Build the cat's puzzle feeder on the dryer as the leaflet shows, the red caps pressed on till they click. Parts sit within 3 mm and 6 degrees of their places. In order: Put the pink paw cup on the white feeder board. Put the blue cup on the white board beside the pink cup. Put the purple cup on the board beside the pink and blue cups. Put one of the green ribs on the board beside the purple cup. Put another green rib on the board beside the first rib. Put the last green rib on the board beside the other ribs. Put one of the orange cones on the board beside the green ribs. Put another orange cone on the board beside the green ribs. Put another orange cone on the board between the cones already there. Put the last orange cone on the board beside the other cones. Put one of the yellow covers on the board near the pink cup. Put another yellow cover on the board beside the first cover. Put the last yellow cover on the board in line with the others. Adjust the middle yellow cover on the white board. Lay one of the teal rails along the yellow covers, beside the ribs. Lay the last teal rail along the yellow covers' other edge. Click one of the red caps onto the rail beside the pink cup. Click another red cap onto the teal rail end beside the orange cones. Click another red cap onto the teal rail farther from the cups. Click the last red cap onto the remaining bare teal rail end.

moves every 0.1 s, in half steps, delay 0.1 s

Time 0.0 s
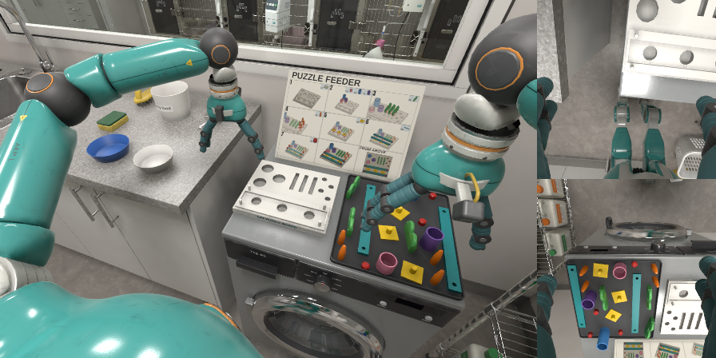C542 R556576309500600501404500529126t500425646i512574647m488574647e586537243 L479598386499600500596501471126t500575645i512426647m488426647e409551363

hold
L488500497500498500500
L470500495500496500500
L449500490500492500500
L429500486500488500500
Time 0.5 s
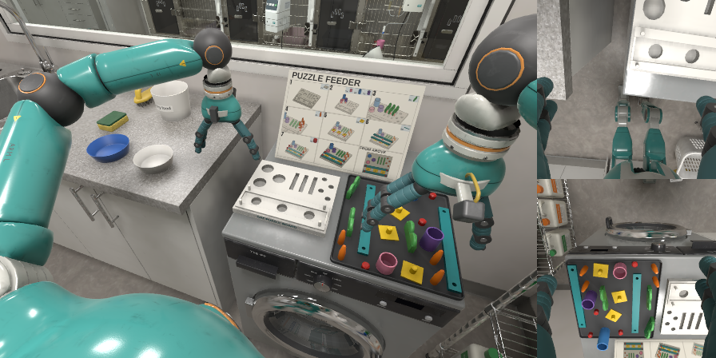C542 R556577309500600501404500529126t500425646i512574647m488574647e586537243 L474598385499600500596501473126t500575645i512426647m488426647e406551363

L413500484500486500500
L402500482500484500500
L398500481498482500500
L395500482498482500500e406500460
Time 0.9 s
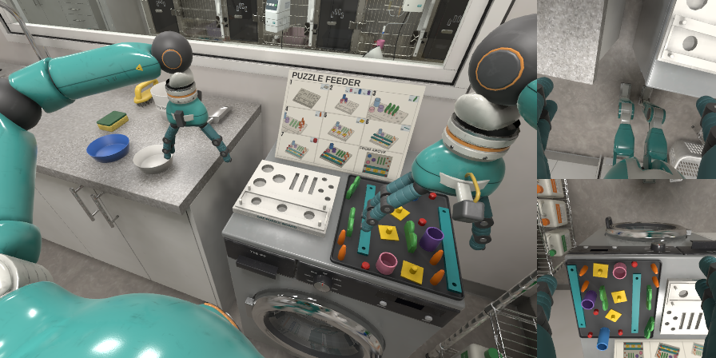C542 R556577309500600501404500529126t500425646i512574647m488574647e586537243 L455598381500600500599501484126t500575645i512426647m488426647e388552359

L393500482500482502500
L394500480500482502500
L396500480498482502500
L396500480498482500500
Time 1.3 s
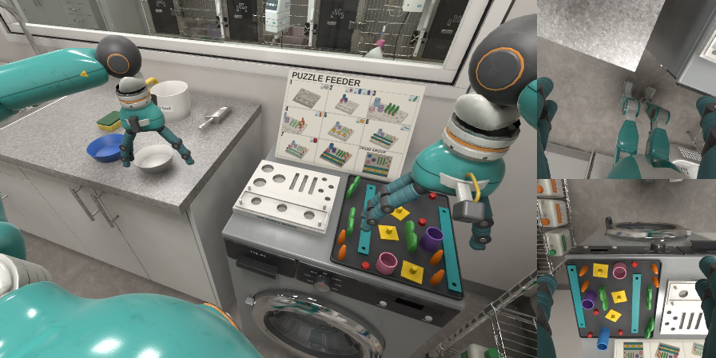C542 R556577309500600501404500529126t500425646i512574647m488574647e586537243 L432598377500600500600500497126t500575645i512426647m488426647e368553349

L396500480500482500500
L394500480500482502500
L396500480500484502500
L400500481500484500500
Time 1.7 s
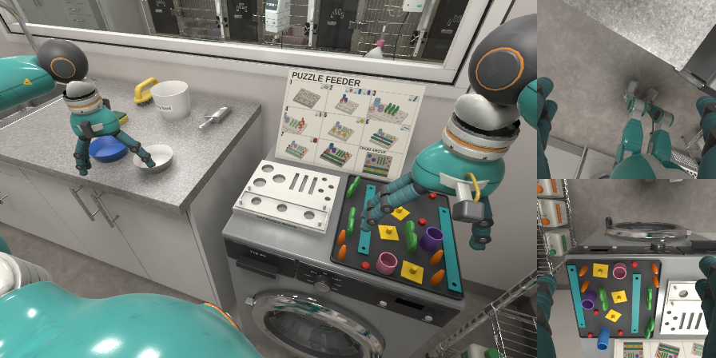C542 R556576309500600501404500529126t500425646i512574647m488574647e586537243 L410598372500600500599501511126t500575645i512426647m488426647e351556334

L411500484500486500500
L423500487500486502500
L441500489500488502500
L453500491500492502500
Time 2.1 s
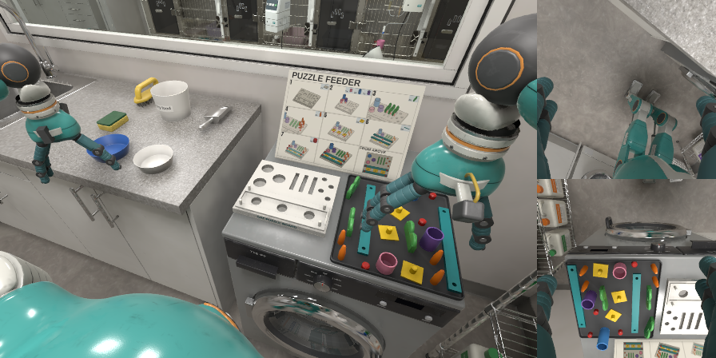C542 R556576309500600501404500529126t500425646i512574647m488574647e586537243 L392598368500600500598500521126t500575645i512426647m488426647e341560319

L470500495
L488500499500498500500
hold
hold
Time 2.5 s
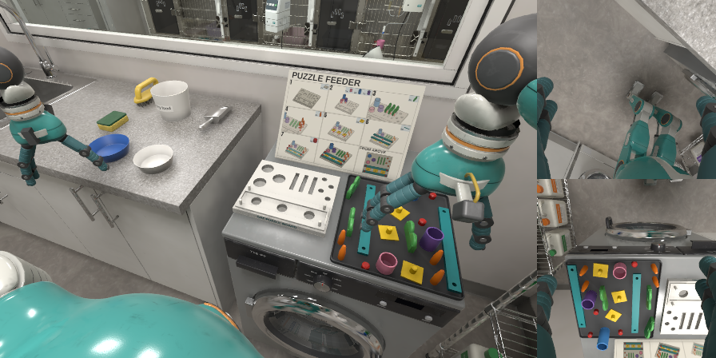C542 R556576309500600501404500529126t500425646i512574647m488574647e586537243 L386598367500600500597500524126t500575645i512426647m488426647e339560314

hold
B505499506
B518498520
B532497536
B540496543
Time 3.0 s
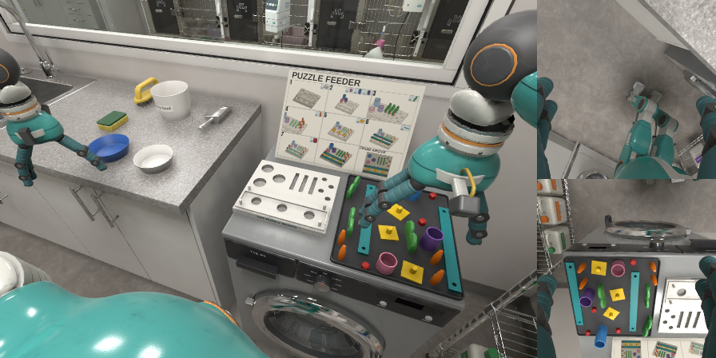C542 R555576313500600501404500527126t500425646i512574647m488574647e588537249 L384597367500600500596500527126t500575645i512426647m488426647e339560314

B535496538
B521498522
L496496489500500500500
hold
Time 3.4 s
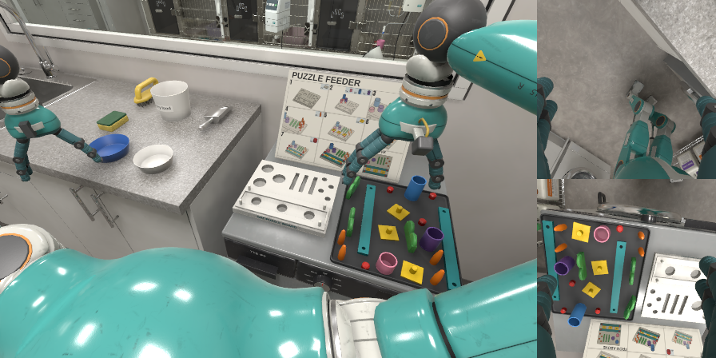C542 R555577339500600500401500517126t500425646i512574647m488574647e592536275 L379598374499600499593501537126t500575645i512426647m488426647e338560314

hold
hold
hold
hold
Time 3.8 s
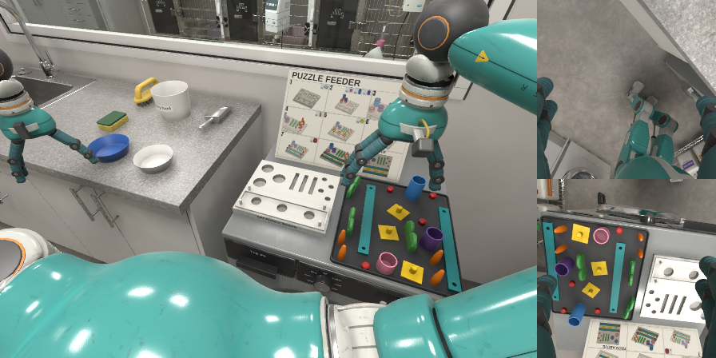C542 R554576336500600501401500517126t500425646i512574647m488574647e592537274 L378598372499600499593501536126t500575645i512426647m488426647e338560314

hold
hold
R502502500
R508508502
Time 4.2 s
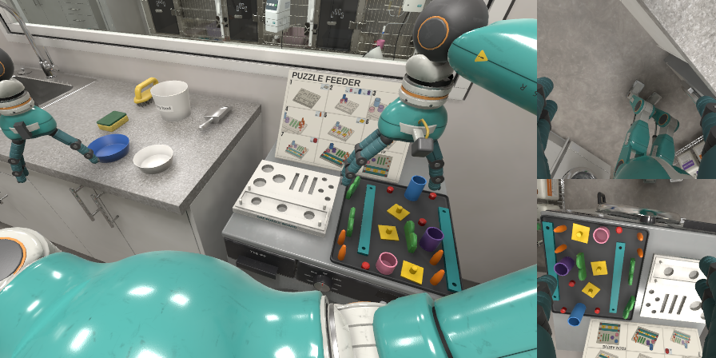C542 R554576336500600501401500517126t500425646i512574647m488574647e592537274 L378598372499600499593501536126t500575645i512426647m488426647e338560314

R514514501500498498500e504504493
R520520501500496498500e503504488
R524526501500496498500e507508487
R529532500500494498500e511514486
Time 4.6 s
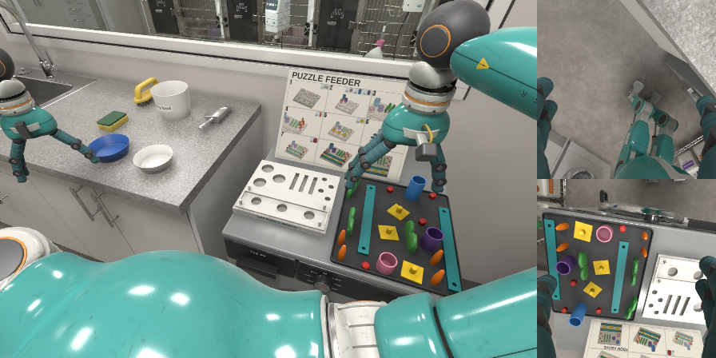C542 R557579337501600501401501515126t500425646i512574647m488574647e593537273 L378598372499600499593501536126t500575645i512426647m488426647e338560314

R531538501502492498500e512514484
R533544499500492498500e514518483
R531546497500490498500e514518485
R528550496500488500500e513520487
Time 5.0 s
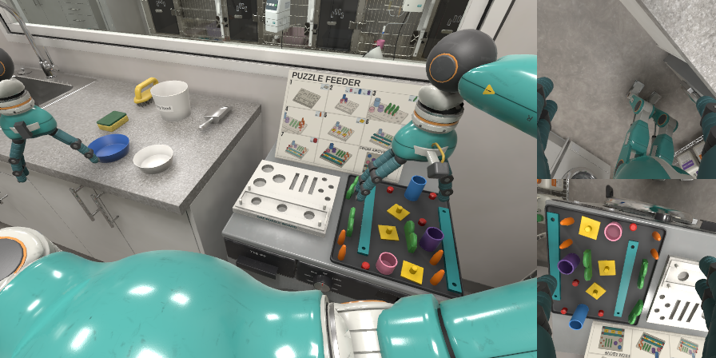C542 R564587337502600502401502510126t500425646i512574647m488574647e596541270 L378598372499600499593501536126t500575645i512426647m488426647e338560314

R523552497500486500500e513520489
R519552496498484500500e512522492
R515550495498484500500e512522492
R512546494500484502500e512520494
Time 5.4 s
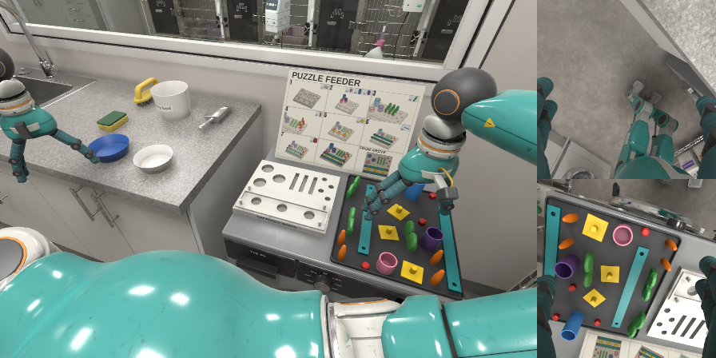C542 R569598336502600501400502500126t500425646i512574647m488574647e599546268 L378598372499600499593501536126t500575645i512426647m488426647e338560314

R508542494500486502500e512518494
R503538495500486502500e509514498
R501532496498488502500e506512501
R500522498500490500500e504510501
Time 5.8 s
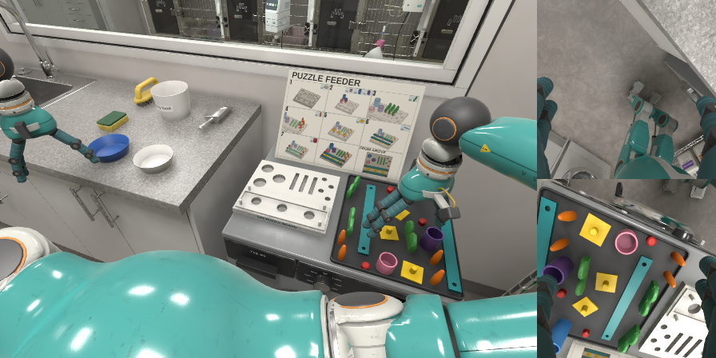C542 R571608335500600501401500489126t500425646i512574647m488574647e601549267 L378598372499600499593501536126t500575645i512426647m488426647e338560314

R500514498500494500500
hold
hold
R500500500
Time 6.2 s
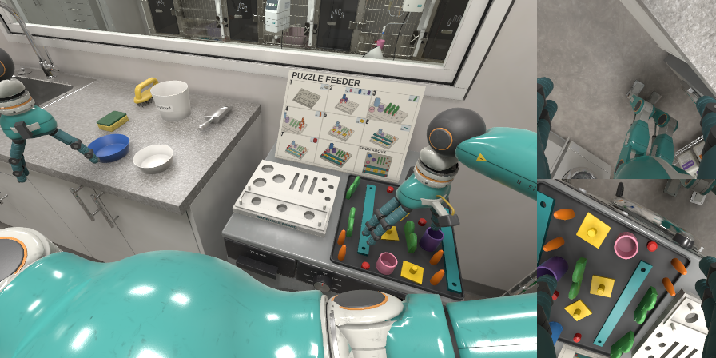C542 R571611335500600500401500484126t500425646i512574647m488574647e602551267 L378598372499600499593501536126t500575645i512426647m488426647e338561314

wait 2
R500502500500494500500t500508500i500492500m500492500
R500506500500490500500t500512500i500488500m500488500
R500514500500484500500t500511500i500489500m500489500
R500524500500478500500t500509499i500490499m500490499
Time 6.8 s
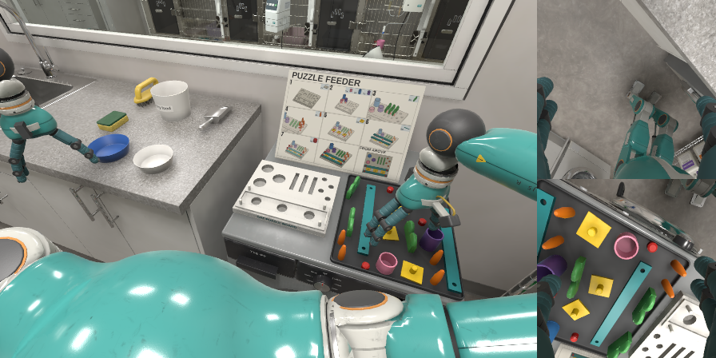C542 R571612335500600500402500480118t500432646i512567647m488567647e602551267 L378598372499600499593501536126t500575645i512426647m488426647e338561314

R500538498500472500500t500507500i500489500m500489500
R500546498500468500500t500506500i500489500m500489500
R500552498500466500500t500506500i500488500m500488500
R500554500500466500500t500507500i500489500m500489500
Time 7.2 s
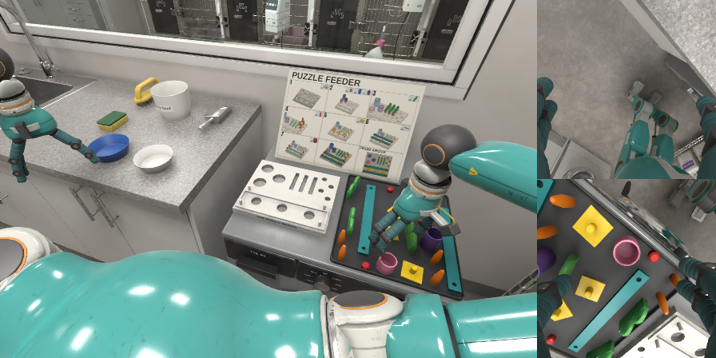C542 R571619335500600500408500461095t500442646i512554647m488554647e602552267 L378598372499600499593501536126t500575645i512426647m488426647e338561314

R500550500500466500500t500507500i500489500m500489500
R500542498500470500500t500508500i500488500m500488500
R500530500502476500500t500508500i500488500m500488500
R500522500500480500500t500509500i500495500m500495500
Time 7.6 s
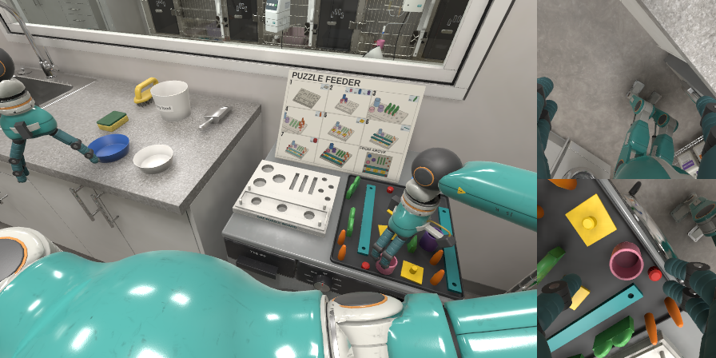C542 R571630335500600500420500440074t500450646i512541647m488541647e604554270 L378598372499600499593501536126t500575645i512426647m488426647e338561314

R500512500500486500500t500509500i500495500m500495500
R500506500500490500500t500509500i500497500m500497500
Rt500501499
Rt500510498i500489498m500489498
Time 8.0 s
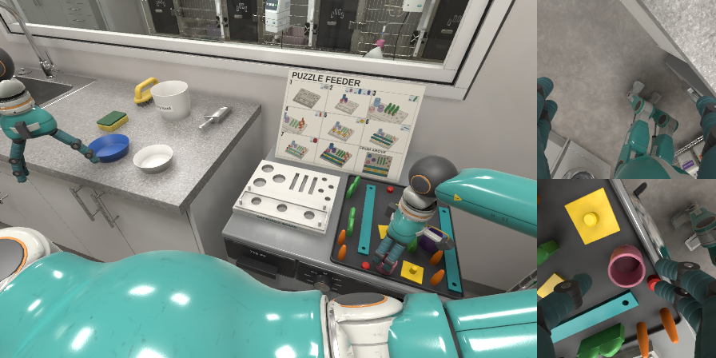C542 R571633335500600500428500431056t500460646i512533647m488533647e604555270 L378598372499600499593501536126t500575645i512426647m488426647e338561314

Rt500505500i500499500m500499500
Ri500501500m500501500
R500502500t500501501
R500508500
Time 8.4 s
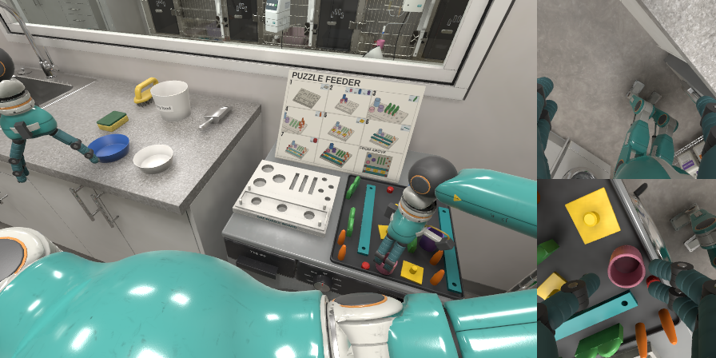C542 R571633335500600500428500431046t500467645i512529646m488529646e604555271 L378598372499600499593501536126t500575645i512426647m488426647e338561314

R500516500
R502522500
R500524500
R500522500
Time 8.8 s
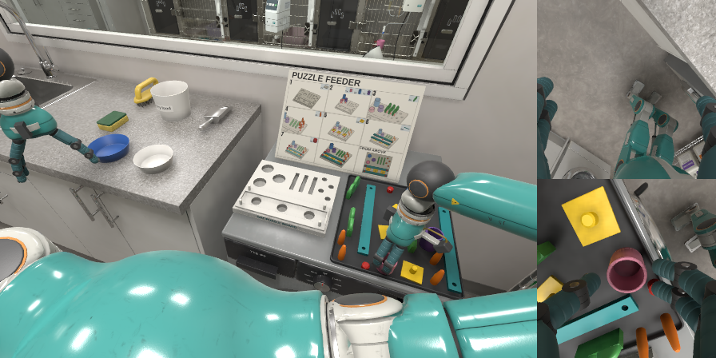C542 R571636335500600500428500431047t500467646i512531647m488531647e605556271 L378598372499600499593501536126t500575645i512426647m488426647e338561314

R500516500
R500508500
hold
hold
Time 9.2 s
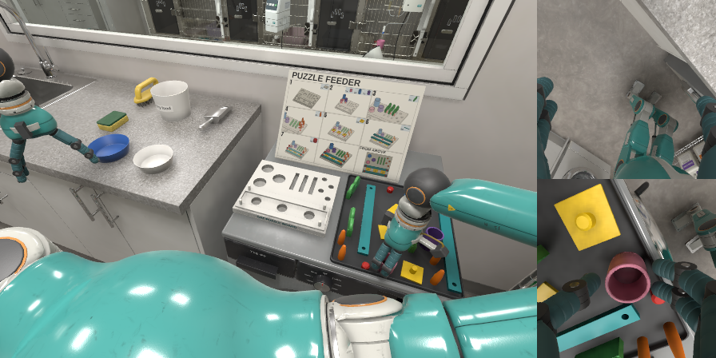C542 R571640335500600500428500431047t500467646i512531647m488531647e606558272 L378598372499600499593501536126t500575645i512426647m488426647e338561314

Rt500505500i500496500m500496500
Ri500495500m500495500
Rt500505500i500495500m500495500
Rt500506500i500495500m500495500
Rt500506500i500495500m500495500
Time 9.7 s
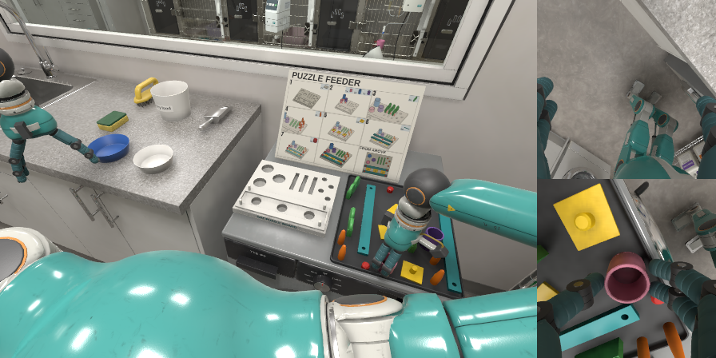C542 R571640335500600500428500431039t500471646i512527647m488527647e606558272 L378598372499600499593501536126t500575645i512426647m488426647e338561314

Rt500506500i500495500m500495500
Rt500502499i500499500m500499500
Rt500506498i500496499m500496499
Rt500510496i500493497m500493497
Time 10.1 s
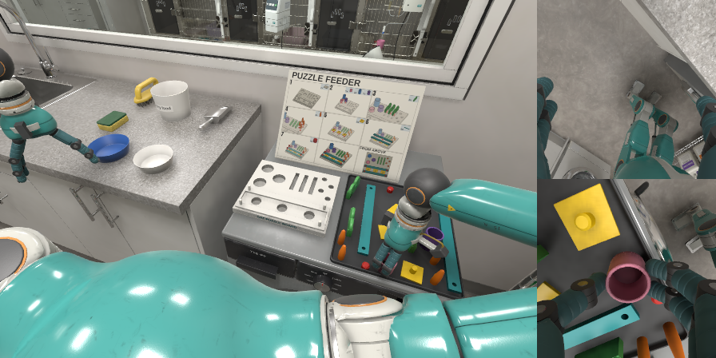C542 R571640335500600500428500431034t500474646i512525647m488525647e606558272 L378598372499600499593501536126t500575645i512426647m488426647e338561314

Rt500512496i500491497m500491497
R500498500
R500488502500496500500m500491498
R497474503500492500500
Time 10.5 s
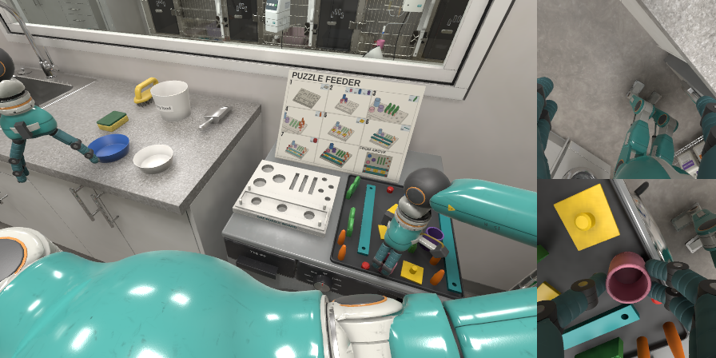C542 R571639335500600500428500430032t500476645i512524646m488525646e606558272 L378598372499600499593501536126t500575645i512426647m488426647e338561314

R490460510500484500500
R481452518500476498500
R468454532500470498500
R455458543500468500500
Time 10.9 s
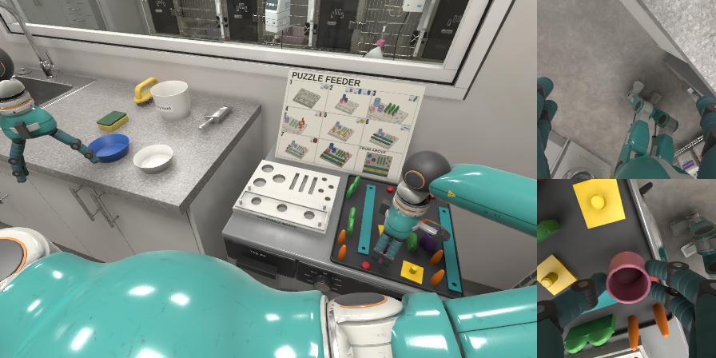C542 R568630337501600501439501421032t500476645i512524646m488525646e606559273 L378598372499600499593501536126t500575645i512426647m488426647e338561314

R444464555500466500500e515592606
R437470562500464500500e499584623
R432478565500464500500
R428484566498464500500e468548624
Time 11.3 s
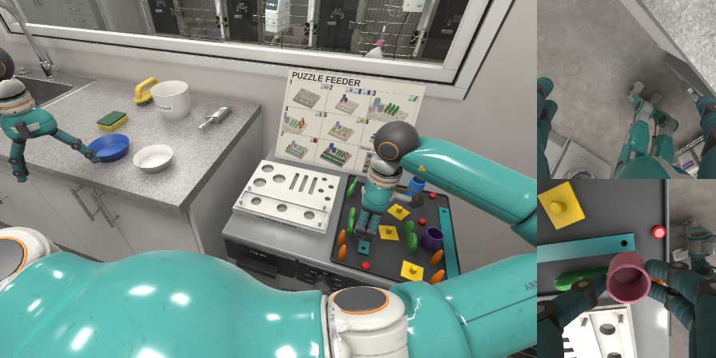C542 R556623349500600501461501408032t500476645i512524646m488525646e608576294 L378598372499600499593501536126t500575645i512426647m488426647e338560314

R427490569500464500500e453512615
R424492571500464500500e448494603
R424496571500464500500e444486592
R424502571500464500500e440482585
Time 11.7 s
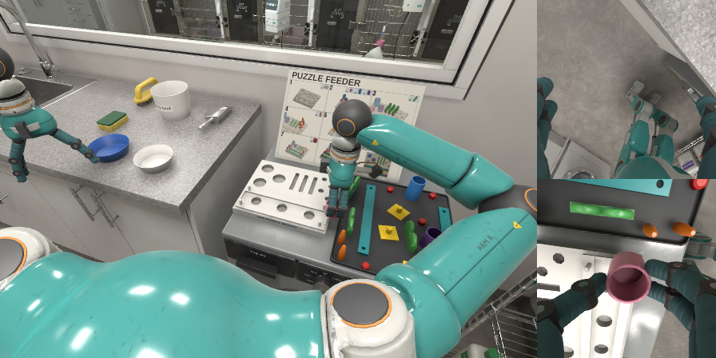C542 R539621364500600499487500401032t500476645i512524646m488525646e599581319 L378598372499600499593501536126t500575645i512426647m488426647e338560314

R424504571502466500500e438482576
R424506573502466500500e432494573
R426508571502464500500e427508569
R427512569502464500500e424512563
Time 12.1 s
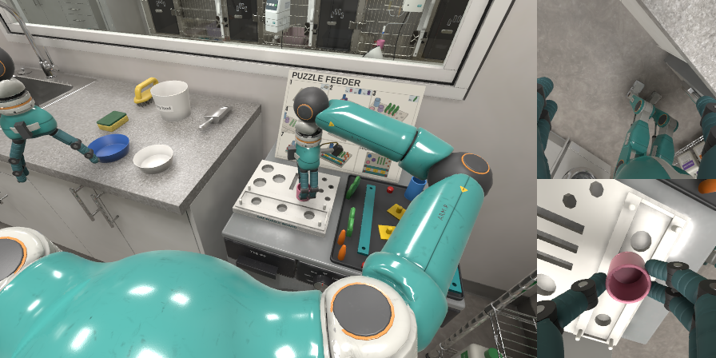C542 R523622380501600500513499401032t500476645i512524646m488525646e585578336 L378598372499600499593501536126t500575645i512426647m488426647e338560314

R427516569502464500500
R427514568502464500500
R432522563502464500500
R439524560502466500500
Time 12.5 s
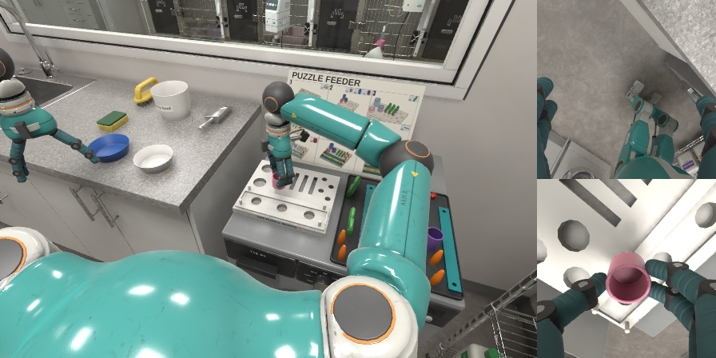C542 R507625394501600500540499408032t500476645i512524646m488525646e567580349 L378598372499600499593501536126t500575645i512426647m488426647e338560314

R447526552502466500500
R455526543502468502500
R468524532502474502500
R479522520500478500500
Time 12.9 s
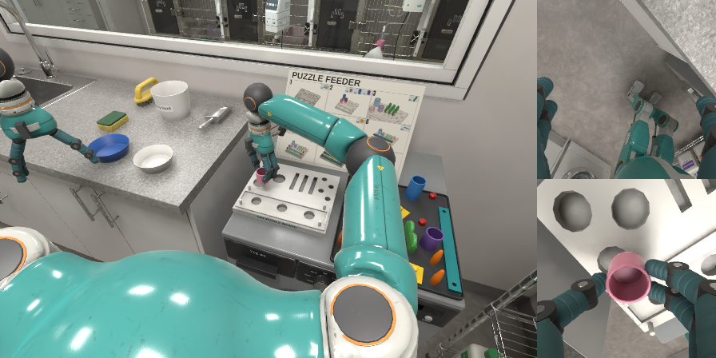C542 R496630404500600500561500421032t500476645i512524646m488525646e552582355 L378598372499600499593501536126t500575645i512426647m488426647e338560314

R490518510500484500500
R495514505502488500500
hold
hold
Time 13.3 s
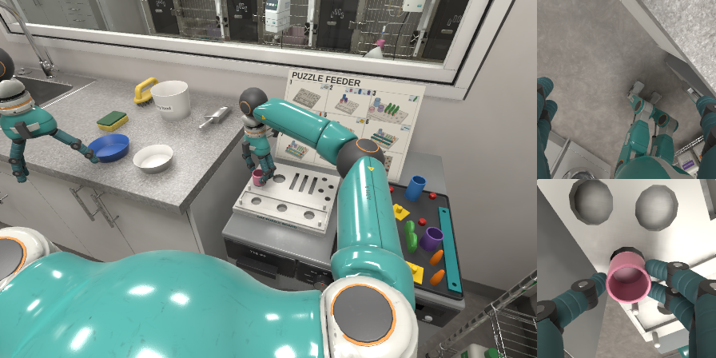C542 R494634407501600500569500428032t500476645i512524646m488525646e548584356 L378598372499600499593501536126t500575645i512426647m488426647e338560314

hold
R502504502
R503506505498500500500
R502510502
R500510500
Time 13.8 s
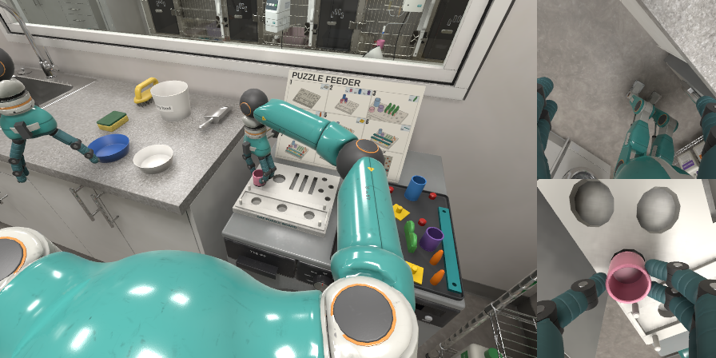C542 R494635407501600500570500428032t500476645i512524646m488525646e548585356 L378598372499600499593501536126t500575645i512426647m488426647e338560314

R500512500
R500512500
R500514500
R500514500
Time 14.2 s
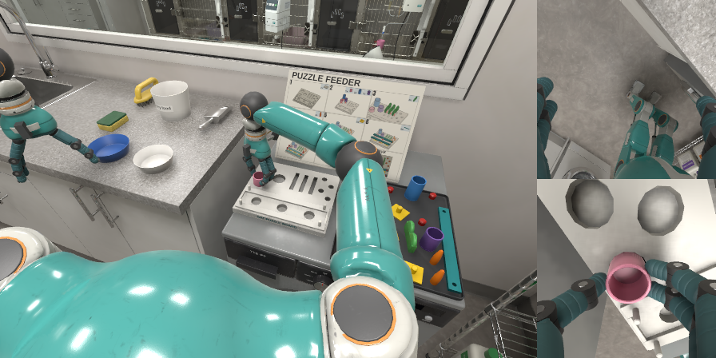C542 R494637407501600500569499428032t500476645i512524646m488525646e548586356 L378598372499600499593501536126t500575645i512426647m488426647e338560314

R500510500
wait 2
Rt500506499i500496499m500495499
Rt500500501i500499500m500499500
Rt500498500i500501500m500502500
Rt500497500i500503500m500503500
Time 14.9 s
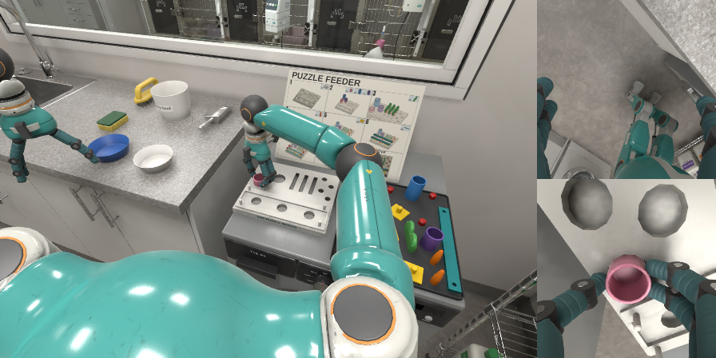C542 R494639407501600500569499428034t500474646i512525646m488525646e548587356 L378598372499600499593501536126t500575645i512426647m488426647e338560314

Rt500497499i500504500m500504500
Rt500494500i500506500m500505500
Ri500504500
hold
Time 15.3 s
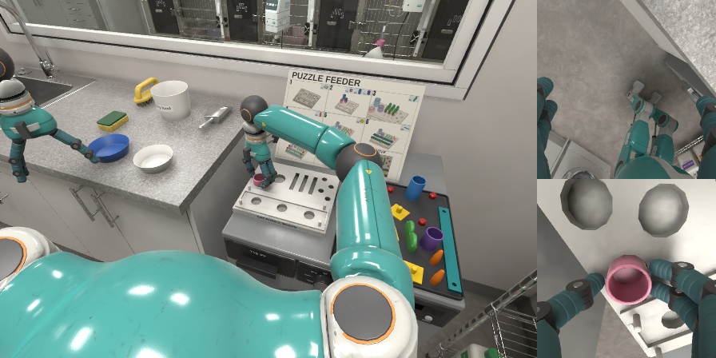C542 R494639407501600500569499428043t500470645i512530646m488530647e548587356 L378598372499600499593501536126t500575645i512426647m488426647e338560314

hold
hold
R500492500
R500478500
R511462498
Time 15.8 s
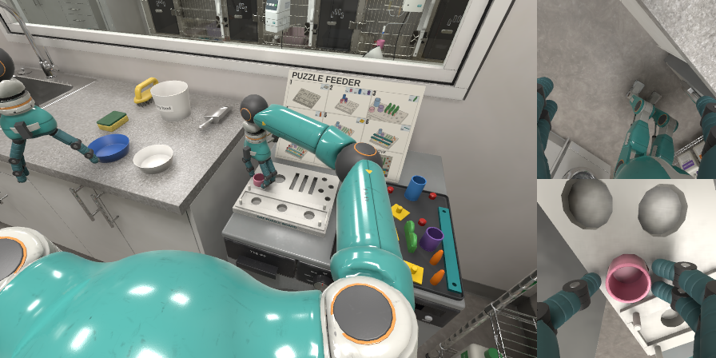C542 R494638407501600500569499428047t500468646i512531646m488531647e548587356 L378598372499600499593501536126t500575645i512426647m488426647e338560314

R531454497
R557452494
R580458490500500502500
R597468487
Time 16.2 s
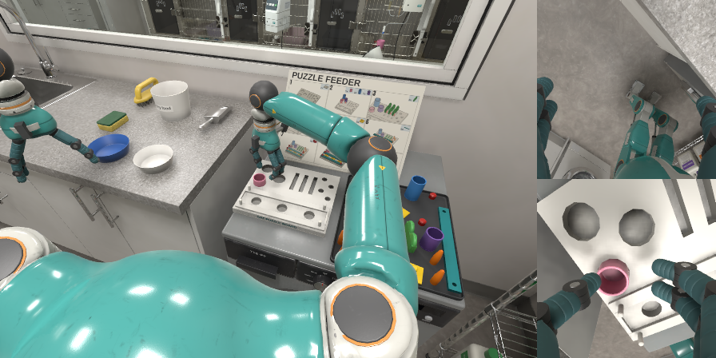C542 R503628406501600500569500428047t500468646i512531646m488531647e553582355 L378598372499600499593501536126t500575645i512426647m488426647e338560314

R605476487
R606480485
R604484485
R605486487
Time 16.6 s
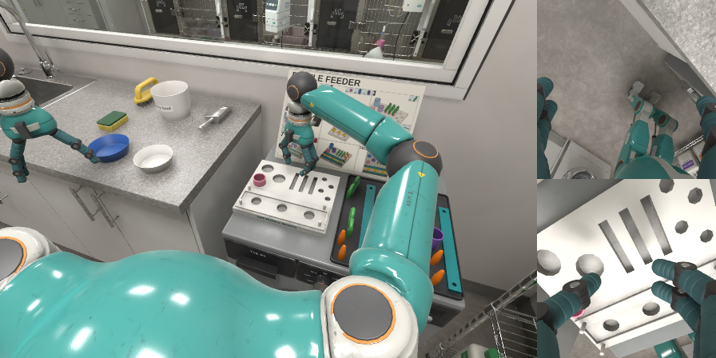C542 R525623403500600500569500428047t500468646i512531646m488531647e570580347 L378598372499600499593501536126t500575645i512426647m488426647e338560314

R607488488
R608492486
R606492485
R606494485
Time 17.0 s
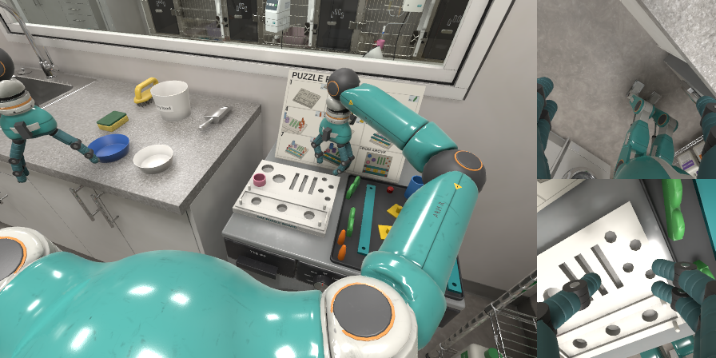C542 R549621400500600500570500428047t500468646i512531646m488531647e583578338 L378598372499600499593501536126t500575645i512426647m488426647e338560314

R605494487
R607496488
R608498486
R608500486
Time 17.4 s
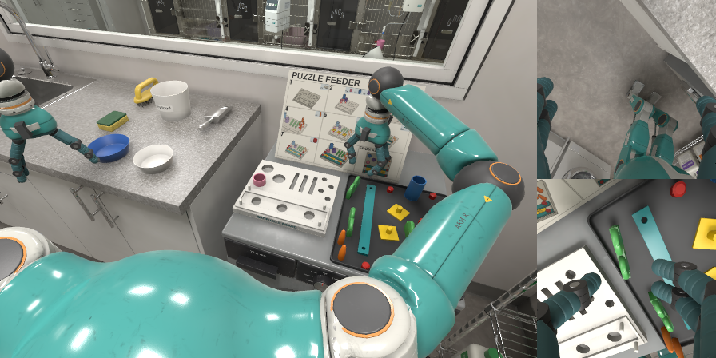C542 R572620398500600500569500428047t500468646i512531646m488531647e592577329 L378598372499600499593501536126t500575645i512426647m488426647e338560314

R606502485
R604504487
R599508488
R587510489
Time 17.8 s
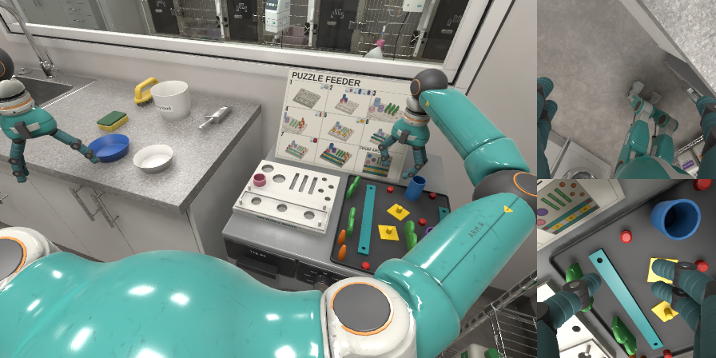C542 R594620395500600500570500428047t500468646i512531646m488531647e596577322 L378598372499600499593501536126t500575645i512426647m488426647e338560314

R572512490
R553514494
R534516495
R517514498
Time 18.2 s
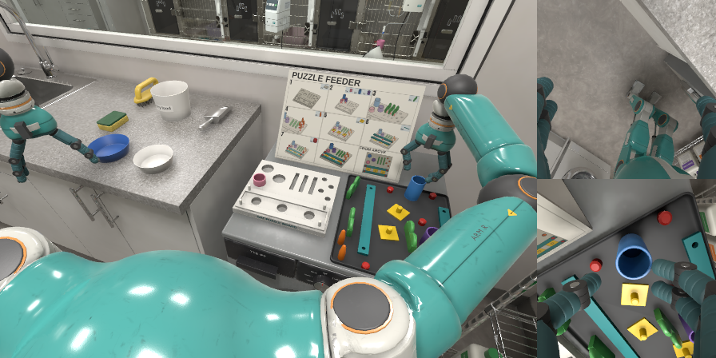C542 R609623393500600500569500428047t500468646i512531646m488531647e598577320 L378598372499600499593501536126t500575645i512426647m488426647e338560314

hold
hold
hold
hold
R500508500
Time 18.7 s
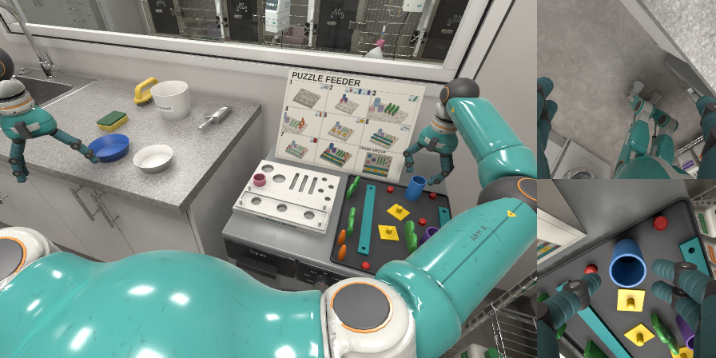C542 R610624393500600500569500428047t500468646i512531646m488531647e598578320 L378598372499600499593501536126t500575645i512426647m488426647e338560314

R500518500502500500500
R500524500
R500524500
R500522500
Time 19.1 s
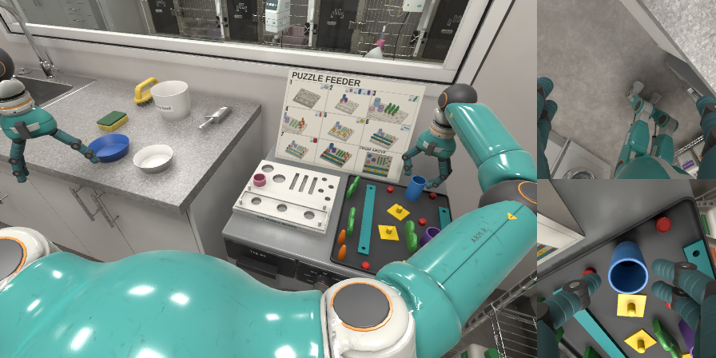C542 R610628393500600501569501428047t500468646i512531646m488531647e599579319 L378598372499600499593501536126t500575645i512426647m488426647e338560314

R500518500
hold
hold
hold
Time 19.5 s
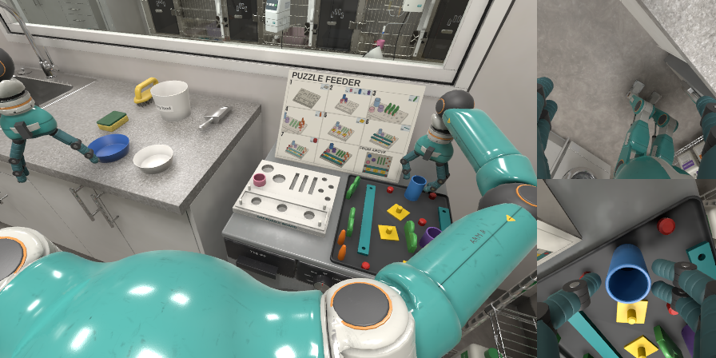C542 R610631393500600501569501428047t500468646i512531646m488531647e599581319 L378598372499600499593501536126t500575645i512426647m488426647e338560314

Rt500505500i500495500m500495500
hold
Rt500505500m500495500
Rt500505500i500495500m500495500
Rt500505500i500496500m500495500
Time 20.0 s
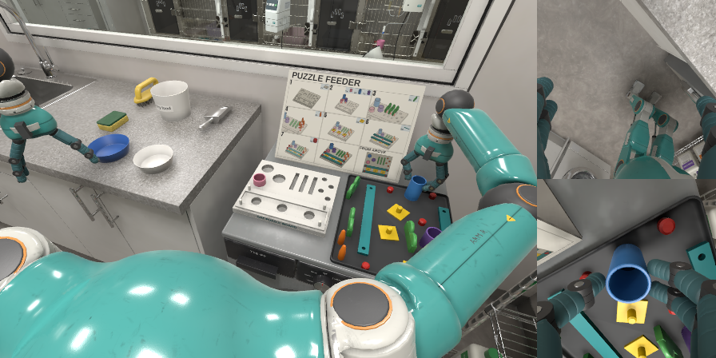C542 R610631393500600501569501428037t500472646i512526646m488526646e599581319 L378598372499600499593501536126t500575645i512426647m488426647e338560314

Rt500505500i500495500m500495500
Rt500503499i500499500m500499500
Rt500507498i500496499m500496499
Rt500511496i500493498m500493498
Rt500511496i500492497m500491497
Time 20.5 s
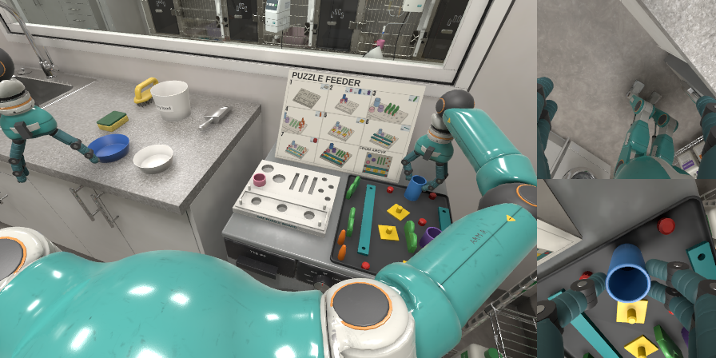C542 R610631393500600501569501428033t500475646i512525647m488525647e599581319 L378598372499600499593501536126t500575645i512426647m488426647e338560314

R498494500t500512496i500491497m500490497
R496480501t500511497
R484466507i500491498
R465458510
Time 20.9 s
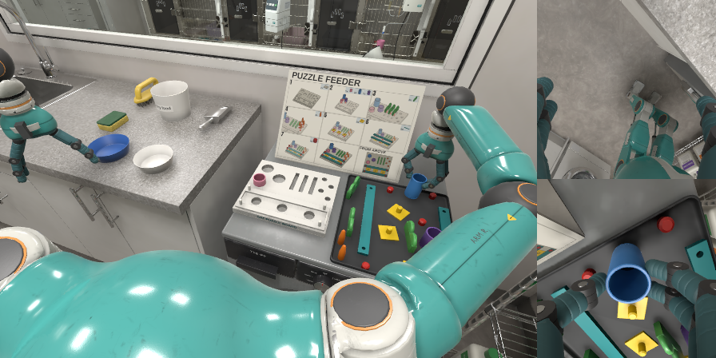C542 R609628393500600501569501428032t500475645i512524646m488524647e599580319 L378598372499600499593501536126t500575645i512426647m488426647e338560314

R441456517
R421460523
R407470528
R401476529
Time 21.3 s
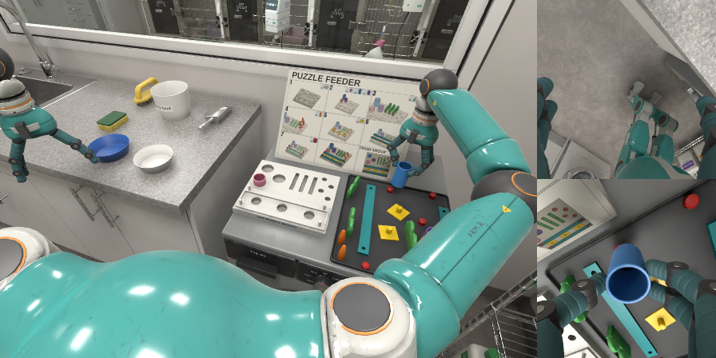C542 R595619397500600501569501428032t500475645i512524646m488524646e596577323 L378598372499600499593501536126t500575645i512426647m488426647e338560314

R401484529
R401488529
R401492531e462492543
R399494530
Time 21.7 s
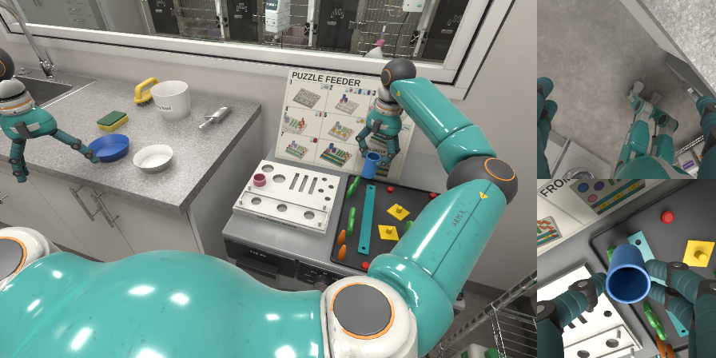C542 R574616403500600501569500428032t500475645i512524646m488524646e590576331 L378598372499600499593501536126t500575645i512426647m488426647e338560314

R399494530
R399498530
R399502530
R401502529
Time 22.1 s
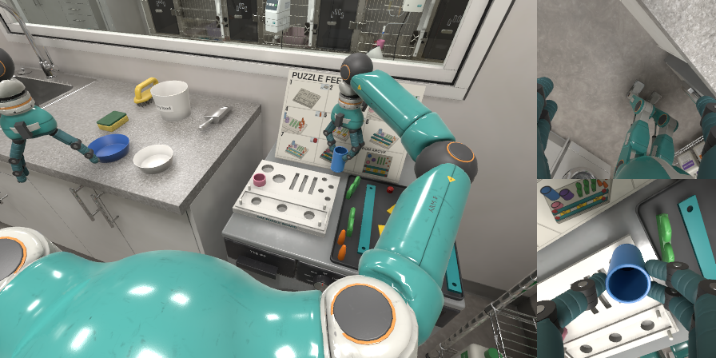C542 R552615410500600501569500428032t500475645i512524646m488524646e579575341 L378598372499600499593501536126t500575645i512426647m488426647e338560314

R399504528
R399506528
R401510531
R401512531
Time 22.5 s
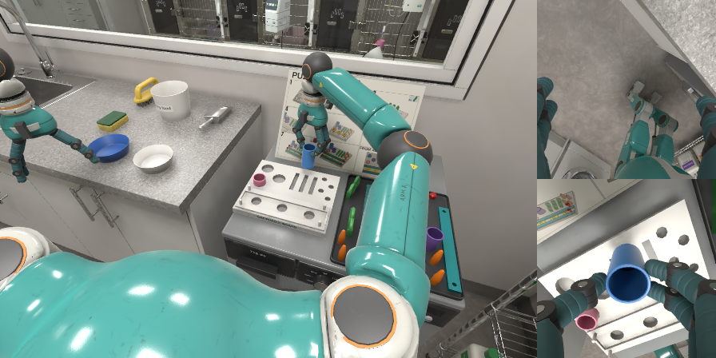C542 R530617415500600500569500428032t500475645i512524646m488524646e565575350 L378598372499600499593501536126t500575645i512426647m488426647e338560314

R403516529
R410518525502500500500
R421522523
R438522519
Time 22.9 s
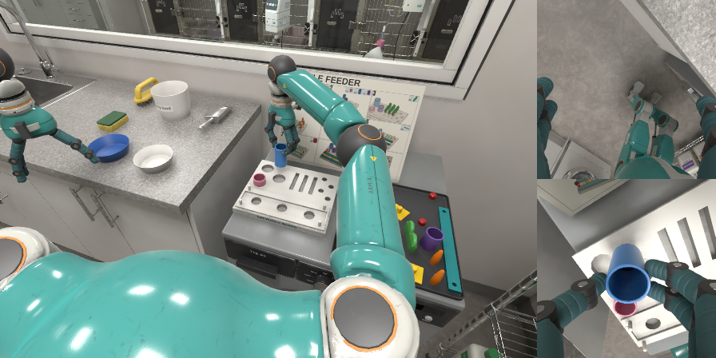C542 R509620421500600501569501428032t500475645i512524646m488524646e546576356 L378598372499600499593501536126t500575645i512426647m488426647e338560314

R456524513
R473522508
R487518503
hold
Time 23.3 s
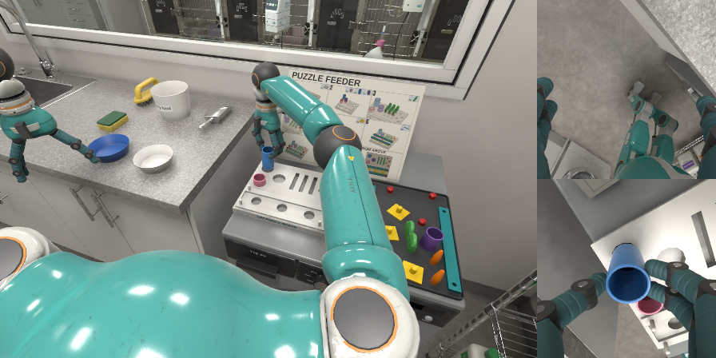C542 R501625424500600501569501428032t500475645i512524646m488524646e536577358 L378598372499600499593501536126t500575645i512426647m488426647e338560314

hold
hold
R500502500
R500504500498500500500
R500508500
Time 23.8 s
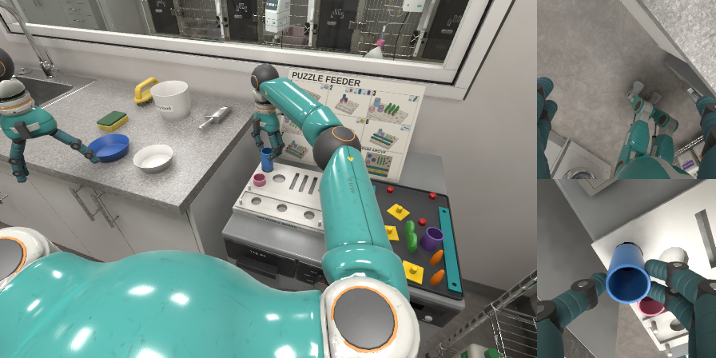C542 R501626424500600501569501428032t500475645i512524646m488524646e535578358 L378598372499600499593501536126t500575645i512426647m488426647e338560314

R500510500
R500512500
R500512500
R500514500
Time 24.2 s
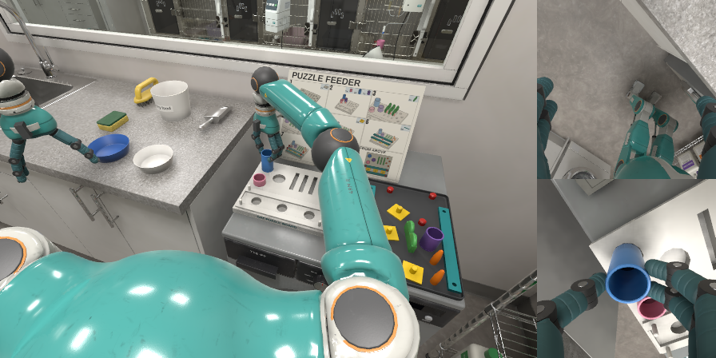C542 R501628424500600500569500428032t500475645i512524646m488524646e535579358 L378598372499600499593501536126t500575645i512426647m488426647e338560314

R500514500
R500508500
hold
hold
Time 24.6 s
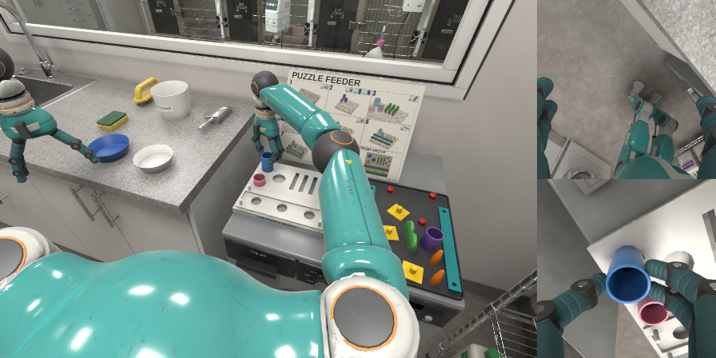C542 R501630424500600500569500428034t500474646i512525646m488525647e535580358 L378598372499600499593501536126t500575645i512426647m488426647e338560314

Rt500506499i500496499m500495499
Rt500501500i500499500m500500501
Rt500499500i500502500m500502500
Rt500497500i500503500m500503500
Rt500496500i500504500m500504500
Rt500494500i500506500m500505500
Ri500504500
Ri500503500
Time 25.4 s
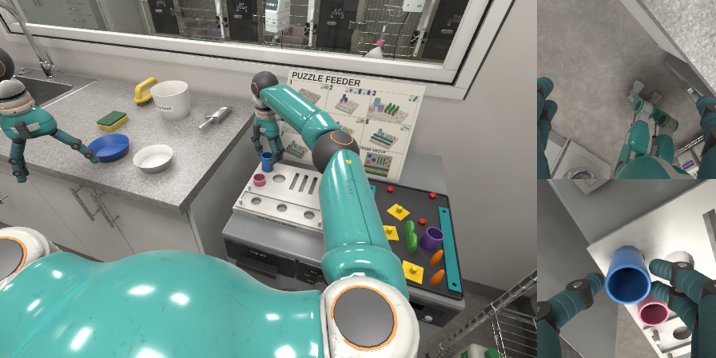C542 R501631424500600500569500428043t500469646i512530646m488529647e535581358 L378598372499600499593501536126t500575645i512426647m488426647e338560314

hold
hold
R500492500
R500480500
R510466492500502500500
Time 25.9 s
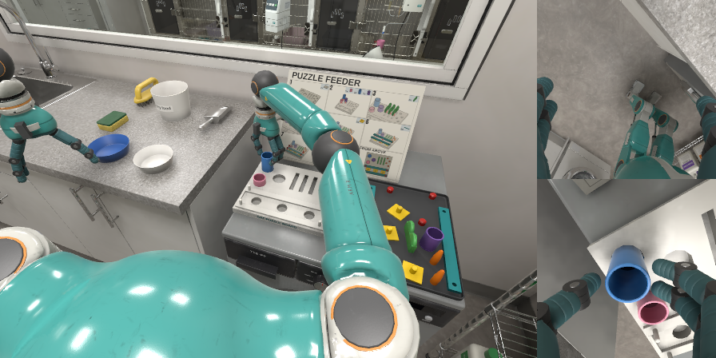C542 R501629424500600500569500428047t500467646i512531646m488531647e535580358 L378598372499600499593501536126t500575645i512426647m488426647e338560314

R527458480500504500500
R547460466500504500500
R567470450500504500500
R581482442500504500500
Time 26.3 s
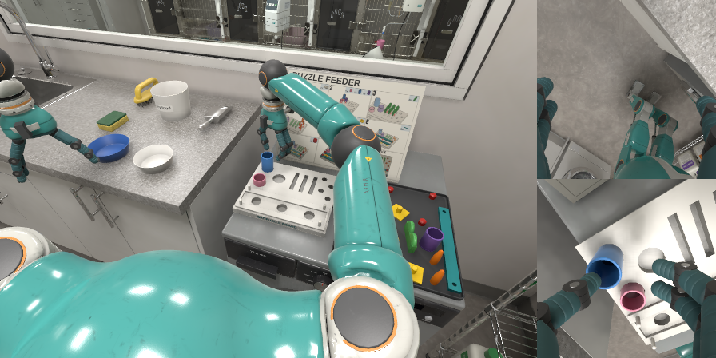C542 R508621418500600501568500426047t500467646i512531646m488531647e544577357 L378598372499600499593501536126t500575645i512426647m488426647e338560314

R586488438498504502500
R586490436498504502500
R586494436498504500500e594488446
R584498437498504500500e588482438
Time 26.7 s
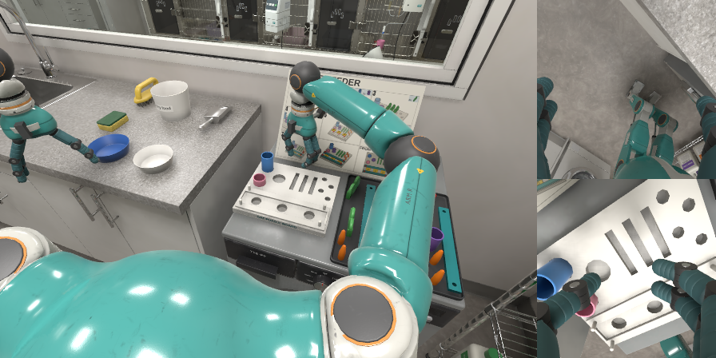C542 R526618405500600501565501424047t500467646i512531646m488531647e568577348 L378598372500600499593501536126t500575645i512426647m488426647e338560314

R586500438
R586502438498502502500
R586502438498504500500
R586502438498504500500
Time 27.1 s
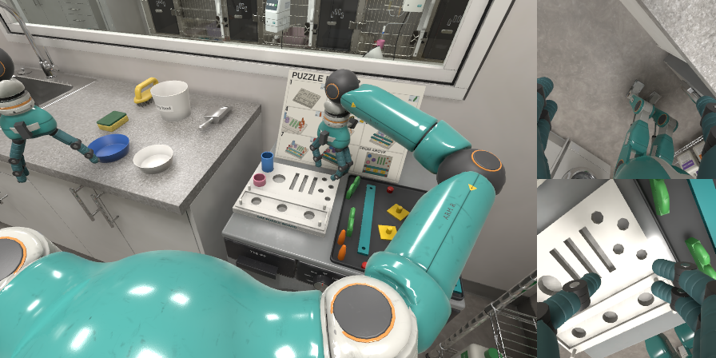C542 R545619391500600501564501423047t500467646i512531646m488531647e586575334 L378598372500600499593501536126t500575645i512426647m488426647e338560314

R586504438
R586506436500504500500
R586508438500504500500
R584510437
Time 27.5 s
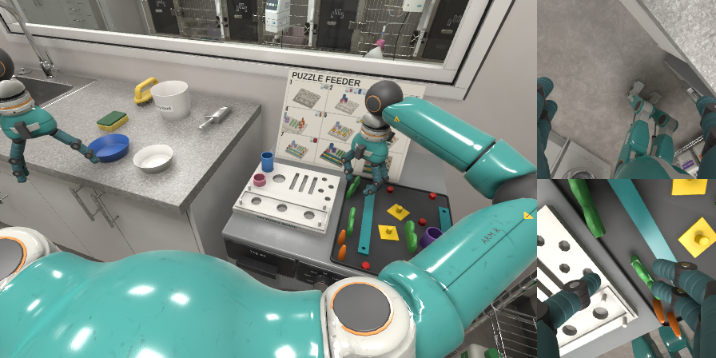C542 R564620378500600501561501421047t500467646i512531646m488531647e600574316 L378598372499600499593501536126t500575645i512426647m488426647e338560314

R584510439498504502500
R584510439
R586512438500504500500
R584516439500504500500
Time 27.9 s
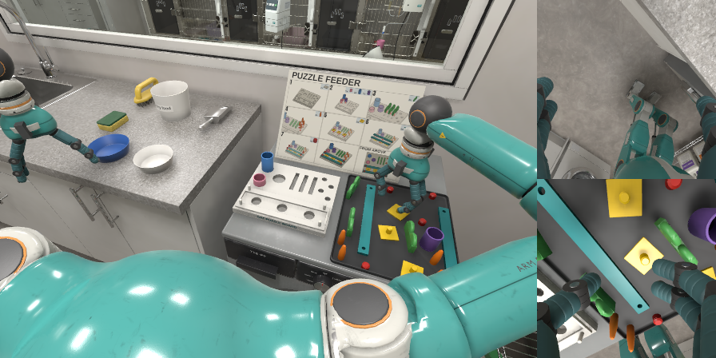C542 R582622365500600501560501420047t500467646i512531646m488531647e607570297 L378598372499600499593501536126t500575645i512426647m488426647e338560314

R577518442500504500500
R566518452500504500500
R556518459
R542518470498504500500
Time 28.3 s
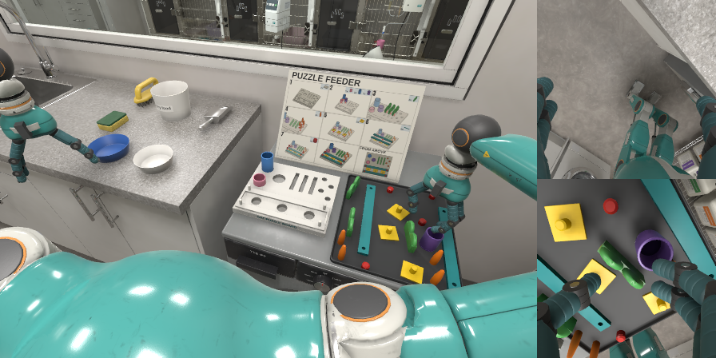C542 R598626353500600501557501418047t500467646i512531646m488531647e608564280 L378598372499600499593501536126t500575645i512426647m488426647e338560314

R527518481
R512514491500502498500
R505506495
hold
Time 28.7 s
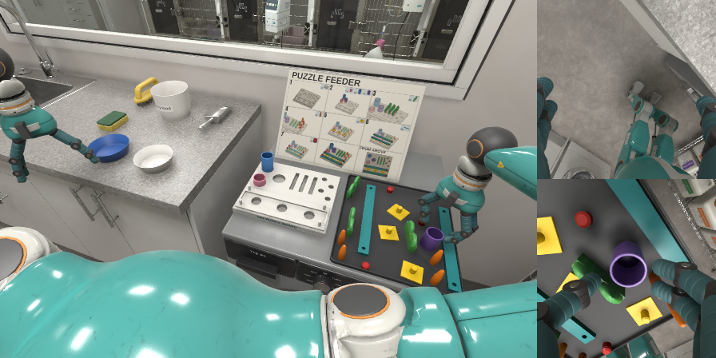C542 R603629350500600501556500417047t500467646i512531646m488531647e607562276 L378598372499600499593501536126t500575645i512426647m488426647e338560314

hold
hold
R500508502
R500518502
R500524500
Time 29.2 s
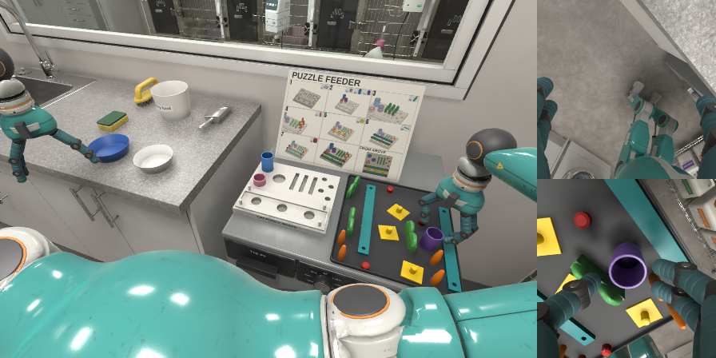C542 R603630350501600501556500417047t500467646i512531646m488531647e607562276 L378598372499600499593501536126t500575645i512426647m488426647e338560314

R502524498
R502522498
R500516500
R498508500
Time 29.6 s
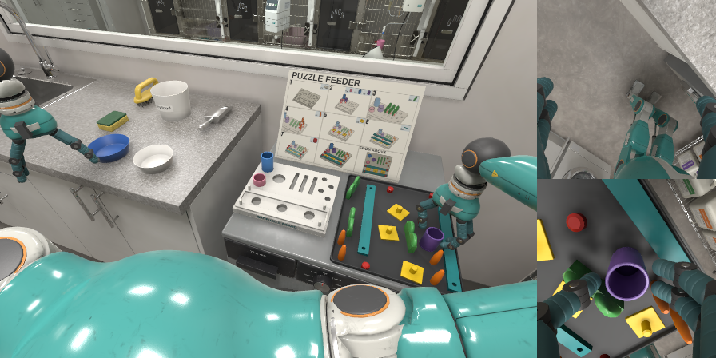C542 R604635350501600501556500417047t500467646i512531646m488531647e608563276 L378598372499600499593501536126t500575645i512426647m488426647e338560314

R500504500
hold
R500500500
Rt500505500i500496500m500495500
Ri500495500
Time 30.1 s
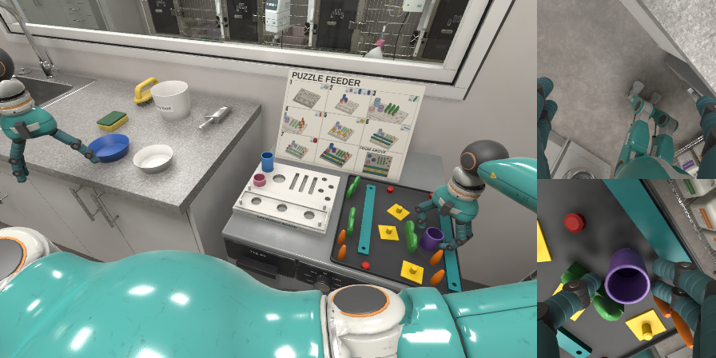C542 R604636350501600501556500417047t500467646i512531646m488531647e608563276 L378598372499600499593501536126t500575645i512426647m488426647e338560314

Rt500506500m500494500
Rt500506500i500495500m500494500
Rt500506500i500495500m500495500
Rt500501500i500495500m500499500
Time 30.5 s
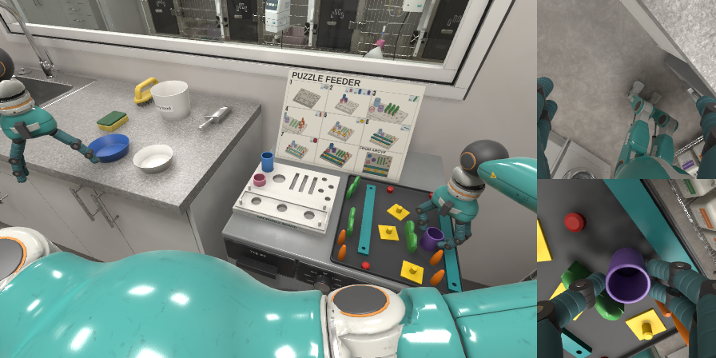C542 R604636350501600501556500417035t500474646i512526647m488525647e608563276 L378598372499600499593501536126t500575645i512426647m488426647e338560314

Rt500503499i500499500m500497499
Rt500508497i500496499m500494498
Rt500512496i500494498m500491497
Rt500513496i500492497m500491497
R500498500m500490498
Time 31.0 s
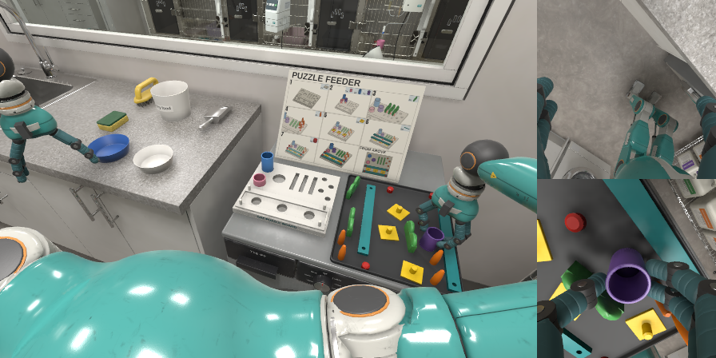C542 R604636350501600501556500417033t500475645i512525647m488524647e608563276 L378598372499600499593501536126t500575645i512426647m488426647e338560314

R500484500i500492498
R500468502
R495448503500504500500m500490497
R486434509500506500500
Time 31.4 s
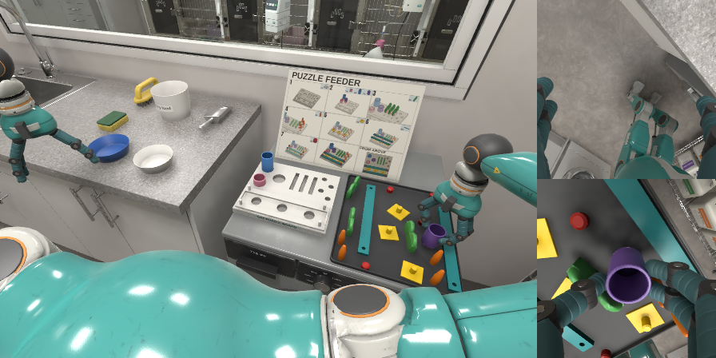C542 R603631350501600501556500417032t500475645i512525646m488524647e608563276 L378598372499600499593501536126t500575645i512426647m488426647e338560314

R461438528500512500500
R434450547500516500500
R415468557500518500500
R411480560500516500500e497528585
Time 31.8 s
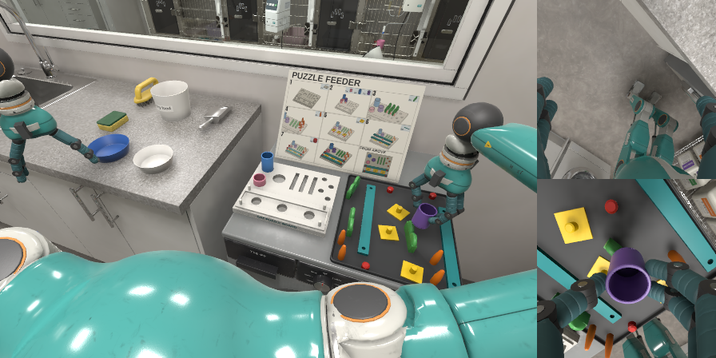C542 R593619357501600501547501412032t500475645i512525646m488524647e608564281 L378598372499600499593501536126t500575645i512426647m488426647e338560314

R408490561500516502500e490522590
R410494562500514502500
R410500562500514500500
R411504560500514500500
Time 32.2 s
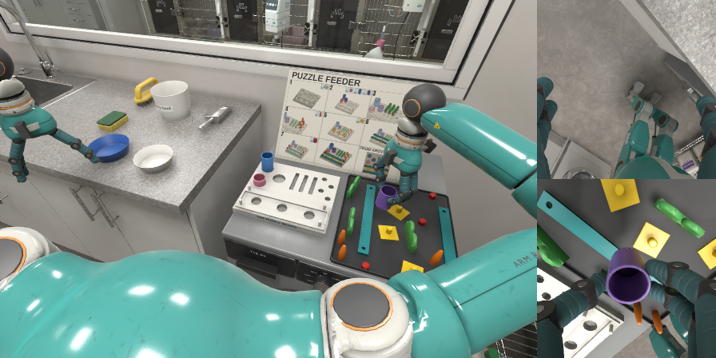C542 R573616370500600500537500407032t500475645i512525646m488524647e606570300 L378598372499600499593501536126t500575645i512426647m488426647e338560314

R411506560500514500500
R409508559502514500500
R408510561502514500500
R411512560502512500500
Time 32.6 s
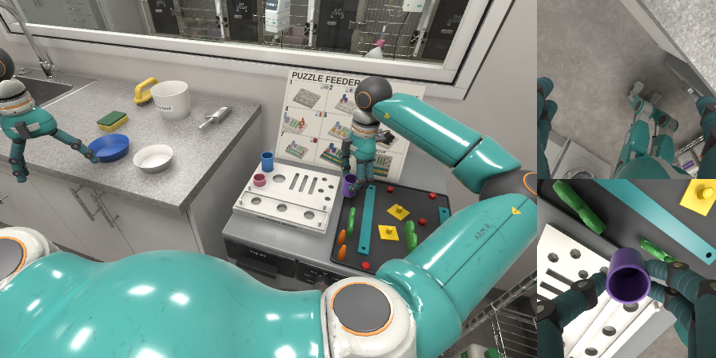C542 R554618382500600501527501404032t500475645i512524646m488524647e597575320 L378598372499600499593501536126t500575645i512426647m488426647e338560314

R411514560500512500500
R412516560500514500500
R411518560502514500500
R411520560502514500500
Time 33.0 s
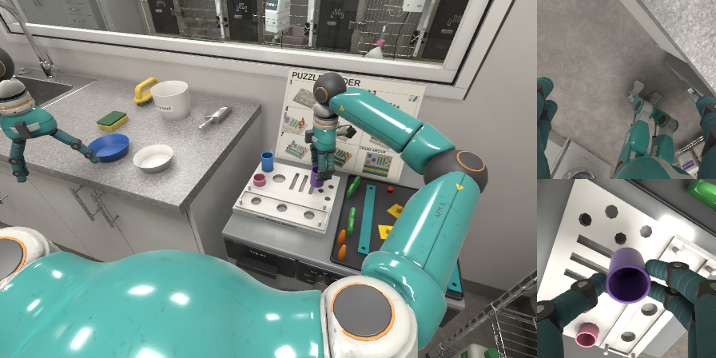C542 R534621395500600500517500401032t500475645i512524646m488524647e583578338 L378598372499600499593501536126t500575645i512426647m488426647e338560314

R418520555502514500500
R425522551502514500500
R437524543502514500500
R449524534502512500500
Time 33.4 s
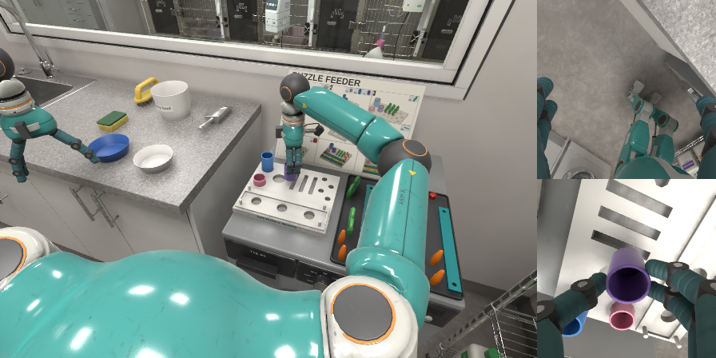C542 R517626407500600500506500400032t500475645i512524646m488524647e566580349 L378598372499600499593501536126t500575645i512426647m488426647e338560314

R466522523502512500500
R481518512500510500500
R493510505
R498504502
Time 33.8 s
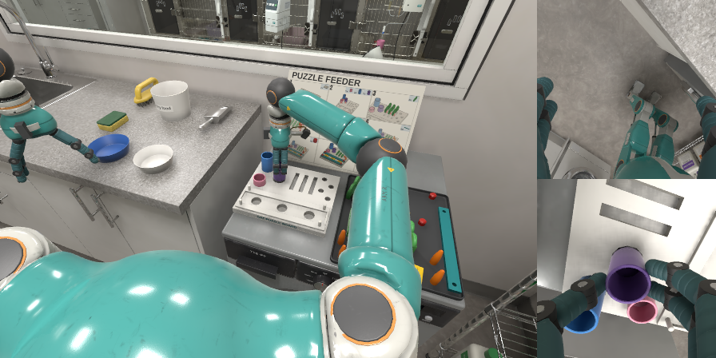C542 R510630411500600500498500400032t500475645i512524646m488524647e557582353 L378598372499600499593501536126t500575645i512426647m488426647e338560314

R500500500502500500500
hold
hold
R502502500498500502500
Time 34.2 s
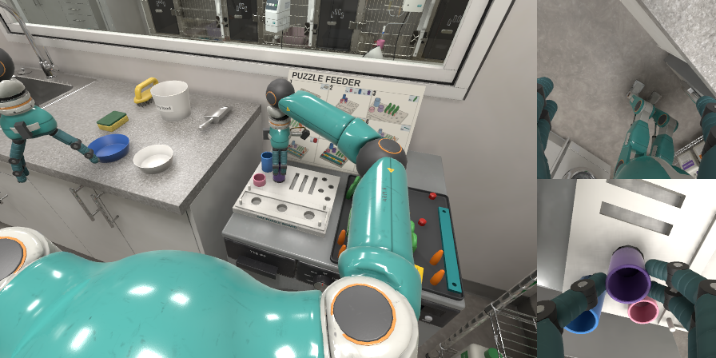C542 R510630411500600501498501400032t500475645i512524646m488524647e557582353 L378598372499600499593501536126t500575645i512426647m488426647e338560314

R502502502495500503500
R500506502
R500508500
R500512498
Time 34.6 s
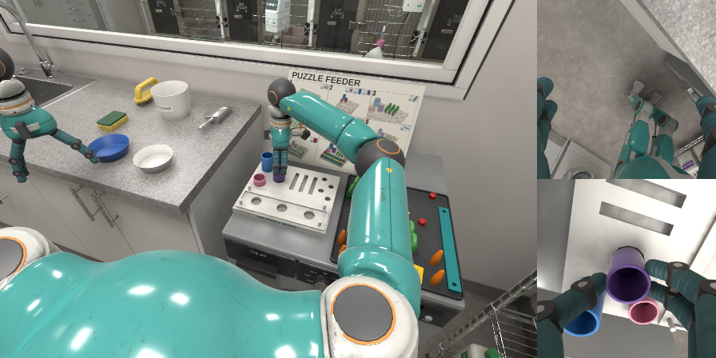C542 R510631411498600499498499400032t500475645i512524646m488524647e556583354 L378598372499600499593501536126t500575645i512426647m488426647e338560314

R500514500
R500516500
R500514500
hold
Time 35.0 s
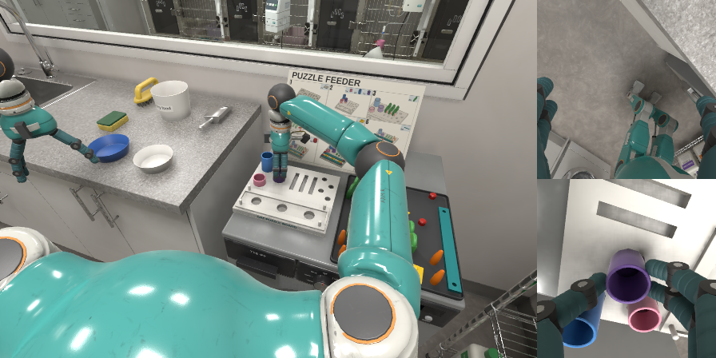C542 R510634411498600499498499400032t500475645i512524646m488524647e557584353 L378598372499600499593501536126t500575645i512426647m488426647e338560314

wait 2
R500500500t500506499i500496499m500495499
Rt500500499i500499500m500499500
Rt500499500i500502500m500502500
Rt500497500i500503500m500503500
Rt500497500i500504500m500504500
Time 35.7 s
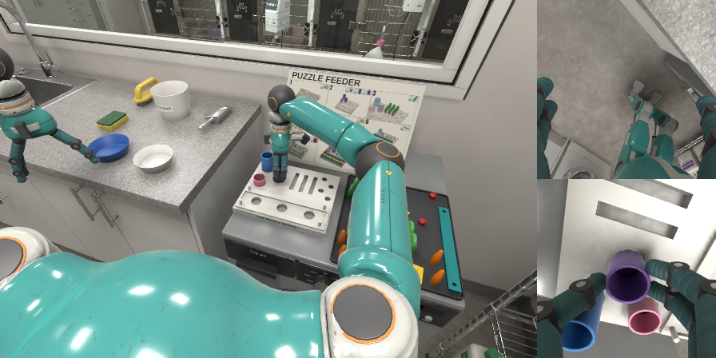C542 R510635411498600499498499400036t500473645i512526646m488526647e557585353 L378598372499600499593501536126t500575645i512426647m488426647e338560314

Rt500494500i500506500m500506500
Ri500504500
Rt500497500
Rm500501500
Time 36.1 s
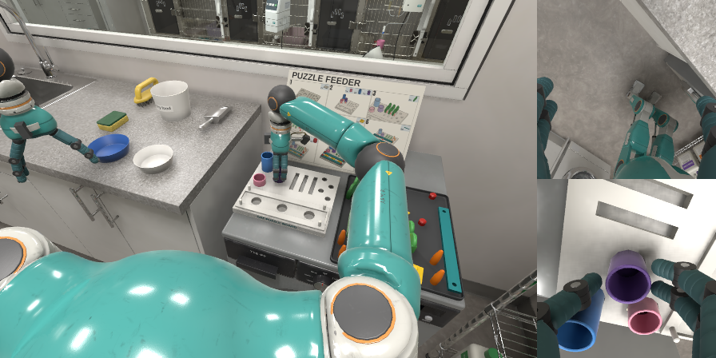C542 R510635411498600499498499400047t500468645i512531646m488531647e557585353 L378598372499600499593501536126t500575645i512426647m488426647e338560314

hold
R500492500
R500480500
R510468494
R527460480500502500500
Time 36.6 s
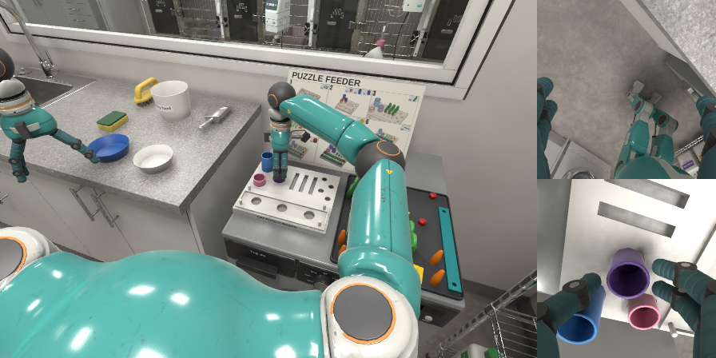C542 R510632411498600499498499400047t500468645i512531646m488532647e557584353 L378598372499600499593501536126t500575645i512426647m488426647e338560314

R549462464
R568472452500502500500
R580482444500502500500e585486452
R585486441498504500500
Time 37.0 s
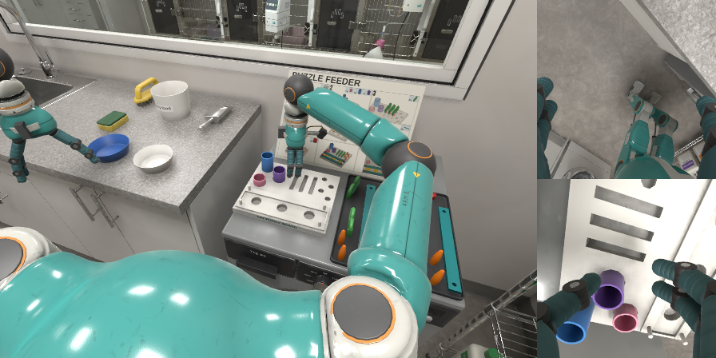C542 R522625403498600500497500400047t500468645i512531646m488532647e568581348 L378598372499600499593501536126t500575645i512426647m488426647e338560314

R586492439
R586494439
R588496440500502500500
R586498439
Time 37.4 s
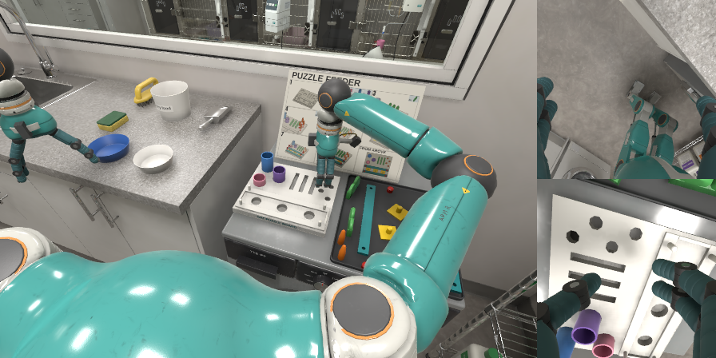C542 R541623390499600500495500400047t500468645i512531646m488532647e586579335 L378598372500600499593501536126t500575645i512426647m488426647e338561314

R585502441498502500500
R587504442
R585504441498502500500
R586504439
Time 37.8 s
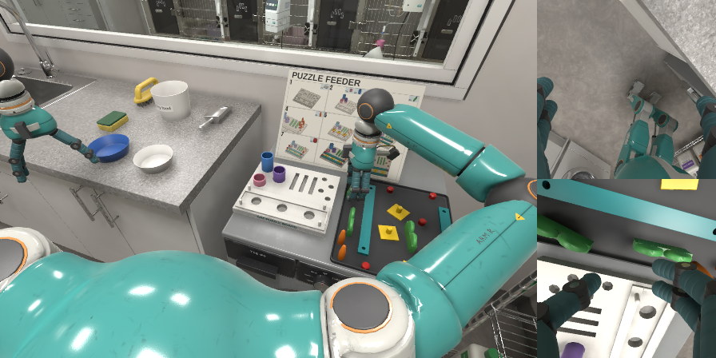C542 R560623377499600500494500400047t500468645i512531646m488532647e599577318 L378598372500600499593501536126t500575645i512426647m488426647e338561314

R586506439
R586510439500502500500
R581512442
R577514448498502498500
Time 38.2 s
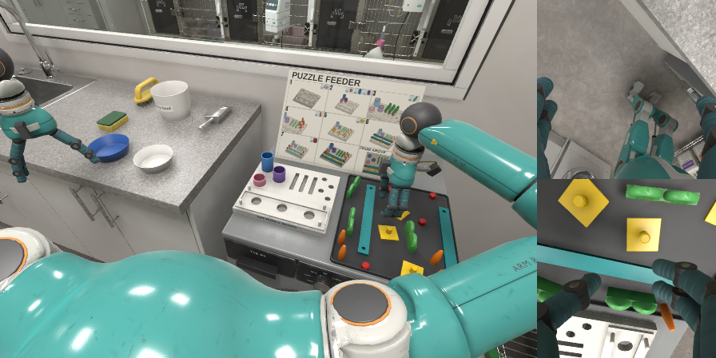C542 R578625364499600500492500400047t500468645i512531646m488532647e607572298 L378598372499600499593501536126t500575645i512426647m488426647e338561314

R568516454
R556516461500502500500
R539516472
R527518481500502500500
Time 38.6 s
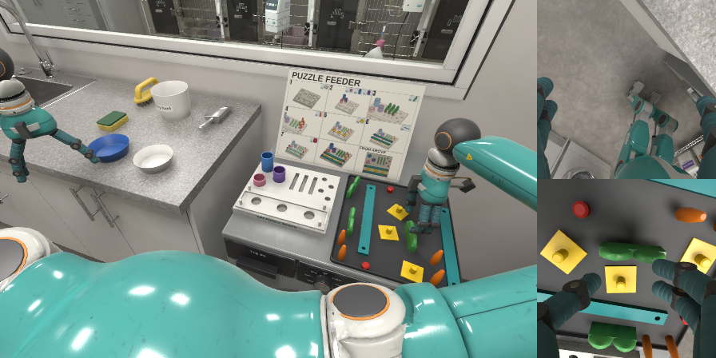C542 R592628355500600500491500400047t500468645i512531646m488532647e608567284 L378598372499600499593501536126t500575645i512426647m488426647e338561314

R514516491
hold
hold
hold
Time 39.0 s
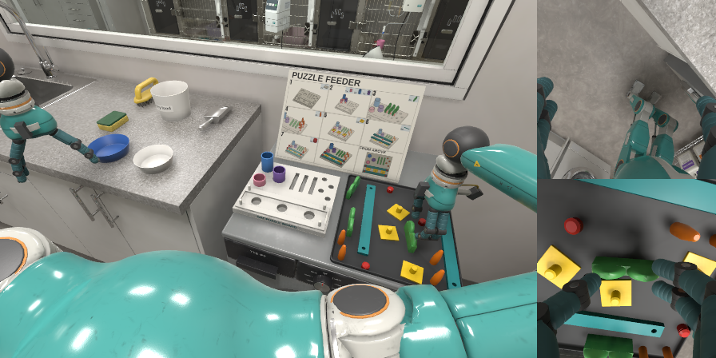C542 R595631354500600499491499400047t500468645i512531646m488532647e608566281 L378598372499600499593501536126t500575645i512426647m488426647e338561314

R500502500t500492500i500508500m500508499
R500508498t500483500i500517500m500516499
R500516498t500481500i500519500m500519500
R500522500500502500500m500514500
R500528500
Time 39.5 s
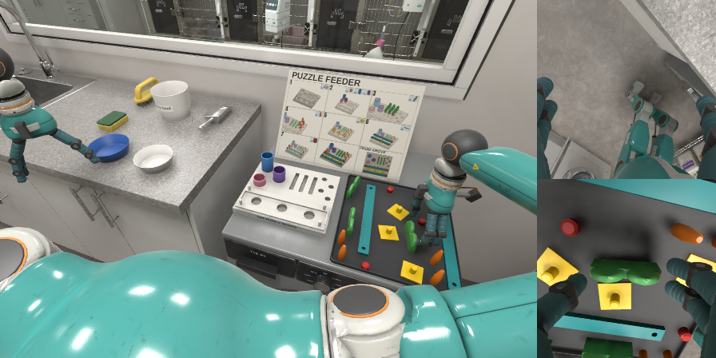C542 R595633353500600499490499400078t500452646i512547647m488547647e608566281 L378598372499600499593501536126t500575645i512426647m488426647e338561314

R500532500i500503500
R500530500
R500522500
R500510500
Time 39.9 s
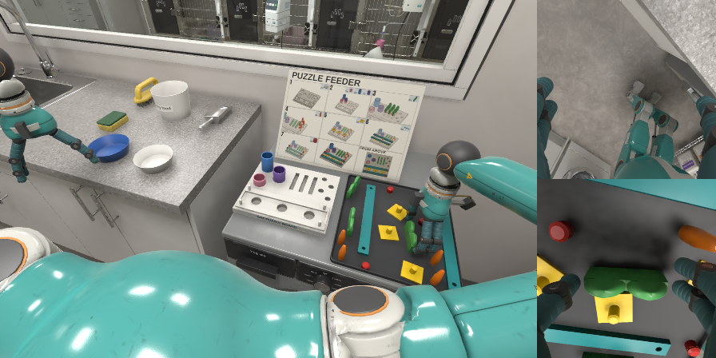C542 R595639354500600499490499401086t500448646i512551647m488551647e609568282 L378598372499600499593501536126t500575645i512426647m488426647e338561314

hold
R500500500
hold
Rt500506500i500496500m500496500
Rt500507500i500495500m500495500
Rt500506500m500495500
Rt500502500i500495500m500495500
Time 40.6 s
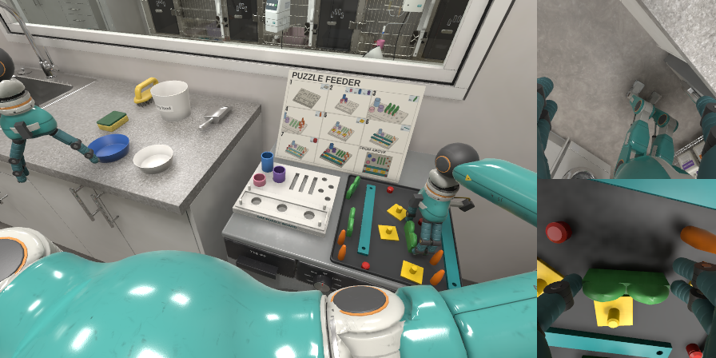C542 R595640354500600499490499401080t500452646i512549647m488549647e609568282 L378598372499600499593501536126t500575645i512426647m488426647e338561314

Rt500496500i500495500m500499500
Rt500499500i500498500m500498500
Rt500507500i500495500m500494500
Rt500516499i500490499m500487499
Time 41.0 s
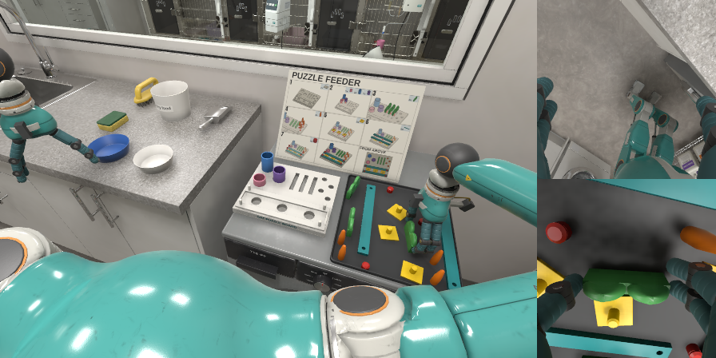C542 R595640354500600499490499401078t500451646i512544647m488547647e609568282 L378598372499600499593501536126t500575645i512426647m488426647e338561314

R500498500t500517499i500488499m500486499
R500486502t500516498i500489499m500483499
R495472505t500514498m500483499
R482460514500502500500t500509499i500499500m500485499
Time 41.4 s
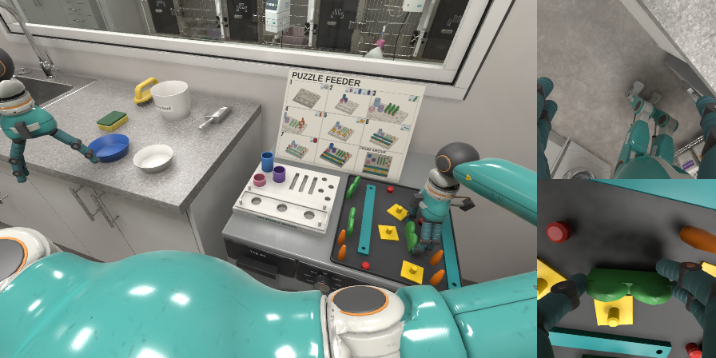C542 R595639354500600499490499401067t500456646i512533646m488547646e609568282 L378598372499600499593501536126t500575645i512426647m488426647e338561314

R465454527t500505500i500503501m500487500
R445458543500504500500t500503500i500506501m500489500e499514549
R430466554500504500500t500503500i500506501m500490500e494520570
R421474560500504500500t500503500i500505500m500491500e490526582
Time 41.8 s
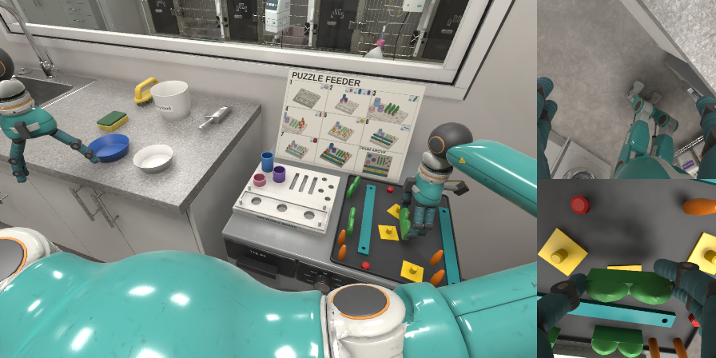C542 R588630359500600500488500401068t500455646i512534646m488547647e608569288 L378598372499600499593501536126t500575645i512426647m488426647e338560314

R418484561500504500500t500503500m500492500e481530592
R418486563500504500500t500504500i500501500m500491500e475526591
R417494565500504500500t500507500i500498500m500488500e467520593
R418500563t500510499i500496499m500487499
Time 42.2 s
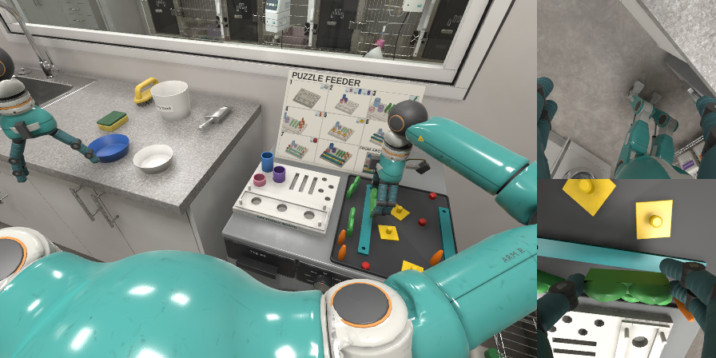C542 R570626372500600499485499401071t500454646i512538647m488547647e604575307 L378598372499600499593501536126t500575645i512426647m488426647e338560314

R416502563502504500500m500487499
R418506563
R418506563500504500500t500508499m500489499
R418510563500504500500t500506500i500502501m500490500
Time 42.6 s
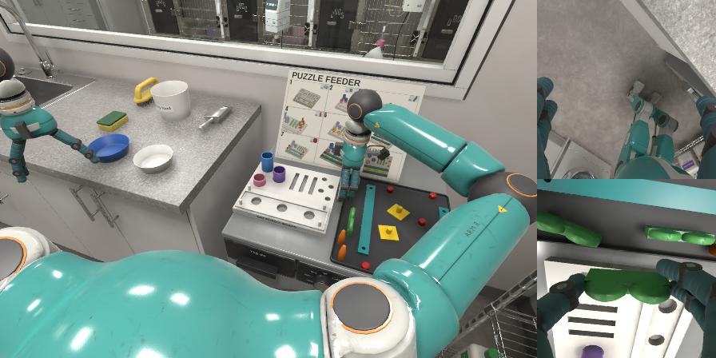C542 R552626386499600500482500402068t500455645i512535646m488547647e594579325 L378598372499600499593501536126t500575645i512426647m488426647e338560314

R418512561t500504500i500503501m500491500
R426516557502504500500t500503500i500503501m500492500
R432518554i500502500
R443520544502504500500t500505500i500501500m500490500
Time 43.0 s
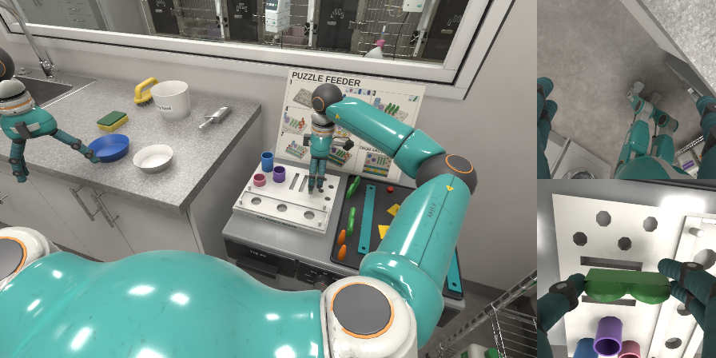C542 R535629399499600499479499402070t500454645i512537647m488547647e580582341 L378598372499600499593501536126t500575645i512426647m488426647e338560314

R456522533t500507500i500499500m500489500
R473520520502502500500t500508500i500498500
R485518513500502500500t500509500i500497500m500488499
R495512505500502500500t500508500m500489500
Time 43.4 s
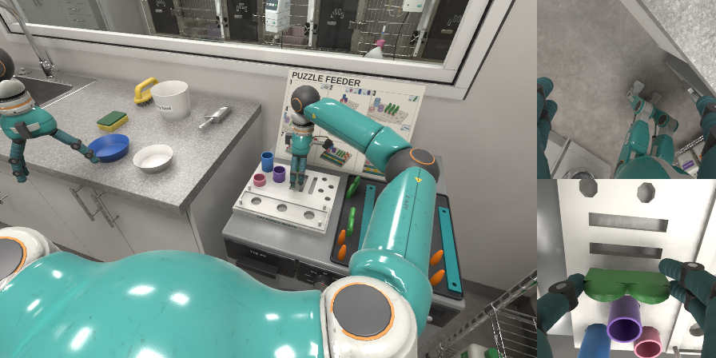C542 R525633406499600500477499403070t500454645i512537647m488546647e570584348 L378598372499600499593501536126t500575645i512426647m488426647e338560314

R498504502i500499500
Rt500506500i500501500m500490500
Rt500505500m500491500
Ri500502500m500491499
R502500500
R502502502500500502500t500506500m500489499
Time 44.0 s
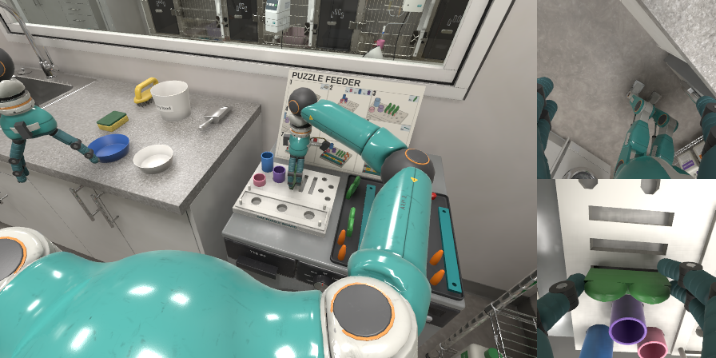C542 R524635407499600500476499403070t500454646i512536647m488547647e569585348 L378598372499600499593501536126t500575645i512426647m488426647e338560314

R502506502t500507500i500499500
R500508500
R500510500
R500514500m500490500
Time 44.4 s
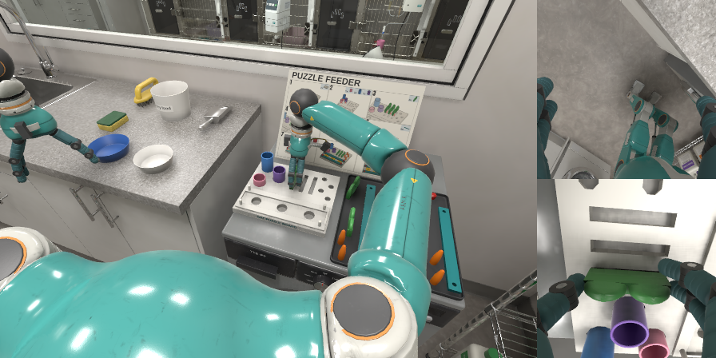C542 R524636407498600499476499403070t500454646i512536647m488546647e569586348 L378598372499600499593501536126t500575645i512426647m488426647e338560314

R500514500
R500514500
Rt500506500m500490500
Ri500501500
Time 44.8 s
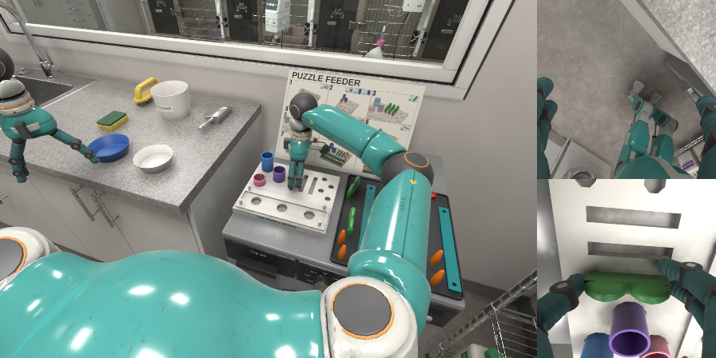C542 R524639407498600499476499403070t500455646i512536647m488547647e569587348 L378598372499600499593501536126t500575645i512426647m488426647e338560314

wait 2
Rt500503500m500495500
Rt500501500i500499500m500500501
Rt500498500i500501500m500502500
Rt500497500i500503500m500503500
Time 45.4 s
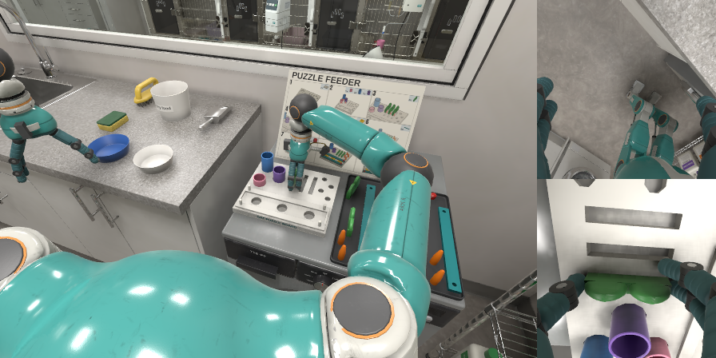C542 R524639407498600499476499403071t500454646i512536647m488548647e569587348 L378598372499600499593501536126t500575645i512426647m488426647e338560314

Rt500496500i500505500m500503500
Rt500493500i500512500m500506500
Rt500496500i500513500m500504500
Rm500500499
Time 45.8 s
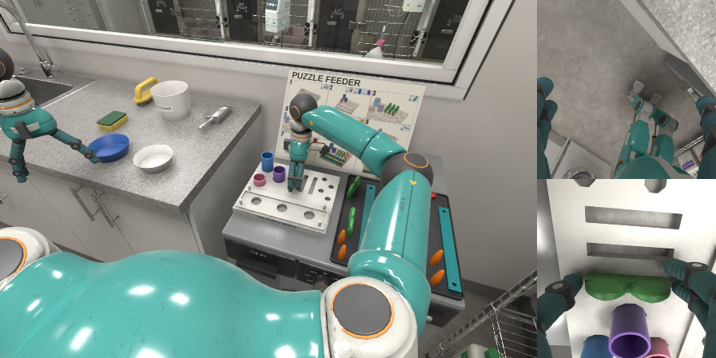C542 R524639407498600499476499403082t500449646i512544647m488552647e569587348 L378598372499600499593501536126t500575645i512426647m488426647e338560314

hold
hold
R500492500
R500478500
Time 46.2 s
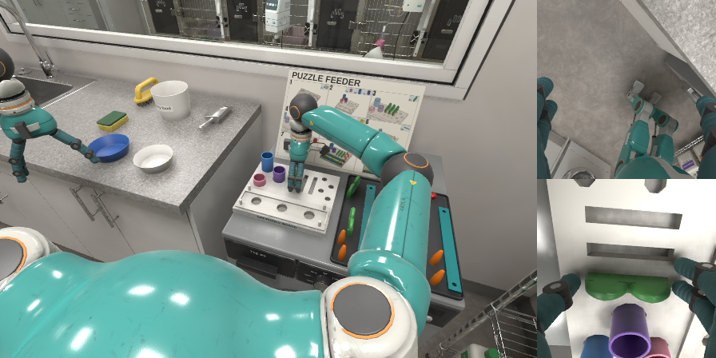C542 R524639407498600499476499403086t500448646i512551647m488551646e569587348 L378598372499600499593501536126t500575645i512426647m488426647e338560314

R509462498500502500500
R526452496500506500500
R552450489500510500500
R580458483500514500500
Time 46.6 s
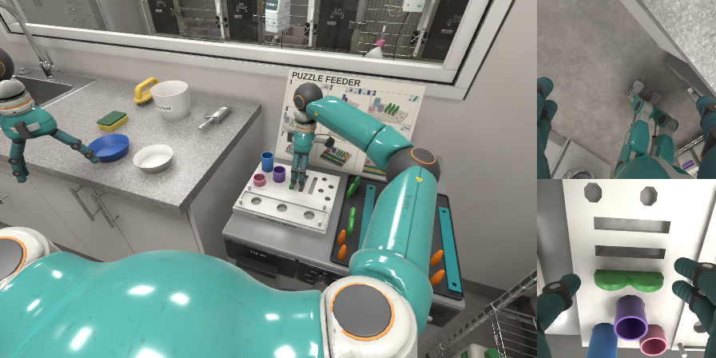C542 R528630407498600500474499404086t500448646i512551647m488551646e570584347 L378598372499600499593501536126t500575645i512426647m488426647e338560314

R597472479500514500500
R603486478498514500500
R601496478498514500500
R599504479500514498500
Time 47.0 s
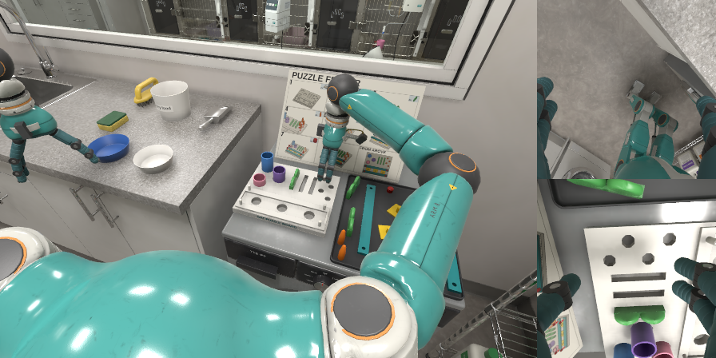C542 R549625402498600499464499407086t500448646i512551647m488551646e582580339 L378598372499600499593501536126t500575645i512426647m488426647e338560314

R584512482500512498500
R569518485500510500500
R547522490500508500500
R530522495500506498500
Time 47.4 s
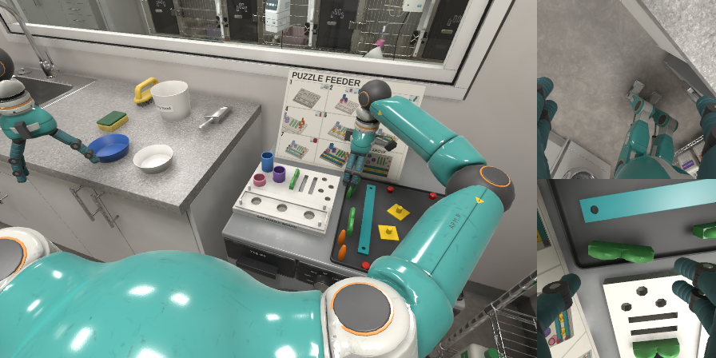C542 R566628399499600500456499410086t500448646i512551647m488551646e591580330 L378598372499600499593501536126t500575645i512426647m488426647e338560314

R515516497500504498500
R504508499
hold
hold
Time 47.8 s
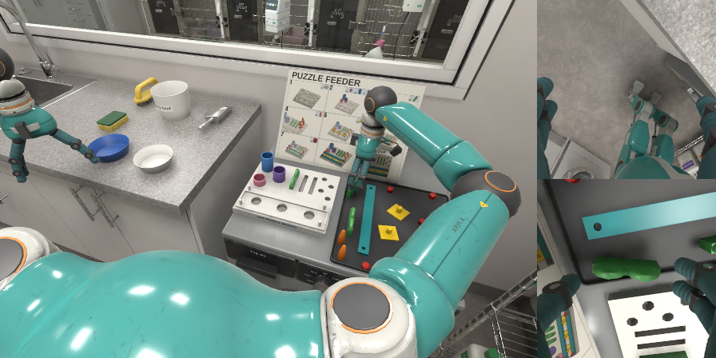C542 R568631398499600500454500411086t500448646i512551647m488551646e592582328 L378598372499600499593501536126t500575645i512426647m488426647e338560314

hold
R500512500
R500524500500502502500
R500532500
R500534500500500500500
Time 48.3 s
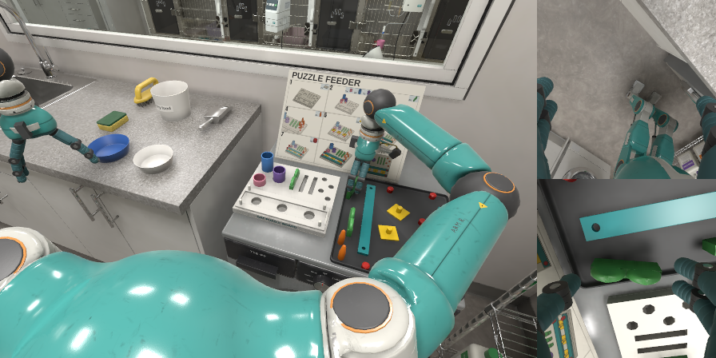C542 R568633398499600500453499412086t500448646i512551647m488551646e593583328 L378598372499600499593501536126t500575645i512426647m488426647e338560314

R500532500
R500522500
R500512500
hold
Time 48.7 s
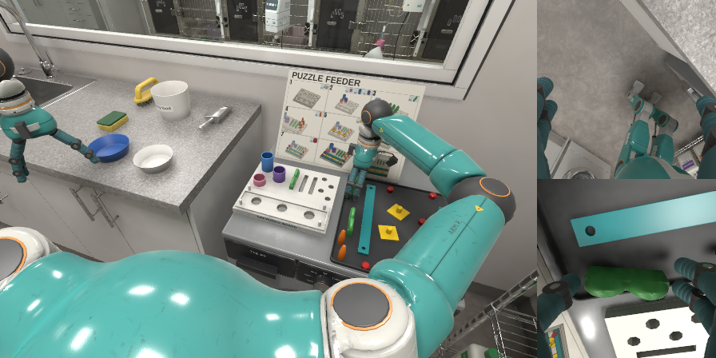C542 R568640399499600500453499412086t500448646i512551647m488551646e593586328 L378598372499600499593501536126t500575645i512426647m488426647e338560314

hold
hold
Rt500506499i500495500m500494500
hold
Rt500505500i500495500
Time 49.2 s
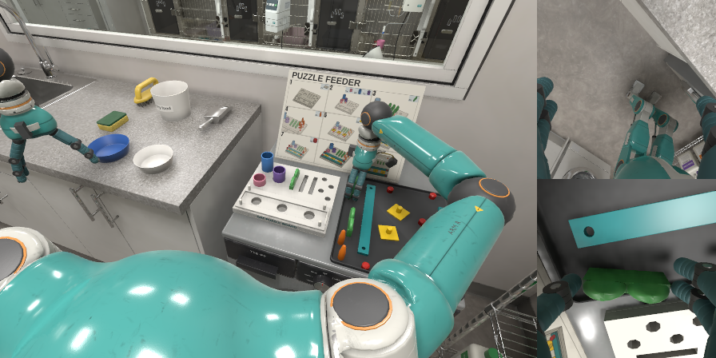C542 R568640399499600500453499412082t500451645i512549647m488549646e593586328 L378598372499600499593501536126t500575645i512426647m488426647e338560314

Ri500495500m500495500
Rt500499500i500498500m500497500
Rt500506500i500494500m500493500
Rt500513500i500491500m500489500
Rt500515499i500490499m500488499
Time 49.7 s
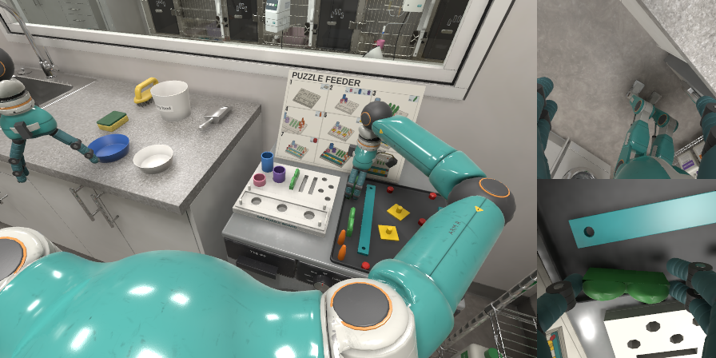C542 R568640398499600500453499412075t500453645i512543647m488546646e593586328 L378598372499600499593501536126t500575645i512426647m488426647e338560314

R500492500t500517498i500489499m500484499
R500478500t500515498m500482499
R485464503500496500500t500511499i500497500m500484499
R459458507500490500500t500507500i500502501m500486500
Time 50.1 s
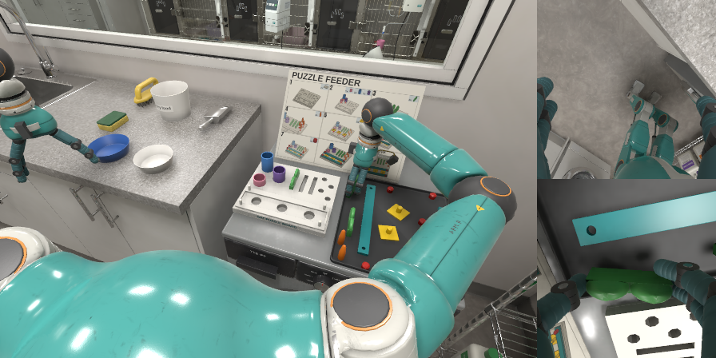C542 R568637398499600500453499412066t500457645i512532646m488548646e593585328 L378598372499600499593501536126t500575645i512426647m488426647e338560314

R427462512500484500500t500504500i500505501m500488500
R406474516500484500500t500503500i500505500m500489500e462486543
R396486517500484500500t500502500i500505500m500490500
R398496518500484500500m500491500
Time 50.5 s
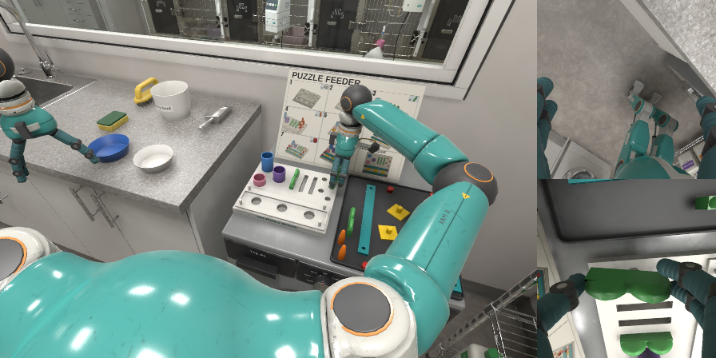C542 R552630401499600500463500407070t500455645i512536646m488547647e587582334 L378598372499600499593501536126t500575645i512426647m488426647e338560314

R408506516500486500500t500504500m500491500
R425514514500488500500t500508500i500498500m500489500
R449518509500488500500t500511499i500496499m500487499
R469520503500490502500t500512499
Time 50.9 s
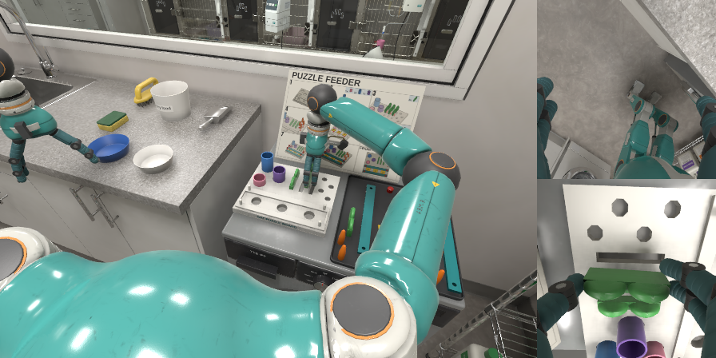C542 R534632404500600499473499404071t500454646i512537646m488546647e577583343 L378598372499600499593501536126t500575645i512426647m488426647e338560314

R487516501t500511499i500497500
Rt500508499i500500501m500488499
R500502500t500506500i500502501m500489500
Rt500504500i500503500m500490500
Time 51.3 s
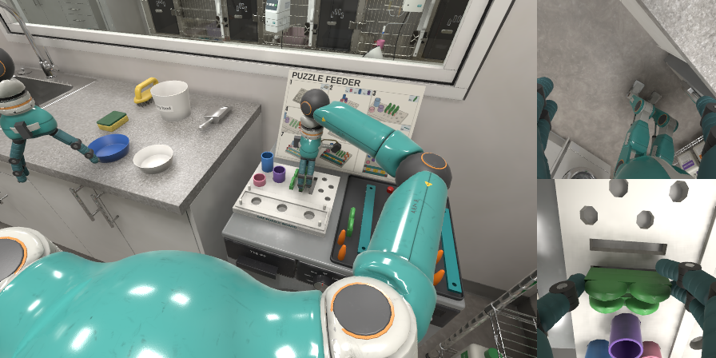C542 R531635404499600499476499403069t500455645i512535647m488546647e575585345 L378598372499600499593501536126t500575645i512426647m488426647e338560314

Rt500503500i500503500m500491500
R500500502t500503500i500503500m500492500
R500502502500498500500t500505500i500501500m500490500
R500504502t500508500i500499500m500489500
R502508502t500510500i500497500m500488500
R502510500t500511499m500488499
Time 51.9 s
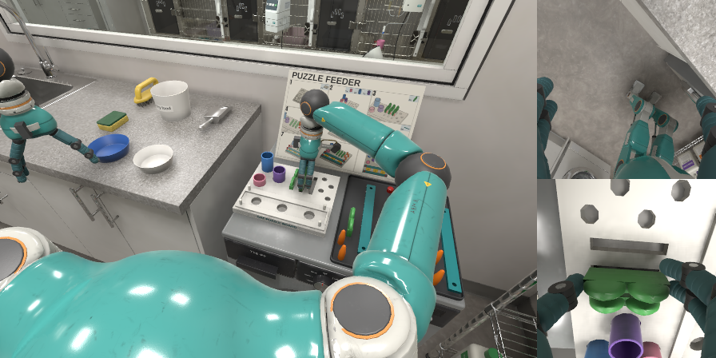C542 R531635405499600499477499403071t500454645i512538646m488546647e574585345 L378598372499600499593501536126t500575645i512426647m488426647e338560314

R500512500m500487499
R500514500t500508500m500488499
R500514500t500506500i500501500m500488499
R500510500t500504500i500502500m500490499
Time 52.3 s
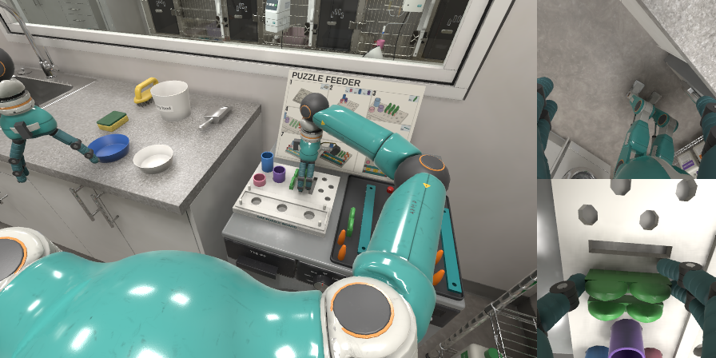C542 R531638405499600499477499403069t500455645i512535646m488547647e574586345 L378598372499600499593501536126t500575645i512426647m488426647e338560314

Rt500504500i500503500
R500502500m500491500
Rt500505500i500501500m500490500
Rt500507500i500499500m500489500
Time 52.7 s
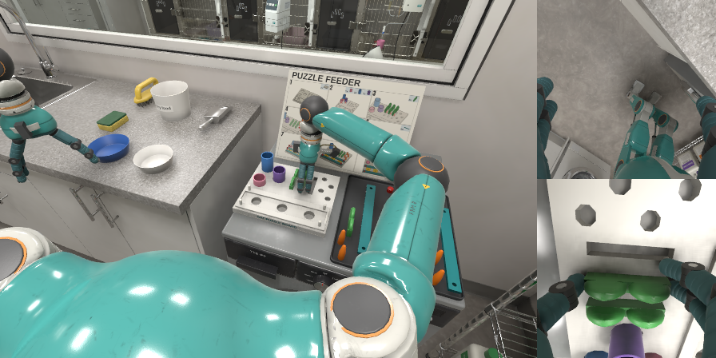C542 R531639405499600499477499403071t500454646i512538646m488546646e574587345 L378598372499600499593501536126t500575645i512426647m488426647e338560314

Rt500503500i500499500m500494500
Rt500499500i500499500m500500499
Rt500498500i500502500m500502500
Rt500497500i500504500m500503500
Rt500496500i500505500m500504500
Rt500494500i500512500m500506500
Rt500496500i500512500m500503500
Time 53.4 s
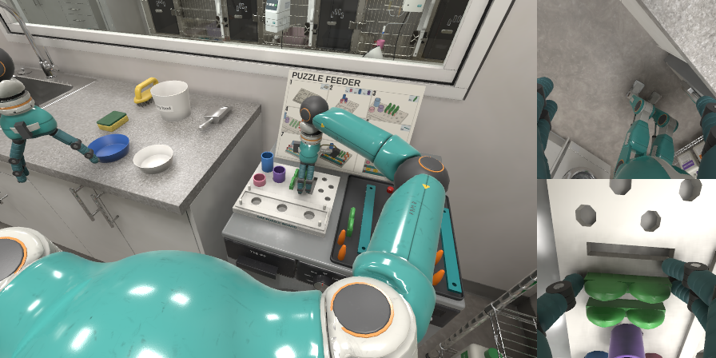C542 R531639405499600499477499403078t500451646i512541647m488550646e575587345 L378598372499600499593501536126t500575645i512426647m488426647e338560314

Ri500509500m500501500
Rm500499500
hold
R500492500
R500480500
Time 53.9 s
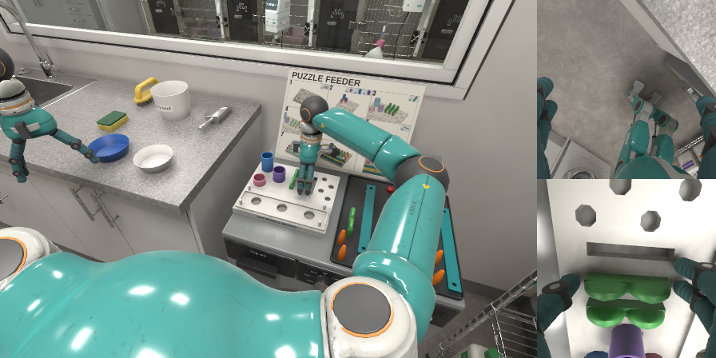C542 R531639405499600499477499403087t500448646i512551647m488552646e575587345 L378598372499600499593501536126t500575645i512426647m488426647e338560314

R503466497
R509452488
R519446471
R534452448500498500500
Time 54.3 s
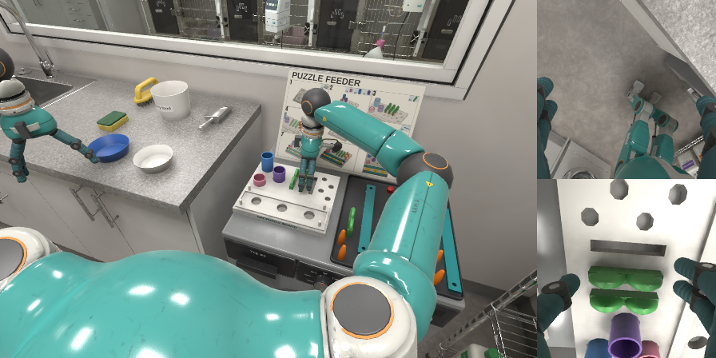C542 R532632404499600499477499403087t500448646i512551647m488552646e576584344 L378598372499600499593501536126t500575645i512426647m488426647e338560314

R549464431
R555478422
R557490419
R557498419498498500500
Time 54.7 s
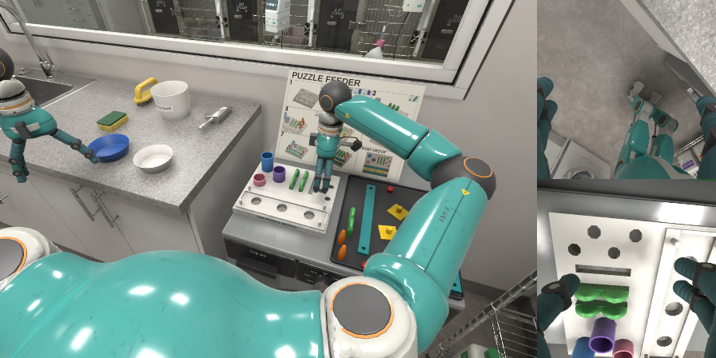C542 R541624390499600500478500403087t500447646i512551647m488552646e588579333 L378598372499600499593501536126t500575645i512426647m488426647e338560314

R554506424
R550512431498498500500
R542518442
R533522452
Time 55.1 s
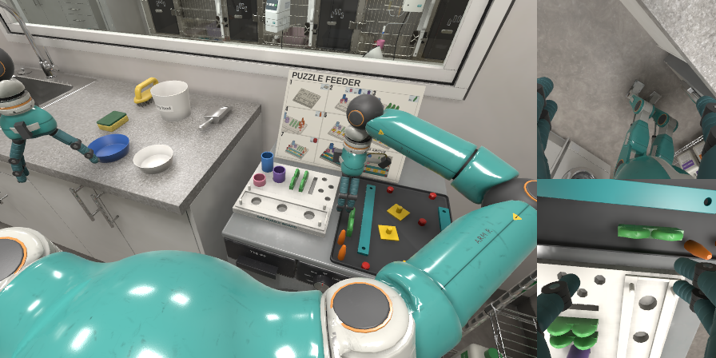C542 R553625374500600500479500402087t500447646i512551647m488552646e600577317 L378598372500600499593501536126t500575645i512426647m488426647e338560314

R524524466
R515522481
R506516491
hold
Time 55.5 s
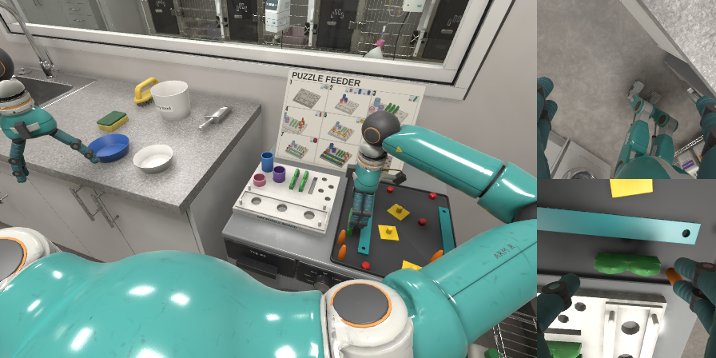C542 R559630366500600500479500402087t500447646i512551647m488552646e604577308 L378598372499600499593501536126t500575645i512426647m488426647e338560314

hold
hold
R502512500500498500500
R502524500
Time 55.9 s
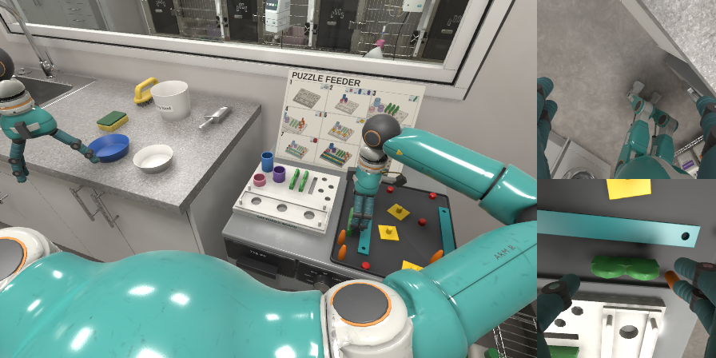C542 R559631366500600499479499402087t500447646i512551647m488552646e604577307 L378598372499600499593501536126t500575645i512426647m488426647e338560314

R502534500
R500538498
R500532500
R500524500
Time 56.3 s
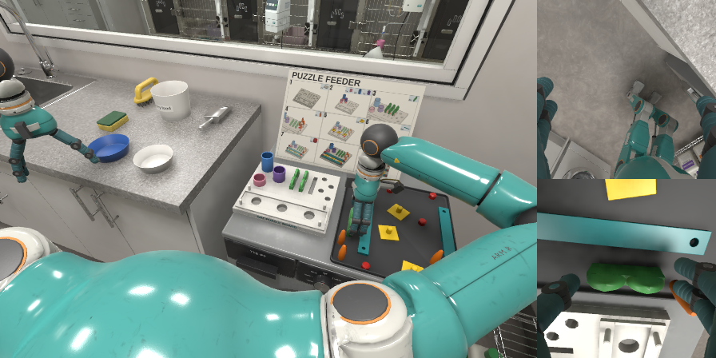C542 R559637366500600499480499402087t500447646i512551647m488552646e605579307 L378598372499600499593501536126t500575645i512426647m488426647e338560314

R500512500
R500504500
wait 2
Rt500506500i500495500m500494500
hold
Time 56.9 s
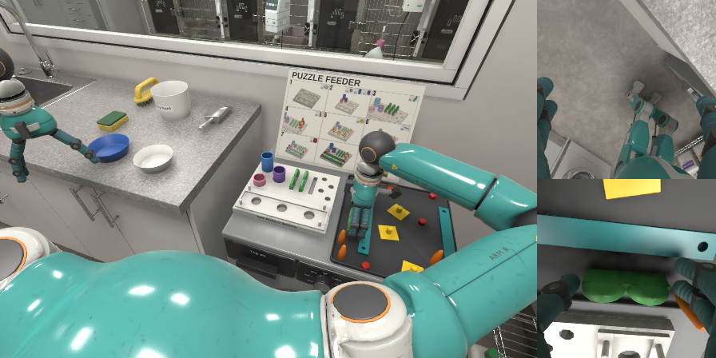C542 R559641366500600499480499402087t500447646i512551647m488552646e605581307 L378598372499600499593501536126t500575645i512426647m488426647e338560314

Ri500495500
Ri500495500m500495500
Rt500497500i500499500m500499500
Rt500503500i500496500m500495500
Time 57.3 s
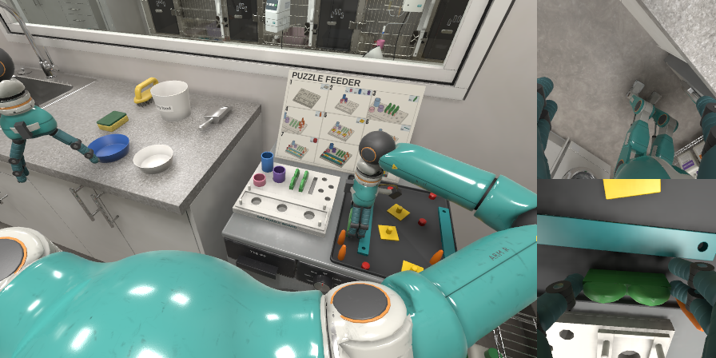C542 R559641366500600499480499402077t500452646i512545647m488547646e605581307 L378598372499600499593501536126t500575645i512426647m488426647e338560314

Rt500510500i500492500m500491500
Rt500515499i500489499m500487499
R500492500e500490498
R500478500t500516498i500490499m500482499e498486502
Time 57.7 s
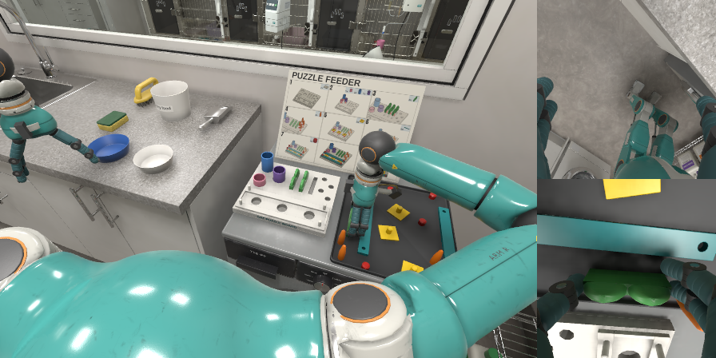C542 R559641366500600499480499402070t500455646i512537646m488546646e605581307 L378598372499600499593501536126t500575645i512426647m488426647e338560314

R494462509t500513499i500494500m500483499e496486507
R486452524500502500500t500509499i500499500m500486499
R473452545t500506500i500503501m500488500
R460458569500502500500t500504500i500505501m500489500
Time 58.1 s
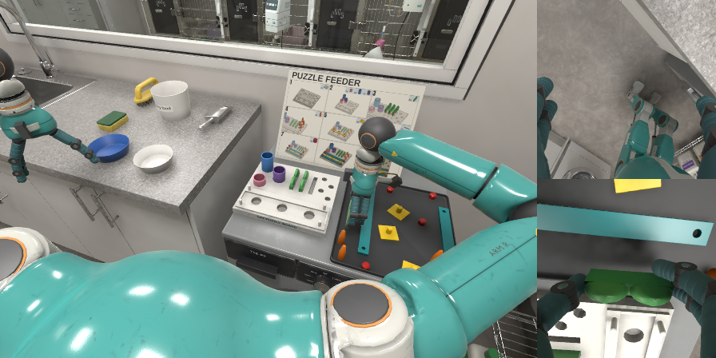C542 R557632369500600500479500402066t500456645i512531646m488547646e604578309 L378598372499600499593501536126t500575645i512426647m488426647e338560314

R450470583t500503500i500505501m500490500
R447480590500502500500t500503500i500505500m500491500
R447492588t500503500m500492500
R450506583i500502500m500492500
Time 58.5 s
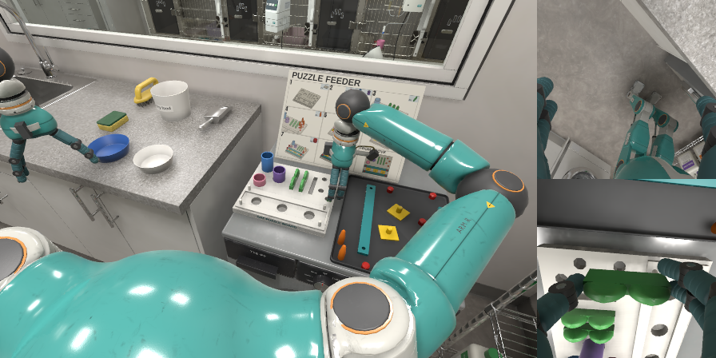C542 R546626387499600499478499402071t500454645i512537647m488546647e593580327 L378598372499600499593501536126t500575645i512426647m488426647e338560314

R460520569502502498500t500507500i500498500m500489500
R470532551t500510499i500496499m500487499
R483534531502502500500t500511499i500495499m500486499
R492532517m500487499
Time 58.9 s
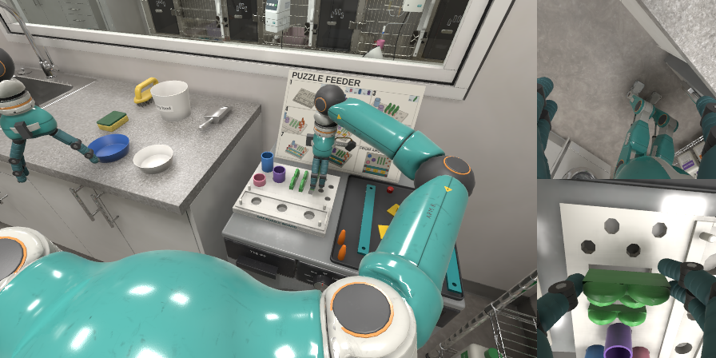C542 R538631400499600499477499403070t500454645i512535646m488546647e581583339 L378598372499600499593501536126t500575645i512426647m488426647e338560314

R499522506t500508500i500500501m500489500
Rt500506500i500502501m500490500
Rt500504500i500504501m500491500
Rt500503500m500492500
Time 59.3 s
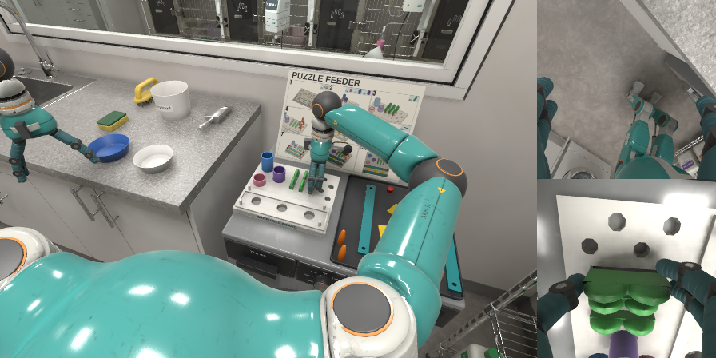C542 R538635402499600499477499403070t500454645i512535647m488546647e580585341 L378598372499600499593501536126t500575645i512426647m488426647e338560314

Ri500503500
Rt500505500i500501500m500490500
R502502502500498502500t500508500i500498500m500489500
R503506503t500510499i500497499m500488499
R502510500i500497499m500487499
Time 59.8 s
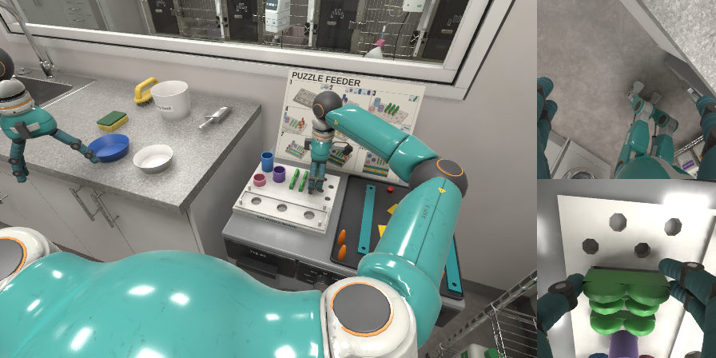C542 R538635402498600499477499403070t500454645i512537647m488546647e580585341 L378598372499600499593501536126t500575645i512426647m488426647e338560314

R500510500t500509500m500488499
R500510500t500507500i500501500m500489499
R500512500t500505500m500490499
R500514500t500504500i500503501m500491500
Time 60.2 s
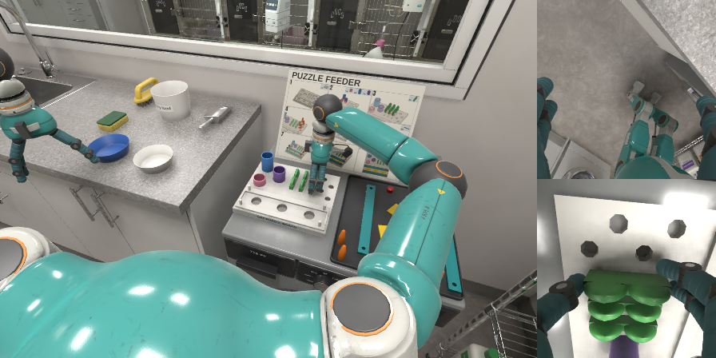C542 R538637402498600499477499403069t500455645i512535646m488546647e580586340 L378598372499600499593501536126t500575645i512426647m488426647e338560314

R500510500
Rt500504500
Rt500505500m500490500
R500500500t500506500i500499500m500488500
Rt500507500i500498499m500488499
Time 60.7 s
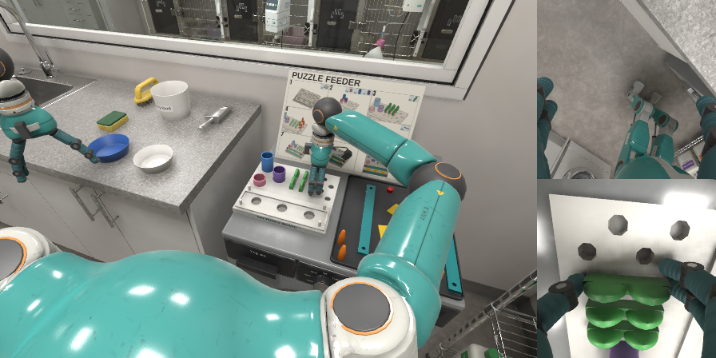C542 R538639402498600499477499403070t500454645i512536646m488546647e580587340 L378598372499600499593501536126t500575645i512426647m488426647e338560314

Rt500504500i500499500m500494500
Rt500499500i500501500m500501500
Rt500498500i500503500m500502500
Rt500497500i500504500m500503500
Rt500496500i500505500m500504500
Rt500494500i500512500m500507500
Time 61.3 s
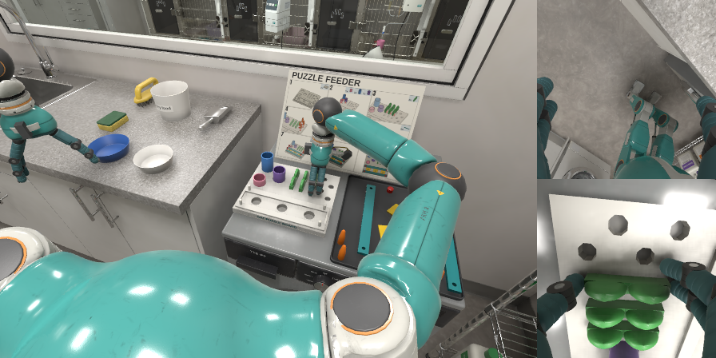C542 R538639402498600499477499403075t500452646i512539646m488549647e580587340 L378598372499600499593501536126t500575645i512426647m488426647e338560314

Rt500496500i500512500m500504500
Rm500501500
Rm500498500
hold
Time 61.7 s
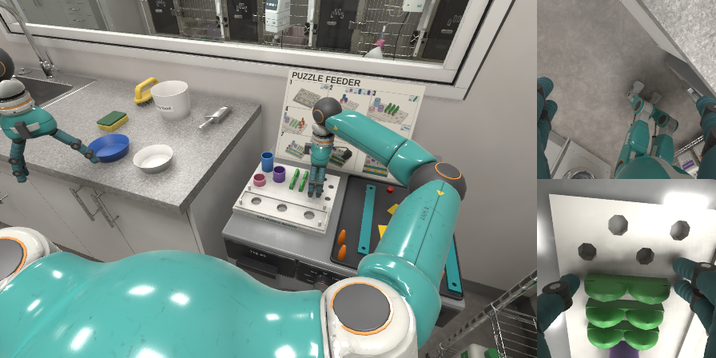C542 R538639402498600499477499403087t500447646i512551647m488553647e580587340 L378598372499600499593501536126t500575645i512426647m488426647e338560314

R500492500m500499500
R500476500
R506458493
R515448481500498500500
R530450460500496500500
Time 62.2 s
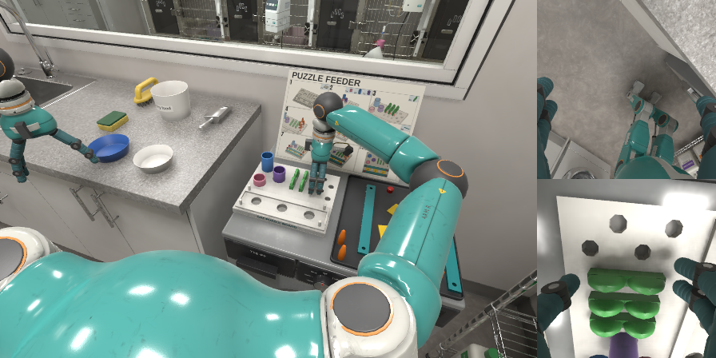C542 R539634401498600499477499403087t500447646i512551647m488552647e581585340 L378598372499600499593501536126t500575645i512426647m488426647e338560314

R548462433500496500500
R562476416500496500500
R567484411498496500500
R568490409498496500500e560476409
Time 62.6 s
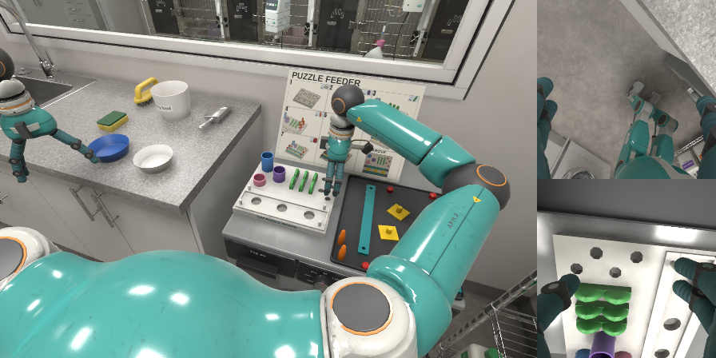C542 R548626389499600500480500402087t500447646i512551647m488552647e592580329 L378598372499600499593501536126t500575645i512426647m488426647e338560314

R566492410e553468401
R566494410500498500500
R568496409498496500500
R567496411498496500500
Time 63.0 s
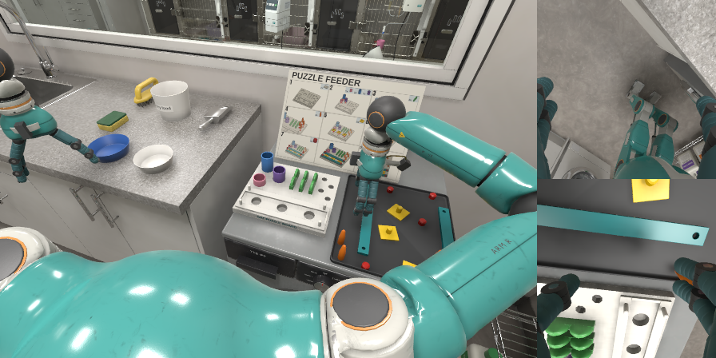C542 R563624369499600500482500402087t500447646i512551647m488552647e604574307 L378598372500600499593501536126t500575645i512426647m488426647e338560314

R567498411
R566500410500496500500
R566502410
R565506412498496500500
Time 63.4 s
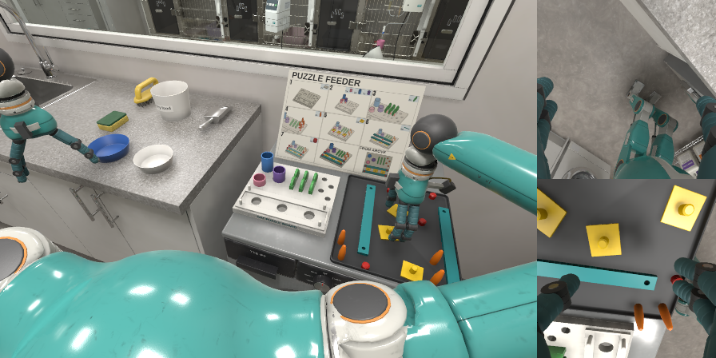C542 R578623350500600501485501401087t500447646i512551647m488552647e608564281 L378598372500600499593501536126t500575645i512426647m488426647e338560314

R562508416
R556510425500498500500
R545512438500496500500e471472436
R535516455
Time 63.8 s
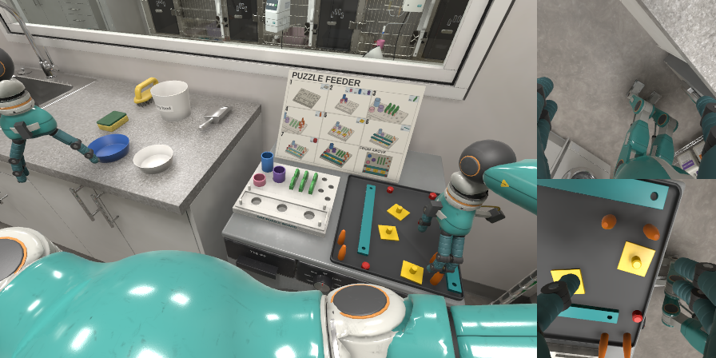C542 R591625332500600500488500401087t500447646i512551647m488552647e601552260 L378598372499600499593501536126t500575645i512426647m488426647e338560314

R523518472500498500500
R511516486
R503506495
hold
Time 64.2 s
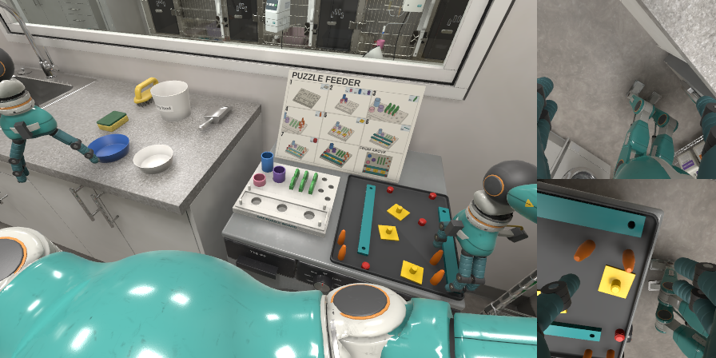C542 R596629325500600500489500401087t500447646i512551647m488552647e598550253 L378598372499600499593501536126t500575645i512426647m488426647e338560314

R500500500
hold
R500502500t500508500i500491500m500492500
R500504500t500512500i500488500m500489500
R500506500i500488500m500489500
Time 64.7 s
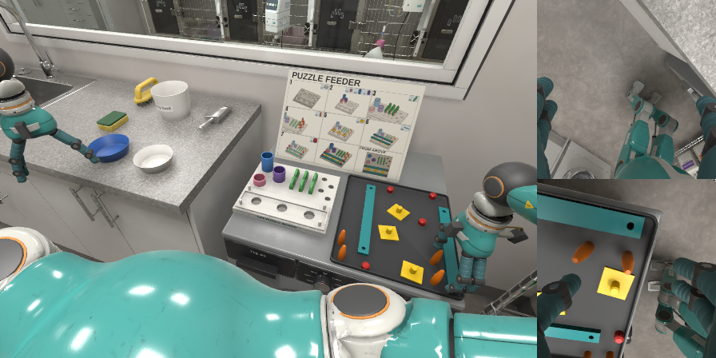C542 R597629325500600500489500401080t500451646i512548647m488549647e598550253 L378598372499600499593501536126t500575645i512426647m488426647e338560314

Rt500507500i500488500m500488500
R500502500t500504500i500488500m500488500
R500502500t500504500i500488500m500488500
R500502500t500510500i500488500m500488500
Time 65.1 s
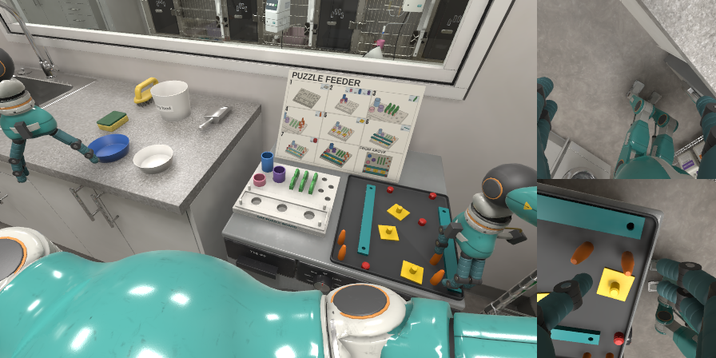C542 R597630325500600500489500401057t500460646i512533647m488535647e599550253 L378598372499600499593501536126t500575645i512426647m488426647e338560314

R500502500t500512500i500488500m500488500
R500506500t500512500i500488500m500487500
R500510500t500512500i500495500m500494500
R500512500t500512500i500495500m500494500
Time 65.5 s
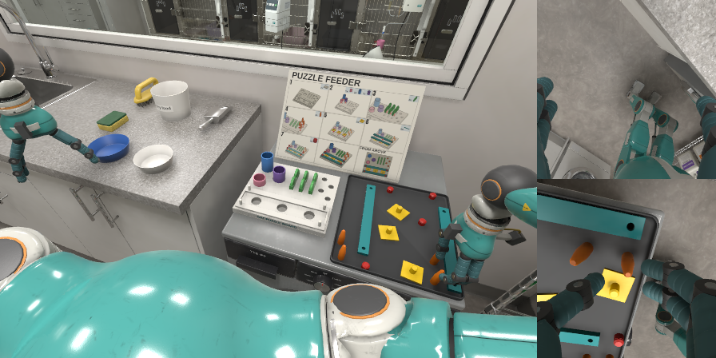C542 R597631325500600500489500401031t500472646i512520647m488521647e599550254 L378598372499600499593501536126t500575645i512426647m488426647e338560314

R500512500t500504499i500496499m500496499
R500514500t500503500i500498500m500497500
R500514500t500504499i500497499m500496499
R500512500t500509497i500495498m500494498
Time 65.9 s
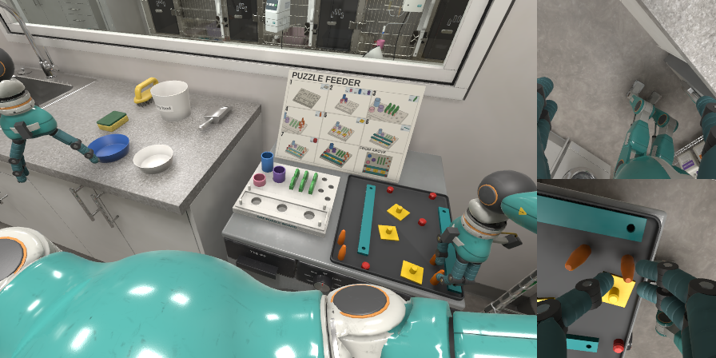C542 R597634325500600500489500401020t500480645i512516646m488517647e599550255 L378598372499600499593501536126t500575645i512426647m488426647e338560314

R500512500t500501500i500499500m500499500
R500512500t500499501i500502501m500502501
R500512500
R500514500
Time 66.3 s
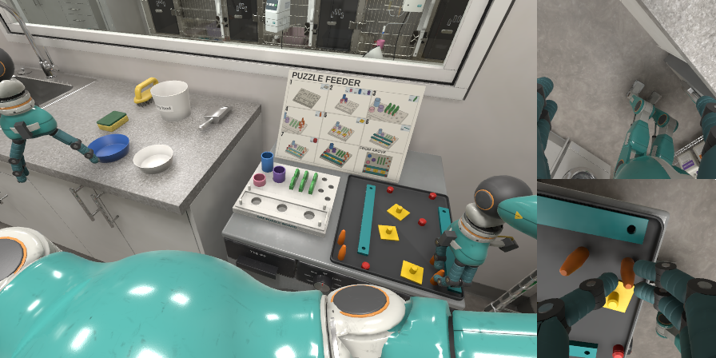C542 R597636325500600500489500401015t500483645i512515646m488515647e599551255 L378598372499600499593501536126t500575645i512426647m488426647e338560314

R500514500m500501500
R500512500
R500512500
R500510500
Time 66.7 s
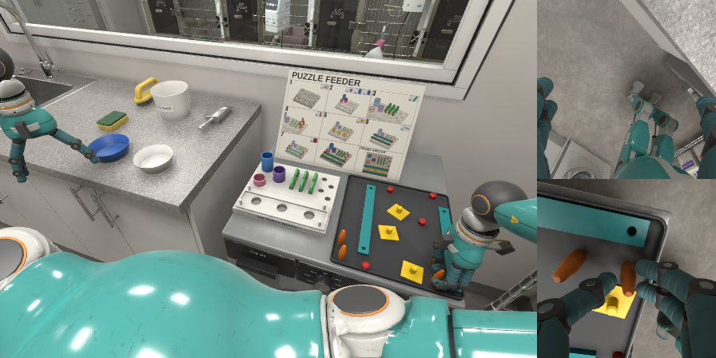C542 R597639325500600500489500401017t500482646i512516647m488516647e600551257 L378598372499600499593501536126t500575645i512426647m488426647e338560314

hold
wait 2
Rt500505500i500495500m500495500
hold
Rt500505500i500495500m500495500
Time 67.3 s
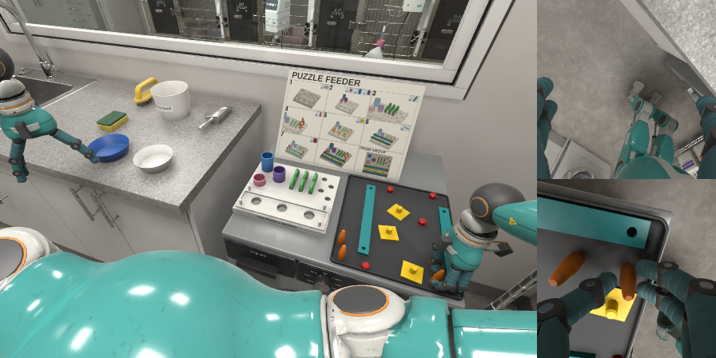C542 R597640325500600500489500401016t500483646i512516647m488516647e600551257 L378598372499600499593501536126t500575645i512426647m488426647e338560314

Rt500505500i500495500m500494500
Rt500501500i500494500m500497500
Rt500503499i500498499m500497499
Rt500505497i500497498m500497498
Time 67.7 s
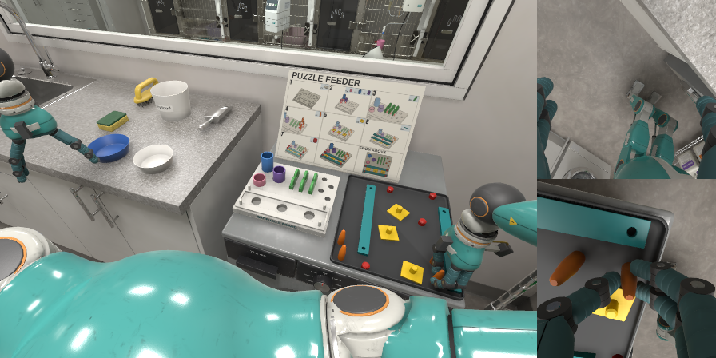C542 R597640325500600500489500401008t500486646i512511648m488511648e600551257 L378598372499600499593501536126t500575645i512426647m488426647e338560314

Rt500506497i500498498
R500494502t500507497i500496498m500495498
R497480503t500506498
R491466512
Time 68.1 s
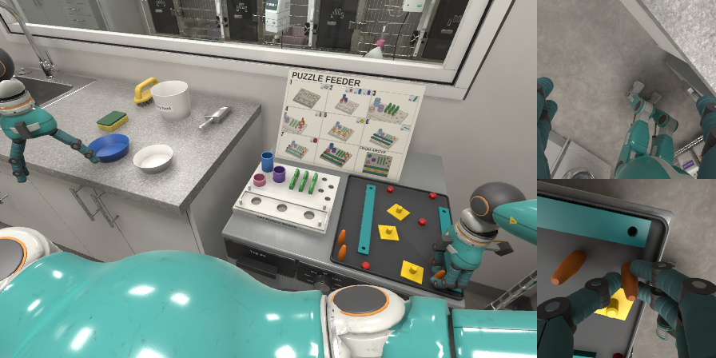C542 R596639325500600500489500401007t500488645i512511647m488511647e600551257 L378598372499600499593501536126t500575645i512426647m488426647e338560314

R479456528
R467456546
R452462565
R443472577
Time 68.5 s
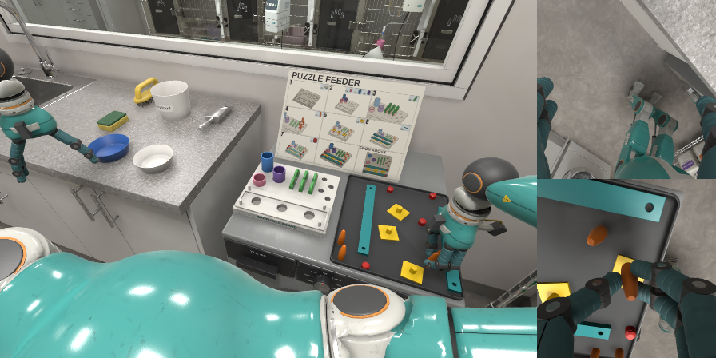C542 R591630333500600500489500401006t500488645i512511647m488511647e602552260 L378598372499600499593501536126t500575645i512426647m488426647e338560314

R438480582
R438488584
R438492584
R436496584e501550611
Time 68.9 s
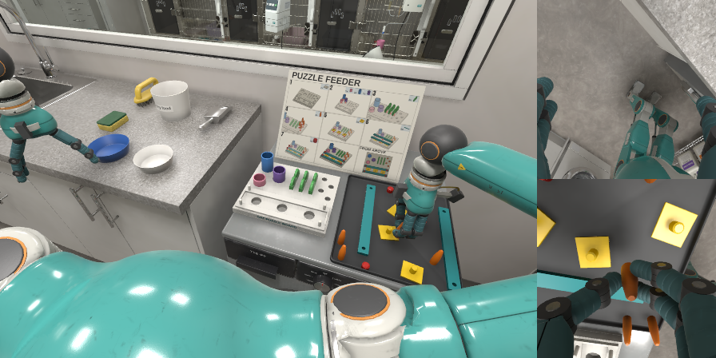C542 R577626350500600500489500401006t500488645i512511647m488511647e608563279 L378598372499600499593501536126t500575645i512426647m488426647e338560314

R436500584
R438504584
R438508584
R438510584
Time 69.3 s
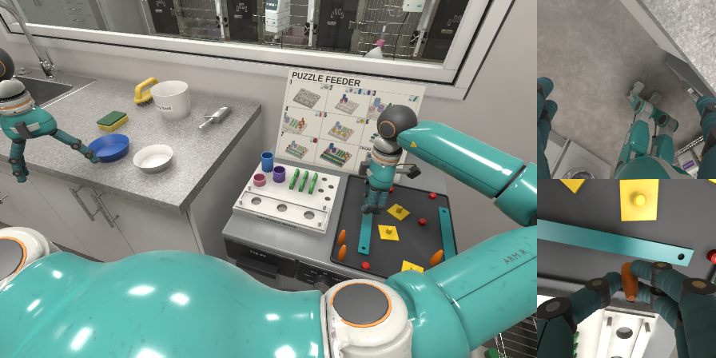C542 R564626368500600500489500401006t500488645i512511647m488511647e605574303 L378598372499600499593501536126t500575645i512426647m488426647e338560314

R436512582
R439514580
R444516573
R453520563
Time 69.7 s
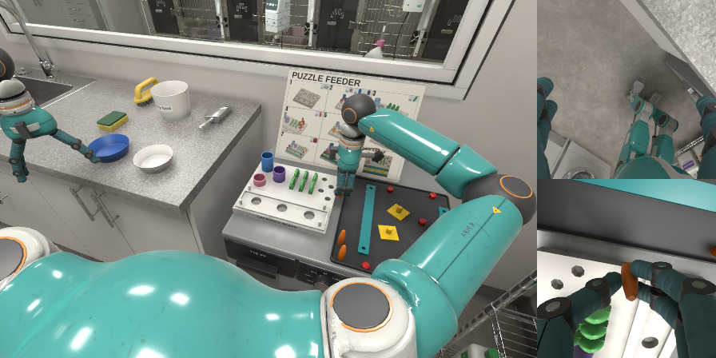C542 R550629386500600499489499401006t500488645i512511647m488511647e595581324 L378598372499600499593501536126t500575645i512426647m488426647e338560314

R461520553
R473520539
R482520525
R491514512
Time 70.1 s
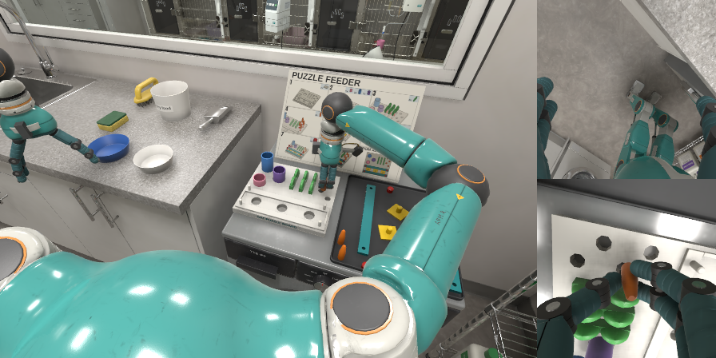C542 R542633396500600500489500401006t500488645i512511647m488511647e586584335 L378598372499600499593501536126t500575645i512426647m488426647e338560314

R497508503
hold
hold
hold
R500502500498500502500
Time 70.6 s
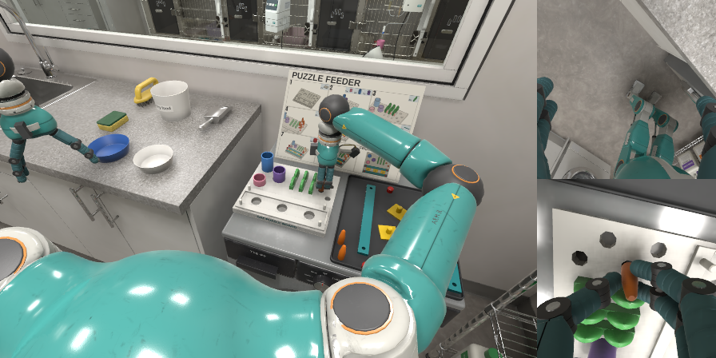C542 R542635397500600500489500401006t500488645i512511647m488511647e585585337 L378598372499600499593501536126t500575645i512426647m488426647e338560314

R500504502496500501500
R500506502496500501500
R500508500
R500512500
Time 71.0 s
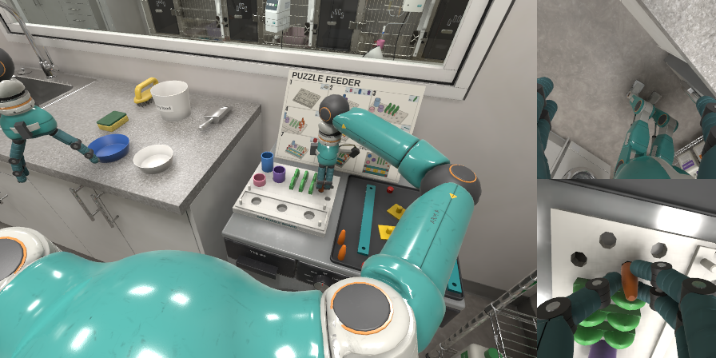C542 R542635397499600498489498401006t500488645i512511647m488511647e584586337 L378598372499600499593501536126t500575645i512426647m488426647e338560314

R500514500
R500516500
R500514500
R500508500
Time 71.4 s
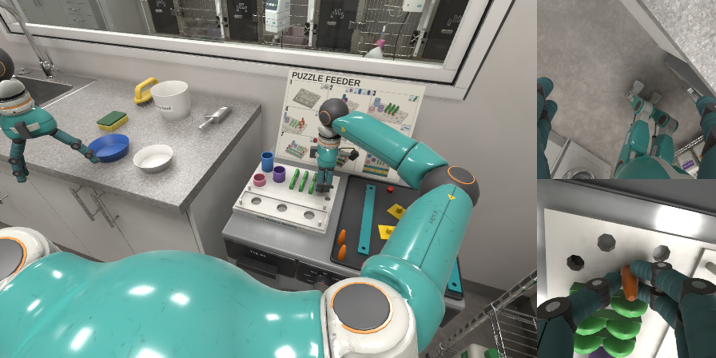C542 R542638397499600497489497401006t500488645i512511647m488511647e584587337 L378598372499600499593501536126t500575645i512426647m488426647e338560314

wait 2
Rt500503499i500497499m500498499
Rt500501500i500500501m500500501
Rt500498500i500502500m500502500
Rt500497500i500503500m500503500
Rt500496499i500504499m500504499
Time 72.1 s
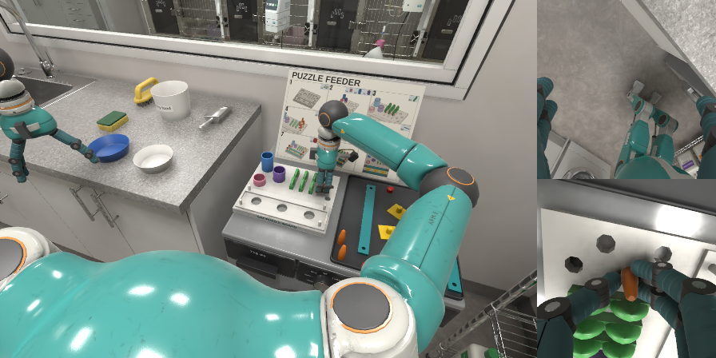C542 R542639397499600498489497401009t500487646i512513647m488512647e584587337 L378598372499600499593501536126t500575645i512426647m488426647e338560314

Rt500496500i500504500m500504500
hold
Ri500501500
R500492500t500498500
R500478500
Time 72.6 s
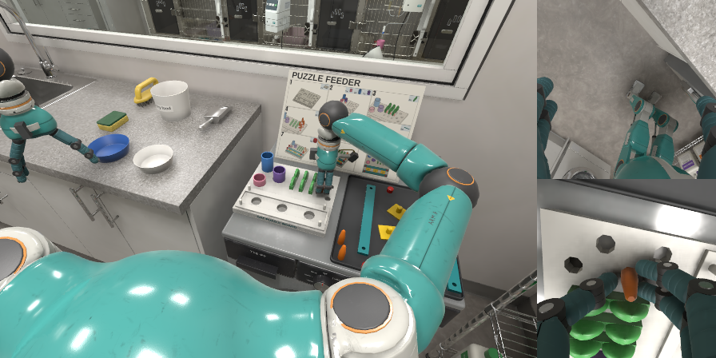C542 R542639397499600498489497401016t500483645i512516647m488516647e584588337 L378598372499600499593501536126t500575645i512426647m488426647e338560314

R499458496500498500500
R501440488500494500500t500501500
R502438464500486500500t500501500
R504454427500480500500e541468456
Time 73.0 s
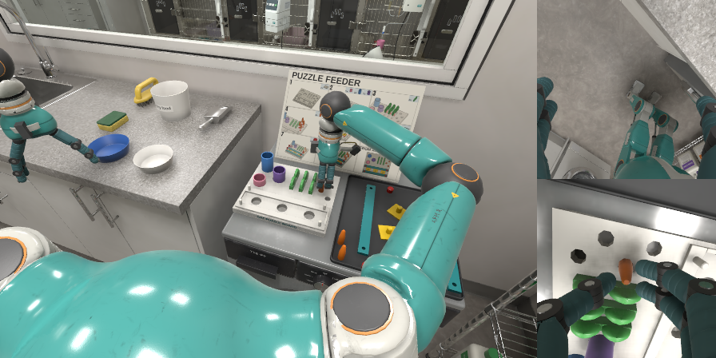C542 R542631396499600498491498400017t500482645i512516647m488516647e584584337 L378598372499600499593501536126t500575645i512426647m488426647e338560314

R506472401502478500500
R508482391502480500500
R508490391500480500500
R508498391498480500500
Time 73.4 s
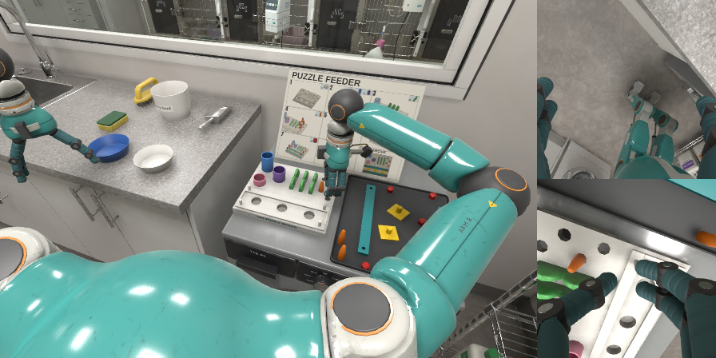C542 R543624377499600500506500400017t500483645i512516647m488516647e595578325 L378598372499600499593501536126t500575645i512426647m488426647e338560314

R508502393498480500500
R507508399500480502500
R506514411500482502500
R505518425500484500500
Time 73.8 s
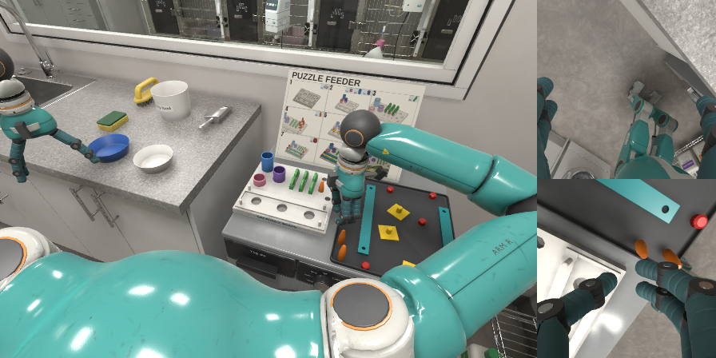C542 R545624355500600500521500402016t500483645i512516647m488516647e603575309 L378598372500600499593501536126t500575645i512426647m488426647e338560314

R504520448500486500500
R501520469498488500500
R501516486498492500500
hold
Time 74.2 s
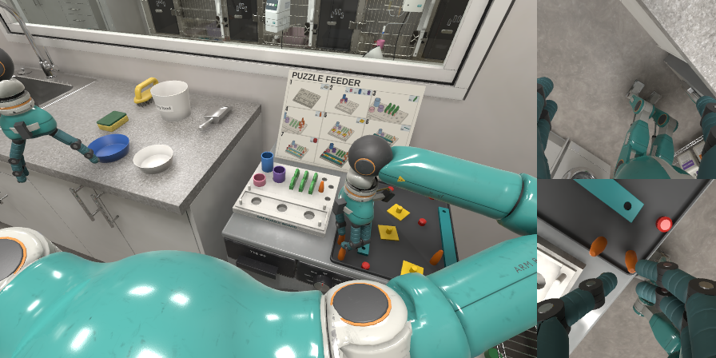C542 R546628343501600501531501405016t500483645i512516647m488516647e607572299 L378598372499600499593501536126t500575645i512426647m488426647e338560314

hold
R500500500
hold
R500506500
R500514500
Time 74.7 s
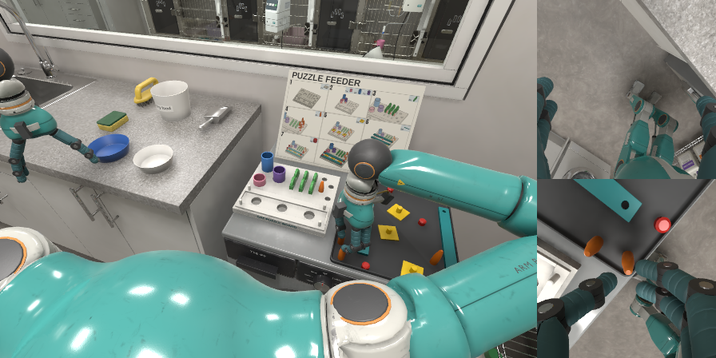C542 R546629342501600500533500405016t500483645i512516647m488516647e607573299 L378598372499600499593501536126t500575645i512426647m488426647e338560314

R500522500
R500530500
R500534500
R500532500
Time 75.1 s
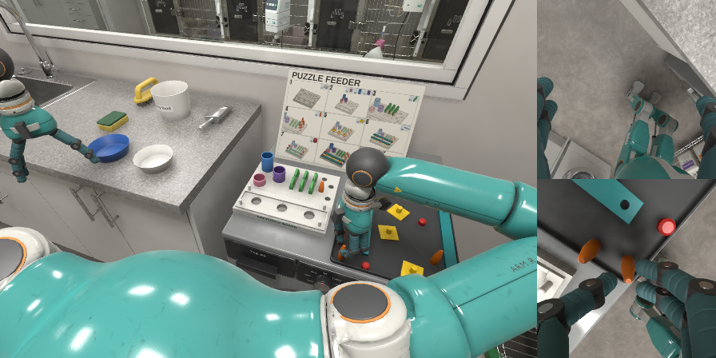C542 R546634342501600500533500405016t500483645i512516647m488516647e607574299 L378598372499600499593501536126t500575645i512426647m488426647e338560314

R500528500
R500522500
R500514500
hold
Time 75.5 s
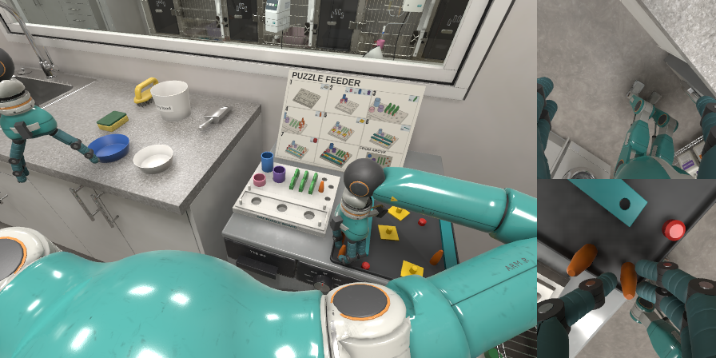C542 R546640342501600500533500405016t500483645i512516647m488516647e607577300 L378598372499600499593501536126t500575645i512426647m488426647e338560314

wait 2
Rt500504500i500495500m500494500
hold
Rt500504500i500495500
Rt500504500i500495500m500494499
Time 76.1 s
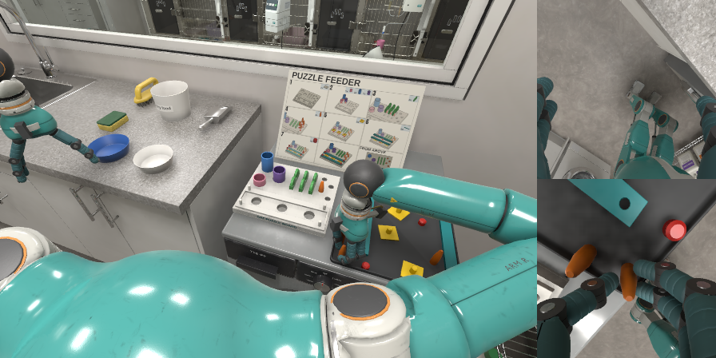C542 R546640342501600500533500405011t500485645i512513647m488513647e607578300 L378598372499600499593501536126t500575645i512426647m488426647e338560314

Rt500499500i500495500m500499499
Rt500501499i500499499m500498499
Rt500505498i500497498m500496498
Rt500505498i500499499m500497499
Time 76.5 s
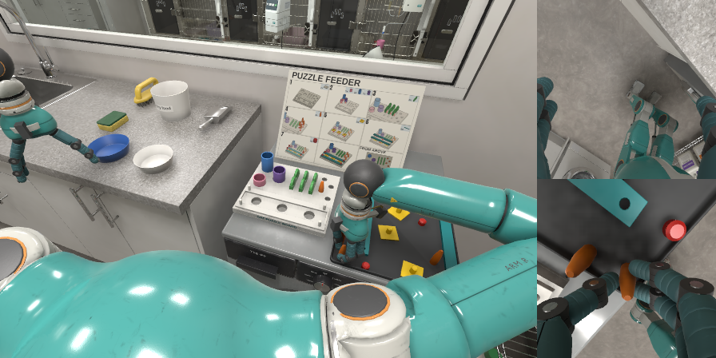C542 R546640342501600500533500405009t500485646i512510647m488511647e607577300 L378598372499600499593501536126t500575645i512426647m488426647e338560314

R500494500t500504499e500490498
R500480500
R499458504
R500440510
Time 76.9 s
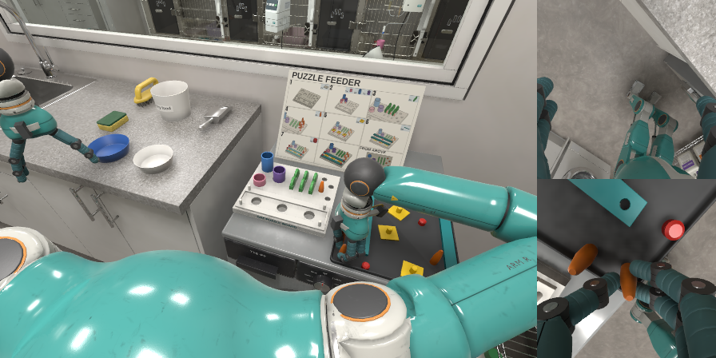C542 R546638342501600500533500405007t500486645i512511647m488510647e607576299 L378598372499600499593501536126t500575645i512426647m488426647e338560314

R502430529
R502430556
R500440580
R499460594i500497499
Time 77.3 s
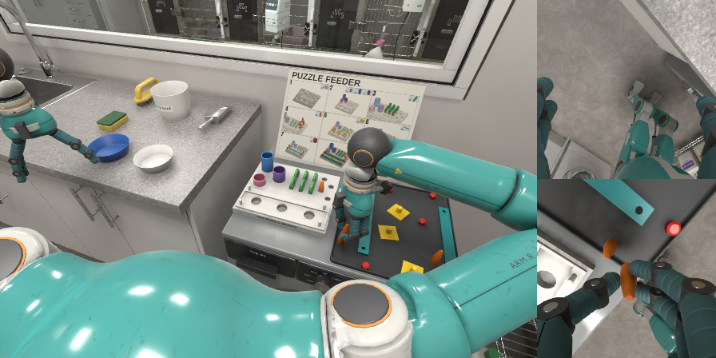C542 R546624348500600501532501405007t500486645i512511647m488510647e605573304 L378598372499600499593501536126t500575645i512426647m488426647e338560314

R499476602t500504499e467508574
R501490605
R502498607
R502506607
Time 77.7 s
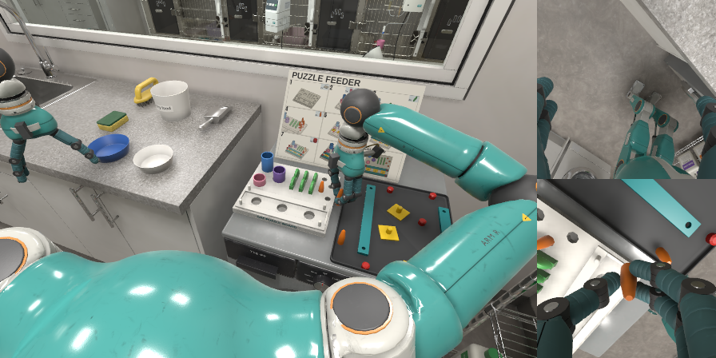C542 R546618370500600500533500405007t500487645i512511647m488511647e598575319 L378598372499600499593501536126t500575645i512426647m488426647e338561314

R501516605
R501524605
R502530601
R501536593
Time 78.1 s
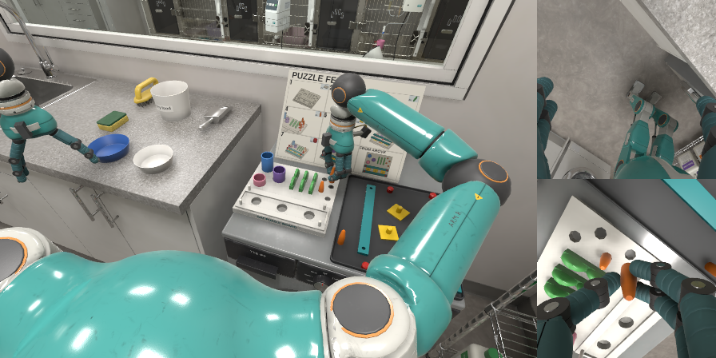C542 R546620392500600499533499405007t500487645i512511647m488511647e588579333 L378598372499600499593501536126t500575645i512426647m488426647e338561314

R502544572
R501550548
R502548525
R502538511
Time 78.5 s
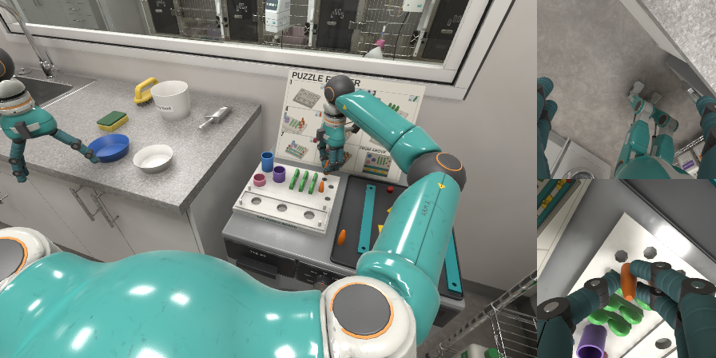C542 R546629408500600499532499405007t500487645i512511647m488511647e578583342 L378598373499600499593501536126t500575645i512426647m488426647e338561314

R502524502502500500500
hold
R500502500502500500500
hold
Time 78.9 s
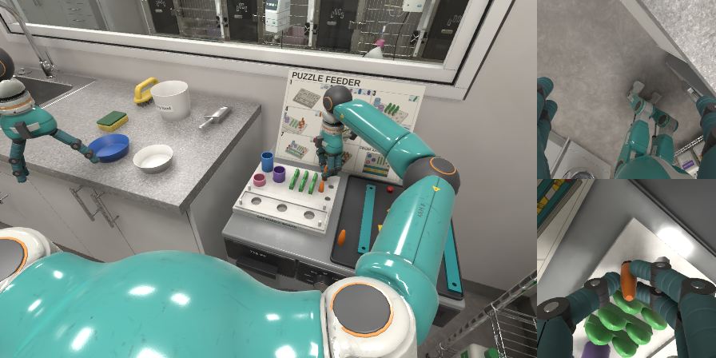C542 R546635409500600500533500405007t500487645i512511647m488511647e578586342 L378598372499600499593501536126t500575645i512426647m488426647e338561314

hold
hold
R500502500
R500506500
R500510500
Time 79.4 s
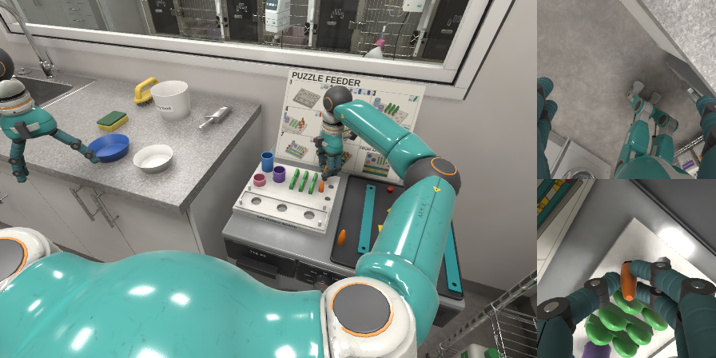C542 R546635410500600501533501405007t500487645i512511647m488511647e578586342 L378598372499600499593501536126t500575645i512426647m488426647e338561314

R498512500
R498514500
R500514500
R500514500
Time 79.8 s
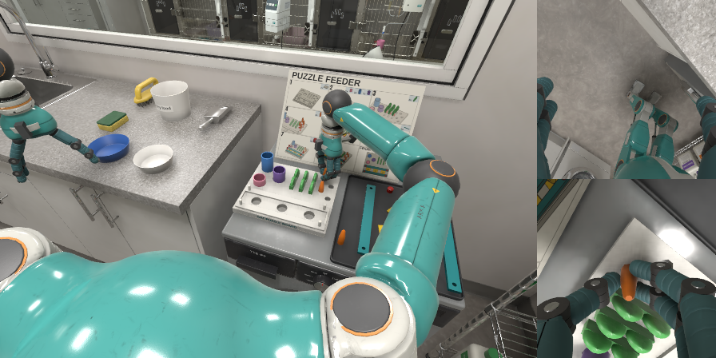C542 R546638409500600501532501405007t500487645i512511647m488511647e578587342 L378598372499600499593501536126t500575645i512426647m488426647e338561314

hold
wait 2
Rt500502499i500498499m500499500
Rt500501500i500499500m500499500
Rt500498500i500502500m500502500
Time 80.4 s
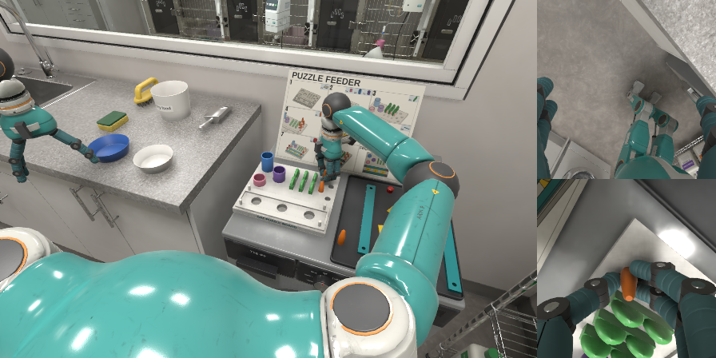C542 R546639409500600501533501405008t500486646i512512647m488511647e578588342 L378598372499600499593501536126t500575645i512426647m488426647e338561314

Rt500497500i500503500m500503500
Rt500496500i500504500m500504500
Ri500504500
Rm500503500
hold
R500492500
R500476500
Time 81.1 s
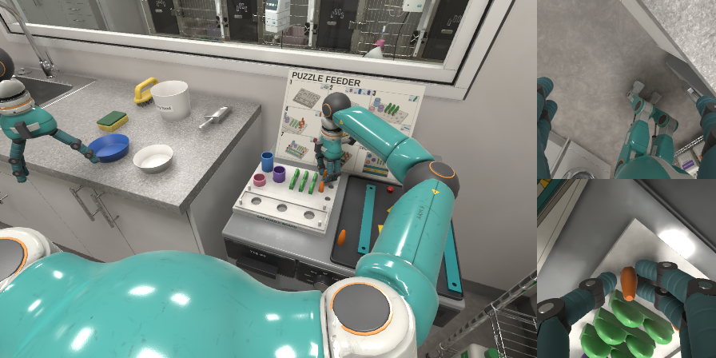C542 R546639409500600501533501405017t500482646i512516647m488516647e578588342 L378598372499600499593501536126t500575645i512426647m488426647e338561314

R499456496502498500500
R499440487500492500500
R501440461500486500500
R503454425500482500500
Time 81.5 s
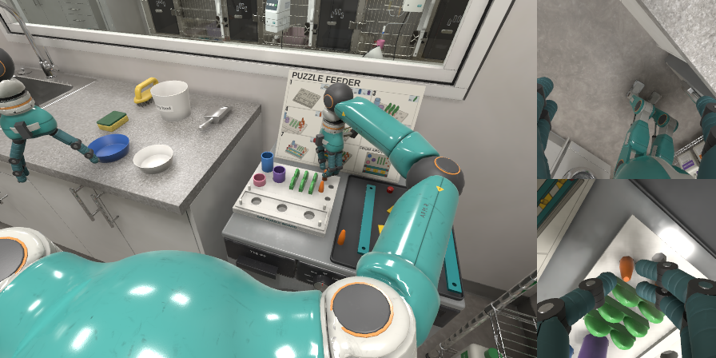C542 R546631408500600501535501406017t500482646i512516647m488516647e579584342 L378598372499600499593501536126t500575645i512426647m488426647e338561314

R505472398500480500500
R503484390498480500500
R503492388498480500500
R503498390498480500500e551484428
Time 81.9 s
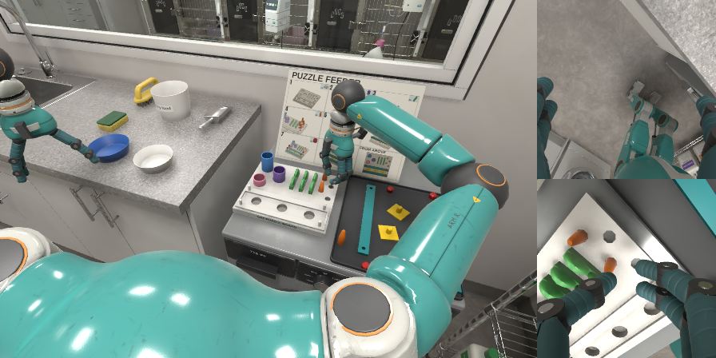C542 R547623389500600502548502412017t500482646i512516647m488516647e591580330 L378598372499600499593501536126t500575645i512426647m488426647e338561314

R503504390498480502500e545482426
R501508396496480501500e538484431
R502514408496482501500
R501518424498484502500
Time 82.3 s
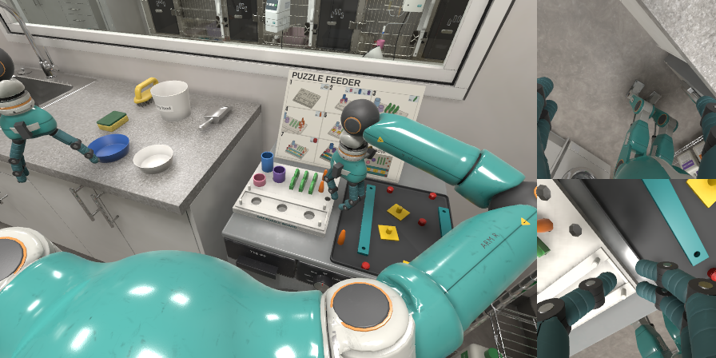C542 R547624366501600502560501420017t500482646i512516647m488516647e601577315 L378598372499600499593501536126t500575645i512426647m488426647e338560314

R502522447498486500500
R501522467498488500500
R500516484
hold
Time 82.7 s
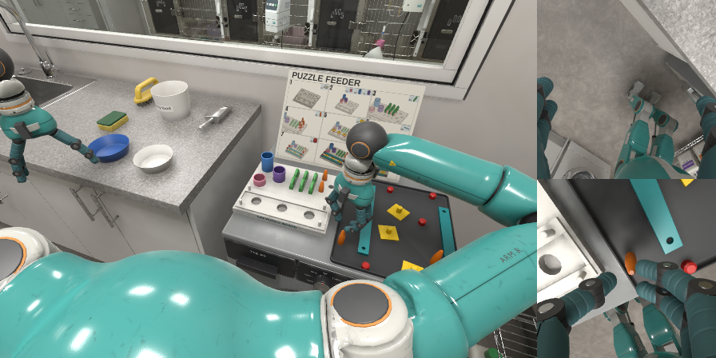C542 R548628354501600501569500427017t500482646i512516647m488516647e605576306 L378598372499600499593501536126t500575645i512426647m488426647e338560314

R500502500
hold
hold
R500510500
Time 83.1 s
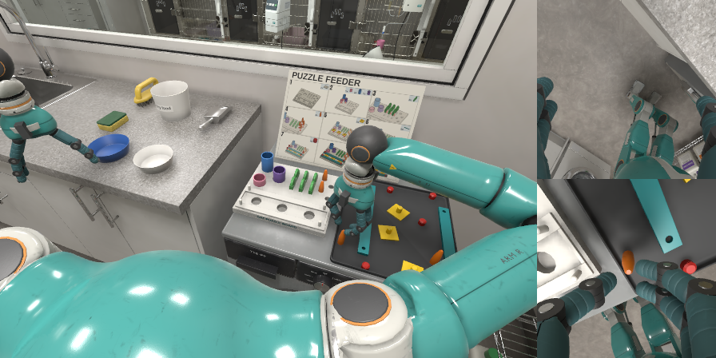C542 R548629353501600501569500428017t500482646i512516647m488516647e605576305 L378598372499600499593501536126t500575645i512426647m488426647e338560314

R500520500
R500528500
R500532500
R500534500
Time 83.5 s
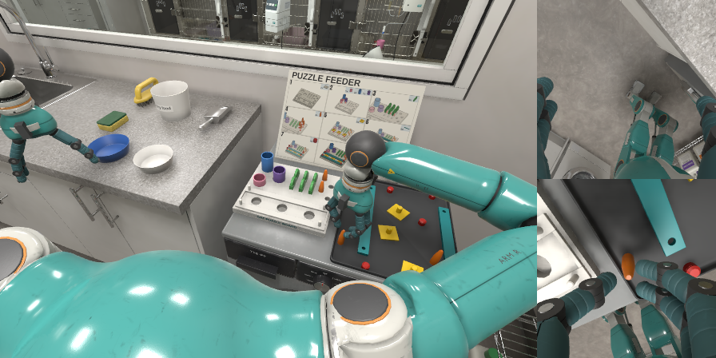C542 R548633353501600501569500428017t500482646i512516647m488516647e605577305 L378598372499600499593501536126t500575645i512426647m488426647e338560314

R500532500
R500524500
R500518500
R500510500
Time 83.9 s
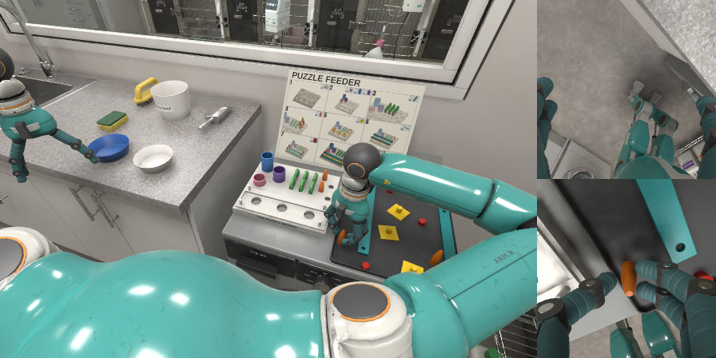C542 R548639353501600500569500428017t500482646i512516647m488516647e605580306 L378598372499600499593501536126t500575645i512426647m488426647e338560314

hold
hold
hold
Rt500506500i500495500m500494500
hold
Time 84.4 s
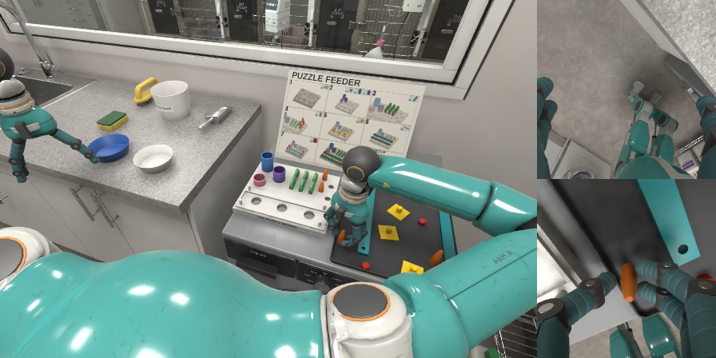C542 R548640353501600501569500428017t500482646i512516647m488516647e605581306 L378598372499600499593501536126t500575645i512426647m488426647e338560314

Rt500506500i500495500m500494500
Rt500506500i500494500m500494500
Rt500503499i500498499m500497499
Rt500505497i500496498m500496497
R502492502500498500500m500496497
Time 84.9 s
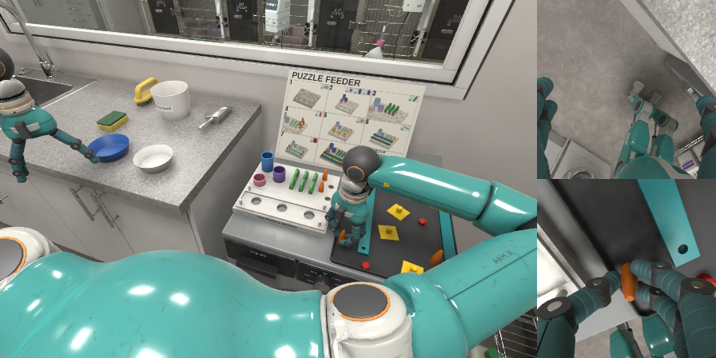C542 R548640353501600501569500428007t500487647i512512648m488511648e605581306 L378598372499600499593501536126t500575645i512426647m488426647e338560314

R501478506m500496498
R501464523500494500500i500497499
R501456548500490500500
R502458572500488502500e479498548
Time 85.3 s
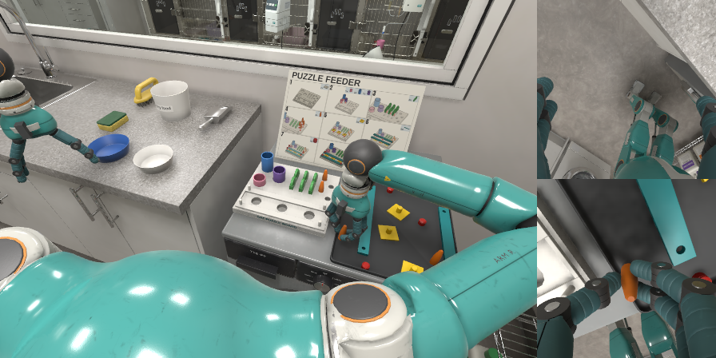C542 R548636355501600501571500429007t500488645i512511647m488511647e605580307 L378598372499600499593501536126t500575645i512426647m488426647e338560314

R503462593500488500500e472502561
R505472606500486500500e464510570
R503480612500486500500e457508572
R504492610502486498500
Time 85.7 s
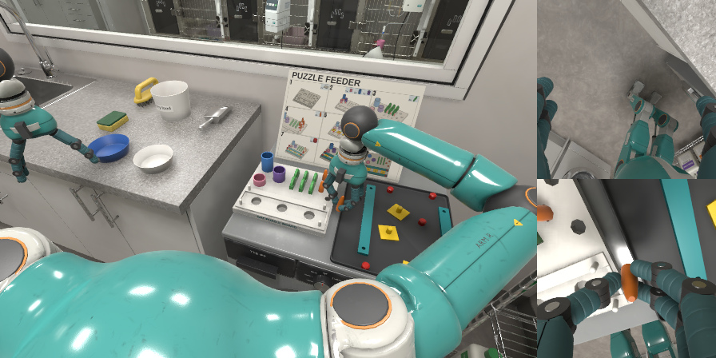C542 R549628374499600500577500436007t500488645i512512647m488511647e599581319 L378598372499600499593501536126t500575645i512426647m488426647e338561314

R505500606502486498500
R504514589502486498500
R504530564502486498500
R503536540502490498500
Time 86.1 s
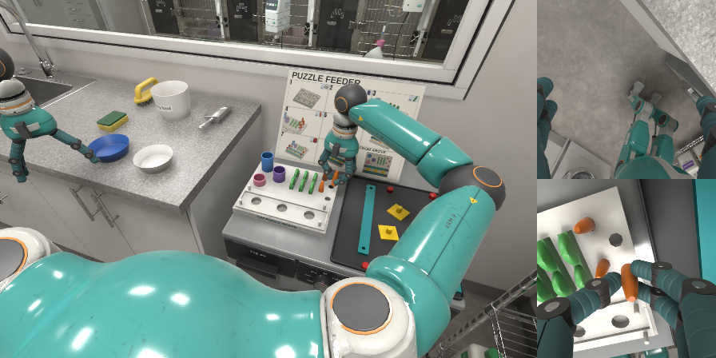C542 R549628396499600500583500445007t500488645i512512647m488511647e588583333 L378598372499600499593501536126t500575645i512426647m488426647e338561314

R502534517
R502526502
hold
hold
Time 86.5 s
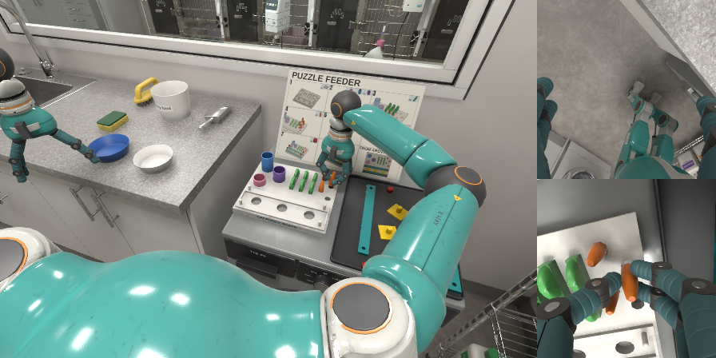C542 R550634401500600500586500448007t500488645i512512647m488511647e586586336 L378598372499600499593501536126t500575645i512426647m488426647e338561314

R500500500
hold
R500502500500500498500
R498504500499500494500
R496506499498500491500
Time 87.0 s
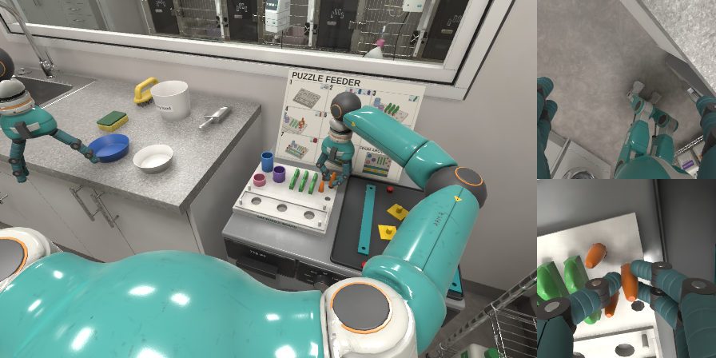C542 R550635401501600501586500448007t500488645i512512647m488511647e586586336 L378598372499600499593501536126t500575645i512426647m488426647e338561314

R498508500
R500510500
R500512500
R500512500
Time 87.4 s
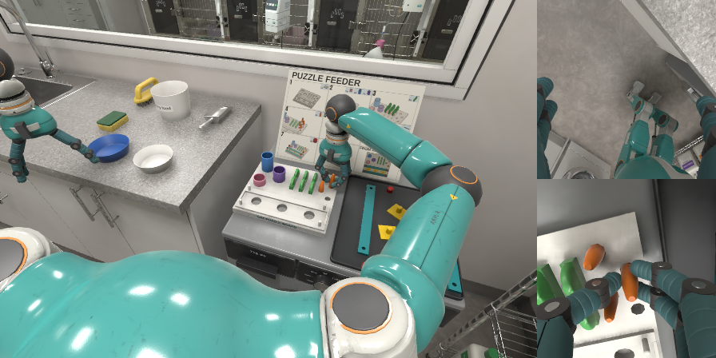C542 R549637401505600500585496448007t500488645i512512647m488511647e585586337 L378598372499600499593501536126t500575645i512426647m488426647e338561314

R500514500
R500510500
hold
hold
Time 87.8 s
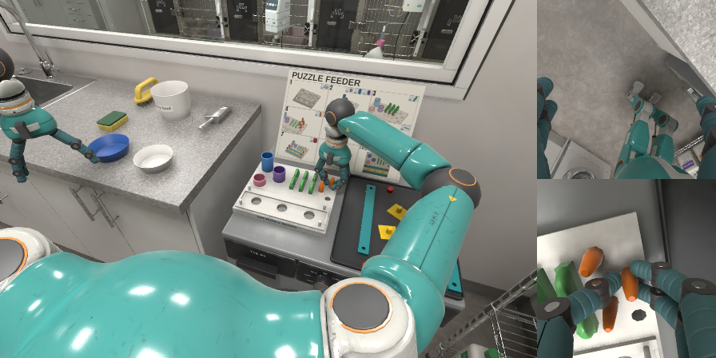C542 R549639401504600500585496448007t500488645i512512647m488511647e585588337 L378598372499600499593501536126t500575645i512426647m488426647e338561314

Rt500503499m500497499
R500502500t500501500i500499500m500499500
Rt500499500i500501500m500501500
R500500500t500498500i500502500m500502500
Rt500496500i500504500m500503500
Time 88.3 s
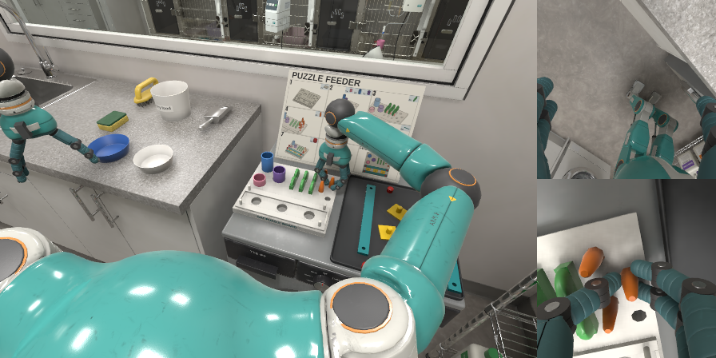C542 R549639401504600500585496448008t500487645i512512647m488512647e585588337 L378598372499600499593501536126t500575645i512426647m488426647e338561314

Rt500496500m500504500
Rt500496500i500503500
hold
R500498500t500498500
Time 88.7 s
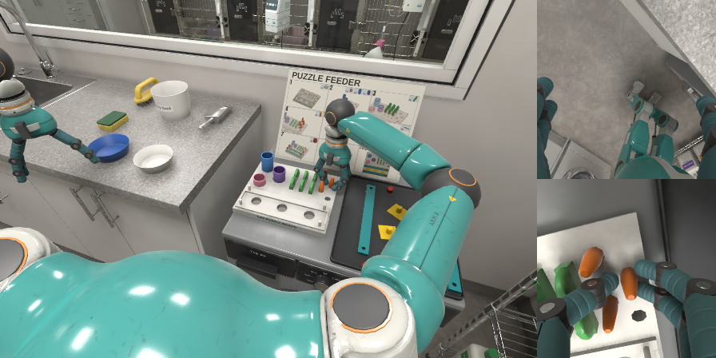C542 R549639401504600500585496448015t500484645i512516647m488515647e585588337 L378598372499600499593501536126t500575645i512426647m488426647e338561314

R500484500
R500466498
R506446491t500500501
R517434479
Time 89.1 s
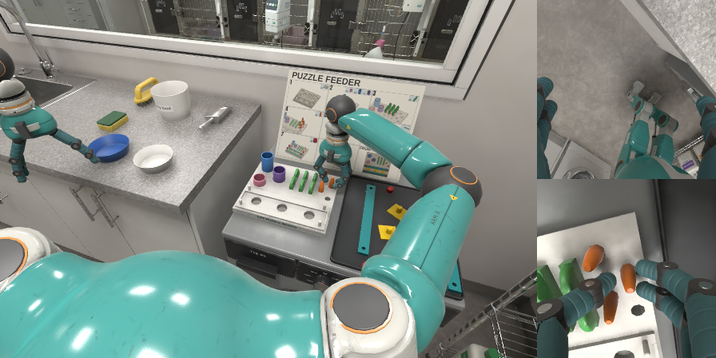C542 R549636400504600500585496448017t500482645i512516647m488516647e585586337 L378598372499600499593501536126t500575645i512426647m488426647e338561314

R537440455t500501500
R555456430500500502500
R568472417
R571482414500500502500
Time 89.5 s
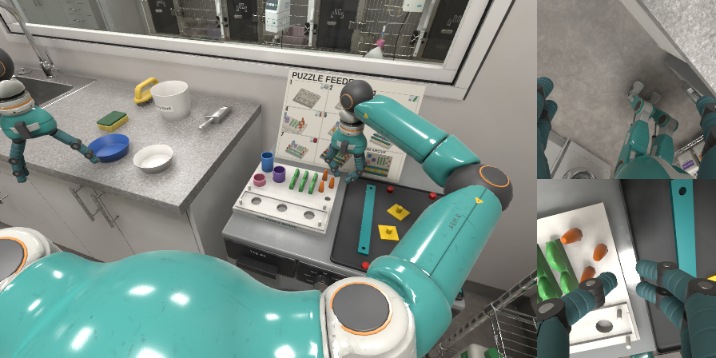C542 R557624391504600501586497448017t500483646i512517647m488516647e592580328 L378598373499600499593501536126t500575645i512426647m488426647e338561314

R571490414
R569494413500500502500
R569498411
R571502414498500502500
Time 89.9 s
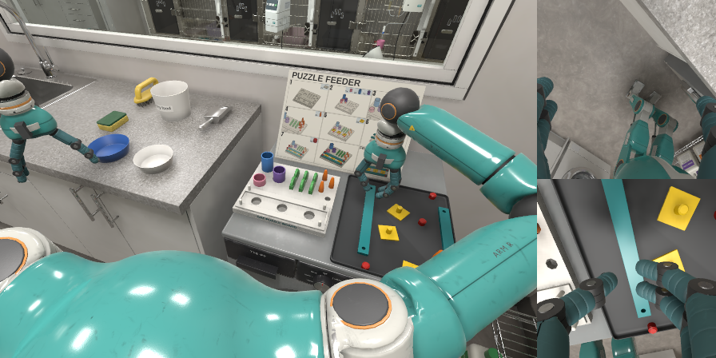C542 R572621373503600501586498448017t500483645i512517647m488516647e604575307 L378598372500600499593501536126t500575645i512426647m488426647e338561314

R571506414497500503500
R569510413
R566514417500500502500
R563516422
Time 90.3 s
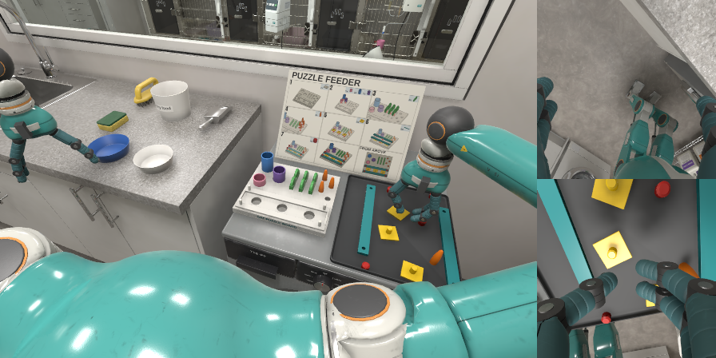C542 R587622354502600501586499448017t500483645i512517647m488516647e608566282 L378598372499600499593501536126t500575645i512426647m488426647e338561314

R552518434
R543520448500500502500
R528522467
R517520481
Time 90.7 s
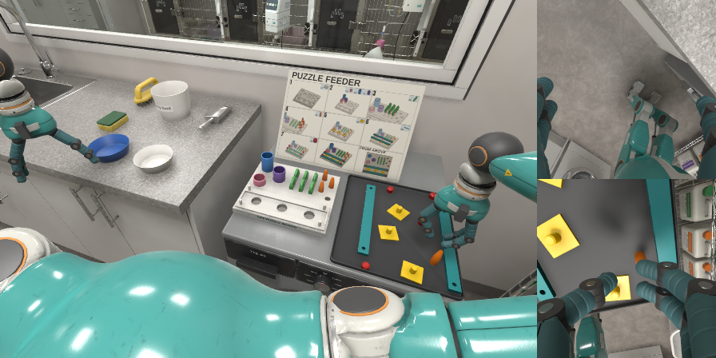C542 R599626340501600501586500449017t500483645i512517647m488516647e604555266 L378598372499600499593501536126t500575645i512426647m488426647e338561314

R506512491
R503504497
hold
hold
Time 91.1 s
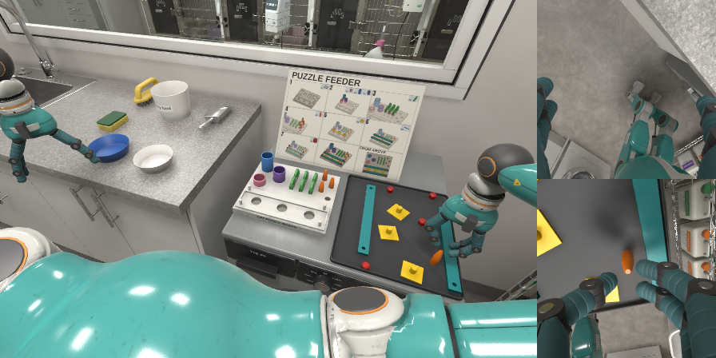C542 R601629337501600501586500449017t500483645i512517647m488516647e603554264 L378598372499600499593501536126t500575645i512426647m488426647e338561314

R500508502
R500518502
R500528502
R500534500
R500534500
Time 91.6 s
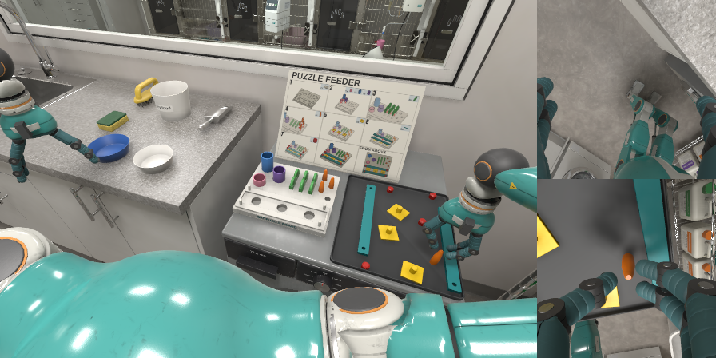C542 R601632338501600501586500449017t500483645i512517647m488516647e604555265 L378598372499600499593501536126t500575645i512426647m488426647e338561314

R500532500
R500526500
R500518498
R500510500
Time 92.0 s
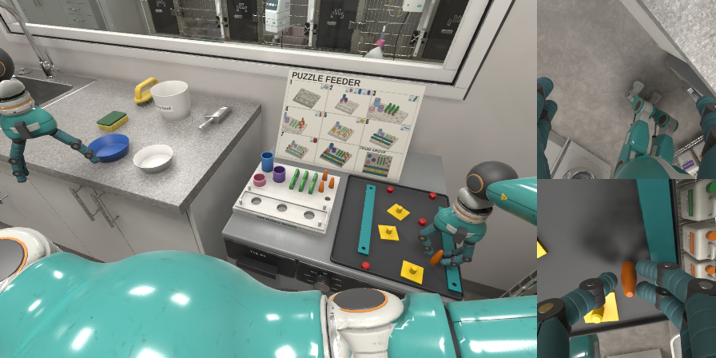C542 R601639338501600501586500448017t500483645i512517647m488516647e604556267 L378598372499600499593501536126t500575645i512426647m488426647e338561314

hold
R500500500
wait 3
Rt500505500i500494500m500494500
hold
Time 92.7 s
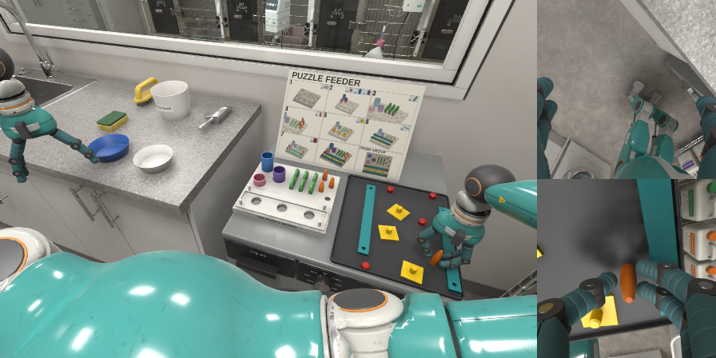C542 R601640337501600501586500448017t500483645i512517647m488516647e604556267 L378598372499600499593501536126t500575645i512426647m488426647e338561314

Rm500494499
Rt500505500i500494499m500493499
Rt500501499i500498499m500498499
Rt500504498i500497498m500497498
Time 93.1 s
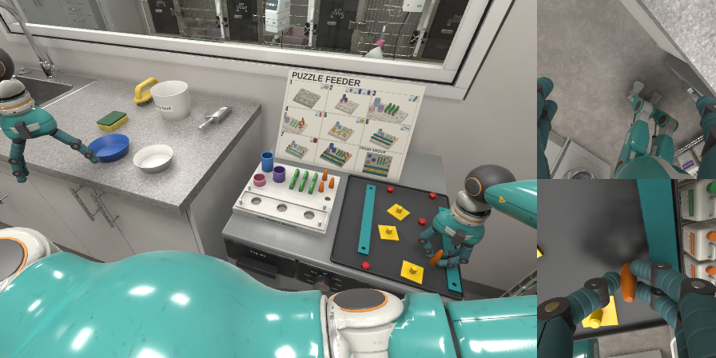C542 R601640337501600501586500449007t500487646i512511647m488511647e604556267 L378598372499600499593501536126t500575645i512426647m488426647e338561314

Rt500505497i500497498m500496498
Rt500505498i500497499
R498492502
R495480505
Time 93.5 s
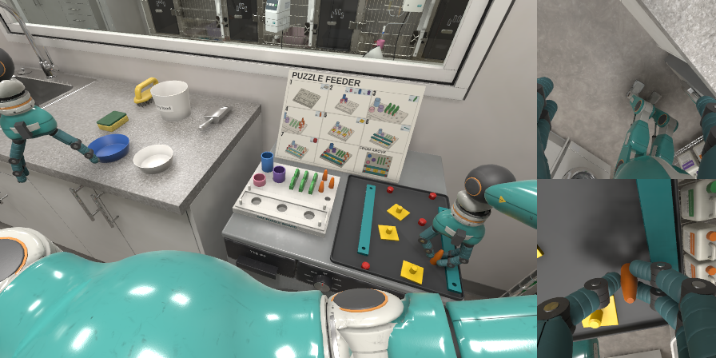C542 R601640337501600501586500448007t500487645i512511646m488511647e604556267 L378598372499600499593501536126t500575645i512426647m488426647e338561314

R482470516
R463466535
R445468553
R430472564
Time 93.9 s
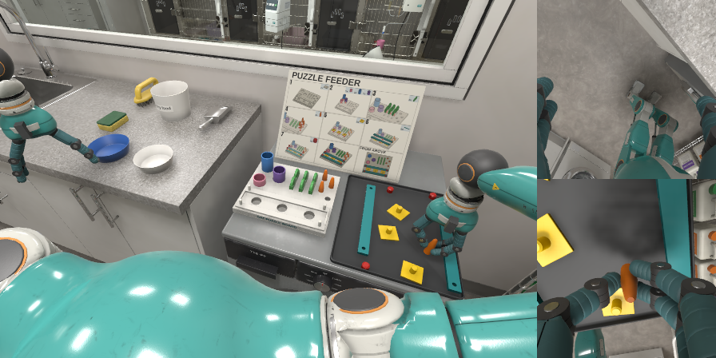C542 R596634343501600501586500449007t500487645i512511647m488511647e605558269 L378598372499600499593501536126t500575645i512426647m488426647e338561314

R422480571e516550584
R420486574e509550596
R417488577
R418496574
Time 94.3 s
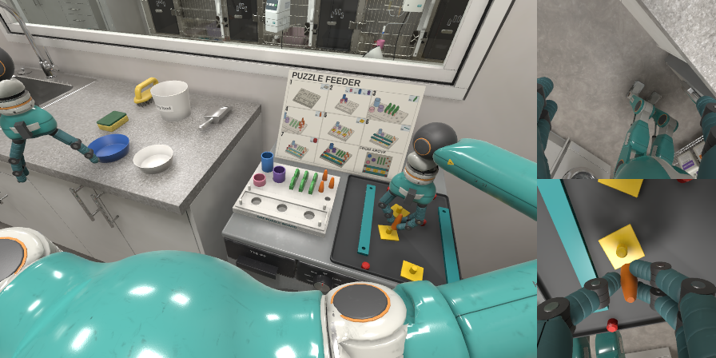C542 R579629358501600501586500448007t500487645i512511647m488511647e608568286 L378598372499600499593501536126t500575645i512426647m488426647e338560314

R417498576
R419500576
R420504574
R423510569
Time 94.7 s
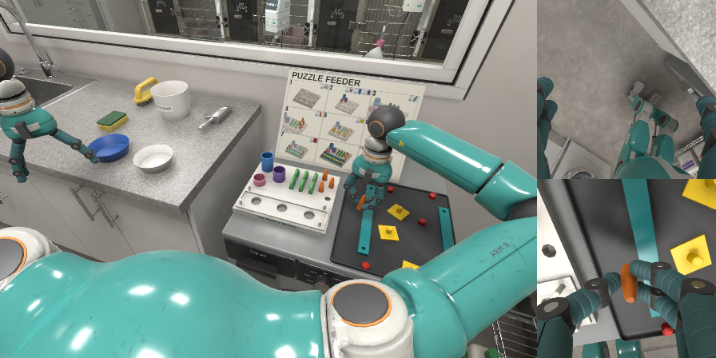C542 R561629374500600500586500448007t500487645i512511647m488511647e604578310 L378598372499600499593501536126t500575645i512426647m488426647e338560314

R433514561
R446516549
R461518536
R474520523
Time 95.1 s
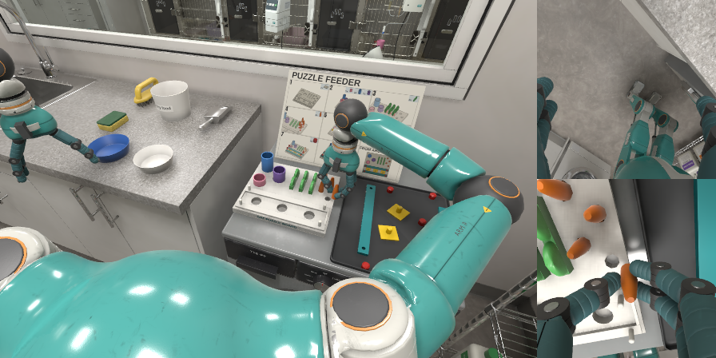C542 R547632386500600500586500448007t500487645i512511647m488511647e594583327 L378598372499600499593501536126t500575645i512426647m488426647e338560314

R487516511
hold
hold
hold
hold
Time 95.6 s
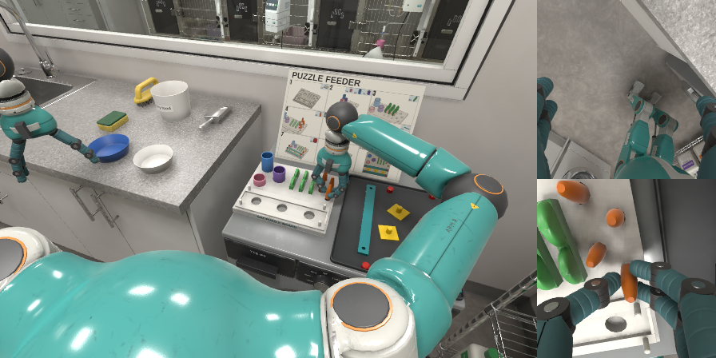C542 R545635388500600500586500448007t500487645i512511647m488511647e591585330 L378598372499600499593501536126t500575645i512426647m488426647e338560314

R500502500500500498500
R500506500499500494500
R498508500
R500510500
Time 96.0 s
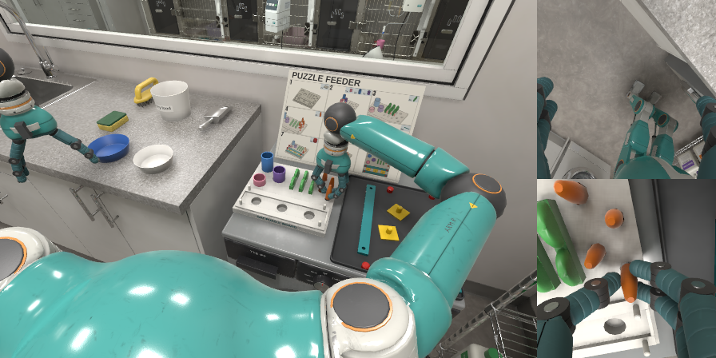C542 R545636388503600500586498448007t500487645i512511647m488511647e590586331 L378598372499600499593501536126t500575645i512426647m488426647e338560314

R500512500
R500512500
R500512500
R500512500
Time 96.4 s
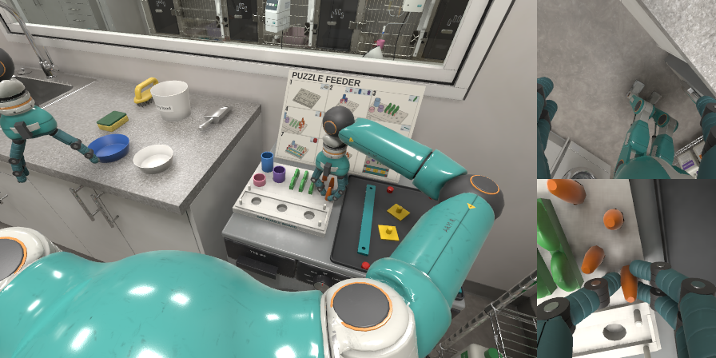C542 R545638388503600500586497448007t500487645i512511647m488511647e590586331 L378598372499600499593501536126t500575645i512426647m488426647e338560314

R500508500
hold
hold
Rt500503499m500497499
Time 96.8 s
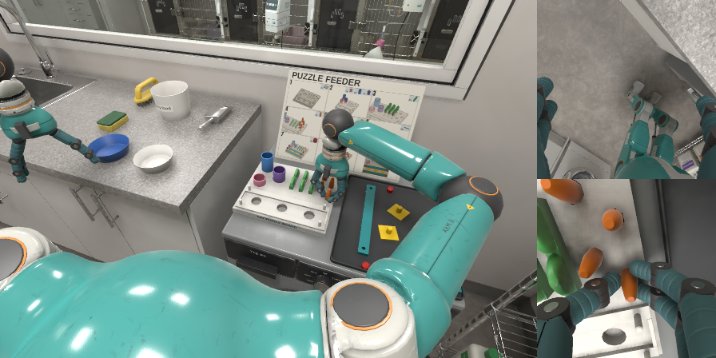C542 R545639388503600500586497448007t500487645i512511647m488511647e590587331 L378598372499600499593501536126t500575645i512426647m488426647e338560314

Rt500501500i500499500m500499500
Rt500499500i500501500m500501500
Rt500498500i500502500m500502500
Rt500496500i500504500m500504500
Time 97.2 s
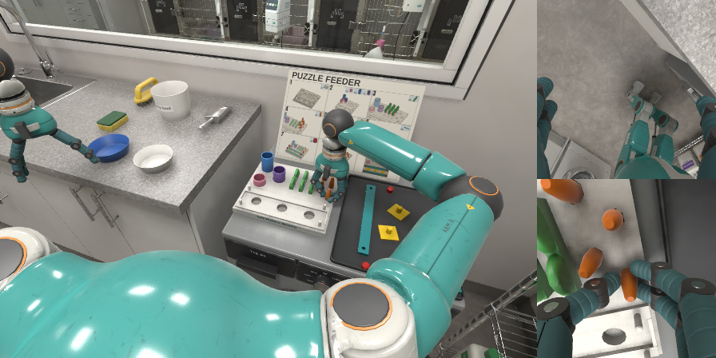C542 R545639388503600500586497448009t500486645i512512647m488512647e590587331 L378598372499600499593501536126t500575645i512426647m488426647e338560314

hold
Ri500503500
hold
R500498500
R500484500
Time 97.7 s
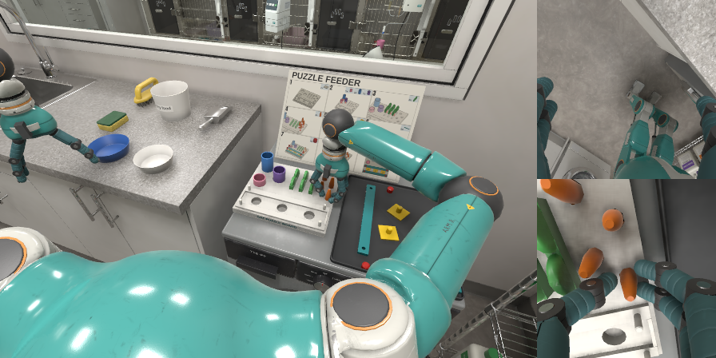C542 R545639388503600500586498448015t500483645i512515647m488515647e590587331 L378598372499600499593501536126t500575645i512426647m488426647e338560314

R500466498i500501500m500501500
R507448489
R516438477
R536450449500502502500e536464451
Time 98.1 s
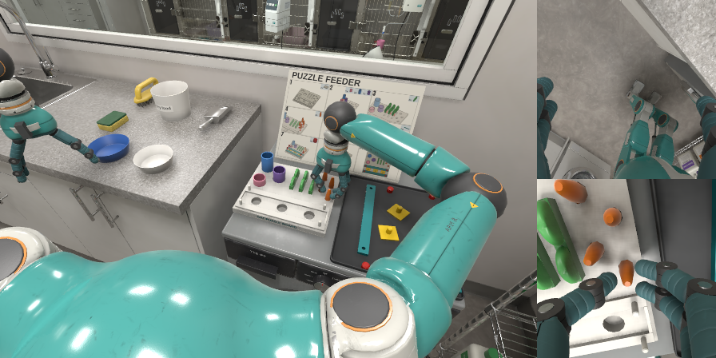C542 R545633387503600500586498448016t500483645i512516647m488516647e591584330 L378598372499600499593501536126t500575645i512426647m488426647e338560314

R555470422
R566486408500502502500
R566496406
R566500408500502502500
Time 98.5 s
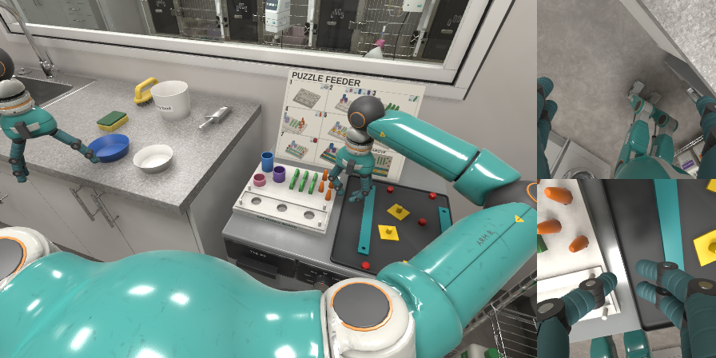C542 R556625373502600501585499447017t500483645i512516647m488516647e601577315 L378598372499600499593501536126t500575645i512426647m488426647e338560314

R566504408
R564508408
R564514408498502502500
R561518411
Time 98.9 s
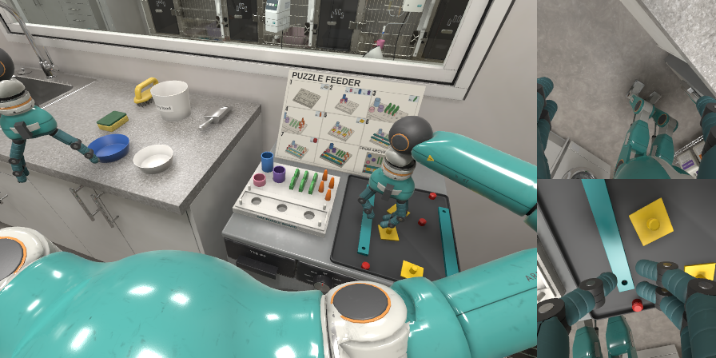C542 R570626353502600501585499447017t500483645i512516647m488516647e608569289 L378598372500600499593501536126t500575645i512426647m488426647e338560314

R557522421
R548528433500502500500
R536530449e480470444
R524530468500502502500
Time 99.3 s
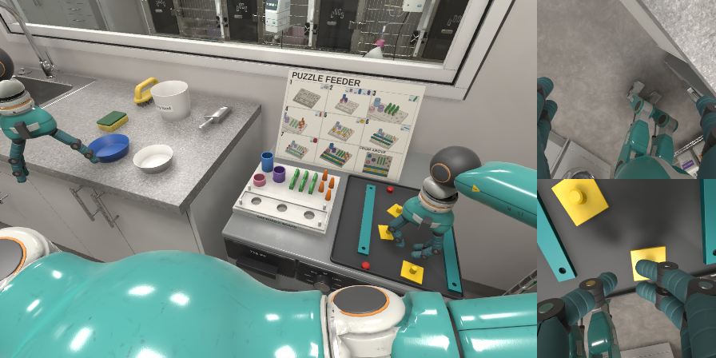C542 R582631336501600501584499445017t500483645i512516647m488516647e604555267 L378598372499600499593501536126t500575645i512426647m488426647e338560314

R512526484
R506516493
hold
hold
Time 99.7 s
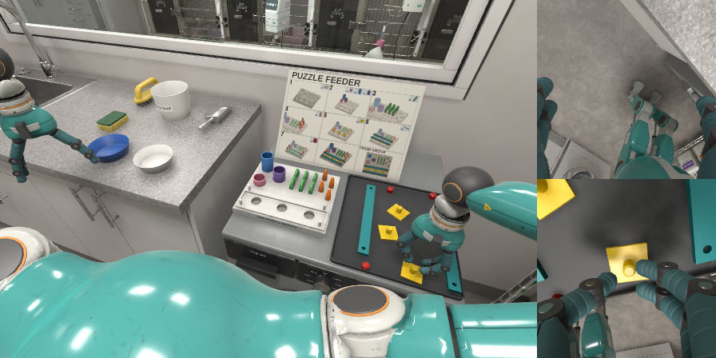C542 R586636331500600500583500445017t500483645i512516647m488516647e603554262 L378598372499600499593501536126t500575645i512426647m488426647e338560314

R500508500
R500518500
R500524500
R500524500
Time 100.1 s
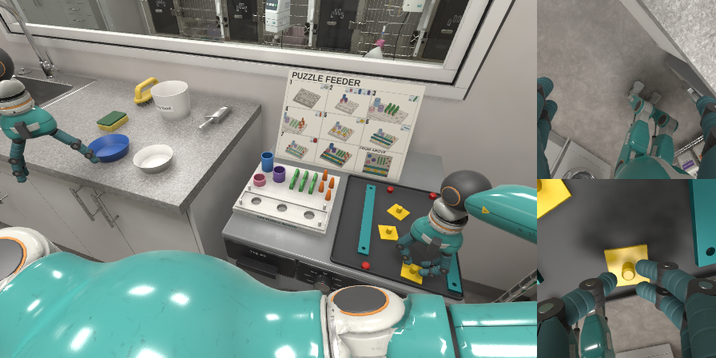C542 R586639331500600500583500445017t500483645i512516647m488516647e603554263 L378598372499600499593501536126t500575645i512426647m488426647e338560314

R500520500
R500516500
hold
hold
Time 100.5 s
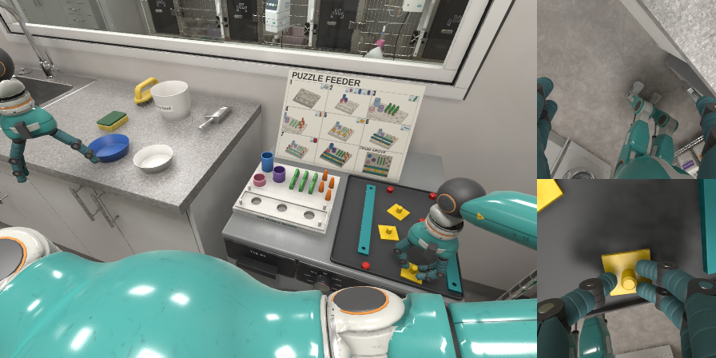C542 R586643331500600500583500445017t500483645i512516647m488516647e604555265 L378598372499600499593501536126t500575645i512426647m488426647e338560314

hold
Rt500505500i500494500m500494500
hold
Rt500505500
Rt500505500i500494500m500494500
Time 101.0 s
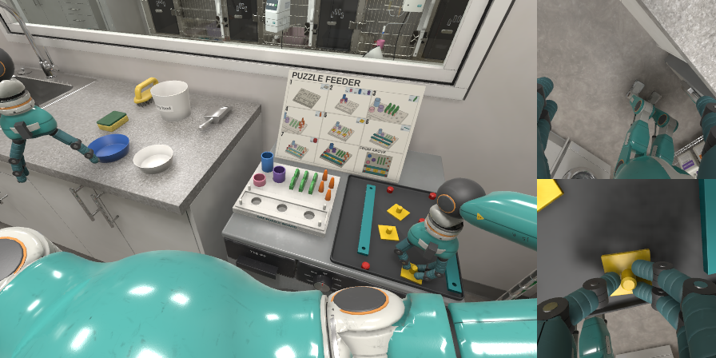C542 R586643331500600500583500445008t500487645i512512647m488512647e604555265 L378598372499600499593501536126t500575645i512426647m488426647e338560314

Rt500503500i500494500m500494500
Rt500501500i500499500m500498500
Rt500504498i500497498m500497498
Rt500506497
R500494502t500507497i500495498m500496498
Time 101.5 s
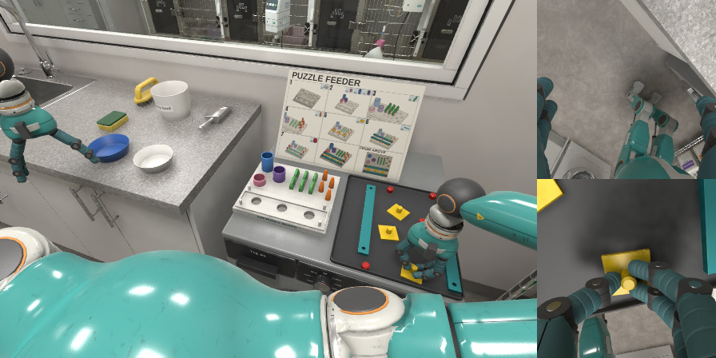C542 R586643331500600500583500445005t500488646i512510647m488509647e604555265 L378598372499600499593501536126t500575645i512426647m488426647e338560314

R497478503500498500500t500506498m500495498
R486464509
R465454521500498500500
R443454536500496500500
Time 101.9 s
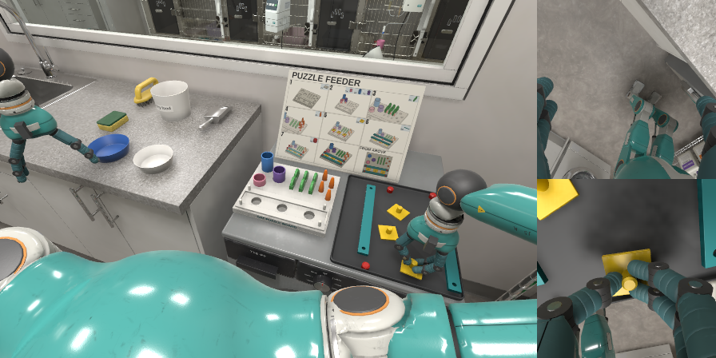C542 R584637333501600501584500445004t500489646i512509647m488509647e604555264 L378598372499600499593501536126t500575645i512426647m488426647e338560314

R424462546
R412472554498496500500
R407480557
R407486559500498500500e503558622
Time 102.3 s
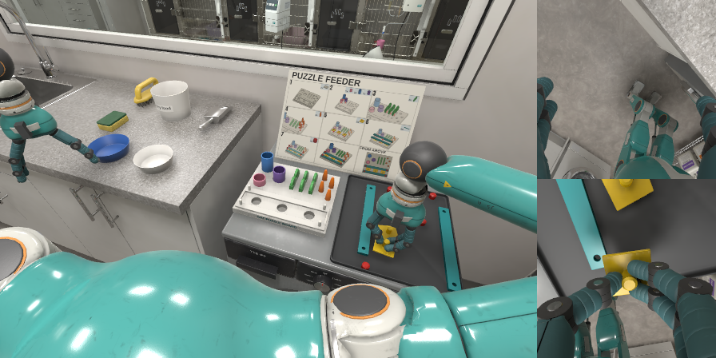C542 R567629343501600500585499448003t500489646i512509647m488509647e608563278 L378598372499600499593501536126t500575645i512426647m488426647e338560314

R407488559502496500500e488552624
R405492558e473548627
R405496556500498502500e460540622
R405500556500496500500e446532619
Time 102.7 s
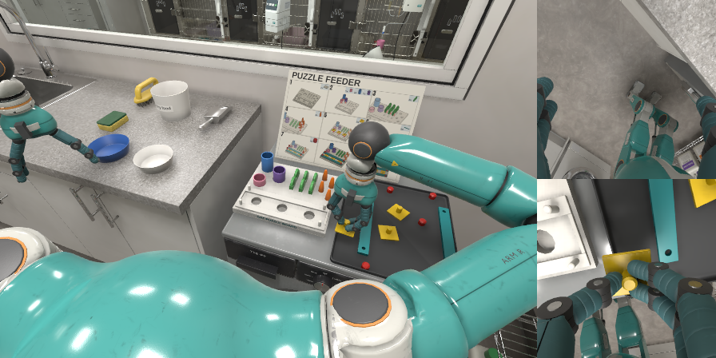C542 R546627355500600501586500450003t500489646i512509647m488509647e605575305 L378598372499600499593501536126t500575645i512426647m488426647e338561314

R405502558e438528611
R405504558500498500500e432522599
R405504556502496502500
R405508556
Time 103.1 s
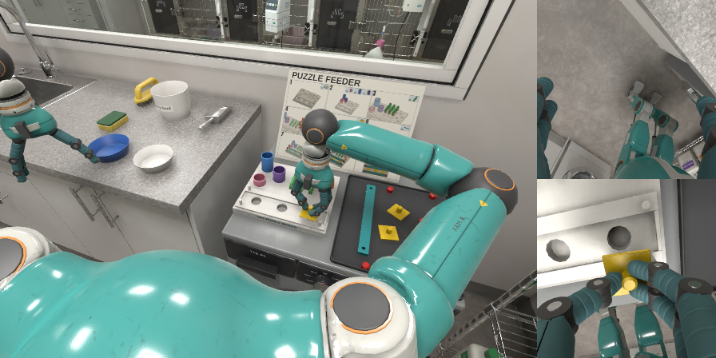C542 R525628367500600500587500451003t500489646i512509647m488509647e592581329 L378598372499600499593501536126t500575645i512426647m488426647e338560314

R407510557502498500500
R409512555502496500500
R414516552
R422518546502496500500
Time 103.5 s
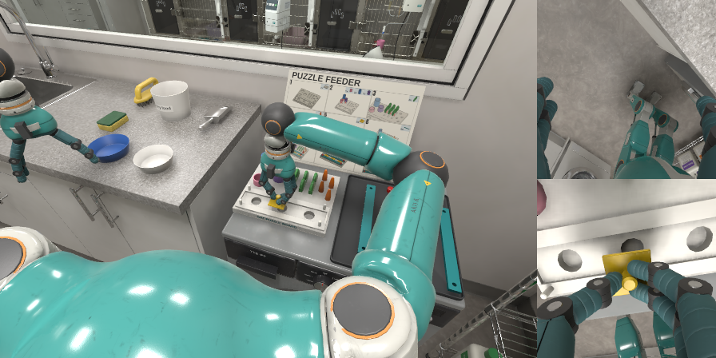C542 R505630379500600500589500454003t500489646i512509647m488509647e573584345 L378598372499600499593501536126t500575645i512426647m488426647e338560314

R438518537
R455518527502498500500
R472520516
R486516509502498500500
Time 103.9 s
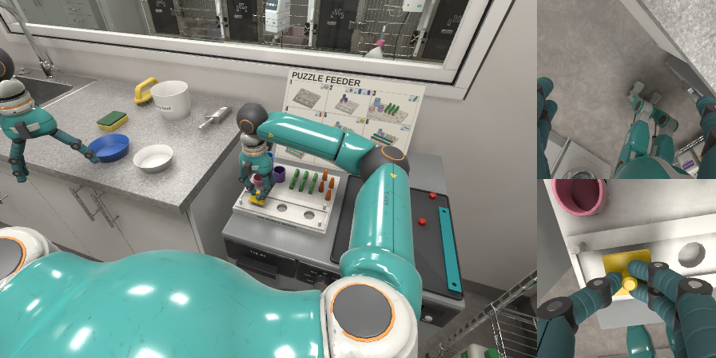C542 R493634386500600500589500455003t500489646i512509647m488509647e559586352 L378598372499600499593501536126t500575645i512426647m488426647e338560314

hold
hold
R500500500
hold
R500500500502500500500
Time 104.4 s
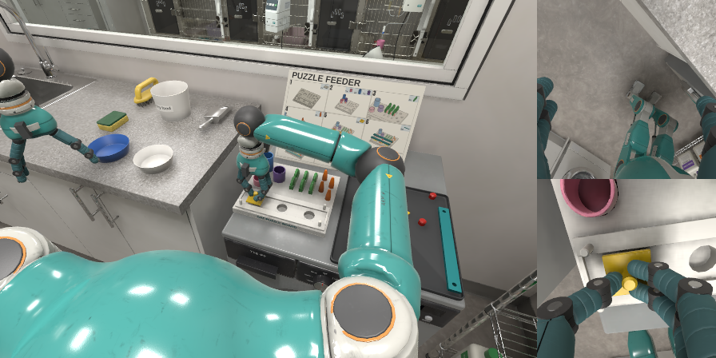C542 R492636387500600501590500456003t500489646i512509647m488509647e557587353 L378598372499600499593501536126t500575645i512426647m488426647e338560314

R500500500507500497500
R500502498512500494500
R499506496512500494500
R499506496509500496500
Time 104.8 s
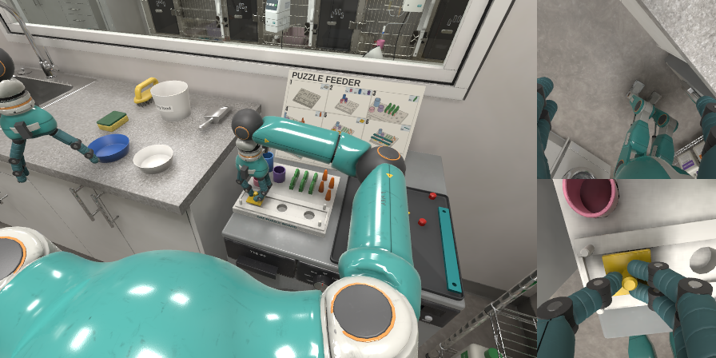C542 R492636387502600507590501456003t500489646i512509647m488509647e558587353 L378598372499600499593501536126t500575645i512426647m488426647e338560314

R499504496
R498504498498500502500
R500506500491500504500
R502506502487500505500
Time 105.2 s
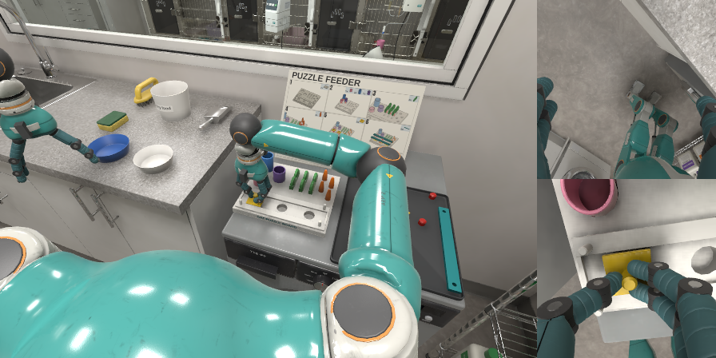C542 R491637387503600508590501456003t500489646i512509647m488509647e558587353 L378598372499600499593501536126t500575645i512426647m488426647e338560314

R501506504489500504500
R502506502491500502500t500505498i500496499m500497499
hold
R500500500
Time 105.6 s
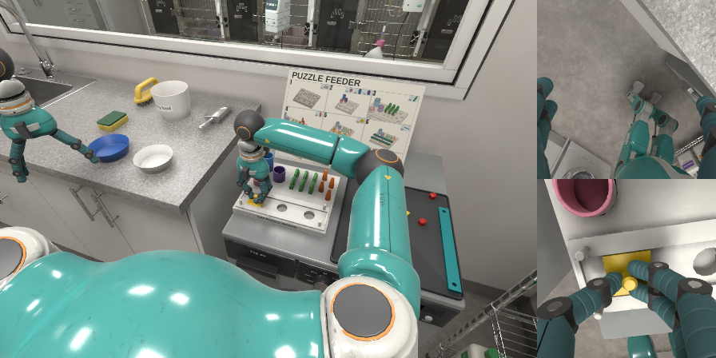C542 R492638387500600500590500456003t500489646i512509647m488509647e557588353 L378598372499600499593501536126t500575645i512426647m488426647e338560314

Rm500496499
hold
Rt500503499i500498499m500498499
Rt500501500i500499500m500500499
Rt500498500i500502500m500502500
Rt500497500i500503500m500503500
Rt500496500i500504500m500504500
Rt500494500i500508500m500507500
Rt500494500
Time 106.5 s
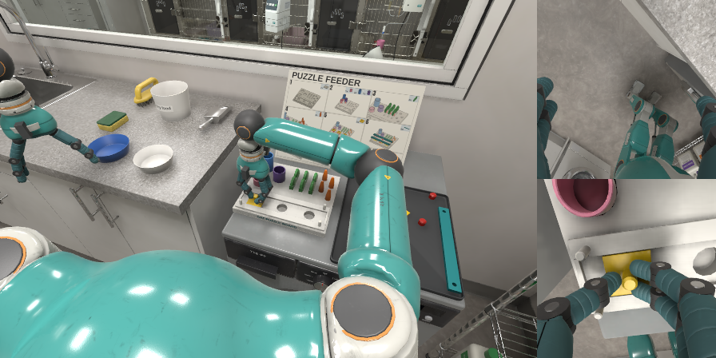C542 R492638387500600500590500456009t500486646i512512647m488512647e557588353 L378598372499600499593501536126t500575645i512426647m488426647e338560314

Rt500494500i500504500m500503500
hold
Rt500501500
R500492500i500499500
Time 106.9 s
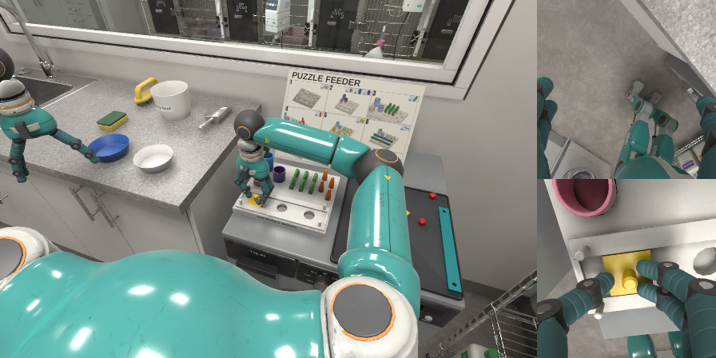C542 R492638387500600500590500456021t500480646i512517647m488517647e557588353 L378598372499600499593501536126t500575645i512426647m488426647e338560314

R500478500
R511466498
R531462491t500501500
R557464482500498500500
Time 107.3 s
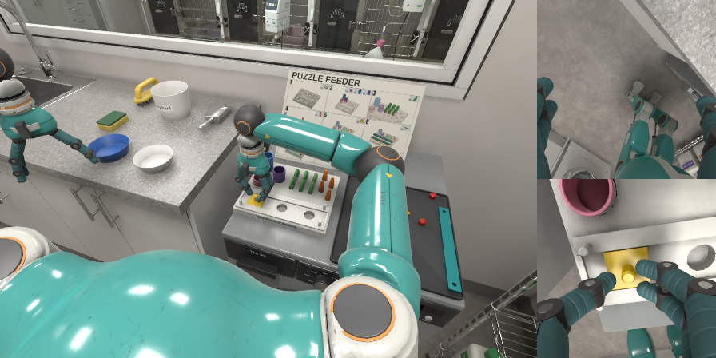C542 R492634387501600500590500456018t500482646i512516647m488517647e558586353 L378598372499600499593501536126t500575645i512426647m488426647e338560314

R584474474
R597486469500498502500
R602492468
R604496466498498500500
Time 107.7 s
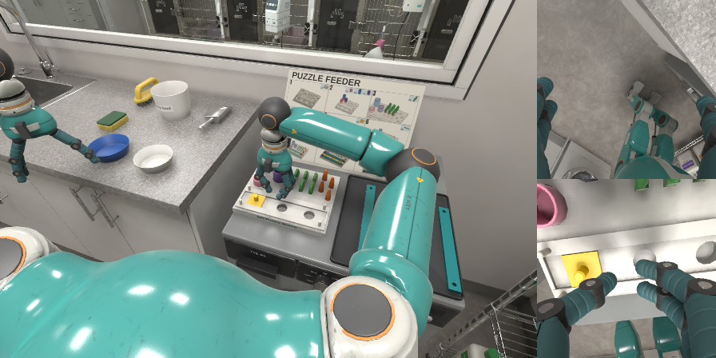C542 R509628382500600501590501457017t500482646i512516647m488517647e573584346 L378598372499600499593501536126t500575645i512426647m488426647e338560314

R602498468
R602500468498498500500e572486426
R602504468e567484421
R602504468500498500500
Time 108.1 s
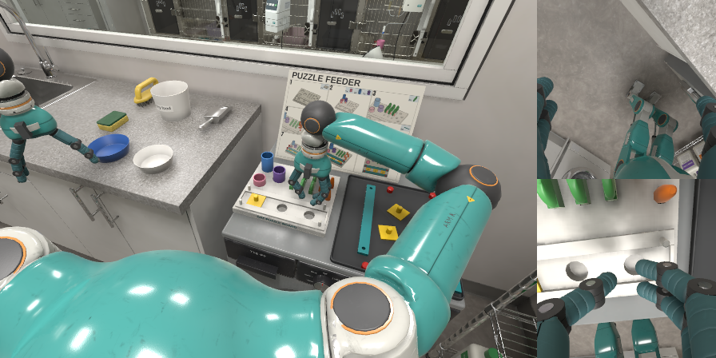C542 R531628375500600501591500458017t500482646i512516647m488517647e590582331 L378598372499600499593501536126t500575645i512426647m488426647e338560314

R602506468500496500500
R602508468
R602510468
R599512469
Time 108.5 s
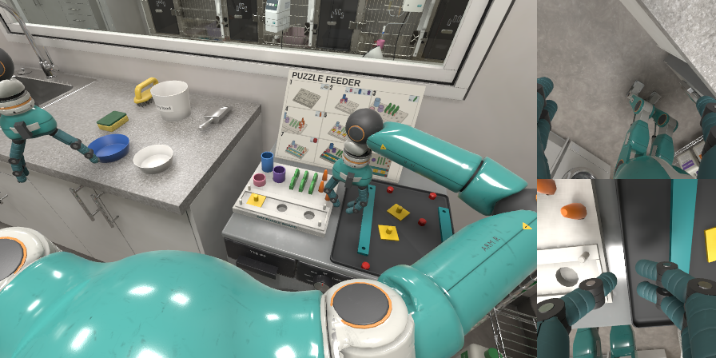C542 R553629368500600501592501460017t500482646i512516647m488517647e602579312 L378598372499600499593501536126t500575645i512426647m488426647e338560314

R593514472500498498500
R582518474
R566520478498498500500
R547520484
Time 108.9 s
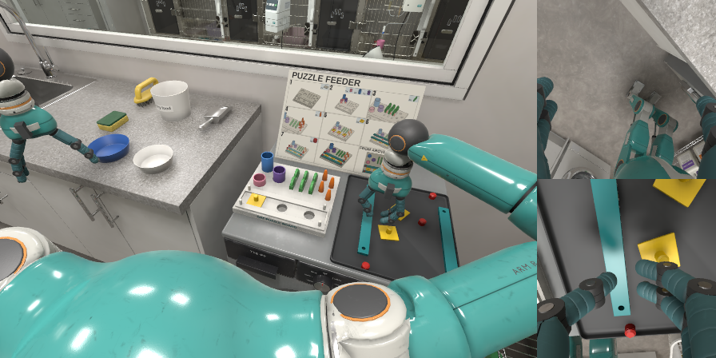C542 R573632362500600501592500461017t500482646i512516647m488517647e608574296 L378598372499600499593501536126t500575645i512426647m488426647e338560314

R531520491500498500500
R515514495
hold
hold
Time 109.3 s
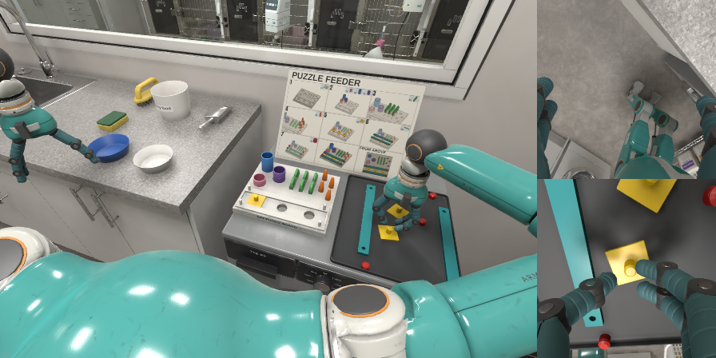C542 R581636360500600500593500462017t500482646i512516647m488517647e609573291 L378598372499600499593501536126t500575645i512426647m488426647e338560314

R500500500
hold
R500504500
R500512500
R500518502
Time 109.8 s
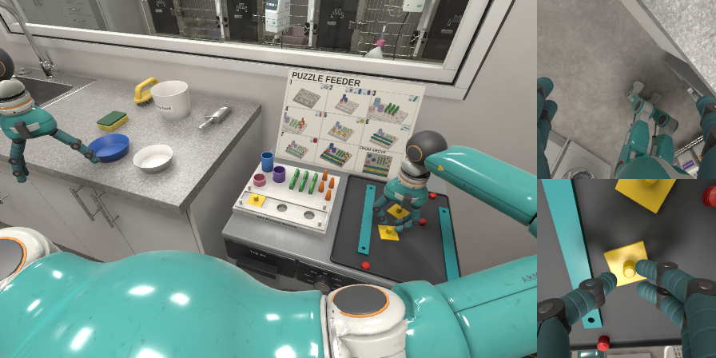C542 R581637360500600501593500462017t500482646i512516647m488517647e609573290 L378598372499600499593501536126t500575645i512426647m488426647e338560314

R500522500
R500522500500502500500
R500518500
R500512500
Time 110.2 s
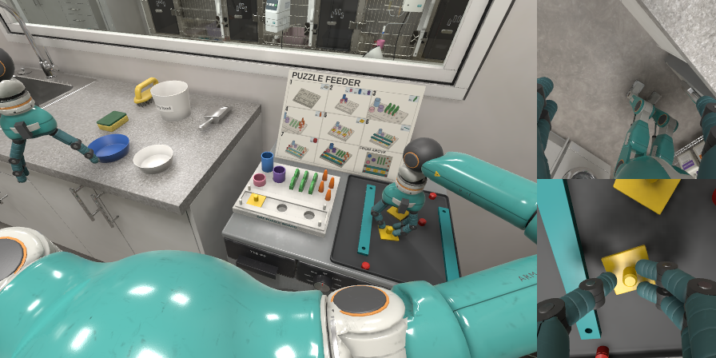C542 R581641360500600501592500461017t500482646i512516647m488517647e609574291 L378598372499600499593501536126t500575645i512426647m488426647e338560314

hold
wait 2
Rt500505500i500494500m500494500
hold
Rt500505500i500494500m500494500
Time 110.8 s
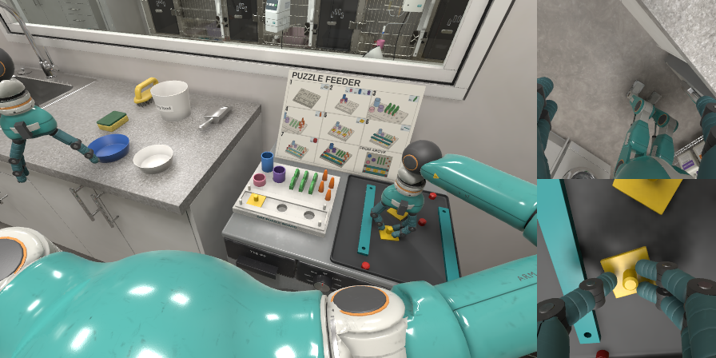C542 R581642360500600500592500461016t500483646i512516647m488516647e609575291 L378598372499600499593501536126t500575645i512426647m488426647e338560314

Rt500505500i500493500m500494500
Rt500505500i500494500m500494500
Rt500502499i500498499m500498499
Rt500505498i500497498m500496498
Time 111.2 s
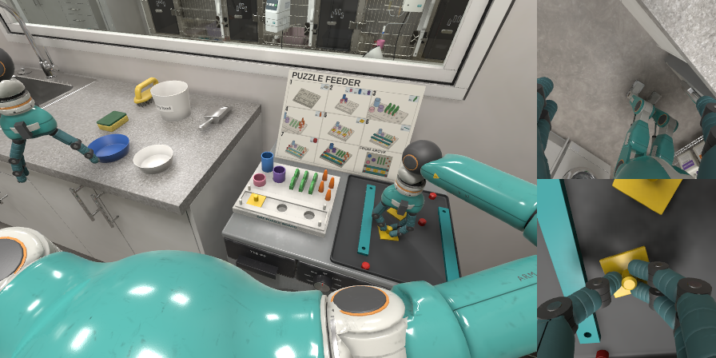C542 R581642360500600501592500461005t500488646i512509648m488510648e609575291 L378598372499600499593501536126t500575645i512426647m488426647e338560314

Rt500505497
R498492502t500506498i500495498m500495498
R496478501t500506498
R482464506500504500500
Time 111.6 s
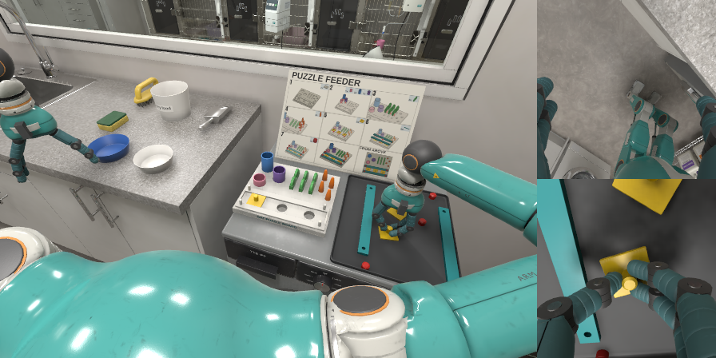C542 R581642360500600501592500461004t500489646i512509647m488510647e609575291 L378598372499600499593501536126t500575645i512426647m488426647e338560314

R458454513500506500500e494494525
R434454520500508500500 Le500500500
R414460526500508500500
R401472529498508500500e477524585
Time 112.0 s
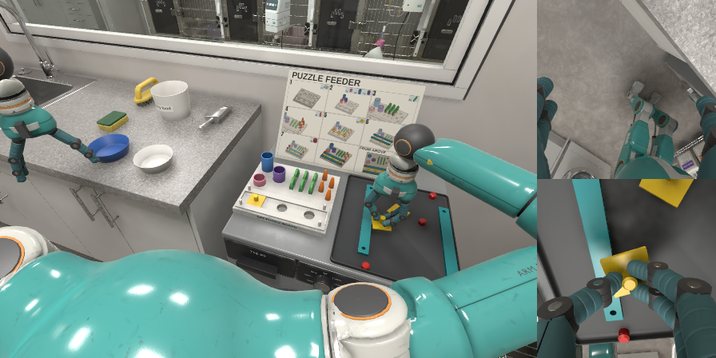C542 R572632362500600501591500458004t500489646i512509647m488510647e608574296 L378597372499600499593501536126t500575645i512426647m488426647e338560314

R396474534500508500500e470512587
R394486533500508500500
R394490533500508500500
R394496531500508500500
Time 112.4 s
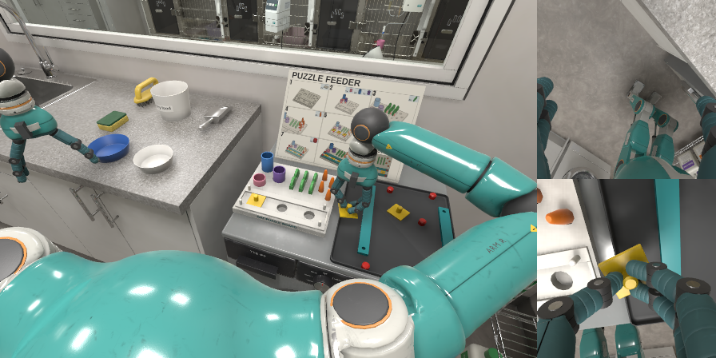C542 R550628369500600500588500452002t500489646i512508647m488510647e601578315 L378598372499600499593501536126t500575645i512426647m488426647e338561314

R392502531500508502500
R396508532502510502500
R401512529502510500500
R415520524500508500500
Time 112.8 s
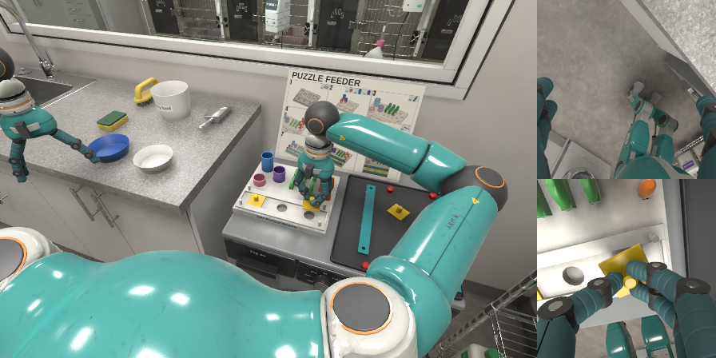C542 R527628375500600500585500447002t500489646i512507647m488510647e588582334 L378598372499600499593501536126t500575645i512426647m488426647e338560314

R432524521500506500500
R454528514502506500500
R473526508502504502500
R489520504
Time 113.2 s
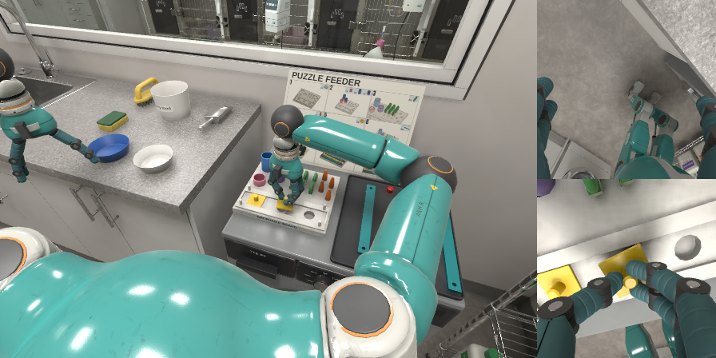C542 R512633380500600500582500442002t500489646i512507647m488510647e576586344 L378598372499600499593501536126t500575645i512426647m488426647e338560314

R496510501500502500500
hold
hold
hold
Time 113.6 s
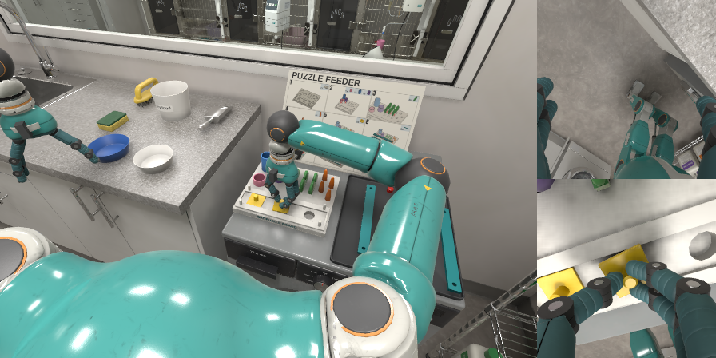C542 R510635380500600500581500441002t500489646i512507647m488510647e575587344 L378598372499600499593501536126t500575645i512426647m488426647e338560314

R500498500500508498500
R500498500501516494500
R500498502500520492500
R498498502500518492500
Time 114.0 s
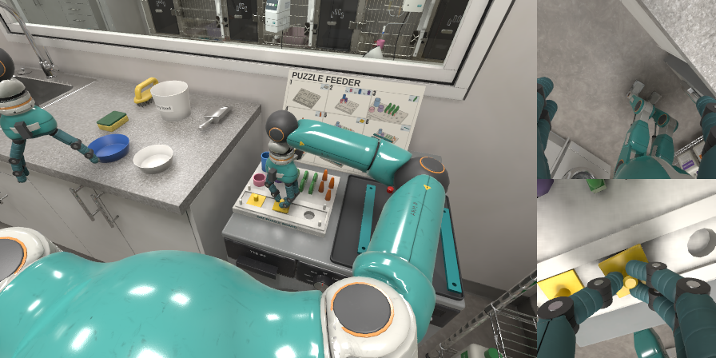C542 R510635380502600501577499436002t500489646i512507647m488510647e574587345 L378598372499600499593501536126t500575645i512426647m488426647e338560314

R498502500506510493500
R498506498510504494500
R499506494
R499504496
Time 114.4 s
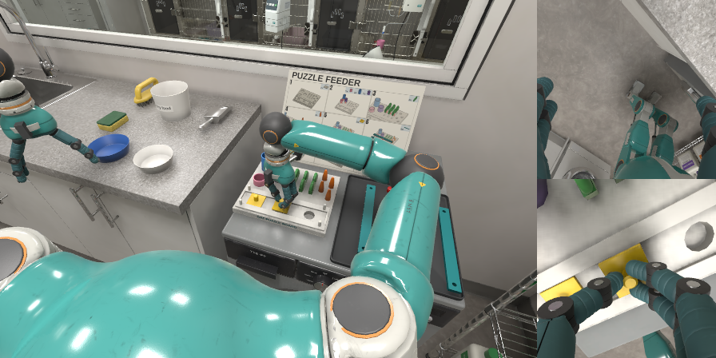C542 R510636380507600504571497430002t500489646i512507647m488510647e573586346 L378598372499600499593501536126t500575645i512426647m488426647e338560314

R500504500495500503500
R502506502488500506500
R501506504487500505500
R501506504489500504500
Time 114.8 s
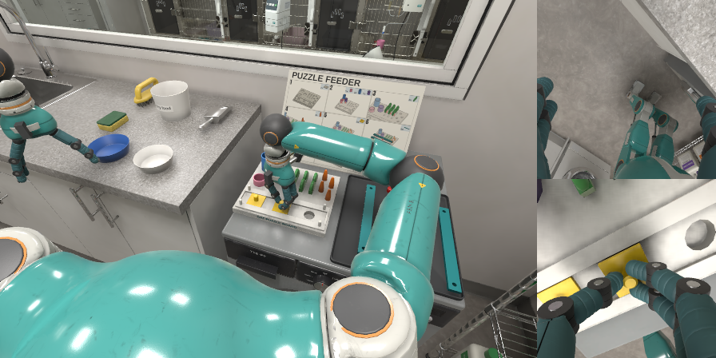C542 R510637380506600501571496430002t500489646i512507647m488510647e573587346 L378598372499600499593501536126t500575645i512426647m488426647e338560314

hold
hold
hold
Rt500502499i500499499m500497499
Rt500501500i500499500m500499500
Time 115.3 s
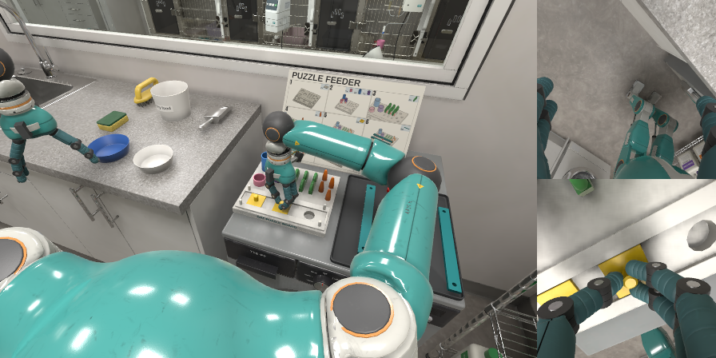C542 R510637380504600496571494430003t500489646i512508647m488510647e572588346 L378598372499600499593501536126t500575645i512426647m488426647e338560314

Rt500498500i500502500m500502500
Rt500497500i500503500m500503500
Rt500496500i500505500m500504500
Rt500494500i500509500m500507500
Rt500496500i500509500m500506499
Ri500505500m500503500
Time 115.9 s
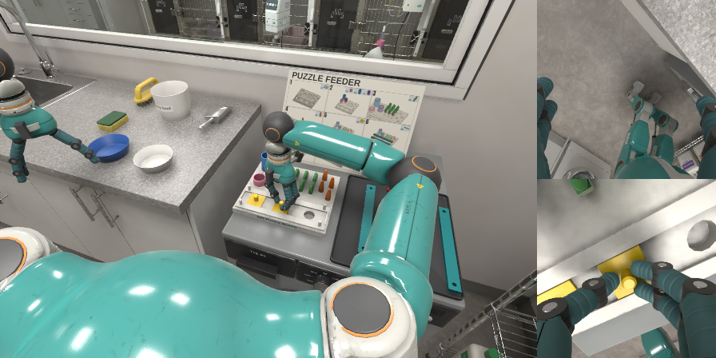C542 R510637380504600496571494430014t500484646i512514647m488515647e572588346 L378598372499600499593501536126t500575645i512426647m488426647e338560314

hold
Rm500499500
R500492500
R500478500
R515466499
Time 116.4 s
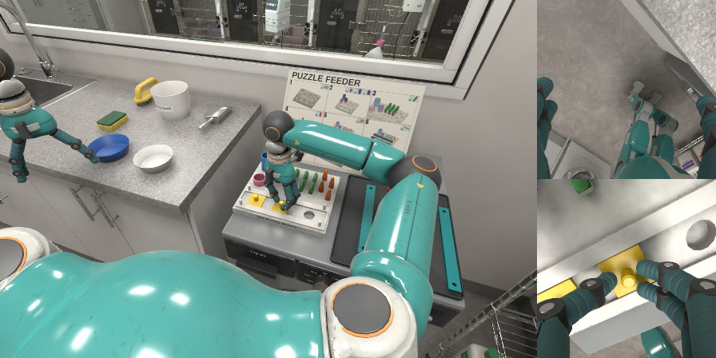C542 R510636380504600496571494430017t500483646i512517647m488517647e572588346 L378598372499600499593501536126t500575645i512426647m488426647e338560314

R541464499502502500500
R570468498502502502500
R595476495502502502500e565478447
R604484495
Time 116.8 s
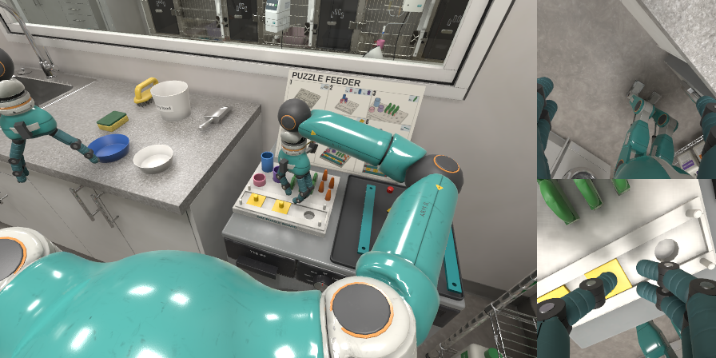C542 R521629380503600497570495429017t500483646i512517647m488517647e578584342 L378598372499600499593501536126t500575645i512426647m488426647e338560314

R608488496502502500500
R610494496
R610496494500502500500
R610500494500504502500
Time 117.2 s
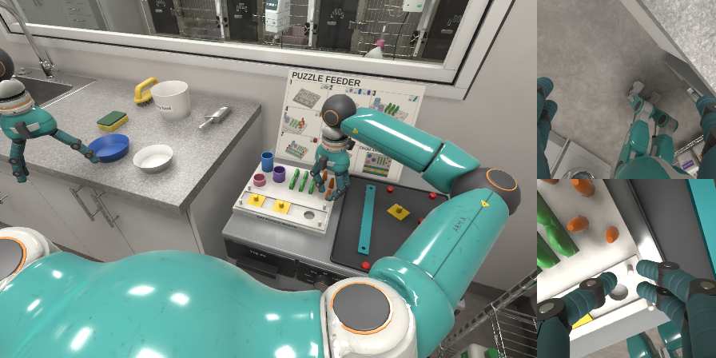C542 R544627379502600498570497428017t500483646i512517647m488517647e592581329 L378598372499600499593501536126t500575645i512426647m488426647e338560314

R610504494
R610506496502502500500
R610508496
R606512495502502500500
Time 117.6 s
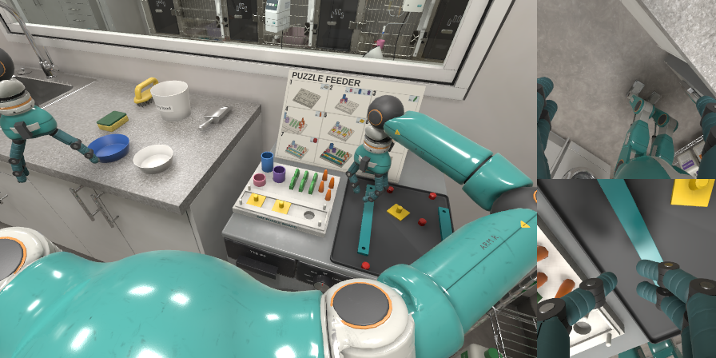C542 R568628378501600498568498427017t500483646i512517647m488517647e601579315 L378598372499600499593501536126t500575645i512426647m488426647e338560314

R599516496502502500500
R587520497502502500500
R570524498502502500500
R550526497
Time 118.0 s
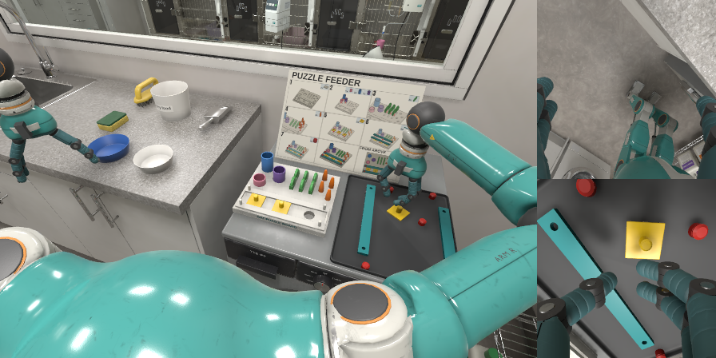C542 R589631378500600500567500426017t500483646i512517647m488517647e605578306 L378598372499600499593501536126t500575645i512426647m488426647e338560314

R529526498
R513520499502502498500
R502510500e501494496
R500502500500500500500
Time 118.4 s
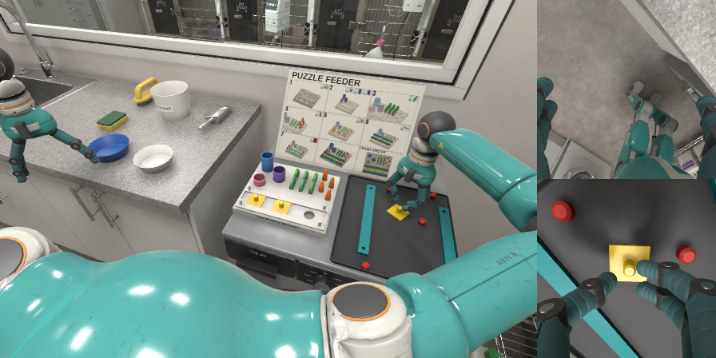C542 R594636378500600501566500425017t500483646i512517647m488517647e606580304 L378598372499600499593501536126t500575645i512426647m488426647e338560314

hold
hold
R500508500
R500516500
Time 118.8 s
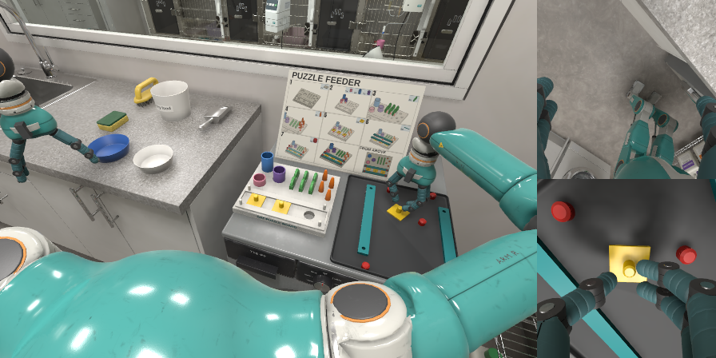C542 R594636378500600500567500425017t500483646i512517647m488517647e606579304 L378598372499600499593501536126t500575645i512426647m488426647e338560314

R500520500
R500522500
R500518500
R500514500
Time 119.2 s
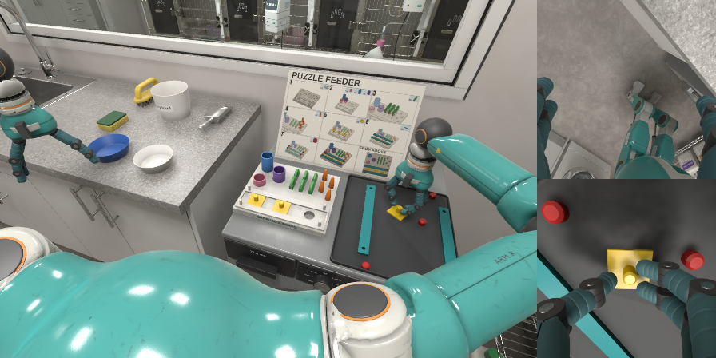C542 R594641378500600500567500425017t500483646i512517647m488517647e606580304 L378598372499600499593501536126t500575645i512426647m488426647e338560314

R500508502
hold
R500500500
hold
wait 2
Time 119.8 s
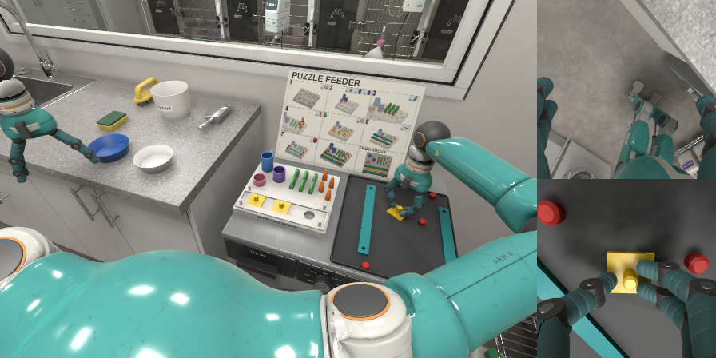C542 R594642378500600500567500425017t500483646i512517647m488517647e606581304 L378598372499600499593501536126t500575645i512426647m488426647e338560314

Rt500506500i500495500m500495500
hold
Rt500506500i500495500m500495500
Rt500506500i500495500m500494500
Rt500506500i500495500m500494500
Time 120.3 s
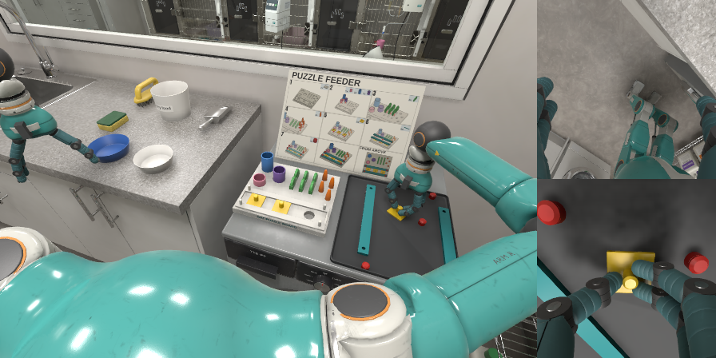C542 R594642378500600500567500425007t500488646i512512647m488512647e606581304 L378598372499600499593501536126t500575645i512426647m488426647e338560314

Rt500501500i500495500m500499500
Rt500504498i500498499m500497498
Rt500506496i500497498m500495497
R498494500t500506497i500498498m500496498
R494482501500496500500t500504498m500497499
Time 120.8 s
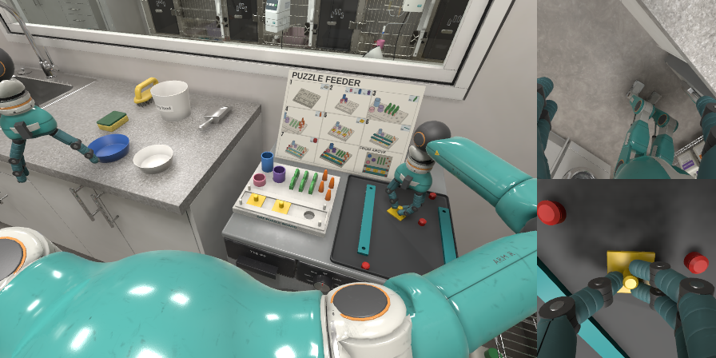C542 R594642378500600500567500425004t500490646i512511647m488511647e606581304 L378598372499600499593501536126t500575645i512426647m488426647e338560314

R480470499500490500500
R458466497500484500500
R433464495500480500500
R413464495500480500500
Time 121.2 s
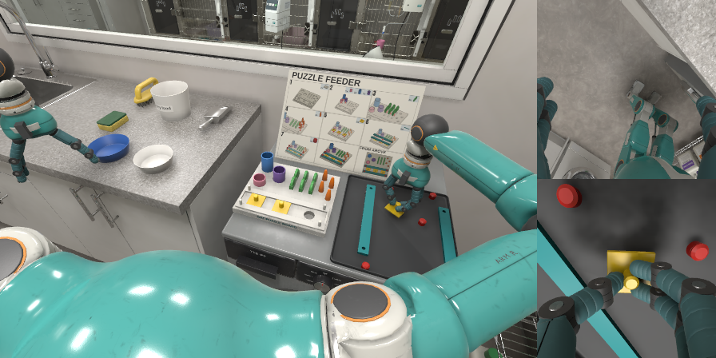C542 R590637377500600501571500430004t500490646i512511646m488511647e606579304 L378598372499600499593501536126t500575645i512426647m488426647e338560314

R403468494500480500500
R399472493500478502500
R397476493500478502500
R397480493500480500500e477498548
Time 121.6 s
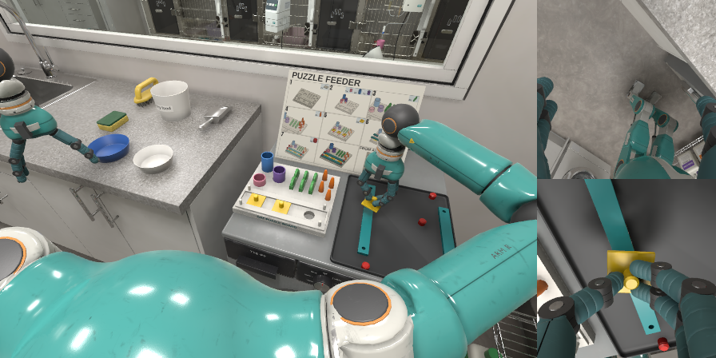C542 R569630376500600501582500442004t500490646i512511646m488511647e604579310 L378598372499600499593501536126t500575645i512426647m488426647e338560314

R395486494498480500500
R395490494498480502500
R397498493500478502500
R407506493500478500500
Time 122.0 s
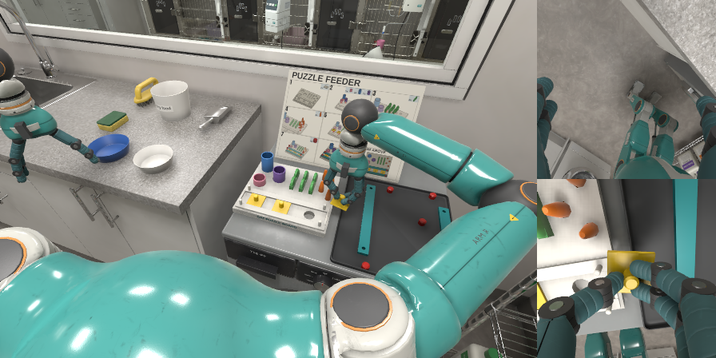C542 R547626374500600500590500455004t500490646i512511646m488511647e598579321 L378598372499600499593501536126t500575645i512426647m488426647e338560314

R426520493500480500500
R448534496500482502500
R472538498500486502500
R490534500
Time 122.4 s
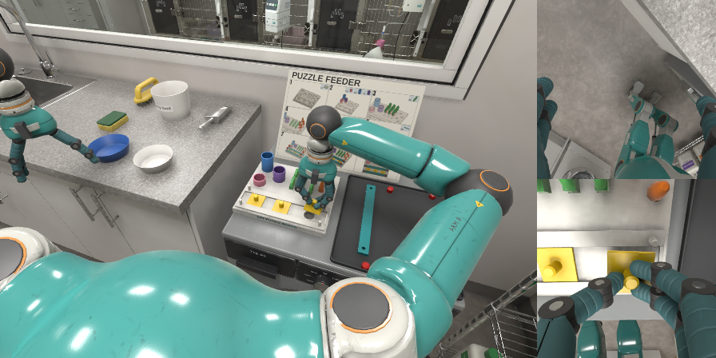C542 R530630373500600500595500470004t500490646i512511646m488511647e591583330 L378598372499600499593501536126t500575645i512426647m488426647e338560314

R498522500
hold
hold
hold
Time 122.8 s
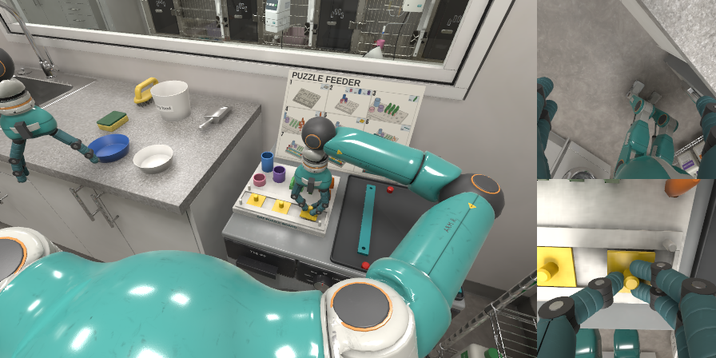C542 R529635373500600500596500472004t500490646i512511646m488511647e590586331 L378598372499600499593501536126t500575645i512426647m488426647e338560314

R498500500503498495500
R496502499507496489500
R496506499509498490500
R498508498510500494500
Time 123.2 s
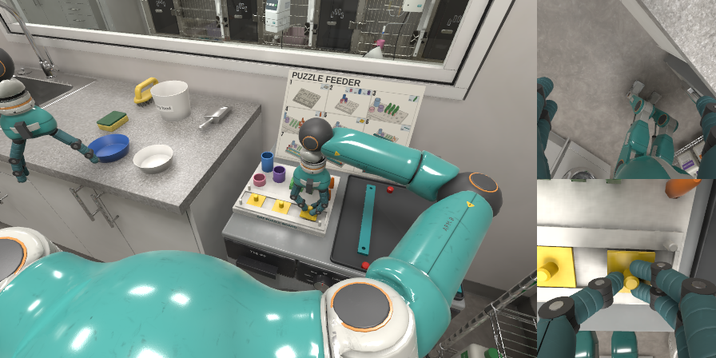C542 R529635373504600503596497474004t500490646i512511646m488511647e589586332 L378598372499600499593501536126t500575645i512426647m488426647e338560314

R499506496507500497500
R499504496
R500504498495500503500
R502506502488500506500
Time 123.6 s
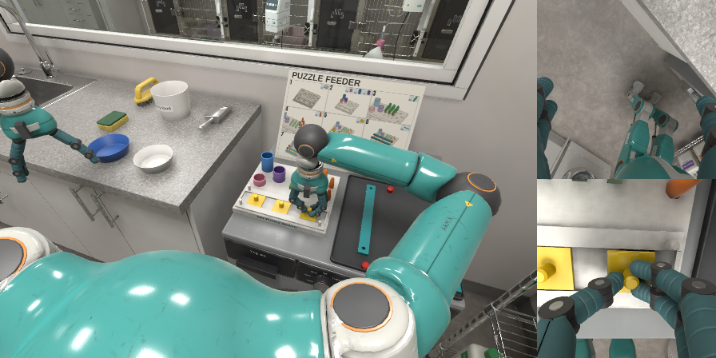C542 R528637372507600508596496474004t500490646i512511646m488511647e589586332 L378598372499600499593501536126t500575645i512426647m488426647e338560314

R501506504487500505500
R501506504489500504500
hold
hold
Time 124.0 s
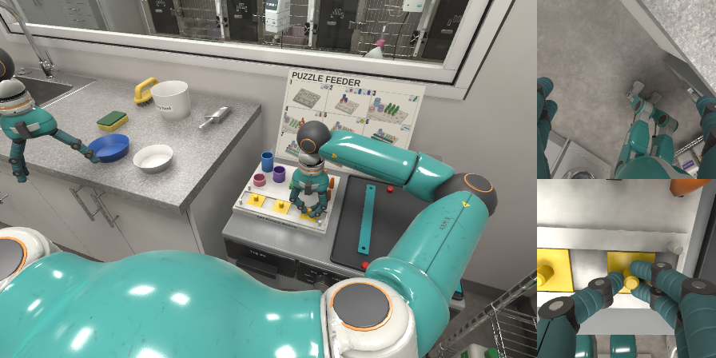C542 R529638373503600499596497474004t500490646i512511646m488511647e589587333 L378598372499600499593501536126t500575645i512426647m488426647e338560314

Rt500502499i500498499
Rt500501500i500499500m500499500
Rt500499500i500501500m500501500
Rt500498500i500502500m500502500
Rt500497500i500504500m500504500
Rt500495500i500505500m500505500
Rt500494500i500506500m500505500
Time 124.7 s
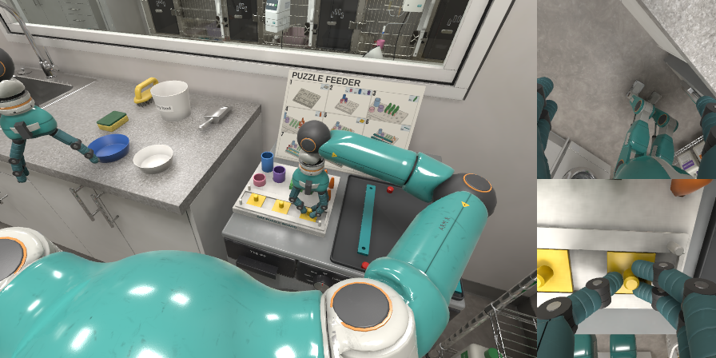C542 R529638373503600499596497474009t500488646i512514646m488514647e589587333 L378598372499600499593501536126t500575645i512426647m488426647e338560314

Rt500494500i500503500m500503500
Rt500495500i500501500m500501500
Rt500496500i500499500
R500498500
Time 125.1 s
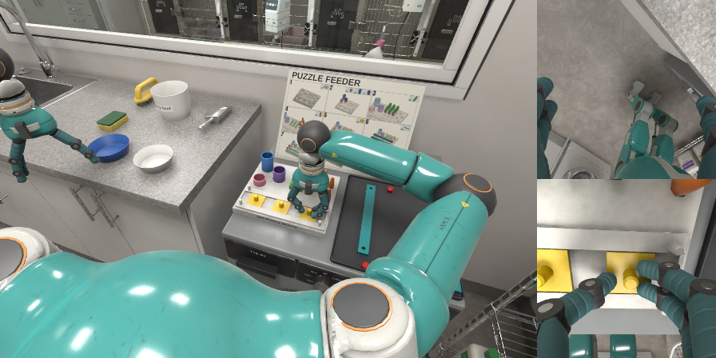C542 R529638373503600499596497474019t500482645i512517646m488517647e589587333 L378598372499600499593501536126t500575645i512426647m488426647e338560314

R500488500t500501500
R498474502
R484464507
R466464513500500502500t500501500e476480525
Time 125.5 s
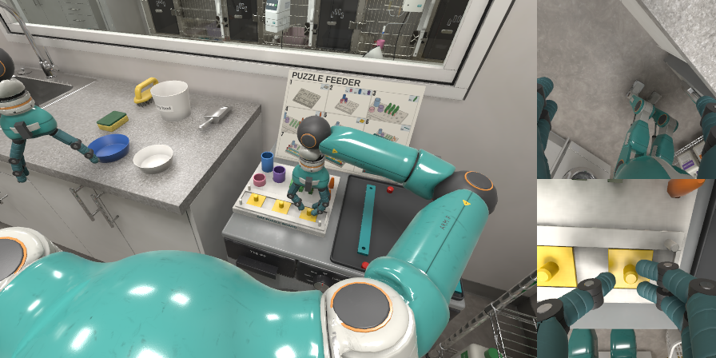C542 R528634373503600499596497474018t500482645i512517646m488517647e588586333 L378598372499600499593501536126t500575645i512426647m488426647e338560314

R446474521502502502500
R435486526502504502500
R439496525502502502500
R452504520502502502500
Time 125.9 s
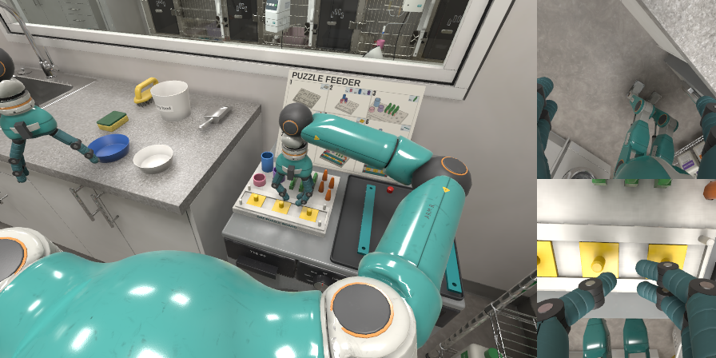C542 R516630377501600499596499472018t500482645i512516646m488517647e581583340 L378598372499600499593501536126t500575645i512426647m488426647e338561314

R468510513
R482512508502500502500
R491510504
hold
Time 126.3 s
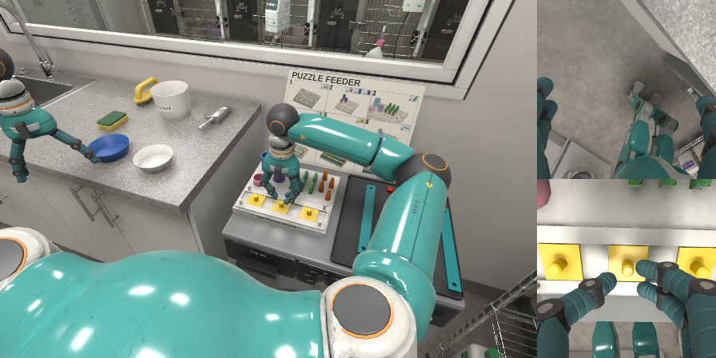C542 R510631380500600500596500472018t500482645i512516646m488517647e575585345 L378598372499600499593501536126t500575645i512426647m488426647e338561314

hold
hold
R500506498
R500516498
R500522500
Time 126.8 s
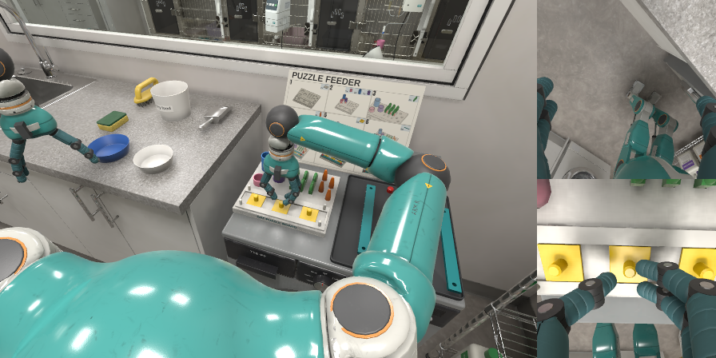C542 R510633380500600500596500472018t500482645i512516646m488517647e575586345 L378598372499600499593501536126t500575645i512426647m488426647e338561314

R500524500
R500520500
R500516500
hold
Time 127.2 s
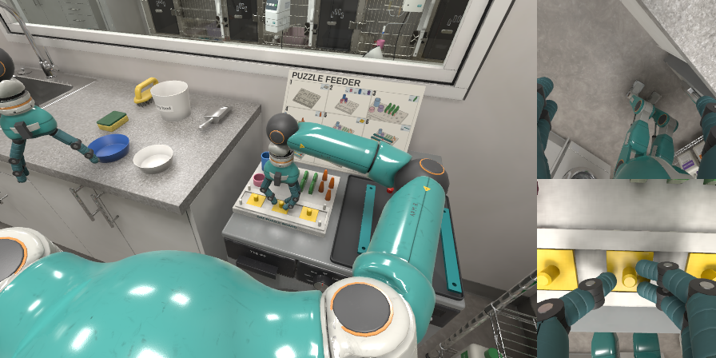C542 R510637380500600500596500472018t500482645i512516646m488517647e575588344 L378598372499600499593501536126t500575645i512426647m488426647e338561314

hold
hold
Rt500505500i500496500m500494499
hold
R500500500t500505500i500496500m500494500
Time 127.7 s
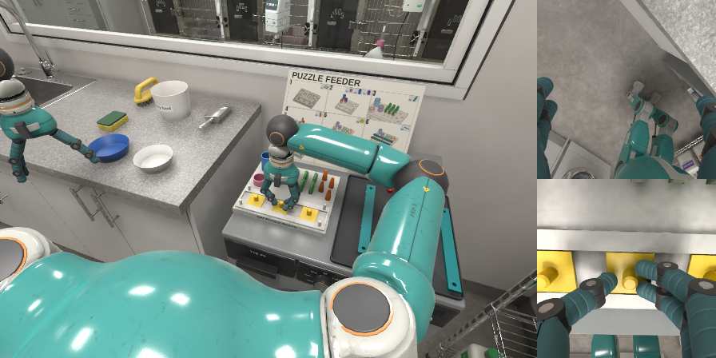C542 R510638380500600500596500472014t500484645i512515646m488515647e575589344 L378598372499600499593501536126t500575645i512426647m488426647e338561314

Rt500505500i500496500m500495500
Rt500505500i500496500m500496500
Rt500501500i500495500m500495500
Rt500502499i500499499m500498499
Rt500505497i500497498m500496498
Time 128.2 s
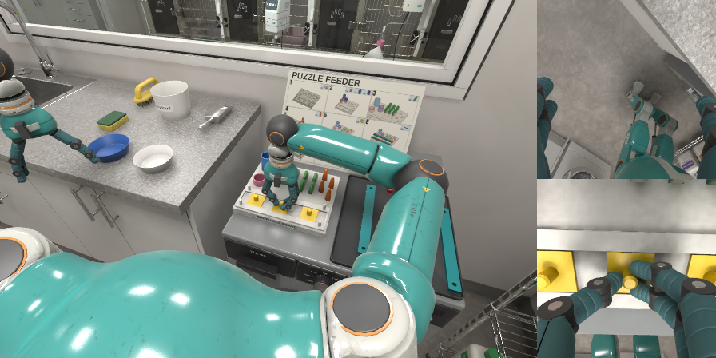C542 R510638380500600500596500472005t500489646i512511647m488510647e575589344 L378598372499600499593501536126t500575645i512426647m488426647e338561314

Rm500497498
Rt500506498i500497499
R502500498
Rt500504499
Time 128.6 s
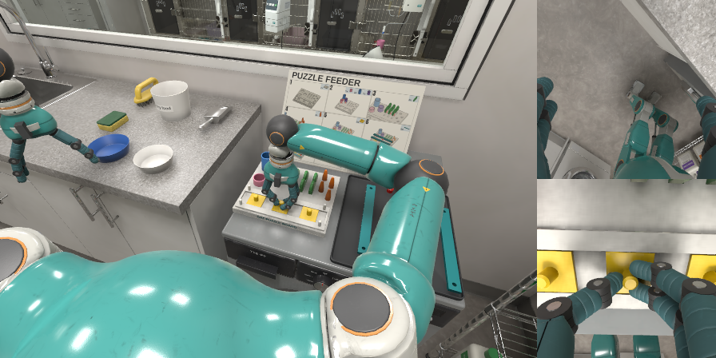C542 R510638380500600500596500472004t500489645i512511646m488509646e575589344 L378598372499600499593501536126t500575645i512426647m488426647e338561314

hold
hold
R502500500
R502500498
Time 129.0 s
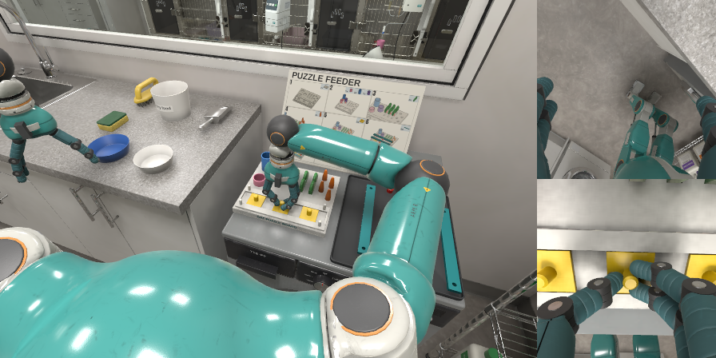C542 R510638380500600500596500472004t500489645i512511646m488510646e575589344 L378598372499600499593501536126t500575645i512426647m488426647e338561314

R502500498
hold
hold
Rt500503499i500497499
Rt500501500i500499500m500499500
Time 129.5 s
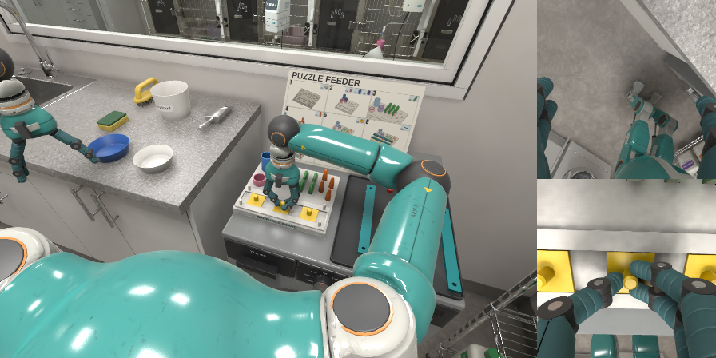C542 R511638380500600500596500472004t500489645i512511646m488510646e576589344 L378598372499600499593501536126t500575645i512426647m488426647e338561314

Rt500499500i500501500m500501500
Rt500498500i500502500m500502500
Rt500497500i500504500m500504500
Rt500496500i500505500m500505500
Rt500495500i500505500m500506500
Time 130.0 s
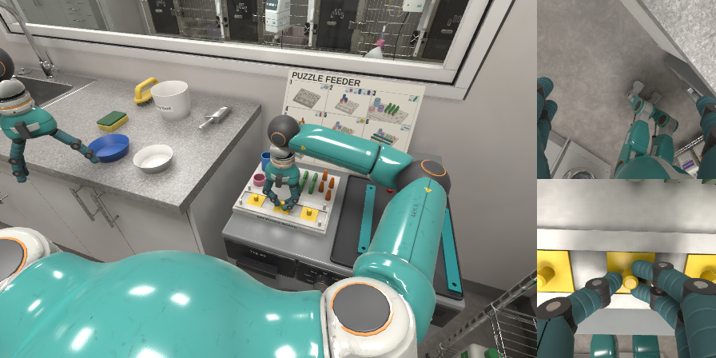C542 R511638380500600500596500472008t500487646i512513646m488511647e576589344 L378598372499600499593501536126t500575645i512426647m488426647e338561314

Ri500502500m500504500
Rm500502500
hold
R500498500
R500492500
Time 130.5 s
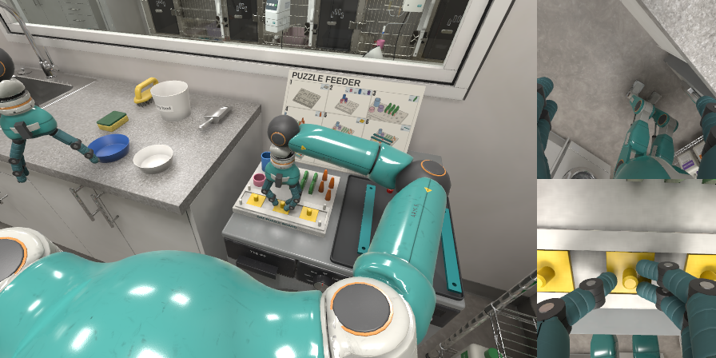C542 R511638380500600500596500472017t500482646i512517647m488517647e576589344 L378598372499600499593501536126t500575645i512426647m488426647e338561314

R500482500
R500474500
R500470500
R498476500
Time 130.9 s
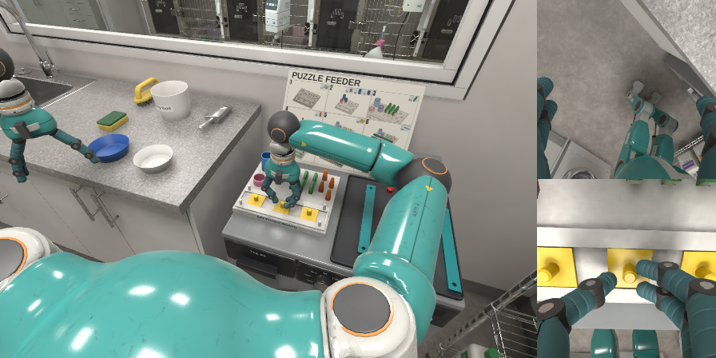C542 R511634380500600500596500472017t500482646i512517646m488517647e575587344 L378598372499600499593501536126t500575645i512426647m488426647e338561314

R498484500
R500490500
hold
hold
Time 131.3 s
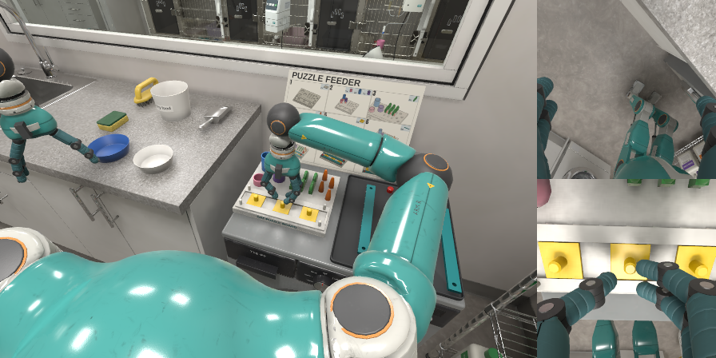C542 R510630380500600500596500472017t500482646i512517646m488517647e575585344 L378598372499600499593501536126t500575645i512426647m488426647e338561314

hold
Rt500497501i500503501m500503501
Rt500483504i500516504m500516504
Rt500464505i500534505m500537505
Rt500454501i500549500m500545501
Rt500460497i500540497m500542496
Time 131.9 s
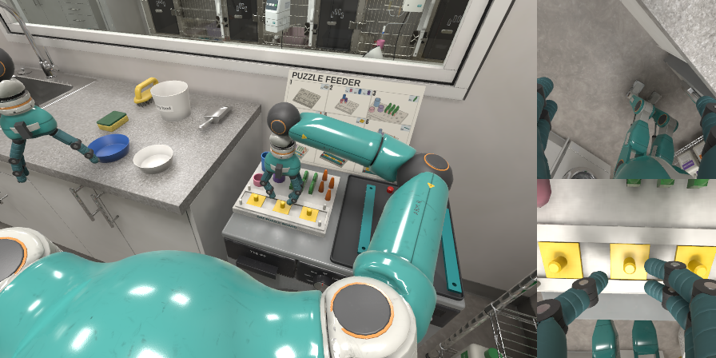C542 R510630380500600500596500472046t500467650i512531651m488531651e575585344 L378598372499600499593501536126t500575645i512426647m488426647e338561314

Rt500476495i500528494m500527494
Rt500485495i500513496m500514496
Ri500506498
hold
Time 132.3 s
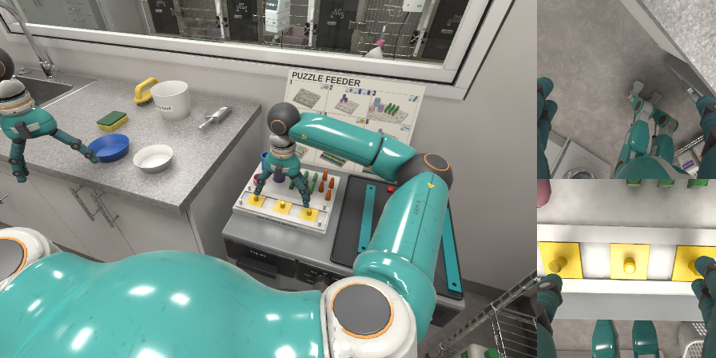C542 R510630380500600500596500472126t500428647i512572647m488572647e575585344 L378598372499600499593501536126t500575645i512426647m488426647e338561314

Rt500499500
R504494501t500510500i500491500m500492500
R512484501500502500500t500514501i500488500m500488500
R533476499t500512500i500488500m500489500
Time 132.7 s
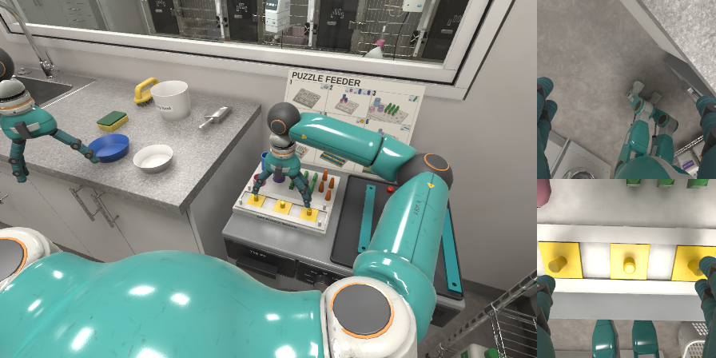C542 R511630380500600500596500472126t500426646i512572647m488572647e575585344 L378598372499600499593501536126t500575645i512426647m488426647e338561314

R556474498500502498500t500509499i500489499m500490499
R579478497500504498500t500507500i500489500m500490500
R595482497t500506500i500488500m500489500
R607486498498504498500t500506500i500488500m500488500
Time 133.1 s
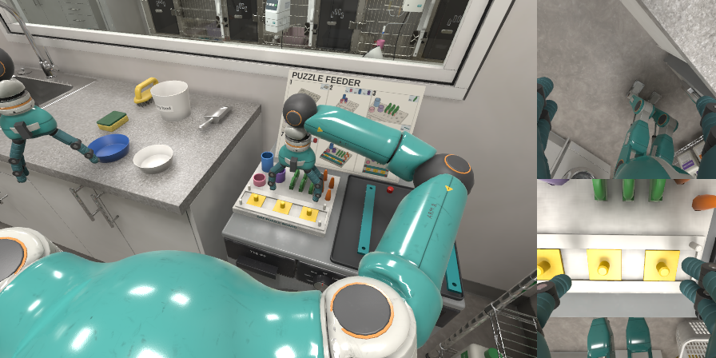C542 R522625379500600501595500470099t500440646i512556646m488557647e582582339 L378598372499600499593501536126t500575645i512426647m488426647e338561314

R609492498t500507500i500488496m500489498
R607498498t500507500i500488491m500489494
R610502496498504498500t500508500i500487485m500488488e542488440
R609508498t500509498i500489488m500488486e538488439
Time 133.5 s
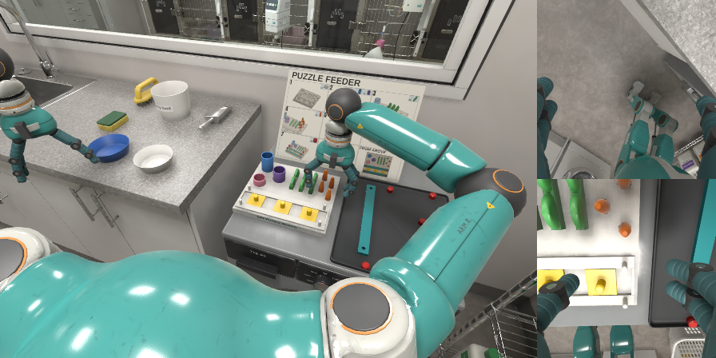C542 R545623379501600500595499468077t500448646i512541643m488543645e594580326 L378598372499600499593501536126t500575645i512426647m488426647e338561314

R607516498500504498500t500509494i500490492m500489489e530494447
R595532497t500509490i500491497m500490494e525500454
R572552498498502498500t500510487i500496499m500496498
R545566500498502498500t500511489i500496500m500495500
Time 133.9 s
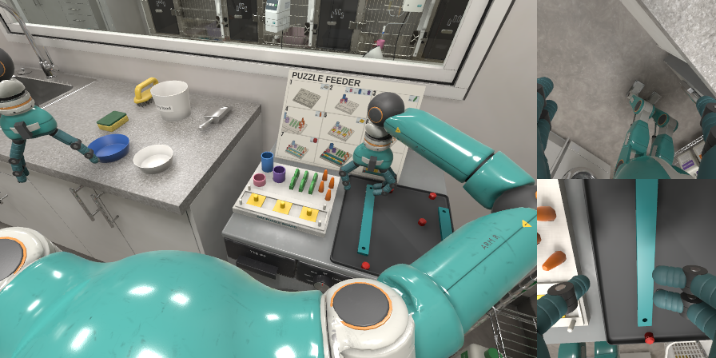C542 R568627379502600500594498466052t500459641i512527631m488529631e601578314 L378598372499600499593501536126t500575645i512426647m488426647e338560314

R518570500t500509493
R504558499t500507497m500497500
R498544500t500506499
R498526500t500495503i500498499m500498499
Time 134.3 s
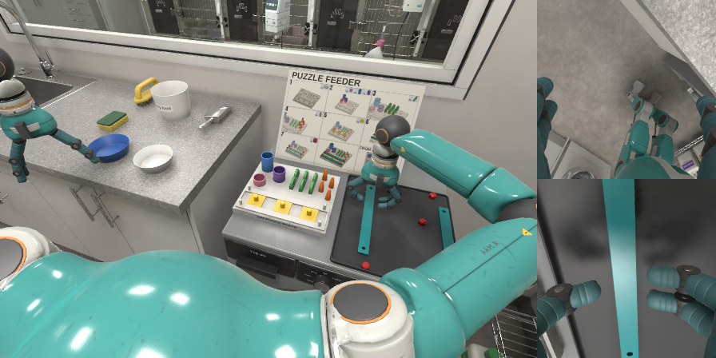C542 R574640379503600499594497465036t500471629i512524631m488524631e603583312 L378598372499600499593501536126t500575645i512426647m488426647e338560314

R500512500t500503500i500499500m500499500
Ri500500499
Ri500501500m500501500
hold
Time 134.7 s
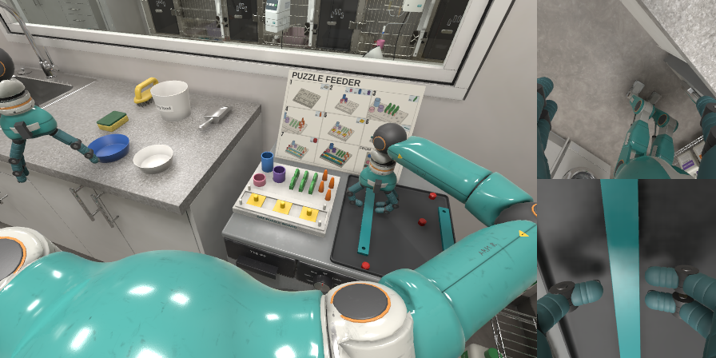C542 R574644379503600499594497465033t500473630i512523630m488523630e603584312 L378598372499600499593501536126t500575645i512426647m488426647e338560314

R500504500
R500516500
R500522500
R500522500
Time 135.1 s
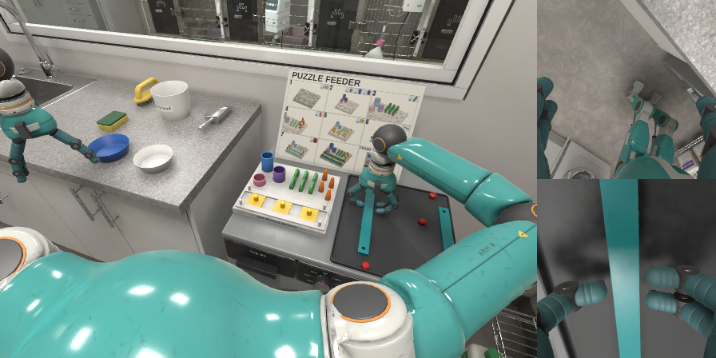C542 R574645379503600499594497465031t500475629i512524630m488524630e603585312 L378598372499600499593501536126t500575645i512426647m488426647e338560314

R500514500
R500508500
hold
hold
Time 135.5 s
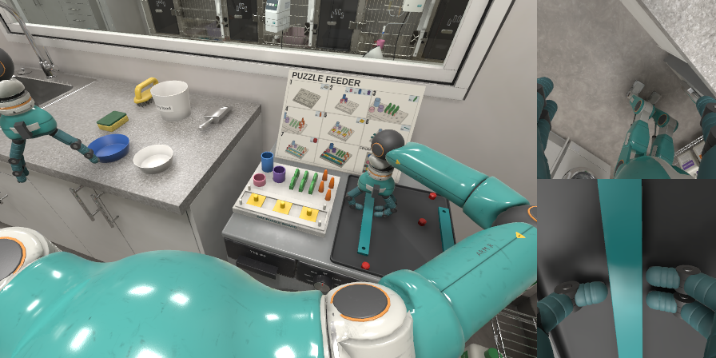C542 R573648379503600499594497465031t500476628i512524630m488524630e603586312 L378598372499600499593501536126t500575645i512426647m488426647e338560314

Rt500502501i500496500m500496500
Rt500503501m500495500
Ri500495500
Rt500503501i500495500m500495500
Ri500495500m500495500
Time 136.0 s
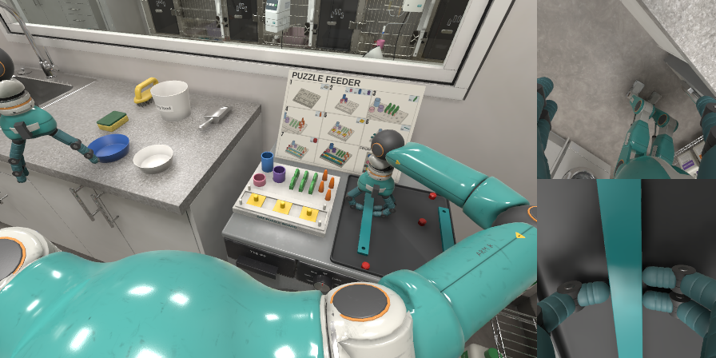C542 R573648379503600499594497465025t500478629i512520630m488520630e603586312 L378598372499600499593501536126t500575645i512426647m488426647e338560314

Rt500500499i500499499m500498499
Rt500506497i500495497m500495497
Rt500511494i500492495m500491495
R500500500t500512494i500491495m500491495
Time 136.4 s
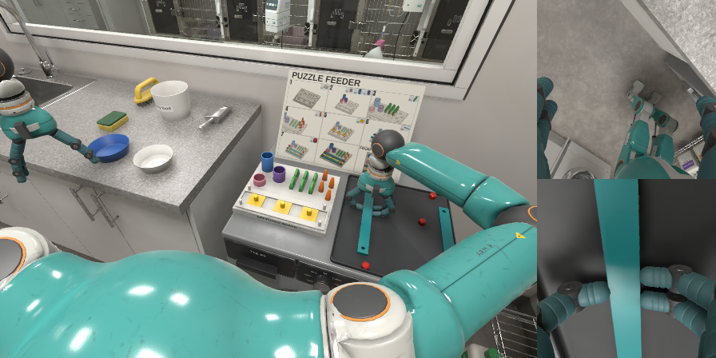C542 R574648379503600499594497465023t500478628i512518630m488518630e603586312 L378598372499600499593501536126t500575645i512426647m488426647e338560314

R500486500500498500500t500513495i500489496m500489496
R498468500500494500500m500489496
R489444502500482500500
R472430504500468500500m500489495
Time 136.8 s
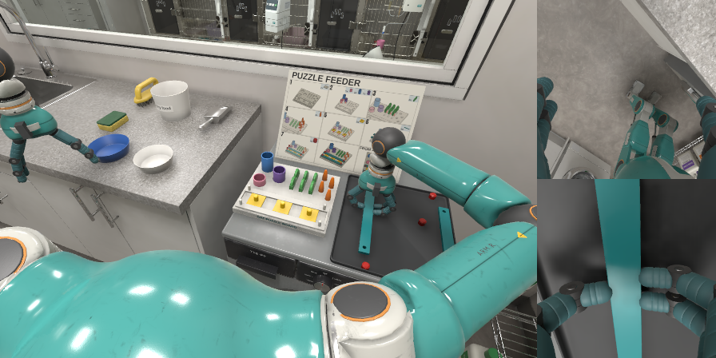C542 R574645379503600499594497467021t500480629i512517630m488517630e603585312 L378598372499600499593501536126t500575645i512426647m488426647e338560314

R446430510500452502500
R421436515500442502500
R404452517498438502500
R396468517498438502500e459496564
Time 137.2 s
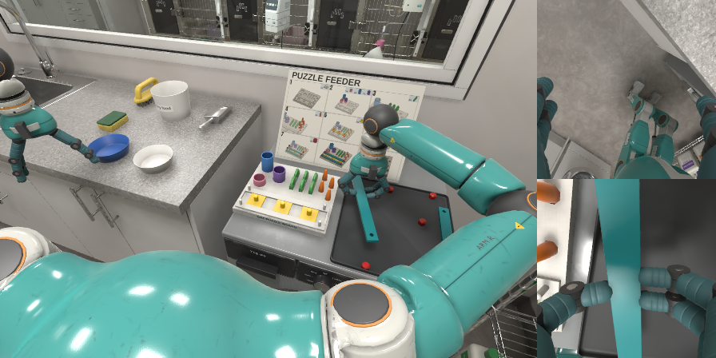C542 R563631380502600500600498499020t500480629i512517630m488517630e600581317 L378598372499600499593501536126t500575645i512426647m488426647e338560314

R391484518500440502500
R389494518500440502500
R391504518500440502500
R391508518500440502500
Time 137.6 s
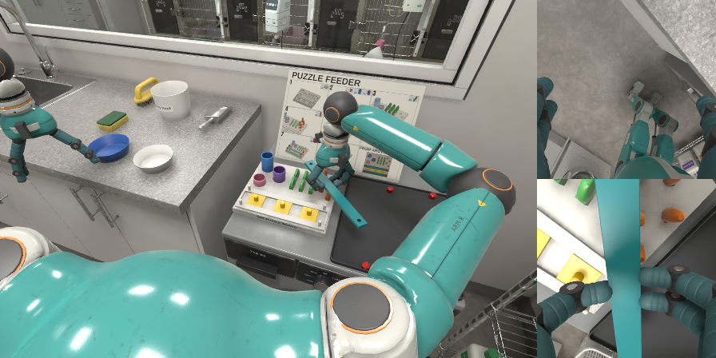C542 R539627384502600500590498543020t500480629i512517630m488517630e590582331 L378598372499600499593501536126t500575645i512426647m488426647e338560314

R398516518500440502500
R406522516500440502500
R424526511500446502500
R443528508502454502500
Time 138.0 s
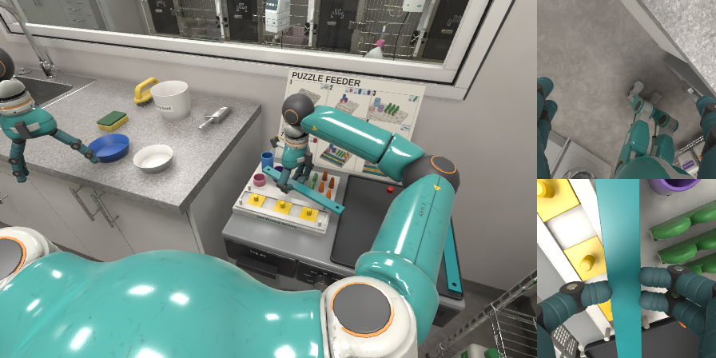C542 R517630388501600500562499579020t500480629i512517630m488517630e576585344 L378598372499600499593501536126t500575645i512426647m488426647e338560314

R468524507502464502500
R485518503500476500500
R496510501500488500500
hold
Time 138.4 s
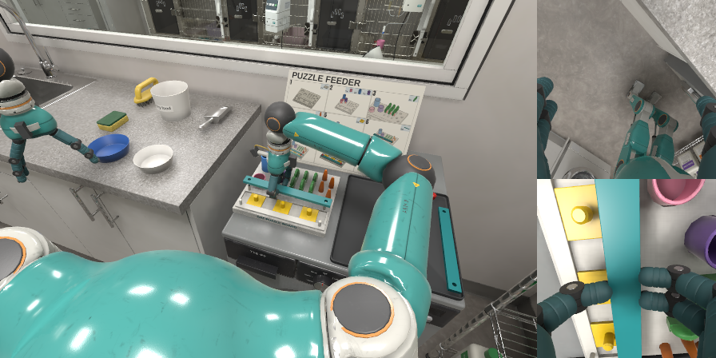C542 R509635389500600500538500593020t500480629i512517630m488517630e570588347 L378598372499600499593501536126t500575645i512426647m488426647e338560314

hold
hold
R500502500t500513493
R500506500498500500500
R500508500
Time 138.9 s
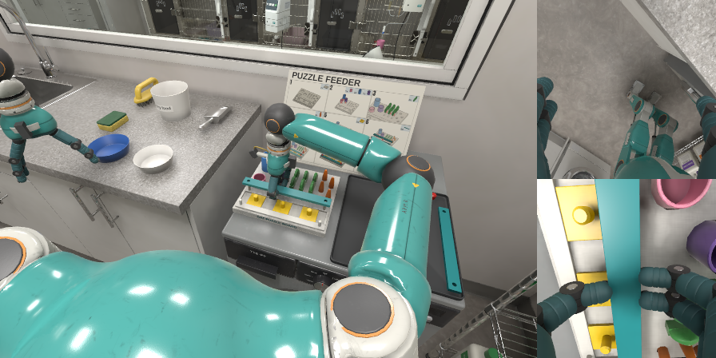C542 R509636389500600501536499593020t500480629i512517630m488517630e570588347 L378598372499600499593501536126t500575645i512426647m488426647e338560314

R500508502496500499500
R500508502
R500510500
R502514500
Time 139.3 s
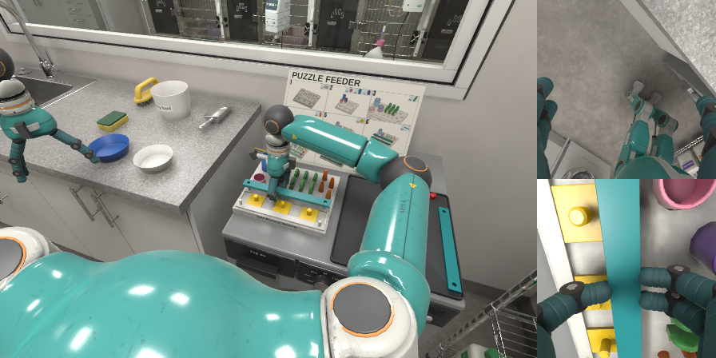C542 R509637389500600498536501593020t500480629i512517630m488517630e569589348 L378598372499600499593501536126t500575645i512426647m488426647e338560314

R502518500
R500520500
R500518500
R500512500
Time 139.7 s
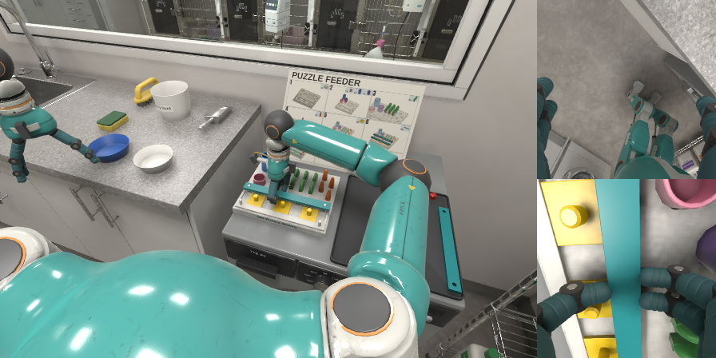C542 R509641389500600498536501593020t500480629i512517630m488517630e569591348 L378598372499600499593501536126t500575645i512426647m488426647e338560314

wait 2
Rt500510495i500492497m500492497
Rt500504498i500497499m500497499
Rt500499500i500501500m500501500
Rt500498500i500502500m500502500
Rt500498500i500502500m500502500
hold
R500498500
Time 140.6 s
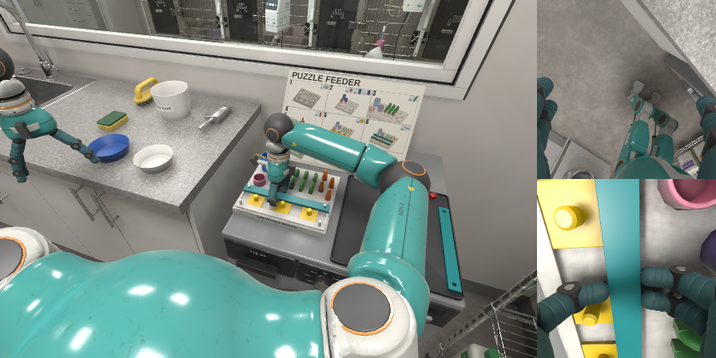C542 R509642389500600499536501593025t500477629i512519630m488519631e569592347 L378598372499600499593501536126t500575645i512426647m488426647e338560314

R500488500
R500476500
R500462500t500501500i500501500m500501500
R500452500
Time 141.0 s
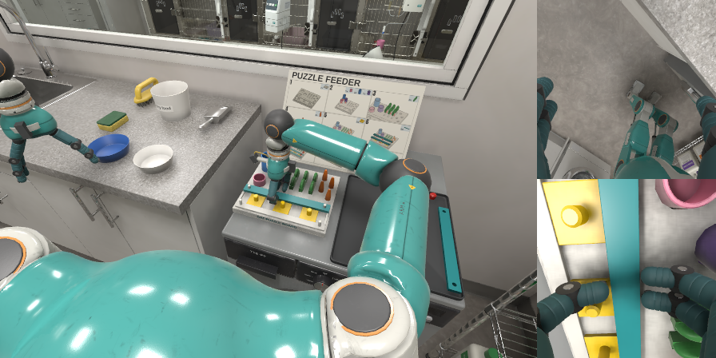C542 R509639389500600498536501593026t500477629i512520630m488520631e569591348 L378598372499600499593501536126t500575645i512426647m488426647e338560314

R500448502
R500456500
R500464500e500470500
R500474500e500470500
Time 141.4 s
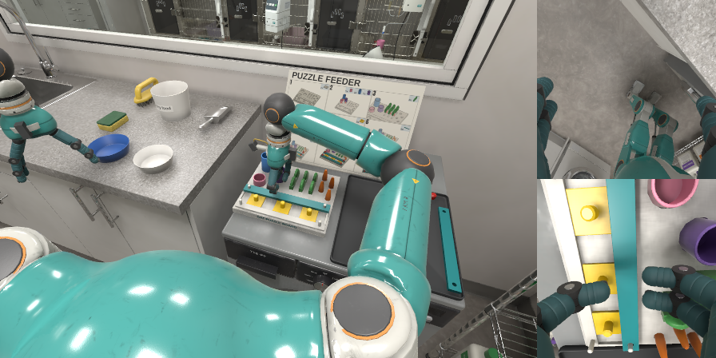C542 R509629389500600499536501593026t500478629i512521630m488521631e569585348 L378598372499600499593501536126t500575645i512426647m488426647e338560314

hold
R500496500
hold
hold
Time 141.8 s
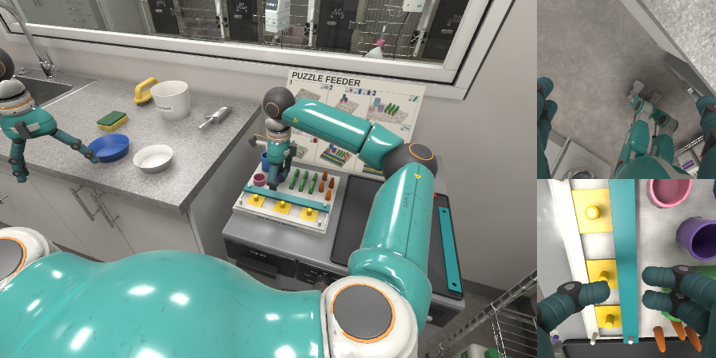C542 R509626389500600498536501593026t500478629i512521630m488521631e569582348 L378598372499600499593501536126t500575645i512426647m488426647e338560314

Rt500500501i500501500m500501500
Rt500490507i500511507m500511507
Rt500464512i500537513m500537513
Rt500436504i500565506m500565506
Rt500433491i500568492m500568492
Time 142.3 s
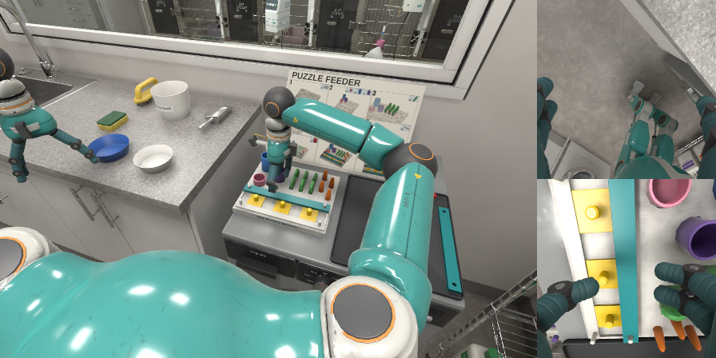C542 R509626389500600498536501593066t500458639i512541642m488541642e569581348 L378598372499600499593501536126t500575645i512426647m488426647e338560314

Rm500546486
Rt500478488m500522488
Rt500491494i500509494m500509494
Rt500496497
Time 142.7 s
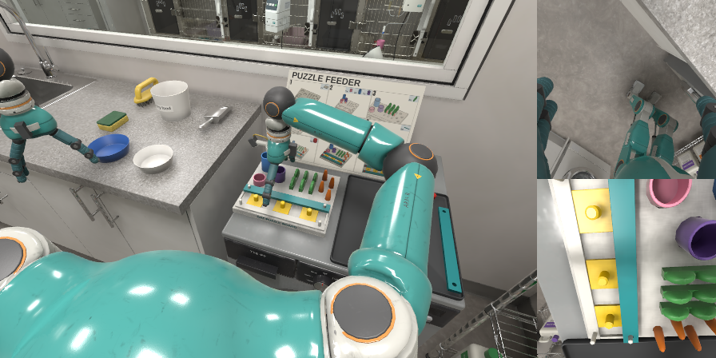C542 R509626389500600498536501593126t500401628i512599631m488599631e569581348 L378598372499600499593501536126t500575645i512426647m488426647e338560314

Ri500503498
R507494497502510500500m500501499
R518488494502524500500
R545488484502538500500
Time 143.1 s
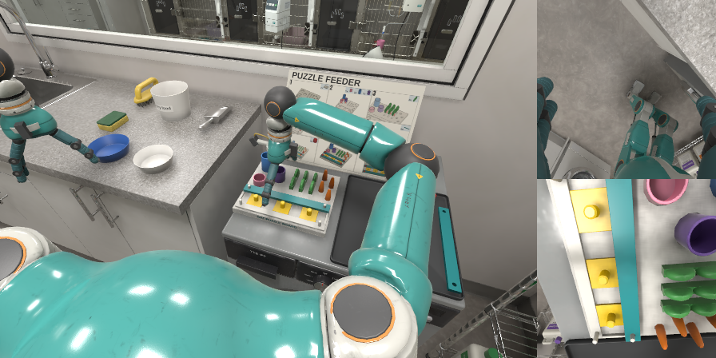C542 R510625389500600499541501591126t500398626i512602629m488602629e569581348 L378598372499600499593501536126t500575645i512426647m488426647e338560314

R568492472500546500500
R588498465500548502500
R601506461500550502500
R603512460500548502500
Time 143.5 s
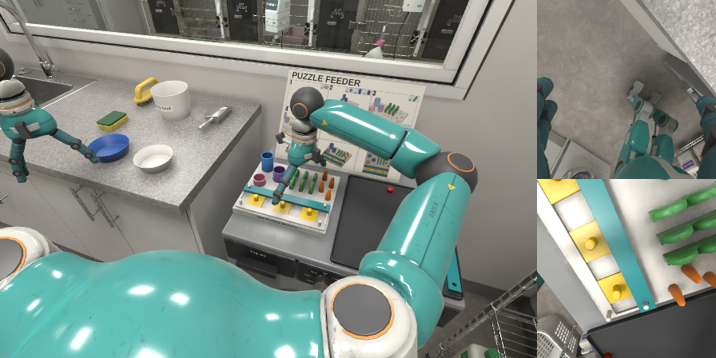C542 R526624383499600500569501572126t500398626i512602629m488602629e581580339 L378598372499600499593501536126t500575645i512426647m488426647e338560314

R603514460500546502500
R603516460500544502500
R605518460500544502500
R603520460500544502500e548482406
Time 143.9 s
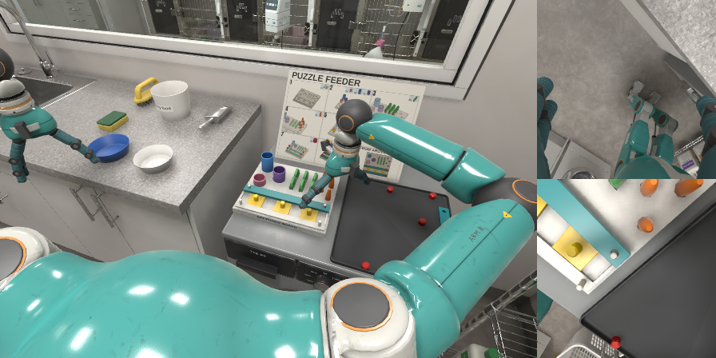C542 R548628375497600501590502544126t500398626i512602629m488602629e597580321 L378598372500600499593501536126t500575645i512426647m488426647e338560314

R602524460500544502500e537474410
R602526460498544502500
R602528460498546502500
R599530463500546502500
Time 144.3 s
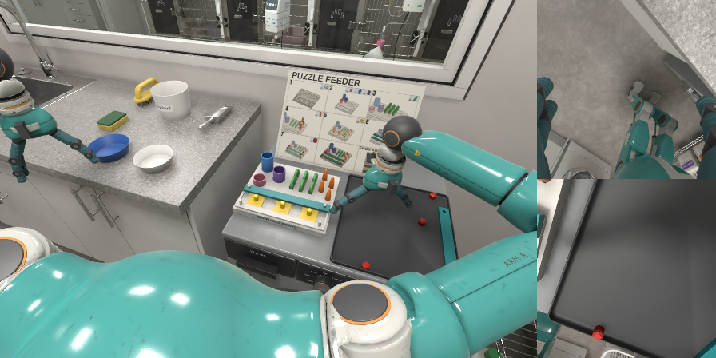C542 R570633366496600501599504512126t500398626i512602629m488602629e606575301 L378598372499600499593501536126t500575645i512426647m488426647e338561314

R590530465500546502500
R577530470500544502500
R560530479500540500500
R538526486498532500500
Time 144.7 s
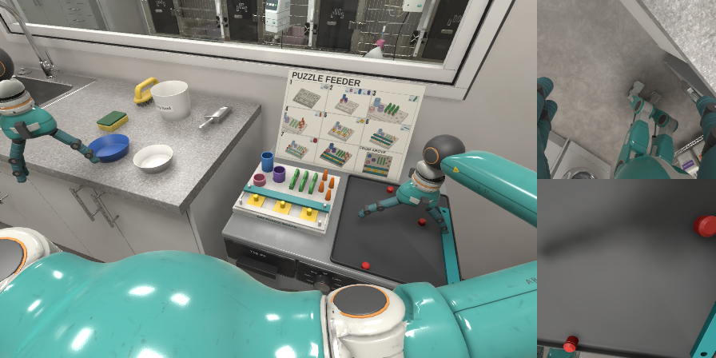C542 R589639359495600503598506479126t500398626i512602629m488602629e609571287 L378598372499600499593501536126t500575645i512426647m488426647e338561314

R518520492498524502500
R505512497
R502504500500504500500
hold
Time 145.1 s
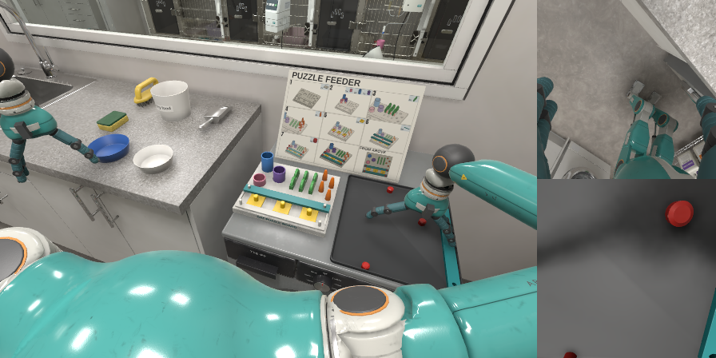C542 R593643358494600502593506465126t500398626i512602629m488602629e609570285 L378598372499600499593501536126t500575645i512426647m488426647e338561314

hold
R498506500
R500514500502500498500
R500516500
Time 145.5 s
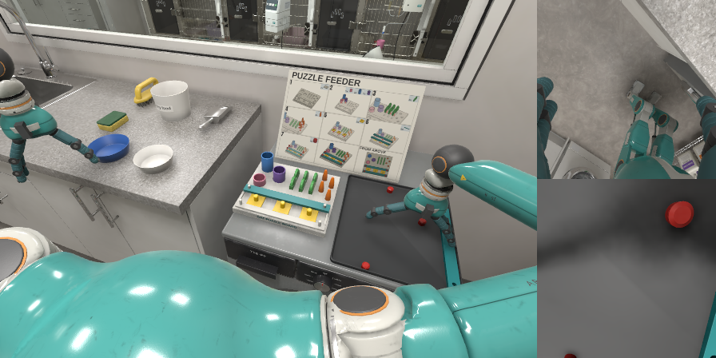C542 R592644358495600503593506465126t500398626i512602629m488602629e609570285 L378598372499600499593501536126t500575645i512426647m488426647e338561314

R500510502
R493506503
R487504505
R480502508
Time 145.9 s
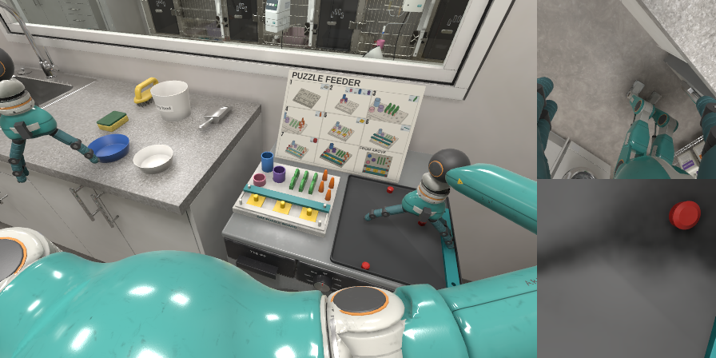C542 R592646358496600503593505464126t500398626i512603628m488603628e609571285 L378598372499600499593501536126t500575645i512426647m488426647e338561314

R475502511500500502500
R475502511
R475502509
R480502508i500499501
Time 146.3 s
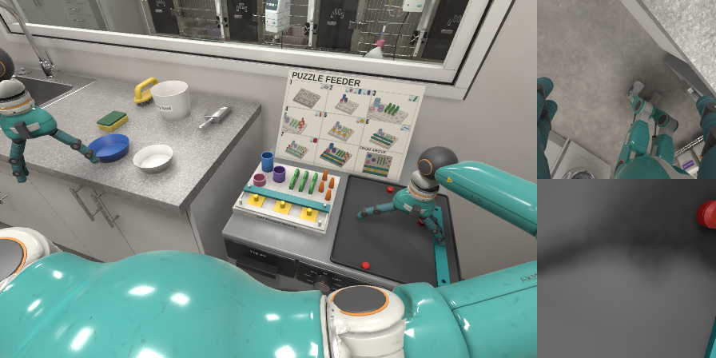C542 R587646360496600503593505464126t500398626i512603628m488603628e609573288 L378598372499600499593501536126t500575645i512426647m488426647e338561314

R484498507m500499501
R491486504
R496468501i500498501
R500452500i500499500
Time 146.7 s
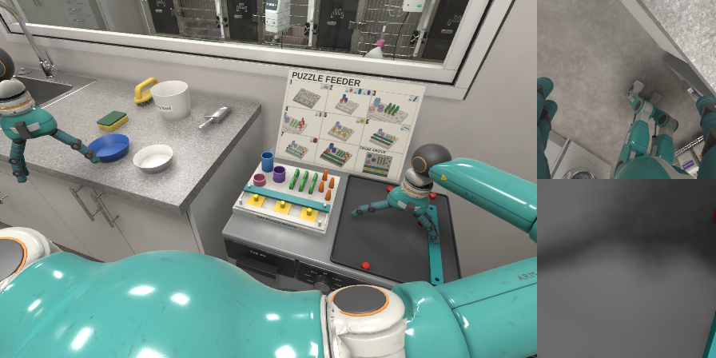C542 R584644361495600503593505464126t500398626i512602629m488602629e609574290 L378598372499600499593501536126t500575645i512426647m488426647e338561314

R500446500i500500499
R500452500i500502499
R500466500i500503498
R500482500m500500499
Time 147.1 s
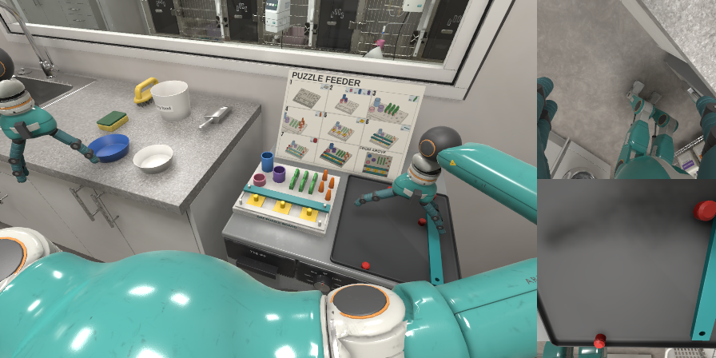C542 R584633361495600503593506464126t500398626i512601629m488602629e609571288 L378598372499600499593501536126t500575645i512426647m488426647e338561314

hold
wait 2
Rm500503498
Rt500503503i500496503m500500501
Rt500512511i500487510m500490508
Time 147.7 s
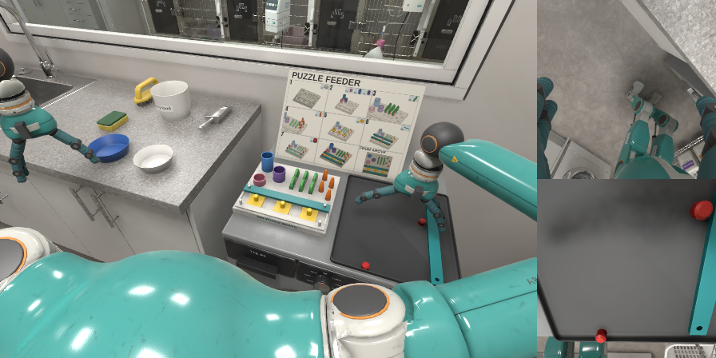C542 R584632361495600503593506464126t500398626i512602629m488600630e609570288 L378598372499600499593501536126t500575645i512426647m488426647e338561314

Rt500521516i500478515m500479514
Rt500523517i500476515m500476515
Rt500517511i500482510m500482510
hold
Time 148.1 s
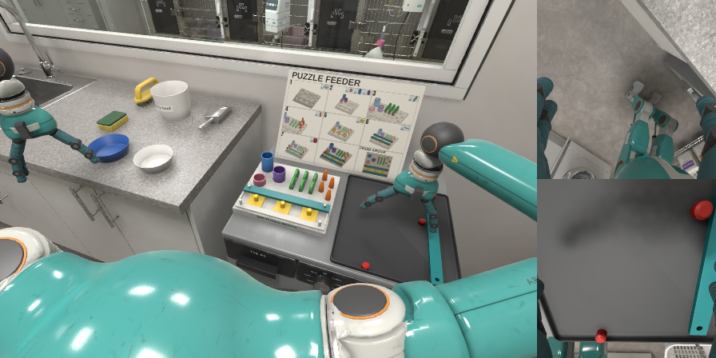C542 R584632361495600503593506464126t500419642i512581643m488581643e609570288 L378598372499600499593501536126t500575645i512426647m488426647e338561314

hold
hold
R510492492500500498500t500505500i500495500m500495500
R522488483498500498500t500512500i500487500m500488500
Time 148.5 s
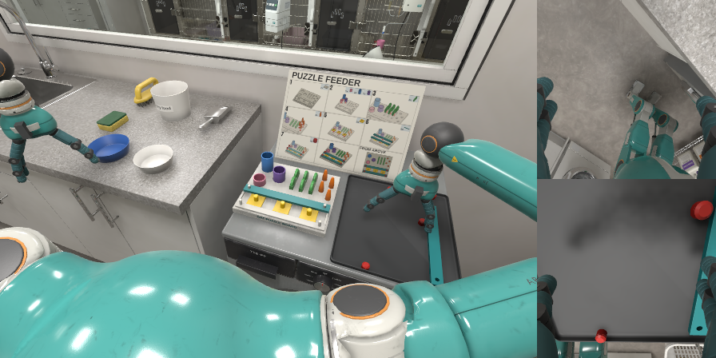C542 R584632361495600503593506464126t500425646i512574646m488574647e609570288 L378598372499600499593501536126t500575645i512426647m488426647e338561314

R538496468497500495500m500488500
R553510455497500493500t500509500i500489500m500489500
R563524447497502493500t500507500i500489500m500489500
R566534445497502493500t500506500i500488500m500489500
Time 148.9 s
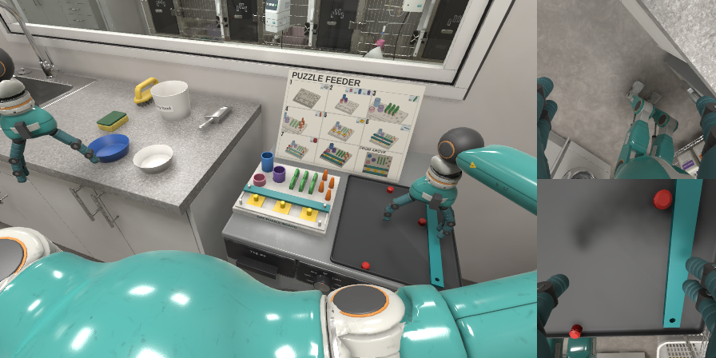C542 R594632353499600502593501464106t500438646i512560647m488560647e608566281 L378598372499600499593501536126t500575645i512426647m488426647e338561314

R555542455497500495500t500506500i500488500m500489500
R541542466497500495500t500506499i500488498m500489499
R525538481t500507499i500488493m500489495
R512528491t500508499i500488488m500488490
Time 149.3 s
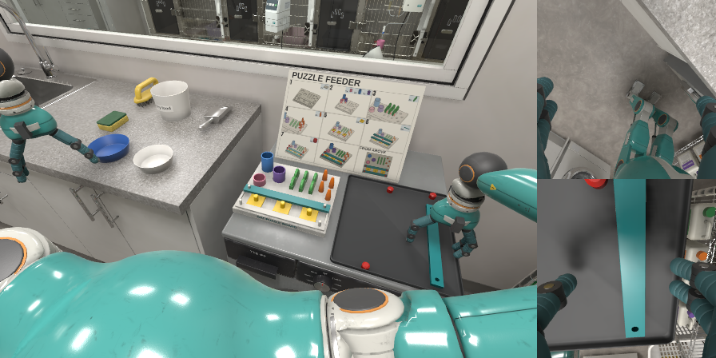C542 R605641345503600499593497463084t500445646i512545646m488547646e607562274 L378598372499600499593501536126t500575645i512426647m488426647e338561314

R505516497500500498500t500509500i500488486m500487485
Rt500509496i500489490m500489488
Rt500510493i500489495m500490493
Rt500510489i500497498m500492498
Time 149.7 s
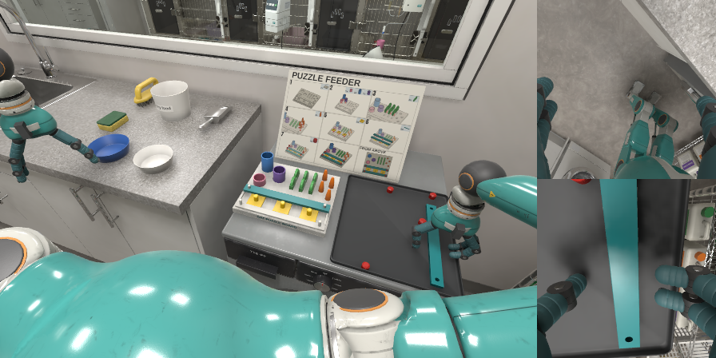C542 R606644344504600500593496463057t500456644i512530631m488531632e607562274 L378598372499600499593501536126t500575645i512426647m488426647e338561314

Rt500512487i500495499m500495499
Rt500510491i500497500m500496500
Rt500508495
Rt500506498
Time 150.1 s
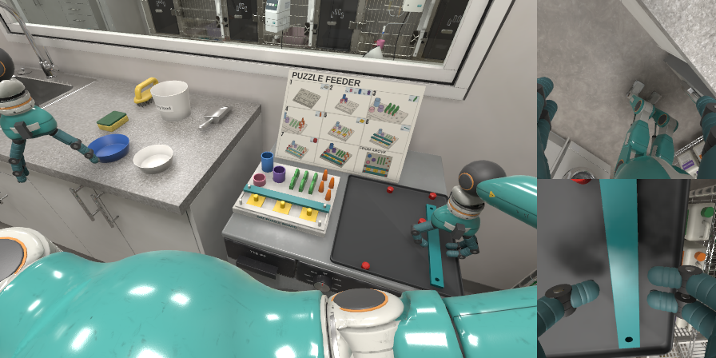C542 R606644344504600500593496463038t500470630i512525631m488524631e607562274 L378598372499600499593501536126t500575645i512426647m488426647e338561314

Rt500495503i500499499m500498499
Rt500503500i500499500m500500499
R500504500m500501500
R498506500m500501500
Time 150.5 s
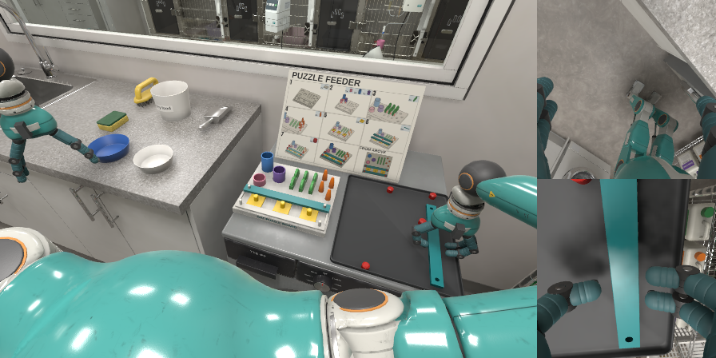C542 R606644344504600500593496463035t500471631i512523630m488523630e607562274 L378598372499600499593501536126t500575645i512426647m488426647e338561314

R498508500
R500508500
R500508500i500501500
R500508498
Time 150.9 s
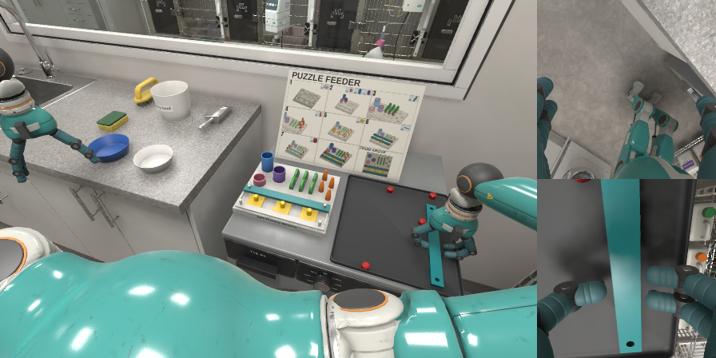C542 R605645344504600500593496464031t500475630i512523631m488524630e607563274 L378598372499600499593501536126t500575645i512426647m488426647e338561314

R500508498
R500508500
R500508500
R500508500
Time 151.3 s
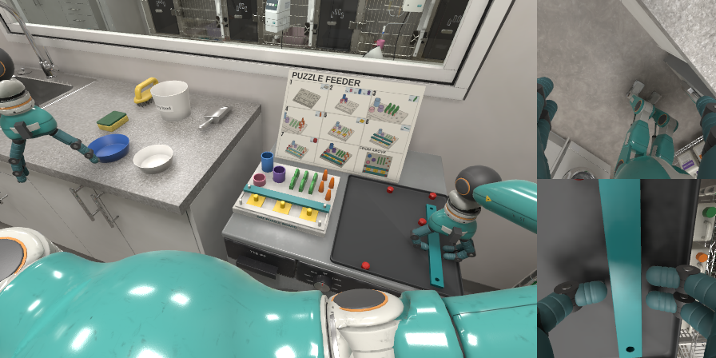C542 R605647344504600499593496464032t500475629i512524631m488524630e607563274 L378598372499600499593501536126t500575645i512426647m488426647e338561314

R500508500
R500508500
hold
hold
Rt500502501i500497500m500497500
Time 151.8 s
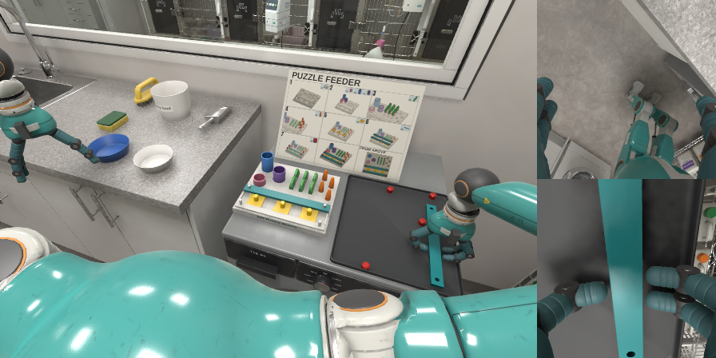C542 R605648344504600500593496463031t500476629i512524631m488524630e608564275 L378598372499600499593501536126t500575645i512426647m488426647e338561314

Rt500504501i500495500m500495500
hold
Rt500503501i500495500m500495500
Rt500498501i500498500m500498500
Rt500502499i500497498m500497499
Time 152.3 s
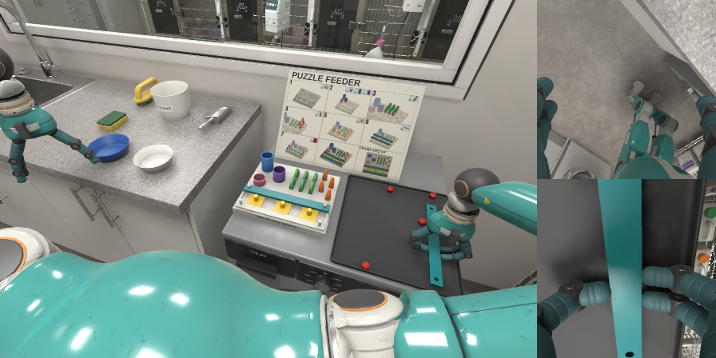C542 R605648344504600500593497463023t500479629i512519631m488519631e608564275 L378598372499600499593501536126t500575645i512426647m488426647e338561314

Rt500507496i500493496m500493497
Rt500512494i500490495m500490495
R500500500
R500488500t500513495i500489496m500490496
R500470500500498500500m500489496
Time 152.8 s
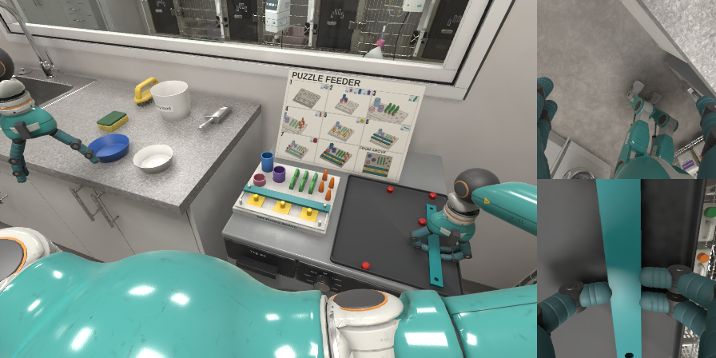C542 R605648344504600500593496463021t500480628i512518630m488518630e608564275 L378598372499600499593501536126t500575645i512426647m488426647e338561314

R489450504500486500500t500513494
R472438508500470500500i500489495
R443440518500458502500
R416452526498450502500
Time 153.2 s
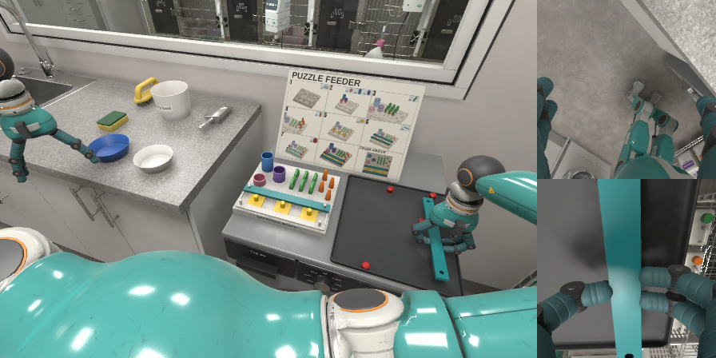C542 R603639345504600500596496474020t500480629i512518630m488517630e607561273 L378598372499600499593501536126t500575645i512426647m488426647e338561314

R401464531498448502500
R398474532498452502500e508528557
R394480531500456502500
R394484533500456502500
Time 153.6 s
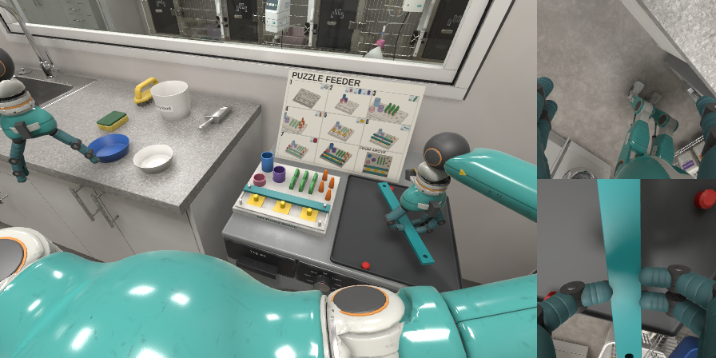C542 R583631350503600500599497510020t500480629i512517630m488517630e608566281 L378598372499600499593501536126t500575645i512426647m488426647e338561314

R394490531500456502500
R394492531500458502500
R392494531500458502500
R392498533500458502500
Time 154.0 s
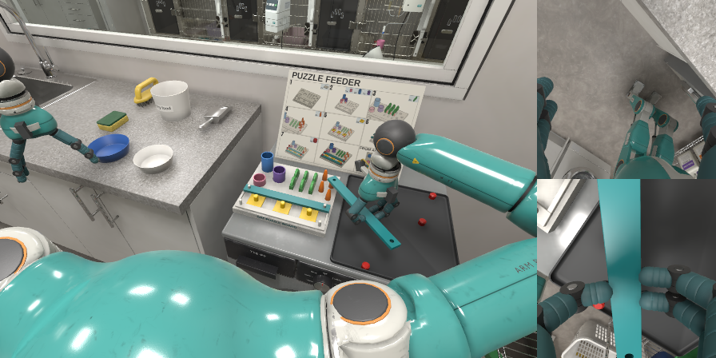C542 R560628357502600500591498542020t500480629i512517630m488517630e606573300 L378598372499600499593501536126t500575645i512426647m488426647e338560314

R394502533500456502500e457526601
R394504531500454502500
R399508528500454502500
R404514527502454502500
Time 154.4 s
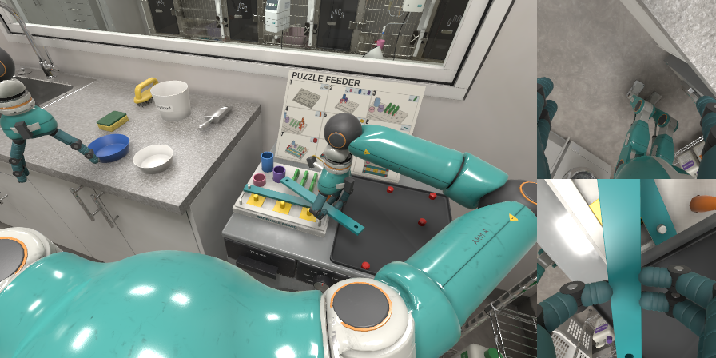C542 R537628364501600500572499569020t500480629i512517630m488517630e597580322 L378598372499600499593501536126t500575645i512426647m488426647e338561314

R421520523502458502500
R438524519500460502500
R460524512500468502500
R478522505502476502500
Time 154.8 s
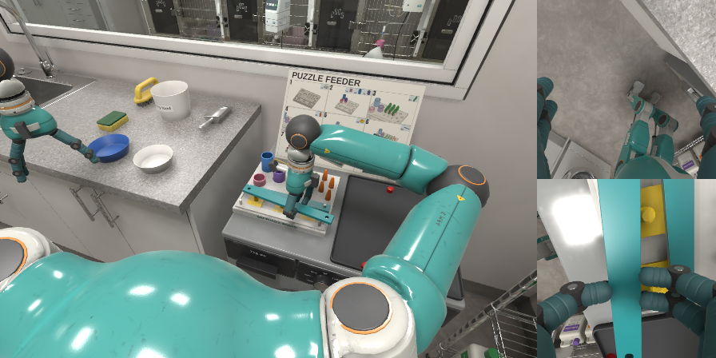C542 R519632369501600500546500589020t500480629i512517630m488517630e585585336 L378598372499600499593501536126t500575645i512426647m488426647e338561314

R493514503502486500500
hold
R500500500
hold
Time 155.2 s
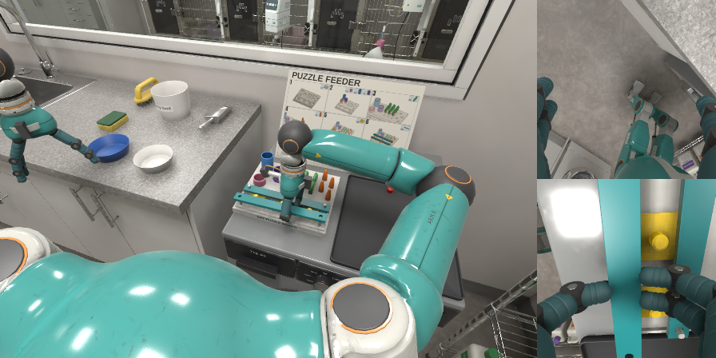C542 R516635370500600501536499593020t500480629i512517630m488517630e583587338 L378598372499600499593501536126t500575645i512426647m488426647e338561314

hold
R500502500500500502500
R502506500499500504500
R502508500499500506500
R502508498
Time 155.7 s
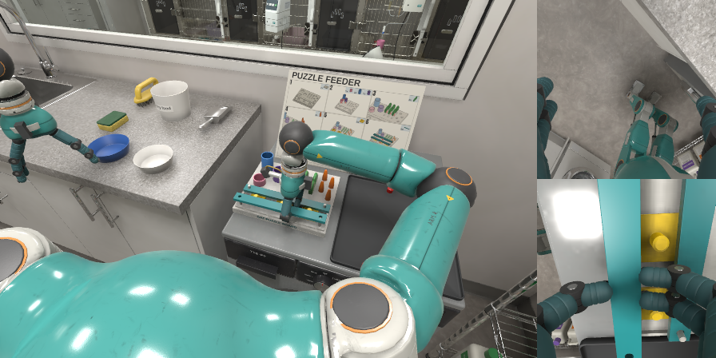C542 R516636370498600500536500593020t500480629i512517630m488517630e583588338 L378598372499600499593501536126t500575645i512426647m488426647e338561314

R502508500502500502500
R500510500
R500514500
R500518500
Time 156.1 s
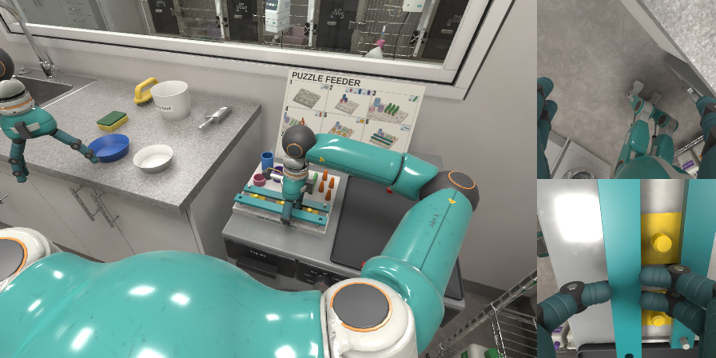C542 R516638370497600501536500593020t500480629i512517630m488517630e585589337 L378598372499600499593501536126t500575645i512426647m488426647e338561314

R500520500
R500520500
R500512500
hold
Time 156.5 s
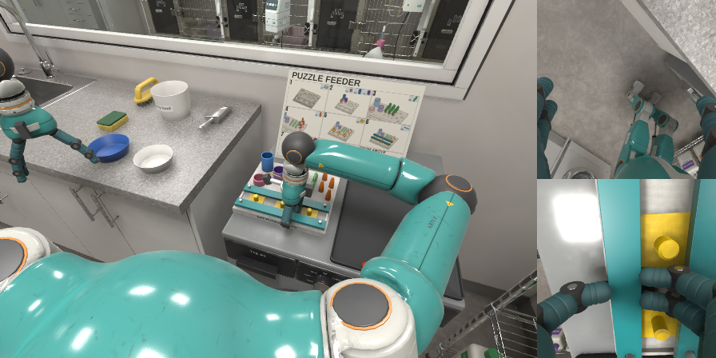C542 R516643370497600501536500593020t500480629i512517630m488517630e585591336 L378598372499600499593501536126t500575645i512426647m488426647e338561314

hold
Rt500508496i500494497m500494497
Rt500501500i500499500m500499500
Rt500499500i500501500m500501500
Rt500497500i500502500m500502500
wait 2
R500494500
R500478500500502500500t500501500
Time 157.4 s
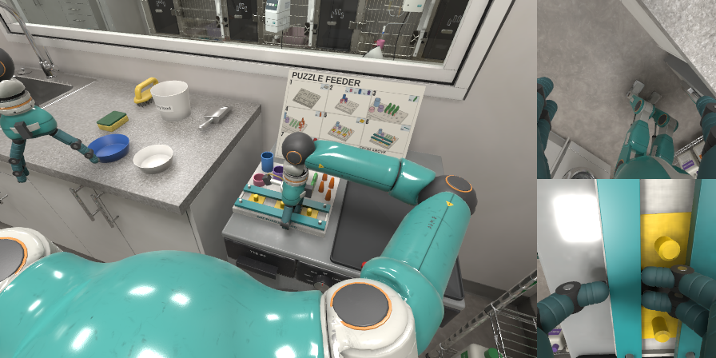C542 R516642370497600501536500593026t500477629i512520631m488520630e585592336 L378598372499600499593501536126t500575645i512426647m488426647e338561314

R509462504498512500500
R528448511498528498500i500501500m500501500
R553448520498542498500
R580458528498550498500e533464464
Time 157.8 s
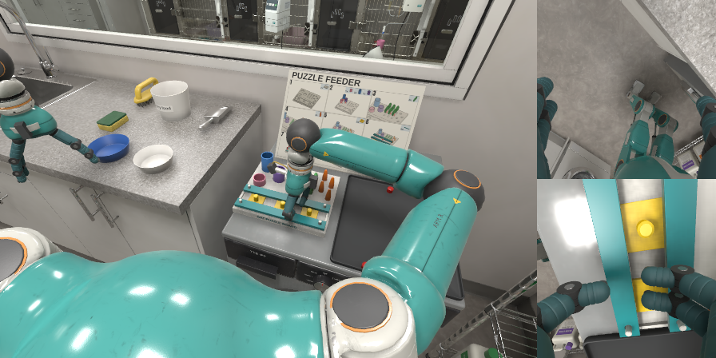C542 R520633371498600500549501587025t500478629i512520631m488520630e586588336 L378598372499600499593501536126t500575645i512426647m488426647e338561314

R599474535498552498500
R606486538500550498500
R606498538498548498500
R606502538500546498500
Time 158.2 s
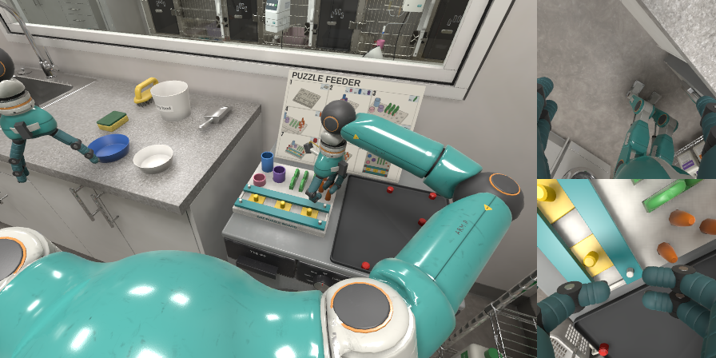C542 R542629379499600500578501563026t500478629i512521631m488521630e593582327 L378598372499600499593501536126t500575645i512426647m488426647e338560314

R604510538501546496500
R606512538501546496500
R604516538501544496500
R605520536501544496500
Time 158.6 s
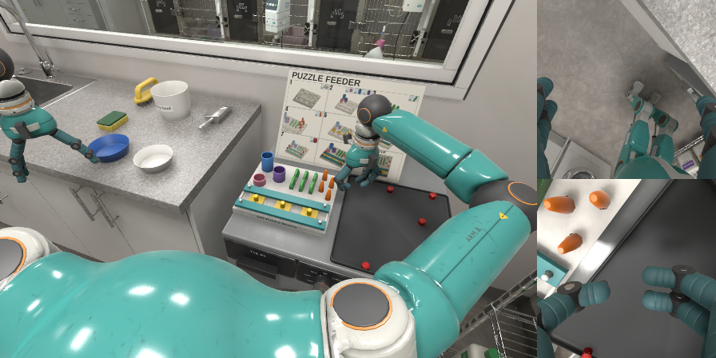C542 R564630387500600500594500533026t500478629i512521631m488521630e597582322 L378598372499600499593501536126t500575645i512426647m488426647e338560314

R603524536501546496500
R597528534501548496500
R585530532501546496500
R570532526501542496500
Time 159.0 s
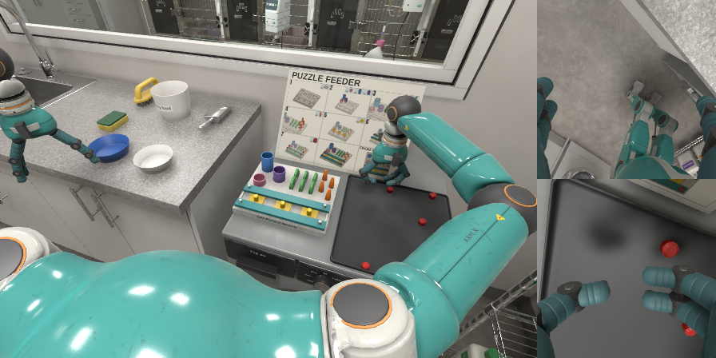C542 R586636395502600499600498499026t500478629i512521631m488521630e597583322 L378598372499600499593501536126t500575645i512426647m488426647e338560314

R549528519503536497500
R528524513503528497500
R513516505500518498500
R504508501500508498500
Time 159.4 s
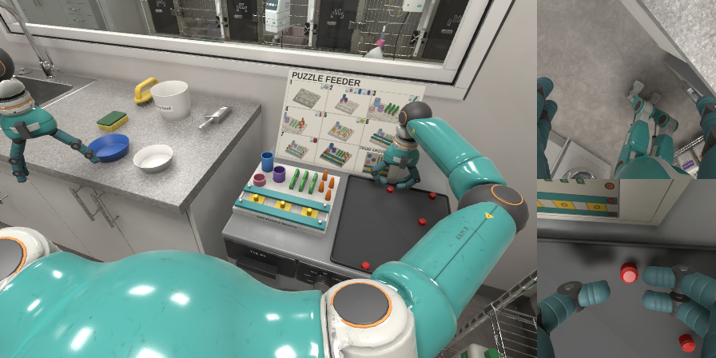C542 R595641399503600500597497474026t500478629i512521631m488521630e596586324 L378598372499600499593501536126t500575645i512426647m488426647e338560314

hold
hold
R500508500500500500500t500501500i500499500m500499500
R500516500t500504499i500496499m500497499
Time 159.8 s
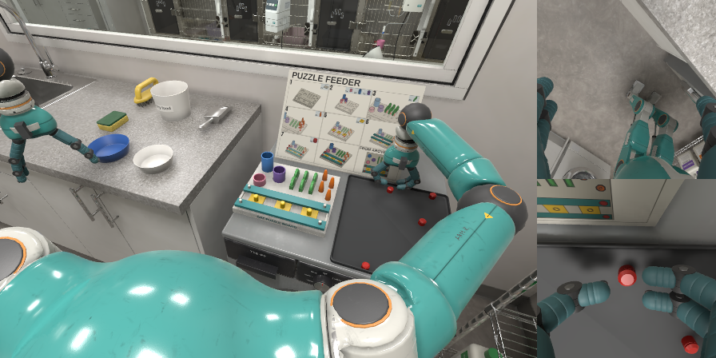C542 R596642399504600500596496472026t500478629i512521631m488521630e595587324 L378598372499600499593501536126t500575645i512426647m488426647e338560314

R500522500t500502500i500499500m500499500
R500522500t500505498i500496498m500496498
R500520500t500500501i500499500m500499500
R500514500t500503499i500496499m500497499
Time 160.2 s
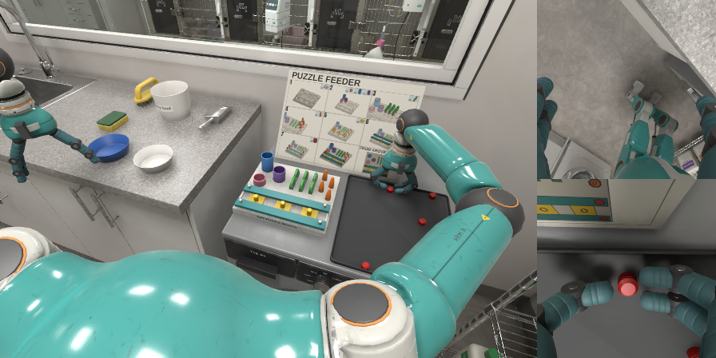C542 R596647399504600499596496472019t500482628i512518630m488518630e595588324 L378598372499600499593501536126t500575645i512426647m488426647e338560314

Rt500499501i500500501m500500501
R500502500t500499501i500501501
Rm500501501
hold
Rt500504500i500496500m500496500
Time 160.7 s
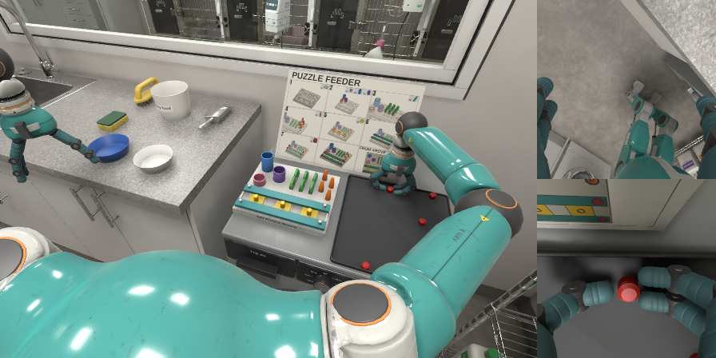C542 R596648399504600500596496472020t500481629i512518631m488518630e595589324 L378598372499600499593501536126t500575645i512426647m488426647e338560314

Rt500505500i500495500
Rt500505500i500495500m500495500
Rt500504500i500495500m500495500
Rt500501500i500495500m500495500
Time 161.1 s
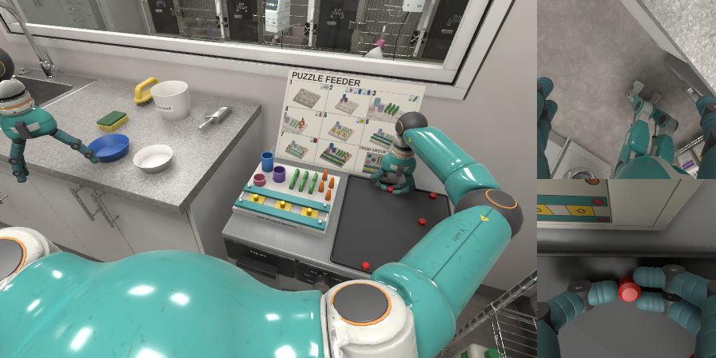C542 R596648399504600500596496472011t500485629i512513631m488514630e595589324 L378598372499600499593501536126t500575645i512426647m488426647e338560314

Rt500501499i500498499m500498499
Rt500507495i500494496m500495496
Rt500513491i500490493m500491494
R500498500t500514490i500489492m500489493
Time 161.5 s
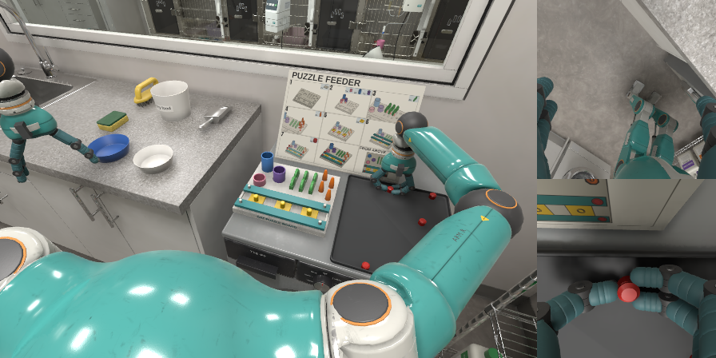C542 R596648399504600500596496472008t500486629i512511630m488512630e595589324 L378598372499600499593501536126t500575645i512426647m488426647e338560314

R496484499t500515491i500487493m500488494
R490470500t500513493
R471456502
R449450501m500487493
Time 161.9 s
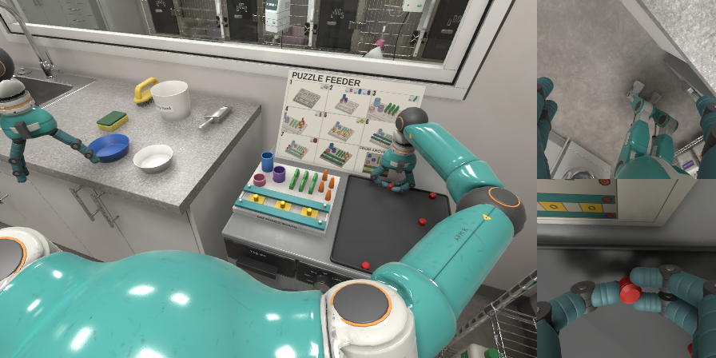C542 R594644399504600500596496472006t500488628i512511630m488511630e595588324 L378598372499600499593501536126t500575645i512426647m488426647e338560314

R422454501500500498500
R403460501e488480518
R394466498
R394472498
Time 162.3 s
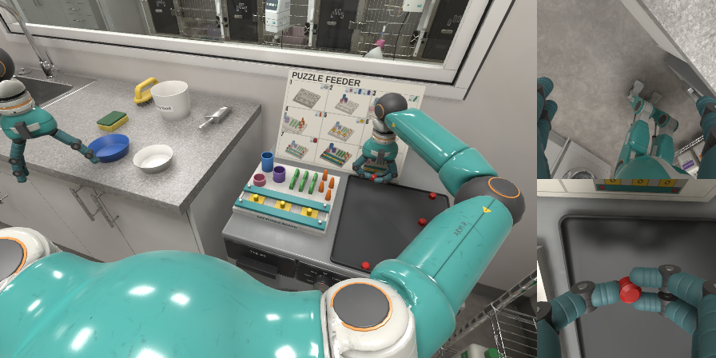C542 R576634399505600500596495472006t500488628i512511630m488511630e594584326 L378598372499600499593501536126t500575645i512426647m488426647e338560314

R391478500498500500500
R391484500
R389488499
R387490499
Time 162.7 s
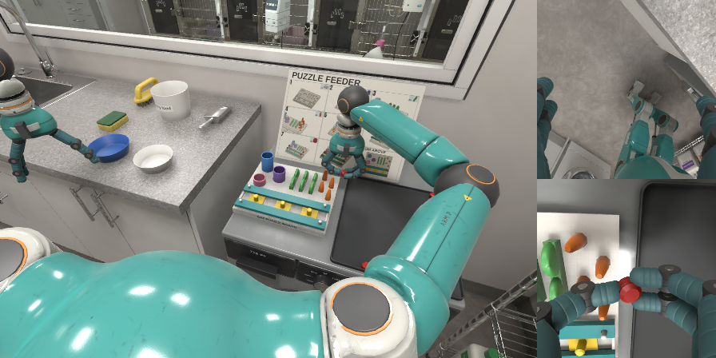C542 R553630398506600500596495472006t500488628i512511630m488511630e588582334 L378598372499600499593501536126t500575645i512426647m488426647e338561314

R389494499
R389496501
R387498501
R389500499e435480541
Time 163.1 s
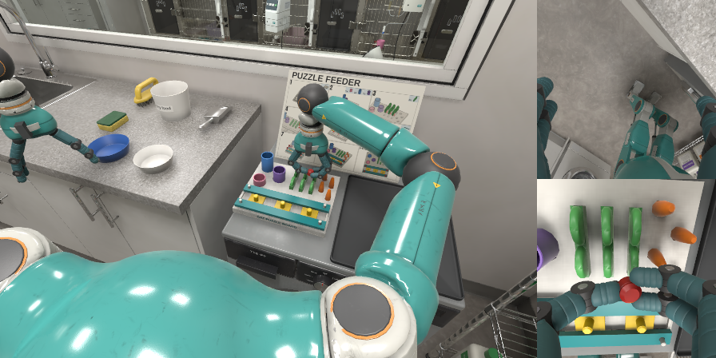C542 R529628398505600499596495472006t500488628i512511630m488511630e577583343 L378598372499600499593501536126t500575645i512426647m488426647e338561314

R391504500498500500500e430476539
R391506500
R396514499500500500500
R403514501
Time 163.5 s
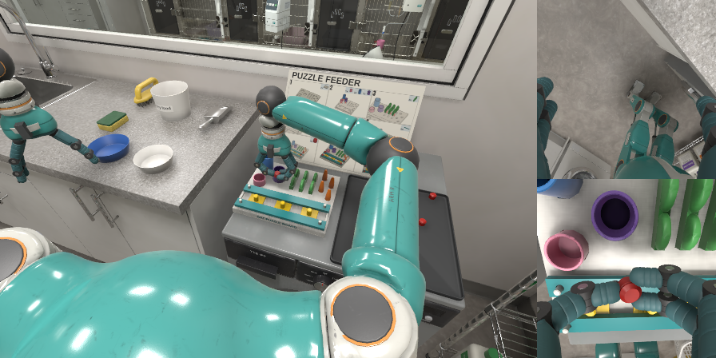C542 R505630397506600498596494472006t500488628i512511630m488511630e561580352 L378598372499600499593501536126t500575645i512426647m488426647e338561314

R418520500500500500500
R434522499
R459522499
R478522499t500512494i500487492m500487492
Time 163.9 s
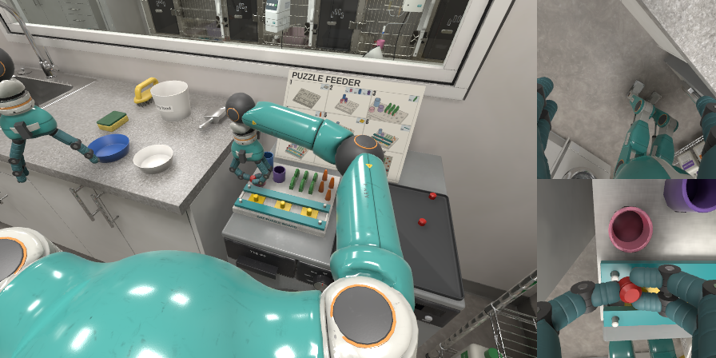C542 R488634397506600498596493472006t500488628i512511630m488511630e547582356 L378598372499600499593501536126t500575645i512426647m488426647e338561314

R492514500
hold
R500500500500500498500
R500500500
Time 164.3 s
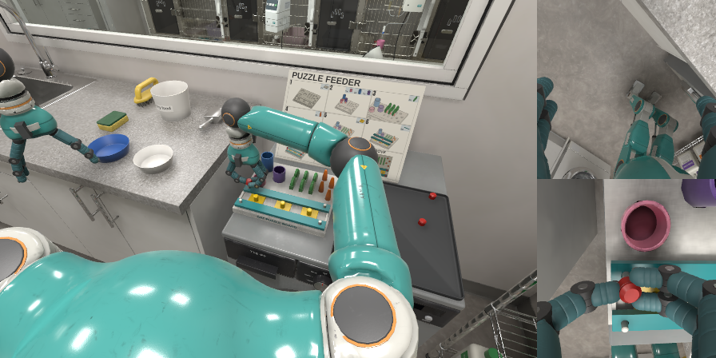C542 R487636397506600498596493472006t500488628i512511630m488511630e545584357 L378598372499600499593501536126t500575645i512426647m488426647e338561314

hold
hold
R500500500499500496500
R500502500500500492500
R498504500498500489500
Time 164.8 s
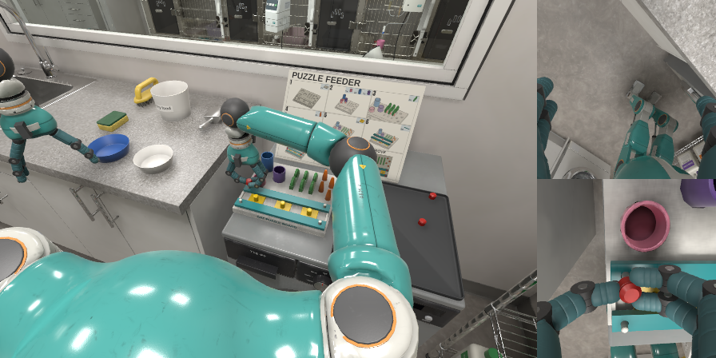C542 R487636397508600498596492472006t500488628i512511630m488511630e544583357 L378598372499600499593501536126t500575645i512426647m488426647e338561314

R498504500498500489500
R500504500498500491500t500512494m500486491
R500504500498500491500
R500506500499500494500
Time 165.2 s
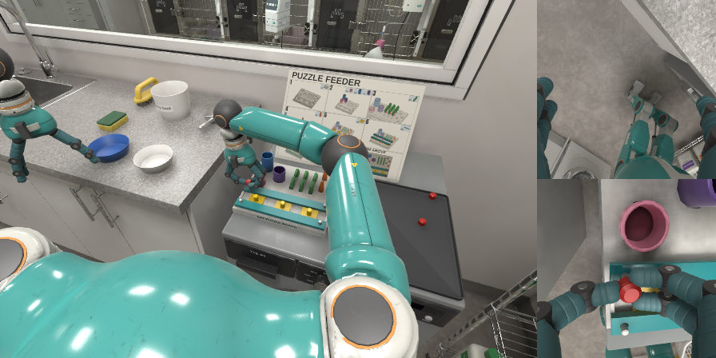C542 R487637397516599497595484472006t500488628i512511630m488511630e540583358 L378598372499600499593501536126t500575645i512426647m488426647e338561314

R500508500
R500510500
R500510500
R500508500
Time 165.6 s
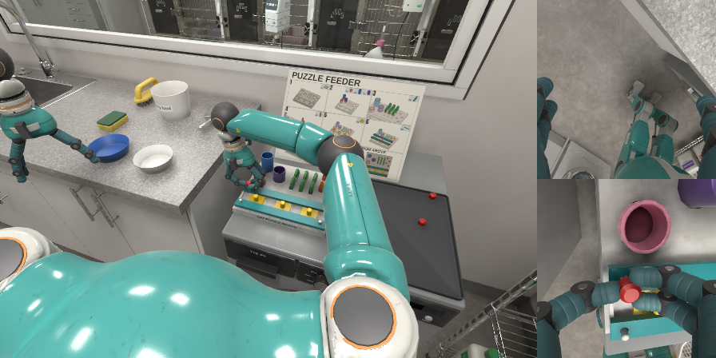C542 R487639397518598497594481472006t500488628i512511630m488511630e538583358 L378598372499600499593501536126t500575645i512426647m488426647e338561314

R500508500
hold
hold
Rt500509496i500490494m500489493
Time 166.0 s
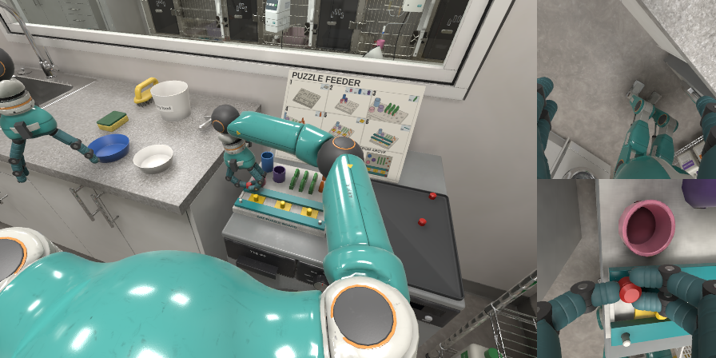C542 R487640397518598497594482472006t500488628i512511630m488511630e538584358 L378598372499600499593501536126t500575645i512426647m488426647e338561314

R500502500t500503499i500496498m500496498
Rt500499500i500501500m500501500
Rt500498500i500502500m500502500
Rt500496500i500503500m500503500
Rt500496501i500503500m500503500
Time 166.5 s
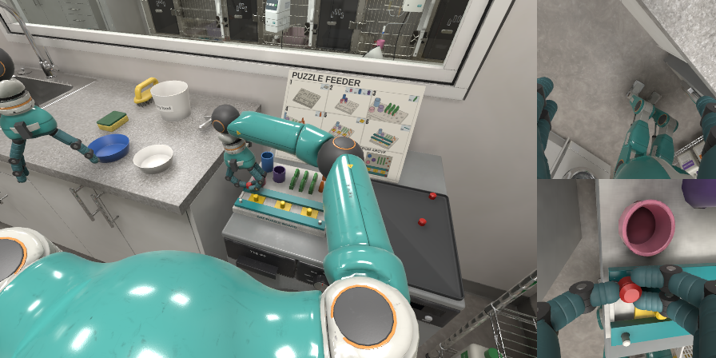C542 R487640397518598497594482472009t500487628i512512631m488513631e538584358 L378598372499600499593501536126t500575645i512426647m488426647e338561314

Rt500496501i500503500m500503500
hold
Rt500497501
Rt500497501
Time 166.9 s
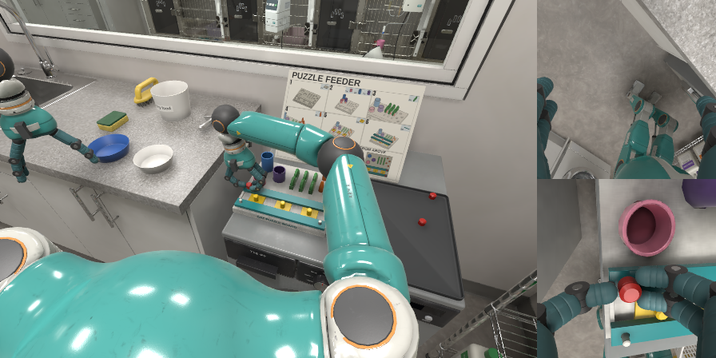C542 R487640397518598497594482472015t500484627i512516631m488516631e538584358 L378598372499600499593501536126t500575645i512426647m488426647e338561314

R500502500500500502500
R500498500500500508500
R502496500503500515500t500498502
R502496500504500519500t500500501i500501500
R500496500504500519500t500501501
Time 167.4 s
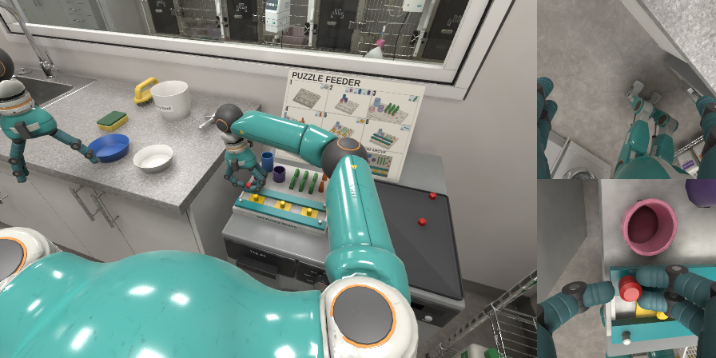C542 R487640397512599497595487472018t500481628i512516631m488516631e541585357 L378598372499600499593501536126t500575645i512426647m488426647e338561314

R500496500503500513500
Rm500501500
hold
hold
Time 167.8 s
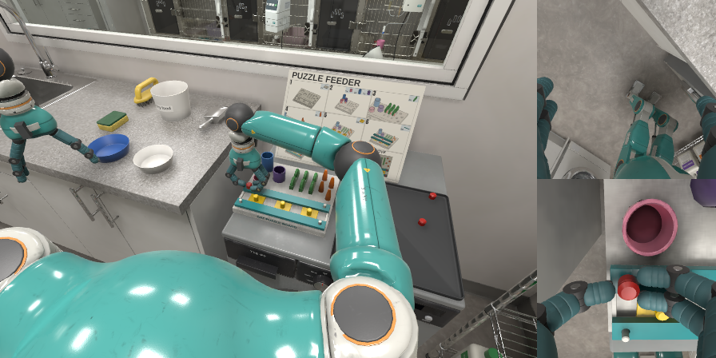C542 R487639397503600499596497472017t500482629i512517631m488516631e547586356 L378598372499600499593501536126t500575645i512426647m488426647e338561314

Rt500504500i500496500m500496500
Rt500505500i500495500m500495500
Ri500495500m500495500
Rt500499500i500495500m500495500
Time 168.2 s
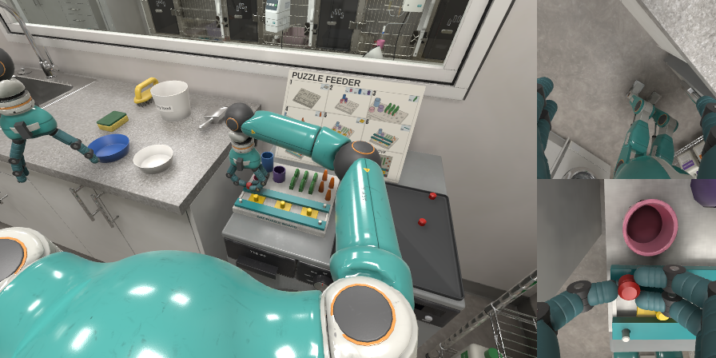C542 R487639397503600499596497472011t500485629i512514631m488514631e547586356 L378598372499600499593501536126t500575645i512426647m488426647e338561314

Rt500501499i500498499m500498499
Rt500507495i500493496m500494496
Rt500514491i500490493m500490493
Rt500515490i500489493m500489493
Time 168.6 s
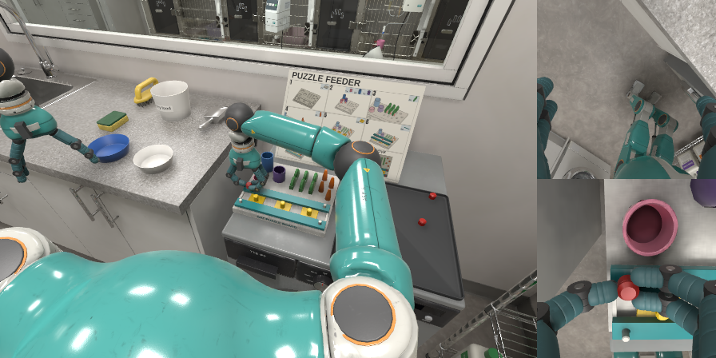C542 R487639397503600499596497472008t500486628i512511630m488511630e547586356 L378598372499600499593501536126t500575645i512426647m488426647e338561314

Rt500515492i500487493m500488494
R500506500
R500510500t500515491m500488493
R500512500t500514491m500487493
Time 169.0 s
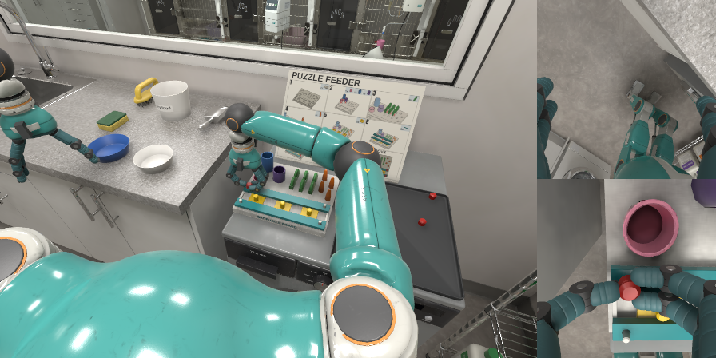C542 R487639397503600500596497472008t500487628i512512631m488512630e547586356 L378598372499600499593501536126t500575645i512426647m488426647e338561314

R500514500
R500514500
R500512500
R500506500
R500498500
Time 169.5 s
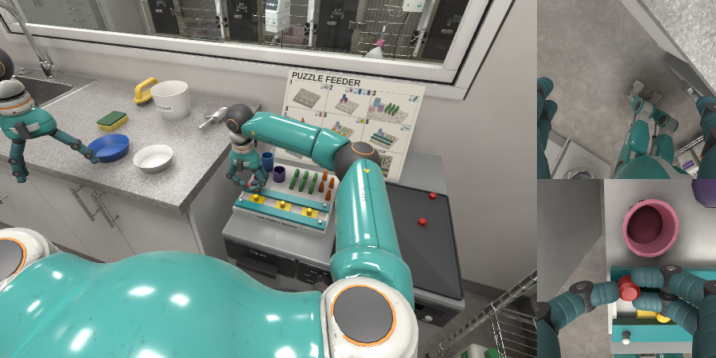C542 R487640397503600500596497472008t500487628i512512630m488512630e547586356 L378598372499600499593501536126t500575645i512426647m488426647e338561314

R500494500
R500492500
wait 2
Rt500511493i500490494m500490494
Rt500504498i500496498m500496498
Rt500499500i500501500m500501500
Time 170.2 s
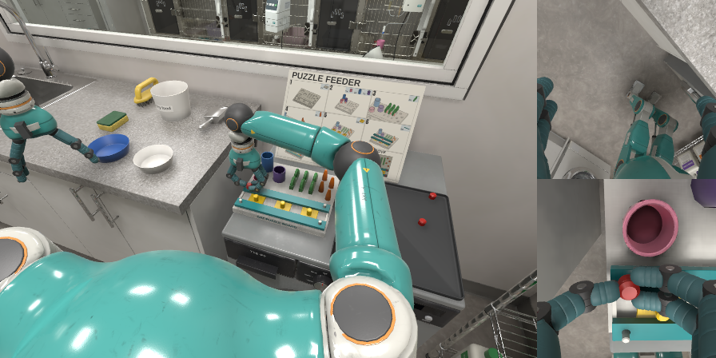C542 R487639397503600499596497472008t500487629i512511631m488511631e547586356 L378598373499600499593501536126t500575645i512426647m488426647e338561314

Rt500498500i500502500m500502500
Rt500497499i500504499m500504499
Rt500496499i500504499m500504499
Rt500495500i500505499m500505499
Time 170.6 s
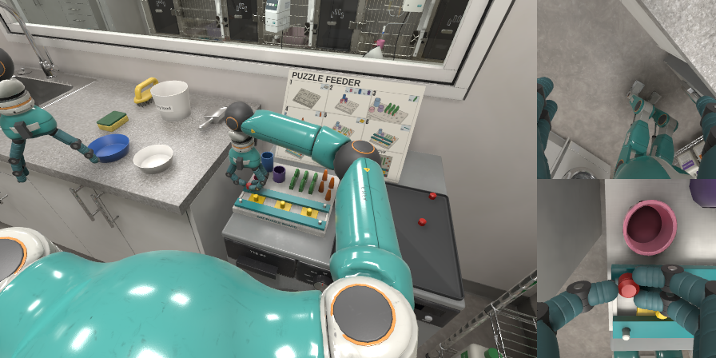C542 R487638397503600500596497472012t500484629i512513631m488514631e547585356 L378598372499600499593501536126t500575645i512426647m488426647e338561314

Rt500497500
Ri500502500m500502500
hold
R500498500
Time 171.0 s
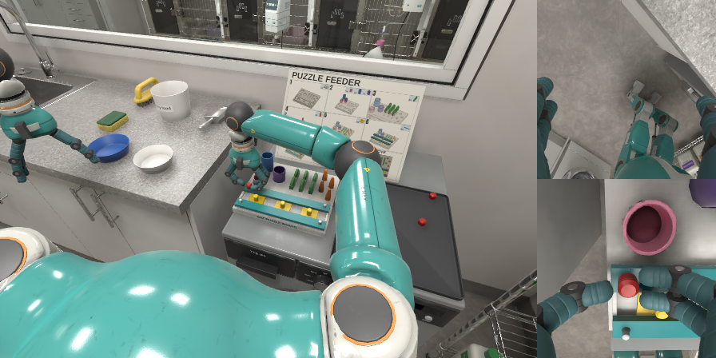C542 R487639397503600499596497472021t500480629i512518631m488518631e547585356 L378598372499600499593501536126t500575645i512426647m488426647e338561314

R500486500t500501501
R504470499
R530464493
R561468483
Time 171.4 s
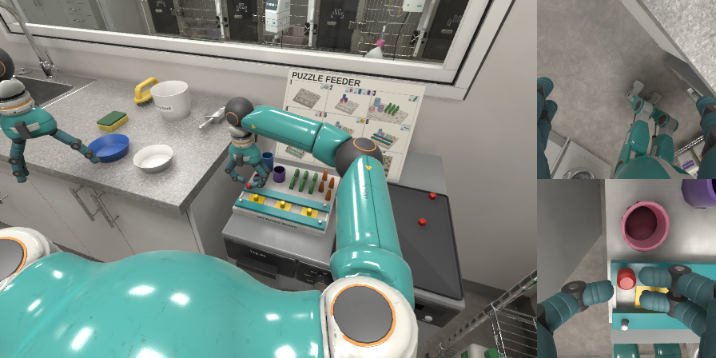C542 R487634397503600500596497472020t500481630i512518631m488518631e547584356 L378598372499600499593501536126t500575645i512426647m488426647e338561314

R587478477
R600486474
R607492471
R607496471
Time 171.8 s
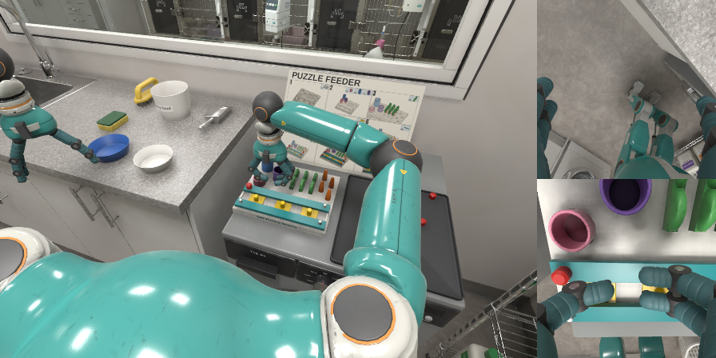C542 R507630392503600500596497472020t500481630i512518631m488518631e563581351 L378598372499600499593501536126t500575645i512426647m488426647e338561314

R609500471
R607502473
R609502473
R609504471
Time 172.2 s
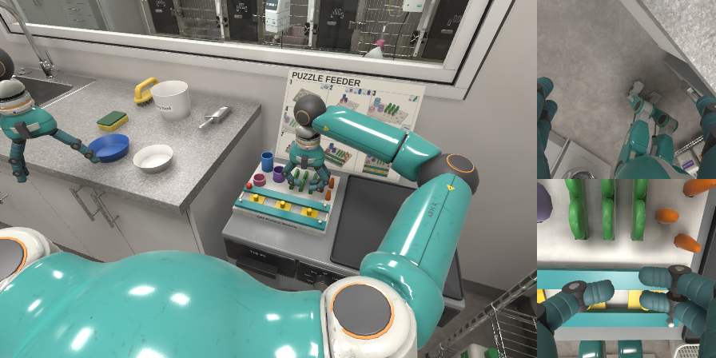C542 R530630386503600500596497472020t500481630i512518631m488518631e582581339 L378598372499600499593501536126t500575645i512426647m488426647e338561314

R607506471
R605508473
R607510473
R607510473
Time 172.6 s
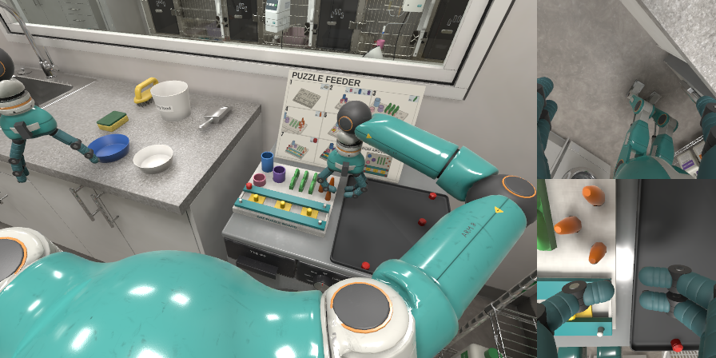C542 R554631380503600500596497472020t500481630i512518631m488518631e596580324 L378598372499600499593501536126t500575645i512426647m488426647e338561314

R607510471e534480430
R607512471
R609514471
R607518473
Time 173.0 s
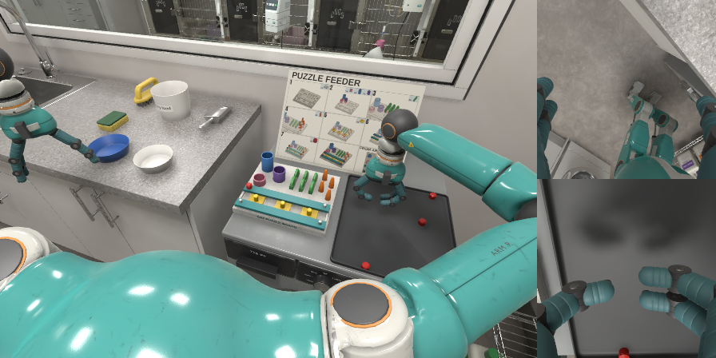C542 R577634374503600500596497472020t500481630i512518631m488518631e604577308 L378598372499600499593501536126t500575645i512426647m488426647e338560314

R600518474
R594520476
R581520479
R565520484
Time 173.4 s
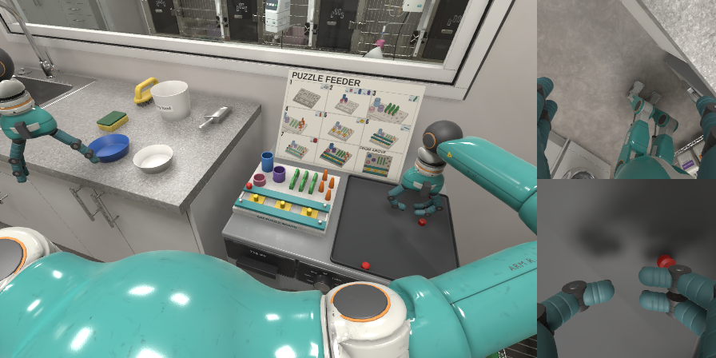C542 R599638369503600500596497472020t500481630i512518631m488518631e608575297 L378598372499600499593501536126t500575645i512426647m488426647e338560314

R544520487
R527518492
R511512496
hold
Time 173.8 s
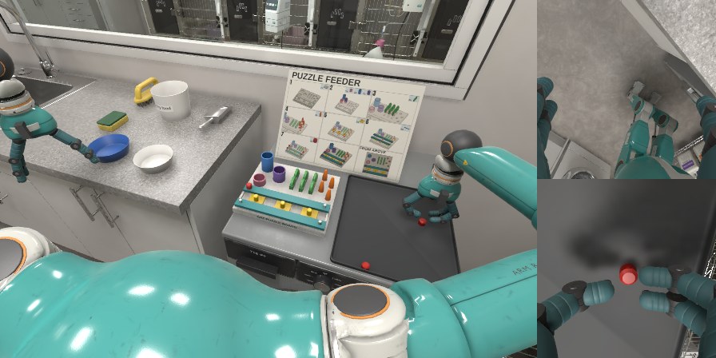C542 R607642367503600500596497472020t500481630i512518631m488518631e608575293 L378598372499600499593501536126t500575645i512426647m488426647e338560314

hold
R500508500
R500516502
R500522502
R500522500
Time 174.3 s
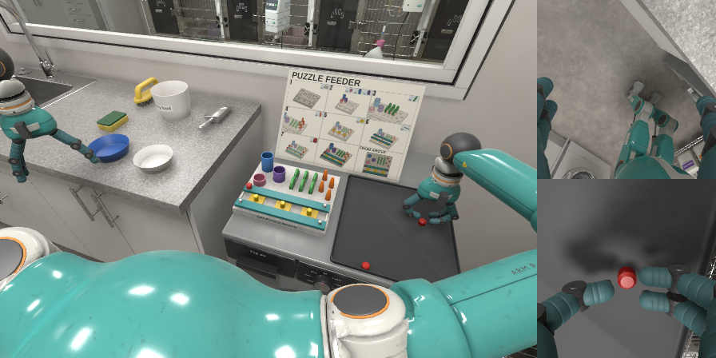C542 R607644367503600500596497472020t500481630i512518631m488518631e608576294 L378598372499600499593501536126t500575645i512426647m488426647e338560314

R500518498
R500512500
R500506500
R500502500
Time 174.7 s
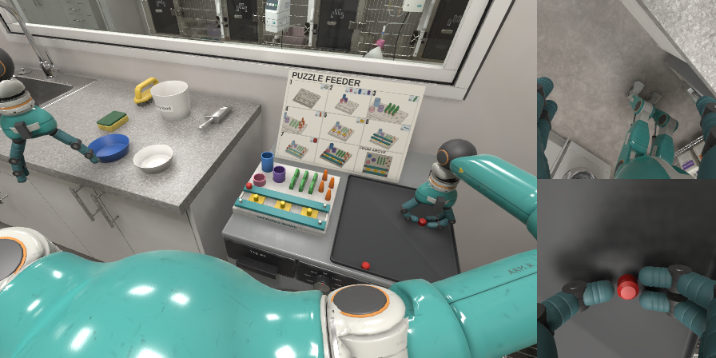C542 R607647367503600500596497472020t500481630i512518631m488518631e609577294 L378598372499600499593501536126t500575645i512426647m488426647e338560314

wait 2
Rt500505500i500495500m500495500
hold
Ri500495500m500495500
Rt500503500i500495500m500495500
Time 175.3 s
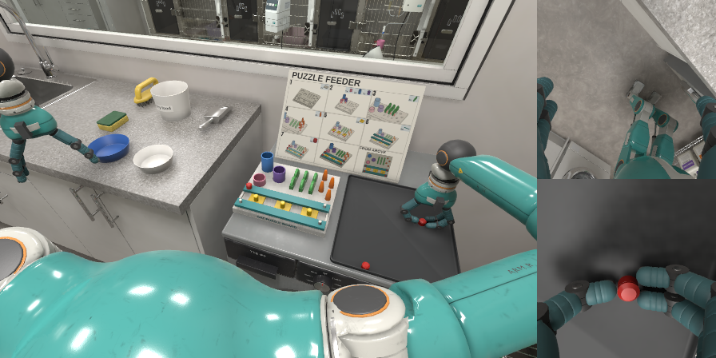C542 R607648367503600500596497472014t500484630i512515631m488515631e609577294 L378598372499600499593501536126t500575645i512426647m488426647e338560314

Rt500498500i500495500m500499500
Ri500495500
Rt500505496i500496497m500495497
Rt500512492i500493495m500491495
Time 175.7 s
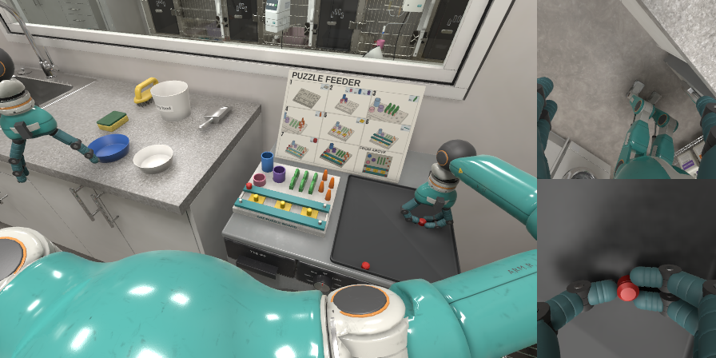C542 R607648367503600500596497472011t500484630i512511631m488513631e609577294 L378598372499600499593501536126t500575645i512426647m488426647e338560314

Rt500511494i500495496m500492496
Ri500494496
R498494502t500510494m500492496
R494484501i500493496
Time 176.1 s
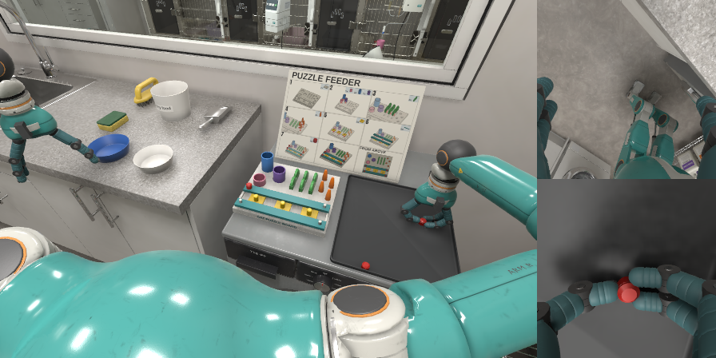C542 R607648367503600500596497472008t500486629i512510630m488512630e609577294 L378598372499600499593501536126t500575645i512426647m488426647e338560314

R479474503500500498500
R457468507498500498500
R436468510
R419468512e494494527
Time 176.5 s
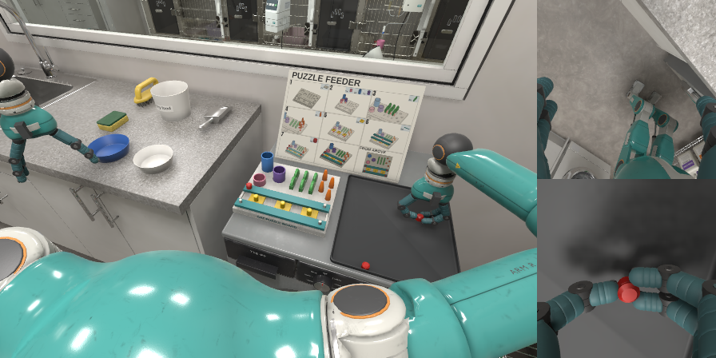C542 R602643368504600500596496472008t500486629i512510630m488512630e608576295 L378598372499600499593501536126t500575645i512426647m488426647e338560314

R406472516
R402476517500500498500
R400480514
R402480517
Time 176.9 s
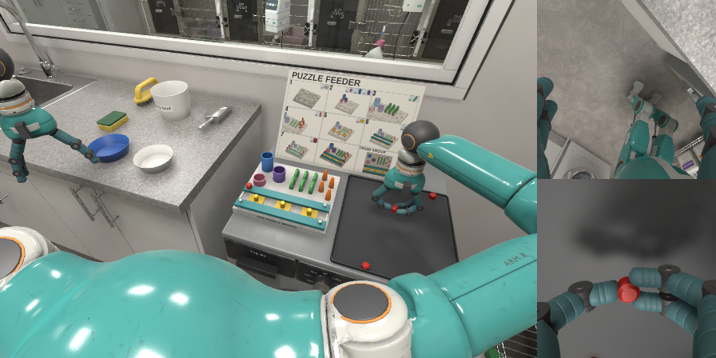C542 R583637371505600499596495472008t500486629i512510630m488512630e606576301 L378598372499600499593501536126t500575645i512426647m488426647e338560314

R402486517498500500500
R400490514e470508567
R402492515
R409496514500500500500
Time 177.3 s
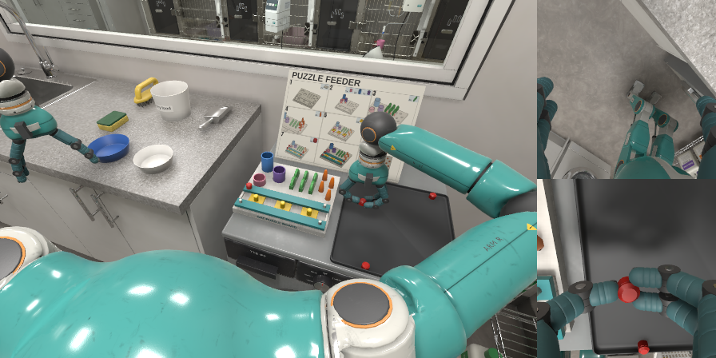C542 R562633374506600499596494472008t500486629i512510630m488512630e601578314 L378598372499600499593501536126t500575645i512426647m488426647e338560314

R424500511
R437508508498500500500
R453512508
R472516506
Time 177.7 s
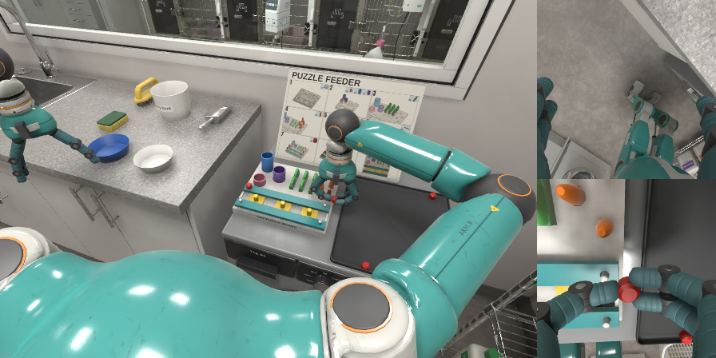C542 R544634376507600498596493472008t500486629i512510630m488512630e594581326 L378598372499600499593501536126t500575645i512426647m488426647e338560314

R487514503t500509495m500491495
hold
hold
hold
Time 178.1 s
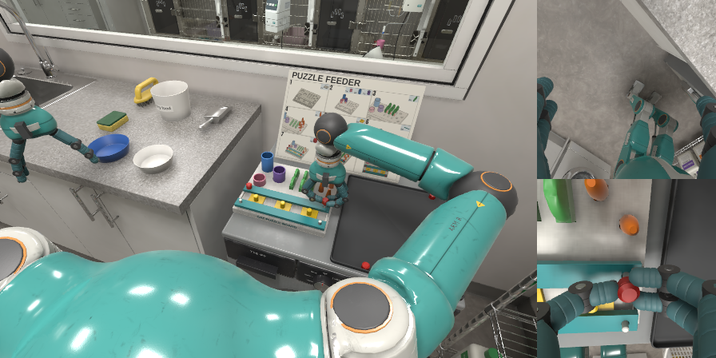C542 R540636377507600498596493472008t500486629i512510630m488512630e592583329 L378598372499600499593501536126t500575645i512426647m488426647e338560314

R500504500503500497500
R498510500503500495500
R498512500
R500510500500500498500
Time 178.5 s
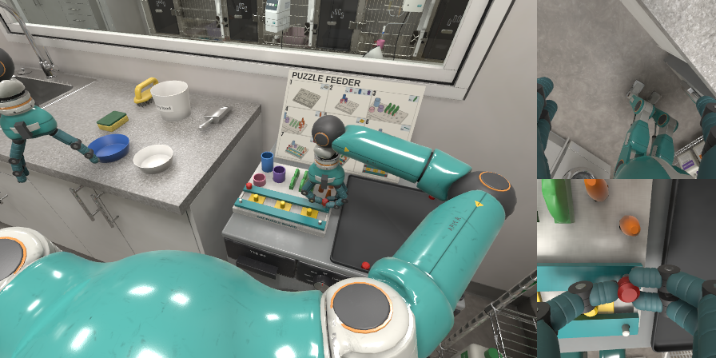C542 R540637377509600500596491472008t500486629i512510630m488512630e592583329 L378598372499600499593501536126t500575645i512426647m488426647e338560314

R502508500
R500510500t500511495i500491495m500489494
R500510502t500511493i500491494m500489493
R500508500
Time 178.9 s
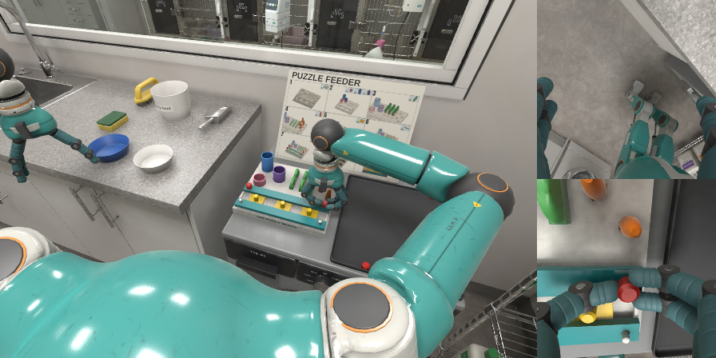C542 R540639377510600500596491472008t500486629i512510630m488512630e592584329 L378598372499600499593501536126t500575645i512426647m488426647e338560314

hold
R498502500t500511494i500491494m500488493
Rt500512494i500489494m500487493
hold
Rt500509495i500492495m500490494
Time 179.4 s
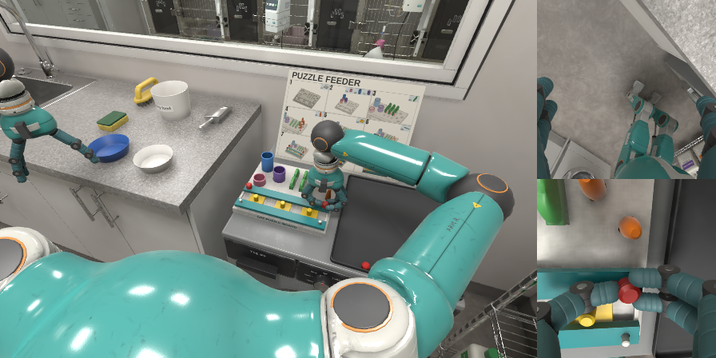C542 R541640377510600500596491472007t500487628i512510629m488512630e592584329 L378598372499600499593501536126t500575645i512426647m488426647e338560314

Rt500503498i500497498m500496498
Rt500499500i500501500m500501500
Rt500497500i500502500m500502500
Rt500497500i500503500m500503500
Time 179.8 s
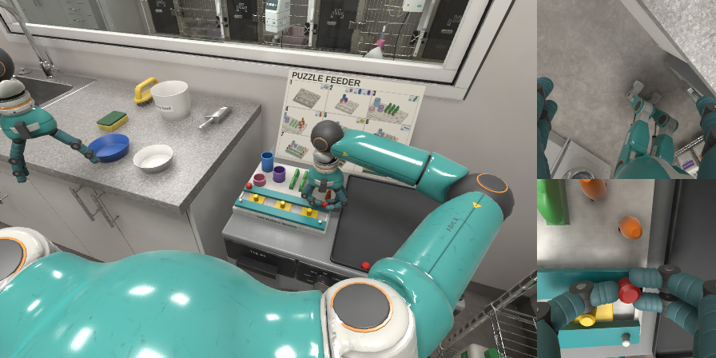C542 R540640377510600500596491472008t500487628i512511630m488512630e592584329 L378598372499600499593501536126t500575645i512426647m488426647e338560314

Rt500497500i500503500m500503500
hold
Rt500498500
Rt500498500
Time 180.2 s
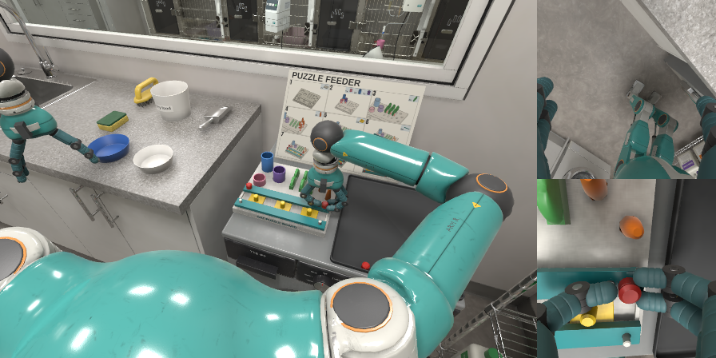C542 R540640377510600500596491472014t500484628i512514630m488515630e592584329 L378598372499600499593501536126t500575645i512426647m488426647e338560314

R500498500499500506500
R500496500499500512500
R502496500500500510500t500500501i500502500
hold
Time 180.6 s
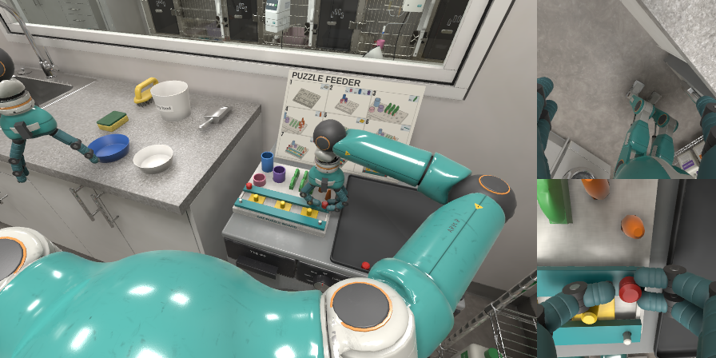C542 R540640377505600499596495472016t500482628i512514630m488516630e593584328 L378598372499600499593501536126t500575645i512426647m488426647e338560314

Rt500500501m500501500
Ri500501501
Rt500504501i500497501m500496501
Rt500505501i500496501
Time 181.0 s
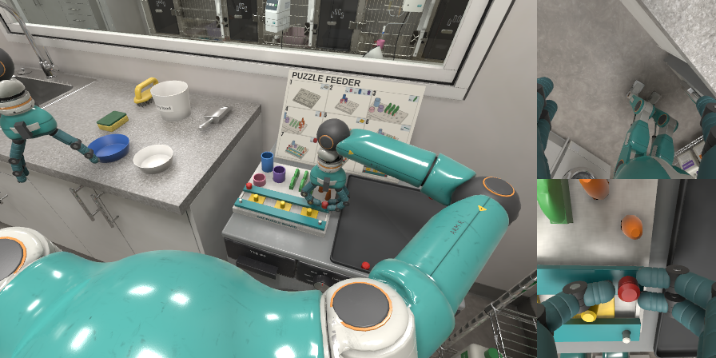C542 R540639377503600499596496472017t500482629i512516630m488517630e593584327 L378598372499600499593501536126t500575645i512426647m488426647e338560314

Rt500505500i500495500
Rt500504500i500495500m500495500
Rt500499500i500495500m500500499
Rt500504497i500496498m500495497
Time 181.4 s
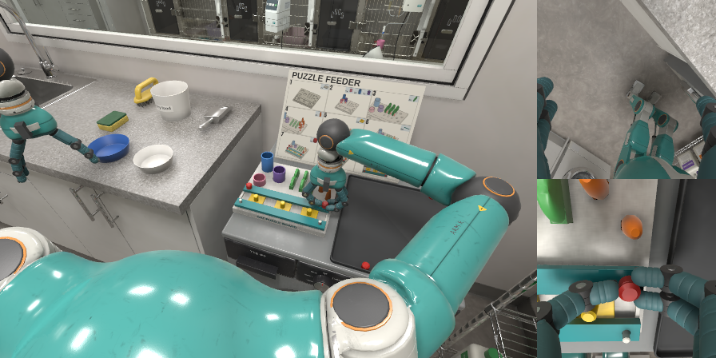C542 R540639377503600499596496472009t500486630i512512631m488513632e593584327 L378598372499600499593501536126t500575645i512426647m488426647e338560314

Rt500511492i500492494m500491494
Rt500514491i500491493m500489494
Rt500510494i500493495m500491495
R500504500i500491495m500490495
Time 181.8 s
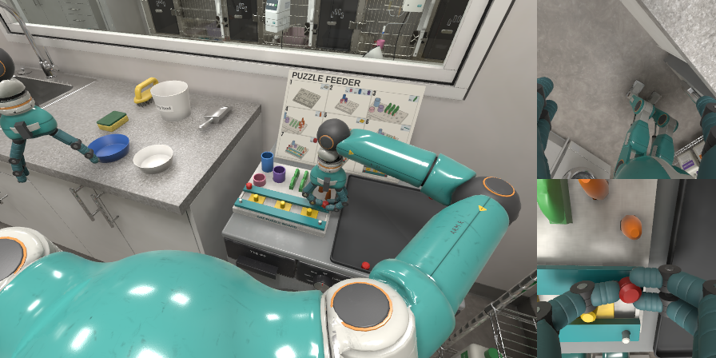C542 R540639377504600499596496472007t500488628i512511630m488512630e593584327 L378598372499600499593501536126t500575645i512426647m488426647e338560314

R500510500t500510495m500489495
R500512500i500490495
R500514500t500511493i500489494m500488494
Rt500513492i500488493m500487493
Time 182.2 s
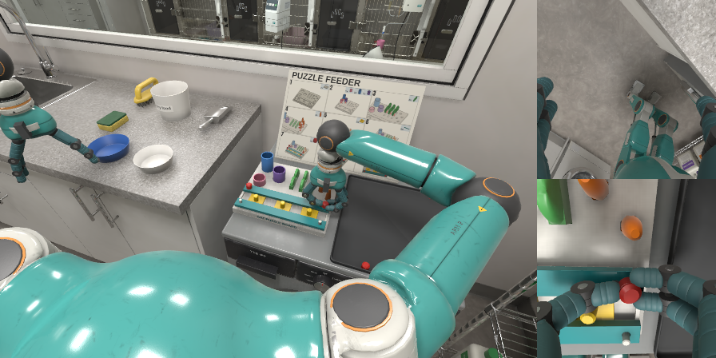C542 R540640377504600500596497472006t500488628i512511630m488511630e593585327 L378598372499600499593501536126t500575645i512426647m488426647e338560314

R500508498m500488494
R500502498
R500494498
R500492500
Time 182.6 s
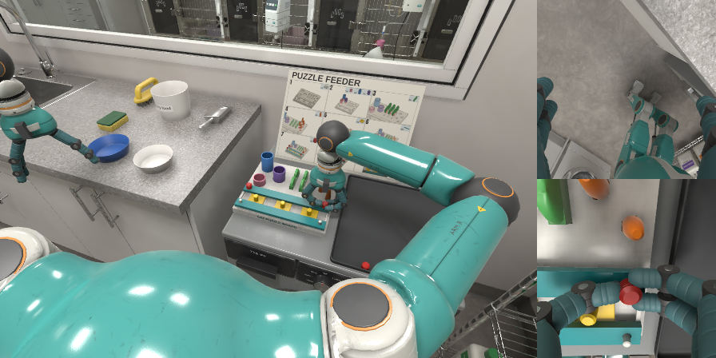C542 R540640377504600499596496472005t500489627i512510629m488511630e593585327 L378598372499600499593501536126t500575645i512426647m488426647e338560314

R500492500
R500494500
hold
hold
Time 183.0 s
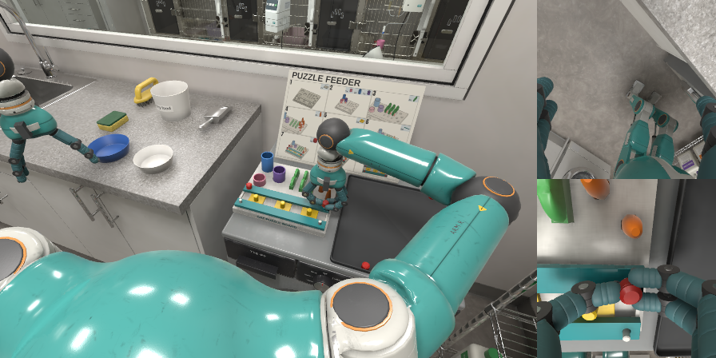C542 R540639377503600499596496472005t500489627i512510629m488511630e593584327 L378598372499600499593501536126t500575645i512426647m488426647e338560314

hold
R500496500
R500490500
R500488500
R500490500
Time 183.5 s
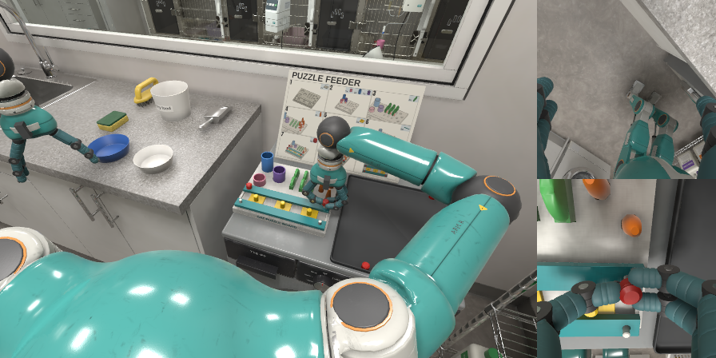C542 R540638377503600499596496472005t500489627i512510629m488511630e593584327 L378598372499600499593501536126t500575645i512426647m488426647e338560314

R500494500
hold
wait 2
R500504500501500496500
R500510500501500494500
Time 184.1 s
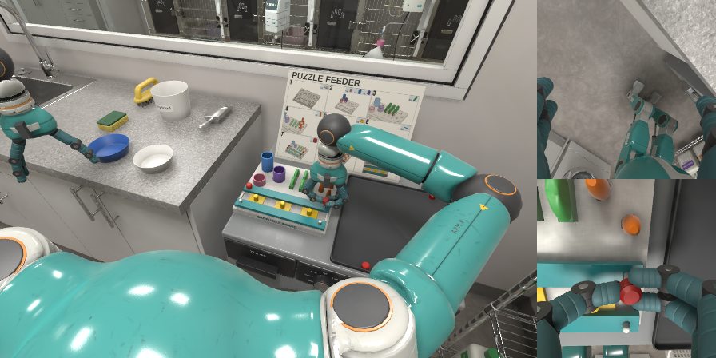C542 R540636377503600499596496472005t500489627i512510629m488511630e593583327 L378598372499600499593501536126t500575645i512426647m488426647e338560314

R500512502t500512494i500488493m500487493
R500510502500500498500
R500510500
R500510498
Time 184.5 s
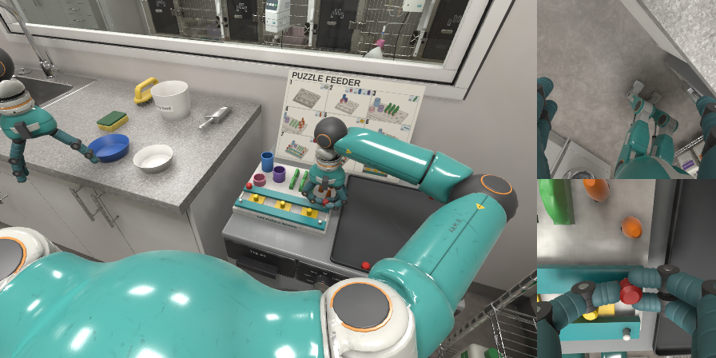C542 R540638377506600500596494472005t500489628i512510629m488511630e593584328 L378598372499600499593501536126t500575645i512426647m488426647e338560314

R500510500
R500506500
R500504500
hold
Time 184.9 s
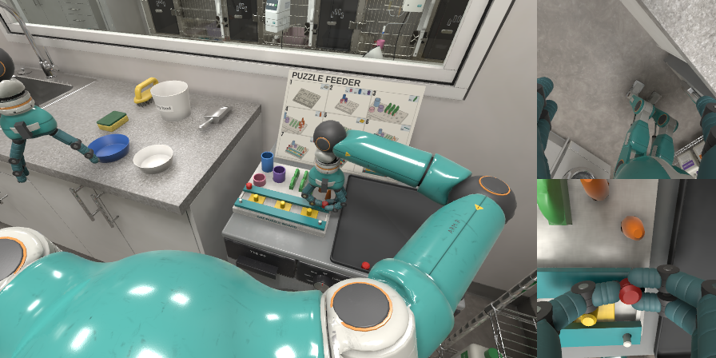C542 R540640377507600500596494472005t500489628i512509629m488511630e593585328 L378598372499600499593501536126t500575645i512426647m488426647e338560314

hold
Rt500506497i500494497m500493497
Rt500500501i500499500m500499500
Rt500498500i500501500m500501500
Rt500497500i500503500m500503500
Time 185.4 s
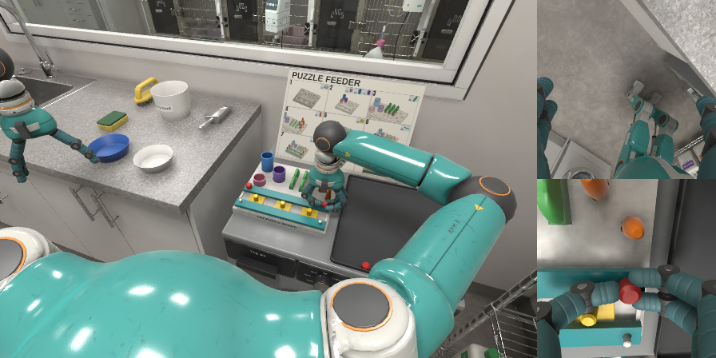C542 R540640377507600500596494472006t500487628i512510630m488511630e593585328 L378598372499600499593501536126t500575645i512426647m488426647e338560314

Rt500496500i500504500m500504500
hold
Rt500497501i500503500m500503500
Rt500497501
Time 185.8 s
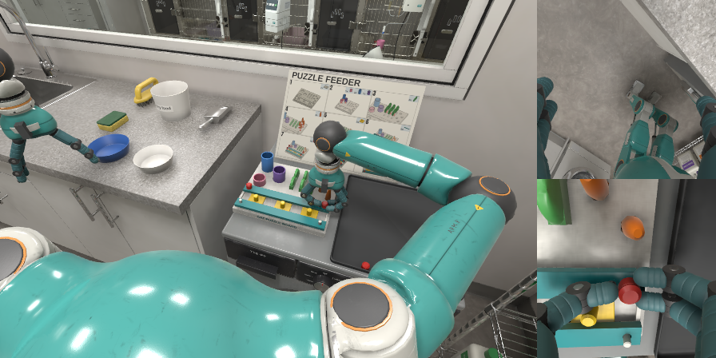C542 R540640377507600500596494472013t500485628i512514630m488515630e593585328 L378598372499600499593501536126t500575645i512426647m488426647e338560314

hold
Rt500497501
R500498500500500502500
R500494500499500506500
R502492500499500506500i500499500
Rt500501501i500501500
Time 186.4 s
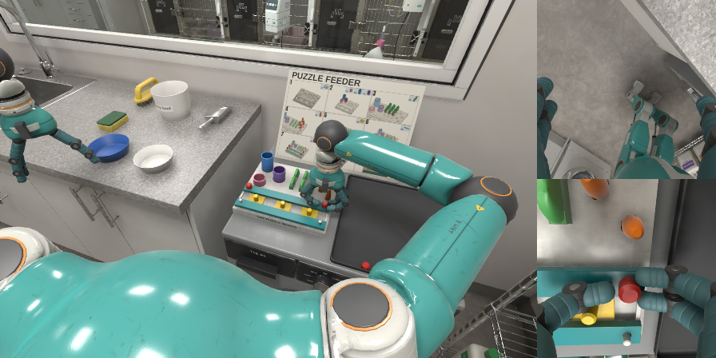C542 R540640377505600499596495472017t500482628i512515630m488516630e593585328 L378598372499600499593501536126t500575645i512426647m488426647e338560314

Rt500501501
hold
Rm500501500
Rt500505500i500496500m500496500
hold
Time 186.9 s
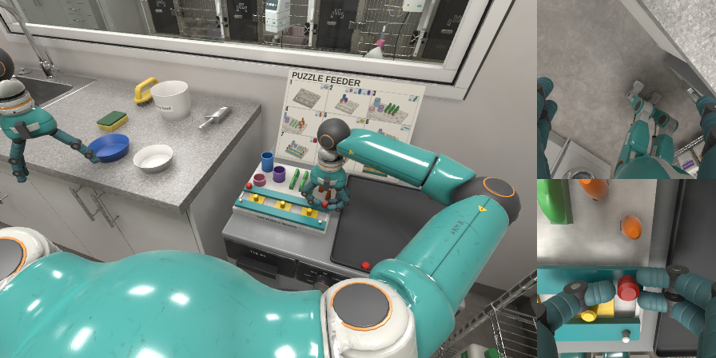C542 R540639377503600499596497472017t500482629i512516630m488516630e593585327 L378598372499600499593501536126t500575645i512426647m488426647e338560314

Ri500496500
Rt500499500i500496500m500501500
Rt500498500i500495500m500501500
Rt500505497i500497498m500495498
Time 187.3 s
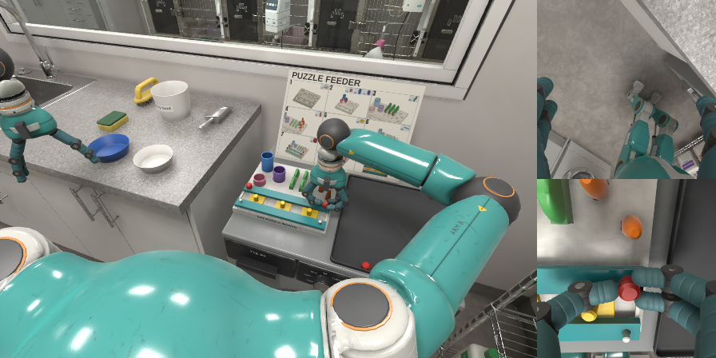C542 R540639377503600499596497472011t500485630i512512630m488514631e593585327 L378598372499600499593501536126t500575645i512426647m488426647e338560314

Rt500512493i500494496m500490495
Rt500511494m500491496
R500504500i500494496
R500508498i500493496m500491496
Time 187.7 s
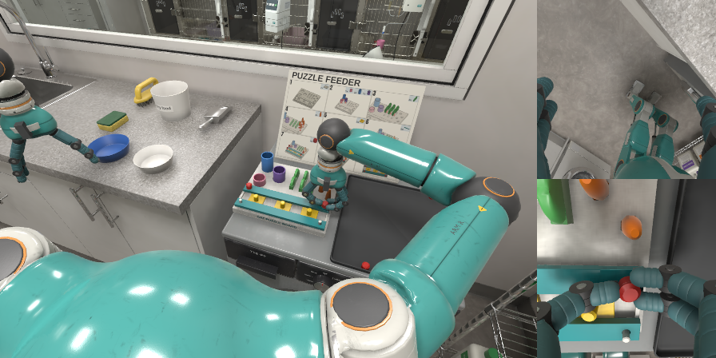C542 R540639377503600499596497472008t500487628i512511630m488513630e593585327 L378598372499600499593501536126t500575645i512426647m488426647e338560314

R500512498
R500516498t500510494i500492496m500490495
R500516498t500512493i500490495m500489494
Rt500513492i500489495m500488494
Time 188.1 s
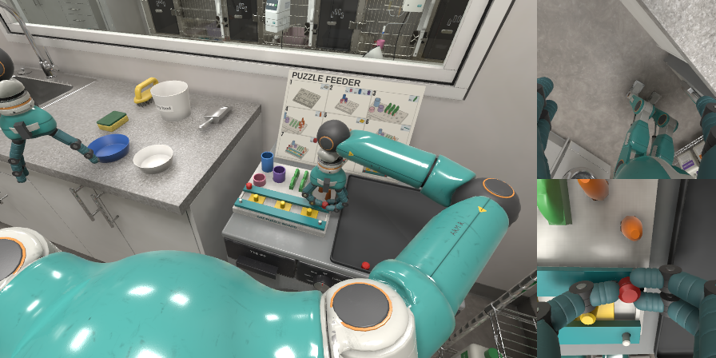C542 R540640377504600500596497472008t500487628i512511629m488513630e593585327 L378598372499600499593501536126t500575645i512426647m488426647e338560314

R500510498
R500500498
R500494498
R498492500
R498490500
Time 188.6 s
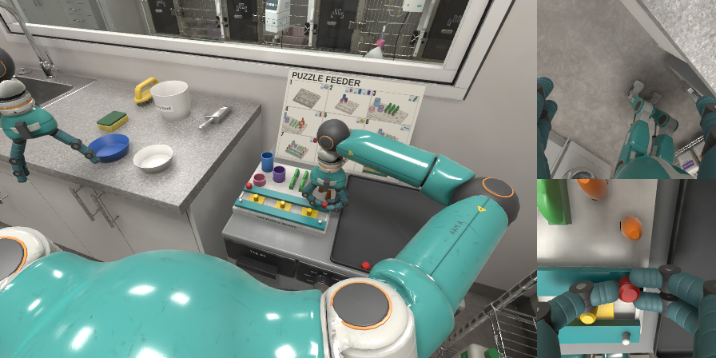C542 R540640377504600499596496472008t500487629i512511630m488512630e593585327 L378598373499600499593501536126t500575645i512426647m488426647e338560314

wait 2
Rt500510494i500492495m500490494
Rt500503498i500497498m500496498
Rt500499500i500501500m500501500
Rt500498500i500502500m500502500
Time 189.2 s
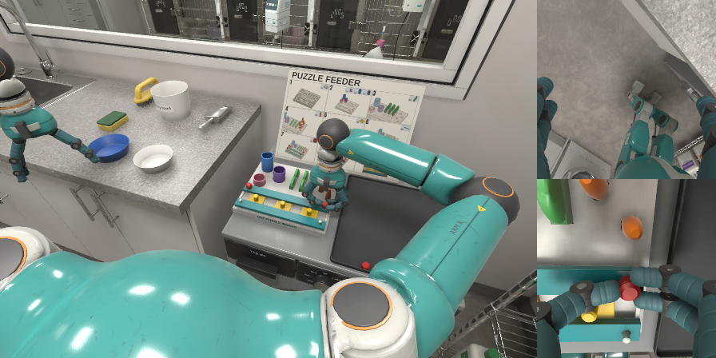C542 R540639377504600499596496472008t500487629i512511631m488513631e593585327 L378598373499600499593501536126t500575645i512426647m488426647e338560314

Rt500497499i500504499m500504499
Rt500496499i500504499m500504499
Rt500496500i500506500m500504500
Ri500504500m500502500
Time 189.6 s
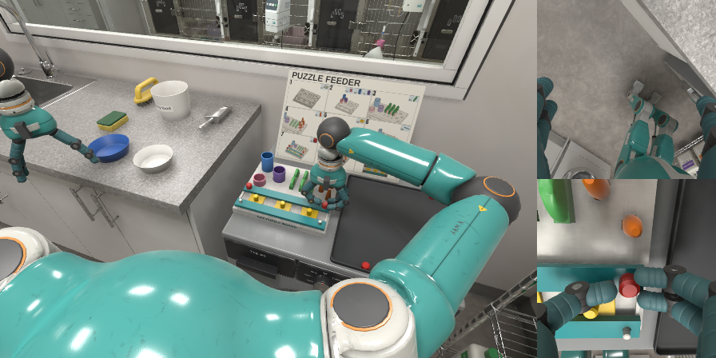C542 R540638377503600499596497472016t500483629i512515630m488517631e593584327 L378598372499600499593501536126t500575645i512426647m488426647e338560314

hold
hold
R500498500
R500486498500502500500
R503472497500508500500e506480493
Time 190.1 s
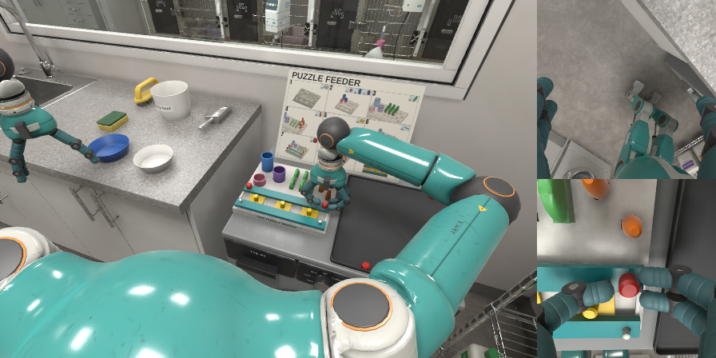C542 R540638377503600499596497472020t500481629i512518630m488518631e593584327 L378598372499600499593501536126t500575645i512426647m488426647e338560314

R508468481500526500500
R517472461500548500500
R529482435502564502500
R540494413500574502500
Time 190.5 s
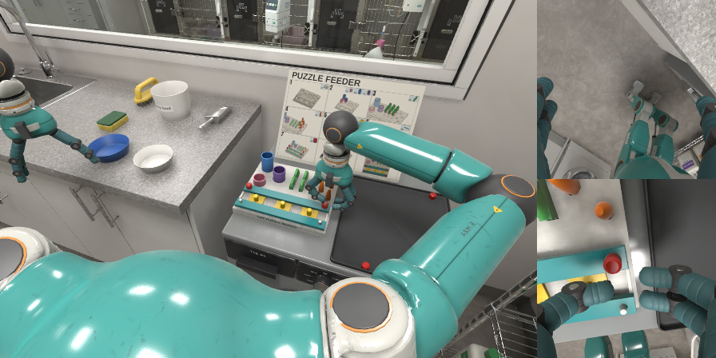C542 R543632371503600499586497449020t500481629i512518630m488518631e596580324 L378598372499600499593501536126t500575645i512426647m488426647e338560314

R545504402498576500500
R545514400498574500500
R544522405500570500500
R540528413498568500500
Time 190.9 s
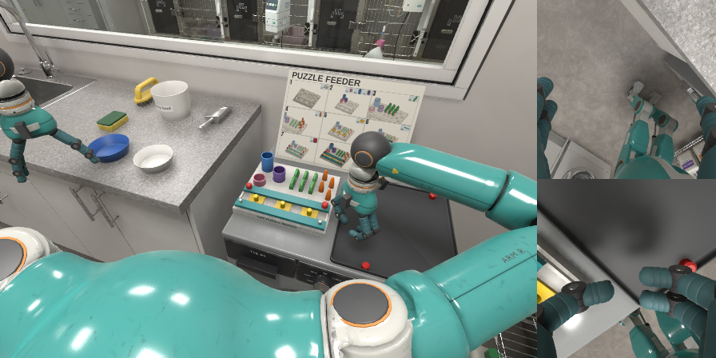C542 R553634350501600498546498411020t500481629i512518630m488518631e606575303 L378598372500600499593501536126t500575645i512426647m488426647e338560314

R532530431498560500500
R521530452498548500500
R513526472498536500500
R507522487498524500500
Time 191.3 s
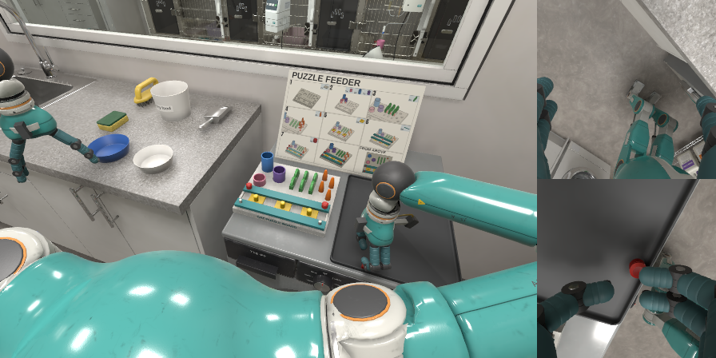C542 R559640337501600497506497400020t500481629i512518630m488518631e608568286 L378598372499600499593501536126t500575645i512426647m488426647e338560314

R503512497500512500500
hold
hold
R500500500
hold
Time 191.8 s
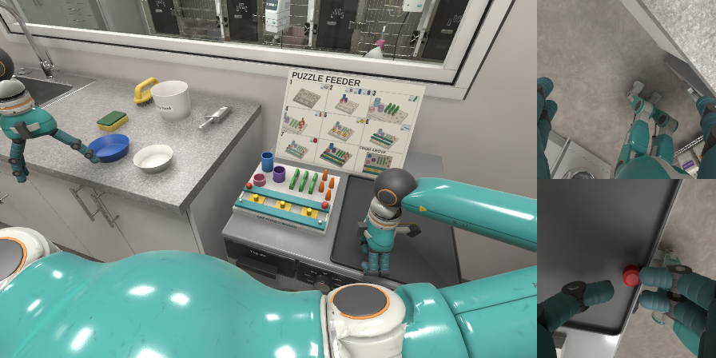C542 R560642336501600497498497400020t500481629i512518630m488518631e609568284 L378598372499600499593501536126t500575645i512426647m488426647e338560314

R500508500
R500514500
R498514500
R500512502
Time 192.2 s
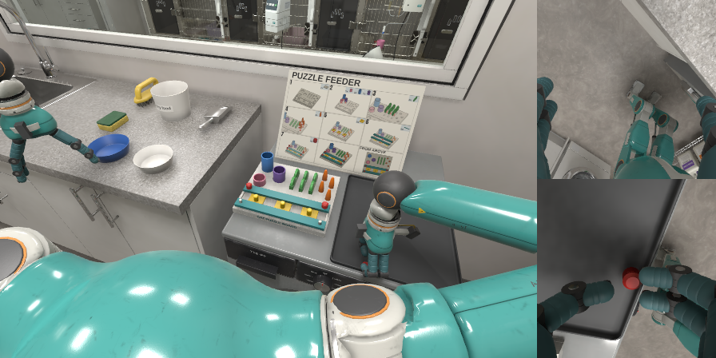C542 R560644336501600497498497400020t500481629i512518630m488518631e609569284 L378598372499600499593501536126t500575645i512426647m488426647e338560314

R500508510
R500502518
R501500525
R500500527
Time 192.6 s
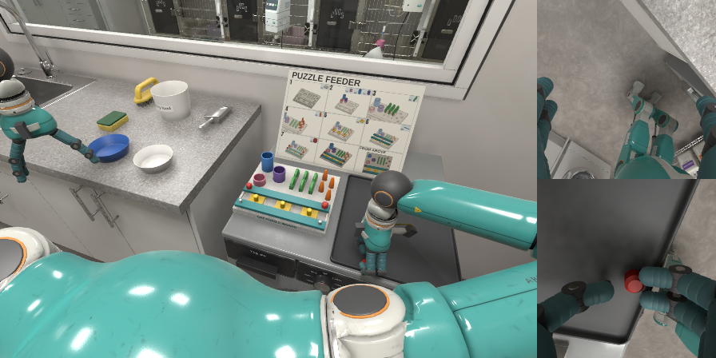C542 R559645339501600497498497400020t500481629i512518630m488518631e609570287 L378598372499600499593501536126t500575645i512426647m488426647e338560314

R500500527e499506520
R502500527
R501500523
R500500516
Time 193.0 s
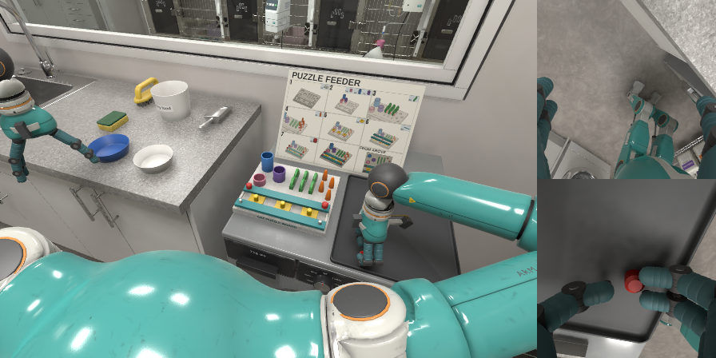C542 R560645344500600497498497400020t500481629i512518630m488518631e608572291 L378598372499600499593501536126t500575645i512426647m488426647e338560314

R499504504
R500508492500502500500
R500510490
R501512496
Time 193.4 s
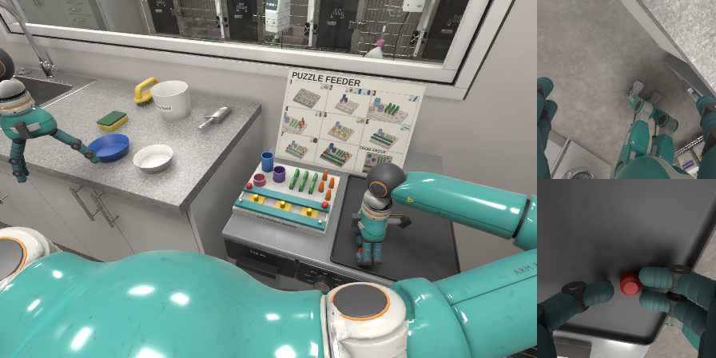C542 R560646345500600497498497400020t500481629i512518630m488518631e608573293 L378598372499600499593501536126t500575645i512426647m488426647e338560314

hold
hold
hold
Rt500505500i500496500m500496500
Rt500506500i500495500m500495500
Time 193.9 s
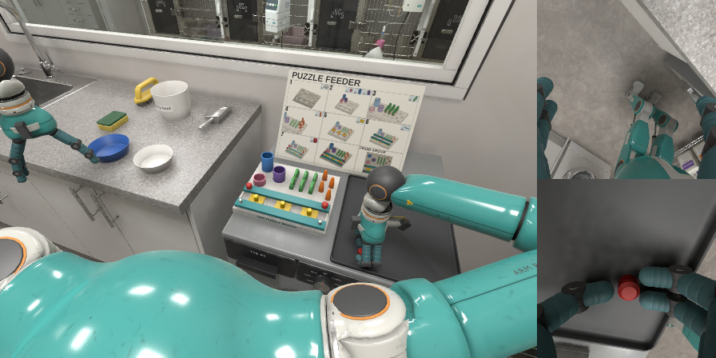C542 R560648344500600497498497400020t500481629i512518630m488518631e608574292 L378598372499600499593501536126t500575645i512426647m488426647e338560314

Rm500495500
Rt500504500i500495500m500495500
Rt500498500i500495500m500499500
Rt500501498i500498499m500497498
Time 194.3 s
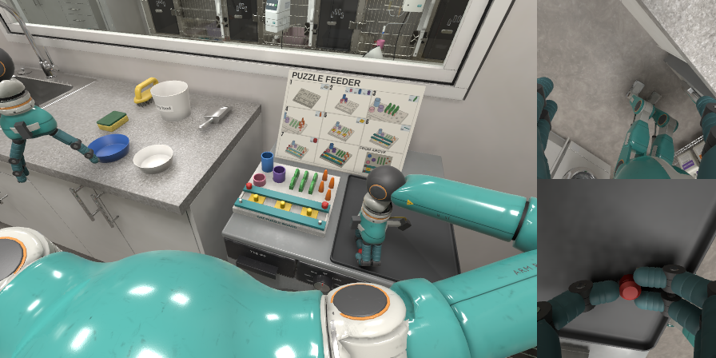C542 R560648344500600497498497400010t500486630i512513631m488513631e608574292 L378598372499600499593501536126t500575645i512426647m488426647e338560314

Rt500507494i500494496m500493495
Rt500513491i500491494m500489493
R500498500t500510495i500494496m500493496
R496486501t500510495i500492496m500491496
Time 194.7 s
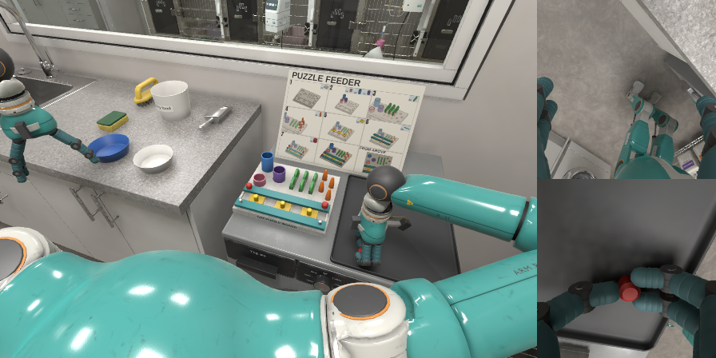C542 R560648344500600497498497400008t500487628i512512630m488512630e608574292 L378598372499600499593501536126t500575645i512426647m488426647e338560314

R488472506
R470462516t500510495
R449458527498502500500i500491495m500490495
R428460539498504502500t500511494
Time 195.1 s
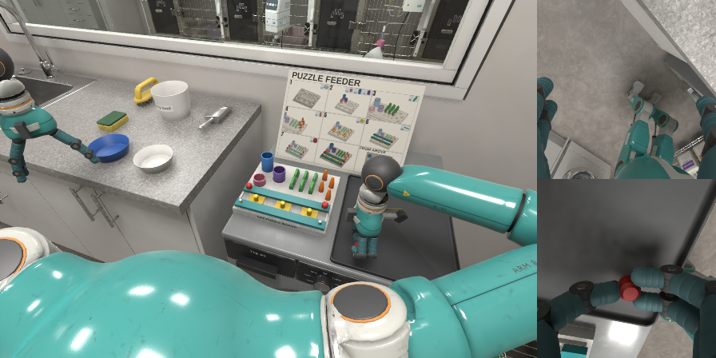C542 R555641346500600497497497400008t500487628i512512630m488512630e608574295 L378598372499600499593501536126t500575645i512426647m488426647e338560314

R412466546m500489494e462520606
R405474548498502500500i500490495
R403478550498502500500
R403484550t500512493i500490494m500488494
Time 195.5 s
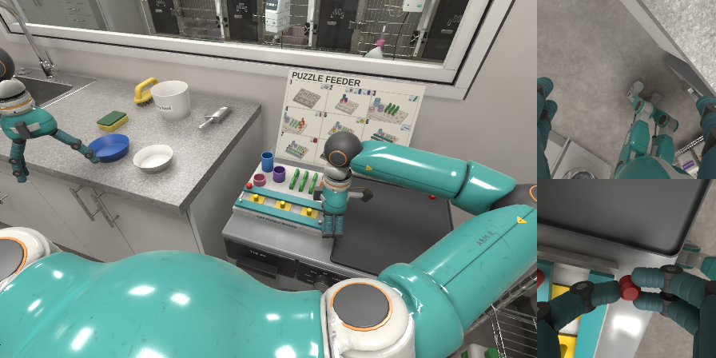C542 R536634356500600495495495400008t500487628i512512630m488512630e600578316 L378598372499600499593501536126t500575645i512426647m488426647e338561314

R400488551500502500500i500489494
R400490551500504500500
R401492549m500488493e417500577
R401498549500502502500t500513492i500489493
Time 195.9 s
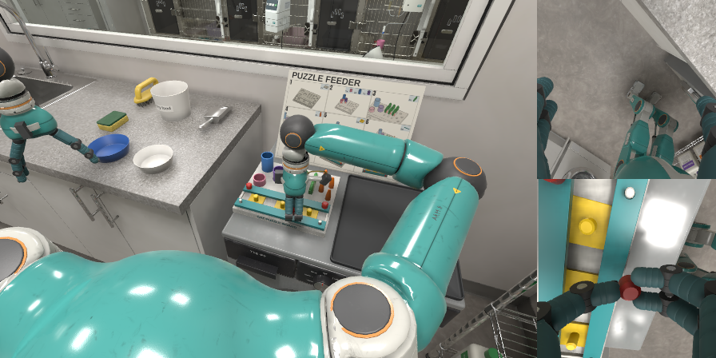C542 R514632367500600494493494400008t500487628i512512630m488512631e584581337 L378598372499600499593501536126t500575645i512426647m488426647e338561314

R403500550500502502500i500488493m500487492
R407504549500504500500
R414508546
R428512537
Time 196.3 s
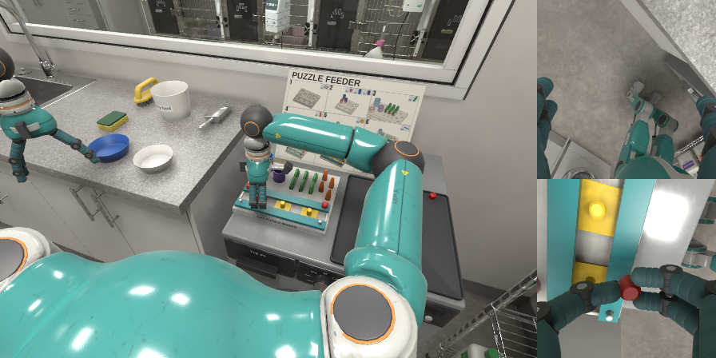C542 R493632377500600493491493401008t500487628i512512630m488512631e564582351 L378598372499600499593501536126t500575645i512426647m488426647e338561314

R442514530502502502500
R461516520
R477518511500502500500
R490512506
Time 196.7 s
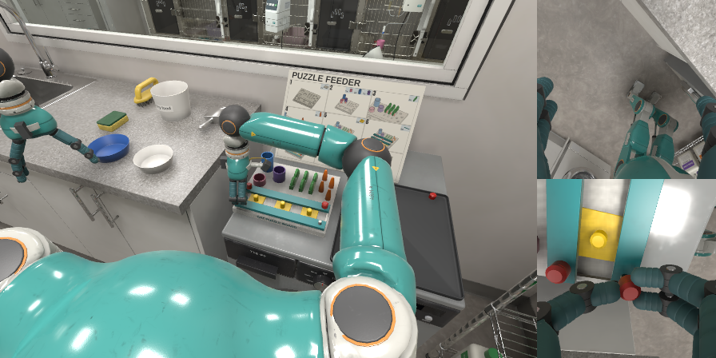C542 R482635382499600493490493401008t500487628i512512630m488512631e551583356 L378598372499600499593501536126t500575645i512426647m488426647e338561314

hold
hold
hold
R500500500498500500500
R500502502494500499500
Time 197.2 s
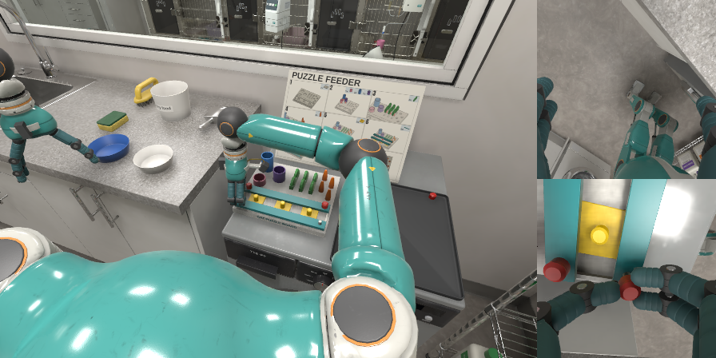C542 R481636383499600493489493401008t500487628i512512630m488512631e549584356 L378598372499600499593501536126t500575645i512426647m488426647e338561314

R500506502494500499500
R500510500
R500510500
R500508500
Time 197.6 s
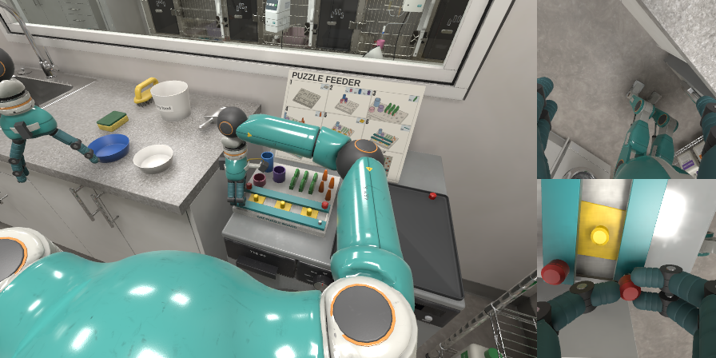C542 R481637383500599489489490401008t500487628i512512630m488512631e548585356 L378598372499600499593501536126t500575645i512426647m488426647e338561314

R500508500
R500508500
hold
R500502500
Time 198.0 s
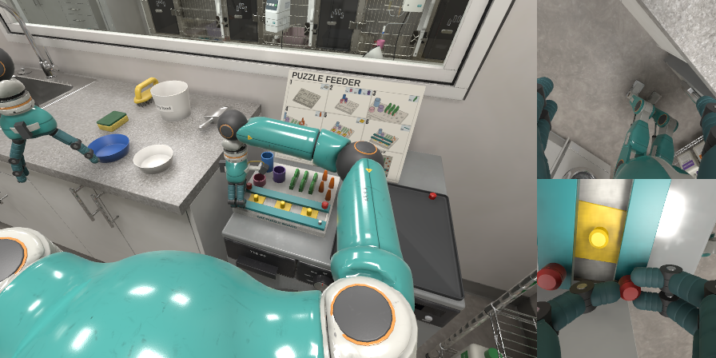C542 R481639383500599489489490401008t500487628i512512630m488512631e548586356 L378598372499600499593501536126t500575645i512426647m488426647e338561314

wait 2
R500504500
R500508500
R500512500
R500516500
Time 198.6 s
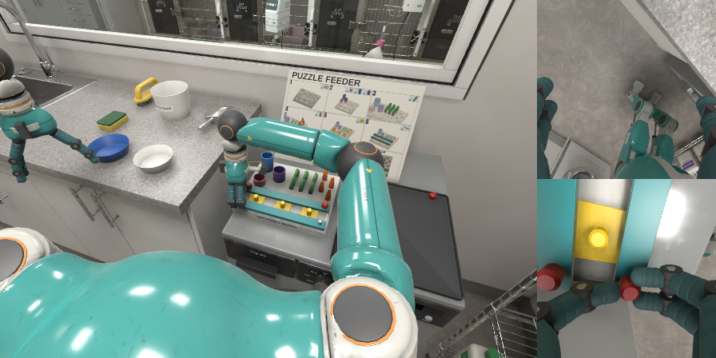C542 R481639383500599490489490401008t500487628i512512630m488512630e548586356 L378598372499600499593501536126t500575645i512426647m488426647e338561314

hold
hold
R500506500
R500498500
R500496502
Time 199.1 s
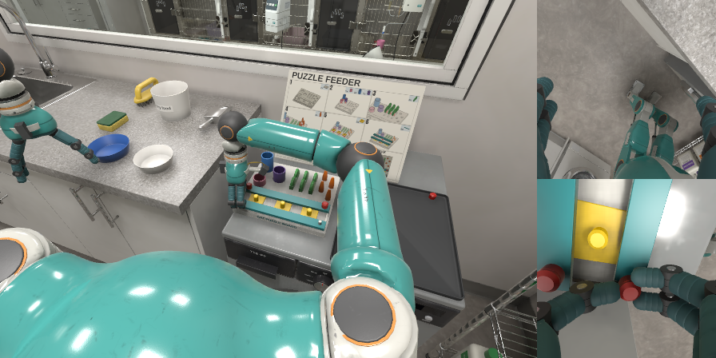C542 R481640383500599490489490401008t500487628i512512630m488512630e548586356 L378598372499600499593501536126t500575645i512426647m488426647e338561314

R500494502
Rt500512493i500487492
R500494500
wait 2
Rt500507497i500493496m500493496
Rt500500499i500499500m500499500
Rt500498500i500502500m500502500
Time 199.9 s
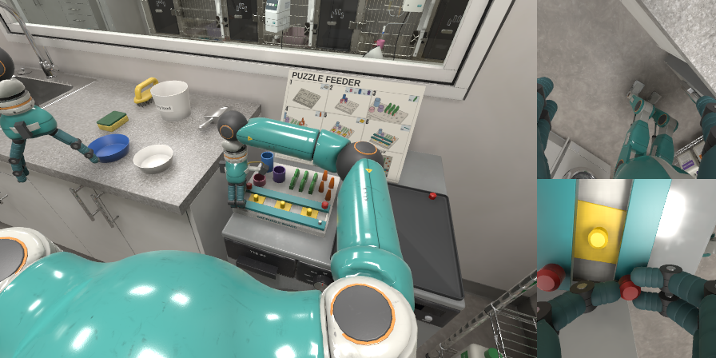C542 R481639383500599490489490401008t500487629i512512631m488512631e548586356 L378598372499600499593501536126t500575645i512426647m488426647e338561314

Rt500497500i500503500m500503500
Rt500497499i500504499m500504499
Rt500496500i500505499m500504499
hold
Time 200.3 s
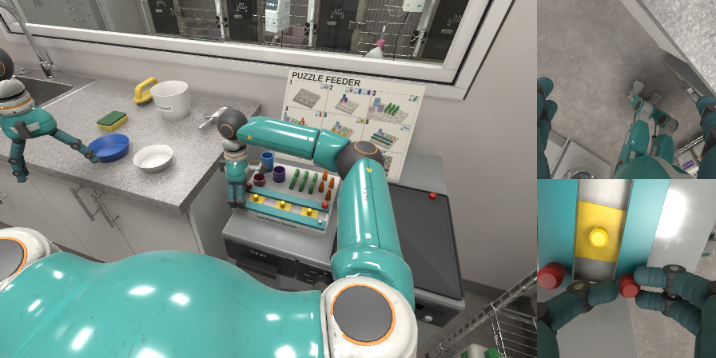C542 R481639383500599490489490401014t500484629i512515631m488515631e548586356 L378598372499600499593501536126t500575645i512426647m488426647e338561314

Ri500502500
hold
R500500500
R500494500
R500480500500502500500
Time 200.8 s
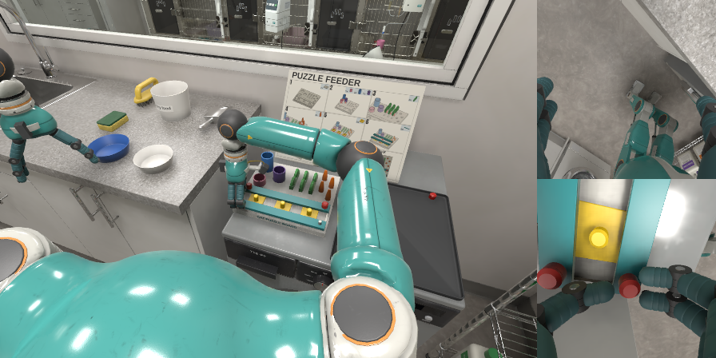C542 R481639383500599490489490401020t500481629i512518630m488518630e548586356 L378598372499600499593501536126t500575645i512426647m488426647e338561314

R508470502500508500500
R520468501500516498500
R545472500502526498500
R575474505502532498500
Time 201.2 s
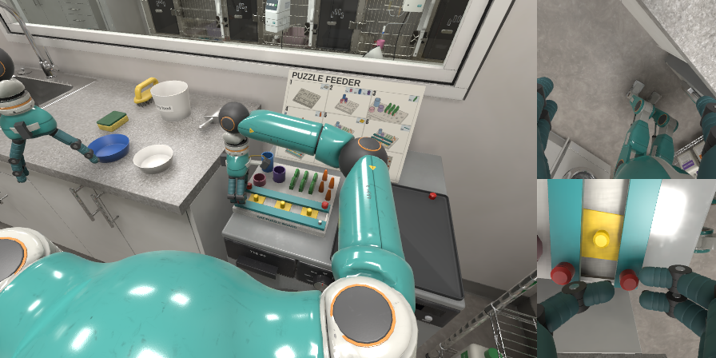C542 R483633383500599490483490402020t500481629i512518630m488518630e550583356 L378598372499600499593501536126t500575645i512426647m488426647e338561314

R595480505502534498500
R602486505500532498500
R606492504500530498500
R608496504501528496500
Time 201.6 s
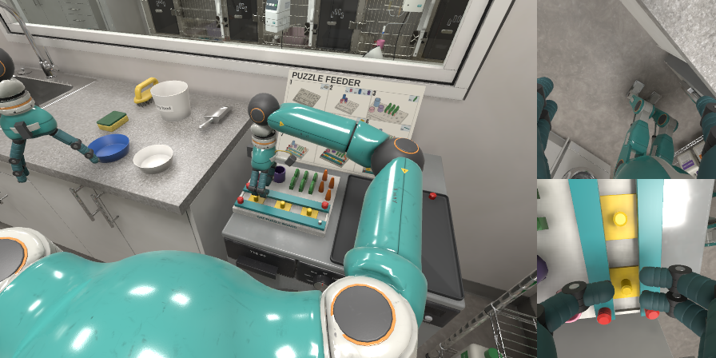C542 R502629384499600492460492409020t500481629i512518630m488518630e565580350 L378598372499600499593501536126t500575645i512426647m488426647e338561314

R608498504501526496500
R607498506502526498500
R605502506502526498500
R607504506500526498500
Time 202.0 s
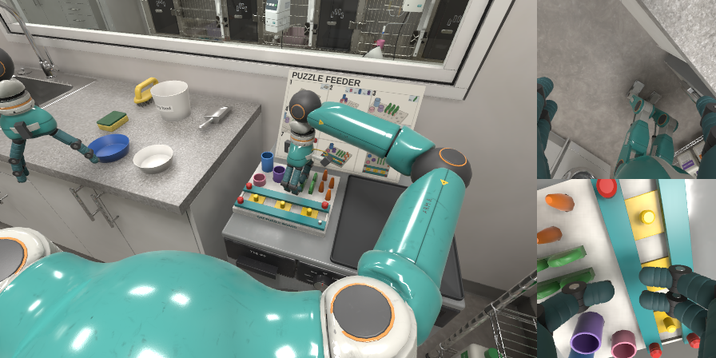C542 R525628386498600494442494418020t500481629i512518630m488518630e581579340 L378598372499600499593501536126t500575645i512426647m488426647e338561314

R605506506500526498500
R606506504500524498500e542490450
R606506504502524498500
R607506506502526498500
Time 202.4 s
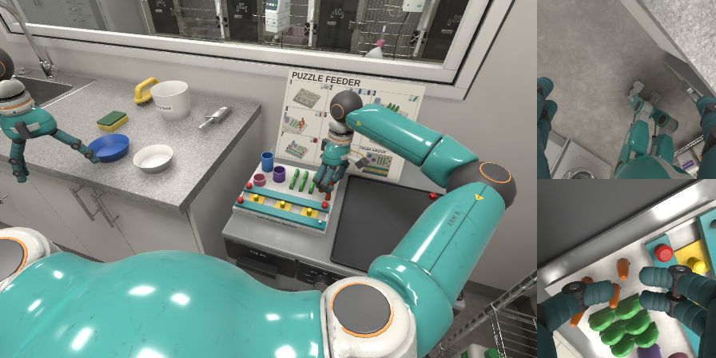C542 R548629387498600495428495431020t500481629i512518630m488518630e591578329 L378598372499600499593501536126t500575645i512426647m488426647e338561314

R607510506500526498500
R607510506500524498500
R604512503502524500500
R606512504502526498500
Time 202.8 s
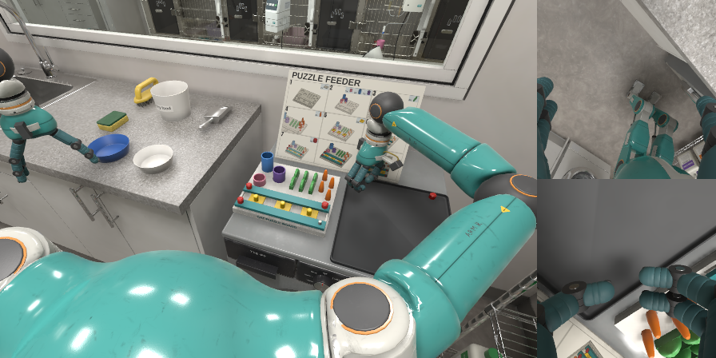C542 R571631388498600496416496446020t500481629i512518630m488518630e598578321 L378598372499600499593501536126t500575645i512426647m488426647e338560314

R608512504502526498500
R605514506502526498500
R605516506502528498500
R605518506500530498500
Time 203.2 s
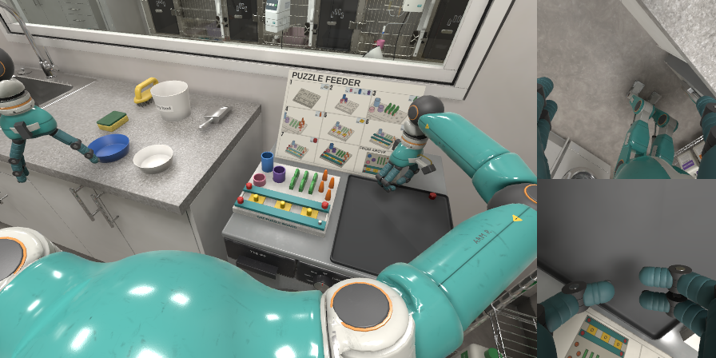C542 R594634389497600498407496463020t500481629i512518630m488518630e600579316 L378598372499600499593501536126t500575645i512426647m488426647e338560314

R602520505500530498500
R593522505502530498500
R575522505502528498500
R555520502502524498500
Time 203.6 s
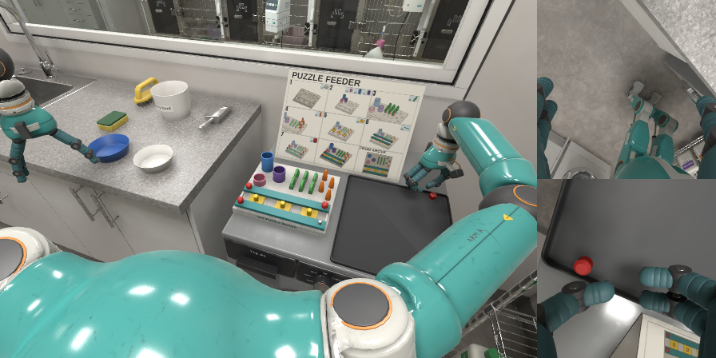C542 R616638391496600499401496485020t500481629i512518630m488518630e599582319 L378598372499600499593501536126t500575645i512426647m488426647e338560314

R534516502500520498500
R518512502500516500500
R505506503502510500500
hold
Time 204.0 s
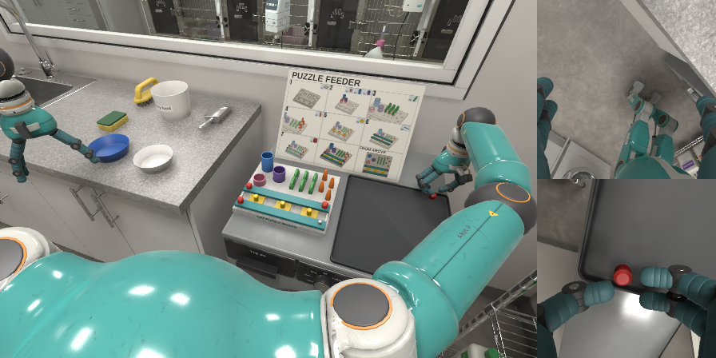C542 R625642391496600500400496500020t500481629i512518630m488518630e596584323 L378598372499600499593501536126t500575645i512426647m488426647e338560314

R500500500
hold
hold
R500508498
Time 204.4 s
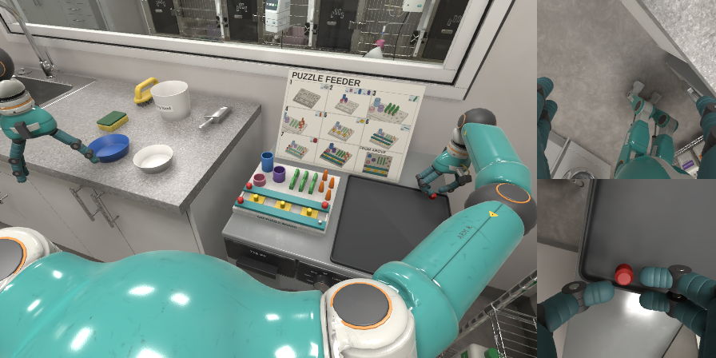C542 R625642391496600501400496502020t500481629i512518630m488518630e597584323 L378598372499600499593501536126t500575645i512426647m488426647e338560314

R500514498
R500516500
R498514500
R488508499
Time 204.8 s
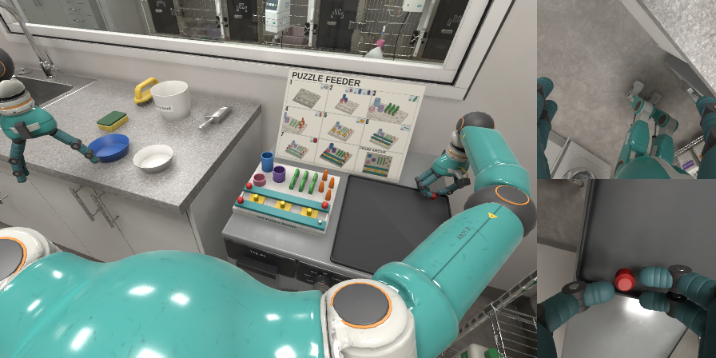C542 R625645391496600501400496502020t500481629i512518630m488518630e597585322 L378598372499600499593501536126t500575645i512426647m488426647e338560314

R479502501
R473500500
R471500500
R473500500
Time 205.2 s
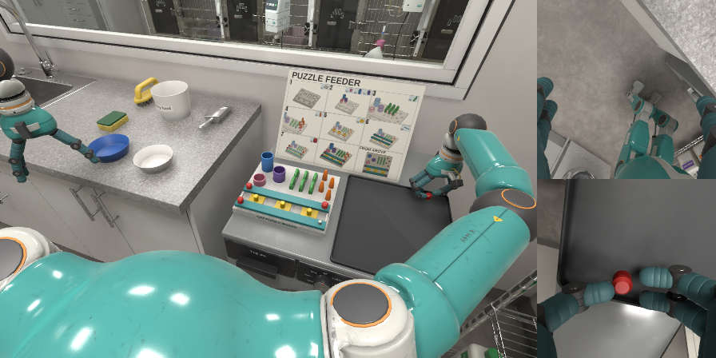C542 R620645391497600501400497502020t500481629i512518630m488518630e598585320 L378598372499600499593501536126t500575645i512426647m488426647e338560314

R480500499
R494504501
R506508501
R508512500
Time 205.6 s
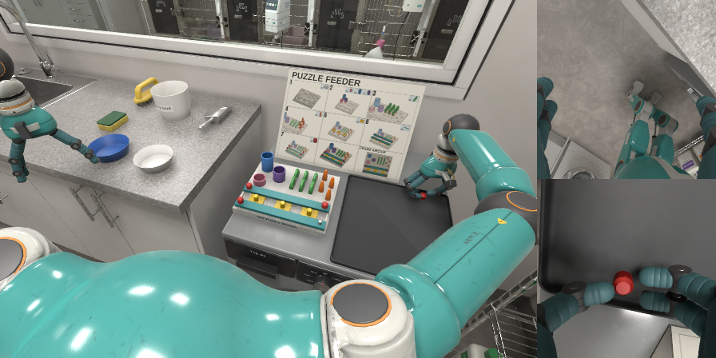C542 R618646391497600501400496502020t500481629i512518630m488518630e599585319 L378598372499600499593501536126t500575645i512426647m488426647e338560314

R504512499
R500508500
hold
hold
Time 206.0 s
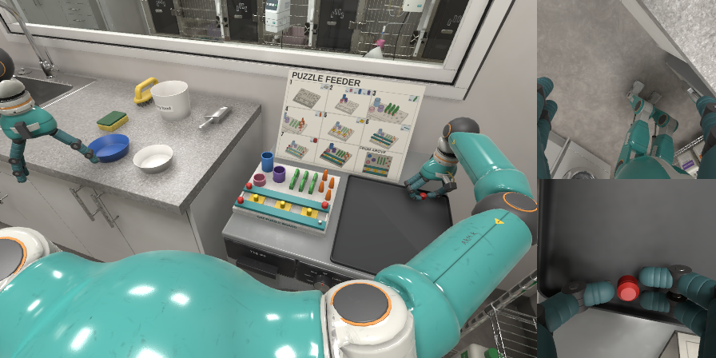C542 R618648391496600501400496502020t500481629i512518630m488518630e599586319 L378598372499600499593501536126t500575645i512426647m488426647e338560314

hold
Rt500506500i500495500m500495500
hold
Ri500495500m500495500
Rt500503500i500495500m500495500
Rt500498500i500499500m500499500
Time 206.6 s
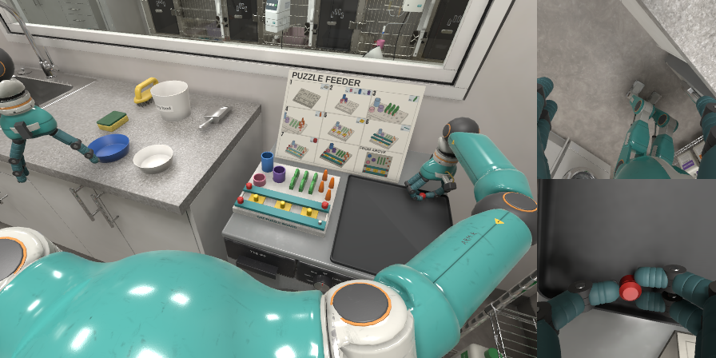C542 R618648391496600501400496502011t500486629i512514631m488514631e599586319 L378598372499600499593501536126t500575645i512426647m488426647e338560314

Rt500504496i500496497m500496497
Rt500510492i500492494m500492494
Rt500515490i500489493m500489493
R500494500500498500500t500513492
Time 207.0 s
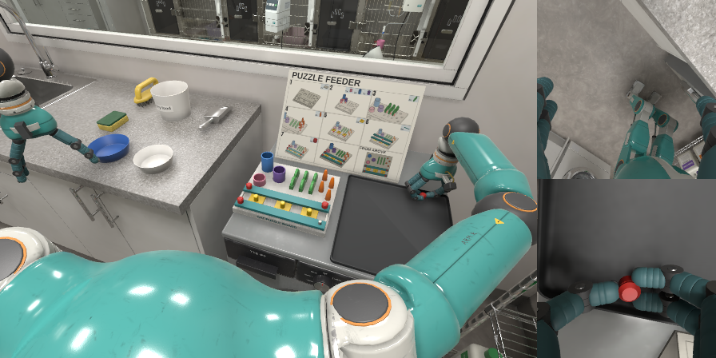C542 R618648391496600501400496502009t500487628i512512630m488512630e599586319 L378598372499600499593501536126t500575645i512426647m488426647e338560314

R498486500498494500500t500514492i500488494m500488494
R485478495498488500500
R468476489500482500500i500487493
R447472482500476500500e517476471
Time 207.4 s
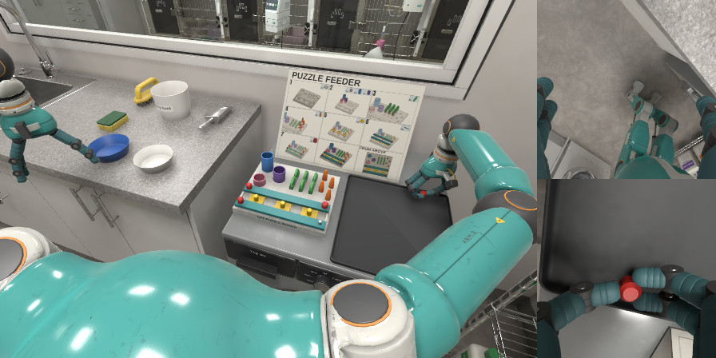C542 R617645391497600500400497497008t500487628i512513630m488512630e599585319 L378598372499600499593501536126t500575645i512426647m488426647e338560314

R424472474500472502500e517470463
R409474469498470502500
R405476468498472502500
R403482468497474503500
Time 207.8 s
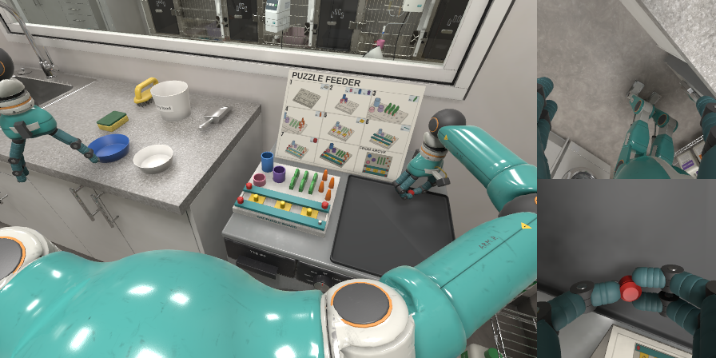C542 R602639386497600499403497478008t500487628i512513630m488512630e603579311 L378597372499600499593501536126t500575645i512426647m488426647e338560314

R401482467499474504500
R401484467500474502500
R401486467500474502500
R401488467497474503500
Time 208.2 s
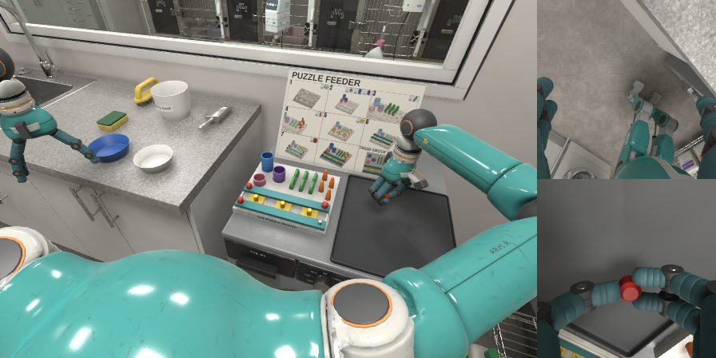C542 R581635378497600498409496459008t500487628i512513630m488512630e604577308 L378598372499600499593501536126t500575645i512426647m488426647e338560314

R403490468497474503500
R401492467497474503500
R401494467500472502500
R403498468500472502500e484500533
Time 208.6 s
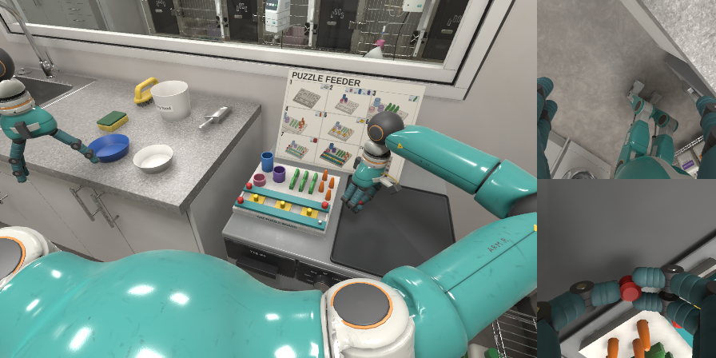C542 R559633371496600496419495442008t500487628i512513630m488512630e603577311 L378598372499600499593501536126t500575645i512426647m488426647e338560314

R411502469497472503500
R426506475497474503500
R445510481500476502500
R464512488500480502500
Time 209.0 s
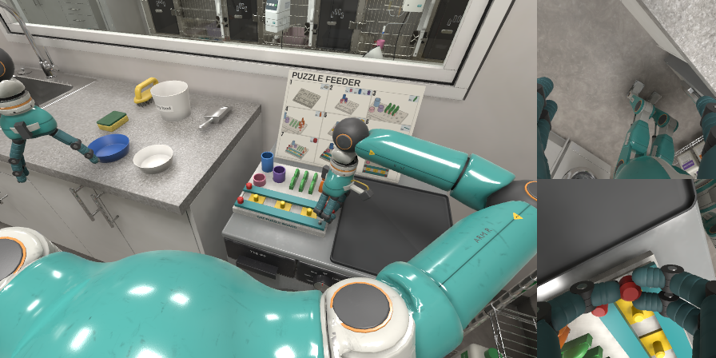C542 R540634364496600495432493427008t500487628i512513630m488512630e599578318 L378598372499600499593501536126t500575645i512426647m488426647e338560314

R481512494500486502500
R492510498500492502500
hold
R500502500
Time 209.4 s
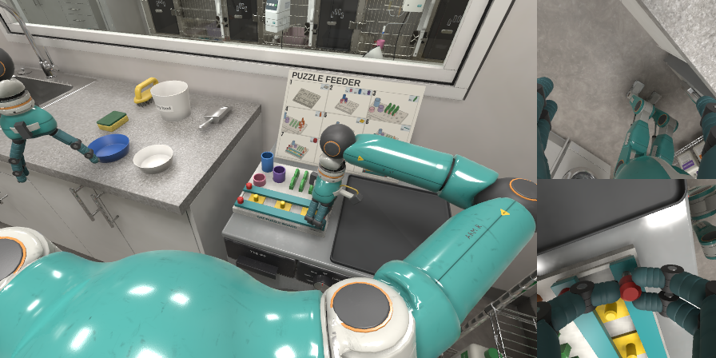C542 R535636362496600494441493420008t500487628i512513630m488512630e597580321 L378598372499600499593501536126t500575645i512426647m488426647e338560314

hold
hold
R502504500500500502500
R502506500502500502500
R500508500502500502500
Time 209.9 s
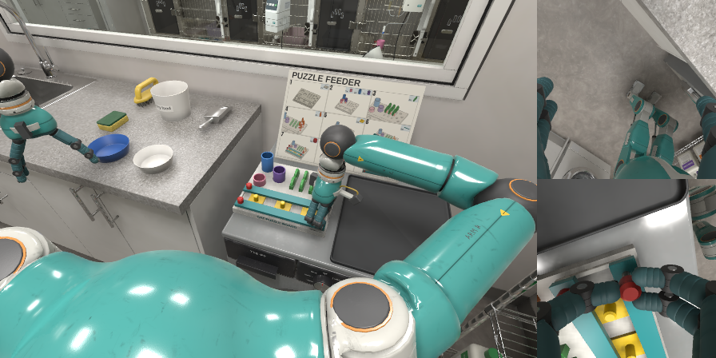C542 R535636362495600494441492419008t500487628i512513630m488512630e598580321 L378598372499600499593501536126t500575645i512426647m488426647e338560314

R500510500
R500510502
R500508502
R500508500
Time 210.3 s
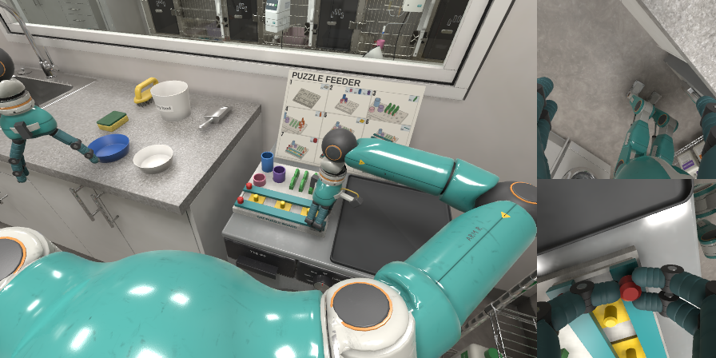C542 R535638363494600495441492419008t500487628i512513630m488512630e598581320 L378598372499600499593501536126t500575645i512426647m488426647e338560314

R500508500
hold
R500502500
hold
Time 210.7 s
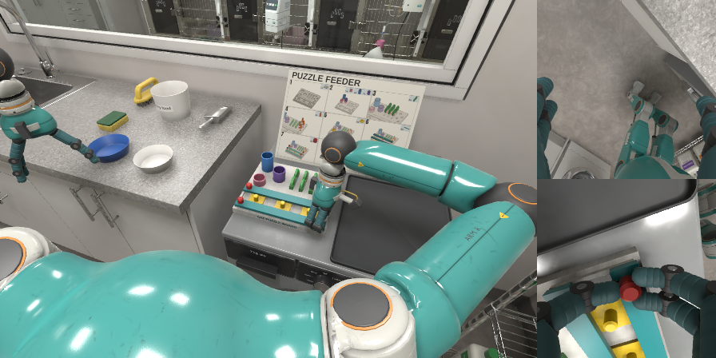C542 R535640363494600495441492419008t500487628i512513630m488512630e598582320 L378598372499600499593501536126t500575645i512426647m488426647e338560314

hold
R500506500
R500510500
R500512500
R500516500
hold
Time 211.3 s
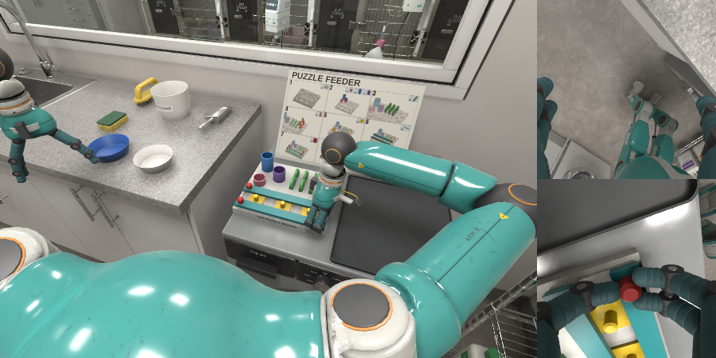C542 R535640363494600495441492419008t500487628i512513630m488512630e598582320 L378598372499600499593501536126t500575645i512426647m488426647e338560314

hold
R500506500
R500500500
R500496500
R500494500
hold
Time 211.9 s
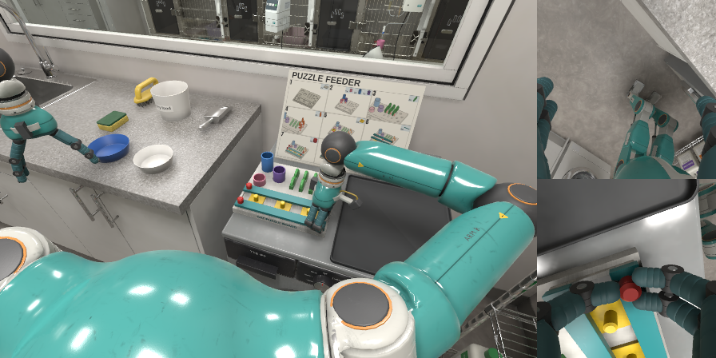C542 R535640363494600494441492419008t500487629i512513630m488512631e598582320 L378598372499600499593501536126t500575645i512426647m488426647e338560314

R500494500
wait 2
Rt500507495i500493496m500494496
Rt500500499i500499500m500499500
Rt500498500i500502500m500502500
Rt500497500i500503500m500503500
Rt500496499i500504499m500504499
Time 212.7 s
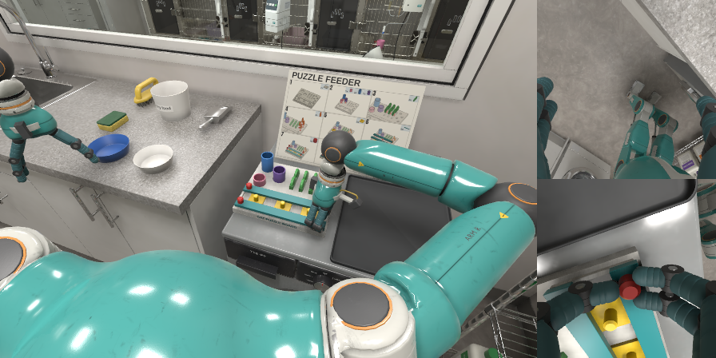C542 R535639363494600495441492419011t500486629i512514631m488513632e598582320 L378598372499600499593501536126t500575645i512426647m488426647e338560314

Rt500492500i500508499m500508499
Rt500485502i500515500m500516500
Rt500486501m500514500
hold
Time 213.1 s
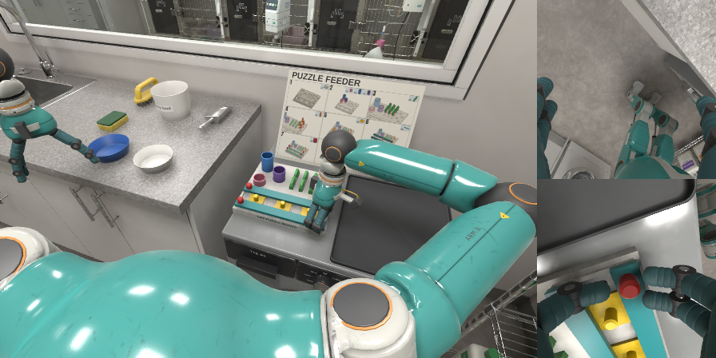C542 R535639363494600495441492419032t500475630i512524631m488524631e598581320 L378598372499600499593501536126t500575645i512426647m488426647e338560314

hold
R500494500
R500482500t500498501
R499468496
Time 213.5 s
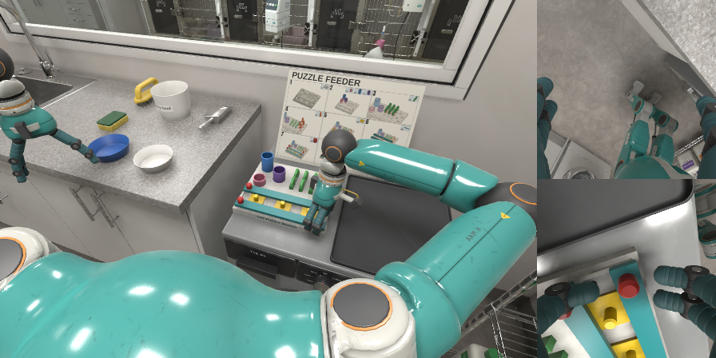C542 R535638362494600495441492419045t500468629i512530631m488530631e598581320 L378598372499600499593501536126t500575645i512426647m488426647e338560314

R497454487
R497440477t500501500
R497430467
R497426460
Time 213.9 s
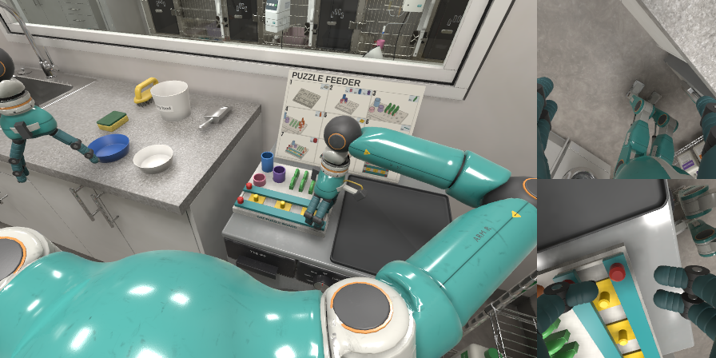C542 R535627359494600495441492419045t500468630i512530631m488530631e599577319 L378598372499600499593501536126t500575645i512426647m488426647e338560314

R496430462
R495442466e503464486
R496452470
R497466477
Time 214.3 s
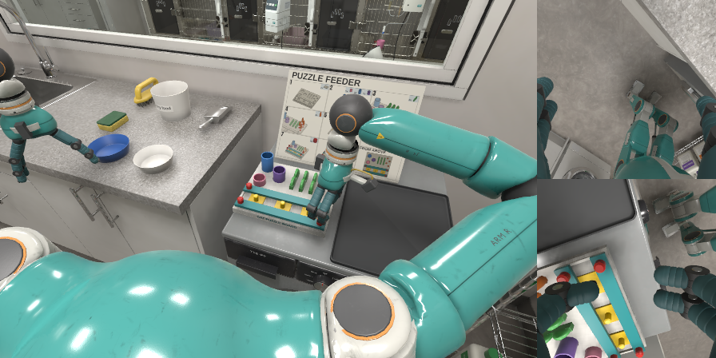C542 R534613351494600495441493419045t500468630i512530631m488530631e600569315 L378598372499600499593501536126t500575645i512426647m488426647e338560314

R500478484
R500490490
hold
hold
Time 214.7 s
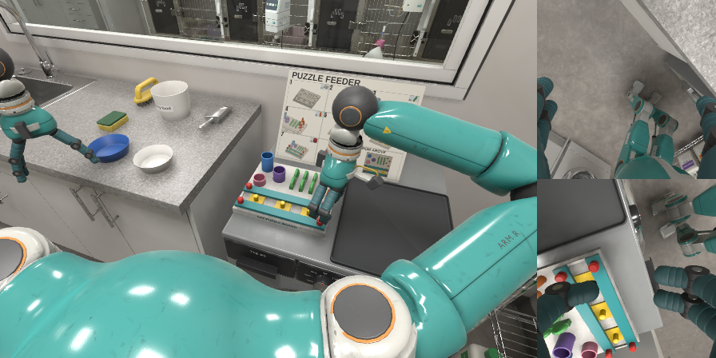C542 R534609348494600495441492419045t500468630i512530631m488530631e600566313 L378598372499600499593501536126t500575645i512426647m488426647e338560314

hold
hold
hold
hold
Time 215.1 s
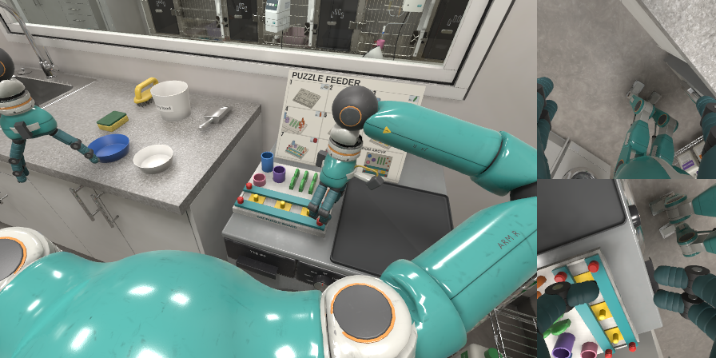C542 R534609348494600495441492419045t500468630i512530631m488530631e600566313 L378598372499600499593501536126t500575645i512426647m488426647e338560314

hold
hold
hold
hold
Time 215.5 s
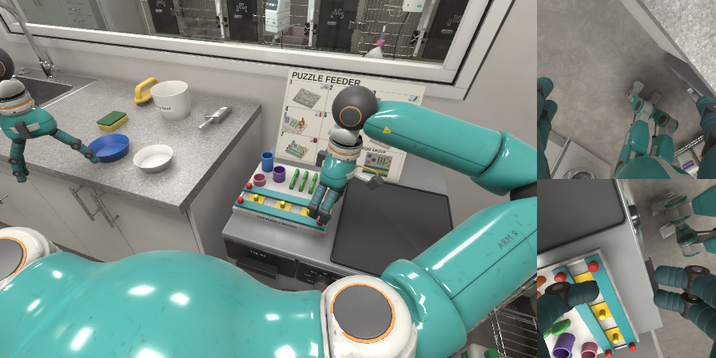C542 R534609348494600495441492419045t500468630i512530631m488530631e600566313 L378598372499600499593501536126t500575645i512426647m488426647e338560314

done
